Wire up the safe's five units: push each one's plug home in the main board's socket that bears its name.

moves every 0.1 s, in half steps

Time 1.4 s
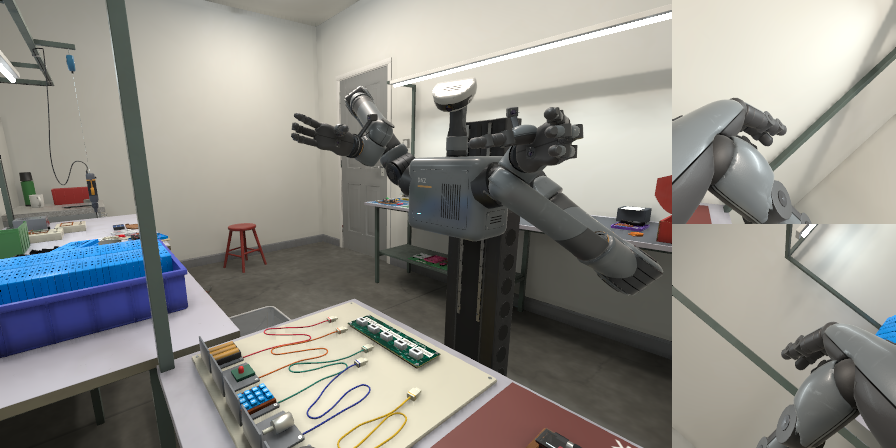C511 R491481457483486402404481520096t517487622i529606624m506607625r482607621e522453572 L563495374412498453453516587096t517513622i529394624m506393625r482393621e656564423

hold
R500494500 L500494500
R500482500e500482500 L500482500e500482500
R501466502e499464498 L500466500e501466502
R501454502e501456502 L501454502e499456498
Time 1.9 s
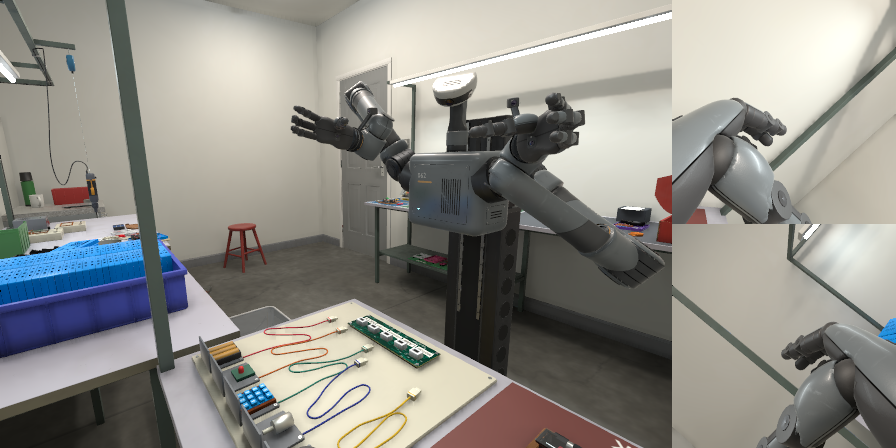C511 R491476457483486402404481520096t517487622i529606624m506607625r482607621e522449573 L563490373412498453453516587096t517513622i529394624m506393625r482393621e655560423

R500450500e502458506 L501450502e495454494
R500454500e501460504 L500454500e498458497
R500458500e498460501 L500458500e500458500
R500460500e500460500 L500460500e501460502
R500464500e500460497 L500464500e502462503
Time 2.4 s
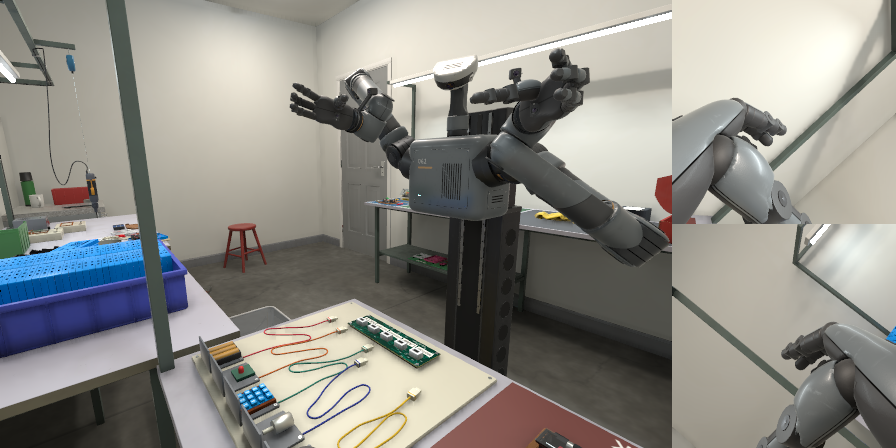C511 R491464457483486402404481520096t517487622i529606624m506607625r482607621e522437573 L563478374412498453453516587096t517513622i529394624m506393625r482393621e655548422

R500476500e497462492 L500476500e504470509
hold
hold
hold
hold
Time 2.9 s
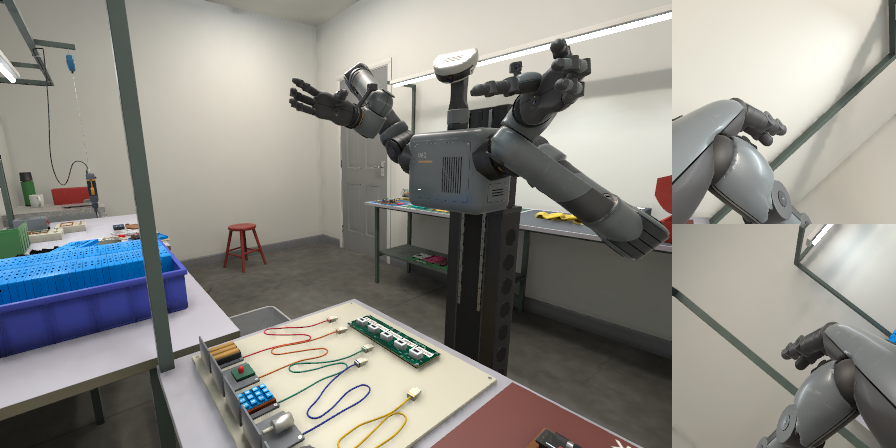C511 R491461457483486402404481520096t517487622i529606624m506607625r482607621e522433572 L563475373412498453453516587096t517513622i529394624m506393625r482393621e656544423

hold
B502500500
B512500500
B528500500
R491504494 B541500500
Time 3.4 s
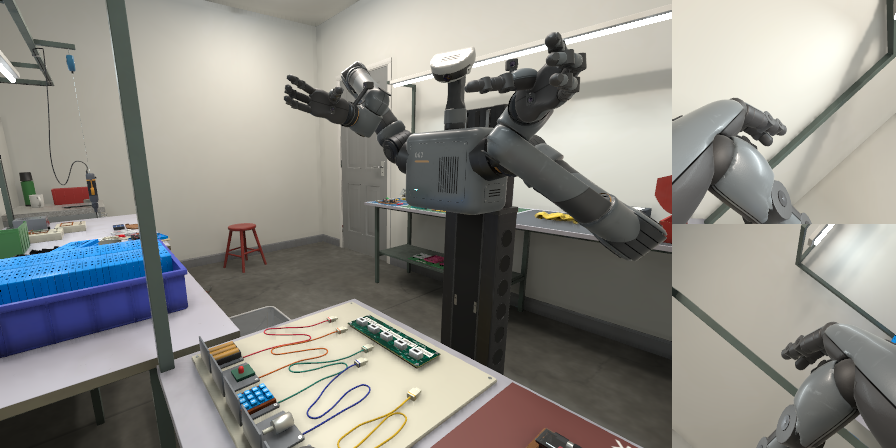C511 R488460455483485403404480520096t517487622i529606624m506607625r482607621e517433569 L560474372412497453453516587096t517513622i529394623m506393625r482393621e651544420

B545500500
B539500500
B527500501
hold
hold
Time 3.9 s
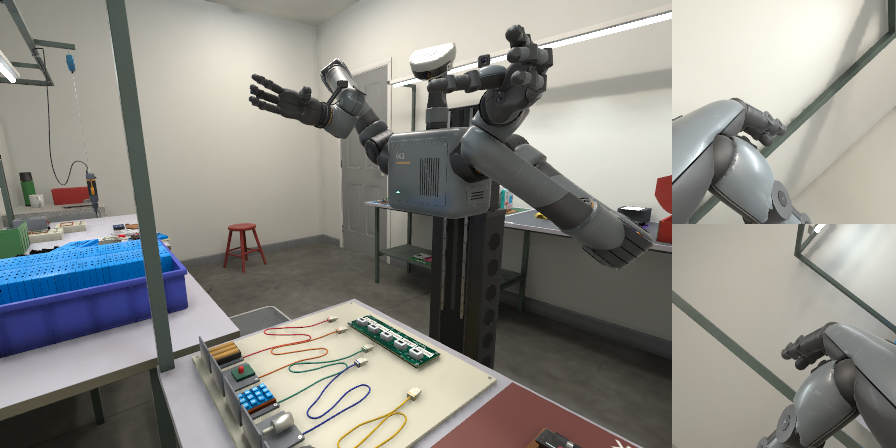C511 R472462444483486402404481519096t517487622i529606623m506607625r482607621e502433559 L543476360412498453453516587096t517513622i529394623m506393625r482393621e636544411

L510494507
hold
hold
hold
hold
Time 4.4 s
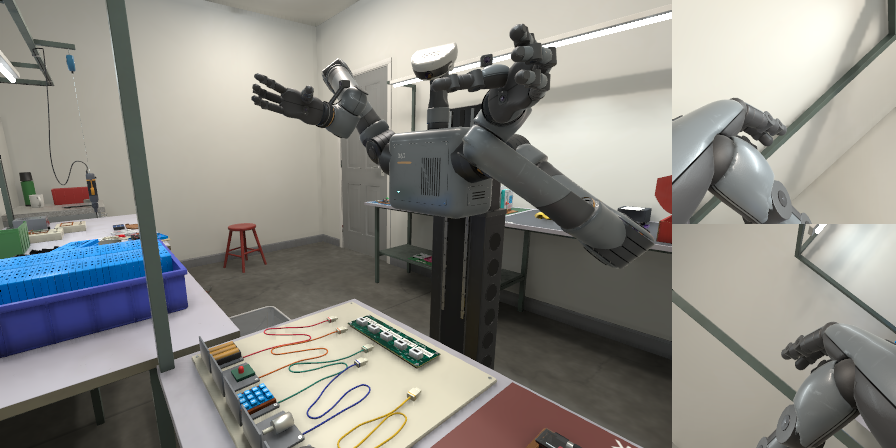C511 R472461444483486402404481519096t517487622i529606623m506607625r482607621e503433560 L544475361412498453453516587096t517513622i529394623m506393625r482393621e637544411

hold
hold
hold
hold
Lm500509501r500504501
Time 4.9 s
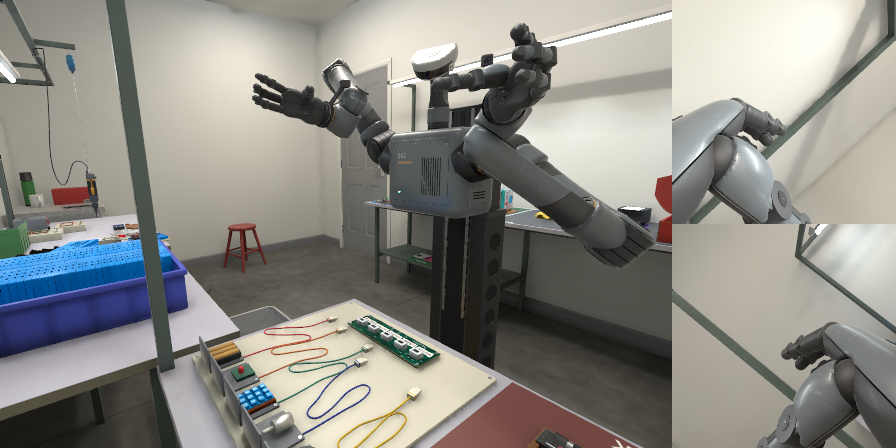C511 R473461444483486402404481519096t517487622i529606623m506607625r482607621e503433560 L544475361412498453453516587096t517513622i529394623m506393625r482393621e637544411

Lm500534493r502523500
Lm500555472r505557482
Li500501500m500549458r504559456
Lm500527463r502538451
hold
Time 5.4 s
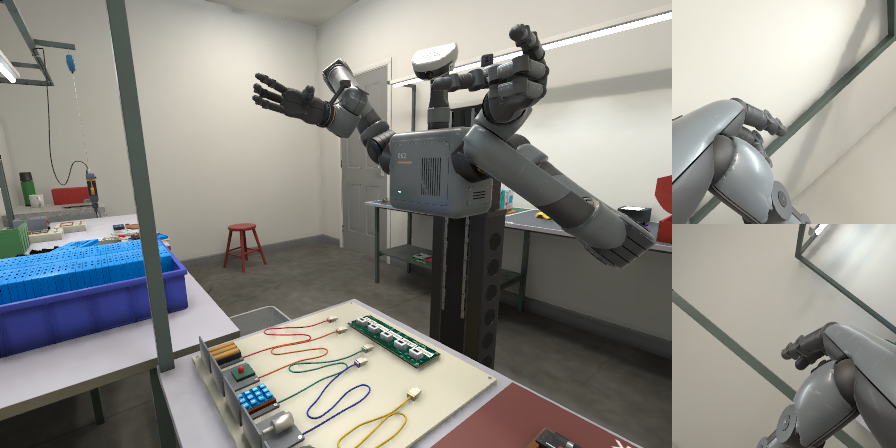C511 R473461444483486402404481519096t517487622i529606623m506607625r482607621e503433560 L544475361412498453453516587071t517513622i529395624m506455582r487460576e637544411

Lm500503492
Lm500500495r500500494
Lm500500496
L496504498500500497500
L486514495503502490500m500500499r500500499e495500496
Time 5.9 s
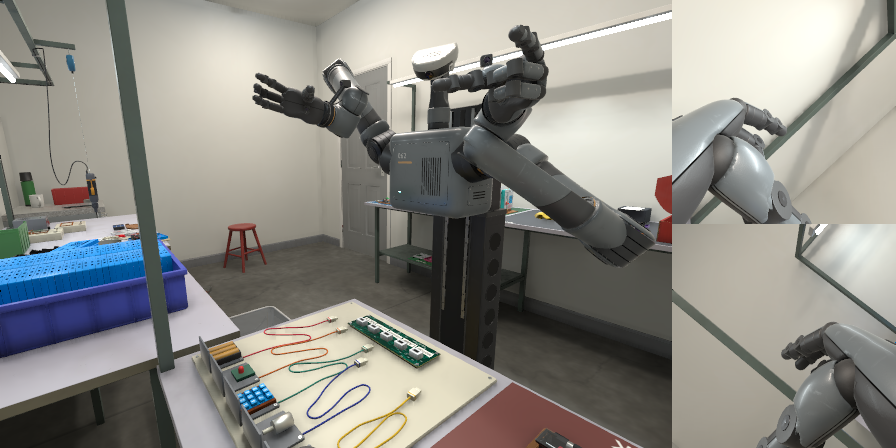C511 R473461444483486402404481519096t517487622i529606623m506607625r482607621e503433560 L544476361412500453454517587071t517513622i529395624m506456575r487460567e637544411

L474526489505506484500e490500493
L463540485507508477500e487498490
L453554485509512468500e486496488
L443566488511516462500e481494485
L436578491512520453500e477492480
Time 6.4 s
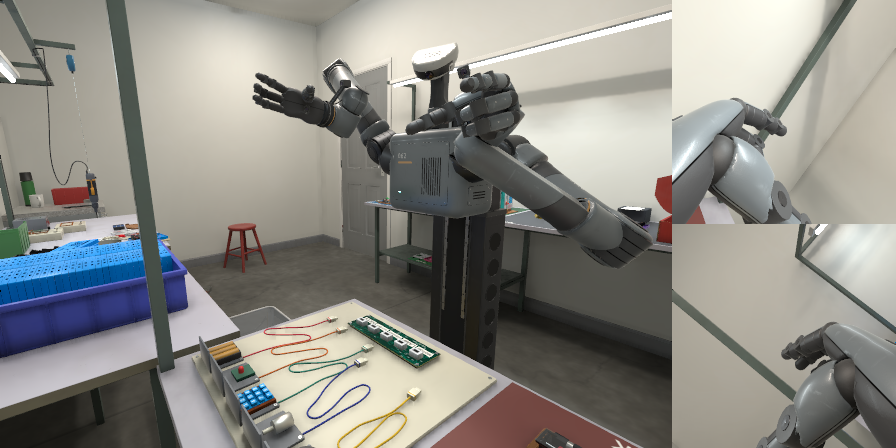C511 R473461444483486402404481519096t517487622i529606623m506607625r482607621e503433560 L531491358411529464469520593071t517513622i529395624m506456575r487460567e633543408

L431588495510526447500e473490478
L428598502509534443500e473488478
L430606513508540438500e472486476
L434612525507546437500e468484474
L440614533507554437500e468480474
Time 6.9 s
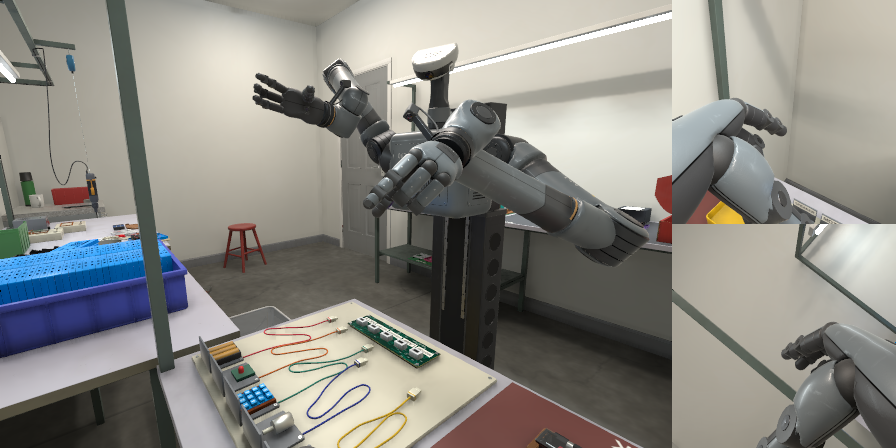C511 R473461444483486402404481519096t517487622i529606623m506607625r482607621e503433560 L513522363435576498517517597071t517513622i529395624m506456575r487460567e625540401

L450610540505562438500e466478475
L462608549505568441500e466476475
L474600555506572445500e466474475
L488590557505576451500e467472477
L498576557508580458500e469470479
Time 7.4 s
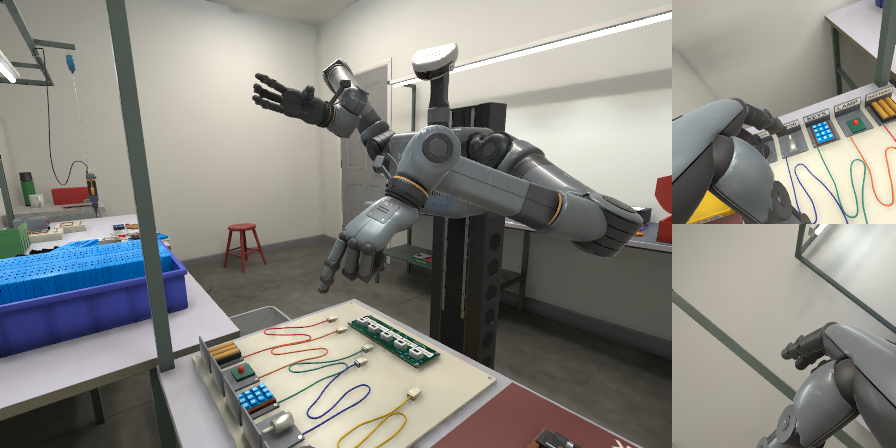C511 R473461444483486402404481519096t517487622i529606623m506607625r482607621e503433560 L507550378492596528577488563071t517513622i529395624m506456575r487460567e616533395

L506564554512580466500e470470480
L512550549513578475500e471468482
L518538544514574482500e475468484
L522528539516570488500e476468485
L520516533519566495500e476472488
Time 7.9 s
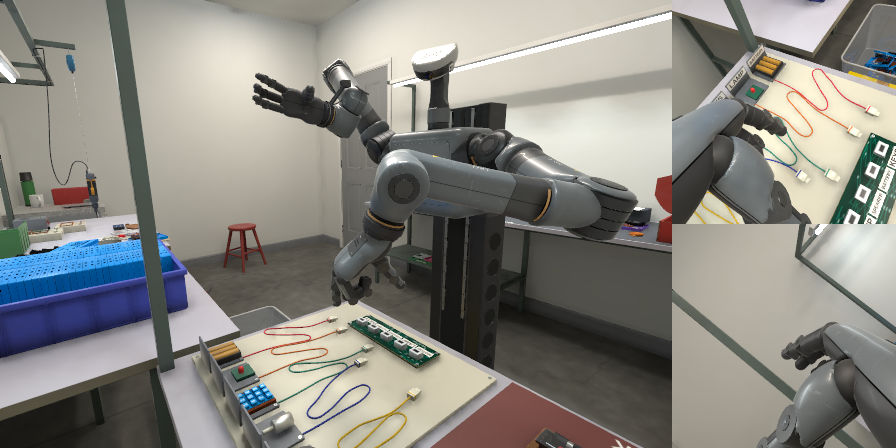C511 R473461444483486402404481519096t517487622i529606623m506607625r482607621e503433560 L512561390530590531595468502071t517513622i529395624m506456575r487460567e608525390

L518508527520560500500e480472490
L517502522521552504500e483472491
L516498518519546508500e487474493
L514494515517538509500e491478494
L510492510516530511500e491480494
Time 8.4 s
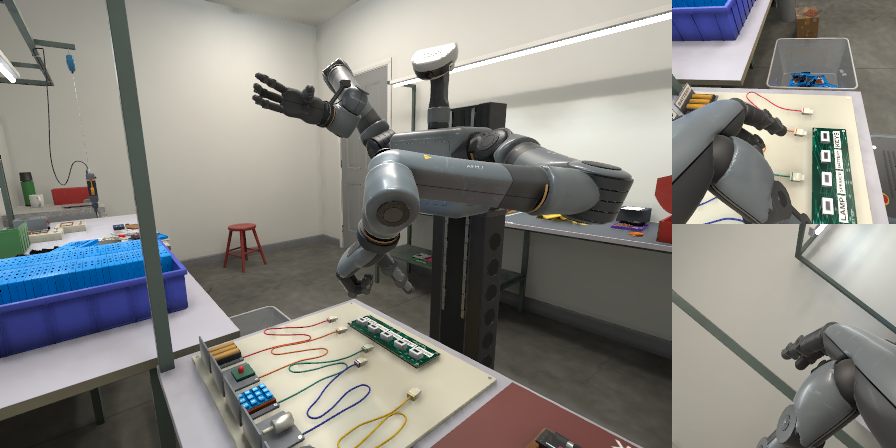C511 R473461444483486402404481519096t517487622i529606623m506607625r482607621e503433560 L517562396540586530583478449071t517513622i529395624m506456575r487460567e604517388

L506492508513526510500e492484496
L505492506512520509500e493488498
L504494505509512506500e496490498
L501496502504506502500
L500498500501502502500
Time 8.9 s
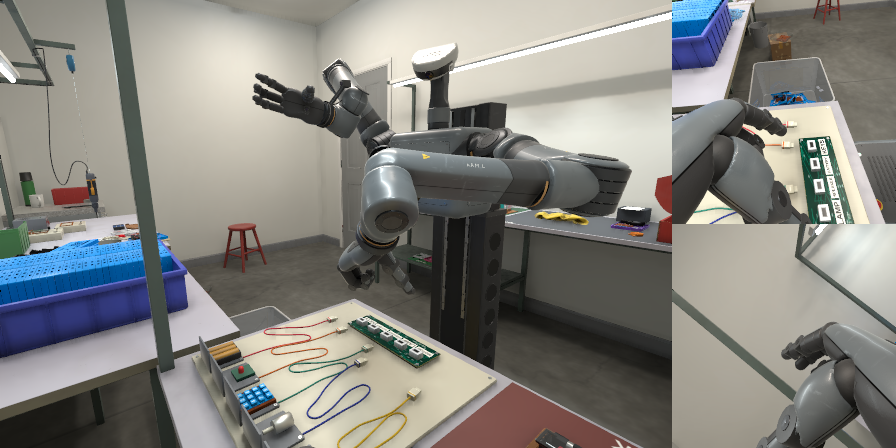C511 R473461444483486402404481519096t517487622i529606623m506607625r482607621e503433560 L518560397540586531577488437071t517513622i529395624m506456575r487460567e602514387

hold
hold
hold
L501512502t500498501i499506502
L501524502t500493502i499513502
L500538500t500489502i499515499
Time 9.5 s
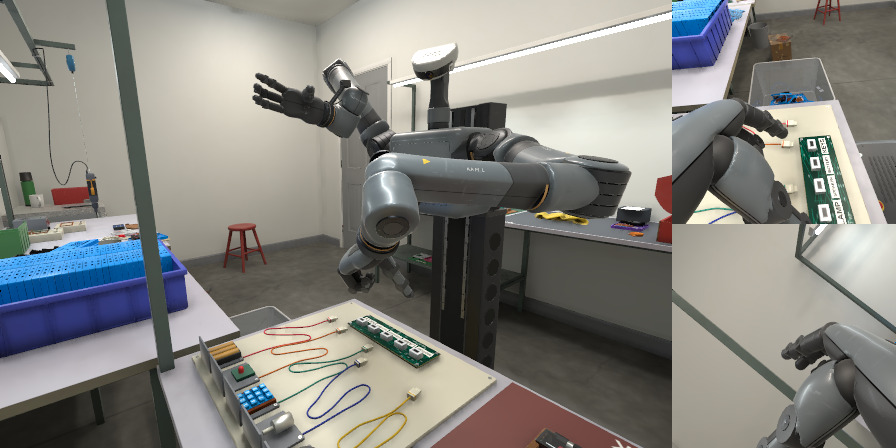C511 R473461444483486402404481519096t517487622i529606623m506607625r482607621e503433560 L518562397539587531577488437068t517512622i529398625m506456575r487460567e602515387

L499548498t500489501i499511497
L500554500t500489498i499509490
L501554502t500490493i499511485
L500542500t500489487i499511488
L500528500t500489486i499510494
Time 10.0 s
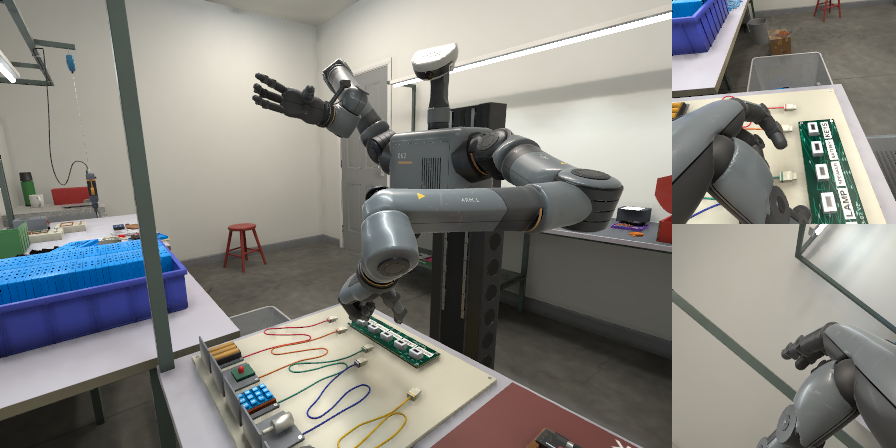C511 R473461444483486402404481519096t517487622i529606623m506607625r482607621e503433560 L518576397539586532577488437035t517491617i527423610m506456575r487460567e601521389

L502514499t500490490i499510498
L500504500499500498500t500489496i499505500
Lt500490499i500505500
Lt500497499i500503499r500500499
Lt501491497i499512495m500500498r500500498
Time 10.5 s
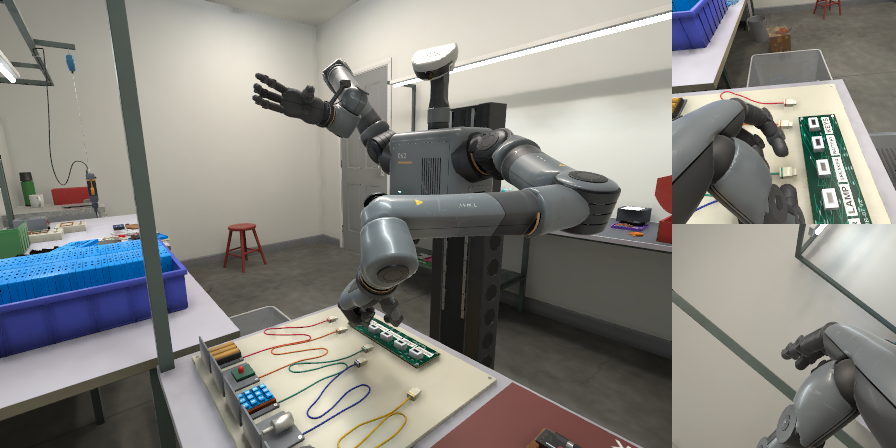C511 R473461444483486402404481519096t517487622i529606623m506607625r482607621e503433560 L518578397540586531577487437015t517476608i526433609m506456575r487460567e600522389

Lt500501500i500502500m500500499r500499500
Lt500499501m500500501r500500501
L501502502t500499500i500500501m500500501r500500501
L496514505t500499500i500498501
L488528511t500499500
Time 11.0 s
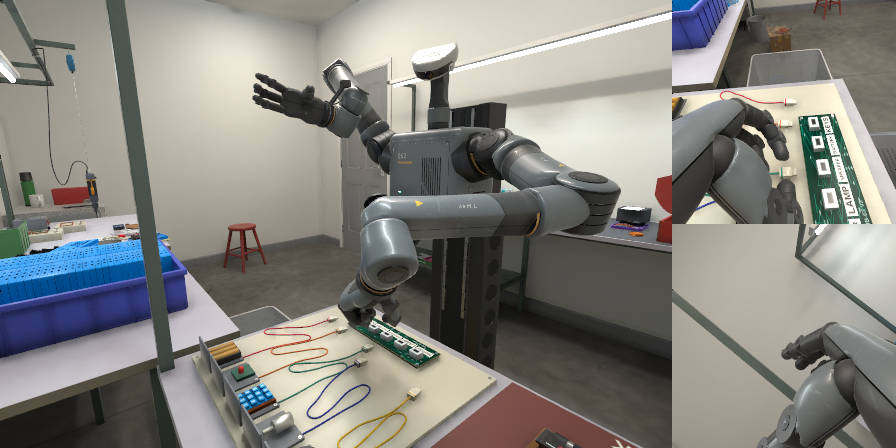C511 R473461444483486402404481519096t517487622i529606623m506607625r482607621e503433560 L518578397540586531577487437010t518473607i525437608m506456575r487460567e600522389

L481546517
L477558523
L477560523
L480554520e477520510
L487542513
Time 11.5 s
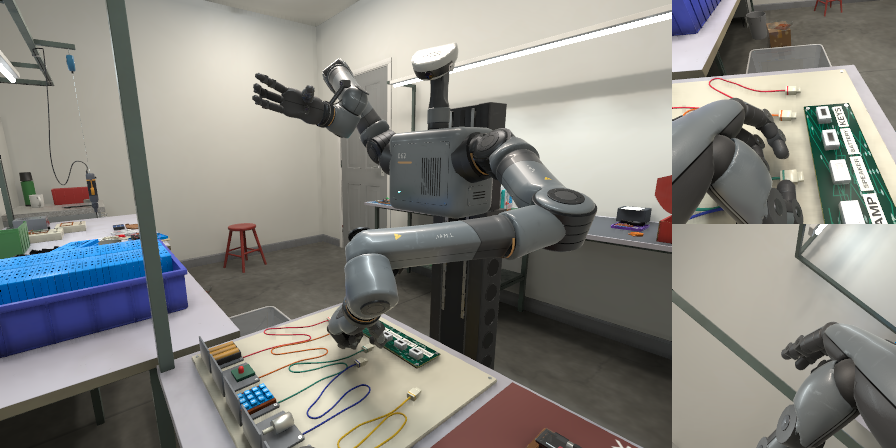C511 R473461444483486402404481519096t517487622i529606623m506607625r482607621e503433560 L513592403540586531577487437011t518473608i526435609m506456575r487460567e594530392

L496530505
L501520502
L502514499
hold
hold
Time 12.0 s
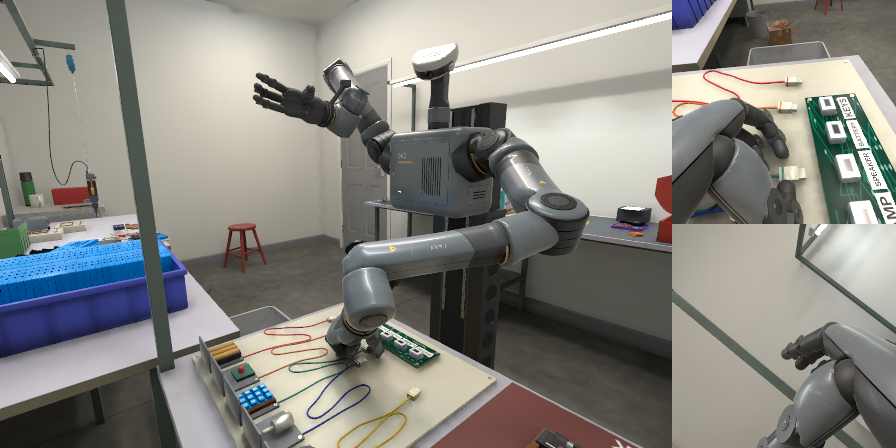C511 R473461445483486402404481519096t517487622i529606623m506607625r482607621e503433560 L512598404539587531577488437011t518473608i526435609m506456575r487460567e592531393

hold
L502502496
L504500495
L502502496
L502504499
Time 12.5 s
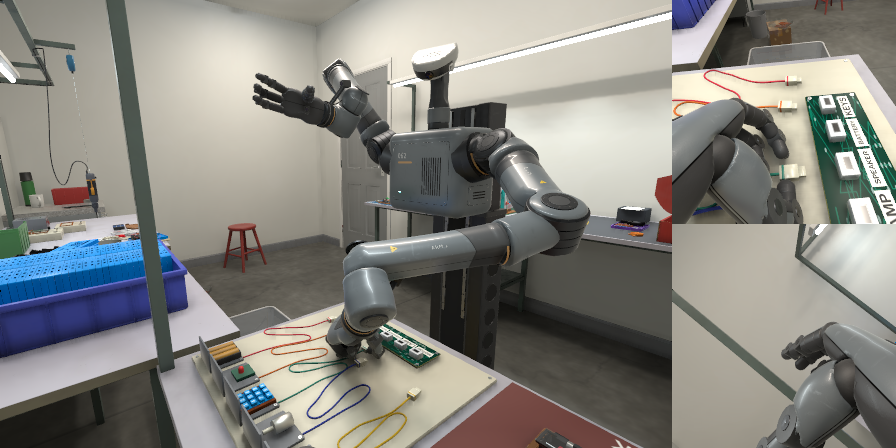C511 R473461444483486402404481519096t517487622i529606623m506607625r482607621e503433560 L512598404539587531577488437011t518473608i526435609m506456575r487460567e593531393

L502504499
Lt500497500i500503500
Lt500495500i500505500
Li500505500
Li500505500
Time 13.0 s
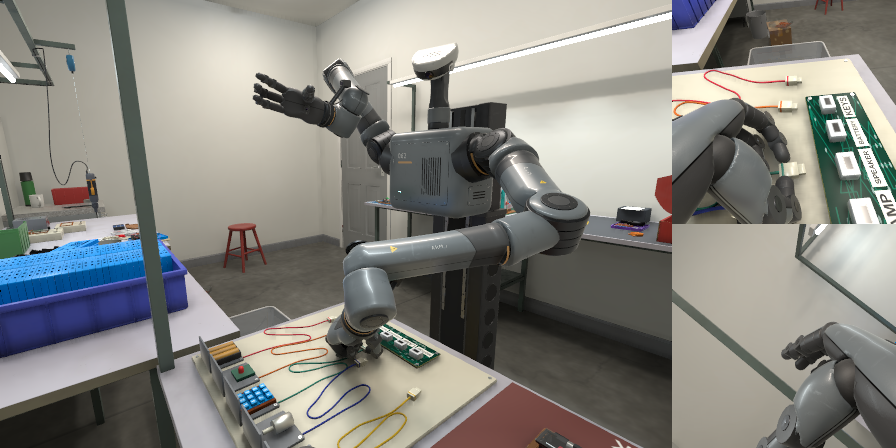C511 R473461444483486402404481519096t517487622i529606623m506607625r482607621e503433560 L512598404539587531577488437004t518469608i525439609m506456575r487460567e593531393

Li500505500
Lt500499500i500505500
Lt500500499i500503499
Lt500496498i500505497m500500498r500500498
Lt500494497i499507496m500500497r500500497
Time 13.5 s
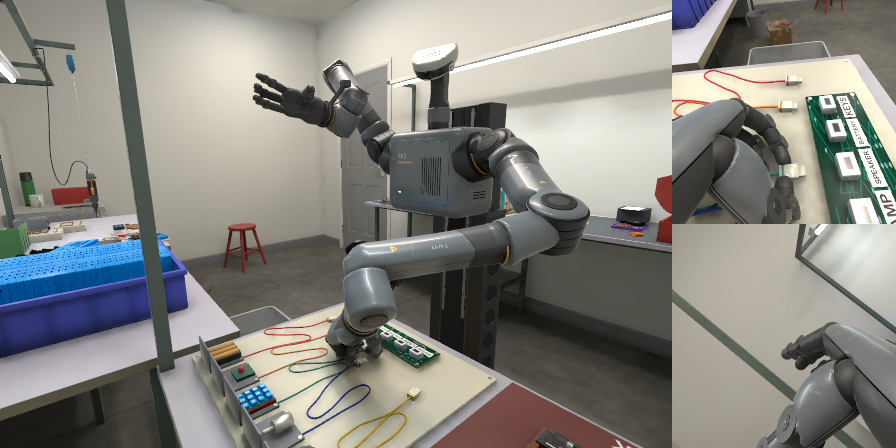C511 R473461444483486402404481519096t517487622i529606623m506607625r482607621e503433560 L512598404539587531577488437003t517469607i525443609m506456574r487460566e593531393

Lm500500497
Lm500500497r500500497
Lm500500497r500500497
Lm500500497r500500497
Lm500500497r500500497
hold
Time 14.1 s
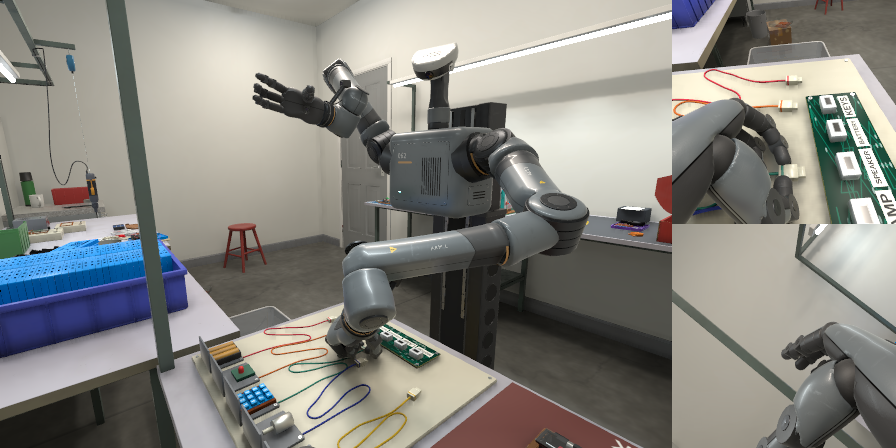C511 R473461444483486402404481519096t517487622i529606623m506607625r482607621e503433560 L512598404539587531577488437002t517468607i525443609m506456568r487460560e592531393

Lt501494499m500500497r500499497
L502494499500498500500
L502484499500492500500m500500497r500499498
L502472499502482499500t501495498i499506497m500499498r500499498
L503468500502470499500t501497499i500504498r500499499
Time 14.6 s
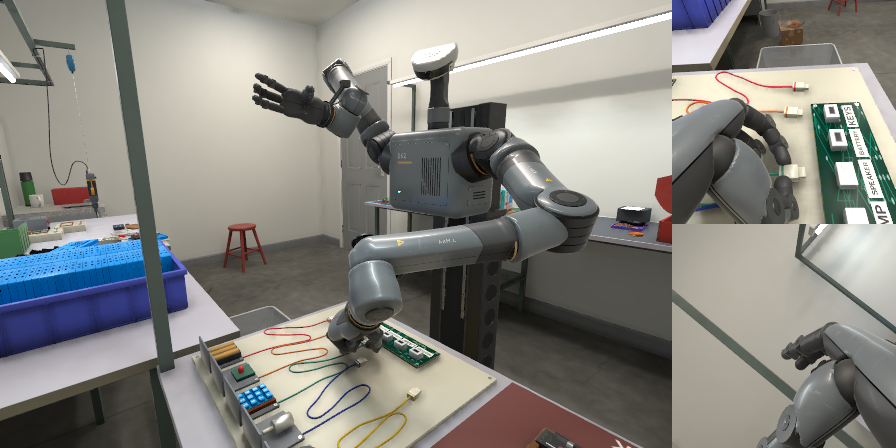C511 R473461444483486402404481519096t517487622i529606623m506607625r482607621e503433560 L512594403536586535582487445002t517468607i525443609m506455564r487458557e596530392

L511470502499466498500m500500501r500500501
L518472504499464498500m500501503r500500503
L523480507502464499500
L527488512502466499500t501496499
L530494513500466497500i499505498
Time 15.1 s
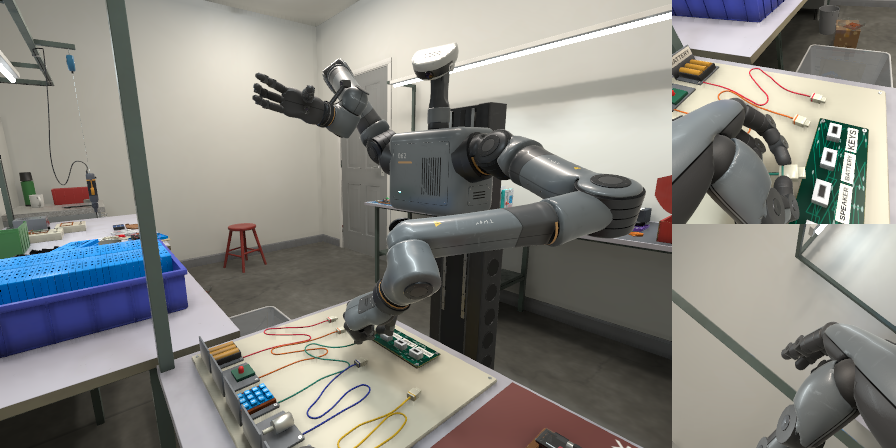C511 R473461444483486402404481519096t517487622i529606623m506607625r482607621e503433560 L517589406524586545596486476002t517468608i525443609m506456567r487458560e612524390

L531496511502464499500t501495498m500499499r500500499e560458502
L533502513502464499500i499506497m500499498r500500498
L530506513500466497500t501496499i500504498
L520514510500474500500t501497499m500501500r500501500
L511518504500482500500m500501502r500500502
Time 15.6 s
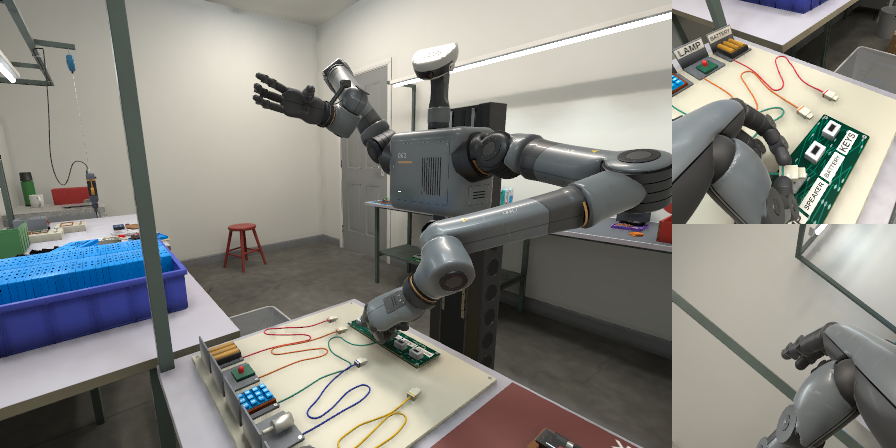C511 R473461444483486402404481519096t517487622i529606623m506607625r482607621e503433560 L524590409511586550599485505002t516468608i525443610m506456566r487458558e626514392

L503514500500490500500r500500502
Lm500500502
L500500500
Lr500501501
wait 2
L498506501499496498500
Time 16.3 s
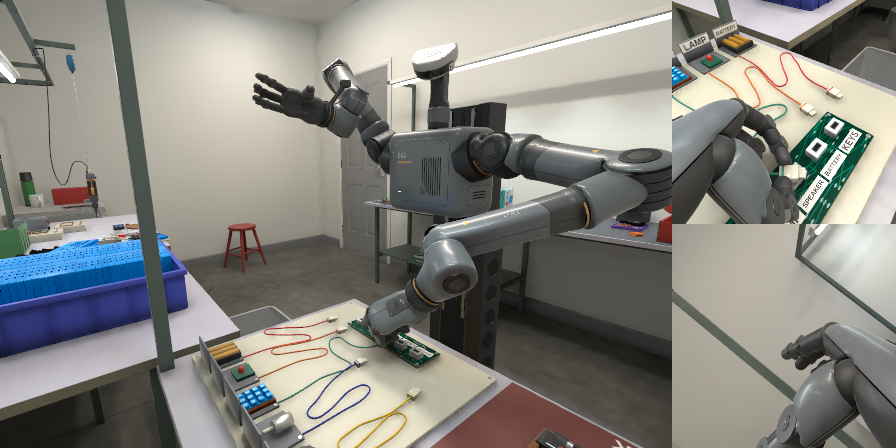C511 R473461444483486402404481519096t517487622i529606623m506607625r482607621e503433560 L524591409509586551599485508002t516468608i525443610m506456568r487459561e627514392

L496512501500492497500
L498514501503494498500
L500510500508498497500
L500510500509500498500
L500512500509500498500
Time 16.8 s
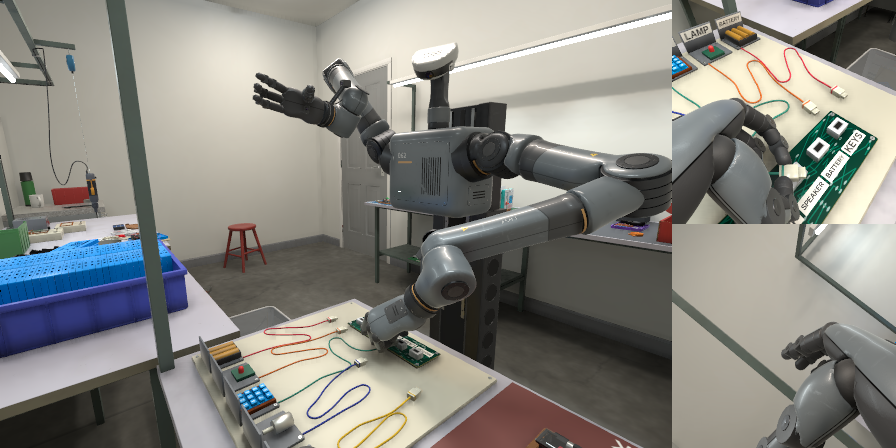C511 R473461444483486402404481519096t517487622i529606623m506607625r482607621e503432560 L523594409509583555598482511002t517469608i525444609m506456568r487459561e626516392

L503512500510500497500
L501510502510500497500
L500510503
hold
Lt500495500r500499499
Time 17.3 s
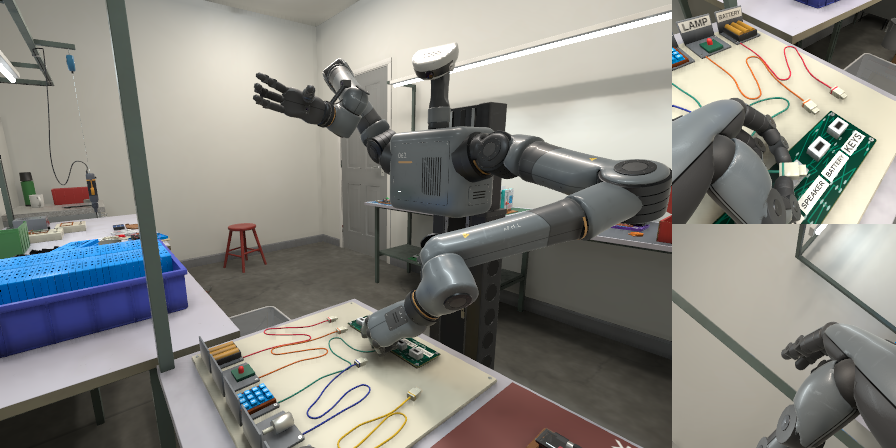C511 R473461444483486402404481519096t517487622i529606623m506607625r482607621e503432560 L524595409510580560598480510003t518469607i525444609m506456568r487458560e625518392

Lm500500499
hold
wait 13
L502496503489504508500
L504484505477510515500t501493499i500506497
L502474506469512519500t501489496i499510494r500500499
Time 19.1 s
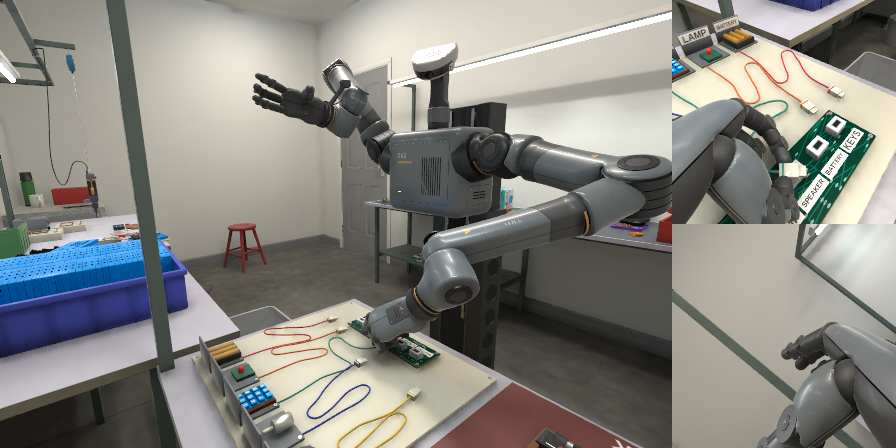C511 R473461444483486402404481519096t517487622i529606623m506607625r482607621e503433560 L524593409508585552599486508002t517468608i525444610m506456567r487458560e627515392

L504470505470510520500t501491496i499509495m500499498r500500498
L504474505472510519500t501494498i499506497r500499498
L504478505472510519500m500500497r500499498
L504480505472512519500m500500498
L504484505472512519500
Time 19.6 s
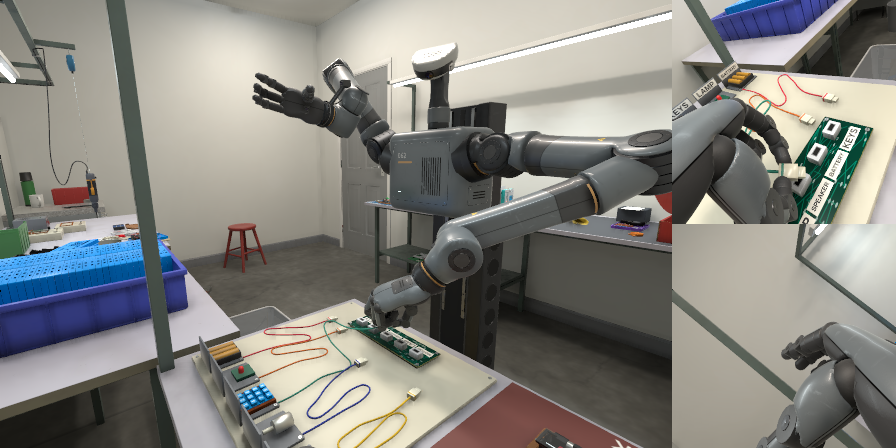C511 R473461444483486402404481519096t517487622i529606623m506607625r482607621e503433560 L524587409495596526600506498002t516468608i525444609m506456564r486457557e633506394

L502488509472510519500
L500492513472510519500t502493497i499507496
L495496516470512520500
L493498520470512520500t503492497i500508496
L490498523472510519500t502493497i499507496r500500499
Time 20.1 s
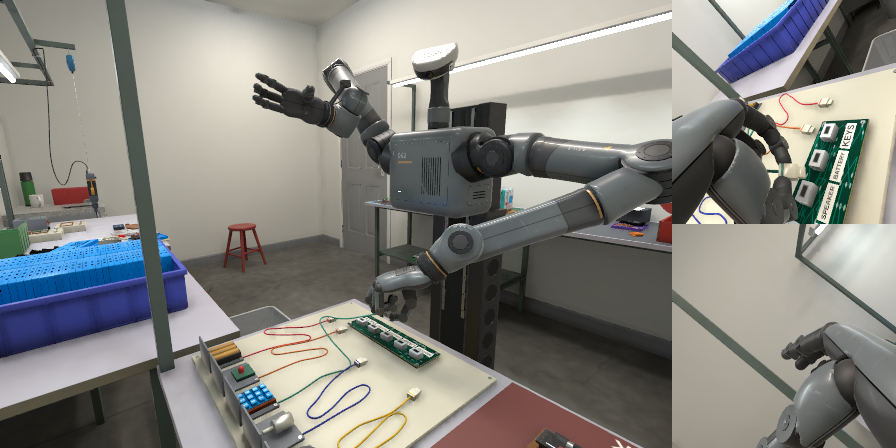C511 R473461444483486402404481519096t517487622i529606623m506607625r482607621e503433560 L523584412478597501596522484002t516468608i525444609m506455564r486457557e640512399

L485500527472510519500t502494498i499506497
L483500528469510519500
L485500529469510519500
L483500531470512520500
L480500530470512520500
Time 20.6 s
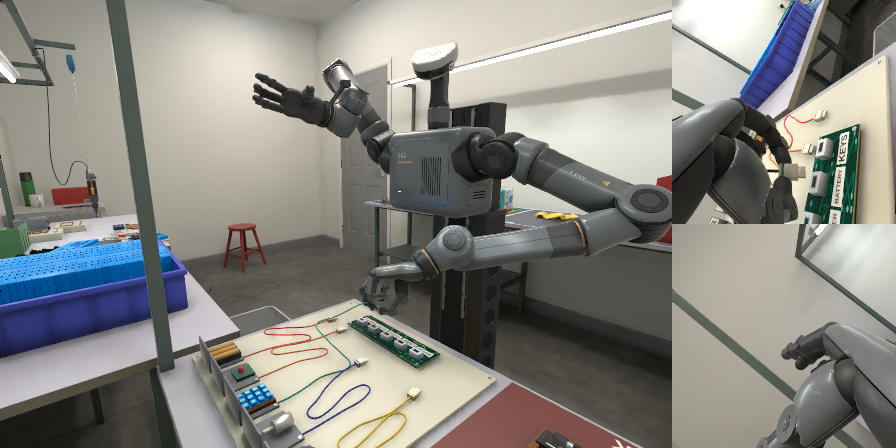C511 R473461444483486402404481519096t517487622i529606623m506607625r482607621e503433560 L518584419459588477589532467002t516468608i525444610m506455564r486457556e645533409

L482502529472510519500
L482502529472510519500
L484506525472510519500t502493497i499507496
L486508521472512519500
L488508517472512519500t502492497
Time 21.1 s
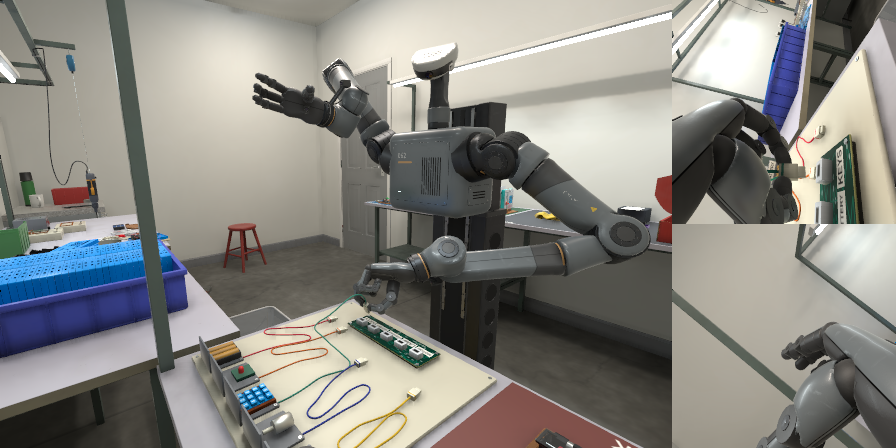C511 R473461444483486402404481519096t517487622i529606623m506607625r482607621e503433560 L513584425441570460578536449002t516468608i525444609m506455564r486457556e646549424

L491508512472510519500t502494498
L495506506472510519500t502492497
L498504504473510518500t502493497
L500504503483506511500t502494498
L500502500
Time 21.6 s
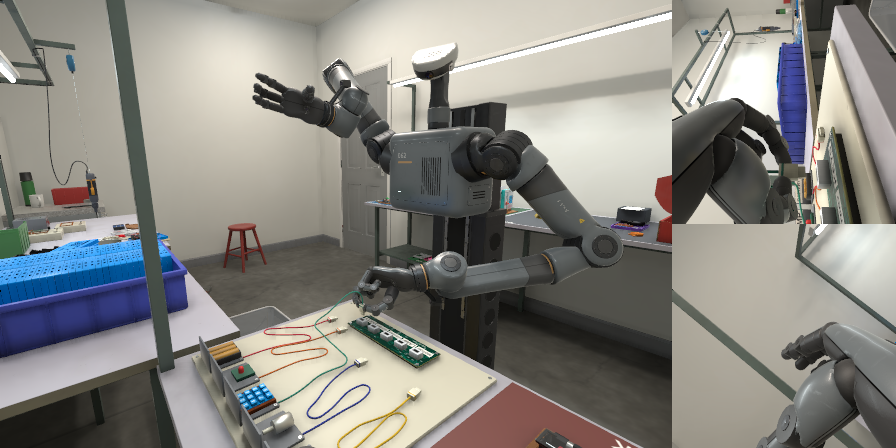C511 R473461444483486402404481519096t517487622i529606623m506607625r482607621e503433560 L511585427428549451568533435002t516468608i525444609m506455564r486457556e648557440

L499500498
hold
hold
L499506498503502500500
L498510494506502498500
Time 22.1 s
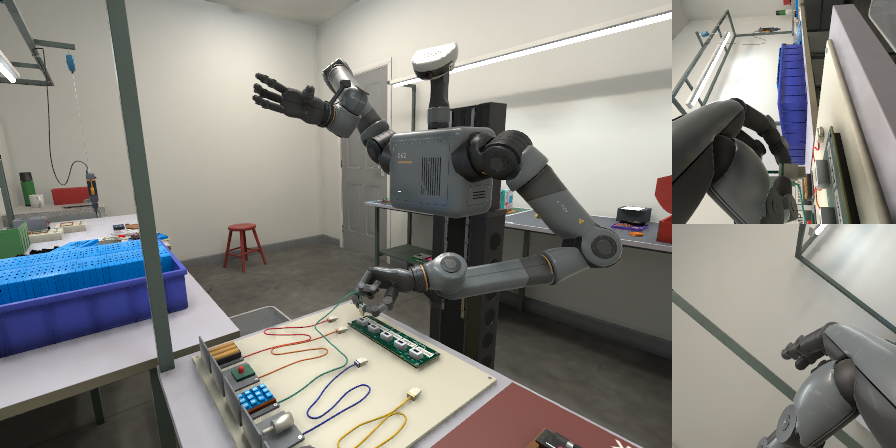C511 R473461444483486402404481519096t517487622i529606623m506607625r482607621e503433560 L510585427428550452567534434002t516468608i525444609m506455564r486457556e647557439

L499510496
L500510500
L500508500501498502500
L500506500504498502500
L502506499505498504500
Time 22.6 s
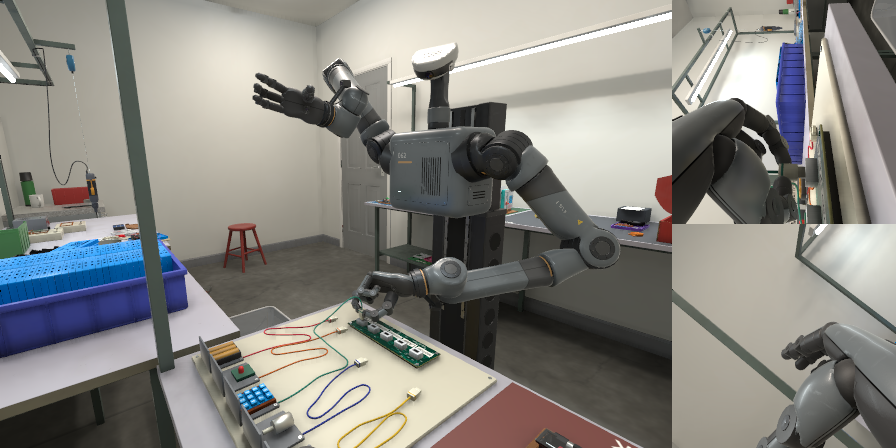C511 R473461444483486402404481519096t517487622i529606623m506607625r482607621e503433560 L510588426428551453568536436002t515468608i525444609m506455564r486457556e647558440

L502506499505498504500
L500506500t503492497
Lt503491496i499508495
Lt503490496i499509495
Lt503489495i499510494
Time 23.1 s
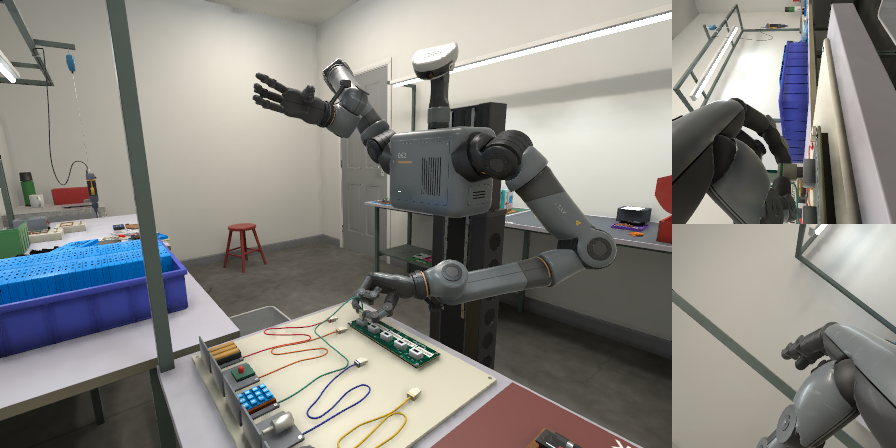C511 R473461444483486402404481519096t517487622i529606623m506607625r482607621e503433560 L510588426428551454568539437001t515468607i525444609m506455564r486457556e647558442

Lt504487495i499512493
L500506500
L500508500503500500500
L500510497504500502500
L500512497505498504500
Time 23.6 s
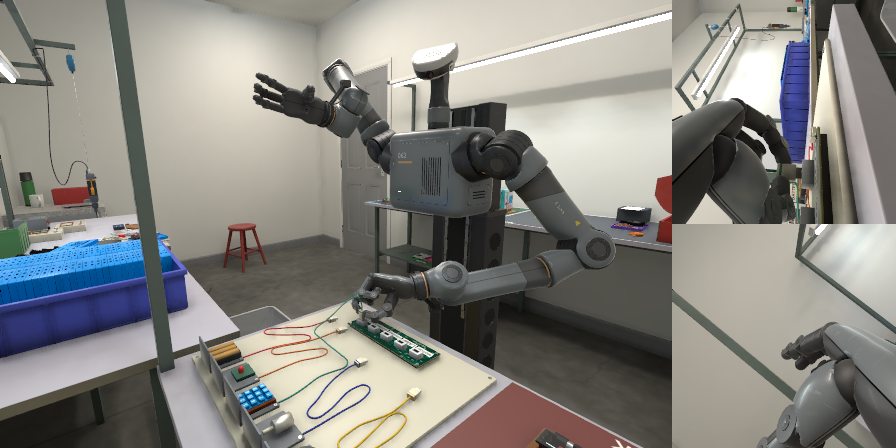C511 R473461444483486402404481519096t517487622i529606623m506607625r482607621e503432560 L510588426427551454567540438001t514467607i525444609m506455564r486457556e646559443

L502514499505498504500
L502516499506498501500
hold
hold
L500510497500498500500
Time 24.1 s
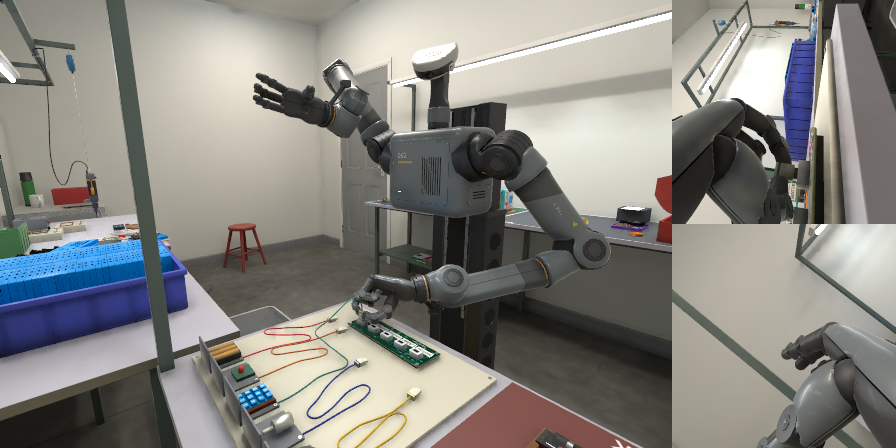C511 R473461444483486402404481519096t517487622i529606623m506607625r482607621e503433560 L510589426426551455567544440000t513466607i525444609m506455564r486457556e646560446

hold
hold
L500512497504500502500
L499514496508498504500
L495514494507498502500t507490496
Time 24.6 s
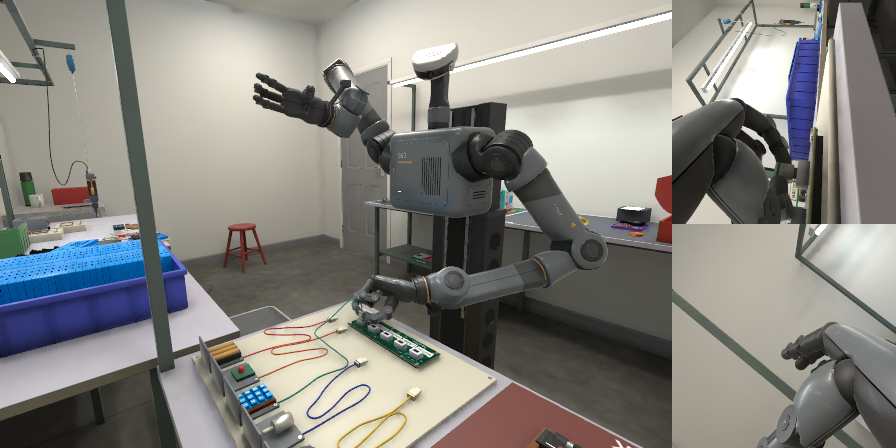C511 R473461444483486402404481519096t517487622i529606623m506607625r482607621e503432560 L510589426426550456566547442000t513465606i525444609m506455564r486457556e646561448

L492514493
L502512499
L510512503
L500514497
L491514492
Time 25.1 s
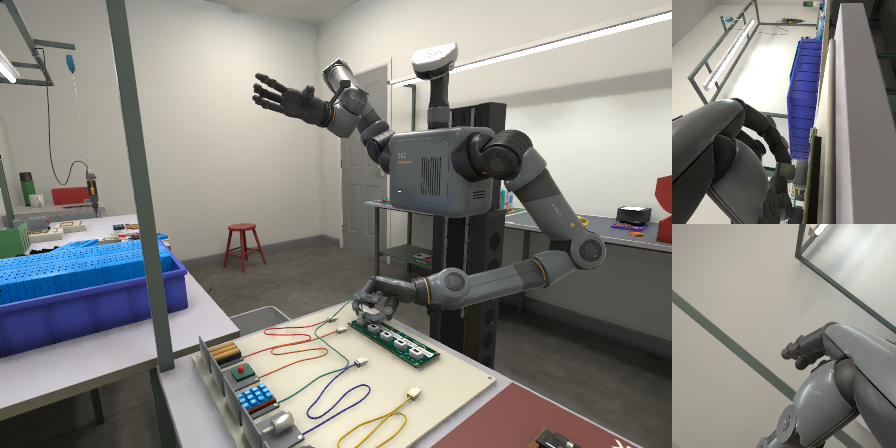C511 R473461444483486402404481519096t517487622i529606623m506607625r482607621e503433560 L510590426426551456566548442000t513465606i525444609m506455564r486457556e646561449

L500514497
L507514502
L500514497
L491514492
L499514496
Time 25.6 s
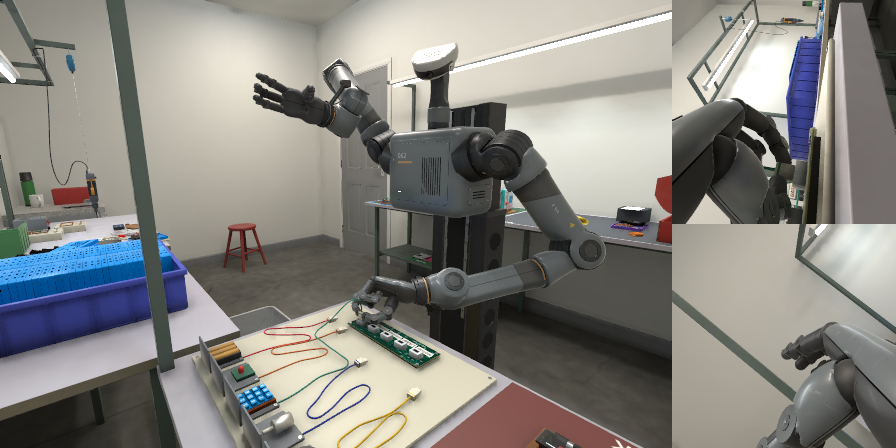C511 R473461445483486402404481519096t517487622i529606623m506607625r482607621e503433560 L510590426426551456567547442000t512465606i525444609m506455564r486457556e645561448

L508516501t509491497i499513492
L504516499
L498514494
Lt507491496i499512493
L496516495
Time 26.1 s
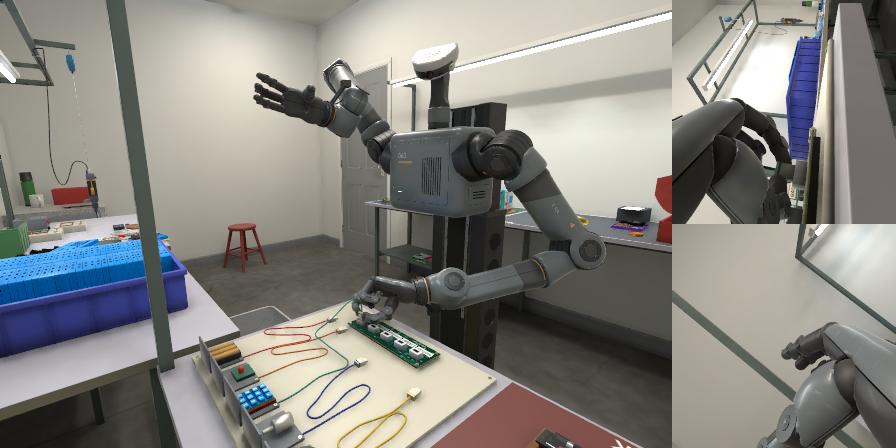C511 R473461445483486402404481519096t517487622i529606623m506607625r482607621e503433560 L510590426426551456567547442000t512464606i525444610m506455564r486457556e646561449

hold
hold
L498508494500500500500
L498502494498502497500t505493497i499510494
L498502494t502498499i500504498
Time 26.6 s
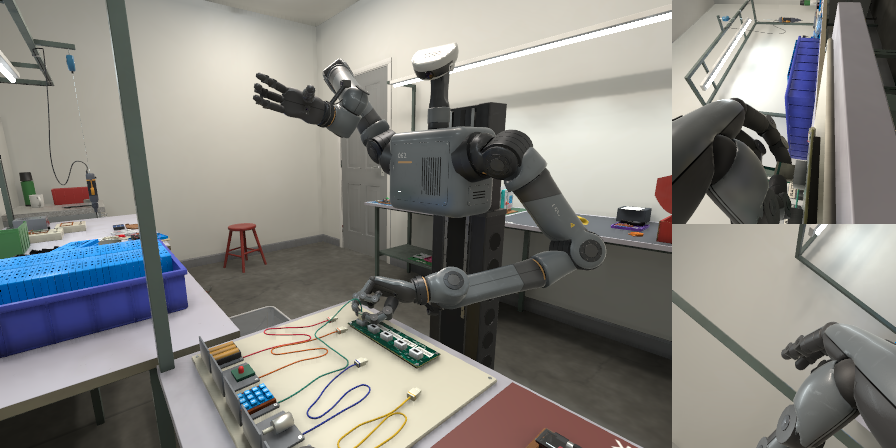C511 R473461445483486402404481519096t517487622i529606623m506607625r482607621e503433560 L510590426427551455567545442000t513465606i525444610m506455564r486457556e646560447

Lt499500500i500499500
Lt499501500
Lt499502500i500499500
Lt500503500i500499500
Li500498500
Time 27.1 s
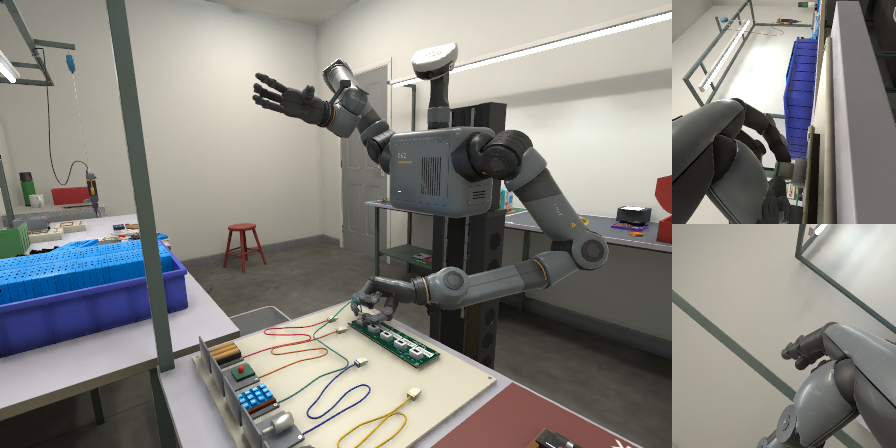C511 R473461444483486402404481519096t517487622i529606623m506607625r482607621e503433560 L510590426426551456567545441002t511467606i525441610m506455564r486457556e646560447

Lt500503500i500498499
hold
Lt501503501
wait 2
L509494506500498500500t501503501
L518486511502496499500
L516478511507486492500t501501500m500500501r500500501
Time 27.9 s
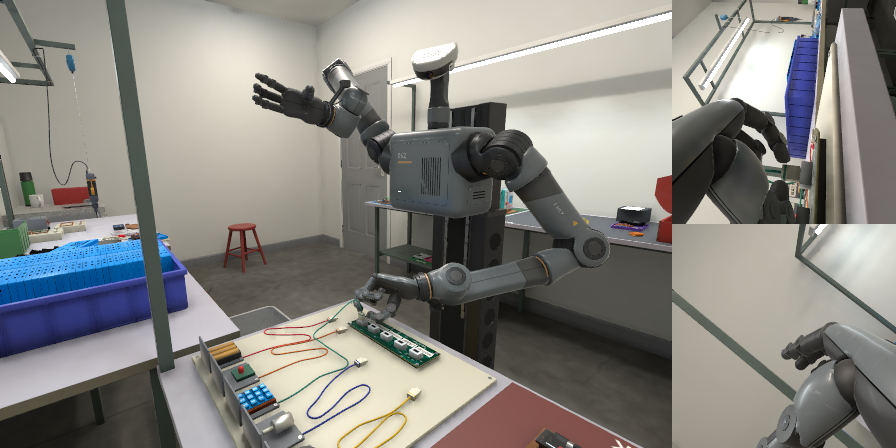C511 R473461444483486402404481519096t517487622i529606623m506607625r482607621e503433560 L512589427427552455568545442007t512470607i525439609m506455564r486457556e648559448

L508476507511476484500t501503500i500495500m500501503r500501503
L502476506512472483500t503502501m500501507r500501505
L501476504515472483500t503502501m500501507r500501505e490510500
L501476502517472482500t503501501m500500506r500501506e484512492
L500474500518472484500t502500500m500500504r500501505e474516495
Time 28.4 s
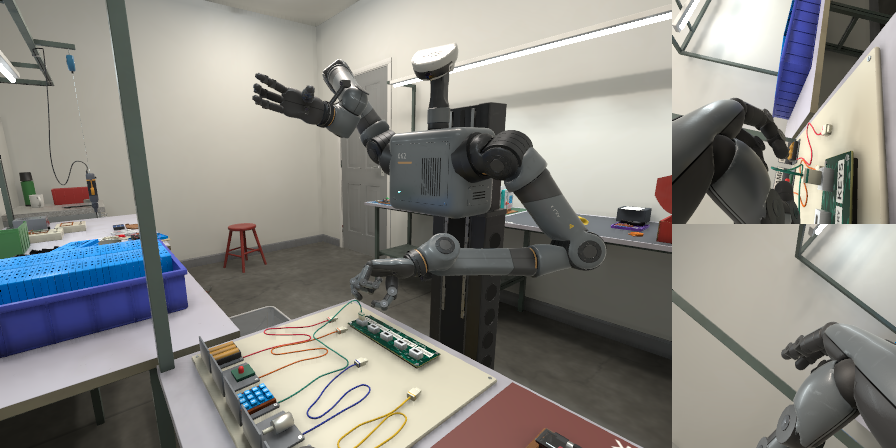C511 R473461444483486402404481519096t517487622i529606623m506607625r482607621e503433560 L514582428452570447588538471011t516473607i526434609m506457572r487459563e647561449

L497474500519472485500m500499503r500501504
L496474501521474484500t501500500
L493474500523476485500m500500501
L487474500526478485500
L480476500526480485500
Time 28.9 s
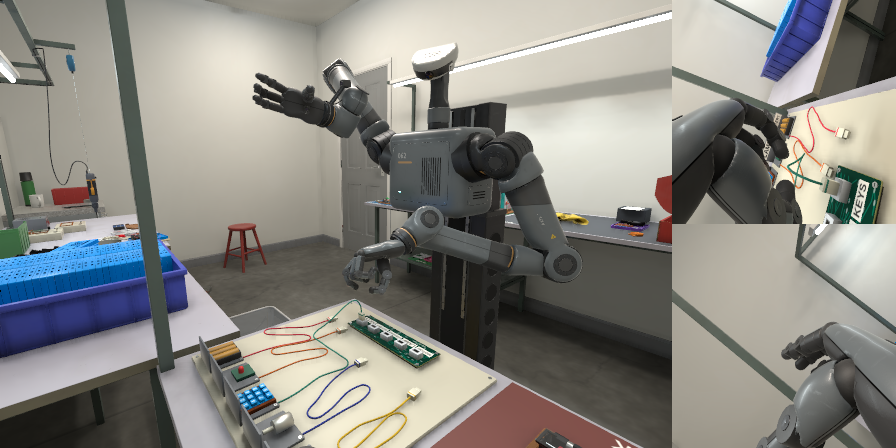C511 R473461444483486402404481519096t517487622i529606623m506607625r482607621e503433560 L512575428474586456596528499011t517473607i526434609m506456575r487460566e634568449

L474482502529484485500
L468488504532490486500
L465492504533496487500
L464498502533504487500
L466502501532510489500
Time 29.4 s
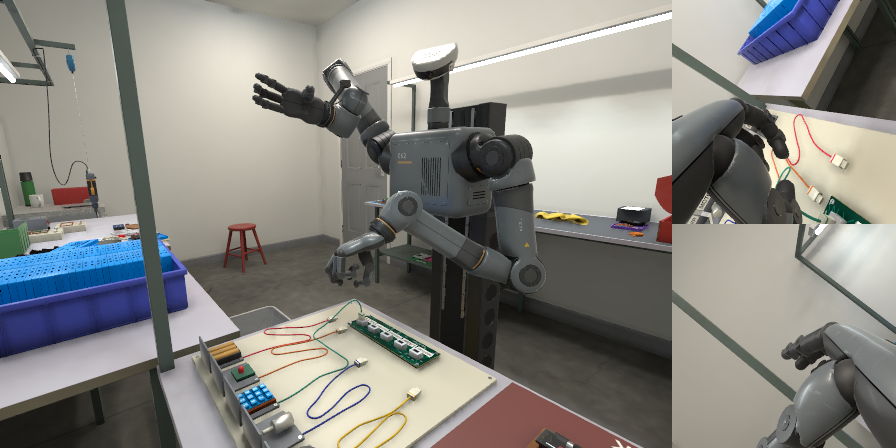C511 R473461444483486402404481519096t517487622i529606623m506607625r482607621e503433560 L504574430488598484599514509011t517473607i526434609m506456575r487460566e611574447

L467506500530514490500
L470508503529520488500
L474512502527524489500
L478516501526524491500e470488455
L483520501522526489500e476486453
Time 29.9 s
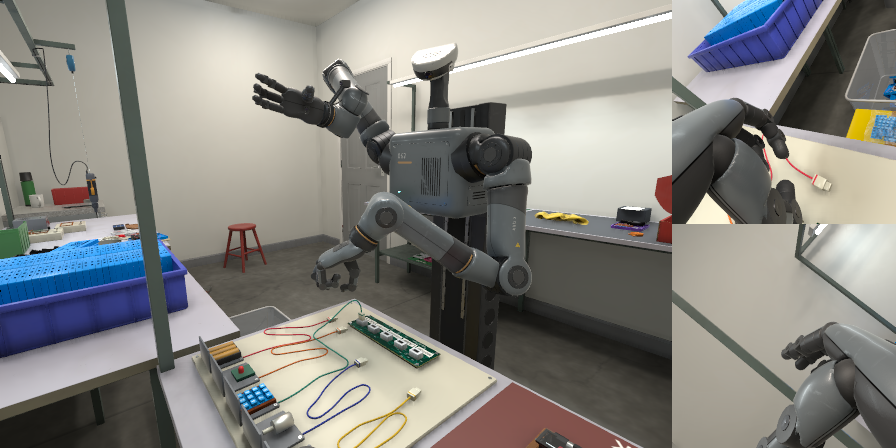C511 R473461444483486402404481519096t517487622i529606623m506607625r482607621e503433560 L497577431499599511600502490011t517473607i526434609m506456575r487460566e598573439

L489520498519528488500e472486466
L493522500519528488500
L494522502519528488500
L496522501517530487500
L497522500516530488500
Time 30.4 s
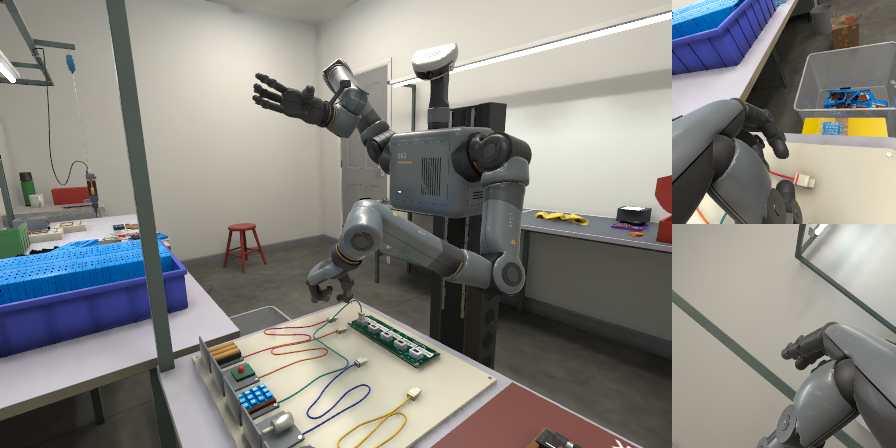C511 R473461444483486402404481519096t517487622i529606623m506607625r482607621e503433560 L496583432516595526592495462011t517473607i526434609m506456575r487460566e590569432

L499520498515530486500
L500520500513530485500
L498520501512530486500
L497520502510530487500e462474474
L498520501509526488500e472472466
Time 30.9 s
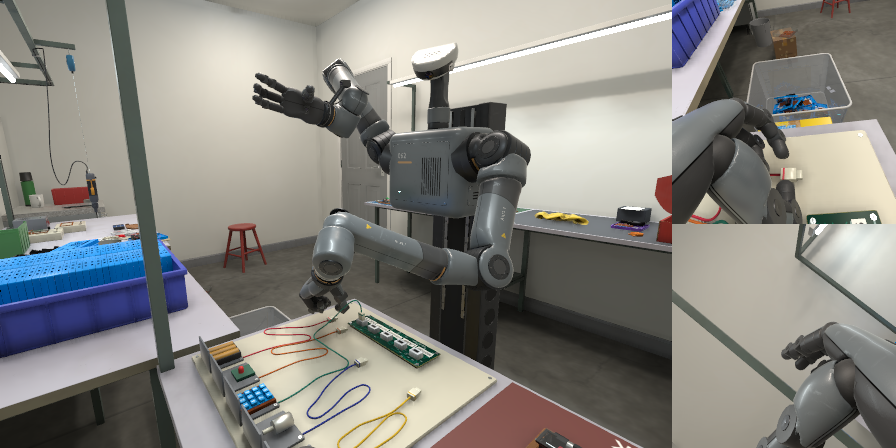C511 R473461444483486402404481519096t517487622i529606623m506607625r482607621e503433560 L496589433535589529578490439011t517473607i526434609m506456575r487460566e579563425

L500522500506518491500e481474469
L500514500504508495500e491486482
hold
L500500500500500500500
hold
L498502501
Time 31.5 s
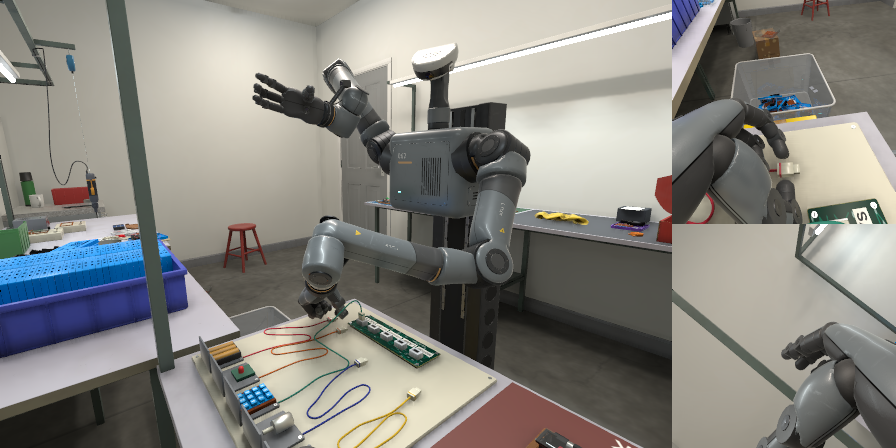C511 R473461444483486402404481519096t517487622i529606623m506607625r482607621e503433560 L496592433542586528572488432011t517473607i526434609m506456575r487460566e577559421

L490510507500502500500
L484518515
L487524513
L492526506498502501500
L497520502
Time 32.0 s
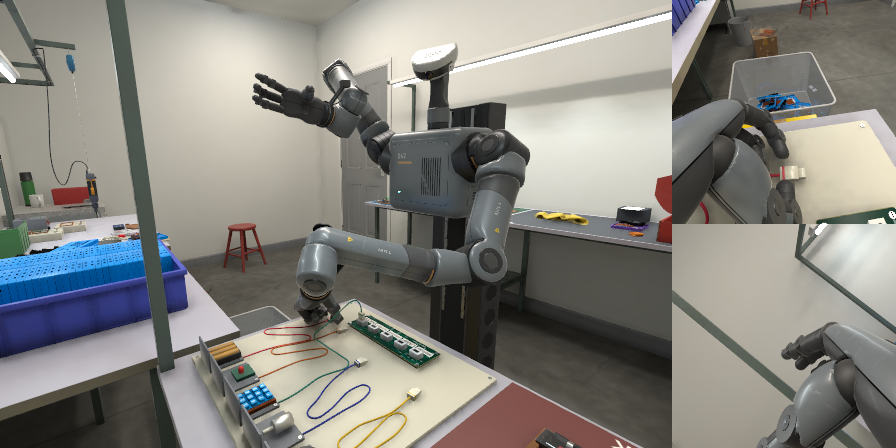C511 R473461444483486402404481519096t517487622i529606623m506607625r482607621e503433560 L493597435542586528571488430011t517473607i526434609m506456575r487460566e574559422

L500514500500500500500
hold
Lr500500501
hold
L502506499t500495500i499505500
hold
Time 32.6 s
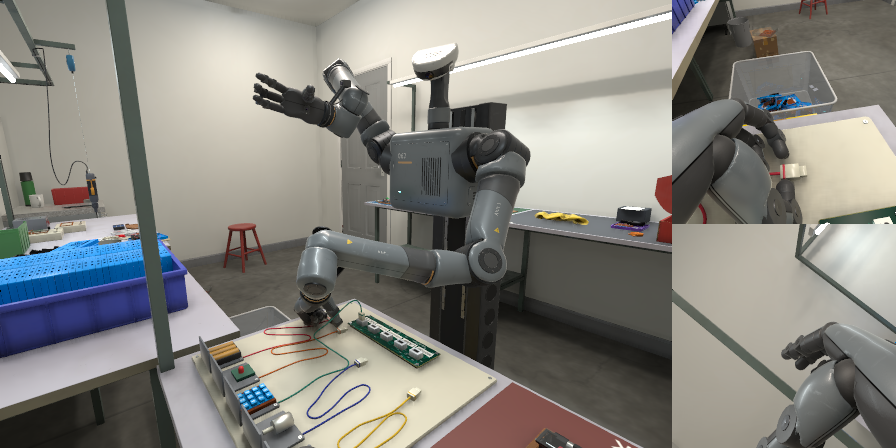C511 R473461444483486402404481519096t517487622i529606623m506607625r482607621e503433560 L493598435541587527571488430010t517472607i526435609m506456575r487460566e574559422

Li499505500
Li499505500
Li499505500
Lt500503500i500501499
Lt501499499i500504498m500500499r500499499
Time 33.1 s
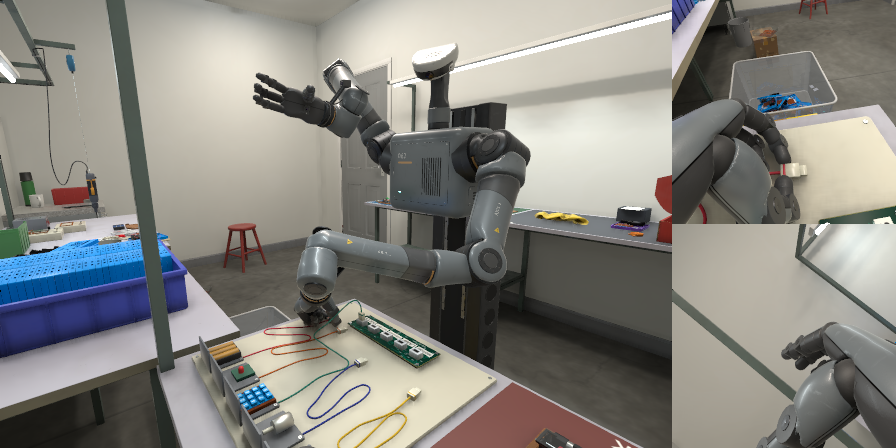C511 R473461444483486402404481519096t517487622i529606623m506607625r482607621e503433560 L493598435541587527571488430003t517468607i525442610m506456575r487460566e574559422

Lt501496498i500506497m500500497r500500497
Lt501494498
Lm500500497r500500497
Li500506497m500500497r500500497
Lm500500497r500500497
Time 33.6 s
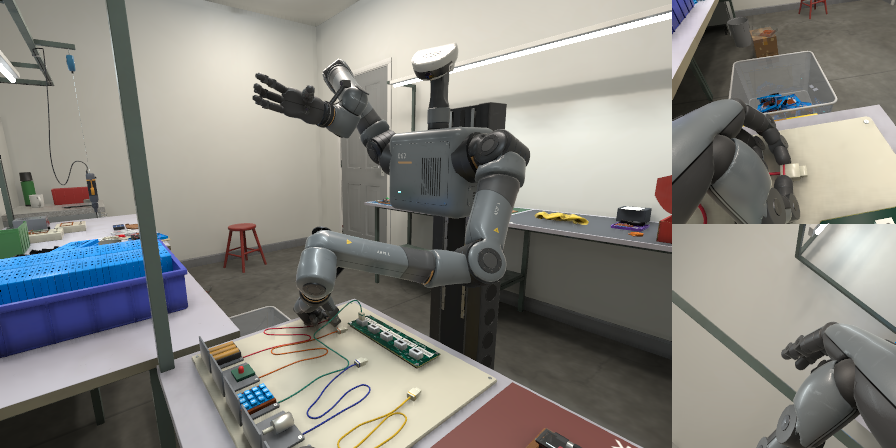C511 R473461444483486402404481519096t517487622i529606623m506607625r482607621e503433560 L493598435541587527571488430002t517468607i525443609m506456571r487460563e574559422

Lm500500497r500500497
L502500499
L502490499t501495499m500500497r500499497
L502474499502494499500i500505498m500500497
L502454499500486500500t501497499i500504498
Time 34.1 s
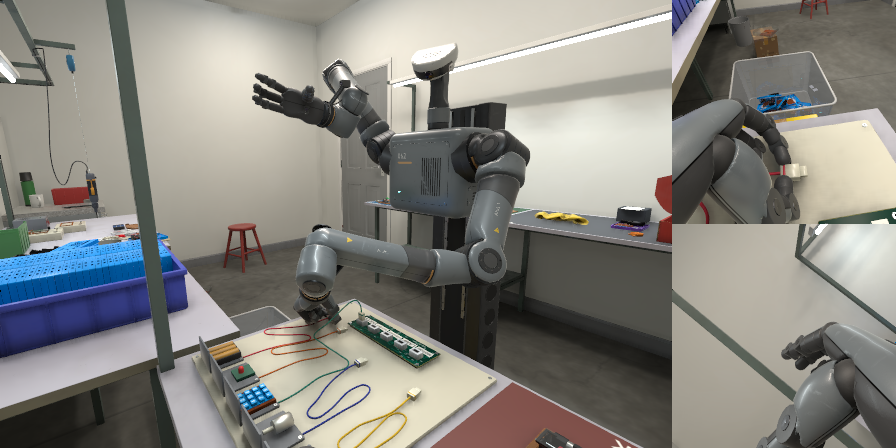C511 R473461444483486402404481519096t517487622i529606623m506607625r482607621e503433560 L493595435541586528572488432002t517468607i525444609m506456566r487459558e575559422

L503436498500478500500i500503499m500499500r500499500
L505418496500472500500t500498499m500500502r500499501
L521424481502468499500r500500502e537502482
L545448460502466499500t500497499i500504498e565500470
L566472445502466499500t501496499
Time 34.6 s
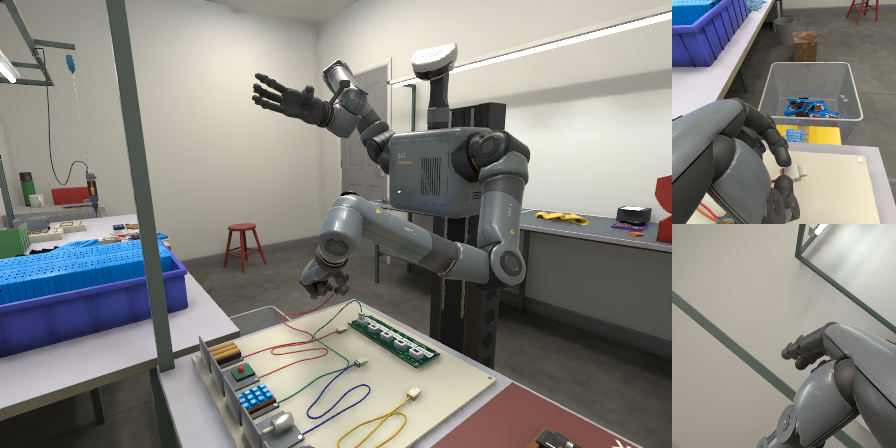C511 R472461444483486402404481519096t517487622i529606623m506607625r482607621e503433560 L498577431532587538588488454002t517468607i525444609m506456567r487459560e585560418

L574488439502468499500i500504497m500499499r500499499
L577498439500468497500t501495498i500505497m500499498r500499498
L577502439500468497500t501494498m500500497r500499498
L571512441502468499500m500500498r500499498
L564530446500466500500m500500498
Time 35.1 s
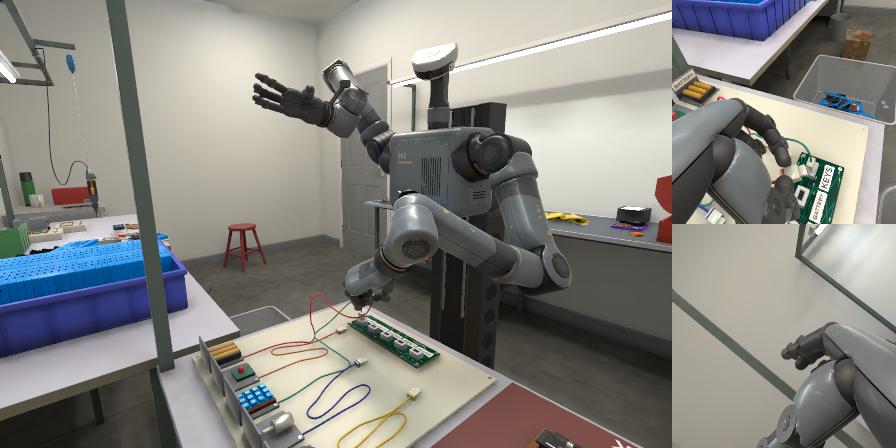C511 R473461444483486402404481519096t517487622i529606623m506607625r482607621e503433560 L518577414519586547598487483002t517468608i525444609m506456564r486457558e608563420

L548548461500468500500t501495498
L522560483502474499500t501497498i500503498m500500501
L505558496500482497500i500502499m500500502r500501501e518516534
L500544500499488498500m500500503r500501502
L500524500t500497499m500500503r500501503
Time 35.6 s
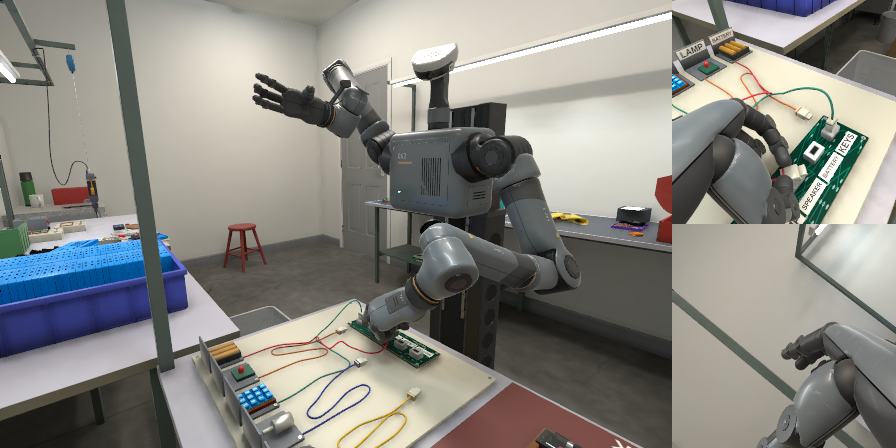C511 R473461444483486402404481519096t517487622i529606623m506607625r482607621e503433560 L524590409509586551599487506002t517468607i525444609m506456566r487458558e618567428

L501508502
hold
hold
hold
hold
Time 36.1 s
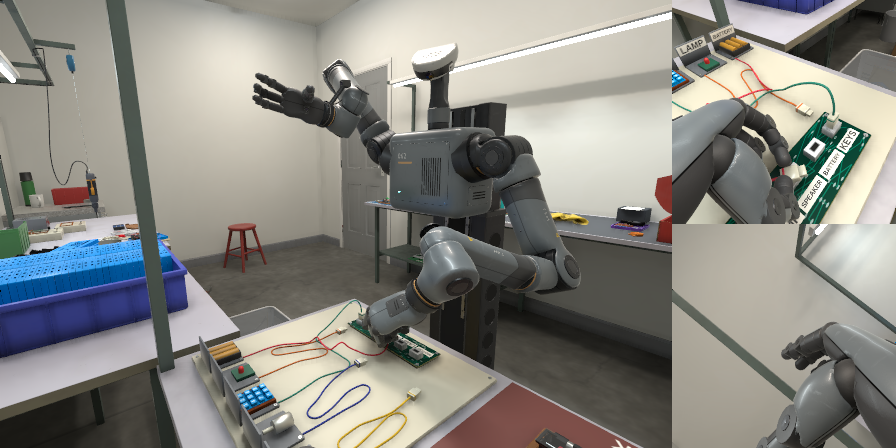C511 R473461444483486402404481519096t517487622i529606623m506607625r482607621e503433560 L524591409508586551599487506002t517468607i525444609m506456568r487458560e618567429

L497502500491504502500
L497504500482510503500
L497504500481512505500
L496506501482512503500
L497510500498506501500
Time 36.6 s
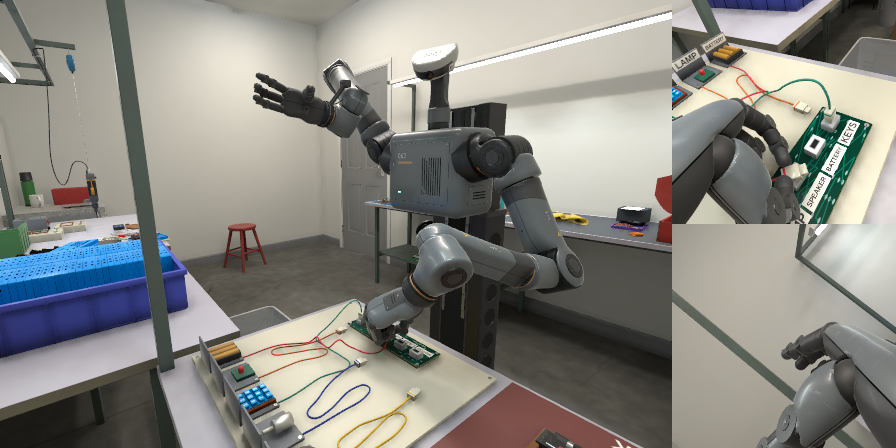C511 R473461444483486402404481519096t517487622i529606623m506607625r482607621e503433560 L523592409509592538599490499002t518469607i525444609m506456568r487458560e619566428

L498514497516502498500r500501501
L498518497524500495500
L499518498524500495500i500503498r500500499
L500520500524500495500
L500516500522500496500m500500499
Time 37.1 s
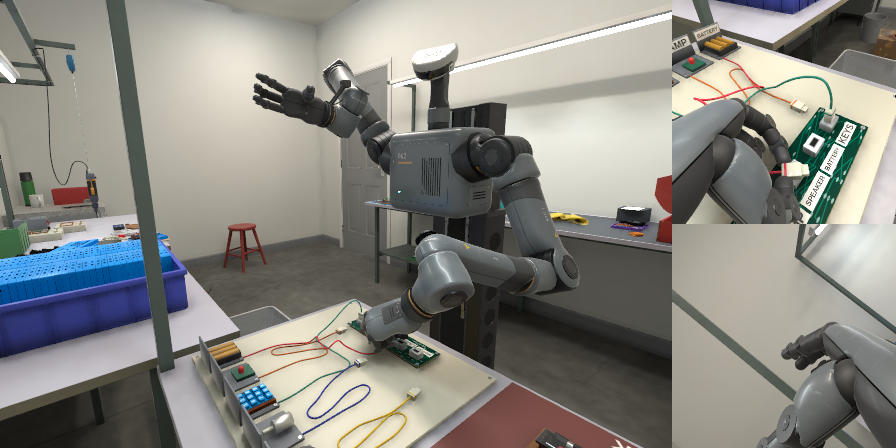C511 R473461444483486402404481519096t517487622i529606623m506607625r482607621e503433560 L523594409512585552599487497003t517469607i525444609m506456568r487459560e615566426

L500512500515500496500
hold
hold
hold
hold
hold
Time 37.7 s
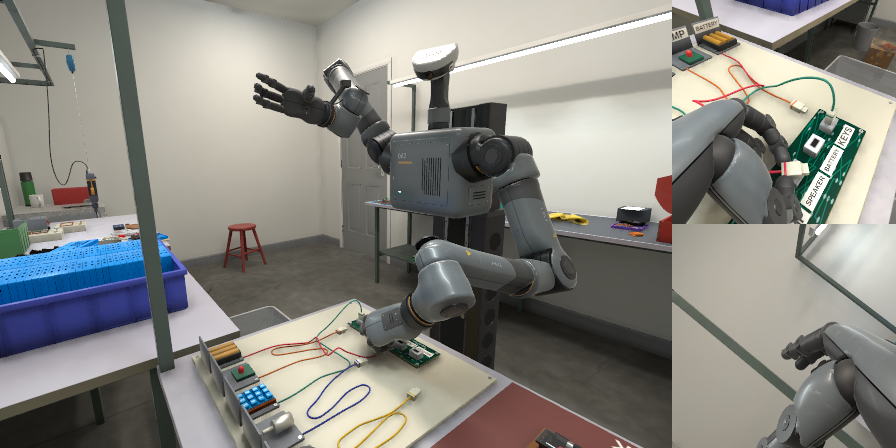C511 R473461444483486402404481519096t517487622i529606623m506607625r482607621e503433560 L523594409514580559599486496003t518469607i525444608m506456567r487458559e614566425

hold
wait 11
L501496504489504508500t500495499i500504498
L502484506476506518500t500491498i499508497
L504476505471508522500t501488495i499511494m500500499r500500499
L505472504471508522500t501491497i499508496m500500498r500499498
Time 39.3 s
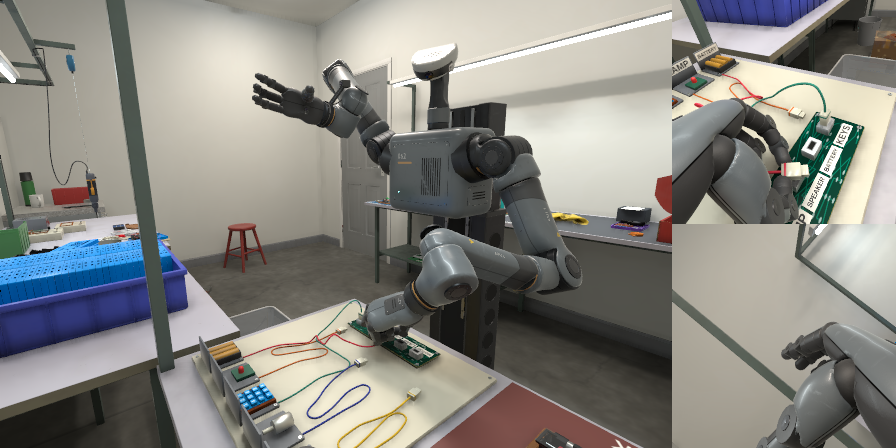C511 R473461444483486402404481519096t517487622i529606623m506607625r482607621e503433560 L523591409506590543600497492001t516468607i525445609m506455566r487458559e618566428

L504474505471508522500t502494498i500506497m500500497
L504478505473510521500r500499498
L504482505473510521500
L504484505471508522500
L503488508471508522500
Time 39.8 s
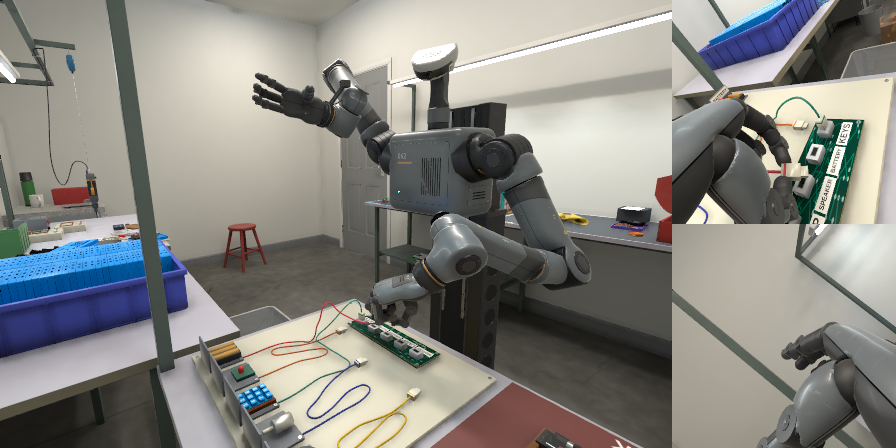C511 R473461444483486402404481519096t517487622i529606623m506607625r482607621e503433560 L524586409489598518597514483002t516468607i525444609m506456564r486457556e627566433

L502490509472508519500e525502533
L500494510472508519500
L497498512471508522500
L497500515471508522500
L495500516471510522500
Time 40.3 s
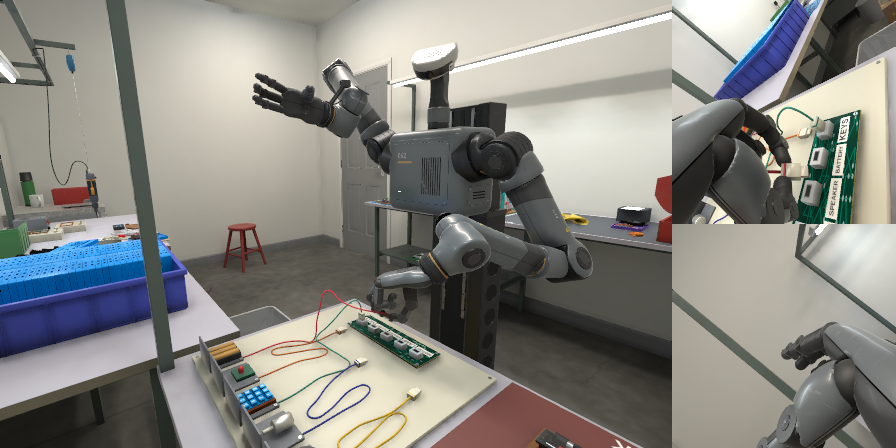C511 R473461444483486402404481519096t517487622i529606623m506607625r482607621e503433560 L523584412470595492591527469002t516468607i525444609m506456564r486457556e634566442

L493500518473510521500
L493500518472508519500
L492500519470508520500
L491502517471508522500
L492502516471508522500
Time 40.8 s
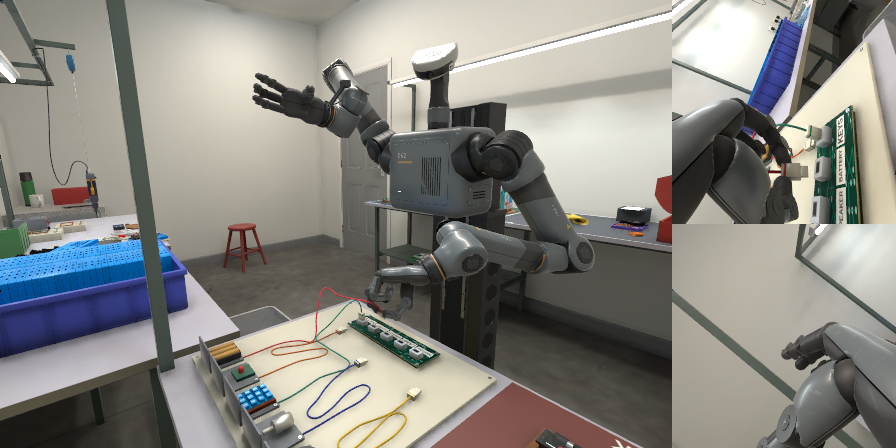C511 R473461444483486402404481519096t517487622i529606623m506607625r482607621e503433560 L519584416450582471582534454002t516468607i525444609m506456564r486457556e641564450

L492504516473508521500
L491506514473508521500e521490517
L491508512471508522500e522488509
L494508509471508522500e526482491
L496508508470510520500e528476474
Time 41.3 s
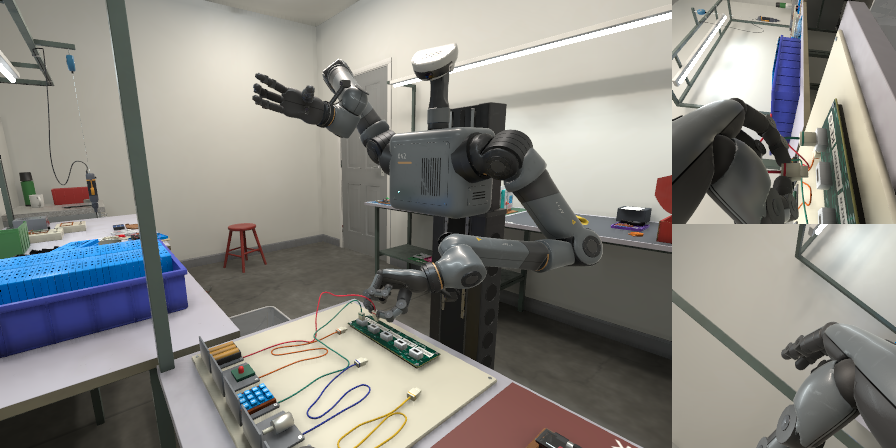C511 R473461444483486402404481519096t517487622i529606623m506607625r482607621e503433560 L517585418433560456571534438002t516468607i525444609m506456564r486457556e648560453

L495506504471510522500e526468455
L497506500475508519500
L500502500484504512500
L500500500
hold
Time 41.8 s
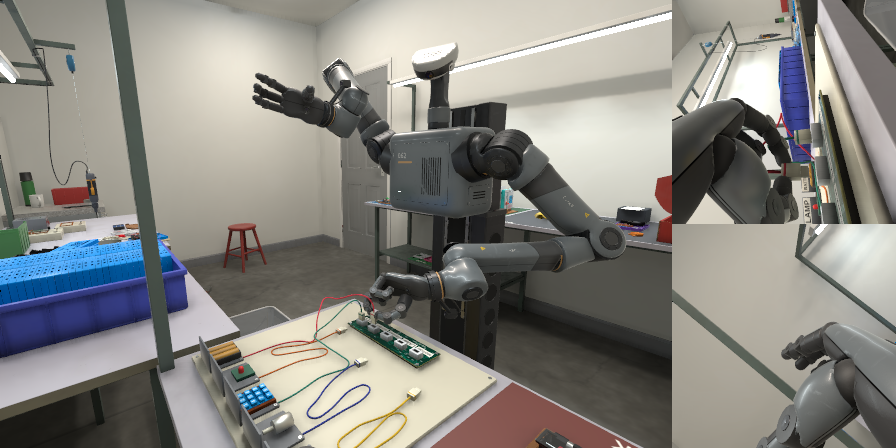C511 R473461444483486402404481519096t517487622i529606623m506607625r482607621e503433560 L516585418425544451564532430002t516468607i525444609m506456564r486457556e652554444

hold
L499504498507500500500
L499506496512498499500
L500506497
L500508500503500500500
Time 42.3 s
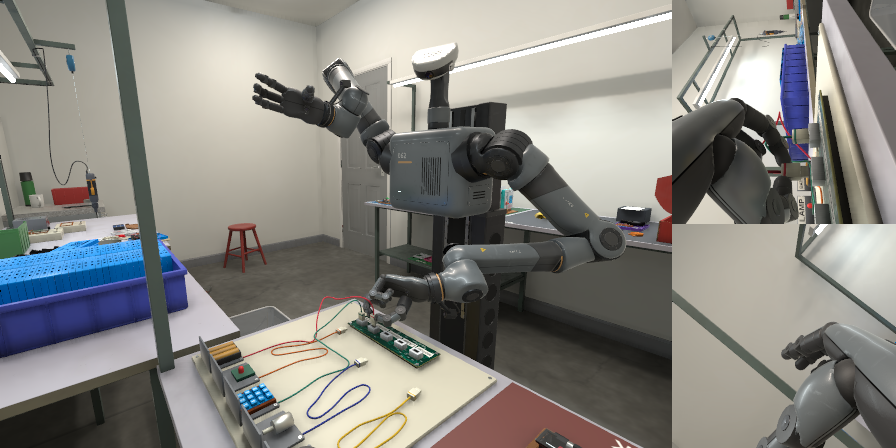C511 R473461444483486402404481519096t517487622i529606623m506607625r482607621e503433560 L516586418425547453565535432002t516468607i525444609m506456564r486457556e652554443

L500508500501500502500
L500506500504498502500
L500506500505498504500
L502508499505498504500
Lt502493498
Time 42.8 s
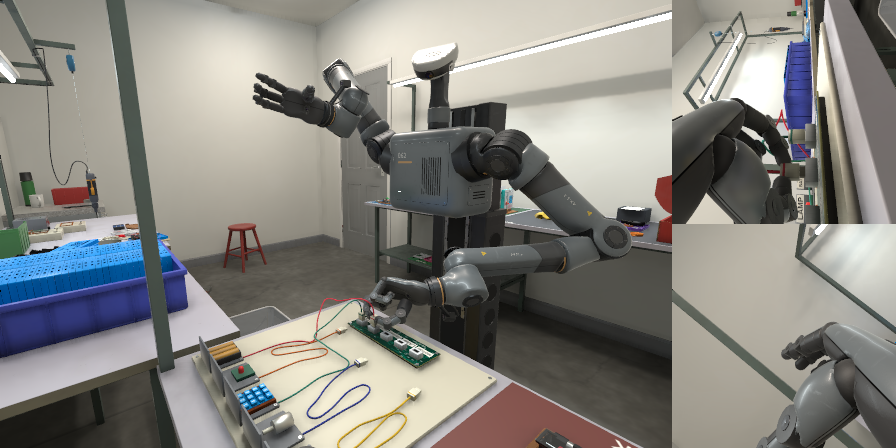C511 R473461444483486402404481519096t517487622i529606623m506607625r482607621e503433560 L516587418425547453565539435002t516468607i525444609m506456564r486457556e652553440

Lt502492497i499508495
Lt503491497i499509495
Lt503490496i499510494
Lt504489496i499511494
Li499512493
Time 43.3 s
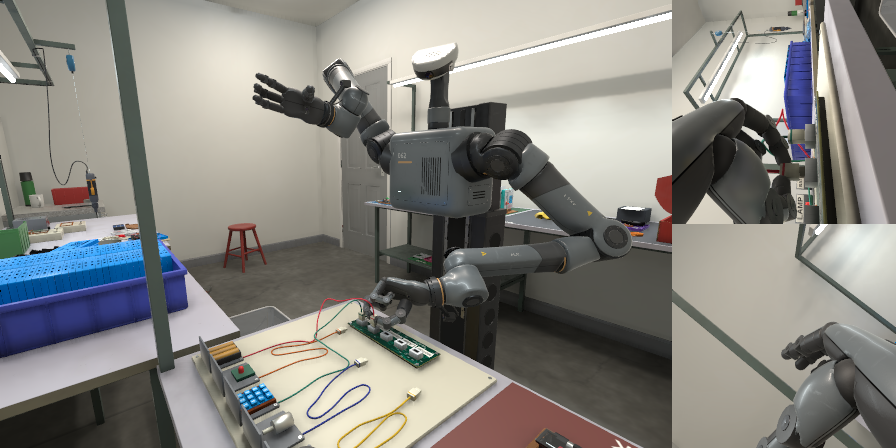C511 R473461444483486402404481519096t517487622i529606623m506607625r482607621e503433560 L516588418425547454565539435001t515467607i525444609m506456564r486457556e652553440

hold
L500504500499502498500
L500504500498502497500
L500506500500500500500
L500508500504498502500
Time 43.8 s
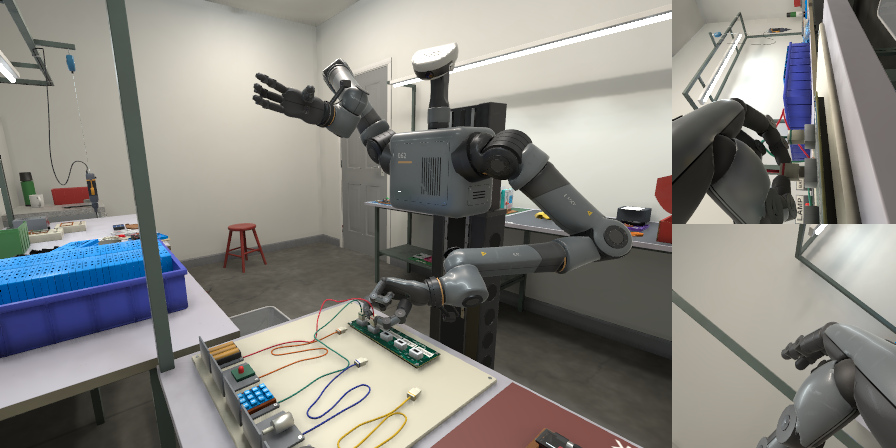C511 R473461444483486402404481519096t517487622i529606623m506607625r482607621e503433560 L516588418425547454565539434001t515467607i525444609m506456564r486457556e652553439

L500510500505498504500
L500512500505500504500
L500514497507500502500
L500514497507498502500
hold
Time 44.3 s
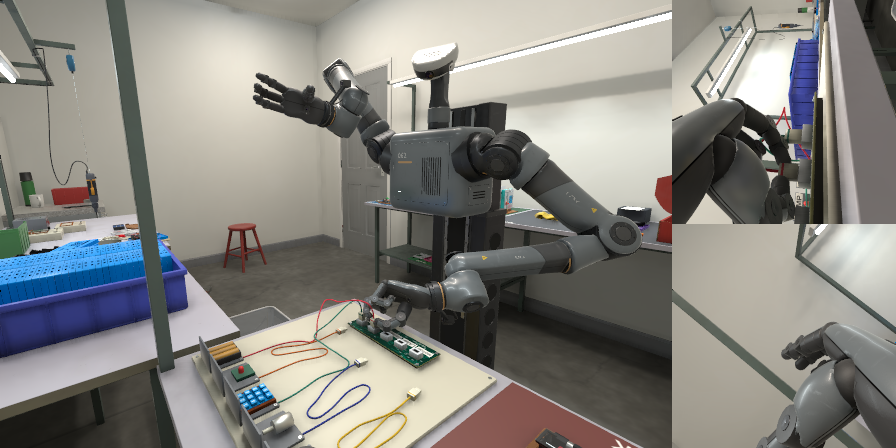C511 R473461444483486402404481519096t517487622i529606623m506607625r482607621e503433560 L516589418424546455564545438000t514467607i525444609m506456564r486457556e652550434

hold
L500508500
hold
hold
L500512500503500500500
L500514500507498502500
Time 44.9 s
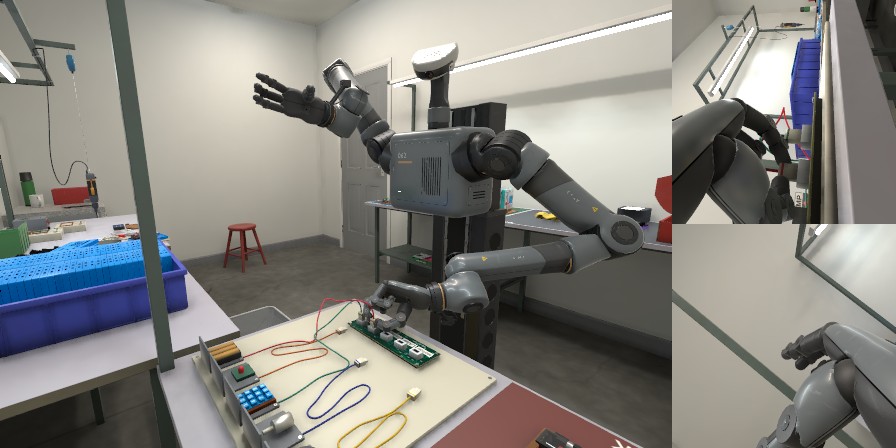C511 R473461444483486402404481519096t517487622i529606623m506607625r482607621e503433560 L516589418423546455564546439000t514466607i525444609m506456564r486457556e652549433

hold
hold
L500506497499502498500
L500502497498502497500t505492497i499509495
Lt502497499i500503498
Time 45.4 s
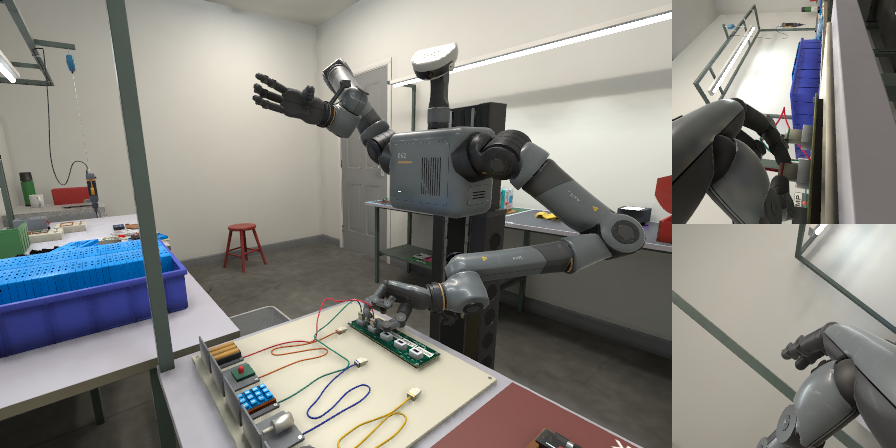C511 R473461444483486402404481519096t517487622i529606623m506607625r482607621e503433560 L516589418424547456564546439000t514466607i525444609m506456564r486457556e652549432

L499502498497500500500t500501500i500500499
Li500499500
Lt500502500i500499500
Lt500502500i500499500
hold
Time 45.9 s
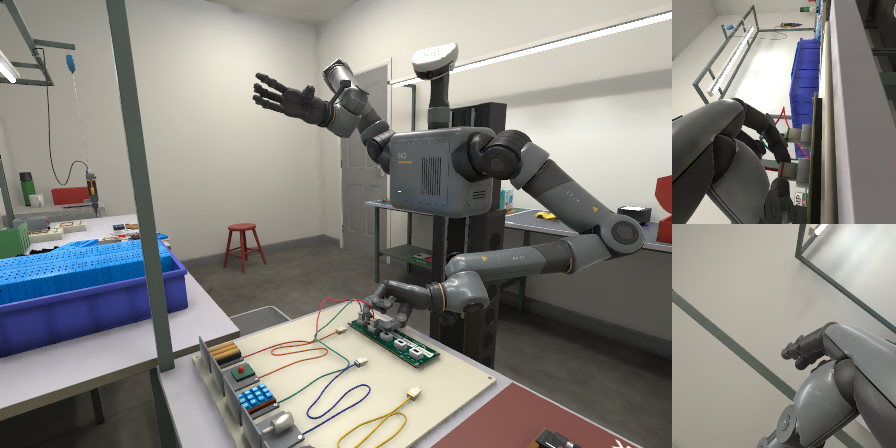C511 R473461444483486402404481519096t517487622i529606623m506607625r482607621e503433560 L516589418424547456564546438003t514469607i525442609m506456564r486457556e652549433

L500502500i500499500
Lt500501500
hold
hold
L509492506502500499500t500501500
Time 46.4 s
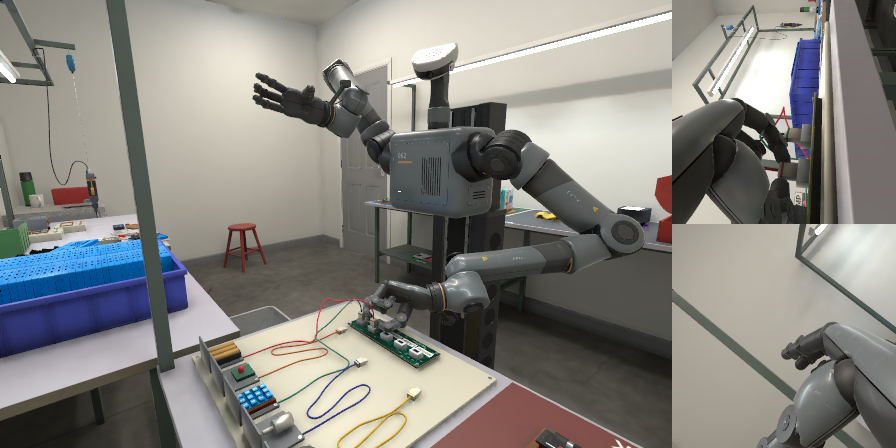C511 R473461444483486402404481519096t517487622i529606623m506607625r482607621e503433560 L516589418424547456564546438004t513469606i525441609m506456564r486457556e652549433

L517480512502502496500
L514460512507508487500t500499500
L509446508516514478500t501502501i500495500m500501503r500501503
L506442498518514471500t502503501i500493500m500501507r500501505
L503446485517514469500t503503501m500501507r500501505e483502468
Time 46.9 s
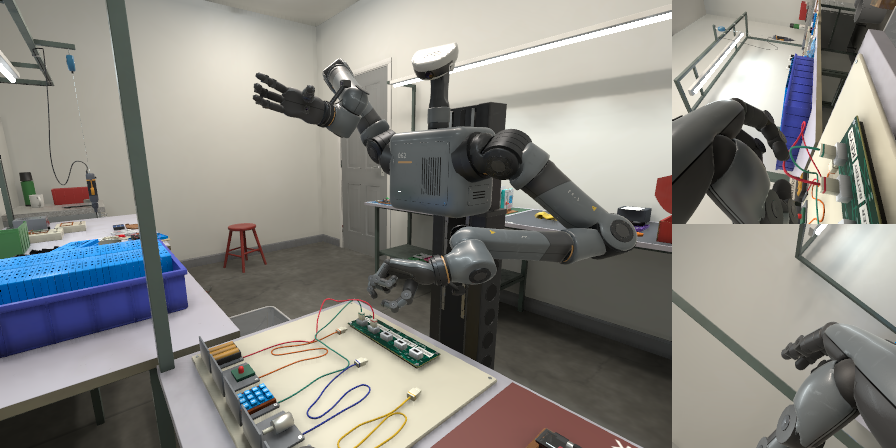C511 R473461444483486402404481519096t517487622i529606623m506607625r482607621e503433560 L520577420430564469566541437009t515471607i526436609m506457568r487458560e655550439

L503458465517514469500m500500506r500501505e478484429
L504470449517514469500m500499505r500501505e474468409
L506484442517512469500t501501500r500501504
L507494440516510468500
L506496435515510466500m500500501
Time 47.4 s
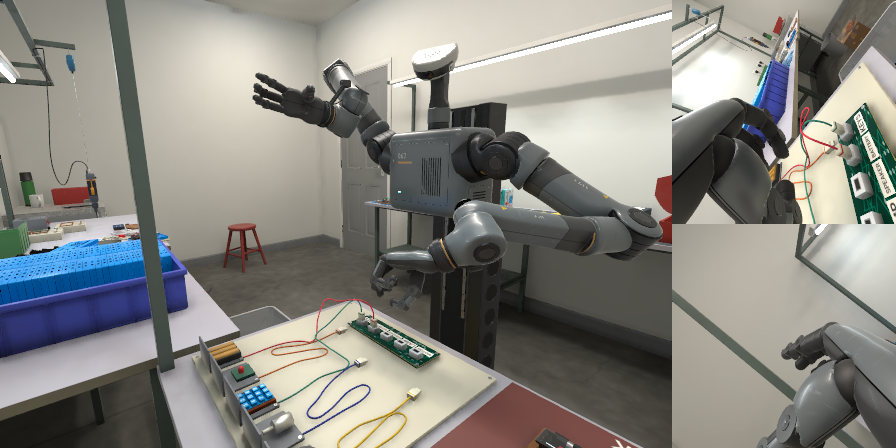C511 R473461444483486402404481519096t517487622i529606623m506607625r482607621e503433560 L522573406451586488569531434011t517473607i526434609m506456574r487460566e647543418

L506498435515508466500r500500501
L507498434515506466500
L507500434515502466500
L507500434515500466500
L507500434515500466500
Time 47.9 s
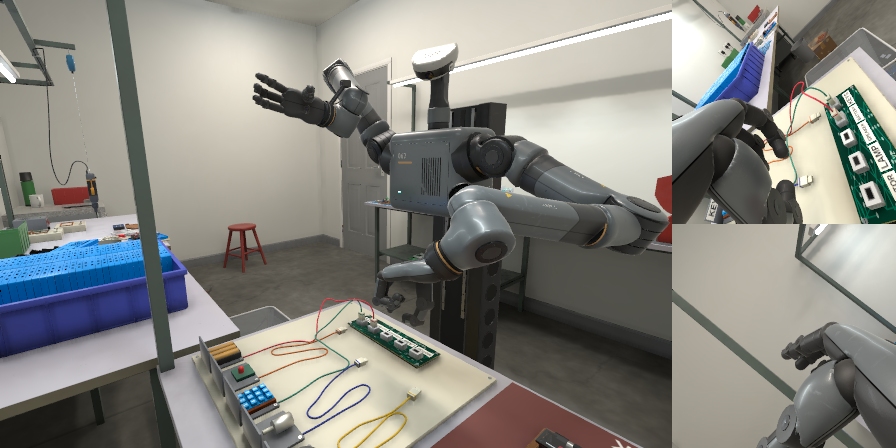C511 R473461444483486402404481519096t517487622i529606623m506607625r482607621e503433560 L525573388480598503574517435011t517473607i526434609m506456575r487460567e634535403

L507500434515498466500
L507500434515494466500
L509504436516492468500
L508510438516492468500
L507526447516492468500
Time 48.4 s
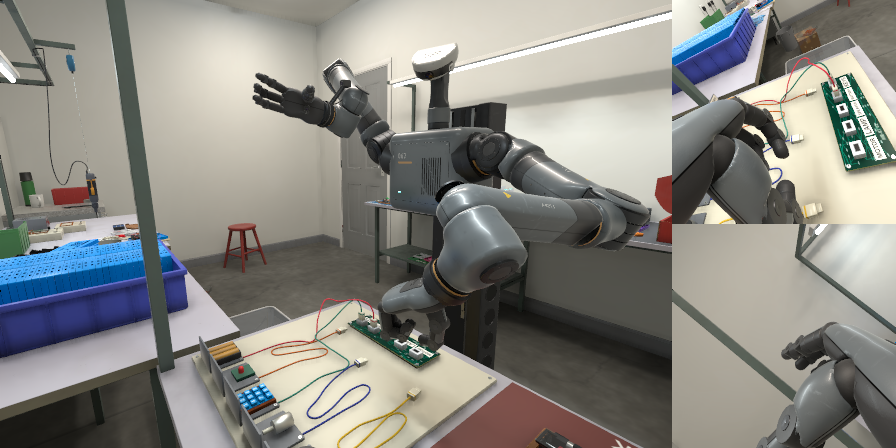C511 R473461444483486402404481519096t517487622i529606623m506607625r482607621e503433560 L529575371511598519580502441011t517473607i526434609m506456575r487460567e616530394

L504542456516490468500
L502554473517488469500
L500558490517488469500
L500554497513490477500
L500544500509494486500
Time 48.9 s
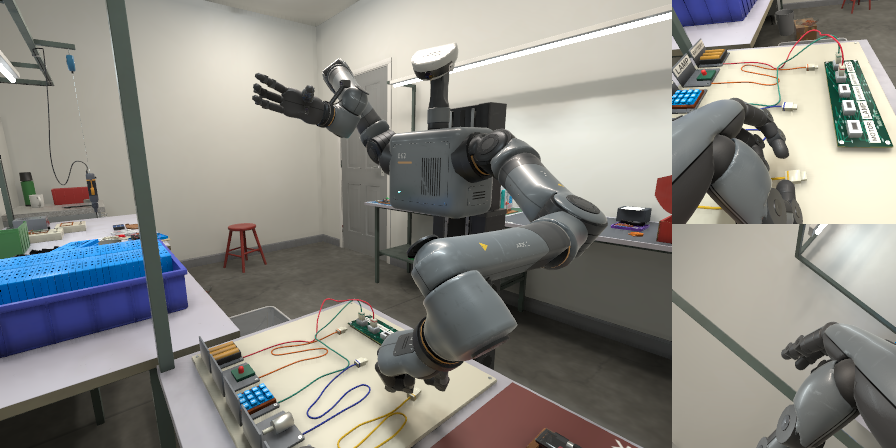C511 R473461444483486402404481519096t517487622i529606623m506607625r482607621e503433560 L530589367533588535585489448011t517473607i526434609m506456575r487460567e599532393

L501526502504496492500
hold
hold
hold
L492512506
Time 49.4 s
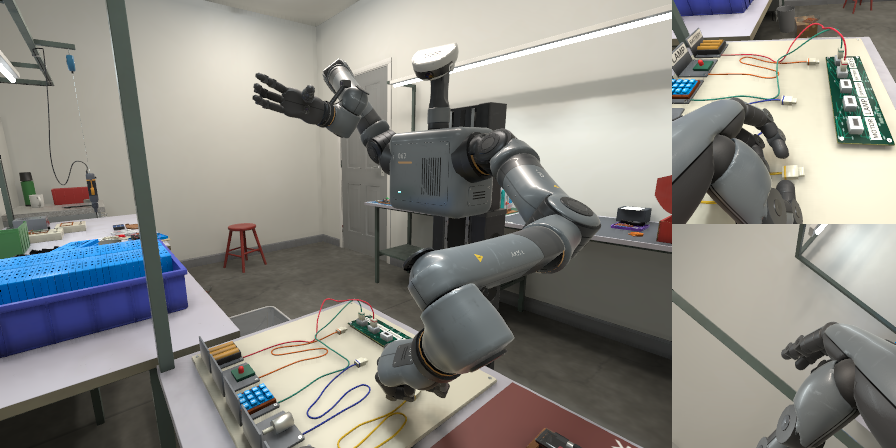C511 R473461444483486402404481519096t517487622i529606623m506607625r482607621e503433560 L530591367534587536585488449011t517473607i526434609m506456575r487460567e597533393

L486524511
L488528511500502500500
L494526505
L498522501
L500514500
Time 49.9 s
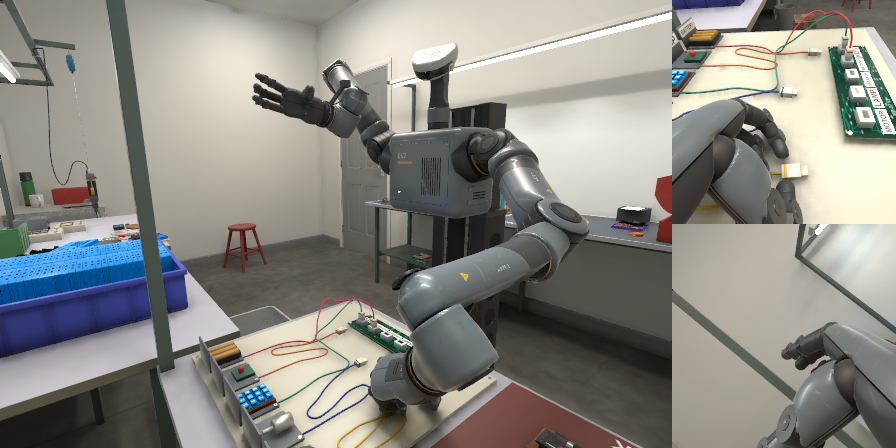C511 R473461444483486402404481519096t517487622i529606623m506607625r482607621e503433560 L528598369535586536584488448011t517473607i526434609m506456575r487460567e593536395

hold
hold
L500504500
Lt500495500i500505500
hold
Li500505500
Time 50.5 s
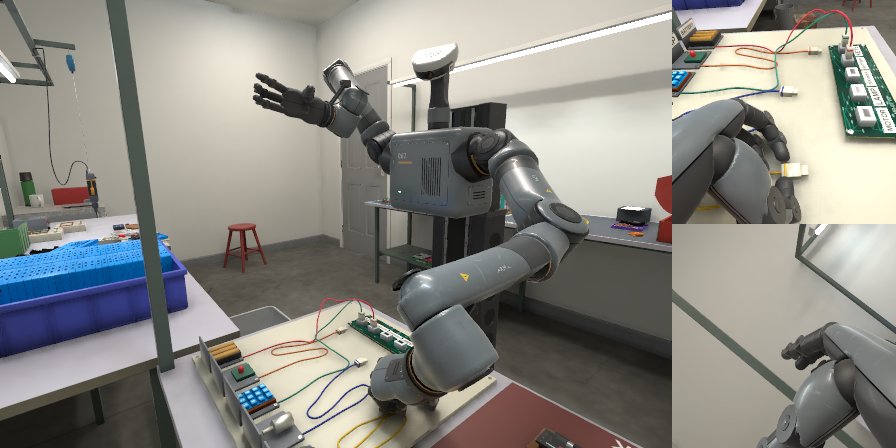C511 R473461444483486402404481519096t517487622i529606623m506607625r482607621e503433560 L528598369534587536585488448005t517469607i525438609m506456575r487460566e593536395

Li500505500
Li500505500
Lt500499500i500503500
Lt500500499i500503498
Lt501496498i500505497m500500497r500500498
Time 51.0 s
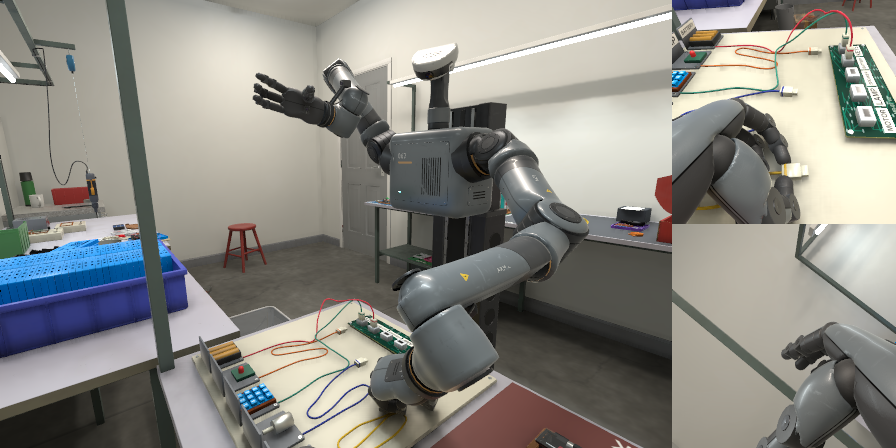C511 R473461444483486402404481519096t517487622i529606623m506607625r482607621e503433560 L528598369534587536585488448003t517469607i525442609m506456575r487460566e593536395

Lt501495498i500506497r500500497
Lm500500497
Lm500500497r500500497
Li500506497m500500497r500500497
Lm500500497r500500497
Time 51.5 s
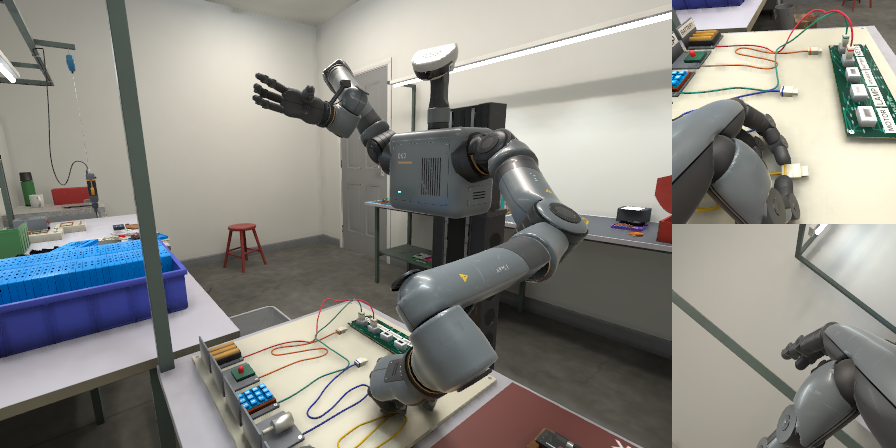C511 R473461444483486402404481519096t517487622i529606623m506607625r482607621e503433560 L527598369535587536584488448002t517468607i525443609m506456569r487460561e593536395

hold
Lm500500497r500500497
L503498500
L503490500500498500500
L501474502500492500500i500505498m500500497r500499498
L501460504502484499500t501497499i500504498m500499498r500499499
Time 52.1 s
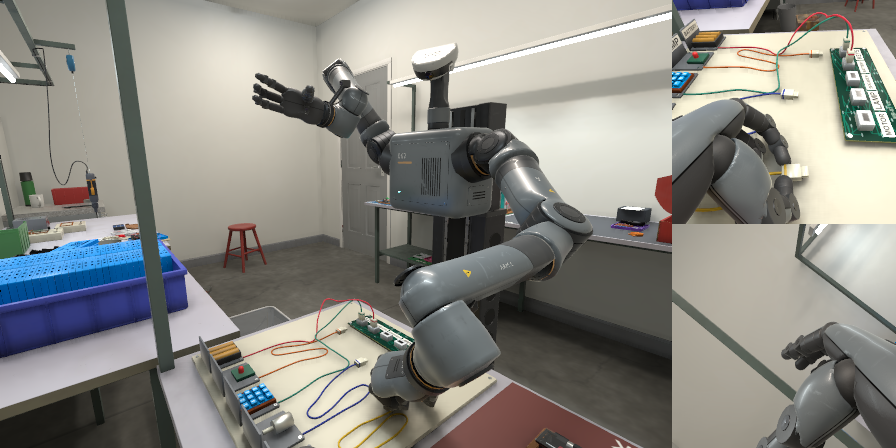C511 R473461444483486402404481519096t517487622i529606623m506607625r482607621e503433560 L528596369534587537586488450002t517468607i525443609m506456566r487459558e596535394

L502458519502476499500i500503499m500499500r500499500
L504468545500470497500m500500502r500499502
L506480564500466497500m500501503r500500502e592496508
L508490570502466499500i500504498
L506496574502466499500t501496499i500505498m500500501
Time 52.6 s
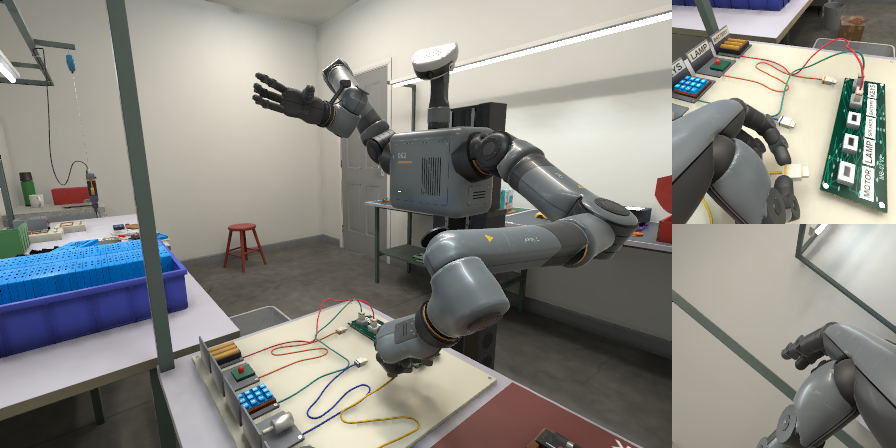C511 R473461444483486402404481519096t517487622i529606623m506607625r482607621e503433560 L529588382524586545596486476002t517468607i525443609m506456567r487459559e616534396

L506500574502466499500i500505497m500499499r500499499
L505500569502468499500t501495498m500499498r500499498
L506502564502470499500t501494498i500506497m500500497
L504510548502478499500r500499498
L502518526500486500500m500500498
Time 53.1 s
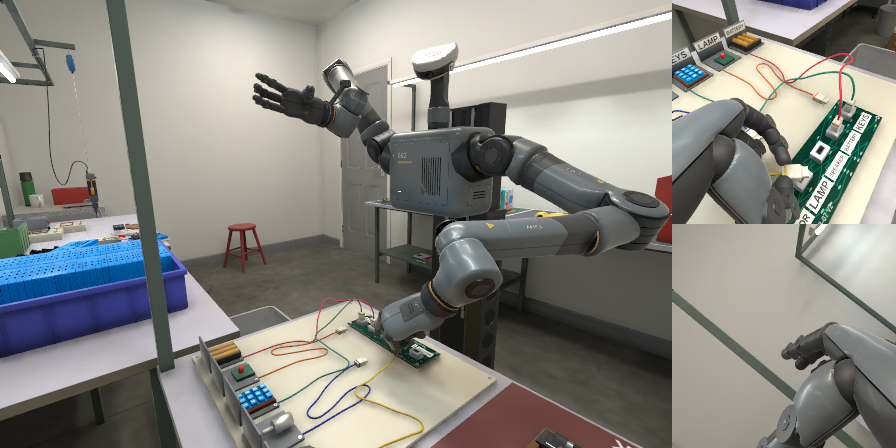C511 R473461444483486402404481519096t517487622i529606623m506607625r482607621e503433560 L530589399512586550599484504003t517468607i525443609m506456564r486457557e633532401

L502516509t501495498i500505497
L500508500501498502500t501497499i500503498m500499500
Lm500500502r500501502
L500500500m500501503r500502503
Lm500501503
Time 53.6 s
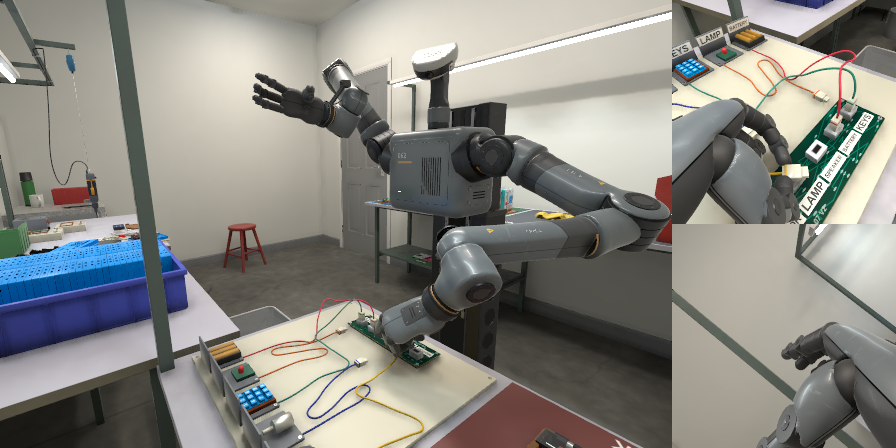C511 R473461444483486402404481519096t517487622i529606623m506607625r482607621e503433560 L529591401509585551599485507003t517468607i525443609m506455565r487458558e634533402

L500504500499500498500m500500503r500501502
L502510499495498496500
L500512497496496498500
L500512500504498499500
L500510500510500497500
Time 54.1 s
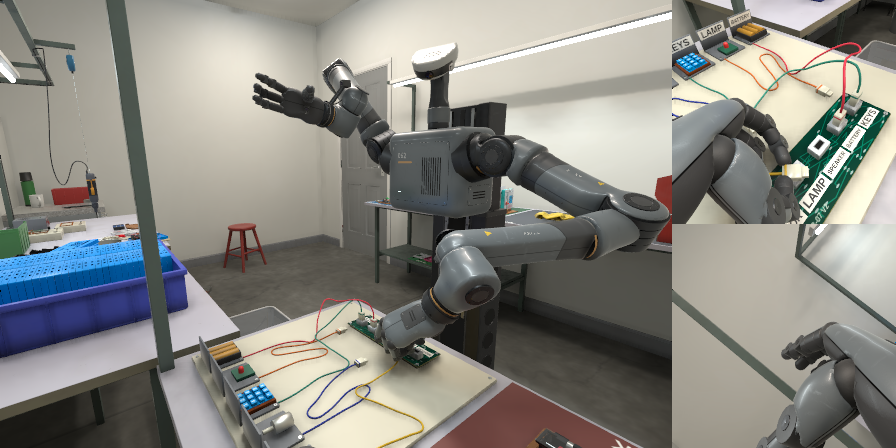C511 R473461444483486402404481519096t517487622i529606623m506607625r482607621e503433560 L530593400510586550598484509003t517469607i525443609m506456568r487459560e633534402

L502510499510500497500
L500512500510500497500
L501512502513500497500
hold
L501508502504500499500
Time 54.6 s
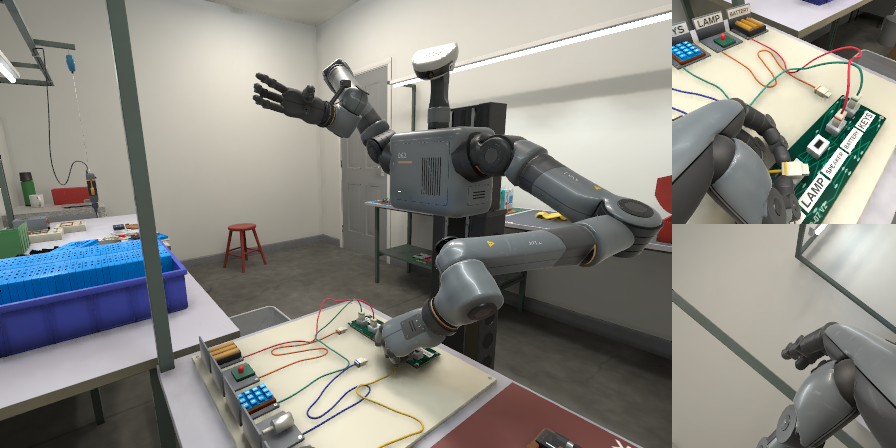C511 R473461444483486402404481519096t517487622i529606623m506607625r482607621e503433560 L530595400511580559598481507003t518469607i525444608m506456568r487459560e631536402

Li500503499
L501506502m500500499
hold
L501500502492502503500t500493498i499506497
L502488503481506512500t500489496i499510495m500500499r500499499
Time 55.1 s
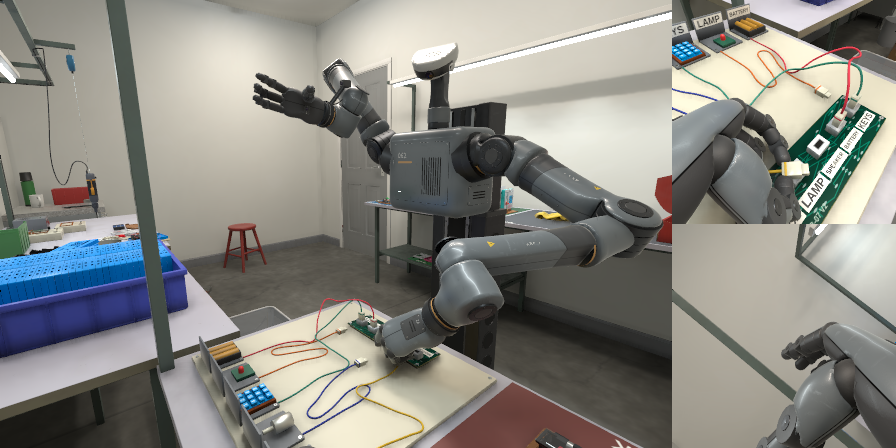C511 R473461444483486402404481519096t517487622i529606623m506607625r482607621e503433560 L530595400511581558598482507003t518469607i525444608m506456567r487459560e631536402

L502478503473508518500t501488495i499511494m500500498r500499498
L504472505472510519500t502492497i500508496m500500497
L504472505472510519500t502495499i499505498r500499498
L504476505472510519500m500500498r500499498
L504480505472510519500
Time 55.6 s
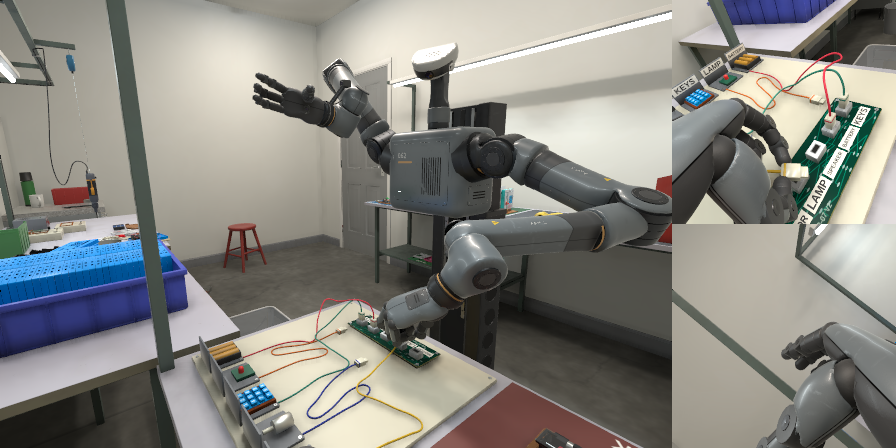C511 R473461444483486402404481519096t517487622i529606623m506607625r482607621e503433560 L530588401499594534600501500002t516468607i525444609m506455564r486457557e640531404

L504482505472510519500
L504486505472510519500e528484514
L502490506472510519500
L500492510472510519500
L497496512472510519500
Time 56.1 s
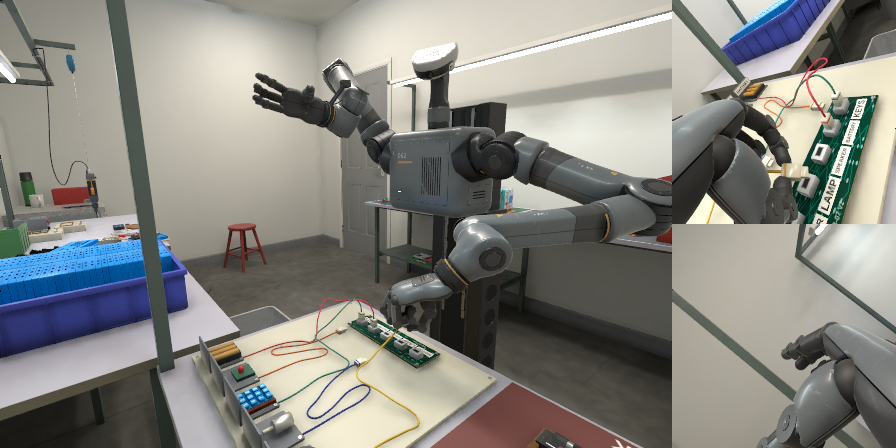C511 R473461444483486402404481519096t517487622i529606623m506607625r482607621e503432560 L530585401483598508598518488002t516468607i525444609m506455564r486457557e648528409

L495498514472510519500
L495500516472510519500
L493500518472510519500
L492500519470510520500
L492502519472510519500
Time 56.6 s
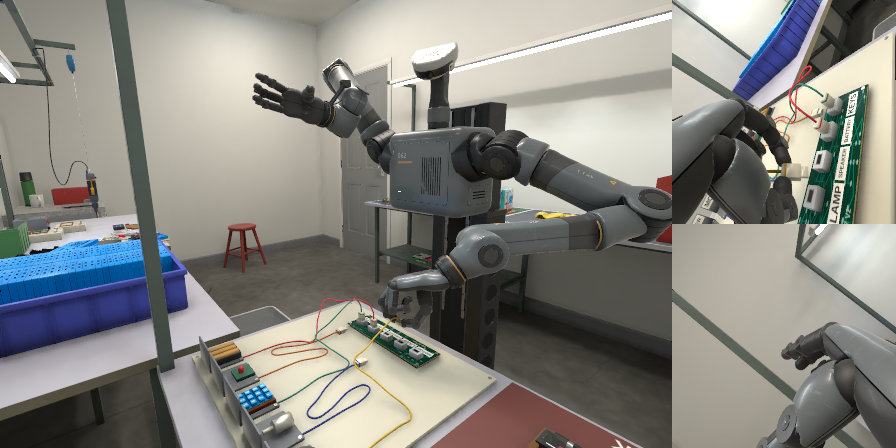C511 R473461444483486402404481519096t517487622i529606623m506607625r482607621e503432560 L528584405465592483591530472002t516468607i525444609m506455564r486457557e653534418

L491500517472510519500
L491500517470510520500
L491502517470510520500
L491504517472510519500t502493498
L490506513472510519500t502494498
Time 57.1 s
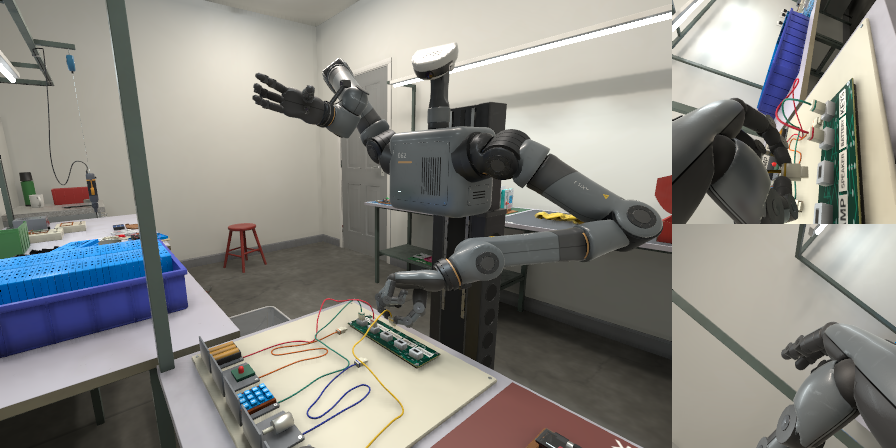C511 R473461444483486402404481519096t517487622i529606623m506607625r482607621e503432560 L524584409446576464582536455002t516468607i525444609m506455564r486457557e655542428

L492508509473510521500
L495510506472510519500
L496508505472510519500
L498506504472510519500
L500504503479508516500
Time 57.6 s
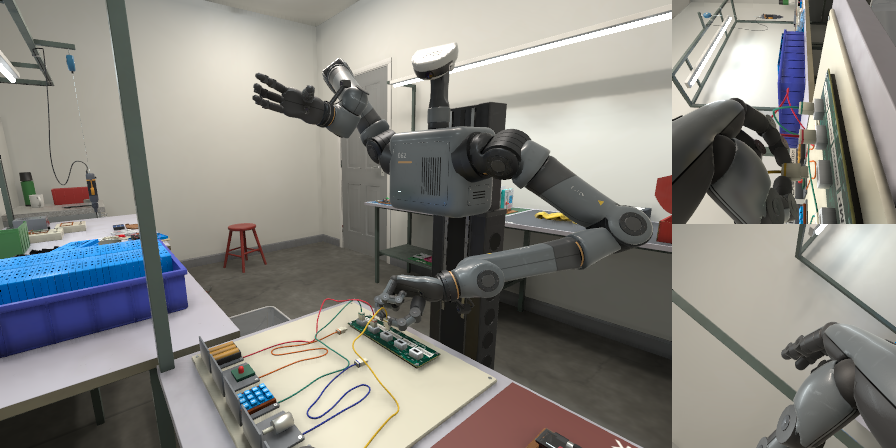C511 R473461444483486402404481519096t517487622i529606623m506607625r482607621e503432560 L522585410430553452570535438002t516468608i525444609m506455564r486457557e656545433

L500502500490504507500
hold
hold
hold
L500504500501500504500
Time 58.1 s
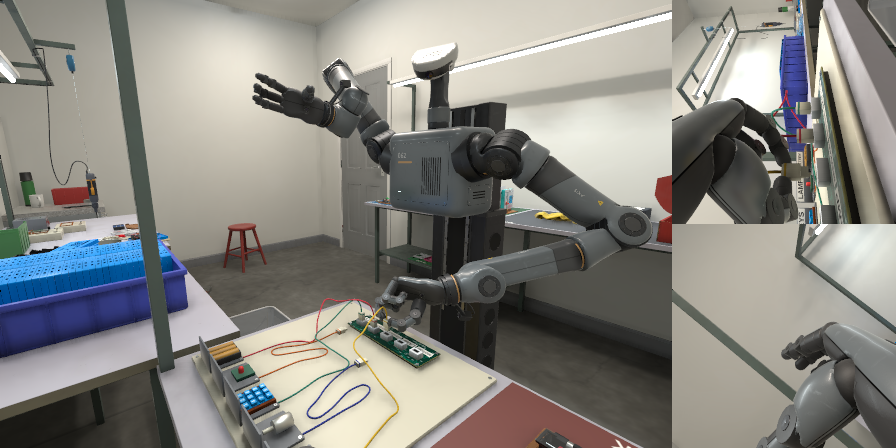C511 R473461444483486402404481519096t517487622i529606623m506607625r482607621e503432560 L522585410428549451568535435002t516468608i525444609m506455564r486457557e656545433

L502508499499500508500
L502508499
L500508500500500503500
L500506500502498503500
L500506500505498504500
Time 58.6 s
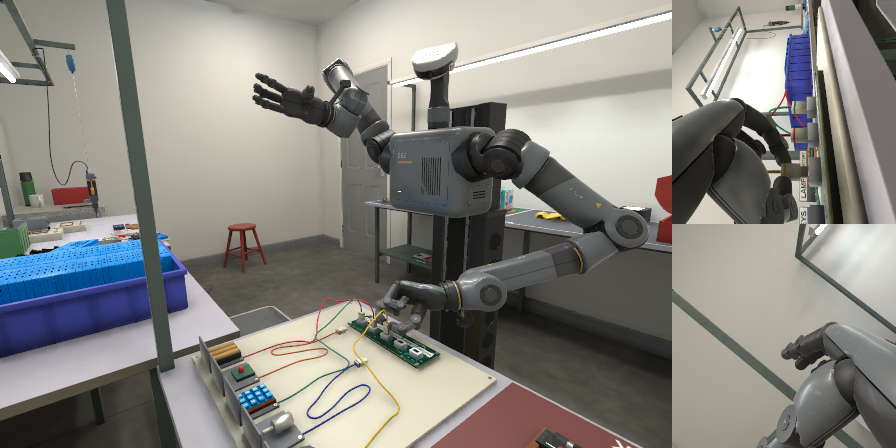C511 R473461444483486402404481519096t517487622i529606623m506607625r482607621e503432560 L522587410426545451566538435002t516468607i525444609m506455564r486457557e656546435

L500508500505498504500
L500508500504500502500i499506497
L500506500503500500500t503493497i500507496
Lt503492497i499508495
Lt503491497i499509495
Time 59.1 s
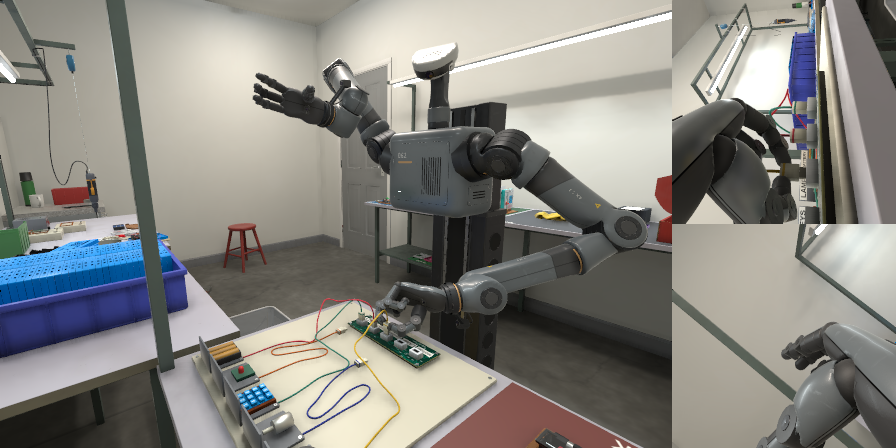C511 R473461444483486402404481519096t517487622i529606623m506607625r482607621e503432560 L522587410425545452566541437001t515467607i525444609m506455564r486457557e656547435

Lt503490496i499510494
L502506499503500500500t504489496i499511494
L500508497505498504500
L498510497509498506500
L498512497511498504500
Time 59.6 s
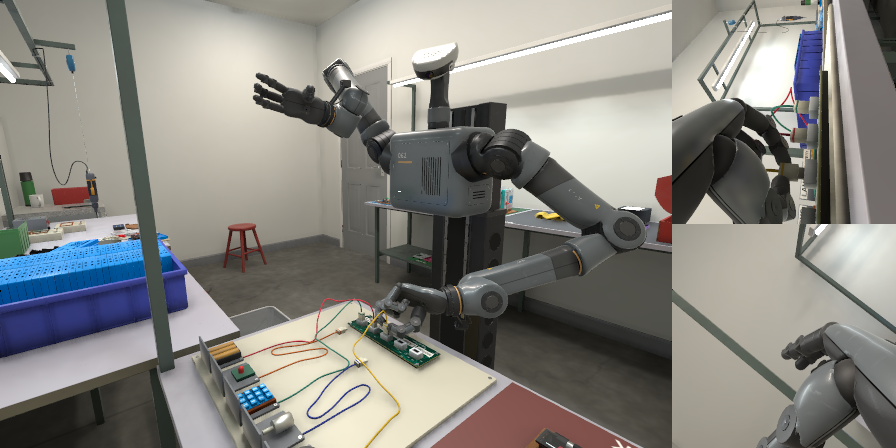C511 R473461444483486402404481519096t517487622i529606623m506607625r482607621e503432560 L522588410424545453565547440000t514466607i525444609m506455564r486457557e655547435

L499514496511496504500
L495514494
L494514495
L503512500
L509512506
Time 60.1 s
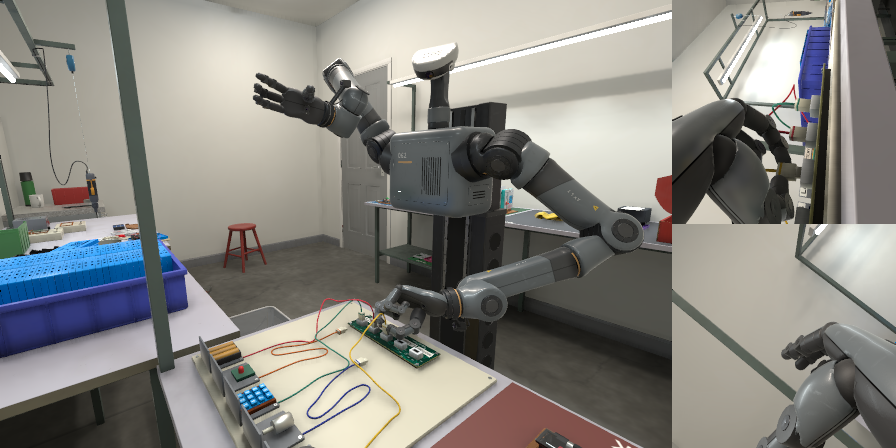C511 R473461444483486402404481519096t517487622i529606623m506607625r482607621e503432560 L522588410424545453565550442000t514466606i525444609m506455564r486457557e655548436

L503512500
L492512493
L498512497
L508512504
L505512504
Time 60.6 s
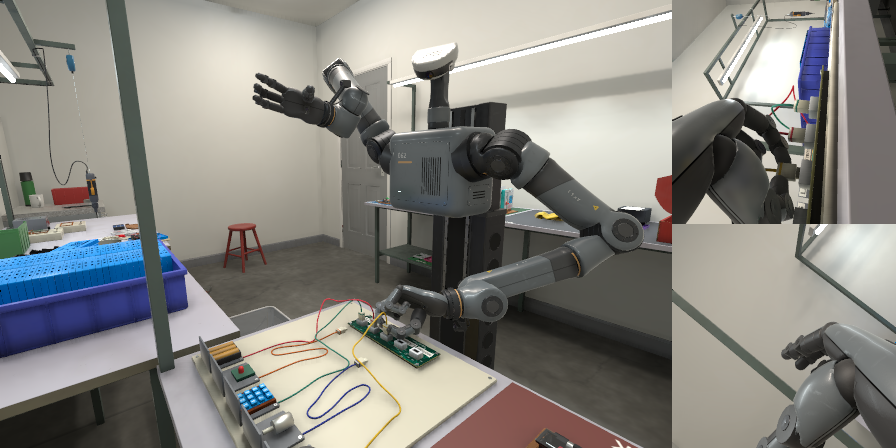C511 R473461444483486402404481519096t517487622i529606623m506607625r482607621e503432560 L522589410424545454565550442000t514466606i525444609m506455564r486457557e655548436

L498512497
hold
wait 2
Lt507490496i499512493
hold
hold
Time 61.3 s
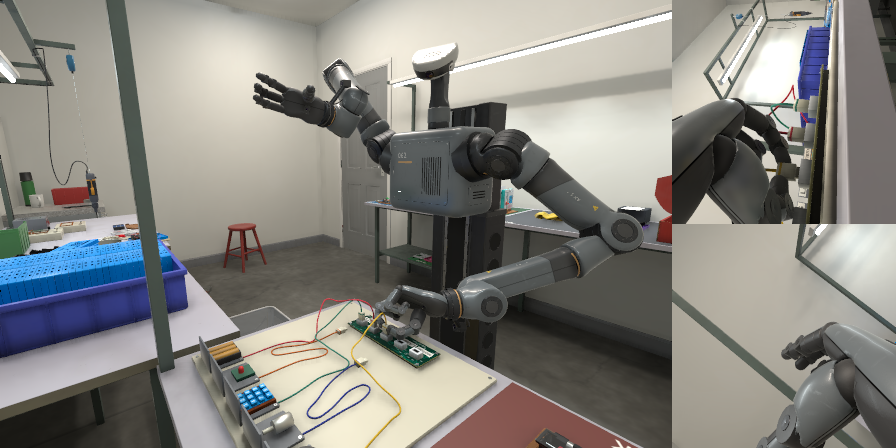C511 R473461445483486402404481519096t517487622i529606623m506607625r482607621e503432560 L522589410424545453565550442000t514466606i525444609m506455564r486457557e655548436

L502512499503500500500
L502514499
L498514497
L494514495
L503514500
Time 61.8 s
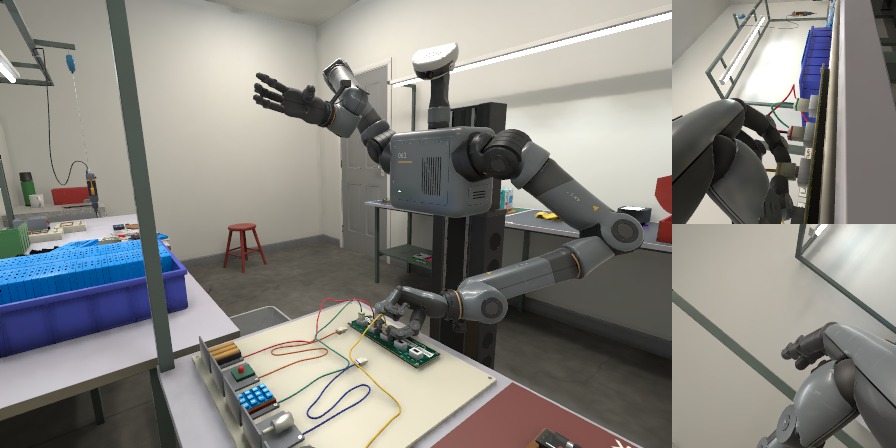C511 R473461445483486402404481519096t517487622i529606623m506607625r482607621e503432560 L521589409423545454564551443000t514466606i525444609m506455564r486457557e654549435

L513514507
L504514502
L491514492
L498514497
L509514506
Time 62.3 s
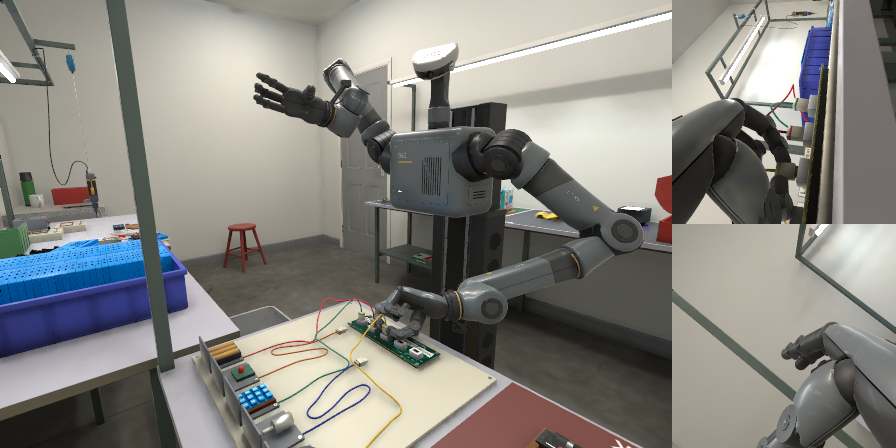C511 R473461445483486402404481519096t517487622i529606623m506607625r482607621e503432560 L522589409423545454564551443000t514466606i525444609m506455564r486457557e654548435

L503514500
L492514493
L499514498
L509514506
L502514499
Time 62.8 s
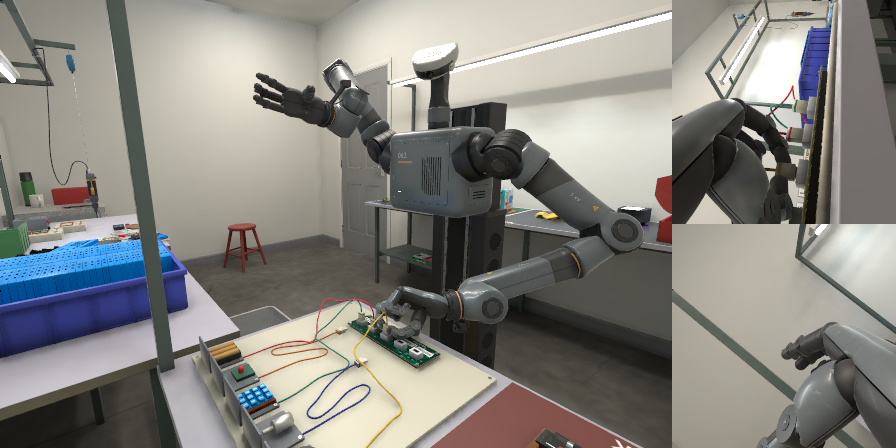C511 R473461444483486402404481519096t517487622i529606623m506607625r482607621e503432560 L522589410423545454564551443000t513466606i525444609m506455564r486457557e655548436

L491514492
L498514497t508490497
L508514504
L502516499
L492516493
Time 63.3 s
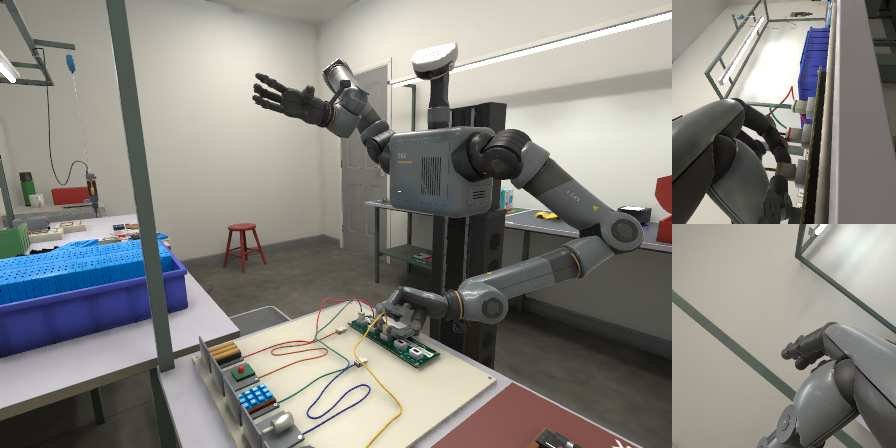C511 R473461444483486402404481519096t517487622i529606623m506607625r482607621e503432560 L522589410423545454564550442000t513465607i525444609m506455564r486457557e655548436

L500516497t506491496i499511493
L507516502
L503516500
L499514496
L498514494
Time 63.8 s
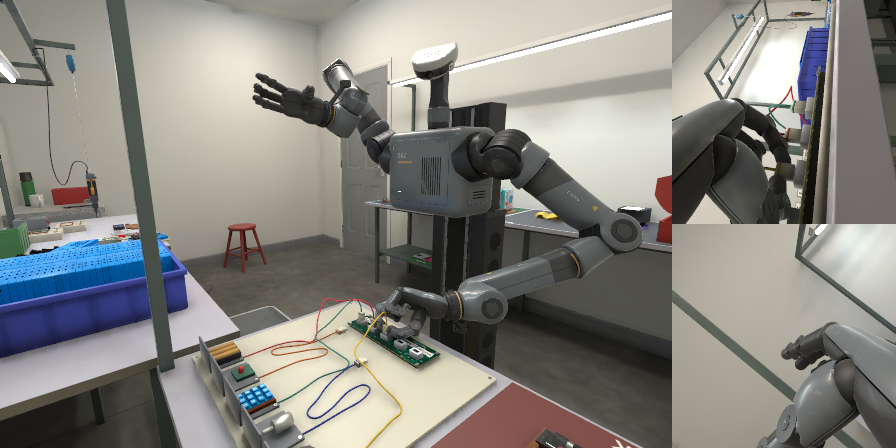C511 R473461445483486402404481519096t517487622i529606623m506607625r482607621e503432560 L522590410424545454564550443000t512464606i525444609m506455564r486457557e655549436

hold
hold
L493514490503500500500
L490512490
L500512497
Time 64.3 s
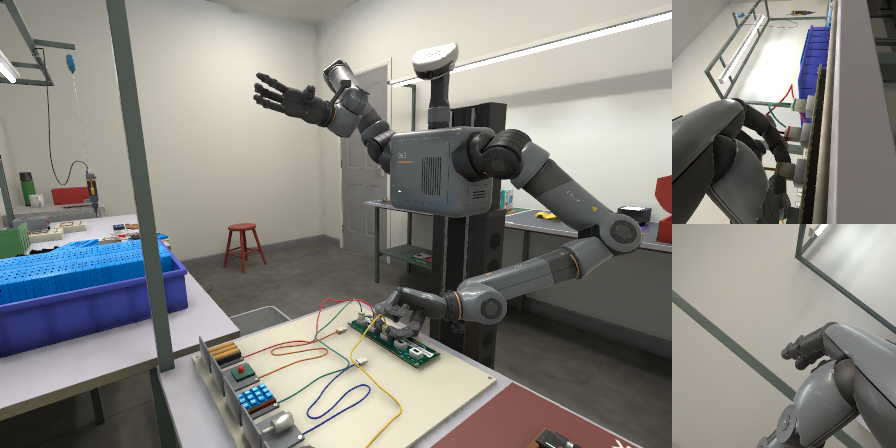C511 R473461445483486402404481519096t517487622i529606623m506607625r482607621e503432560 L521590410424545454565551443000t512464606i525444609m506455564r486457557e654549436

L510514503
L502514499
L494512492
L499514496
L508514501
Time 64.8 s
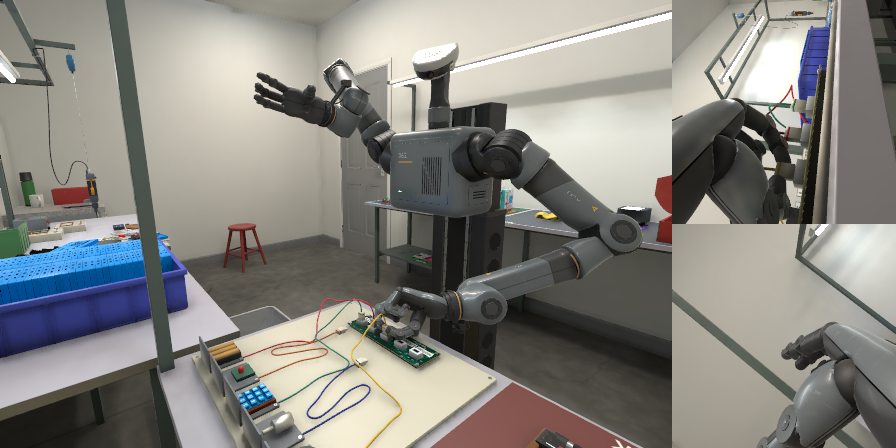C511 R473461445483486402404481519096t517487622i529606623m506607625r482607621e503432560 L522590410423545454564551443000t512464606i525444609m506455564r486457557e654549436

L504514499
L499514496
L498514494
hold
hold
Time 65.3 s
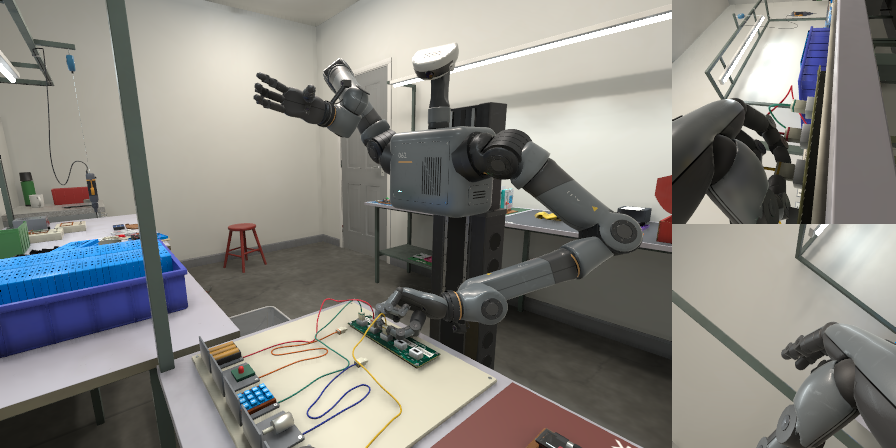C511 R473461445483486402404481519096t517487622i529606623m506607625r482607621e503432560 L522590410423545454564551443000t512464606i525444609m506455564r486457557e654549436

L494514492
L493514490503498500500
L502514496
L510514503
L506514501
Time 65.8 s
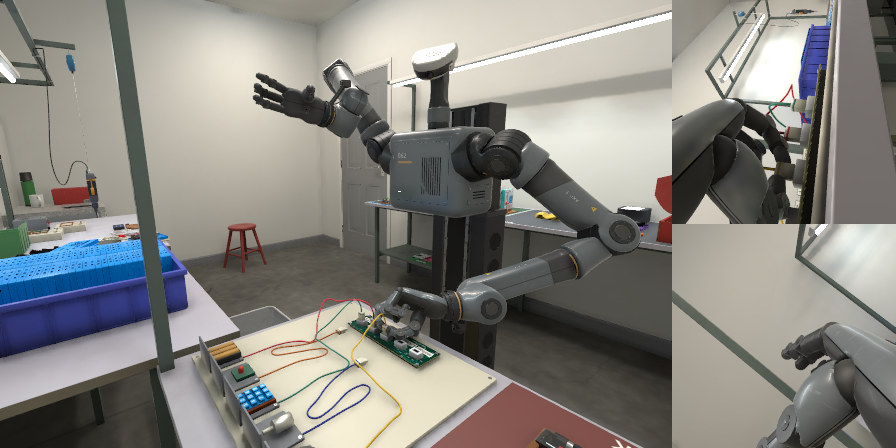C511 R473461445483486402404481519096t517487622i529606623m506607625r482607621e503432560 L522590410424545454565551444000t512464606i525444608m506455564r486457557e654549437

L499514496
hold
hold
hold
hold
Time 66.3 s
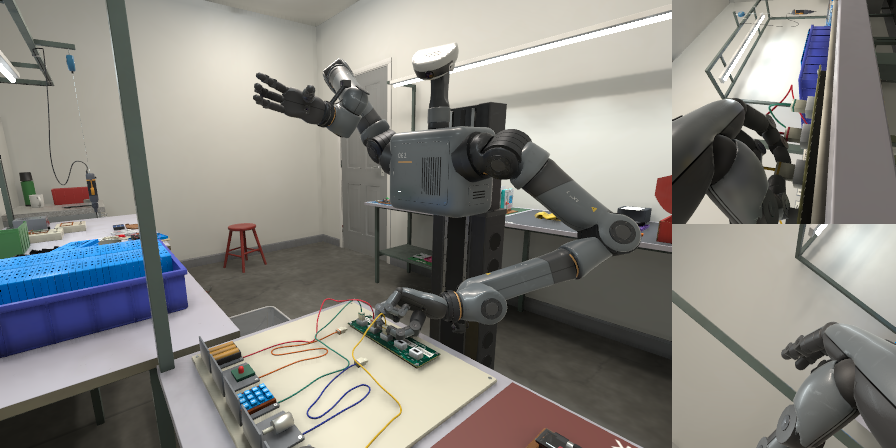C511 R473461445483486402404481519096t517487622i529606623m506607625r482607621e503432560 L522590410424545454565551444000t512464606i525444609m506455564r486457557e654549437

L499510496500500500500t505493498i499509496
L499506496498502497500t502498500i500503499
L499502496496502498500t500501500i500499500
L498498497496502498500
Lt500502499i500499499
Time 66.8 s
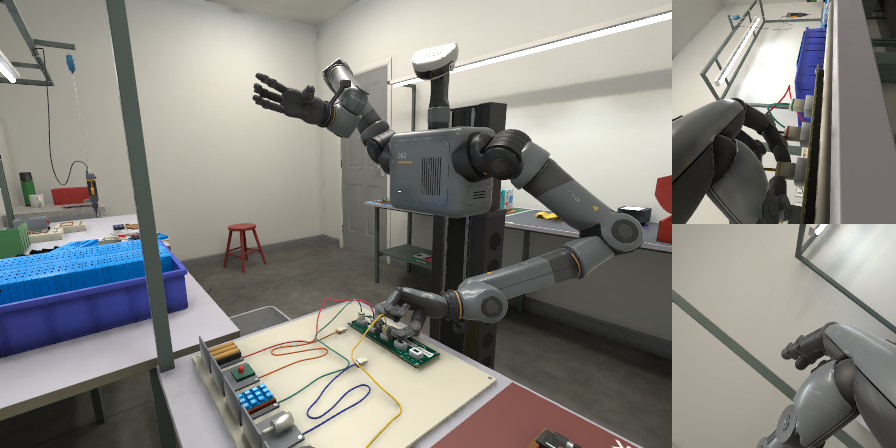C511 R473461444483486402404481519096t517487622i529606623m506607625r482607621e503433560 L522590409424546454565548441001t511466606i525442609m506455564r486457557e655548436

L499498498497500500500t500502500i500498500
L500496500491504494500t500502500
L500494500483508491500i500498500
L500494503480510487500i500498500
L501496504483510488500t500499500i500498500
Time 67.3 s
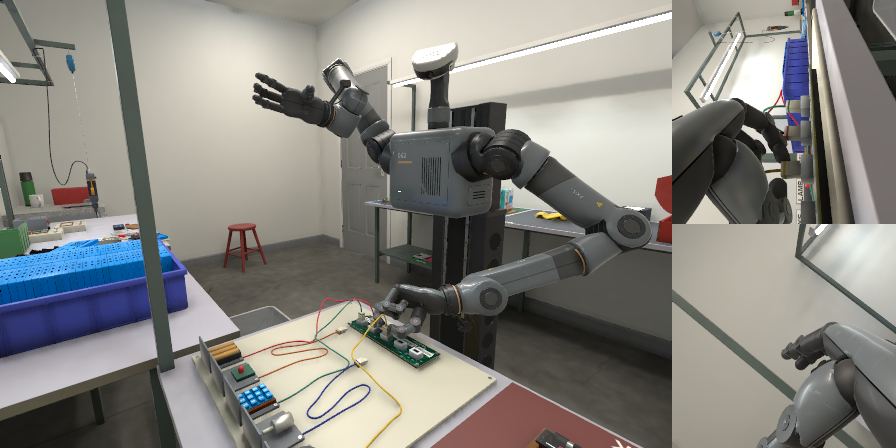C511 R473461444483486402404481519096t517487622i529606623m506607625r482607621e503432560 L522589409425545452565538434004t511468606i525440608m506455564r486457557e655546432

L502498503488506491500t500499500
L501500502
hold
Lt506498502i500501501m500501511r500503510
Lt506496502i500504501
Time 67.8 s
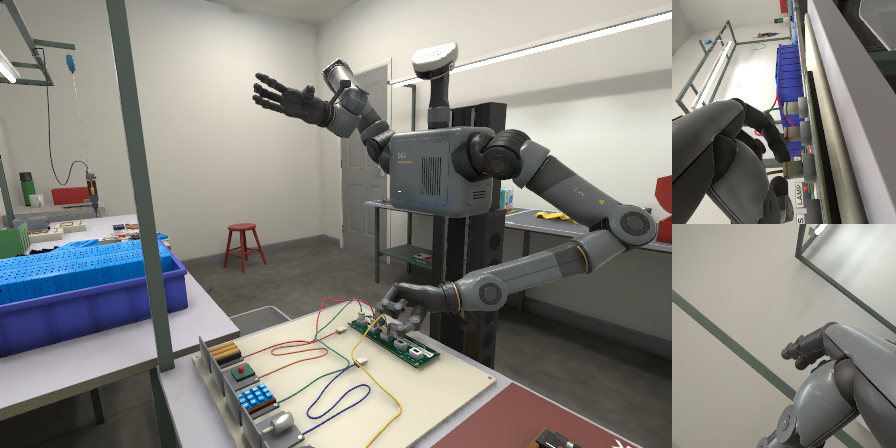C511 R473461444483486402404481519096t517487622i529606623m506607625r482607621e503432560 L522588410425546452564532430001t514467607i525440609m506457569r487459562e655544430

Lm500500509
Lt502498499i500502499
Lt503494497i500506496m500500499r500499499
Lt503490495i499509494m500500497r500500497
Lt503489495i499510494
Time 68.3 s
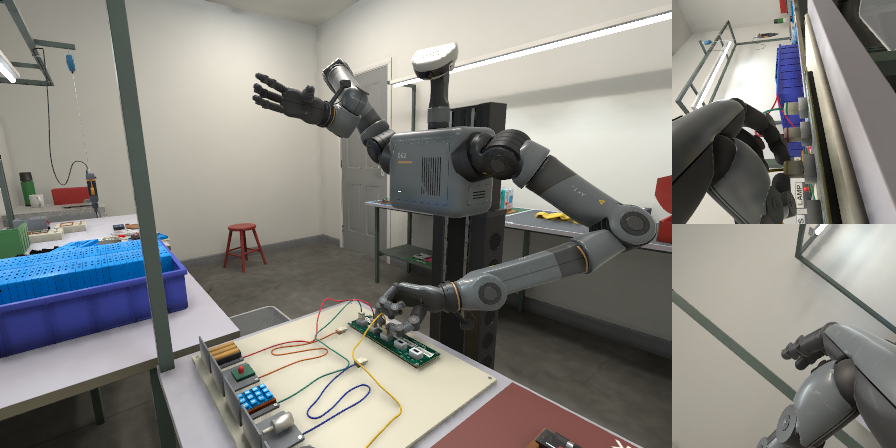C511 R473461444483486402404481519096t517487622i529606623m506607625r482607621e503432560 L522588410425546452564532430000t515465607i525442609m506456573r487460564e655544430

Lt503489495i499511494m500500497r500500497
Lm500500497r500500497
Lm500500497r500500497
Lm500500497r500500497
L500502500501500502500
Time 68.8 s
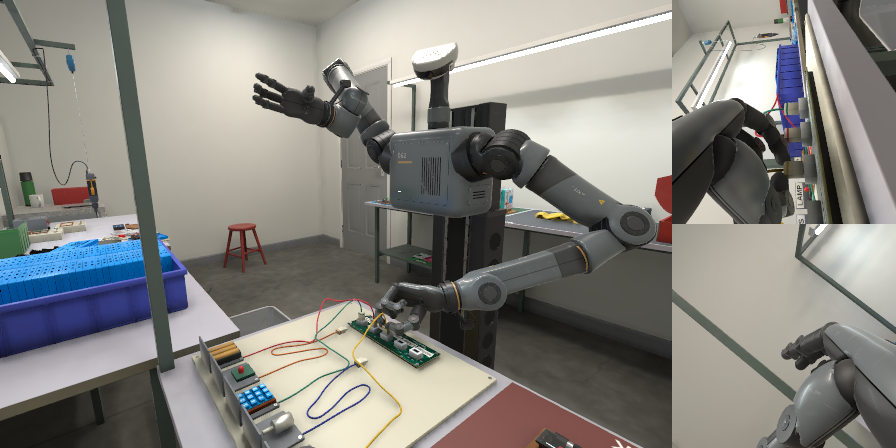C511 R473461444483486402404481519096t517487622i529606623m506607625r482607621e503432560 L522588410425546452564532430000t514462606i525444608m506456568r487460560e655544430

L502506499505500504500m500500497r500499497
L502510499509498506500t504492497i499509495m500500497
L503512498509496506500m500500497
L503514498511496504500m500499498r500499499
L502516496512496506500i499510495
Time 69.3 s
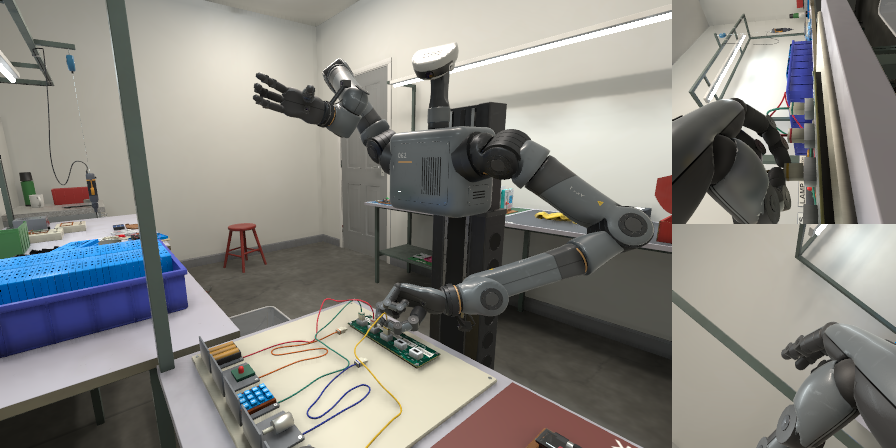C511 R473461445483486402404481519096t517487622i529606623m506607625r482607621e503432560 L522588410423545454563540433000t514459605i525445608m506456564r487459557e655545431

L502518496512496506500e497504500
L498518494e495504494
L495516494e494506495
L503516498e500502503
L511516504e506498508
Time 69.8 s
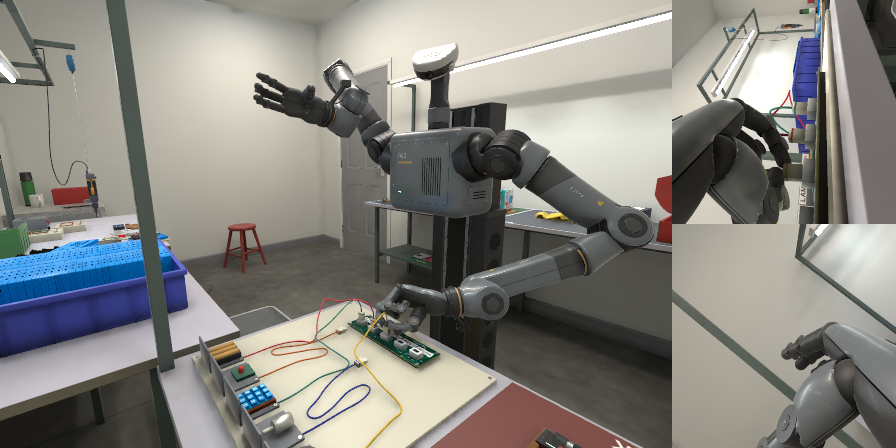C511 R473461445483486402404481519096t517487622i529606623m506607625r482607621e503433560 L522588410423545455563545436000t513458604i525445608m506455564r487458557e655545430

L506516501e501502504
L501516494t506493498i499511494r500499499e494506499
L500516493
hold
hold
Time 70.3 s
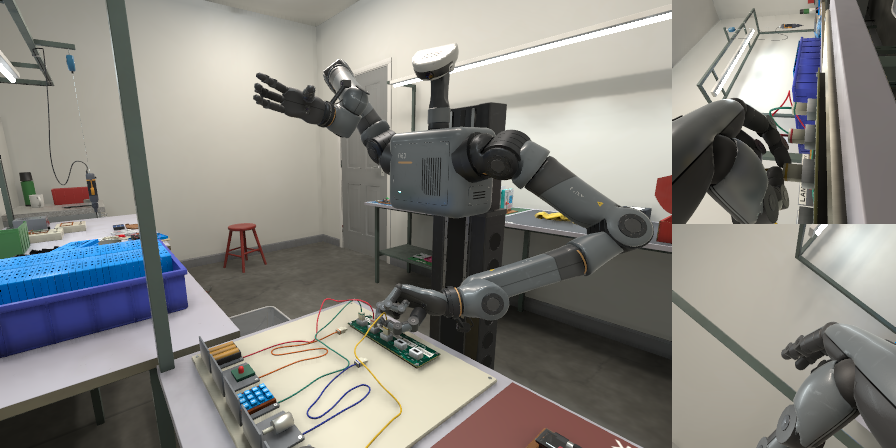C511 R473461445483486402404481519096t517487622i529606623m506607625r482607621e503433560 L522588410423545455563545437000t513457604i525445609m506455564r486457556e655545431

L499508496498500497500
L499502496495502496500
Lt505497499i500507496m500500502r500501503
Lt503505501i500500498m500501507r500503506
Lt503510502i501495500m500500508r500501507
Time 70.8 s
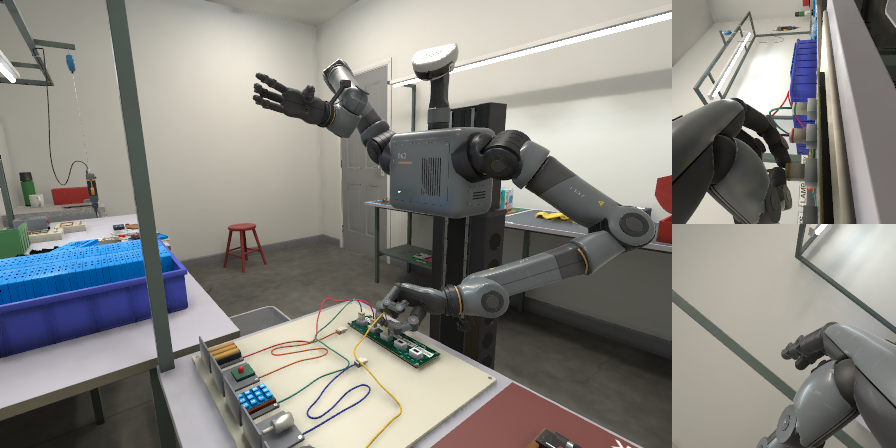C511 R473461444483486402404481519096t517487622i529606623m506607625r482607621e503433560 L522588410423545455563543435000t515459605i525445608m506456568r487459560e655544430

Lt503510502i501494500r500502507
Lt503511503i501494501m500500505r500501505
Lt503510504i500498501
Lt504509504
L499500498t502502501
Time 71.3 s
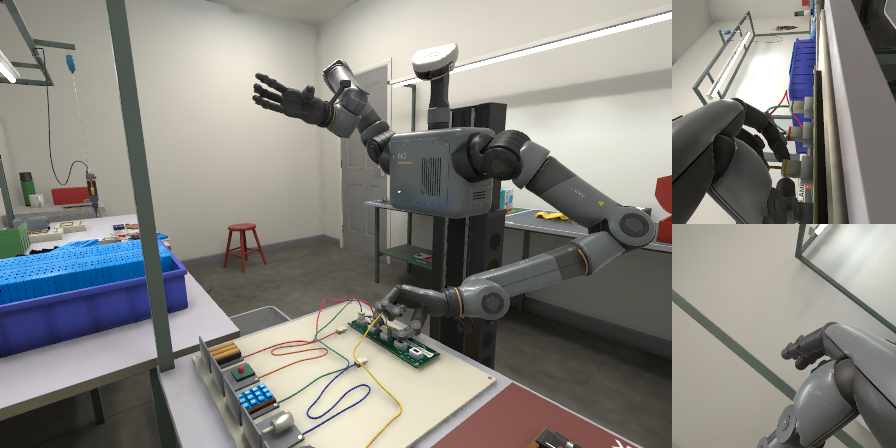C511 R473461444483486402404481519096t517487622i529606623m506607625r482607621e503433560 L522588409423545455563543435007t518471608i525439609m506456575r487460566e655545430

Lt500499500
Lt500498500
hold
Lt499498499
L501498502
L509490508500500497500
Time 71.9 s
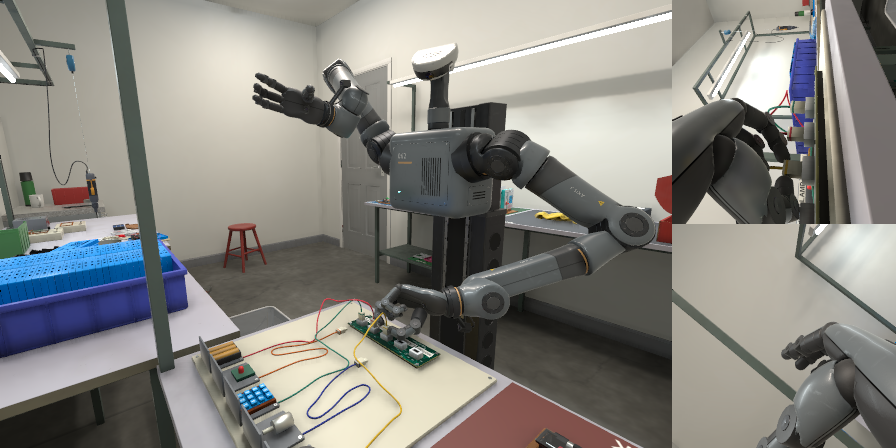C511 R473461444483486402404481519096t517487622i529606623m506607625r482607621e503433560 L522588410423545455563542435004t517468608i525439609m506456575r487460566e655544430

L517482512504500495500
L514474509509502486500
L506470505515504473500t500503500i500497499
L502468503519504468500t500505500i500495499
L500468503520504467500
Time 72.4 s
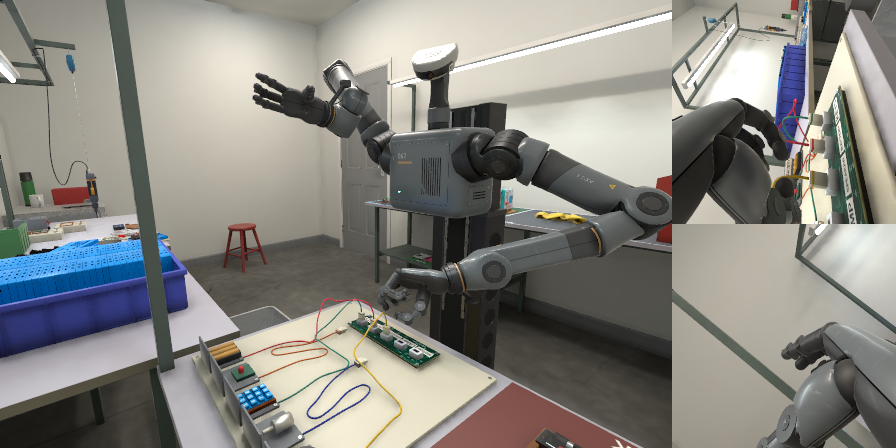C511 R473461444483486402404481519096t517487622i529606623m506607625r482607621e503433560 L525581412434565464570536438009t517472607i526436608m506456575r487460566e658534423

L496466501520504467500
L493466500520504467500
L484472499519504468500
L476476498519504468500e433400425
L474480495519502468500e427414437
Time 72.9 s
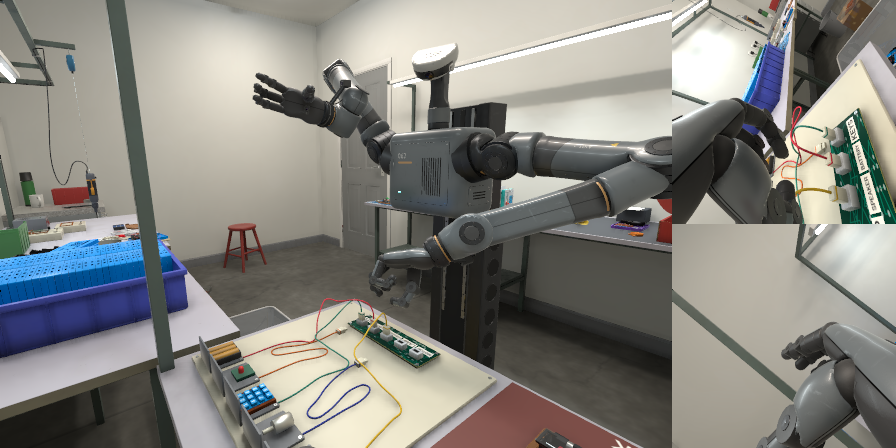C511 R473461444483486402404481519096t517487622i529606623m506607625r482607621e503433560 L522574412457588480577525441011t517473607i526434608m506456575r487460566e646509402

L471484492519502468500e435454454
L470490493521502469500e446510468
L469492499521504469500e445546474
L467494500521504469500
L464496499520504467500
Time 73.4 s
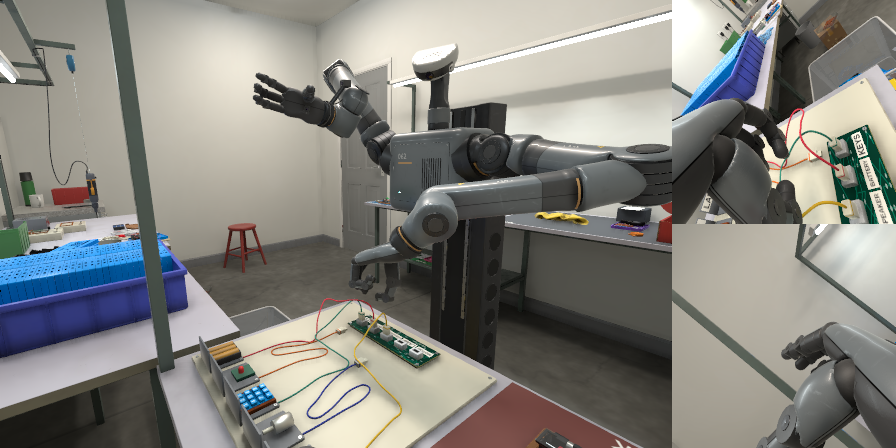C511 R473461444483486402404481519096t517487622i529606623m506607625r482607621e503433560 L514573412486599499581511442011t517473607i526434608m506456575r487460566e629511393

L464498499520504467500
L466500498520504467500
L466504498520504467500
L468506497520504470500
L470512497520504470500
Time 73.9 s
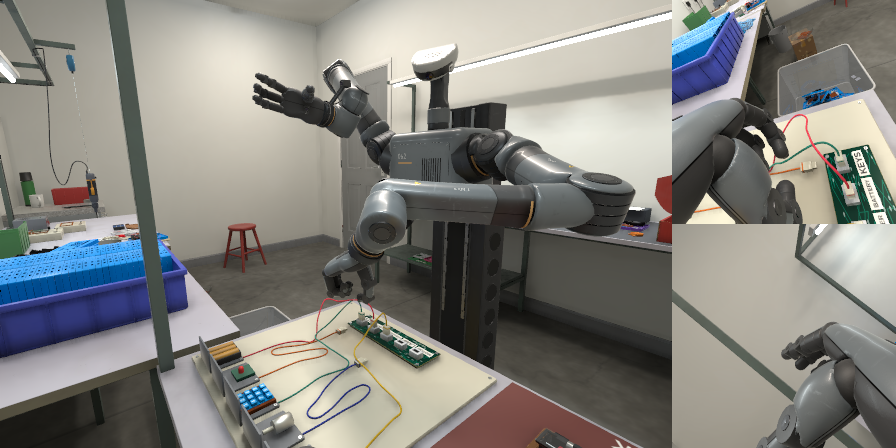C511 R473461444483486402404481519096t517487622i529606623m506607625r482607621e503433560 L506574412517597519579498439011t517473607i526434608m506456575r487460566e607523389

L473518498519504468500
L484524499519504468500
L494534499517502469500
L499554498511502482500
L498570501
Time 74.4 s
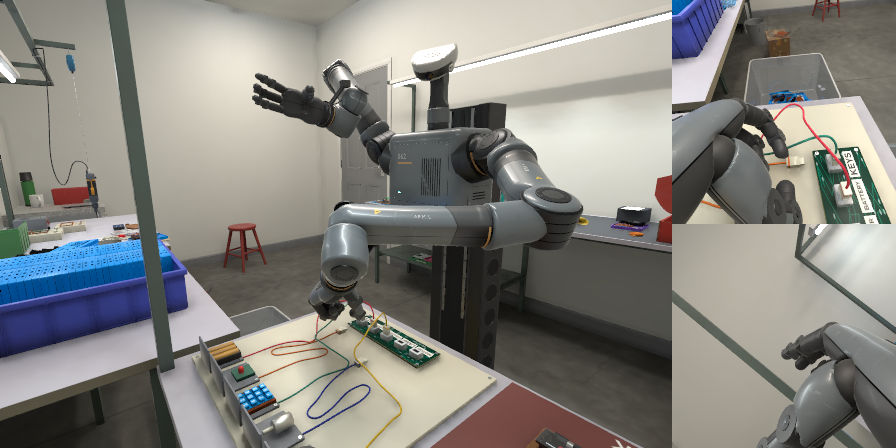C511 R473461444483486402404481519096t517487622i529606623m506607625r482607621e503433560 L504584412540586531576488436011t517473607i526434608m506456575r487460566e589529392

L493566518
L487550533
L485526537e490508507
L489508531
L493500518
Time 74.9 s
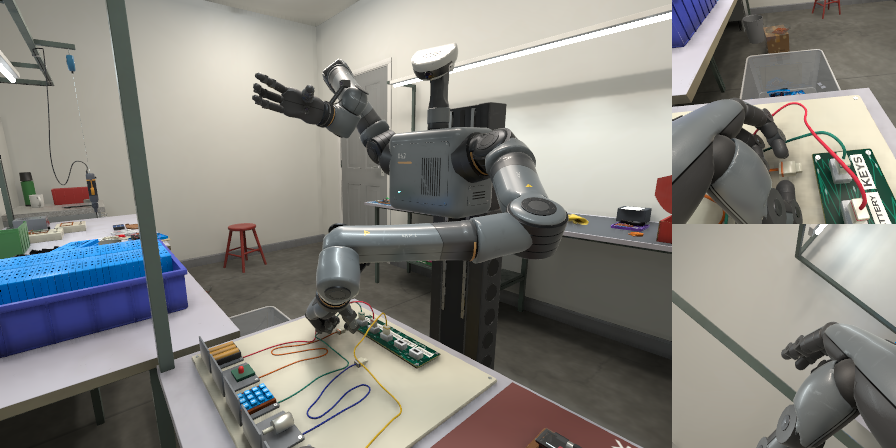C511 R473461444483486402404481519096t517487622i529606623m506607625r482607621e503433560 L501593420540586531576488436011t517473607i526434608m506456575r487460566e586533395

hold
L500498500
hold
hold
hold
L494508505500498500500
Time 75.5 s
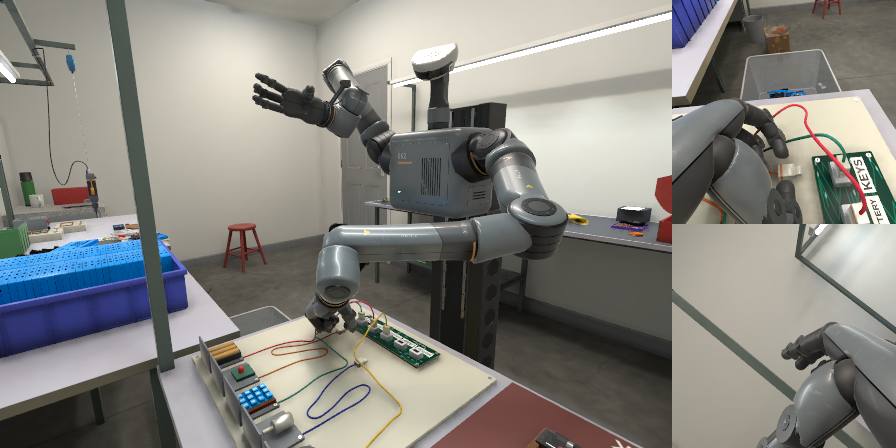C511 R473461444483486402404481519096t517487622i529606623m506607625r482607621e503433560 L501593420540587531576488436011t517473607i526434608m506456575r487460566e586534395

L488516507
L488518507
L492518503
L498516501
L501512502
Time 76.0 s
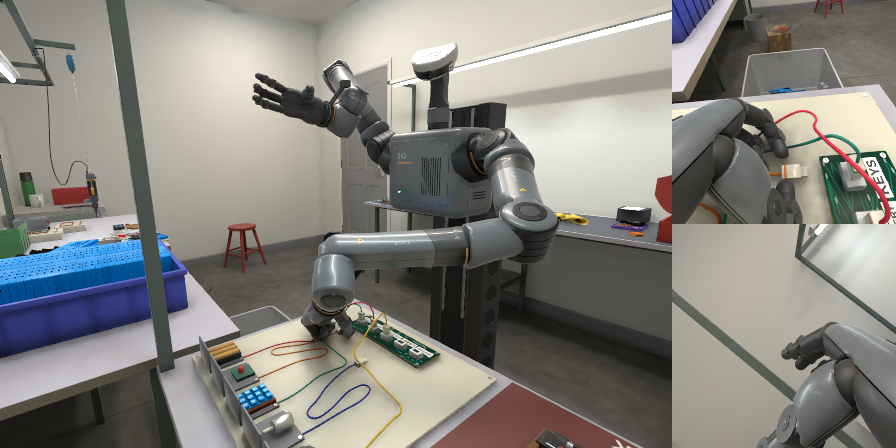C511 R473461444483486402404481519096t517487622i529606623m506607625r482607621e503433560 L498598421539587531576488436011t517473607i526434608m506456575r487460566e583536396

hold
Lr500499501
hold
Lt500497500i500502500
Lt500495500i499504500
hold
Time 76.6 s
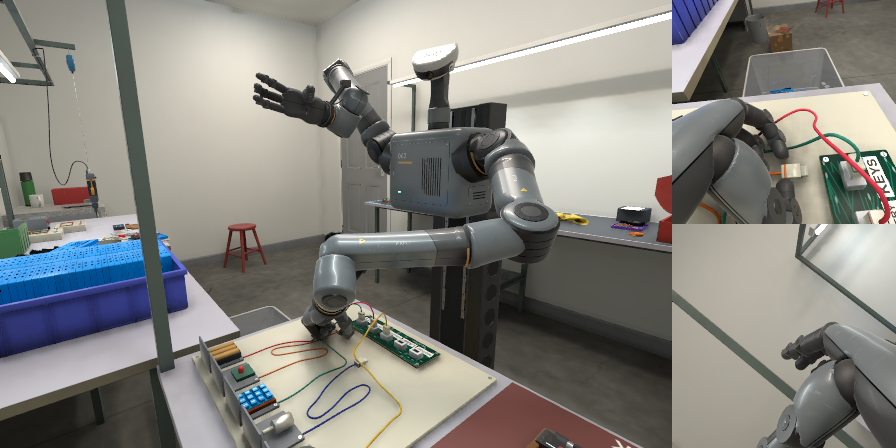C511 R473461444483486402404481519096t517487622i529606623m506607625r482607621e503433560 L499598421538587531576489436008t517471607i525436608m506456575r487460566e583536396

Li499504501
Li499504501
Lt500499500i499505500
Lt500498500i499505500
Lt500500499i500502499
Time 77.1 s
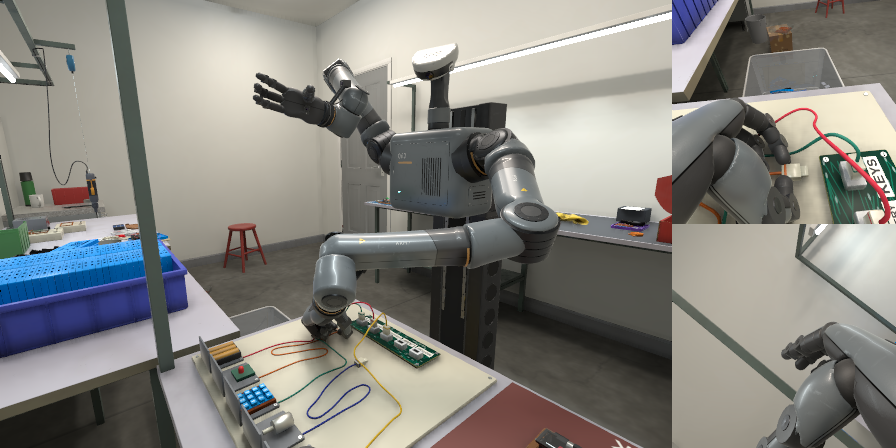C511 R473461444483486402404481519096t517487622i529606623m506607625r482607621e503433560 L498598421538587531576489437003t517468608i525442609m506456575r487460566e583536396

Lt501497499i500504498m500500498r500500499
Lt501494498i500506497m500500497r500500497
Lm500500497
Lm500500497r500500497
Lm500500497r500500497
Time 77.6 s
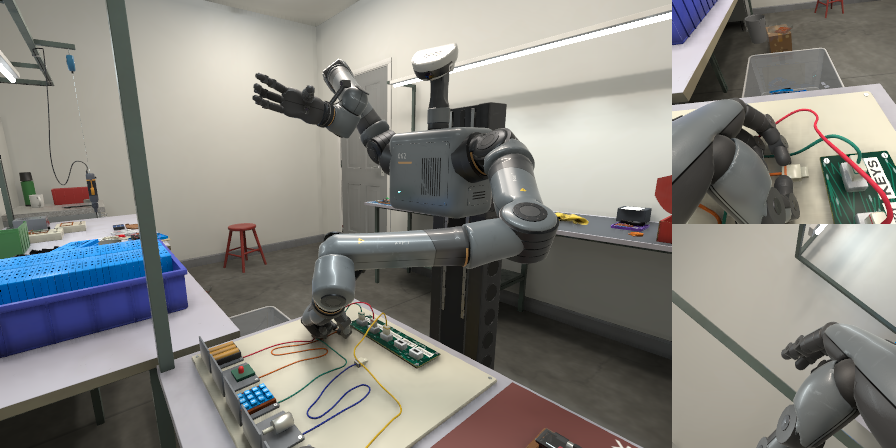C511 R473461444483486402404481519096t517487622i529606623m506607625r482607621e503433560 L498598422538587531576489436002t517468608i525443609m506456570r487460563e583536396

Li500506497m500500497r500500497
Lm500500497r500500497
hold
L503506498500498497500m500500497r500500497
L507502490
L511494482500496497500m500500497r500499498
L513474480500490497500
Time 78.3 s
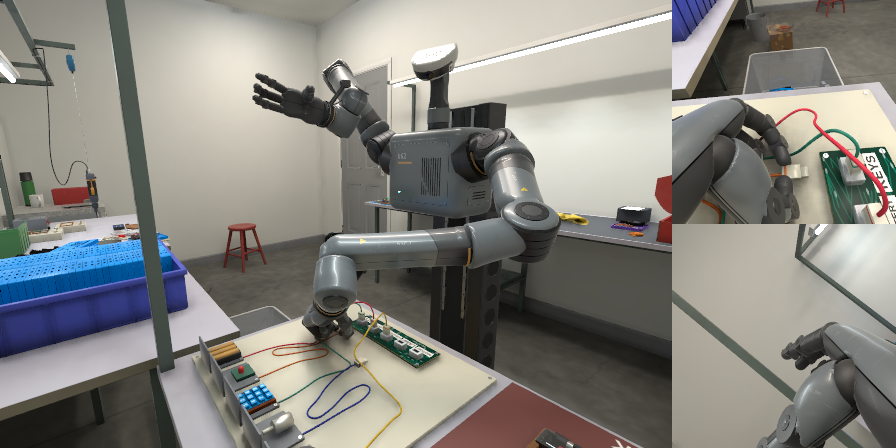C511 R473461444483486402404481519096t517487622i529606623m506607625r482607621e503433560 L499598420539587531577488437002t517468608i525443609m506456566r487460558e584535396

L509448483500484500500
L507422490500478500500t501494498m500499499r500499499
L511410492500472497500
L535426476500470497500
L560454457500470497500e587452482
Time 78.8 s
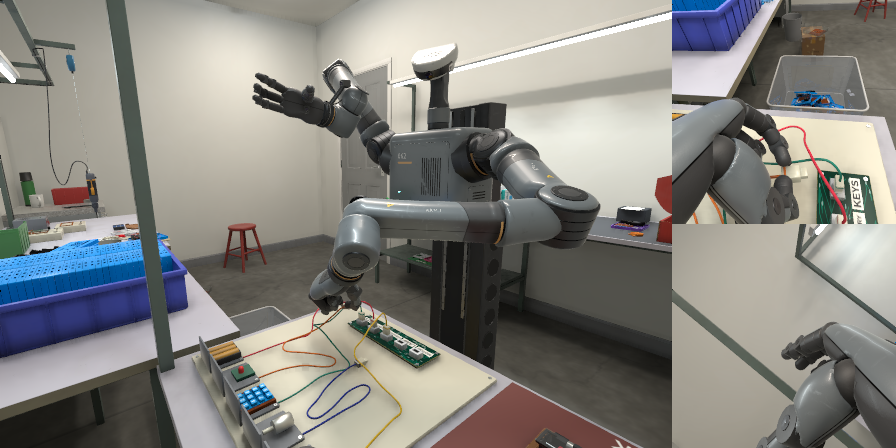C511 R473461444483486402404481519096t517487622i529606623m506607625r482607621e503433560 L504579415532586539589487456002t517468608i525443609m506455563r487458557e598527390

L576478445503470498500
L584492441503470498500
L585500440500470497500
L584502441500470497500
L579514445500472497500
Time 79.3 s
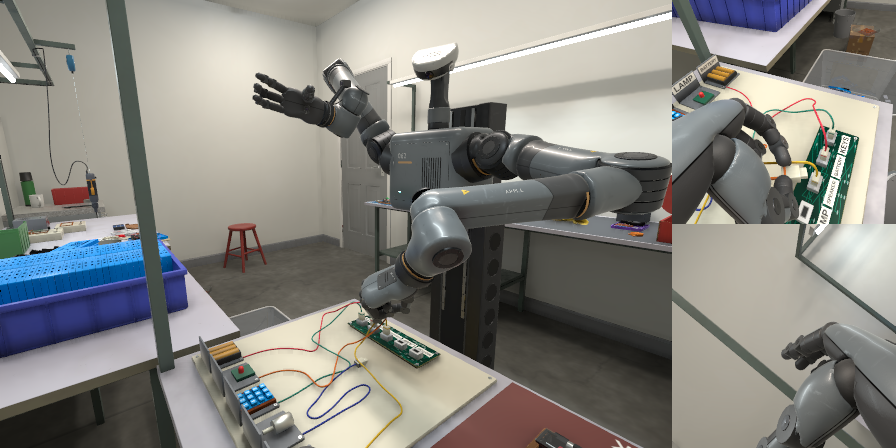C511 R473461444483486402404481519096t517487622i529606623m506607625r482607621e503433560 L526576399521586547598485484002t517468608i525443609m506455563r487458557e624513391

L571530451500472497500
L546552468500474497500
L517566487502478499500
L503556498500484500500
L500536500499492498500
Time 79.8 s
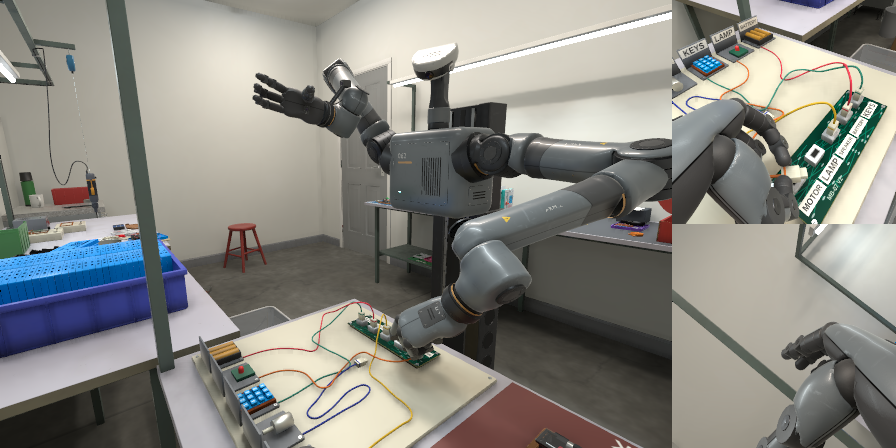C511 R473461444483486402404481519096t517487622i529606623m506607625r482607621e503433560 L536588392512585552599484505002t517468608i525443609m506455563r487458557e632510394

L501518502
L500504500
hold
hold
L498506501500504503500
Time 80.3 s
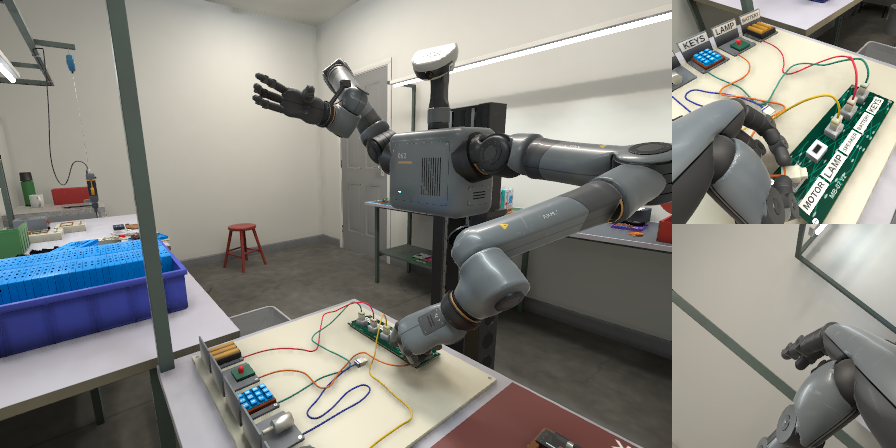C511 R473461444483486402404481519096t517487622i529606623m506607625r482607621e503433560 L536591392511585551598483506002t517468608i525443609m506455563r487458557e632511394

L498512501501506504500r500499500
L498512501504504502500t501495498
L500510500507502500500i499505497m500500501
L501512502509500498500t501496498r500500501e490510497
L501514502508500497500i500504498m500500502
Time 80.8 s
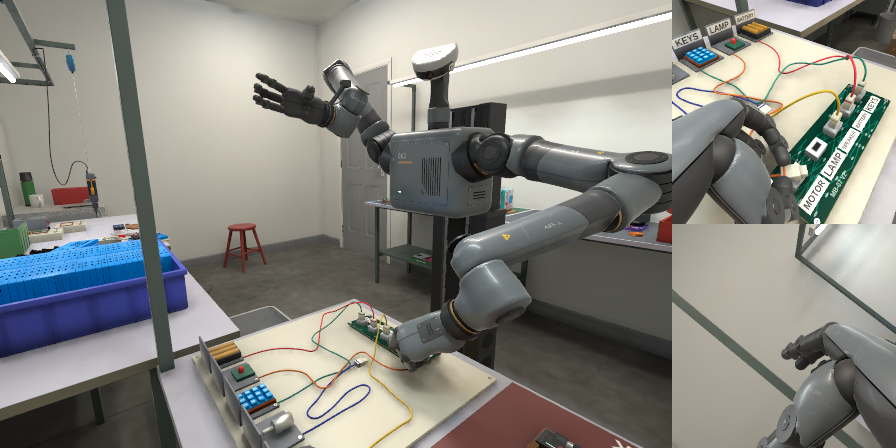C511 R473461444483486402404481519096t517487622i529606623m506607625r482607621e503433560 L535593392511583555599485503002t516468608i525444609m506455564r486457557e630515394

L501514502508500497500r500501501
L502512499509500498500r500501501
L500508500m500501501
Lr500500501
hold
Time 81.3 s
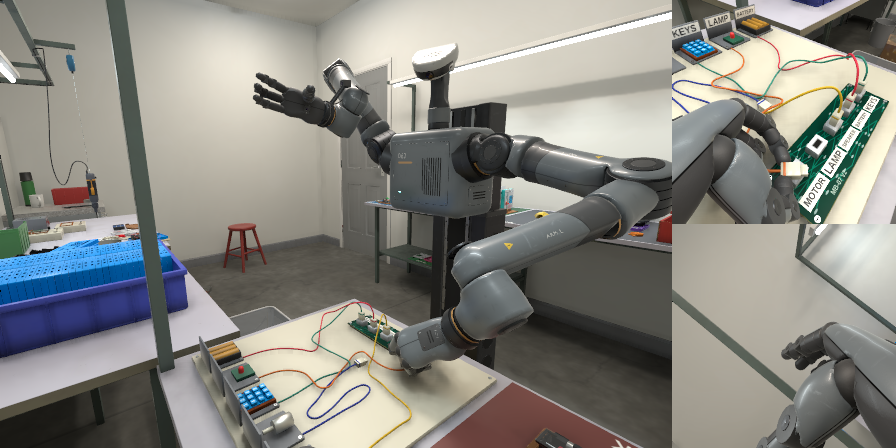C511 R473461444483486402404481519096t517487622i529606623m506607625r482607621e503433560 L535595392512580559599483502002t517469607i525444609m506456566r487458559e629517394

hold
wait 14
Lt501494499i500505498m500500501r500500501
Lt501490497i499508496e504514505
Lt502487496i499511494m500500499r500500499e507526510
L500504503t502487495m500499498r500500498e508528511
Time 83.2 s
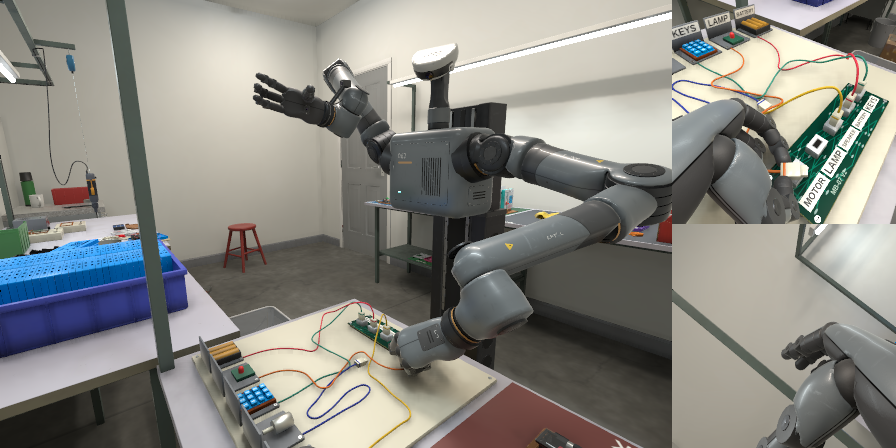C511 R473461444483486402404481519096t517487622i529606623m506607625r482607621e503433560 L535595392512580559599483502001t517468607i525445608m506456566r487458559e629520394

L501494504489504508500e520512513
L501480504475508517500m500499498r500499498
L504470505470508520500t502489496i499509494
L504470505471510522500t502493498i499506497
L504474505471510522500t503495499i500505498m500500499
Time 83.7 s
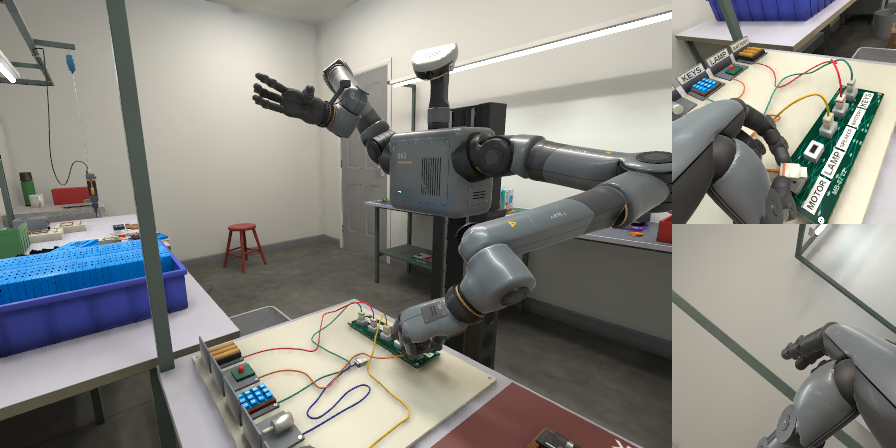C511 R473461444483486402404481519096t517487622i529606623m506607625r482607621e503433560 L536589393502592539600500497001t515467607i525444609m506455564r486457557e637515397

L504476505469508521500
L502480506469508521500
L502484506471510522500t502494498
L503490508471510522500
L500494510470508520500
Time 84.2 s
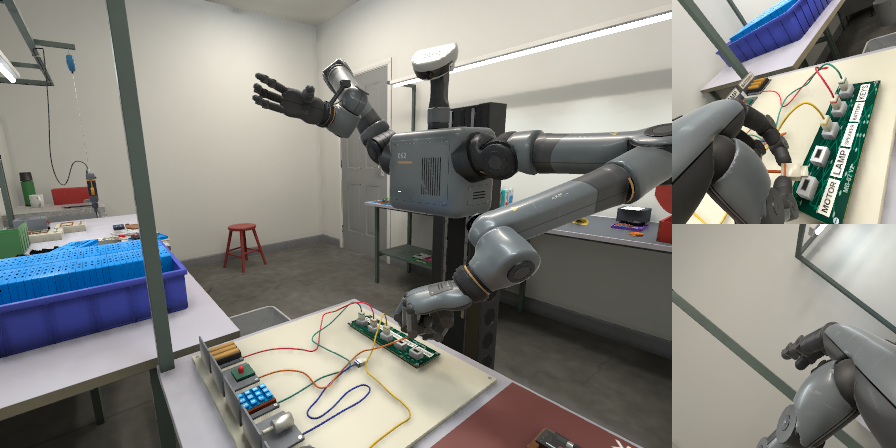C511 R473461444483486402404481519096t517487622i529606623m506607625r482607621e503433560 L536585393484598511597518486002t516468608i525444610m506455563r486457557e644503400

L497496512470508520500
L495498516471510522500e517498512
L493500520471510522500t501493497i499506496e541556531
L493500520470508523500e554594547
L493500518470508523500t502492497i500507496e546596553
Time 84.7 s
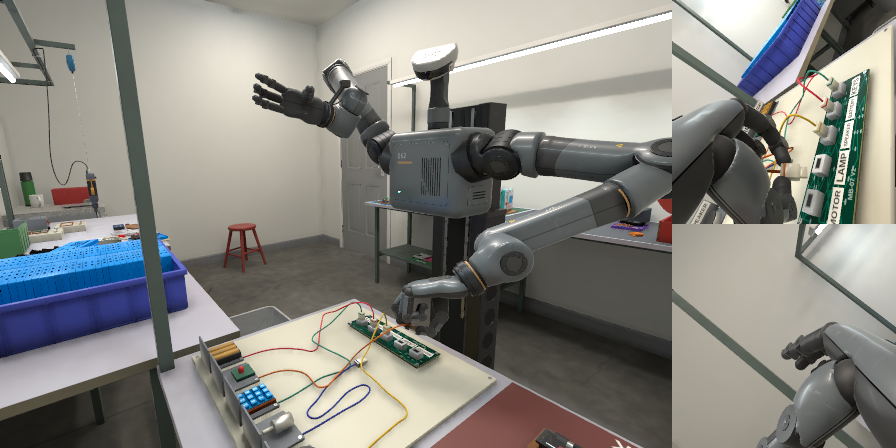C511 R473461444483486402404481519096t517487622i529606623m506607625r482607621e503433560 L533584397463592486590532471002t515468607i525444609m506455563r486457557e652510407

L491500517469508521500t503491497i500508496e533586553
L489502518469508521500t503490496i499509495e524574552
L489502518469510521500t503489495i499510494e518564549
L491504514469510521500t503488495i499511493
L491508514471508522500t503491496i500508495
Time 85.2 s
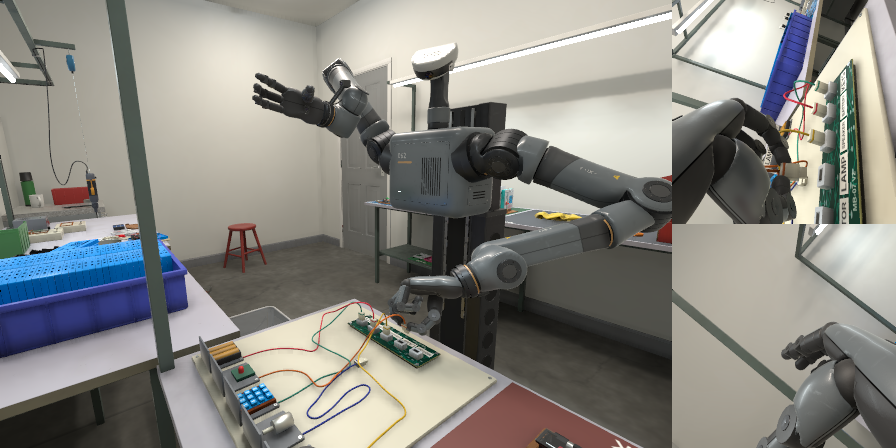C511 R473461444483486402404481519096t517487622i529606623m506607625r482607621e503433560 L530584401446577467581537455001t515467607i525444609m506455563r486457557e658529420

L491508512471508522500i499509495
L493508508470510523500t503494498i500506497
L496508505469510521500t503495498i500505497
L498506501472508519500
L498504501483506513500
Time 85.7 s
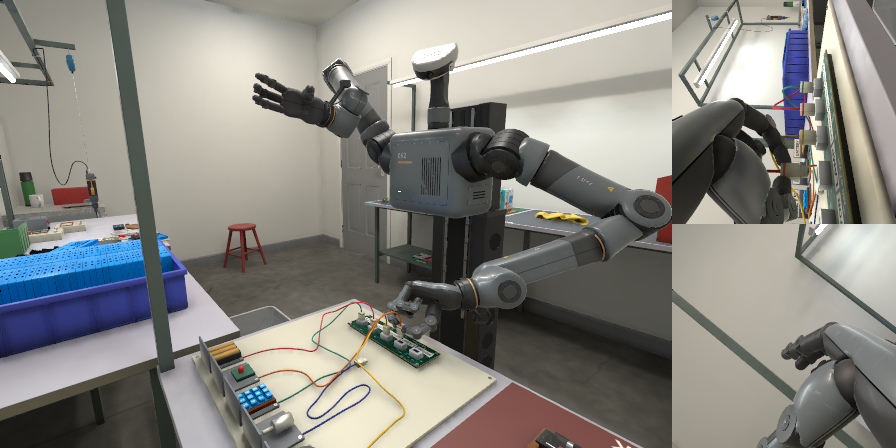C511 R473461444483486402404481519096t517487622i529606623m506607625r482607621e503433560 L528585402429553453569538438002t516467607i525444609m506455563r486457557e659536427

hold
L500500500
hold
hold
L502504499497502500500
L502510496497506500500
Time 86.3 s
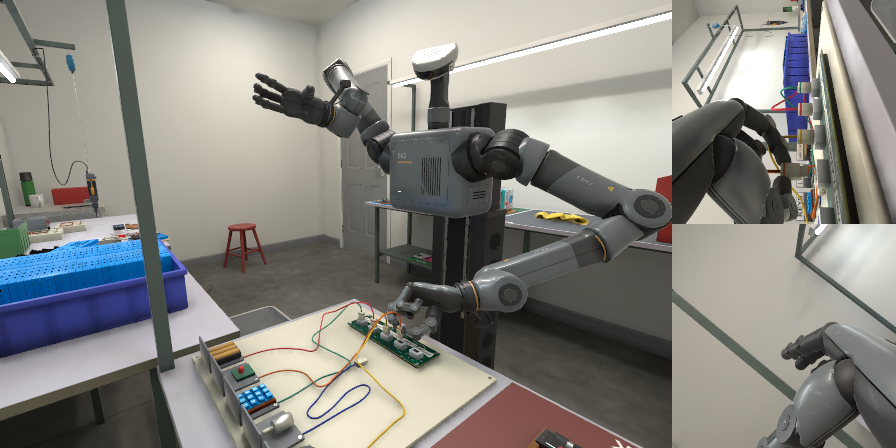C511 R473461444483486402404481519096t517487622i529606623m506607625r482607621e503433560 L528585402427549453567537435002t516467607i525444609m506455563r486457557e659535426

L500512497
L500510497
L500506500
L501504502502500503500
L500506500505498504500
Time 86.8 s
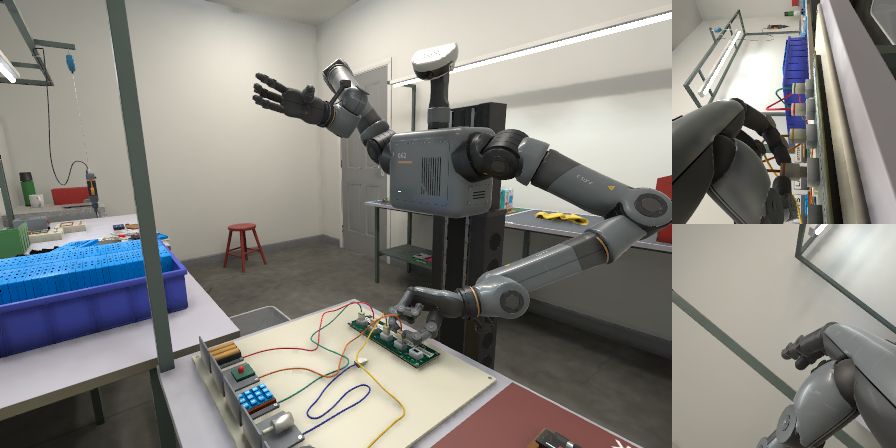C511 R473461444483486402404481519096t517487622i529606623m506607625r482607621e503433560 L528587402426549454565538434002t516467607i525444609m506455563r486457557e658535424

L499508498505498504500
Lt502493498i500507497
Lt502492497i499508496
Lt503491497
L502504499t503490496i499510494
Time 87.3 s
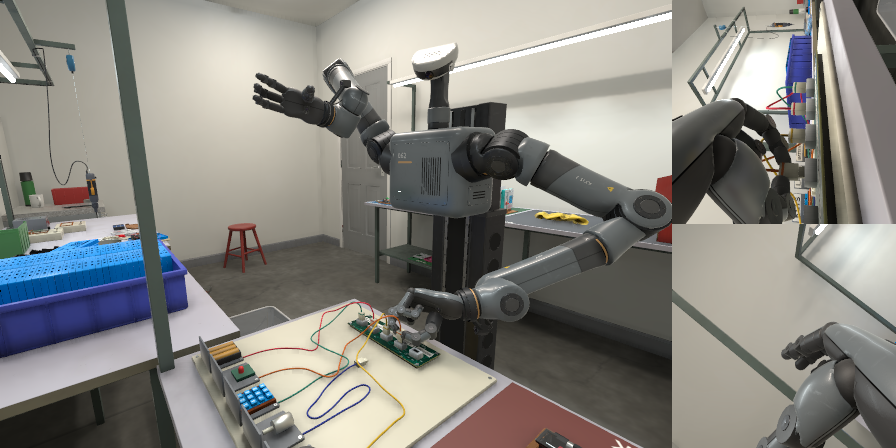C511 R473461444483486402404481519096t517487622i529606623m506607625r482607621e503433560 L528588402425549455565540436001t515466607i525444609m506455563r486457557e657535424

Lt504489495i499511493
L502506499503500500500
L502508499504498502500
L502510499506498501500t504490496
L502512499507498502500
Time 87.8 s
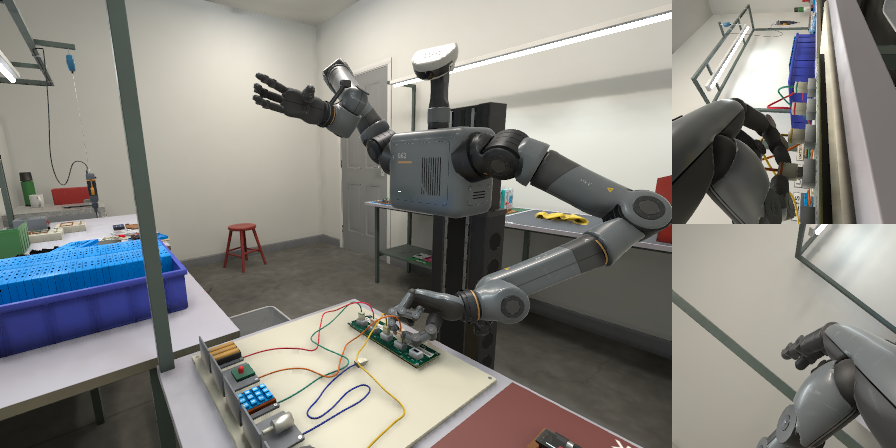C511 R473461444483486402404481519096t517487622i529606623m506607625r482607621e503433560 L528588402425549456565543437000t514466606i525444609m506455563r486457557e657536424

L502514499507498502500
L502514499507498502500
hold
hold
L497512492502498499500
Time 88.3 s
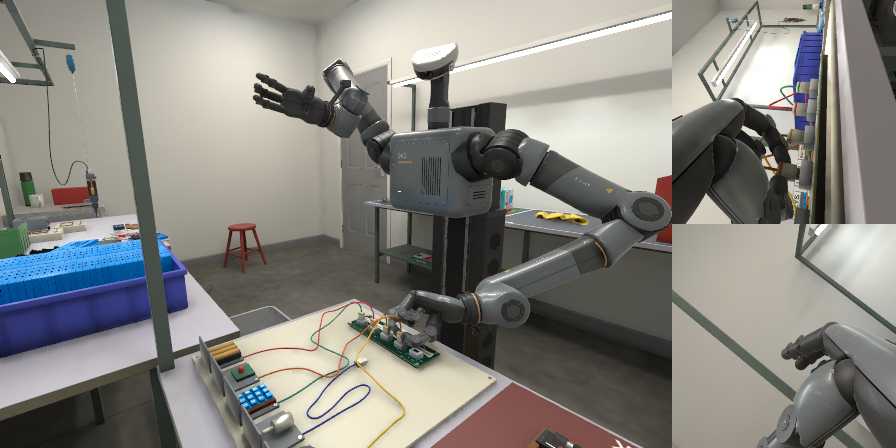C511 R473461445483486402404481519096t517487622i529606623m506607625r482607621e503433560 L528589402424549457565547440000t513465606i525444608m506455563r486457557e657536424

L493514490503498500500
L503512498
L512512506
L503512500
L491510492
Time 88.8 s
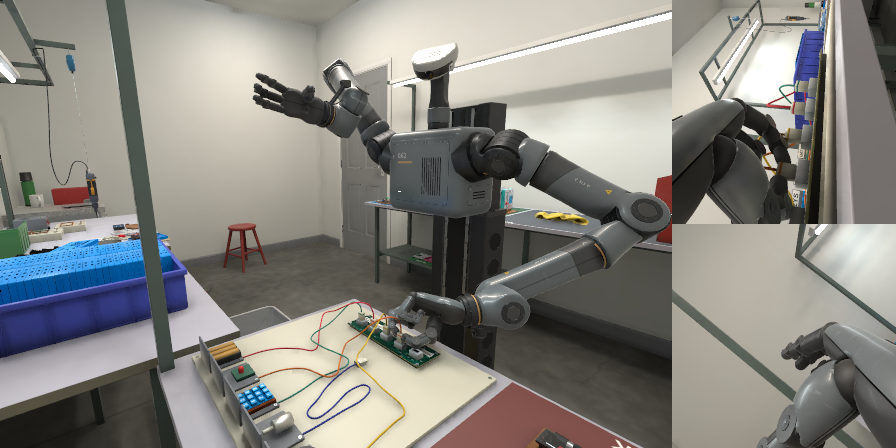C511 R473461445483486402404481519096t517487622i529606623m506607625r482607621e503433560 L528590402424549457565548441000t513465606i525444608m506455563r486457557e657537425

L499508496
L511508504
L502510499
L491508492
L500510497
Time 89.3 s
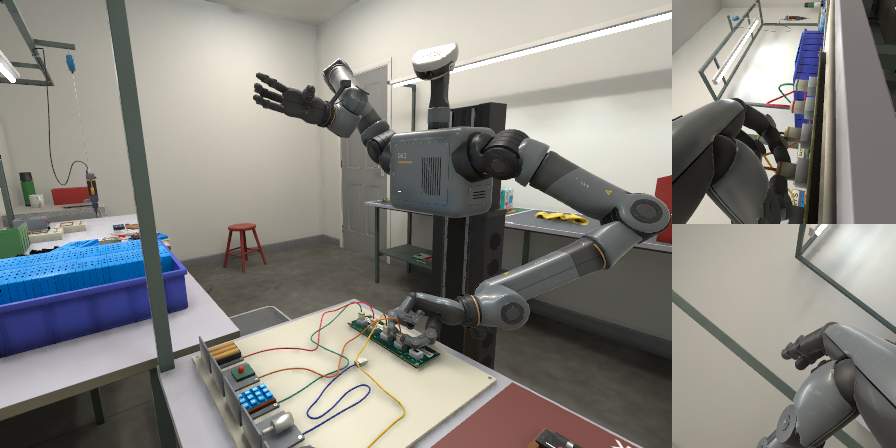C511 R473461445483486402404481519096t517487622i529606623m506607625r482607621e503433560 L528590402424549457565548441000t513465606i525444608m506455563r486457557e656537424

L510510503
L502510499
L491510492
L500510497
L510510503
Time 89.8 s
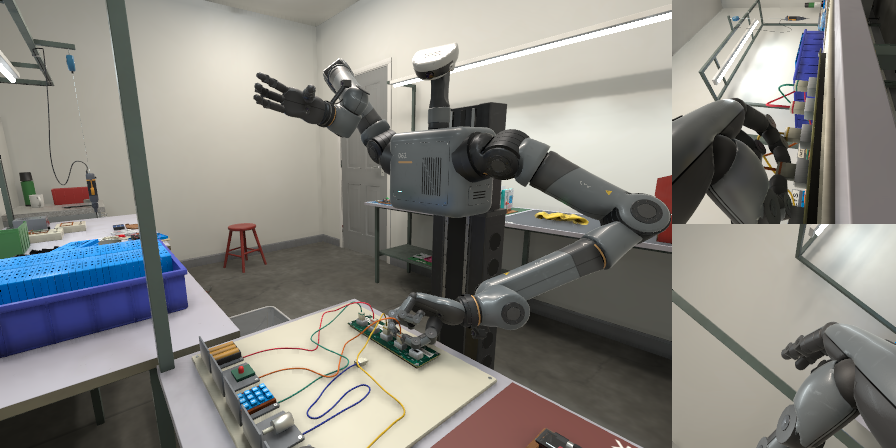C511 R473461445483486402404481519096t517487622i529606623m506607625r482607621e503433560 L528590402424549457565548441000t513465606i525444608m506455563r486457557e656537425

L506510501
L499510496
L496510495
hold
hold
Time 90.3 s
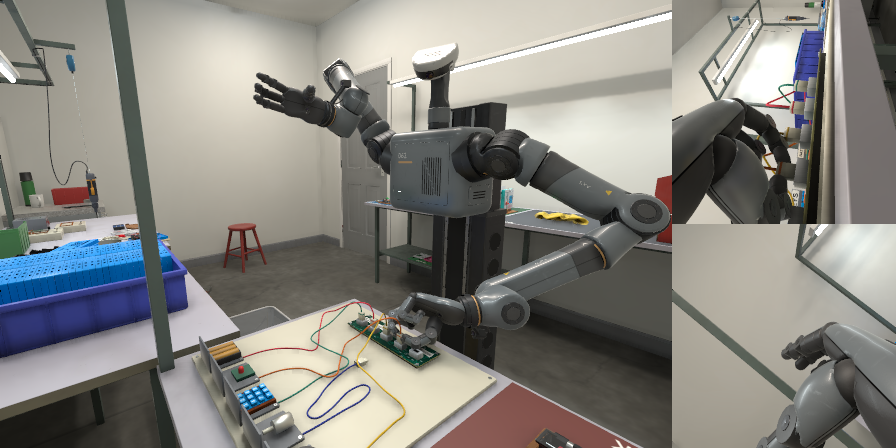C511 R473461445483486402404481519096t517487622i529606623m506607625r482607621e503433560 L528590402424549457565548441000t513465606i525444608m506455563r486457557e656537425

hold
L499506496499500498500
L499500496t504493498i499509496
L499500496499502498500t502498499i500503499
Lt499500500i500500499
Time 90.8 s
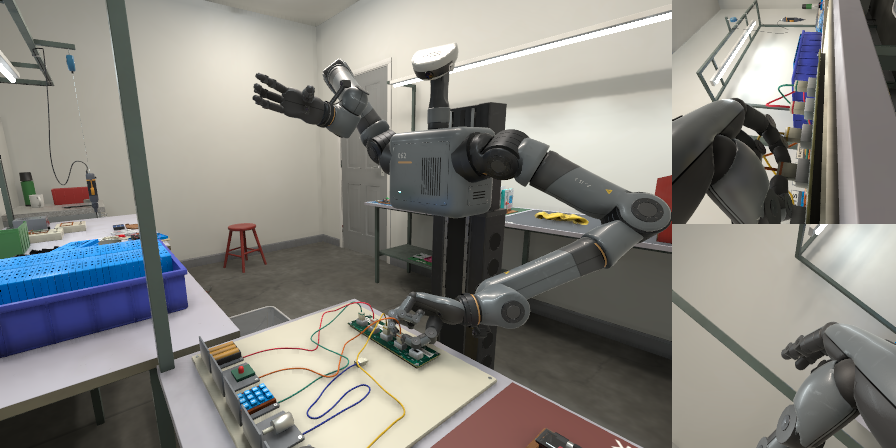C511 R473461444483486402404481519096t517487622i529606623m506607625r482607621e503433560 L528590402424549457565547440000t513466606i525443609m506455563r486457557e657537424

Lt499501500i500499500
Lt500502500i500499500
hold
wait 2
L509492506499498498500
L517482512502496496500t500501500i500500499
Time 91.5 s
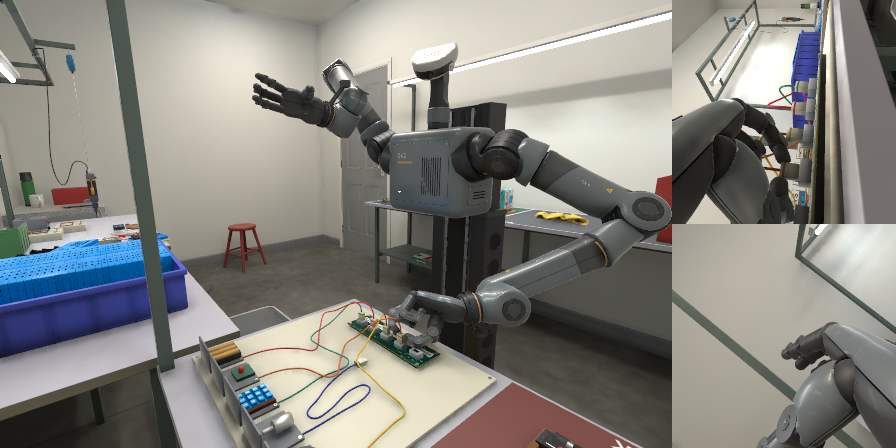C511 R473461444483486402404481519096t517487622i529606623m506607625r482607621e503433560 L529589402425550456566546440003t513468606i525441609m506455563r486457557e657536425

L514472512510492487500t500499500
L509468508515486476500t500501500i500497499m500500501r500500501
L504464505518484471500t502505501i501493501m500501505r500501505
L501464502519484473500t503505501m500502507
L497464500522484473500t503504501m500501508r500501505e492528519
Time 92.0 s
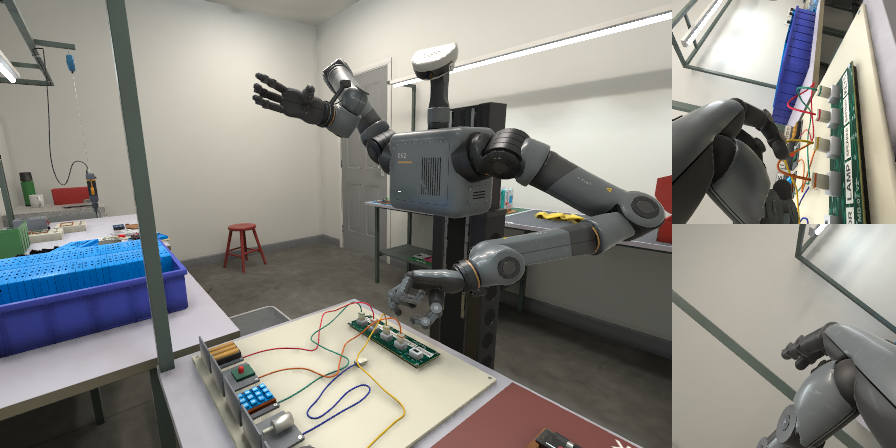C511 R473461444483486402404481519096t517487622i529606623m506607625r482607621e503433560 L531580403445572457582537457010t515472607i526435609m506457569r487458561e662537433

L493464498523486475500m500500506r500501505
L485466497523488475500t501501501m500500504r500501504
L477472493525492473500r500501503
L467478490528494474500m500500501r500501502
L463486488528496474500
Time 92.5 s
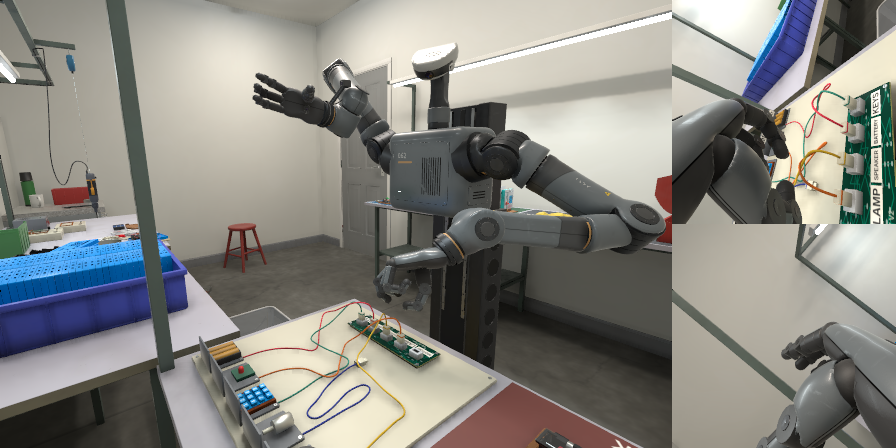C511 R473461444483486402404481519096t517487622i529606623m506607625r482607621e503433560 L526573402468591474593524472011t517473608i526434609m506457574r487460566e652541422

L462492486528502474500m500500501
L462496486529506475500e431482427
L463496488527508477500
L462498489527510477500
L463498488526514478500
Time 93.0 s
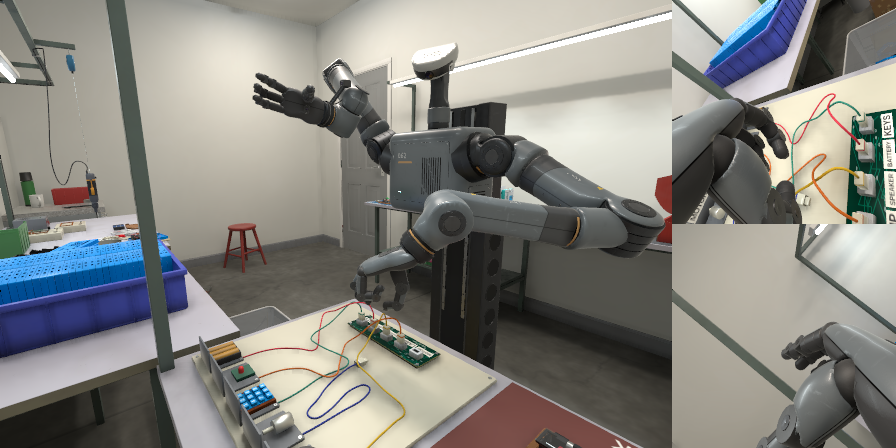C511 R473461444483486402404481519096t517487622i529606623m506607625r482607621e503433560 L516573400491600500595509469011t517473608i526434609m506457575r487460567e633536403

L463498488524516479500
L464500489523518477500
L466502491523520477500
L466502491520522477500
L468506491519522478500
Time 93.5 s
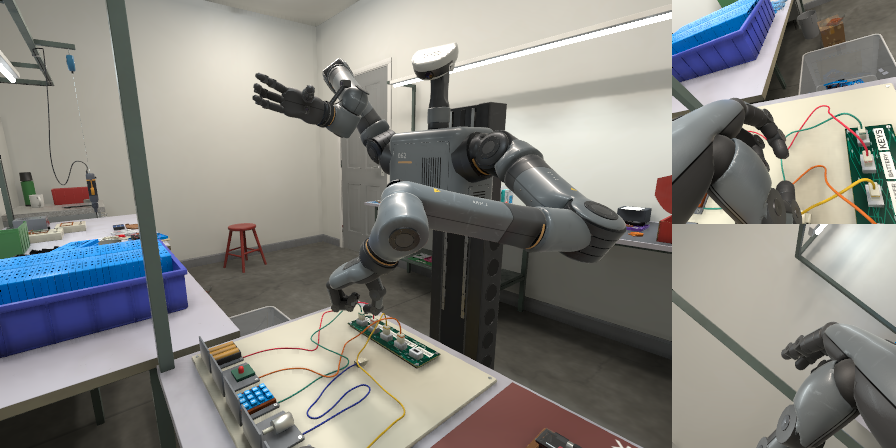C511 R473461444483486402404481519096t517487622i529606623m506607625r482607621e503433560 L508574398515597521588497452011t517473608i526434609m506457575r487460567e609535395

L472512493517522477500
L478518494517522477500
L486522498516524478500
L496530501513522477500
L500542500506514485500
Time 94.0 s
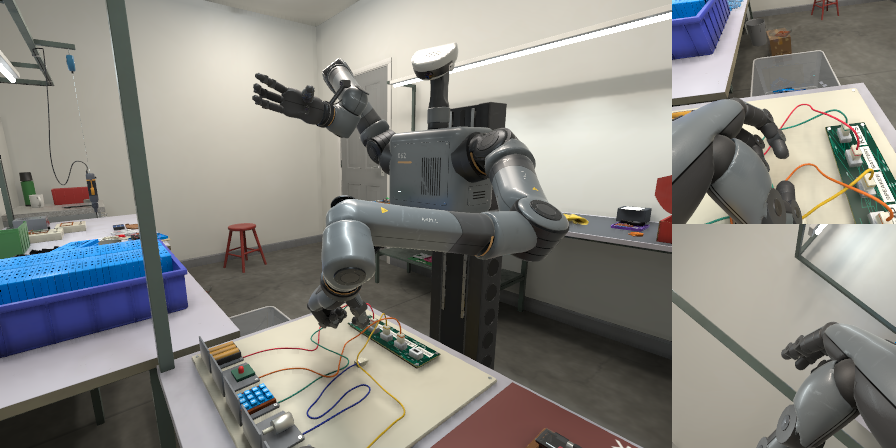C511 R473461444483486402404481519096t517487622i529606623m506607625r482607621e503433560 L504580398540587529574488434011t517473608i526434609m506457575r487460567e585534395

L499552498502504496500
L502562496
L505566494
L511542482
L515516471
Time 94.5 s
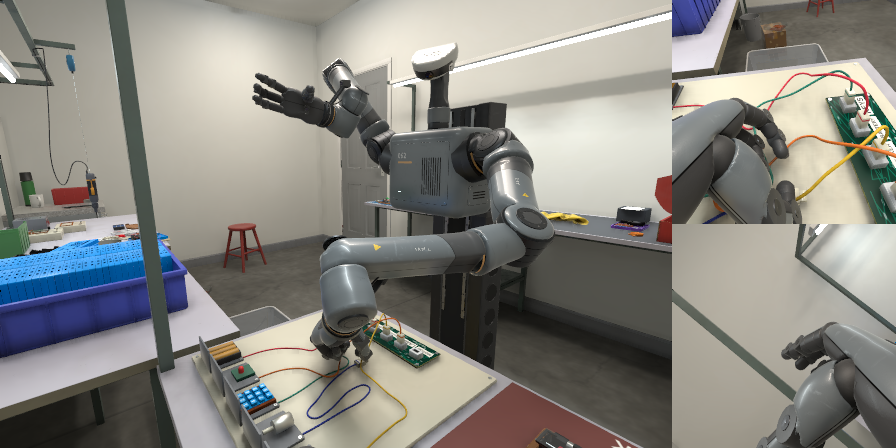C511 R473461444483486402404481519096t517487622i529606623m506607625r482607621e503433560 L506594395541586529573488433011t517473608i526434609m506457575r487460567e582538398

L517502472
L513498480
L507500490
hold
hold
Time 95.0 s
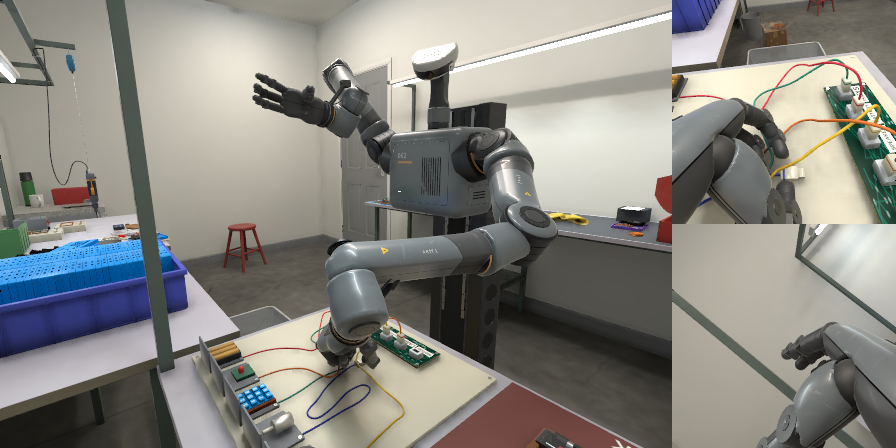C511 R473461444483486402404481519096t517487622i529606623m506607625r482607621e503433560 L508594391541587529573488433011t517473608i526434609m506457575r487460567e582537398

hold
hold
hold
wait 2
L500488500
L498478501
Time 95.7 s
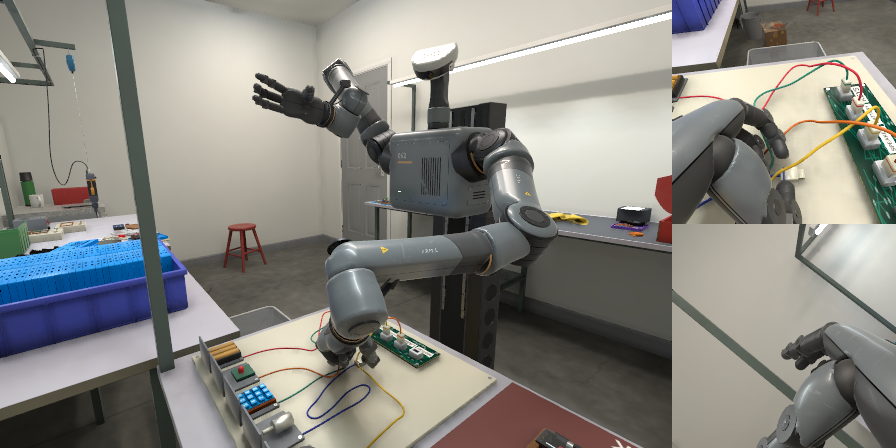C511 R473461444483486402404481519096t517487622i529606623m506607625r482607621e503433560 L508593391541587529573488433011t517473608i526434609m506457575r487460567e583537397

L493476508
L486480518
L478486534
L472494549
L478504550
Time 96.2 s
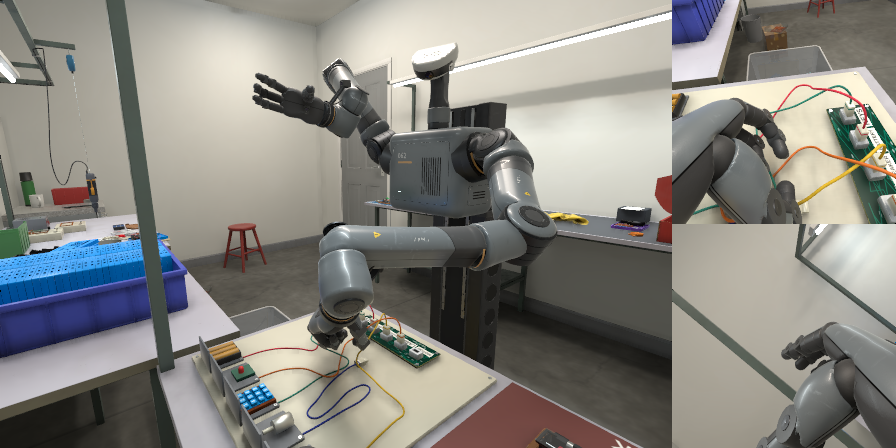C511 R473461444483486402404481519096t517487622i529606623m506607625r482607621e503433560 L504588398541587529573488433011t517473608i526434609m506457575r487460567e582537398

L486510541
L497520525
L504528512
L507524500
L507514492
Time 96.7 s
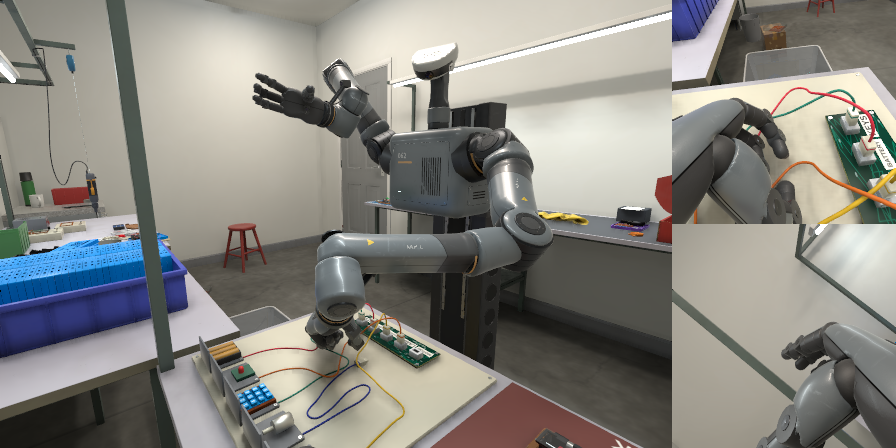C511 R473461444483486402404481519096t517487622i529606623m506607625r482607621e503433560 L503594404541587529573488433011t517473608i526434609m506457575r487460567e582540400

L513506480
L519502468
L520500460
L517498457
L514496462
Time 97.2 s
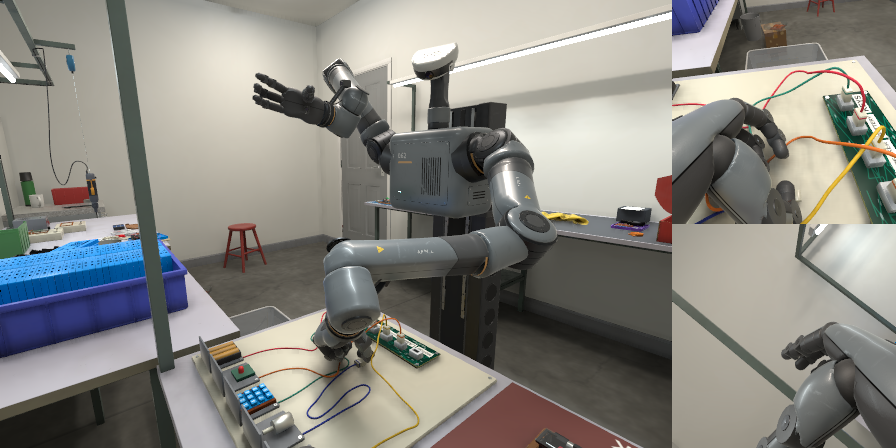C511 R473461444483486402404481519096t517487622i529606623m506607625r482607621e503433560 L507595395541587529573488433011t517473608i526434609m506457575r487460567e583539399

L510498470
L503500485
L502500496
hold
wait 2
L495510504500502500500
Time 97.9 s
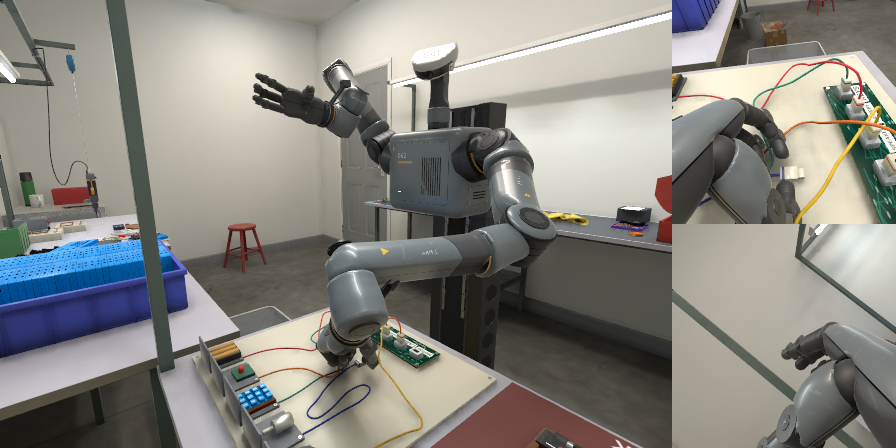C511 R473461444483486402404481519096t517487622i529606623m506607625r482607621e503433560 L508594391541587529573488433011t517473608i526434609m506457575r487460567e582538398

L494520505
L495520504500502500500
L498514501
L498508501
hold
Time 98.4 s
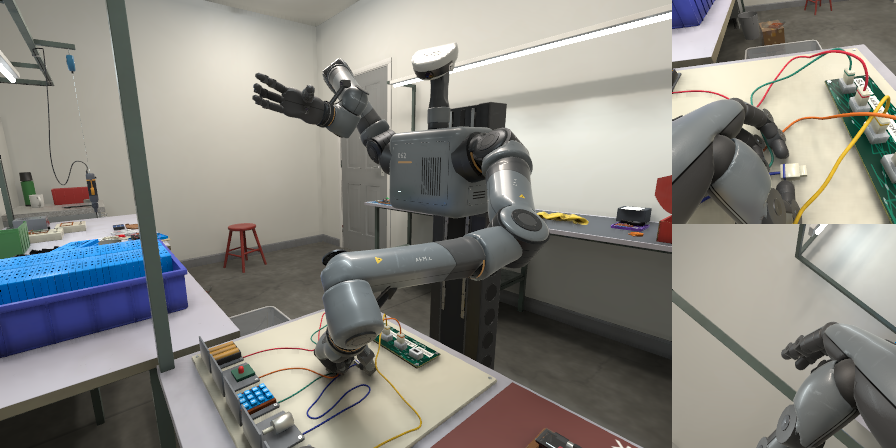C511 R473461444483486402404481519096t517487622i529606623m506607625r482607621e503433560 L507598392541587528572488432011t517473608i526434609m506457575r487460566e580539399

hold
Lt501497500i500503500
Lt501495500i500505500
hold
Lt500497500i500505500
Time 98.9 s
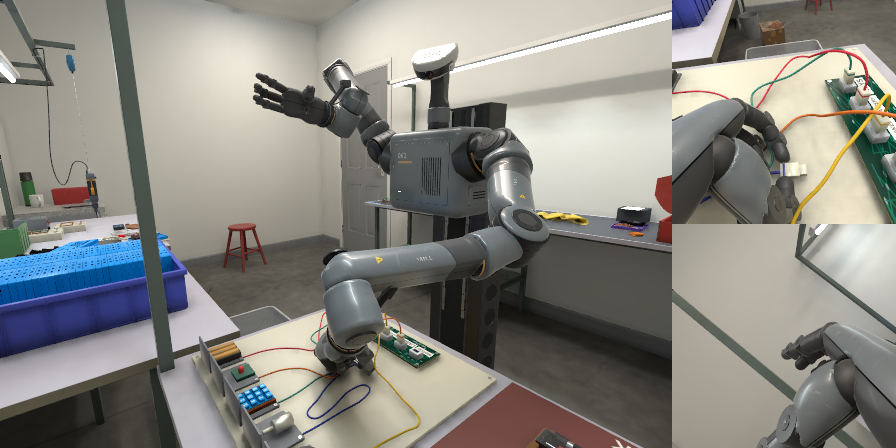C511 R473461444483486402404481519096t517487622i529606623m506607625r482607621e503433560 L507598392541587528572488432005t518469608i525439609m506457575r487460566e580539399

Li500505500
Li500505500
Lt500501499i500502499
Lt500497499i500504498m500500498r500499499
Lt500494498i499506497m500500497r500500497
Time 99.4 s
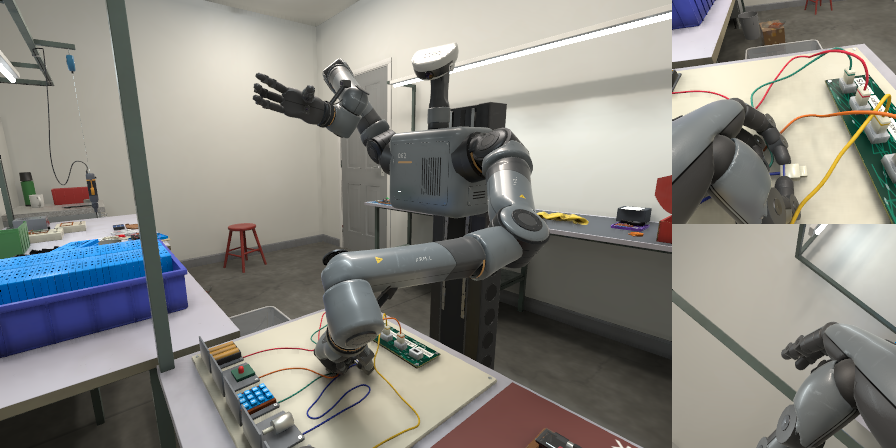C511 R473461444483486402404481519096t517487622i529606623m506607625r482607621e503433560 L507598392541587528572488432003t517469607i525443609m506457575r487460566e580539399

Lm500500497
Lm500500497r500500497
Lm500500497r500500497
Li500506497m500500497r500500497
Lm500500497r500500497
hold
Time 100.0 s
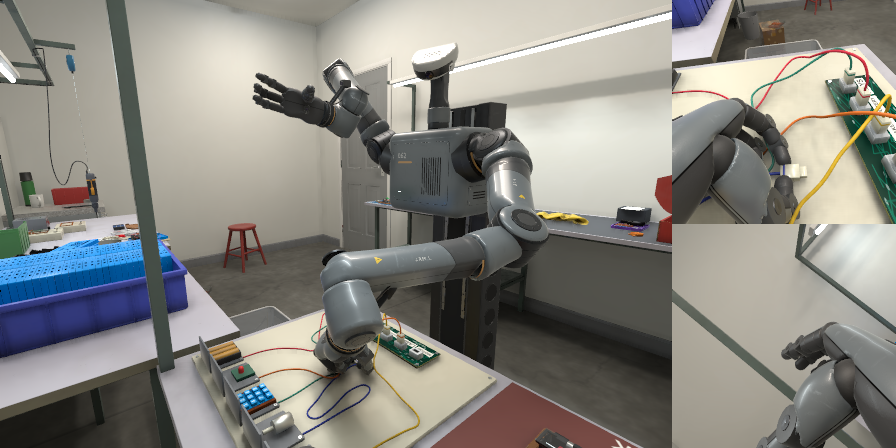C511 R473461444483486402404481519096t517487622i529606623m506607625r482607621e503433560 L507598392541587528572488432002t517468607i525443609m506456568r487460560e580539399

Lm500500497r500499497
L496500505
L493492513500496500500m500500497
L489476516500490500500t501495498m500499498r500499499e518496491
L491458512500482500500t501497499i500504498r500498500e529490485
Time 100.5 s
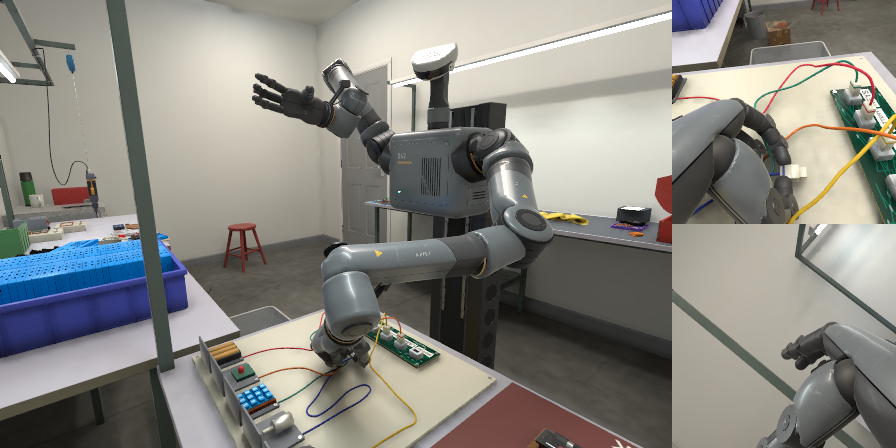C511 R472461444483486402404481519096t517487622i529606623m506607625r482607621e503433560 L505595394540587530576488436002t517468608i525443609m506456564r487458557e582539399

L496438508499474498500i500503499m500499501r500499501
L504424502500468500500m500500503r500500502
L522424496500466500500i500504498r500501502
L544438494500466500500t501496499
L565464493500466500500i500505497
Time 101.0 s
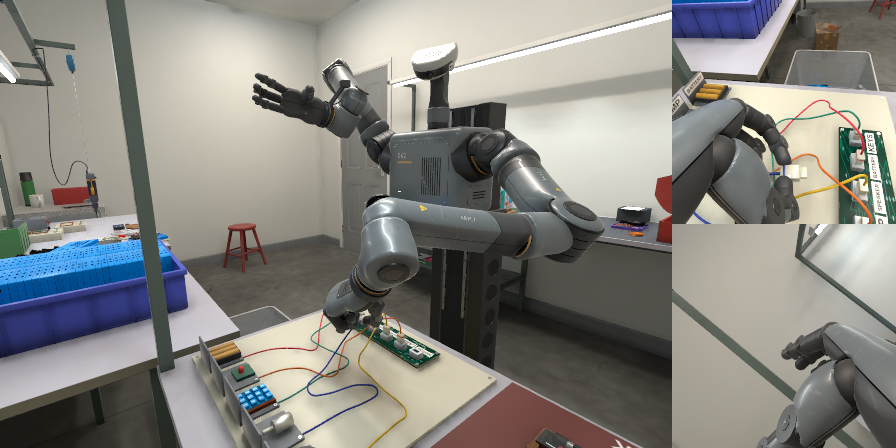C511 R473461444483486402404481519096t517487622i529606623m506607625r482607621e503433560 L509578394530587539590487459003t517468608i525443609m506456567r487458559e599535394

L580488492502466499500t501495498m500500499r500500499
L587498492502466499500t501494498i499506497m500500498r500499498
L585504493500466500500m500500497
L576520495499468498500
L562540496500468497500r500500499
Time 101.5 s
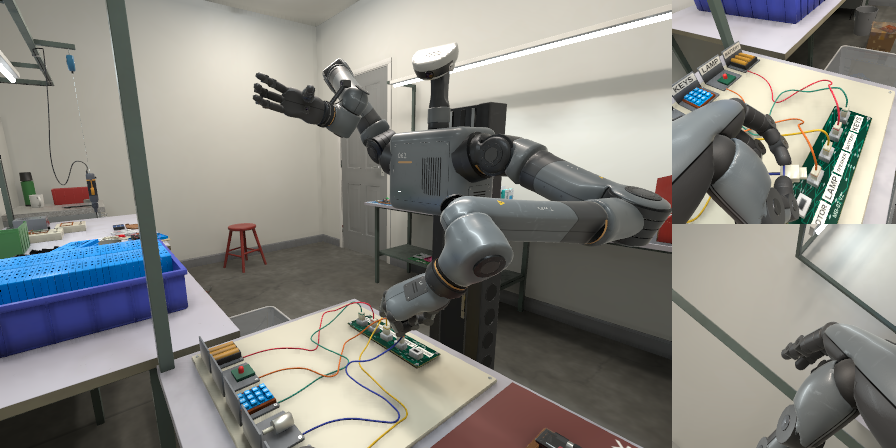C511 R473461444483486402404481519096t517487622i529606623m506607625r482607621e503433560 L533579392515587547599486494002t516468608i525443609m506456564r486458557e630530398

L536554495502470499500t501495498m500499499
L513558497500476500500t501497499i500504498m500499500
L503546500500484500500i500503498m500500502r500500502
L501530502500492500500m500501503r500501503
L500516500499496498500m500501503
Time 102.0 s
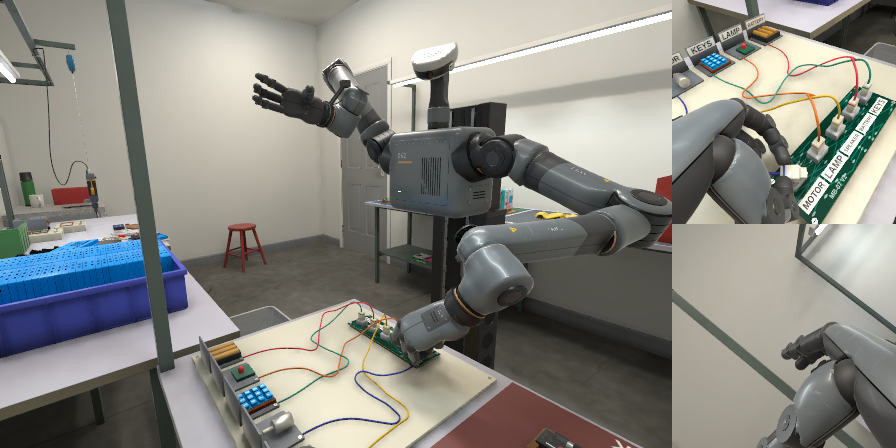C511 R473461444483486402404481519096t517487622i529606623m506607625r482607621e503433560 L536591392507587549598486511003t517468608i525443609m506456566r487458559e638532404

hold
hold
hold
L500508500500498500500
L498514501500496500500m500500501r500500501
L498514501504496499500
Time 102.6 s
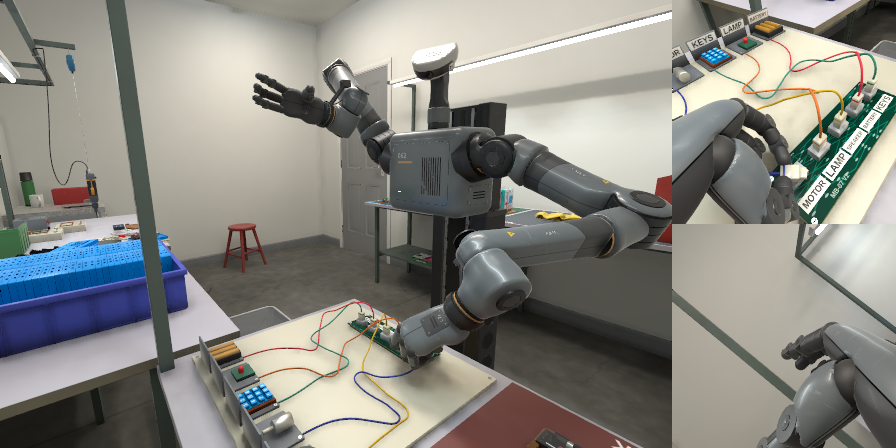C511 R473461444483486402404481519096t517487622i529606623m506607625r482607621e503433560 L536593392507587549598485513002t517468608i525443609m506456568r487459560e638533404

L500510500510498497500
L500508500513500497500
L500510500512500499500
L500510500512500499500
L500508500510500497500
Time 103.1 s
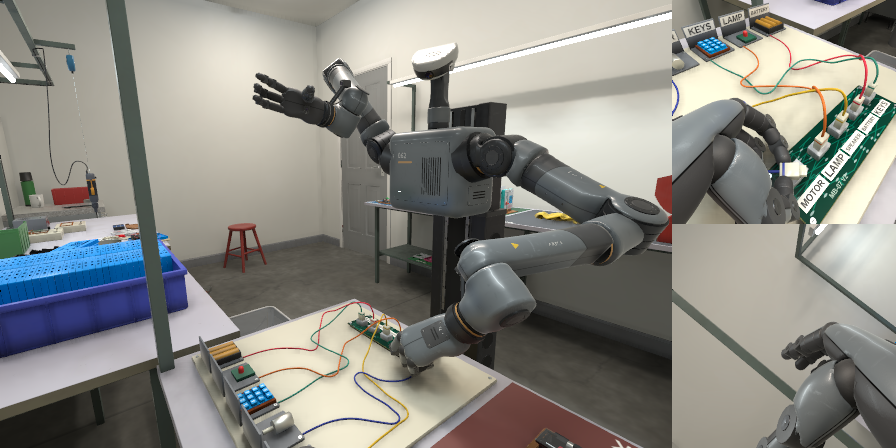C511 R473461444483486402404481519096t517487622i529606623m506607625r482607621e503433560 L536594392508581559598482511003t517469607i525443609m506456568r487459561e635535404

L500508500506500498500
hold
hold
Li500504498
Lt500496499
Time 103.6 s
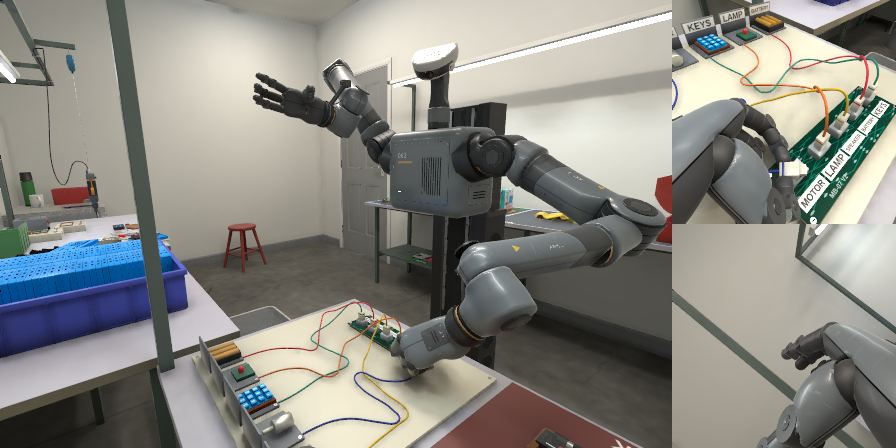C511 R473461444483486402404481519096t517487622i529606623m506607625r482607621e503433560 L536595392508580560598481511003t517469607i525444609m506456568r487459561e634536403

Lm500500499r500500499
Li500504499
hold
hold
hold
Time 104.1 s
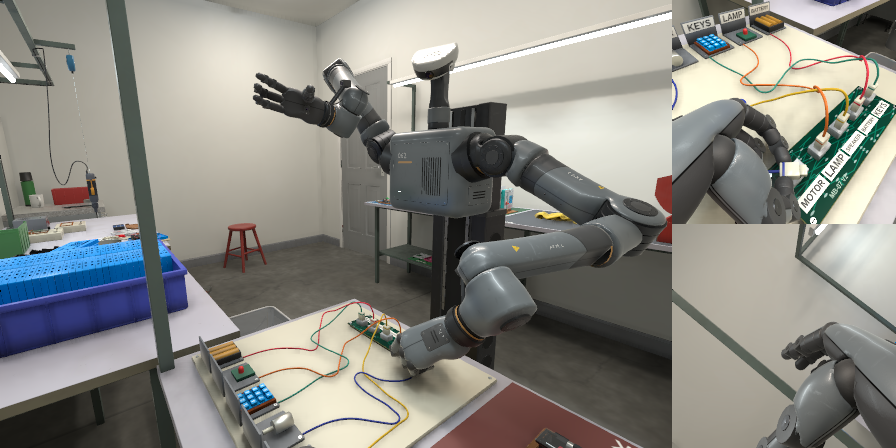C511 R473461444483486402404481519096t517487622i529606623m506607625r482607621e503433560 L536595392508580560598481511003t517469607i525444609m506456567r487459560e634536403

hold
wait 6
L502494503488504507500t501494499i500505498
L504482505475508517500t501491497i499508495e533478507
L502474506470508520500t501489496i499510494m500500499r500499499
L504474505470508520500t501493497i499507496m500500498r500499498
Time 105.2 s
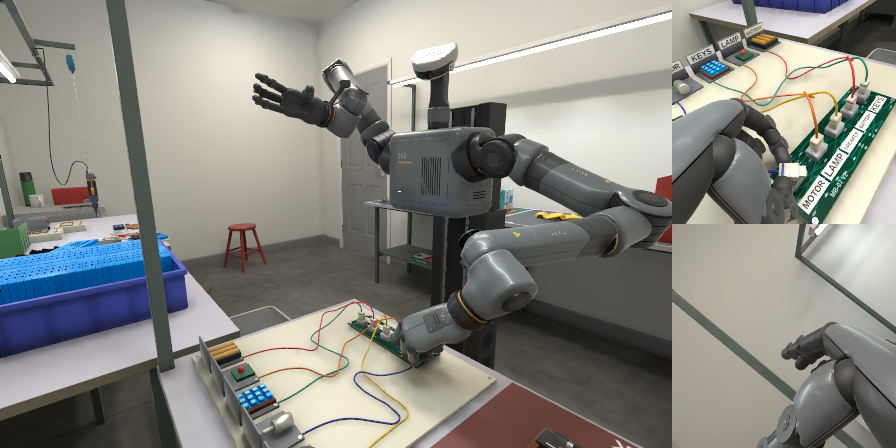C511 R473461444483486402404481519096t517487622i529606623m506607625r482607621e503433560 L536591393501590544600495508001t516468607i525444609m506456567r487458559e640532405

L504476505470510520500t502494498i500505497m500500497r500499498
L504478505471510517500m500499498r500499498
L502482503471510517500m500499498
L502484503470510520500
L504488505470508520500
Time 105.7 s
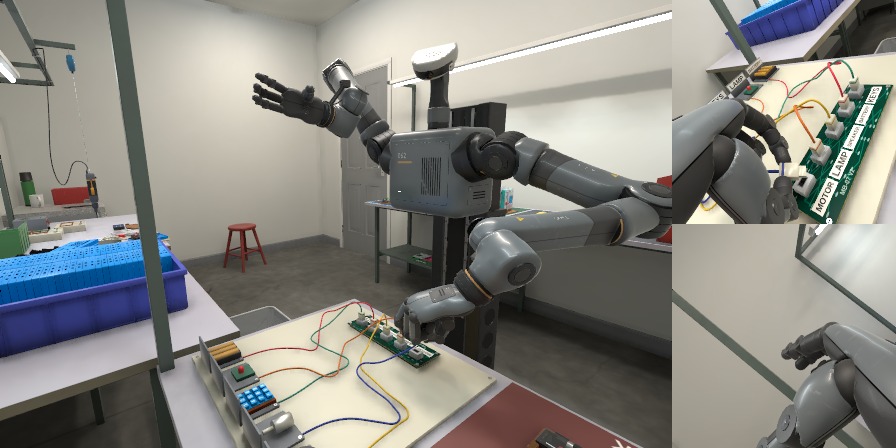C511 R473461444483486402404481519096t517487622i529606623m506607625r482607621e503433560 L536586392488597520599512499002t516468607i525444609m506455564r486457557e649530410

L505492506472508519500
L502494506470510520500
L501498504470510520500
L501500504472510519500
L502500506472508519500
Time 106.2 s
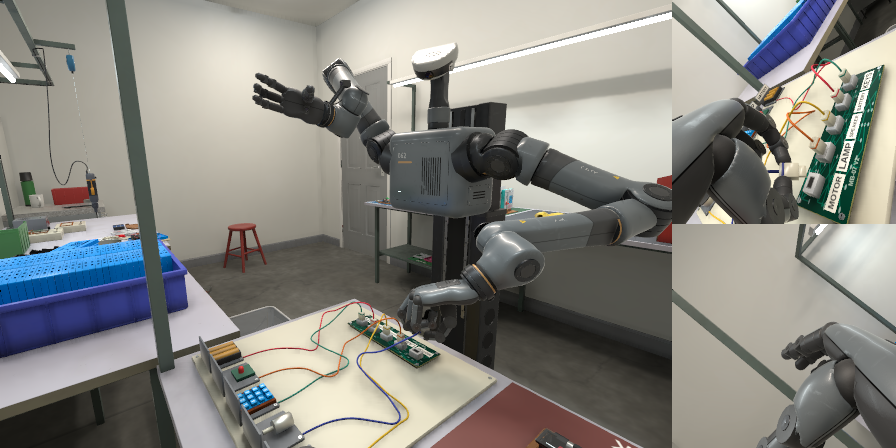C511 R473461444483486402404481519096t517487622i529606623m506607625r482607621e503433560 L536585393468595492594530483002t516468607i525444609m506455563r486457557e656531418

L500500507470508520500
L500500507470510520500
L499500506470510520500
L498500504472508519500
L498502504471508517500
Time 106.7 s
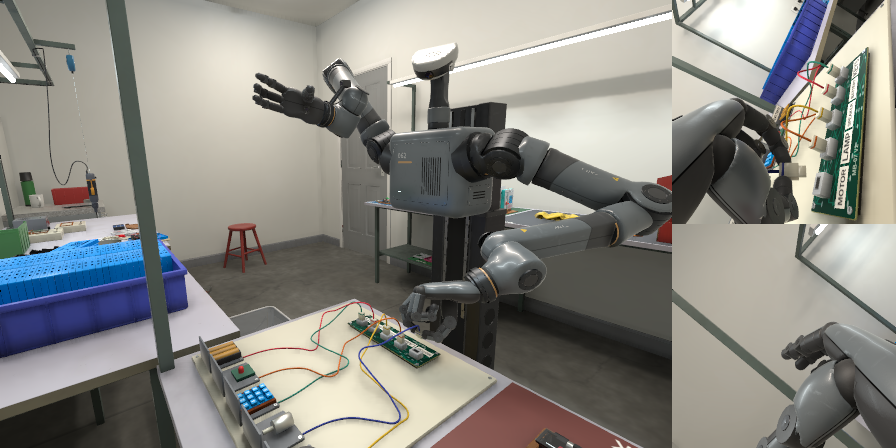C511 R473461444483486402404481519096t517487622i529606623m506607625r482607621e503433560 L536584393452583472586539467002t516468607i525444609m506455563r486457557e660532425

L498504504469510519500
L498506504470510520500
L498508501472510519500
L498508501472508519500
L498506501470508520500
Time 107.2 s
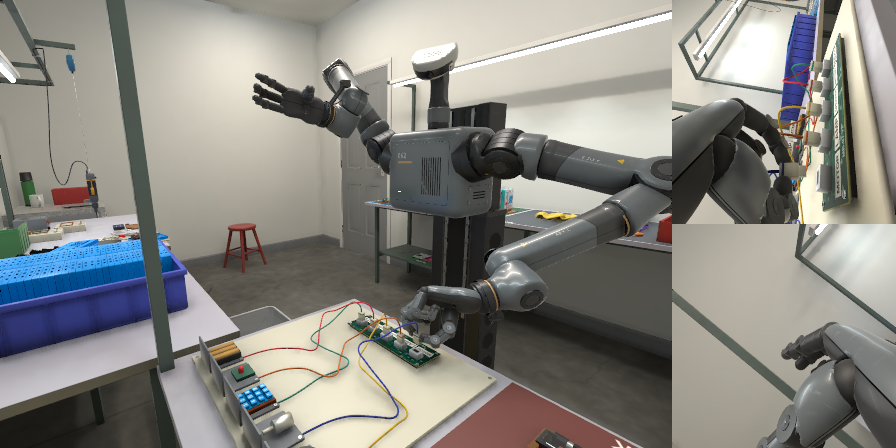C511 R473461444483486402404481519096t517487622i529606623m506607625r482607621e503433560 L534585394435562456575541448002t516468607i525444609m506455563r486457557e659518416

L500504500470510520500
L500504500472510519500
L498502501484506512500
hold
hold
hold
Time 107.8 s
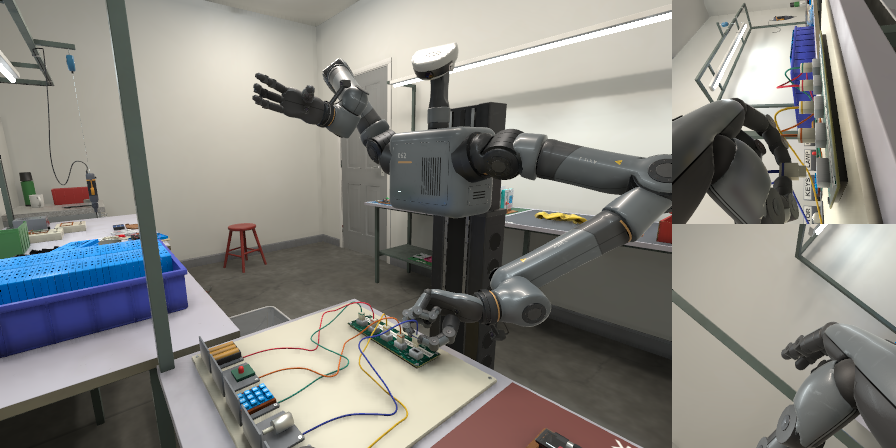C511 R473461444483486402404481519096t517487622i529606623m506607625r482607621e503433560 L534585394425544451566540436002t516468607i525444609m506455563r486457557e656518412

hold
L500506500496502495500
L500512500494506492500
L499510498
L499508498
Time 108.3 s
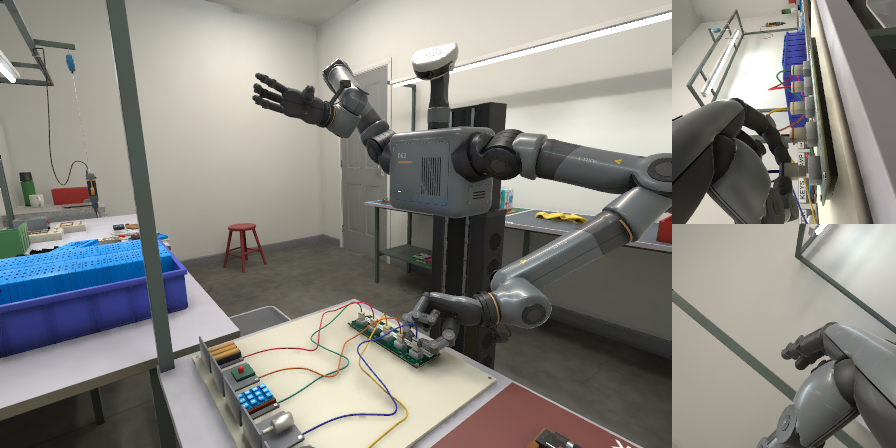C511 R473461444483486402404481519096t517487622i529606623m506607625r482607621e503433560 L534587393425546451565536433002t516468607i525444609m506455563r486457557e655517411

L500506500503500500500
L501506502504500502500
L500508500504498502500
L500508500504498502500t502493498i499507497
Lt502492497i499508496
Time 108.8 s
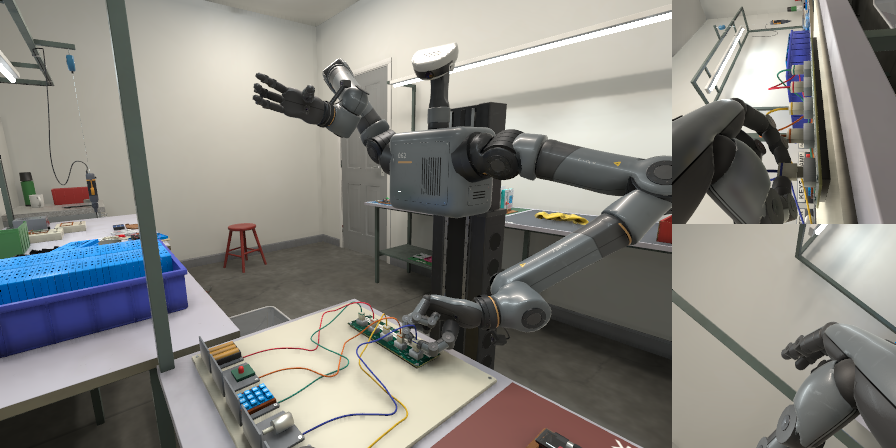C511 R473461444483486402404481519096t517487622i529606623m506607625r482607621e503433560 L534588394425546452565539435002t515467607i525444609m506455563r486457557e654518411

L502506499503500500500t503491496i499509495
Lt503490496i499510494
Lt504489496i499511494
Li499512494
L502506499504498502500
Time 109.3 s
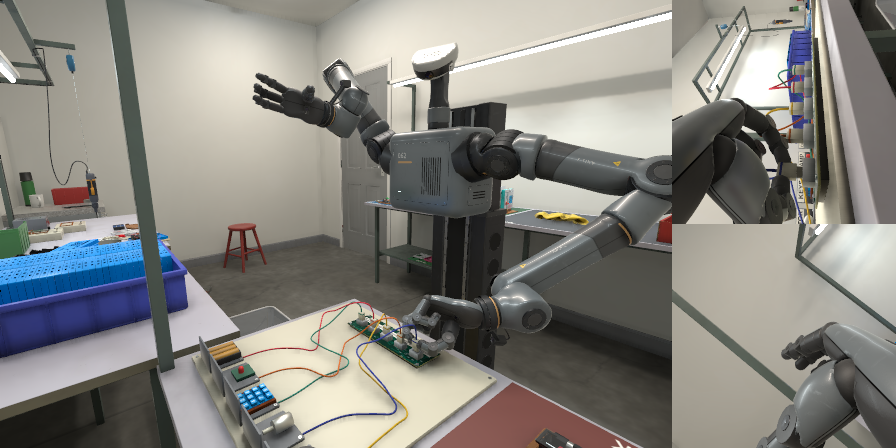C511 R473461444483486402404481519096t517487622i529606623m506607625r482607621e503433560 L534588394425546453565540435000t515466607i525444609m506455563r486457557e654518410

L502510499508498504500i499512493
L502512499508498504500
L500514497508498504500
L502516496507498502500
L503514498505498504500
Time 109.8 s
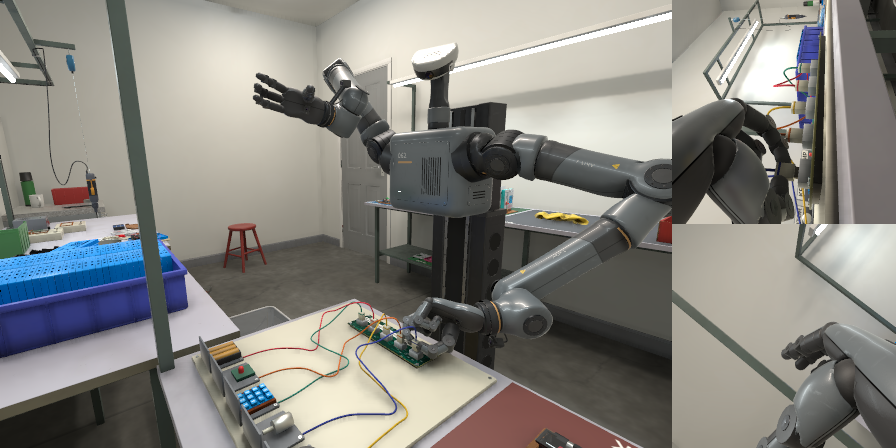C511 R473461445483486402404481519096t517487622i529606623m506607625r482607621e503433560 L534589394423546455564547439000t514466606i525444609m506455563r486457557e653520410

L502514499504498502500
hold
hold
L498512494502498499500
L497514492503498500500t507490496
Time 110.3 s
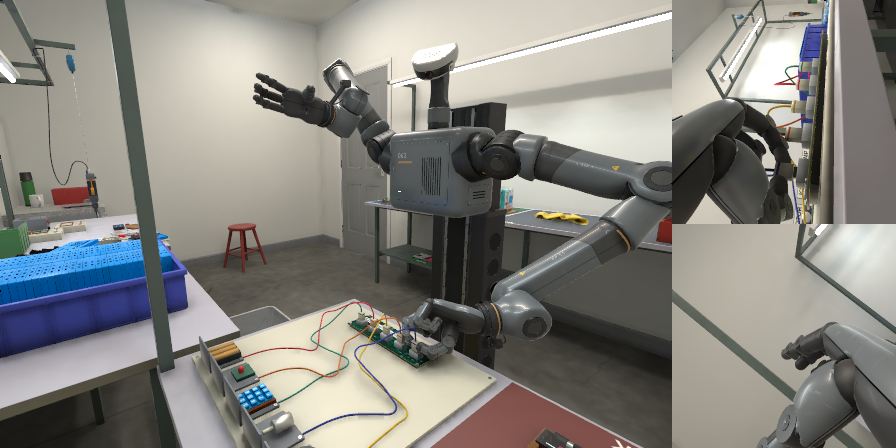C511 R473461445483486402404481519096t517487622i529606623m506607625r482607621e503433560 L533590393423545455564549441000t513466606i525444609m506455563r486457557e653521410

L506514501
L513514507502500499500e502494499
L508512504
L498510497t505489496
L498510497
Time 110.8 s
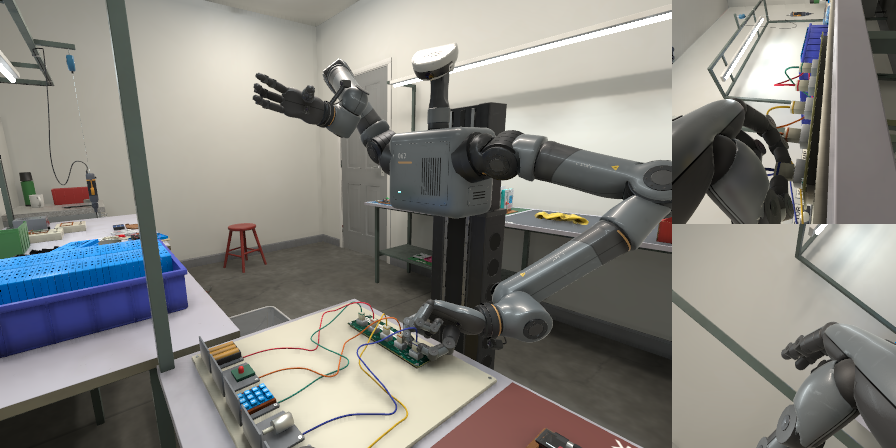C511 R473461444483486402404481519096t517487622i529606623m506607625r482607621e503433560 L534590394423546455564550441000t513466606i525444609m506455563r486457557e653520410

L500510497
hold
hold
hold
L502506499499500498500t503495498i500506497
L502504499498500497500t500500499i500501500
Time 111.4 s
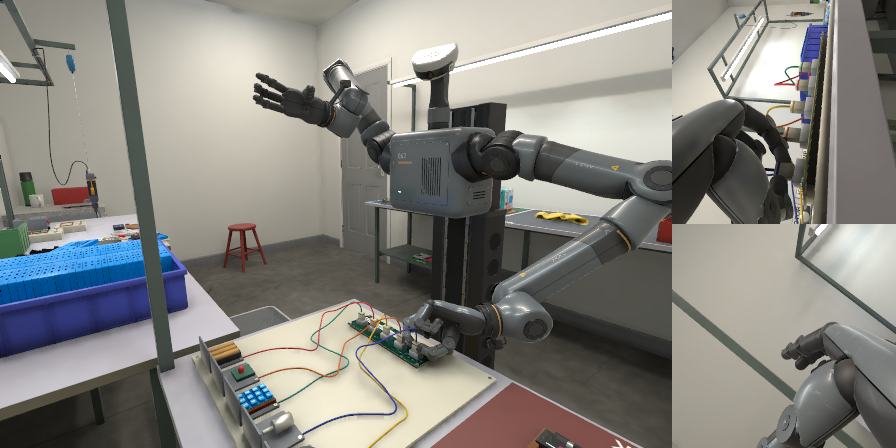C511 R473461444483486402404481519096t517487622i529606623m506607625r482607621e503433560 L534590394423546455564550441000t513465606i525444609m506455563r486457557e653520410

L502502499496500498500t500501500i500499500
L500500500496500498500t500502500i500499500
Lt500502500i500498499
L500500500498500497500t500503500i500498500
L500498500491504494500i500497500
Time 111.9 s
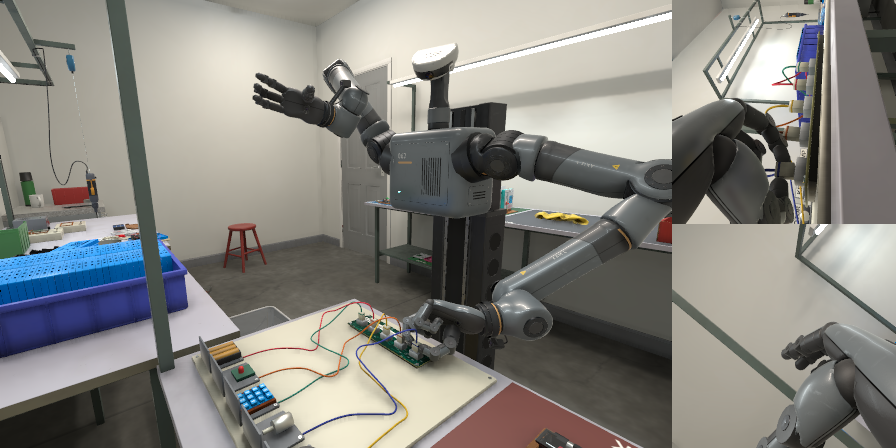C511 R473461444483486402404481519096t517487622i529606623m506607625r482607621e503433560 L534590393424546454565547440004t513469606i525442609m506455563r486457557e653520410

L498494501484508492500t501500500
L500492503482508489500t500499500
L500494503482508489500
Lt500499500
L498500501496502498500
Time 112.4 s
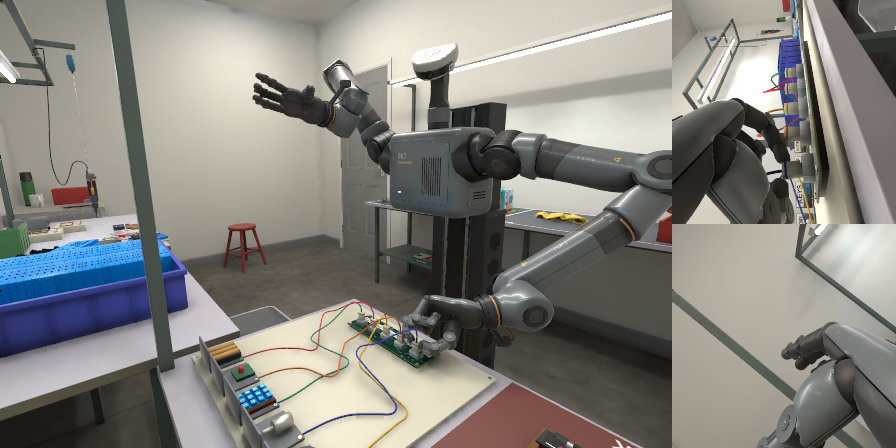C511 R473461444483486402404481519096t517487622i529606623m506607625r482607621e503433560 L534588393425546453563533430004t513469606i525441609m506455563r486457557e653516409

Li500498501
Lt505495501i500504500m500501512r500503510
hold
Lt503501501i499505500
Lt502497499i500503498m500500502r500500502
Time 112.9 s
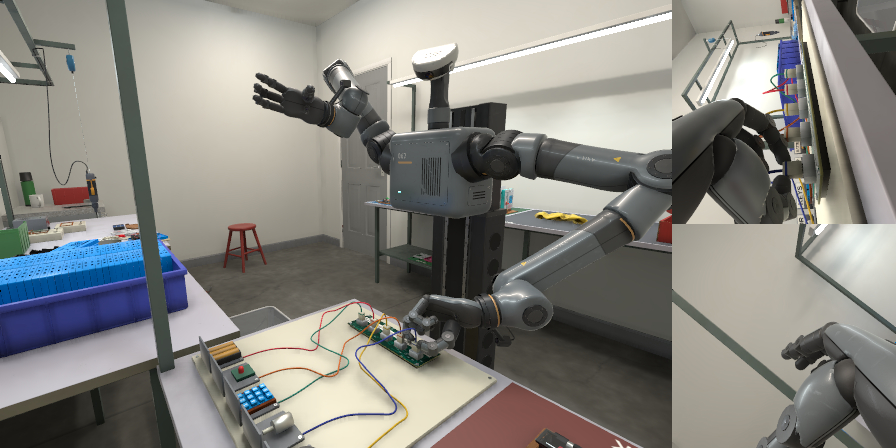C511 R473461444483486402404481519096t517487622i529606623m506607625r482607621e503433560 L534588394424546453563532429001t515467608i525442610m506456575r487460566e653515409

Lt503492496i500507495m500500497r500500497
Lt503487494i499509494
Lm500500497r500500497
Lm500500497r500500497
Li499510495m500500497r500500497
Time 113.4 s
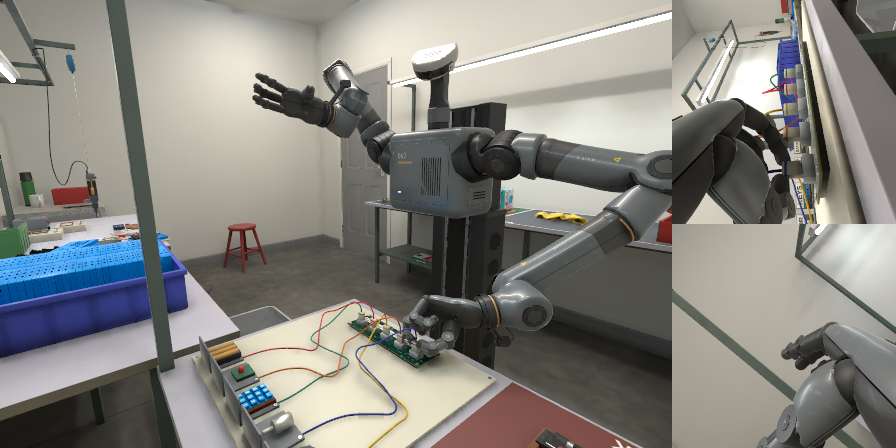C511 R473461444483486402404481519096t517487622i529606623m506607625r482607621e503433560 L534588393425546453563532430000t515466607i525443608m506456571r487460563e653516409

Lm500500497r500500497
hold
L500502500i499510494m500500497r500499497
L502506499504498502500
L502508499505498504500
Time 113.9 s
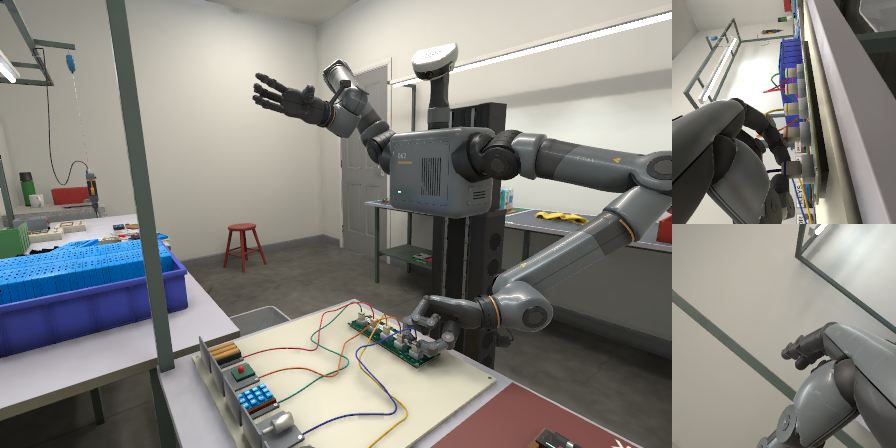C511 R473461444483486402404481519096t517487622i529606623m506607625r482607621e503433560 L534589394424546453563534431000t514465606i525443609m506456566r487459558e653516409

L502510499505498504500m500500497r500499499
L502514499508498504500
L502516499508498504500
L502516499506498501500
hold
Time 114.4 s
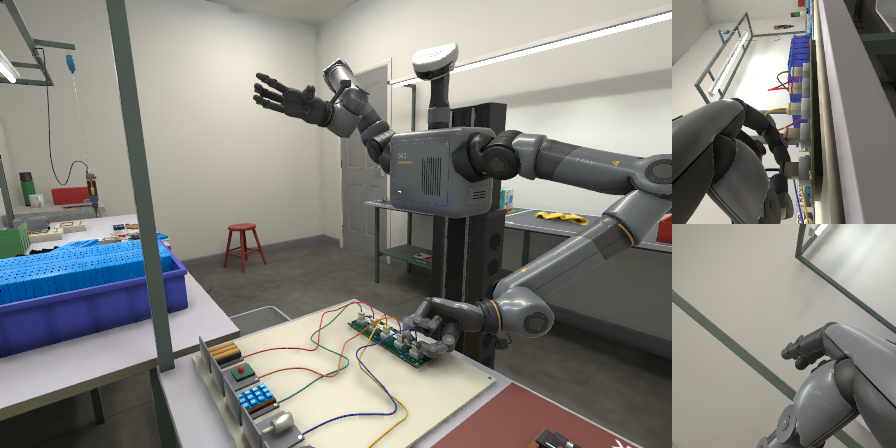C511 R473461445483486402404481519096t517487622i529606623m506607625r482607621e503433560 L534589394423545455563541434000t513465606i525443608m506456563r487458557e652518409

hold
hold
L502508499498500497500
L502502499495500496500t504493497i500508496m500499500r500499499
L502502499t501498499i500503499r500499500
Lt500501500i500499500m500501500r500501500
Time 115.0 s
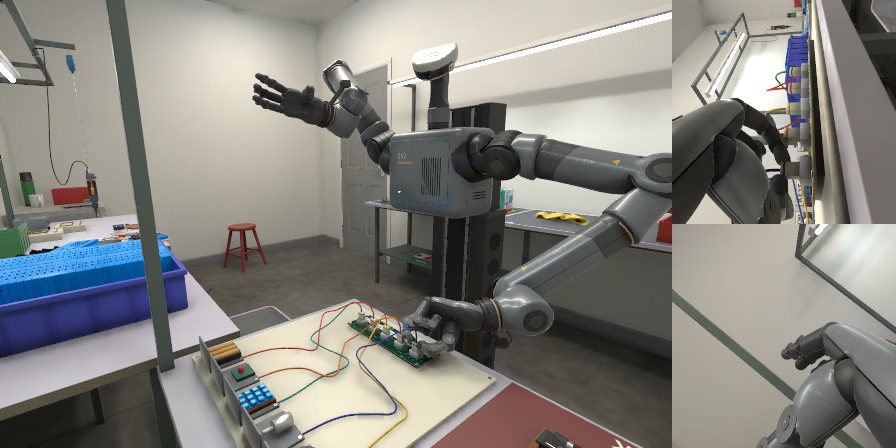C511 R473461444483486402404481519096t517487622i529606623m506607625r482607621e503433560 L534589394424546454563539433000t513466606i525443609m506455563r486457557e653517409

Lt500501500i500499500m500501500r500501501
Lt500501500i500499500
Li500499500
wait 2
L509498506
L517492512499500498500
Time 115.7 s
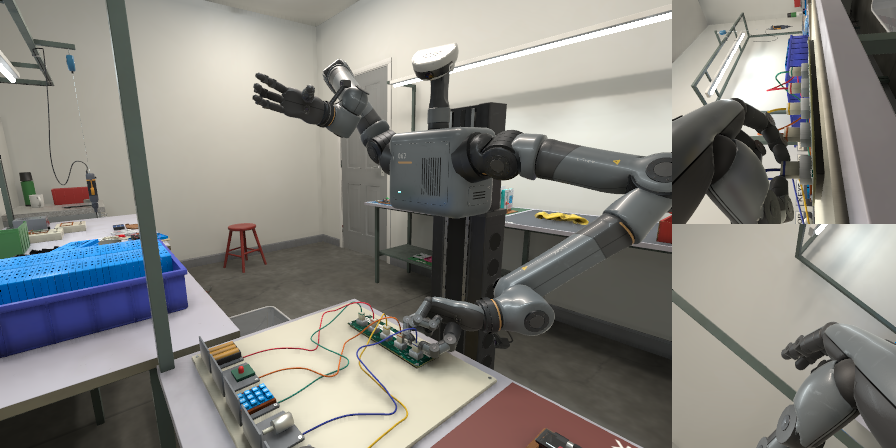C511 R473461444483486402404481519096t517487622i529606623m506607625r482607621e503433560 L535589394424546454563539433002t513467606i525440609m506456563r487458557e653516409

L523482523498500494500e512458503
L526472531497502490500t501502500i500497500m500500502r500500501e514446505
L526462541498504484500t502508502i501491500m500500506r500501505
L525456549498504481500t503513501i501486500r500502506
L521460547498502484500t503513501i501487500m500500506r500501506e542474546
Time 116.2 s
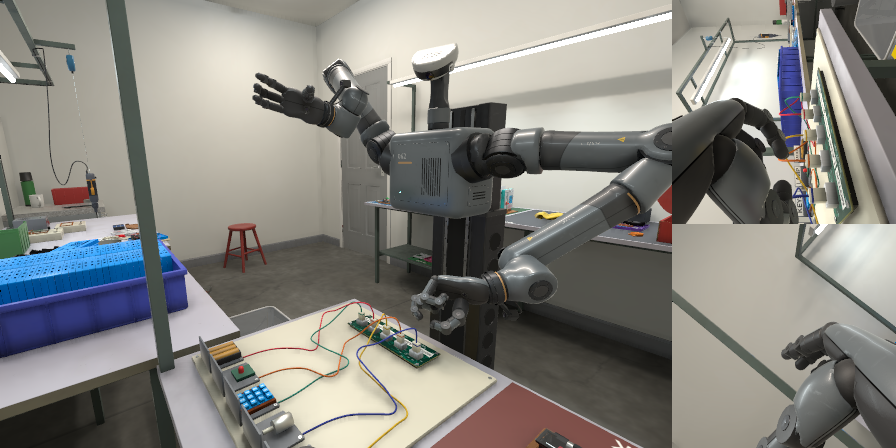C511 R473461444483486402404481519096t517487622i529606623m506607625r482607621e503433560 L541582401428552455566531431010t514472607i526435609m506457567r487459560e659502413

L517470532499502488500t502510500i501491500m500500506r500500504e546510558
L511482514500500493500r500500503e530514540
Le511504514
hold
Lm500500501
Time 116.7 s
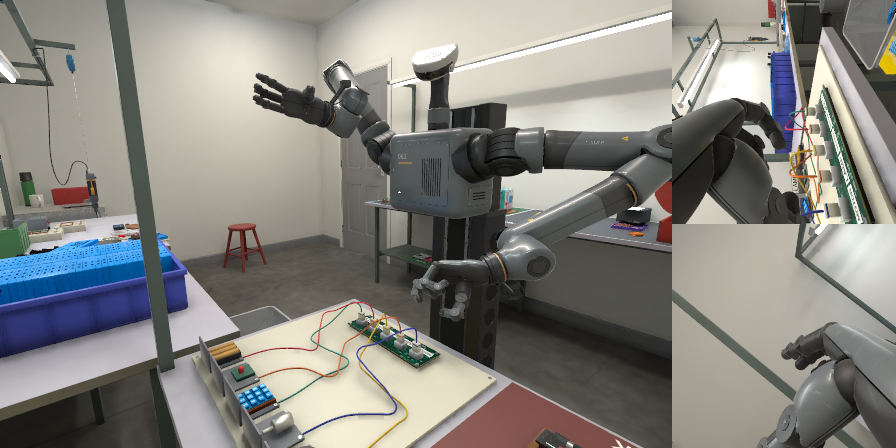C511 R473461444483486402404481519096t517487622i529606623m506607625r482607621e503433560 L545577407432558454568525431028t517484607i527423609m506457574r487460566e666503421

hold
hold
hold
hold
hold
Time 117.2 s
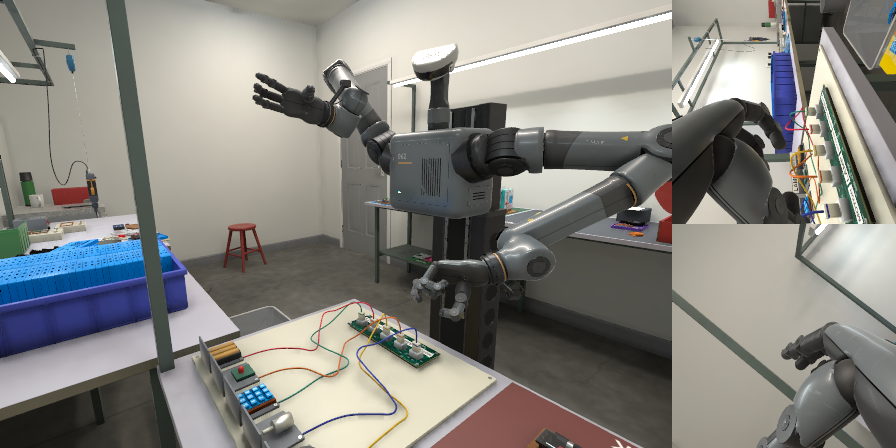C511 R473461444483486402404481519096t517487622i529606623m506607625r482607621e503433560 L544577407432558454568525431028t517484607i527423609m506457575r487460566e665503421

hold
hold
hold
hold
hold
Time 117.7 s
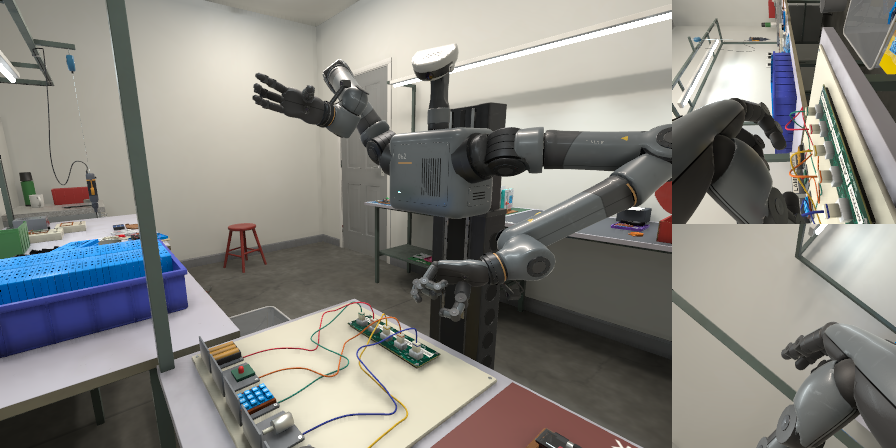C511 R473461444483486402404481519096t517487622i529606623m506607625r482607621e503433560 L544577407432558454568525431028t517484607i527423609m506457575r487460566e665503421

done
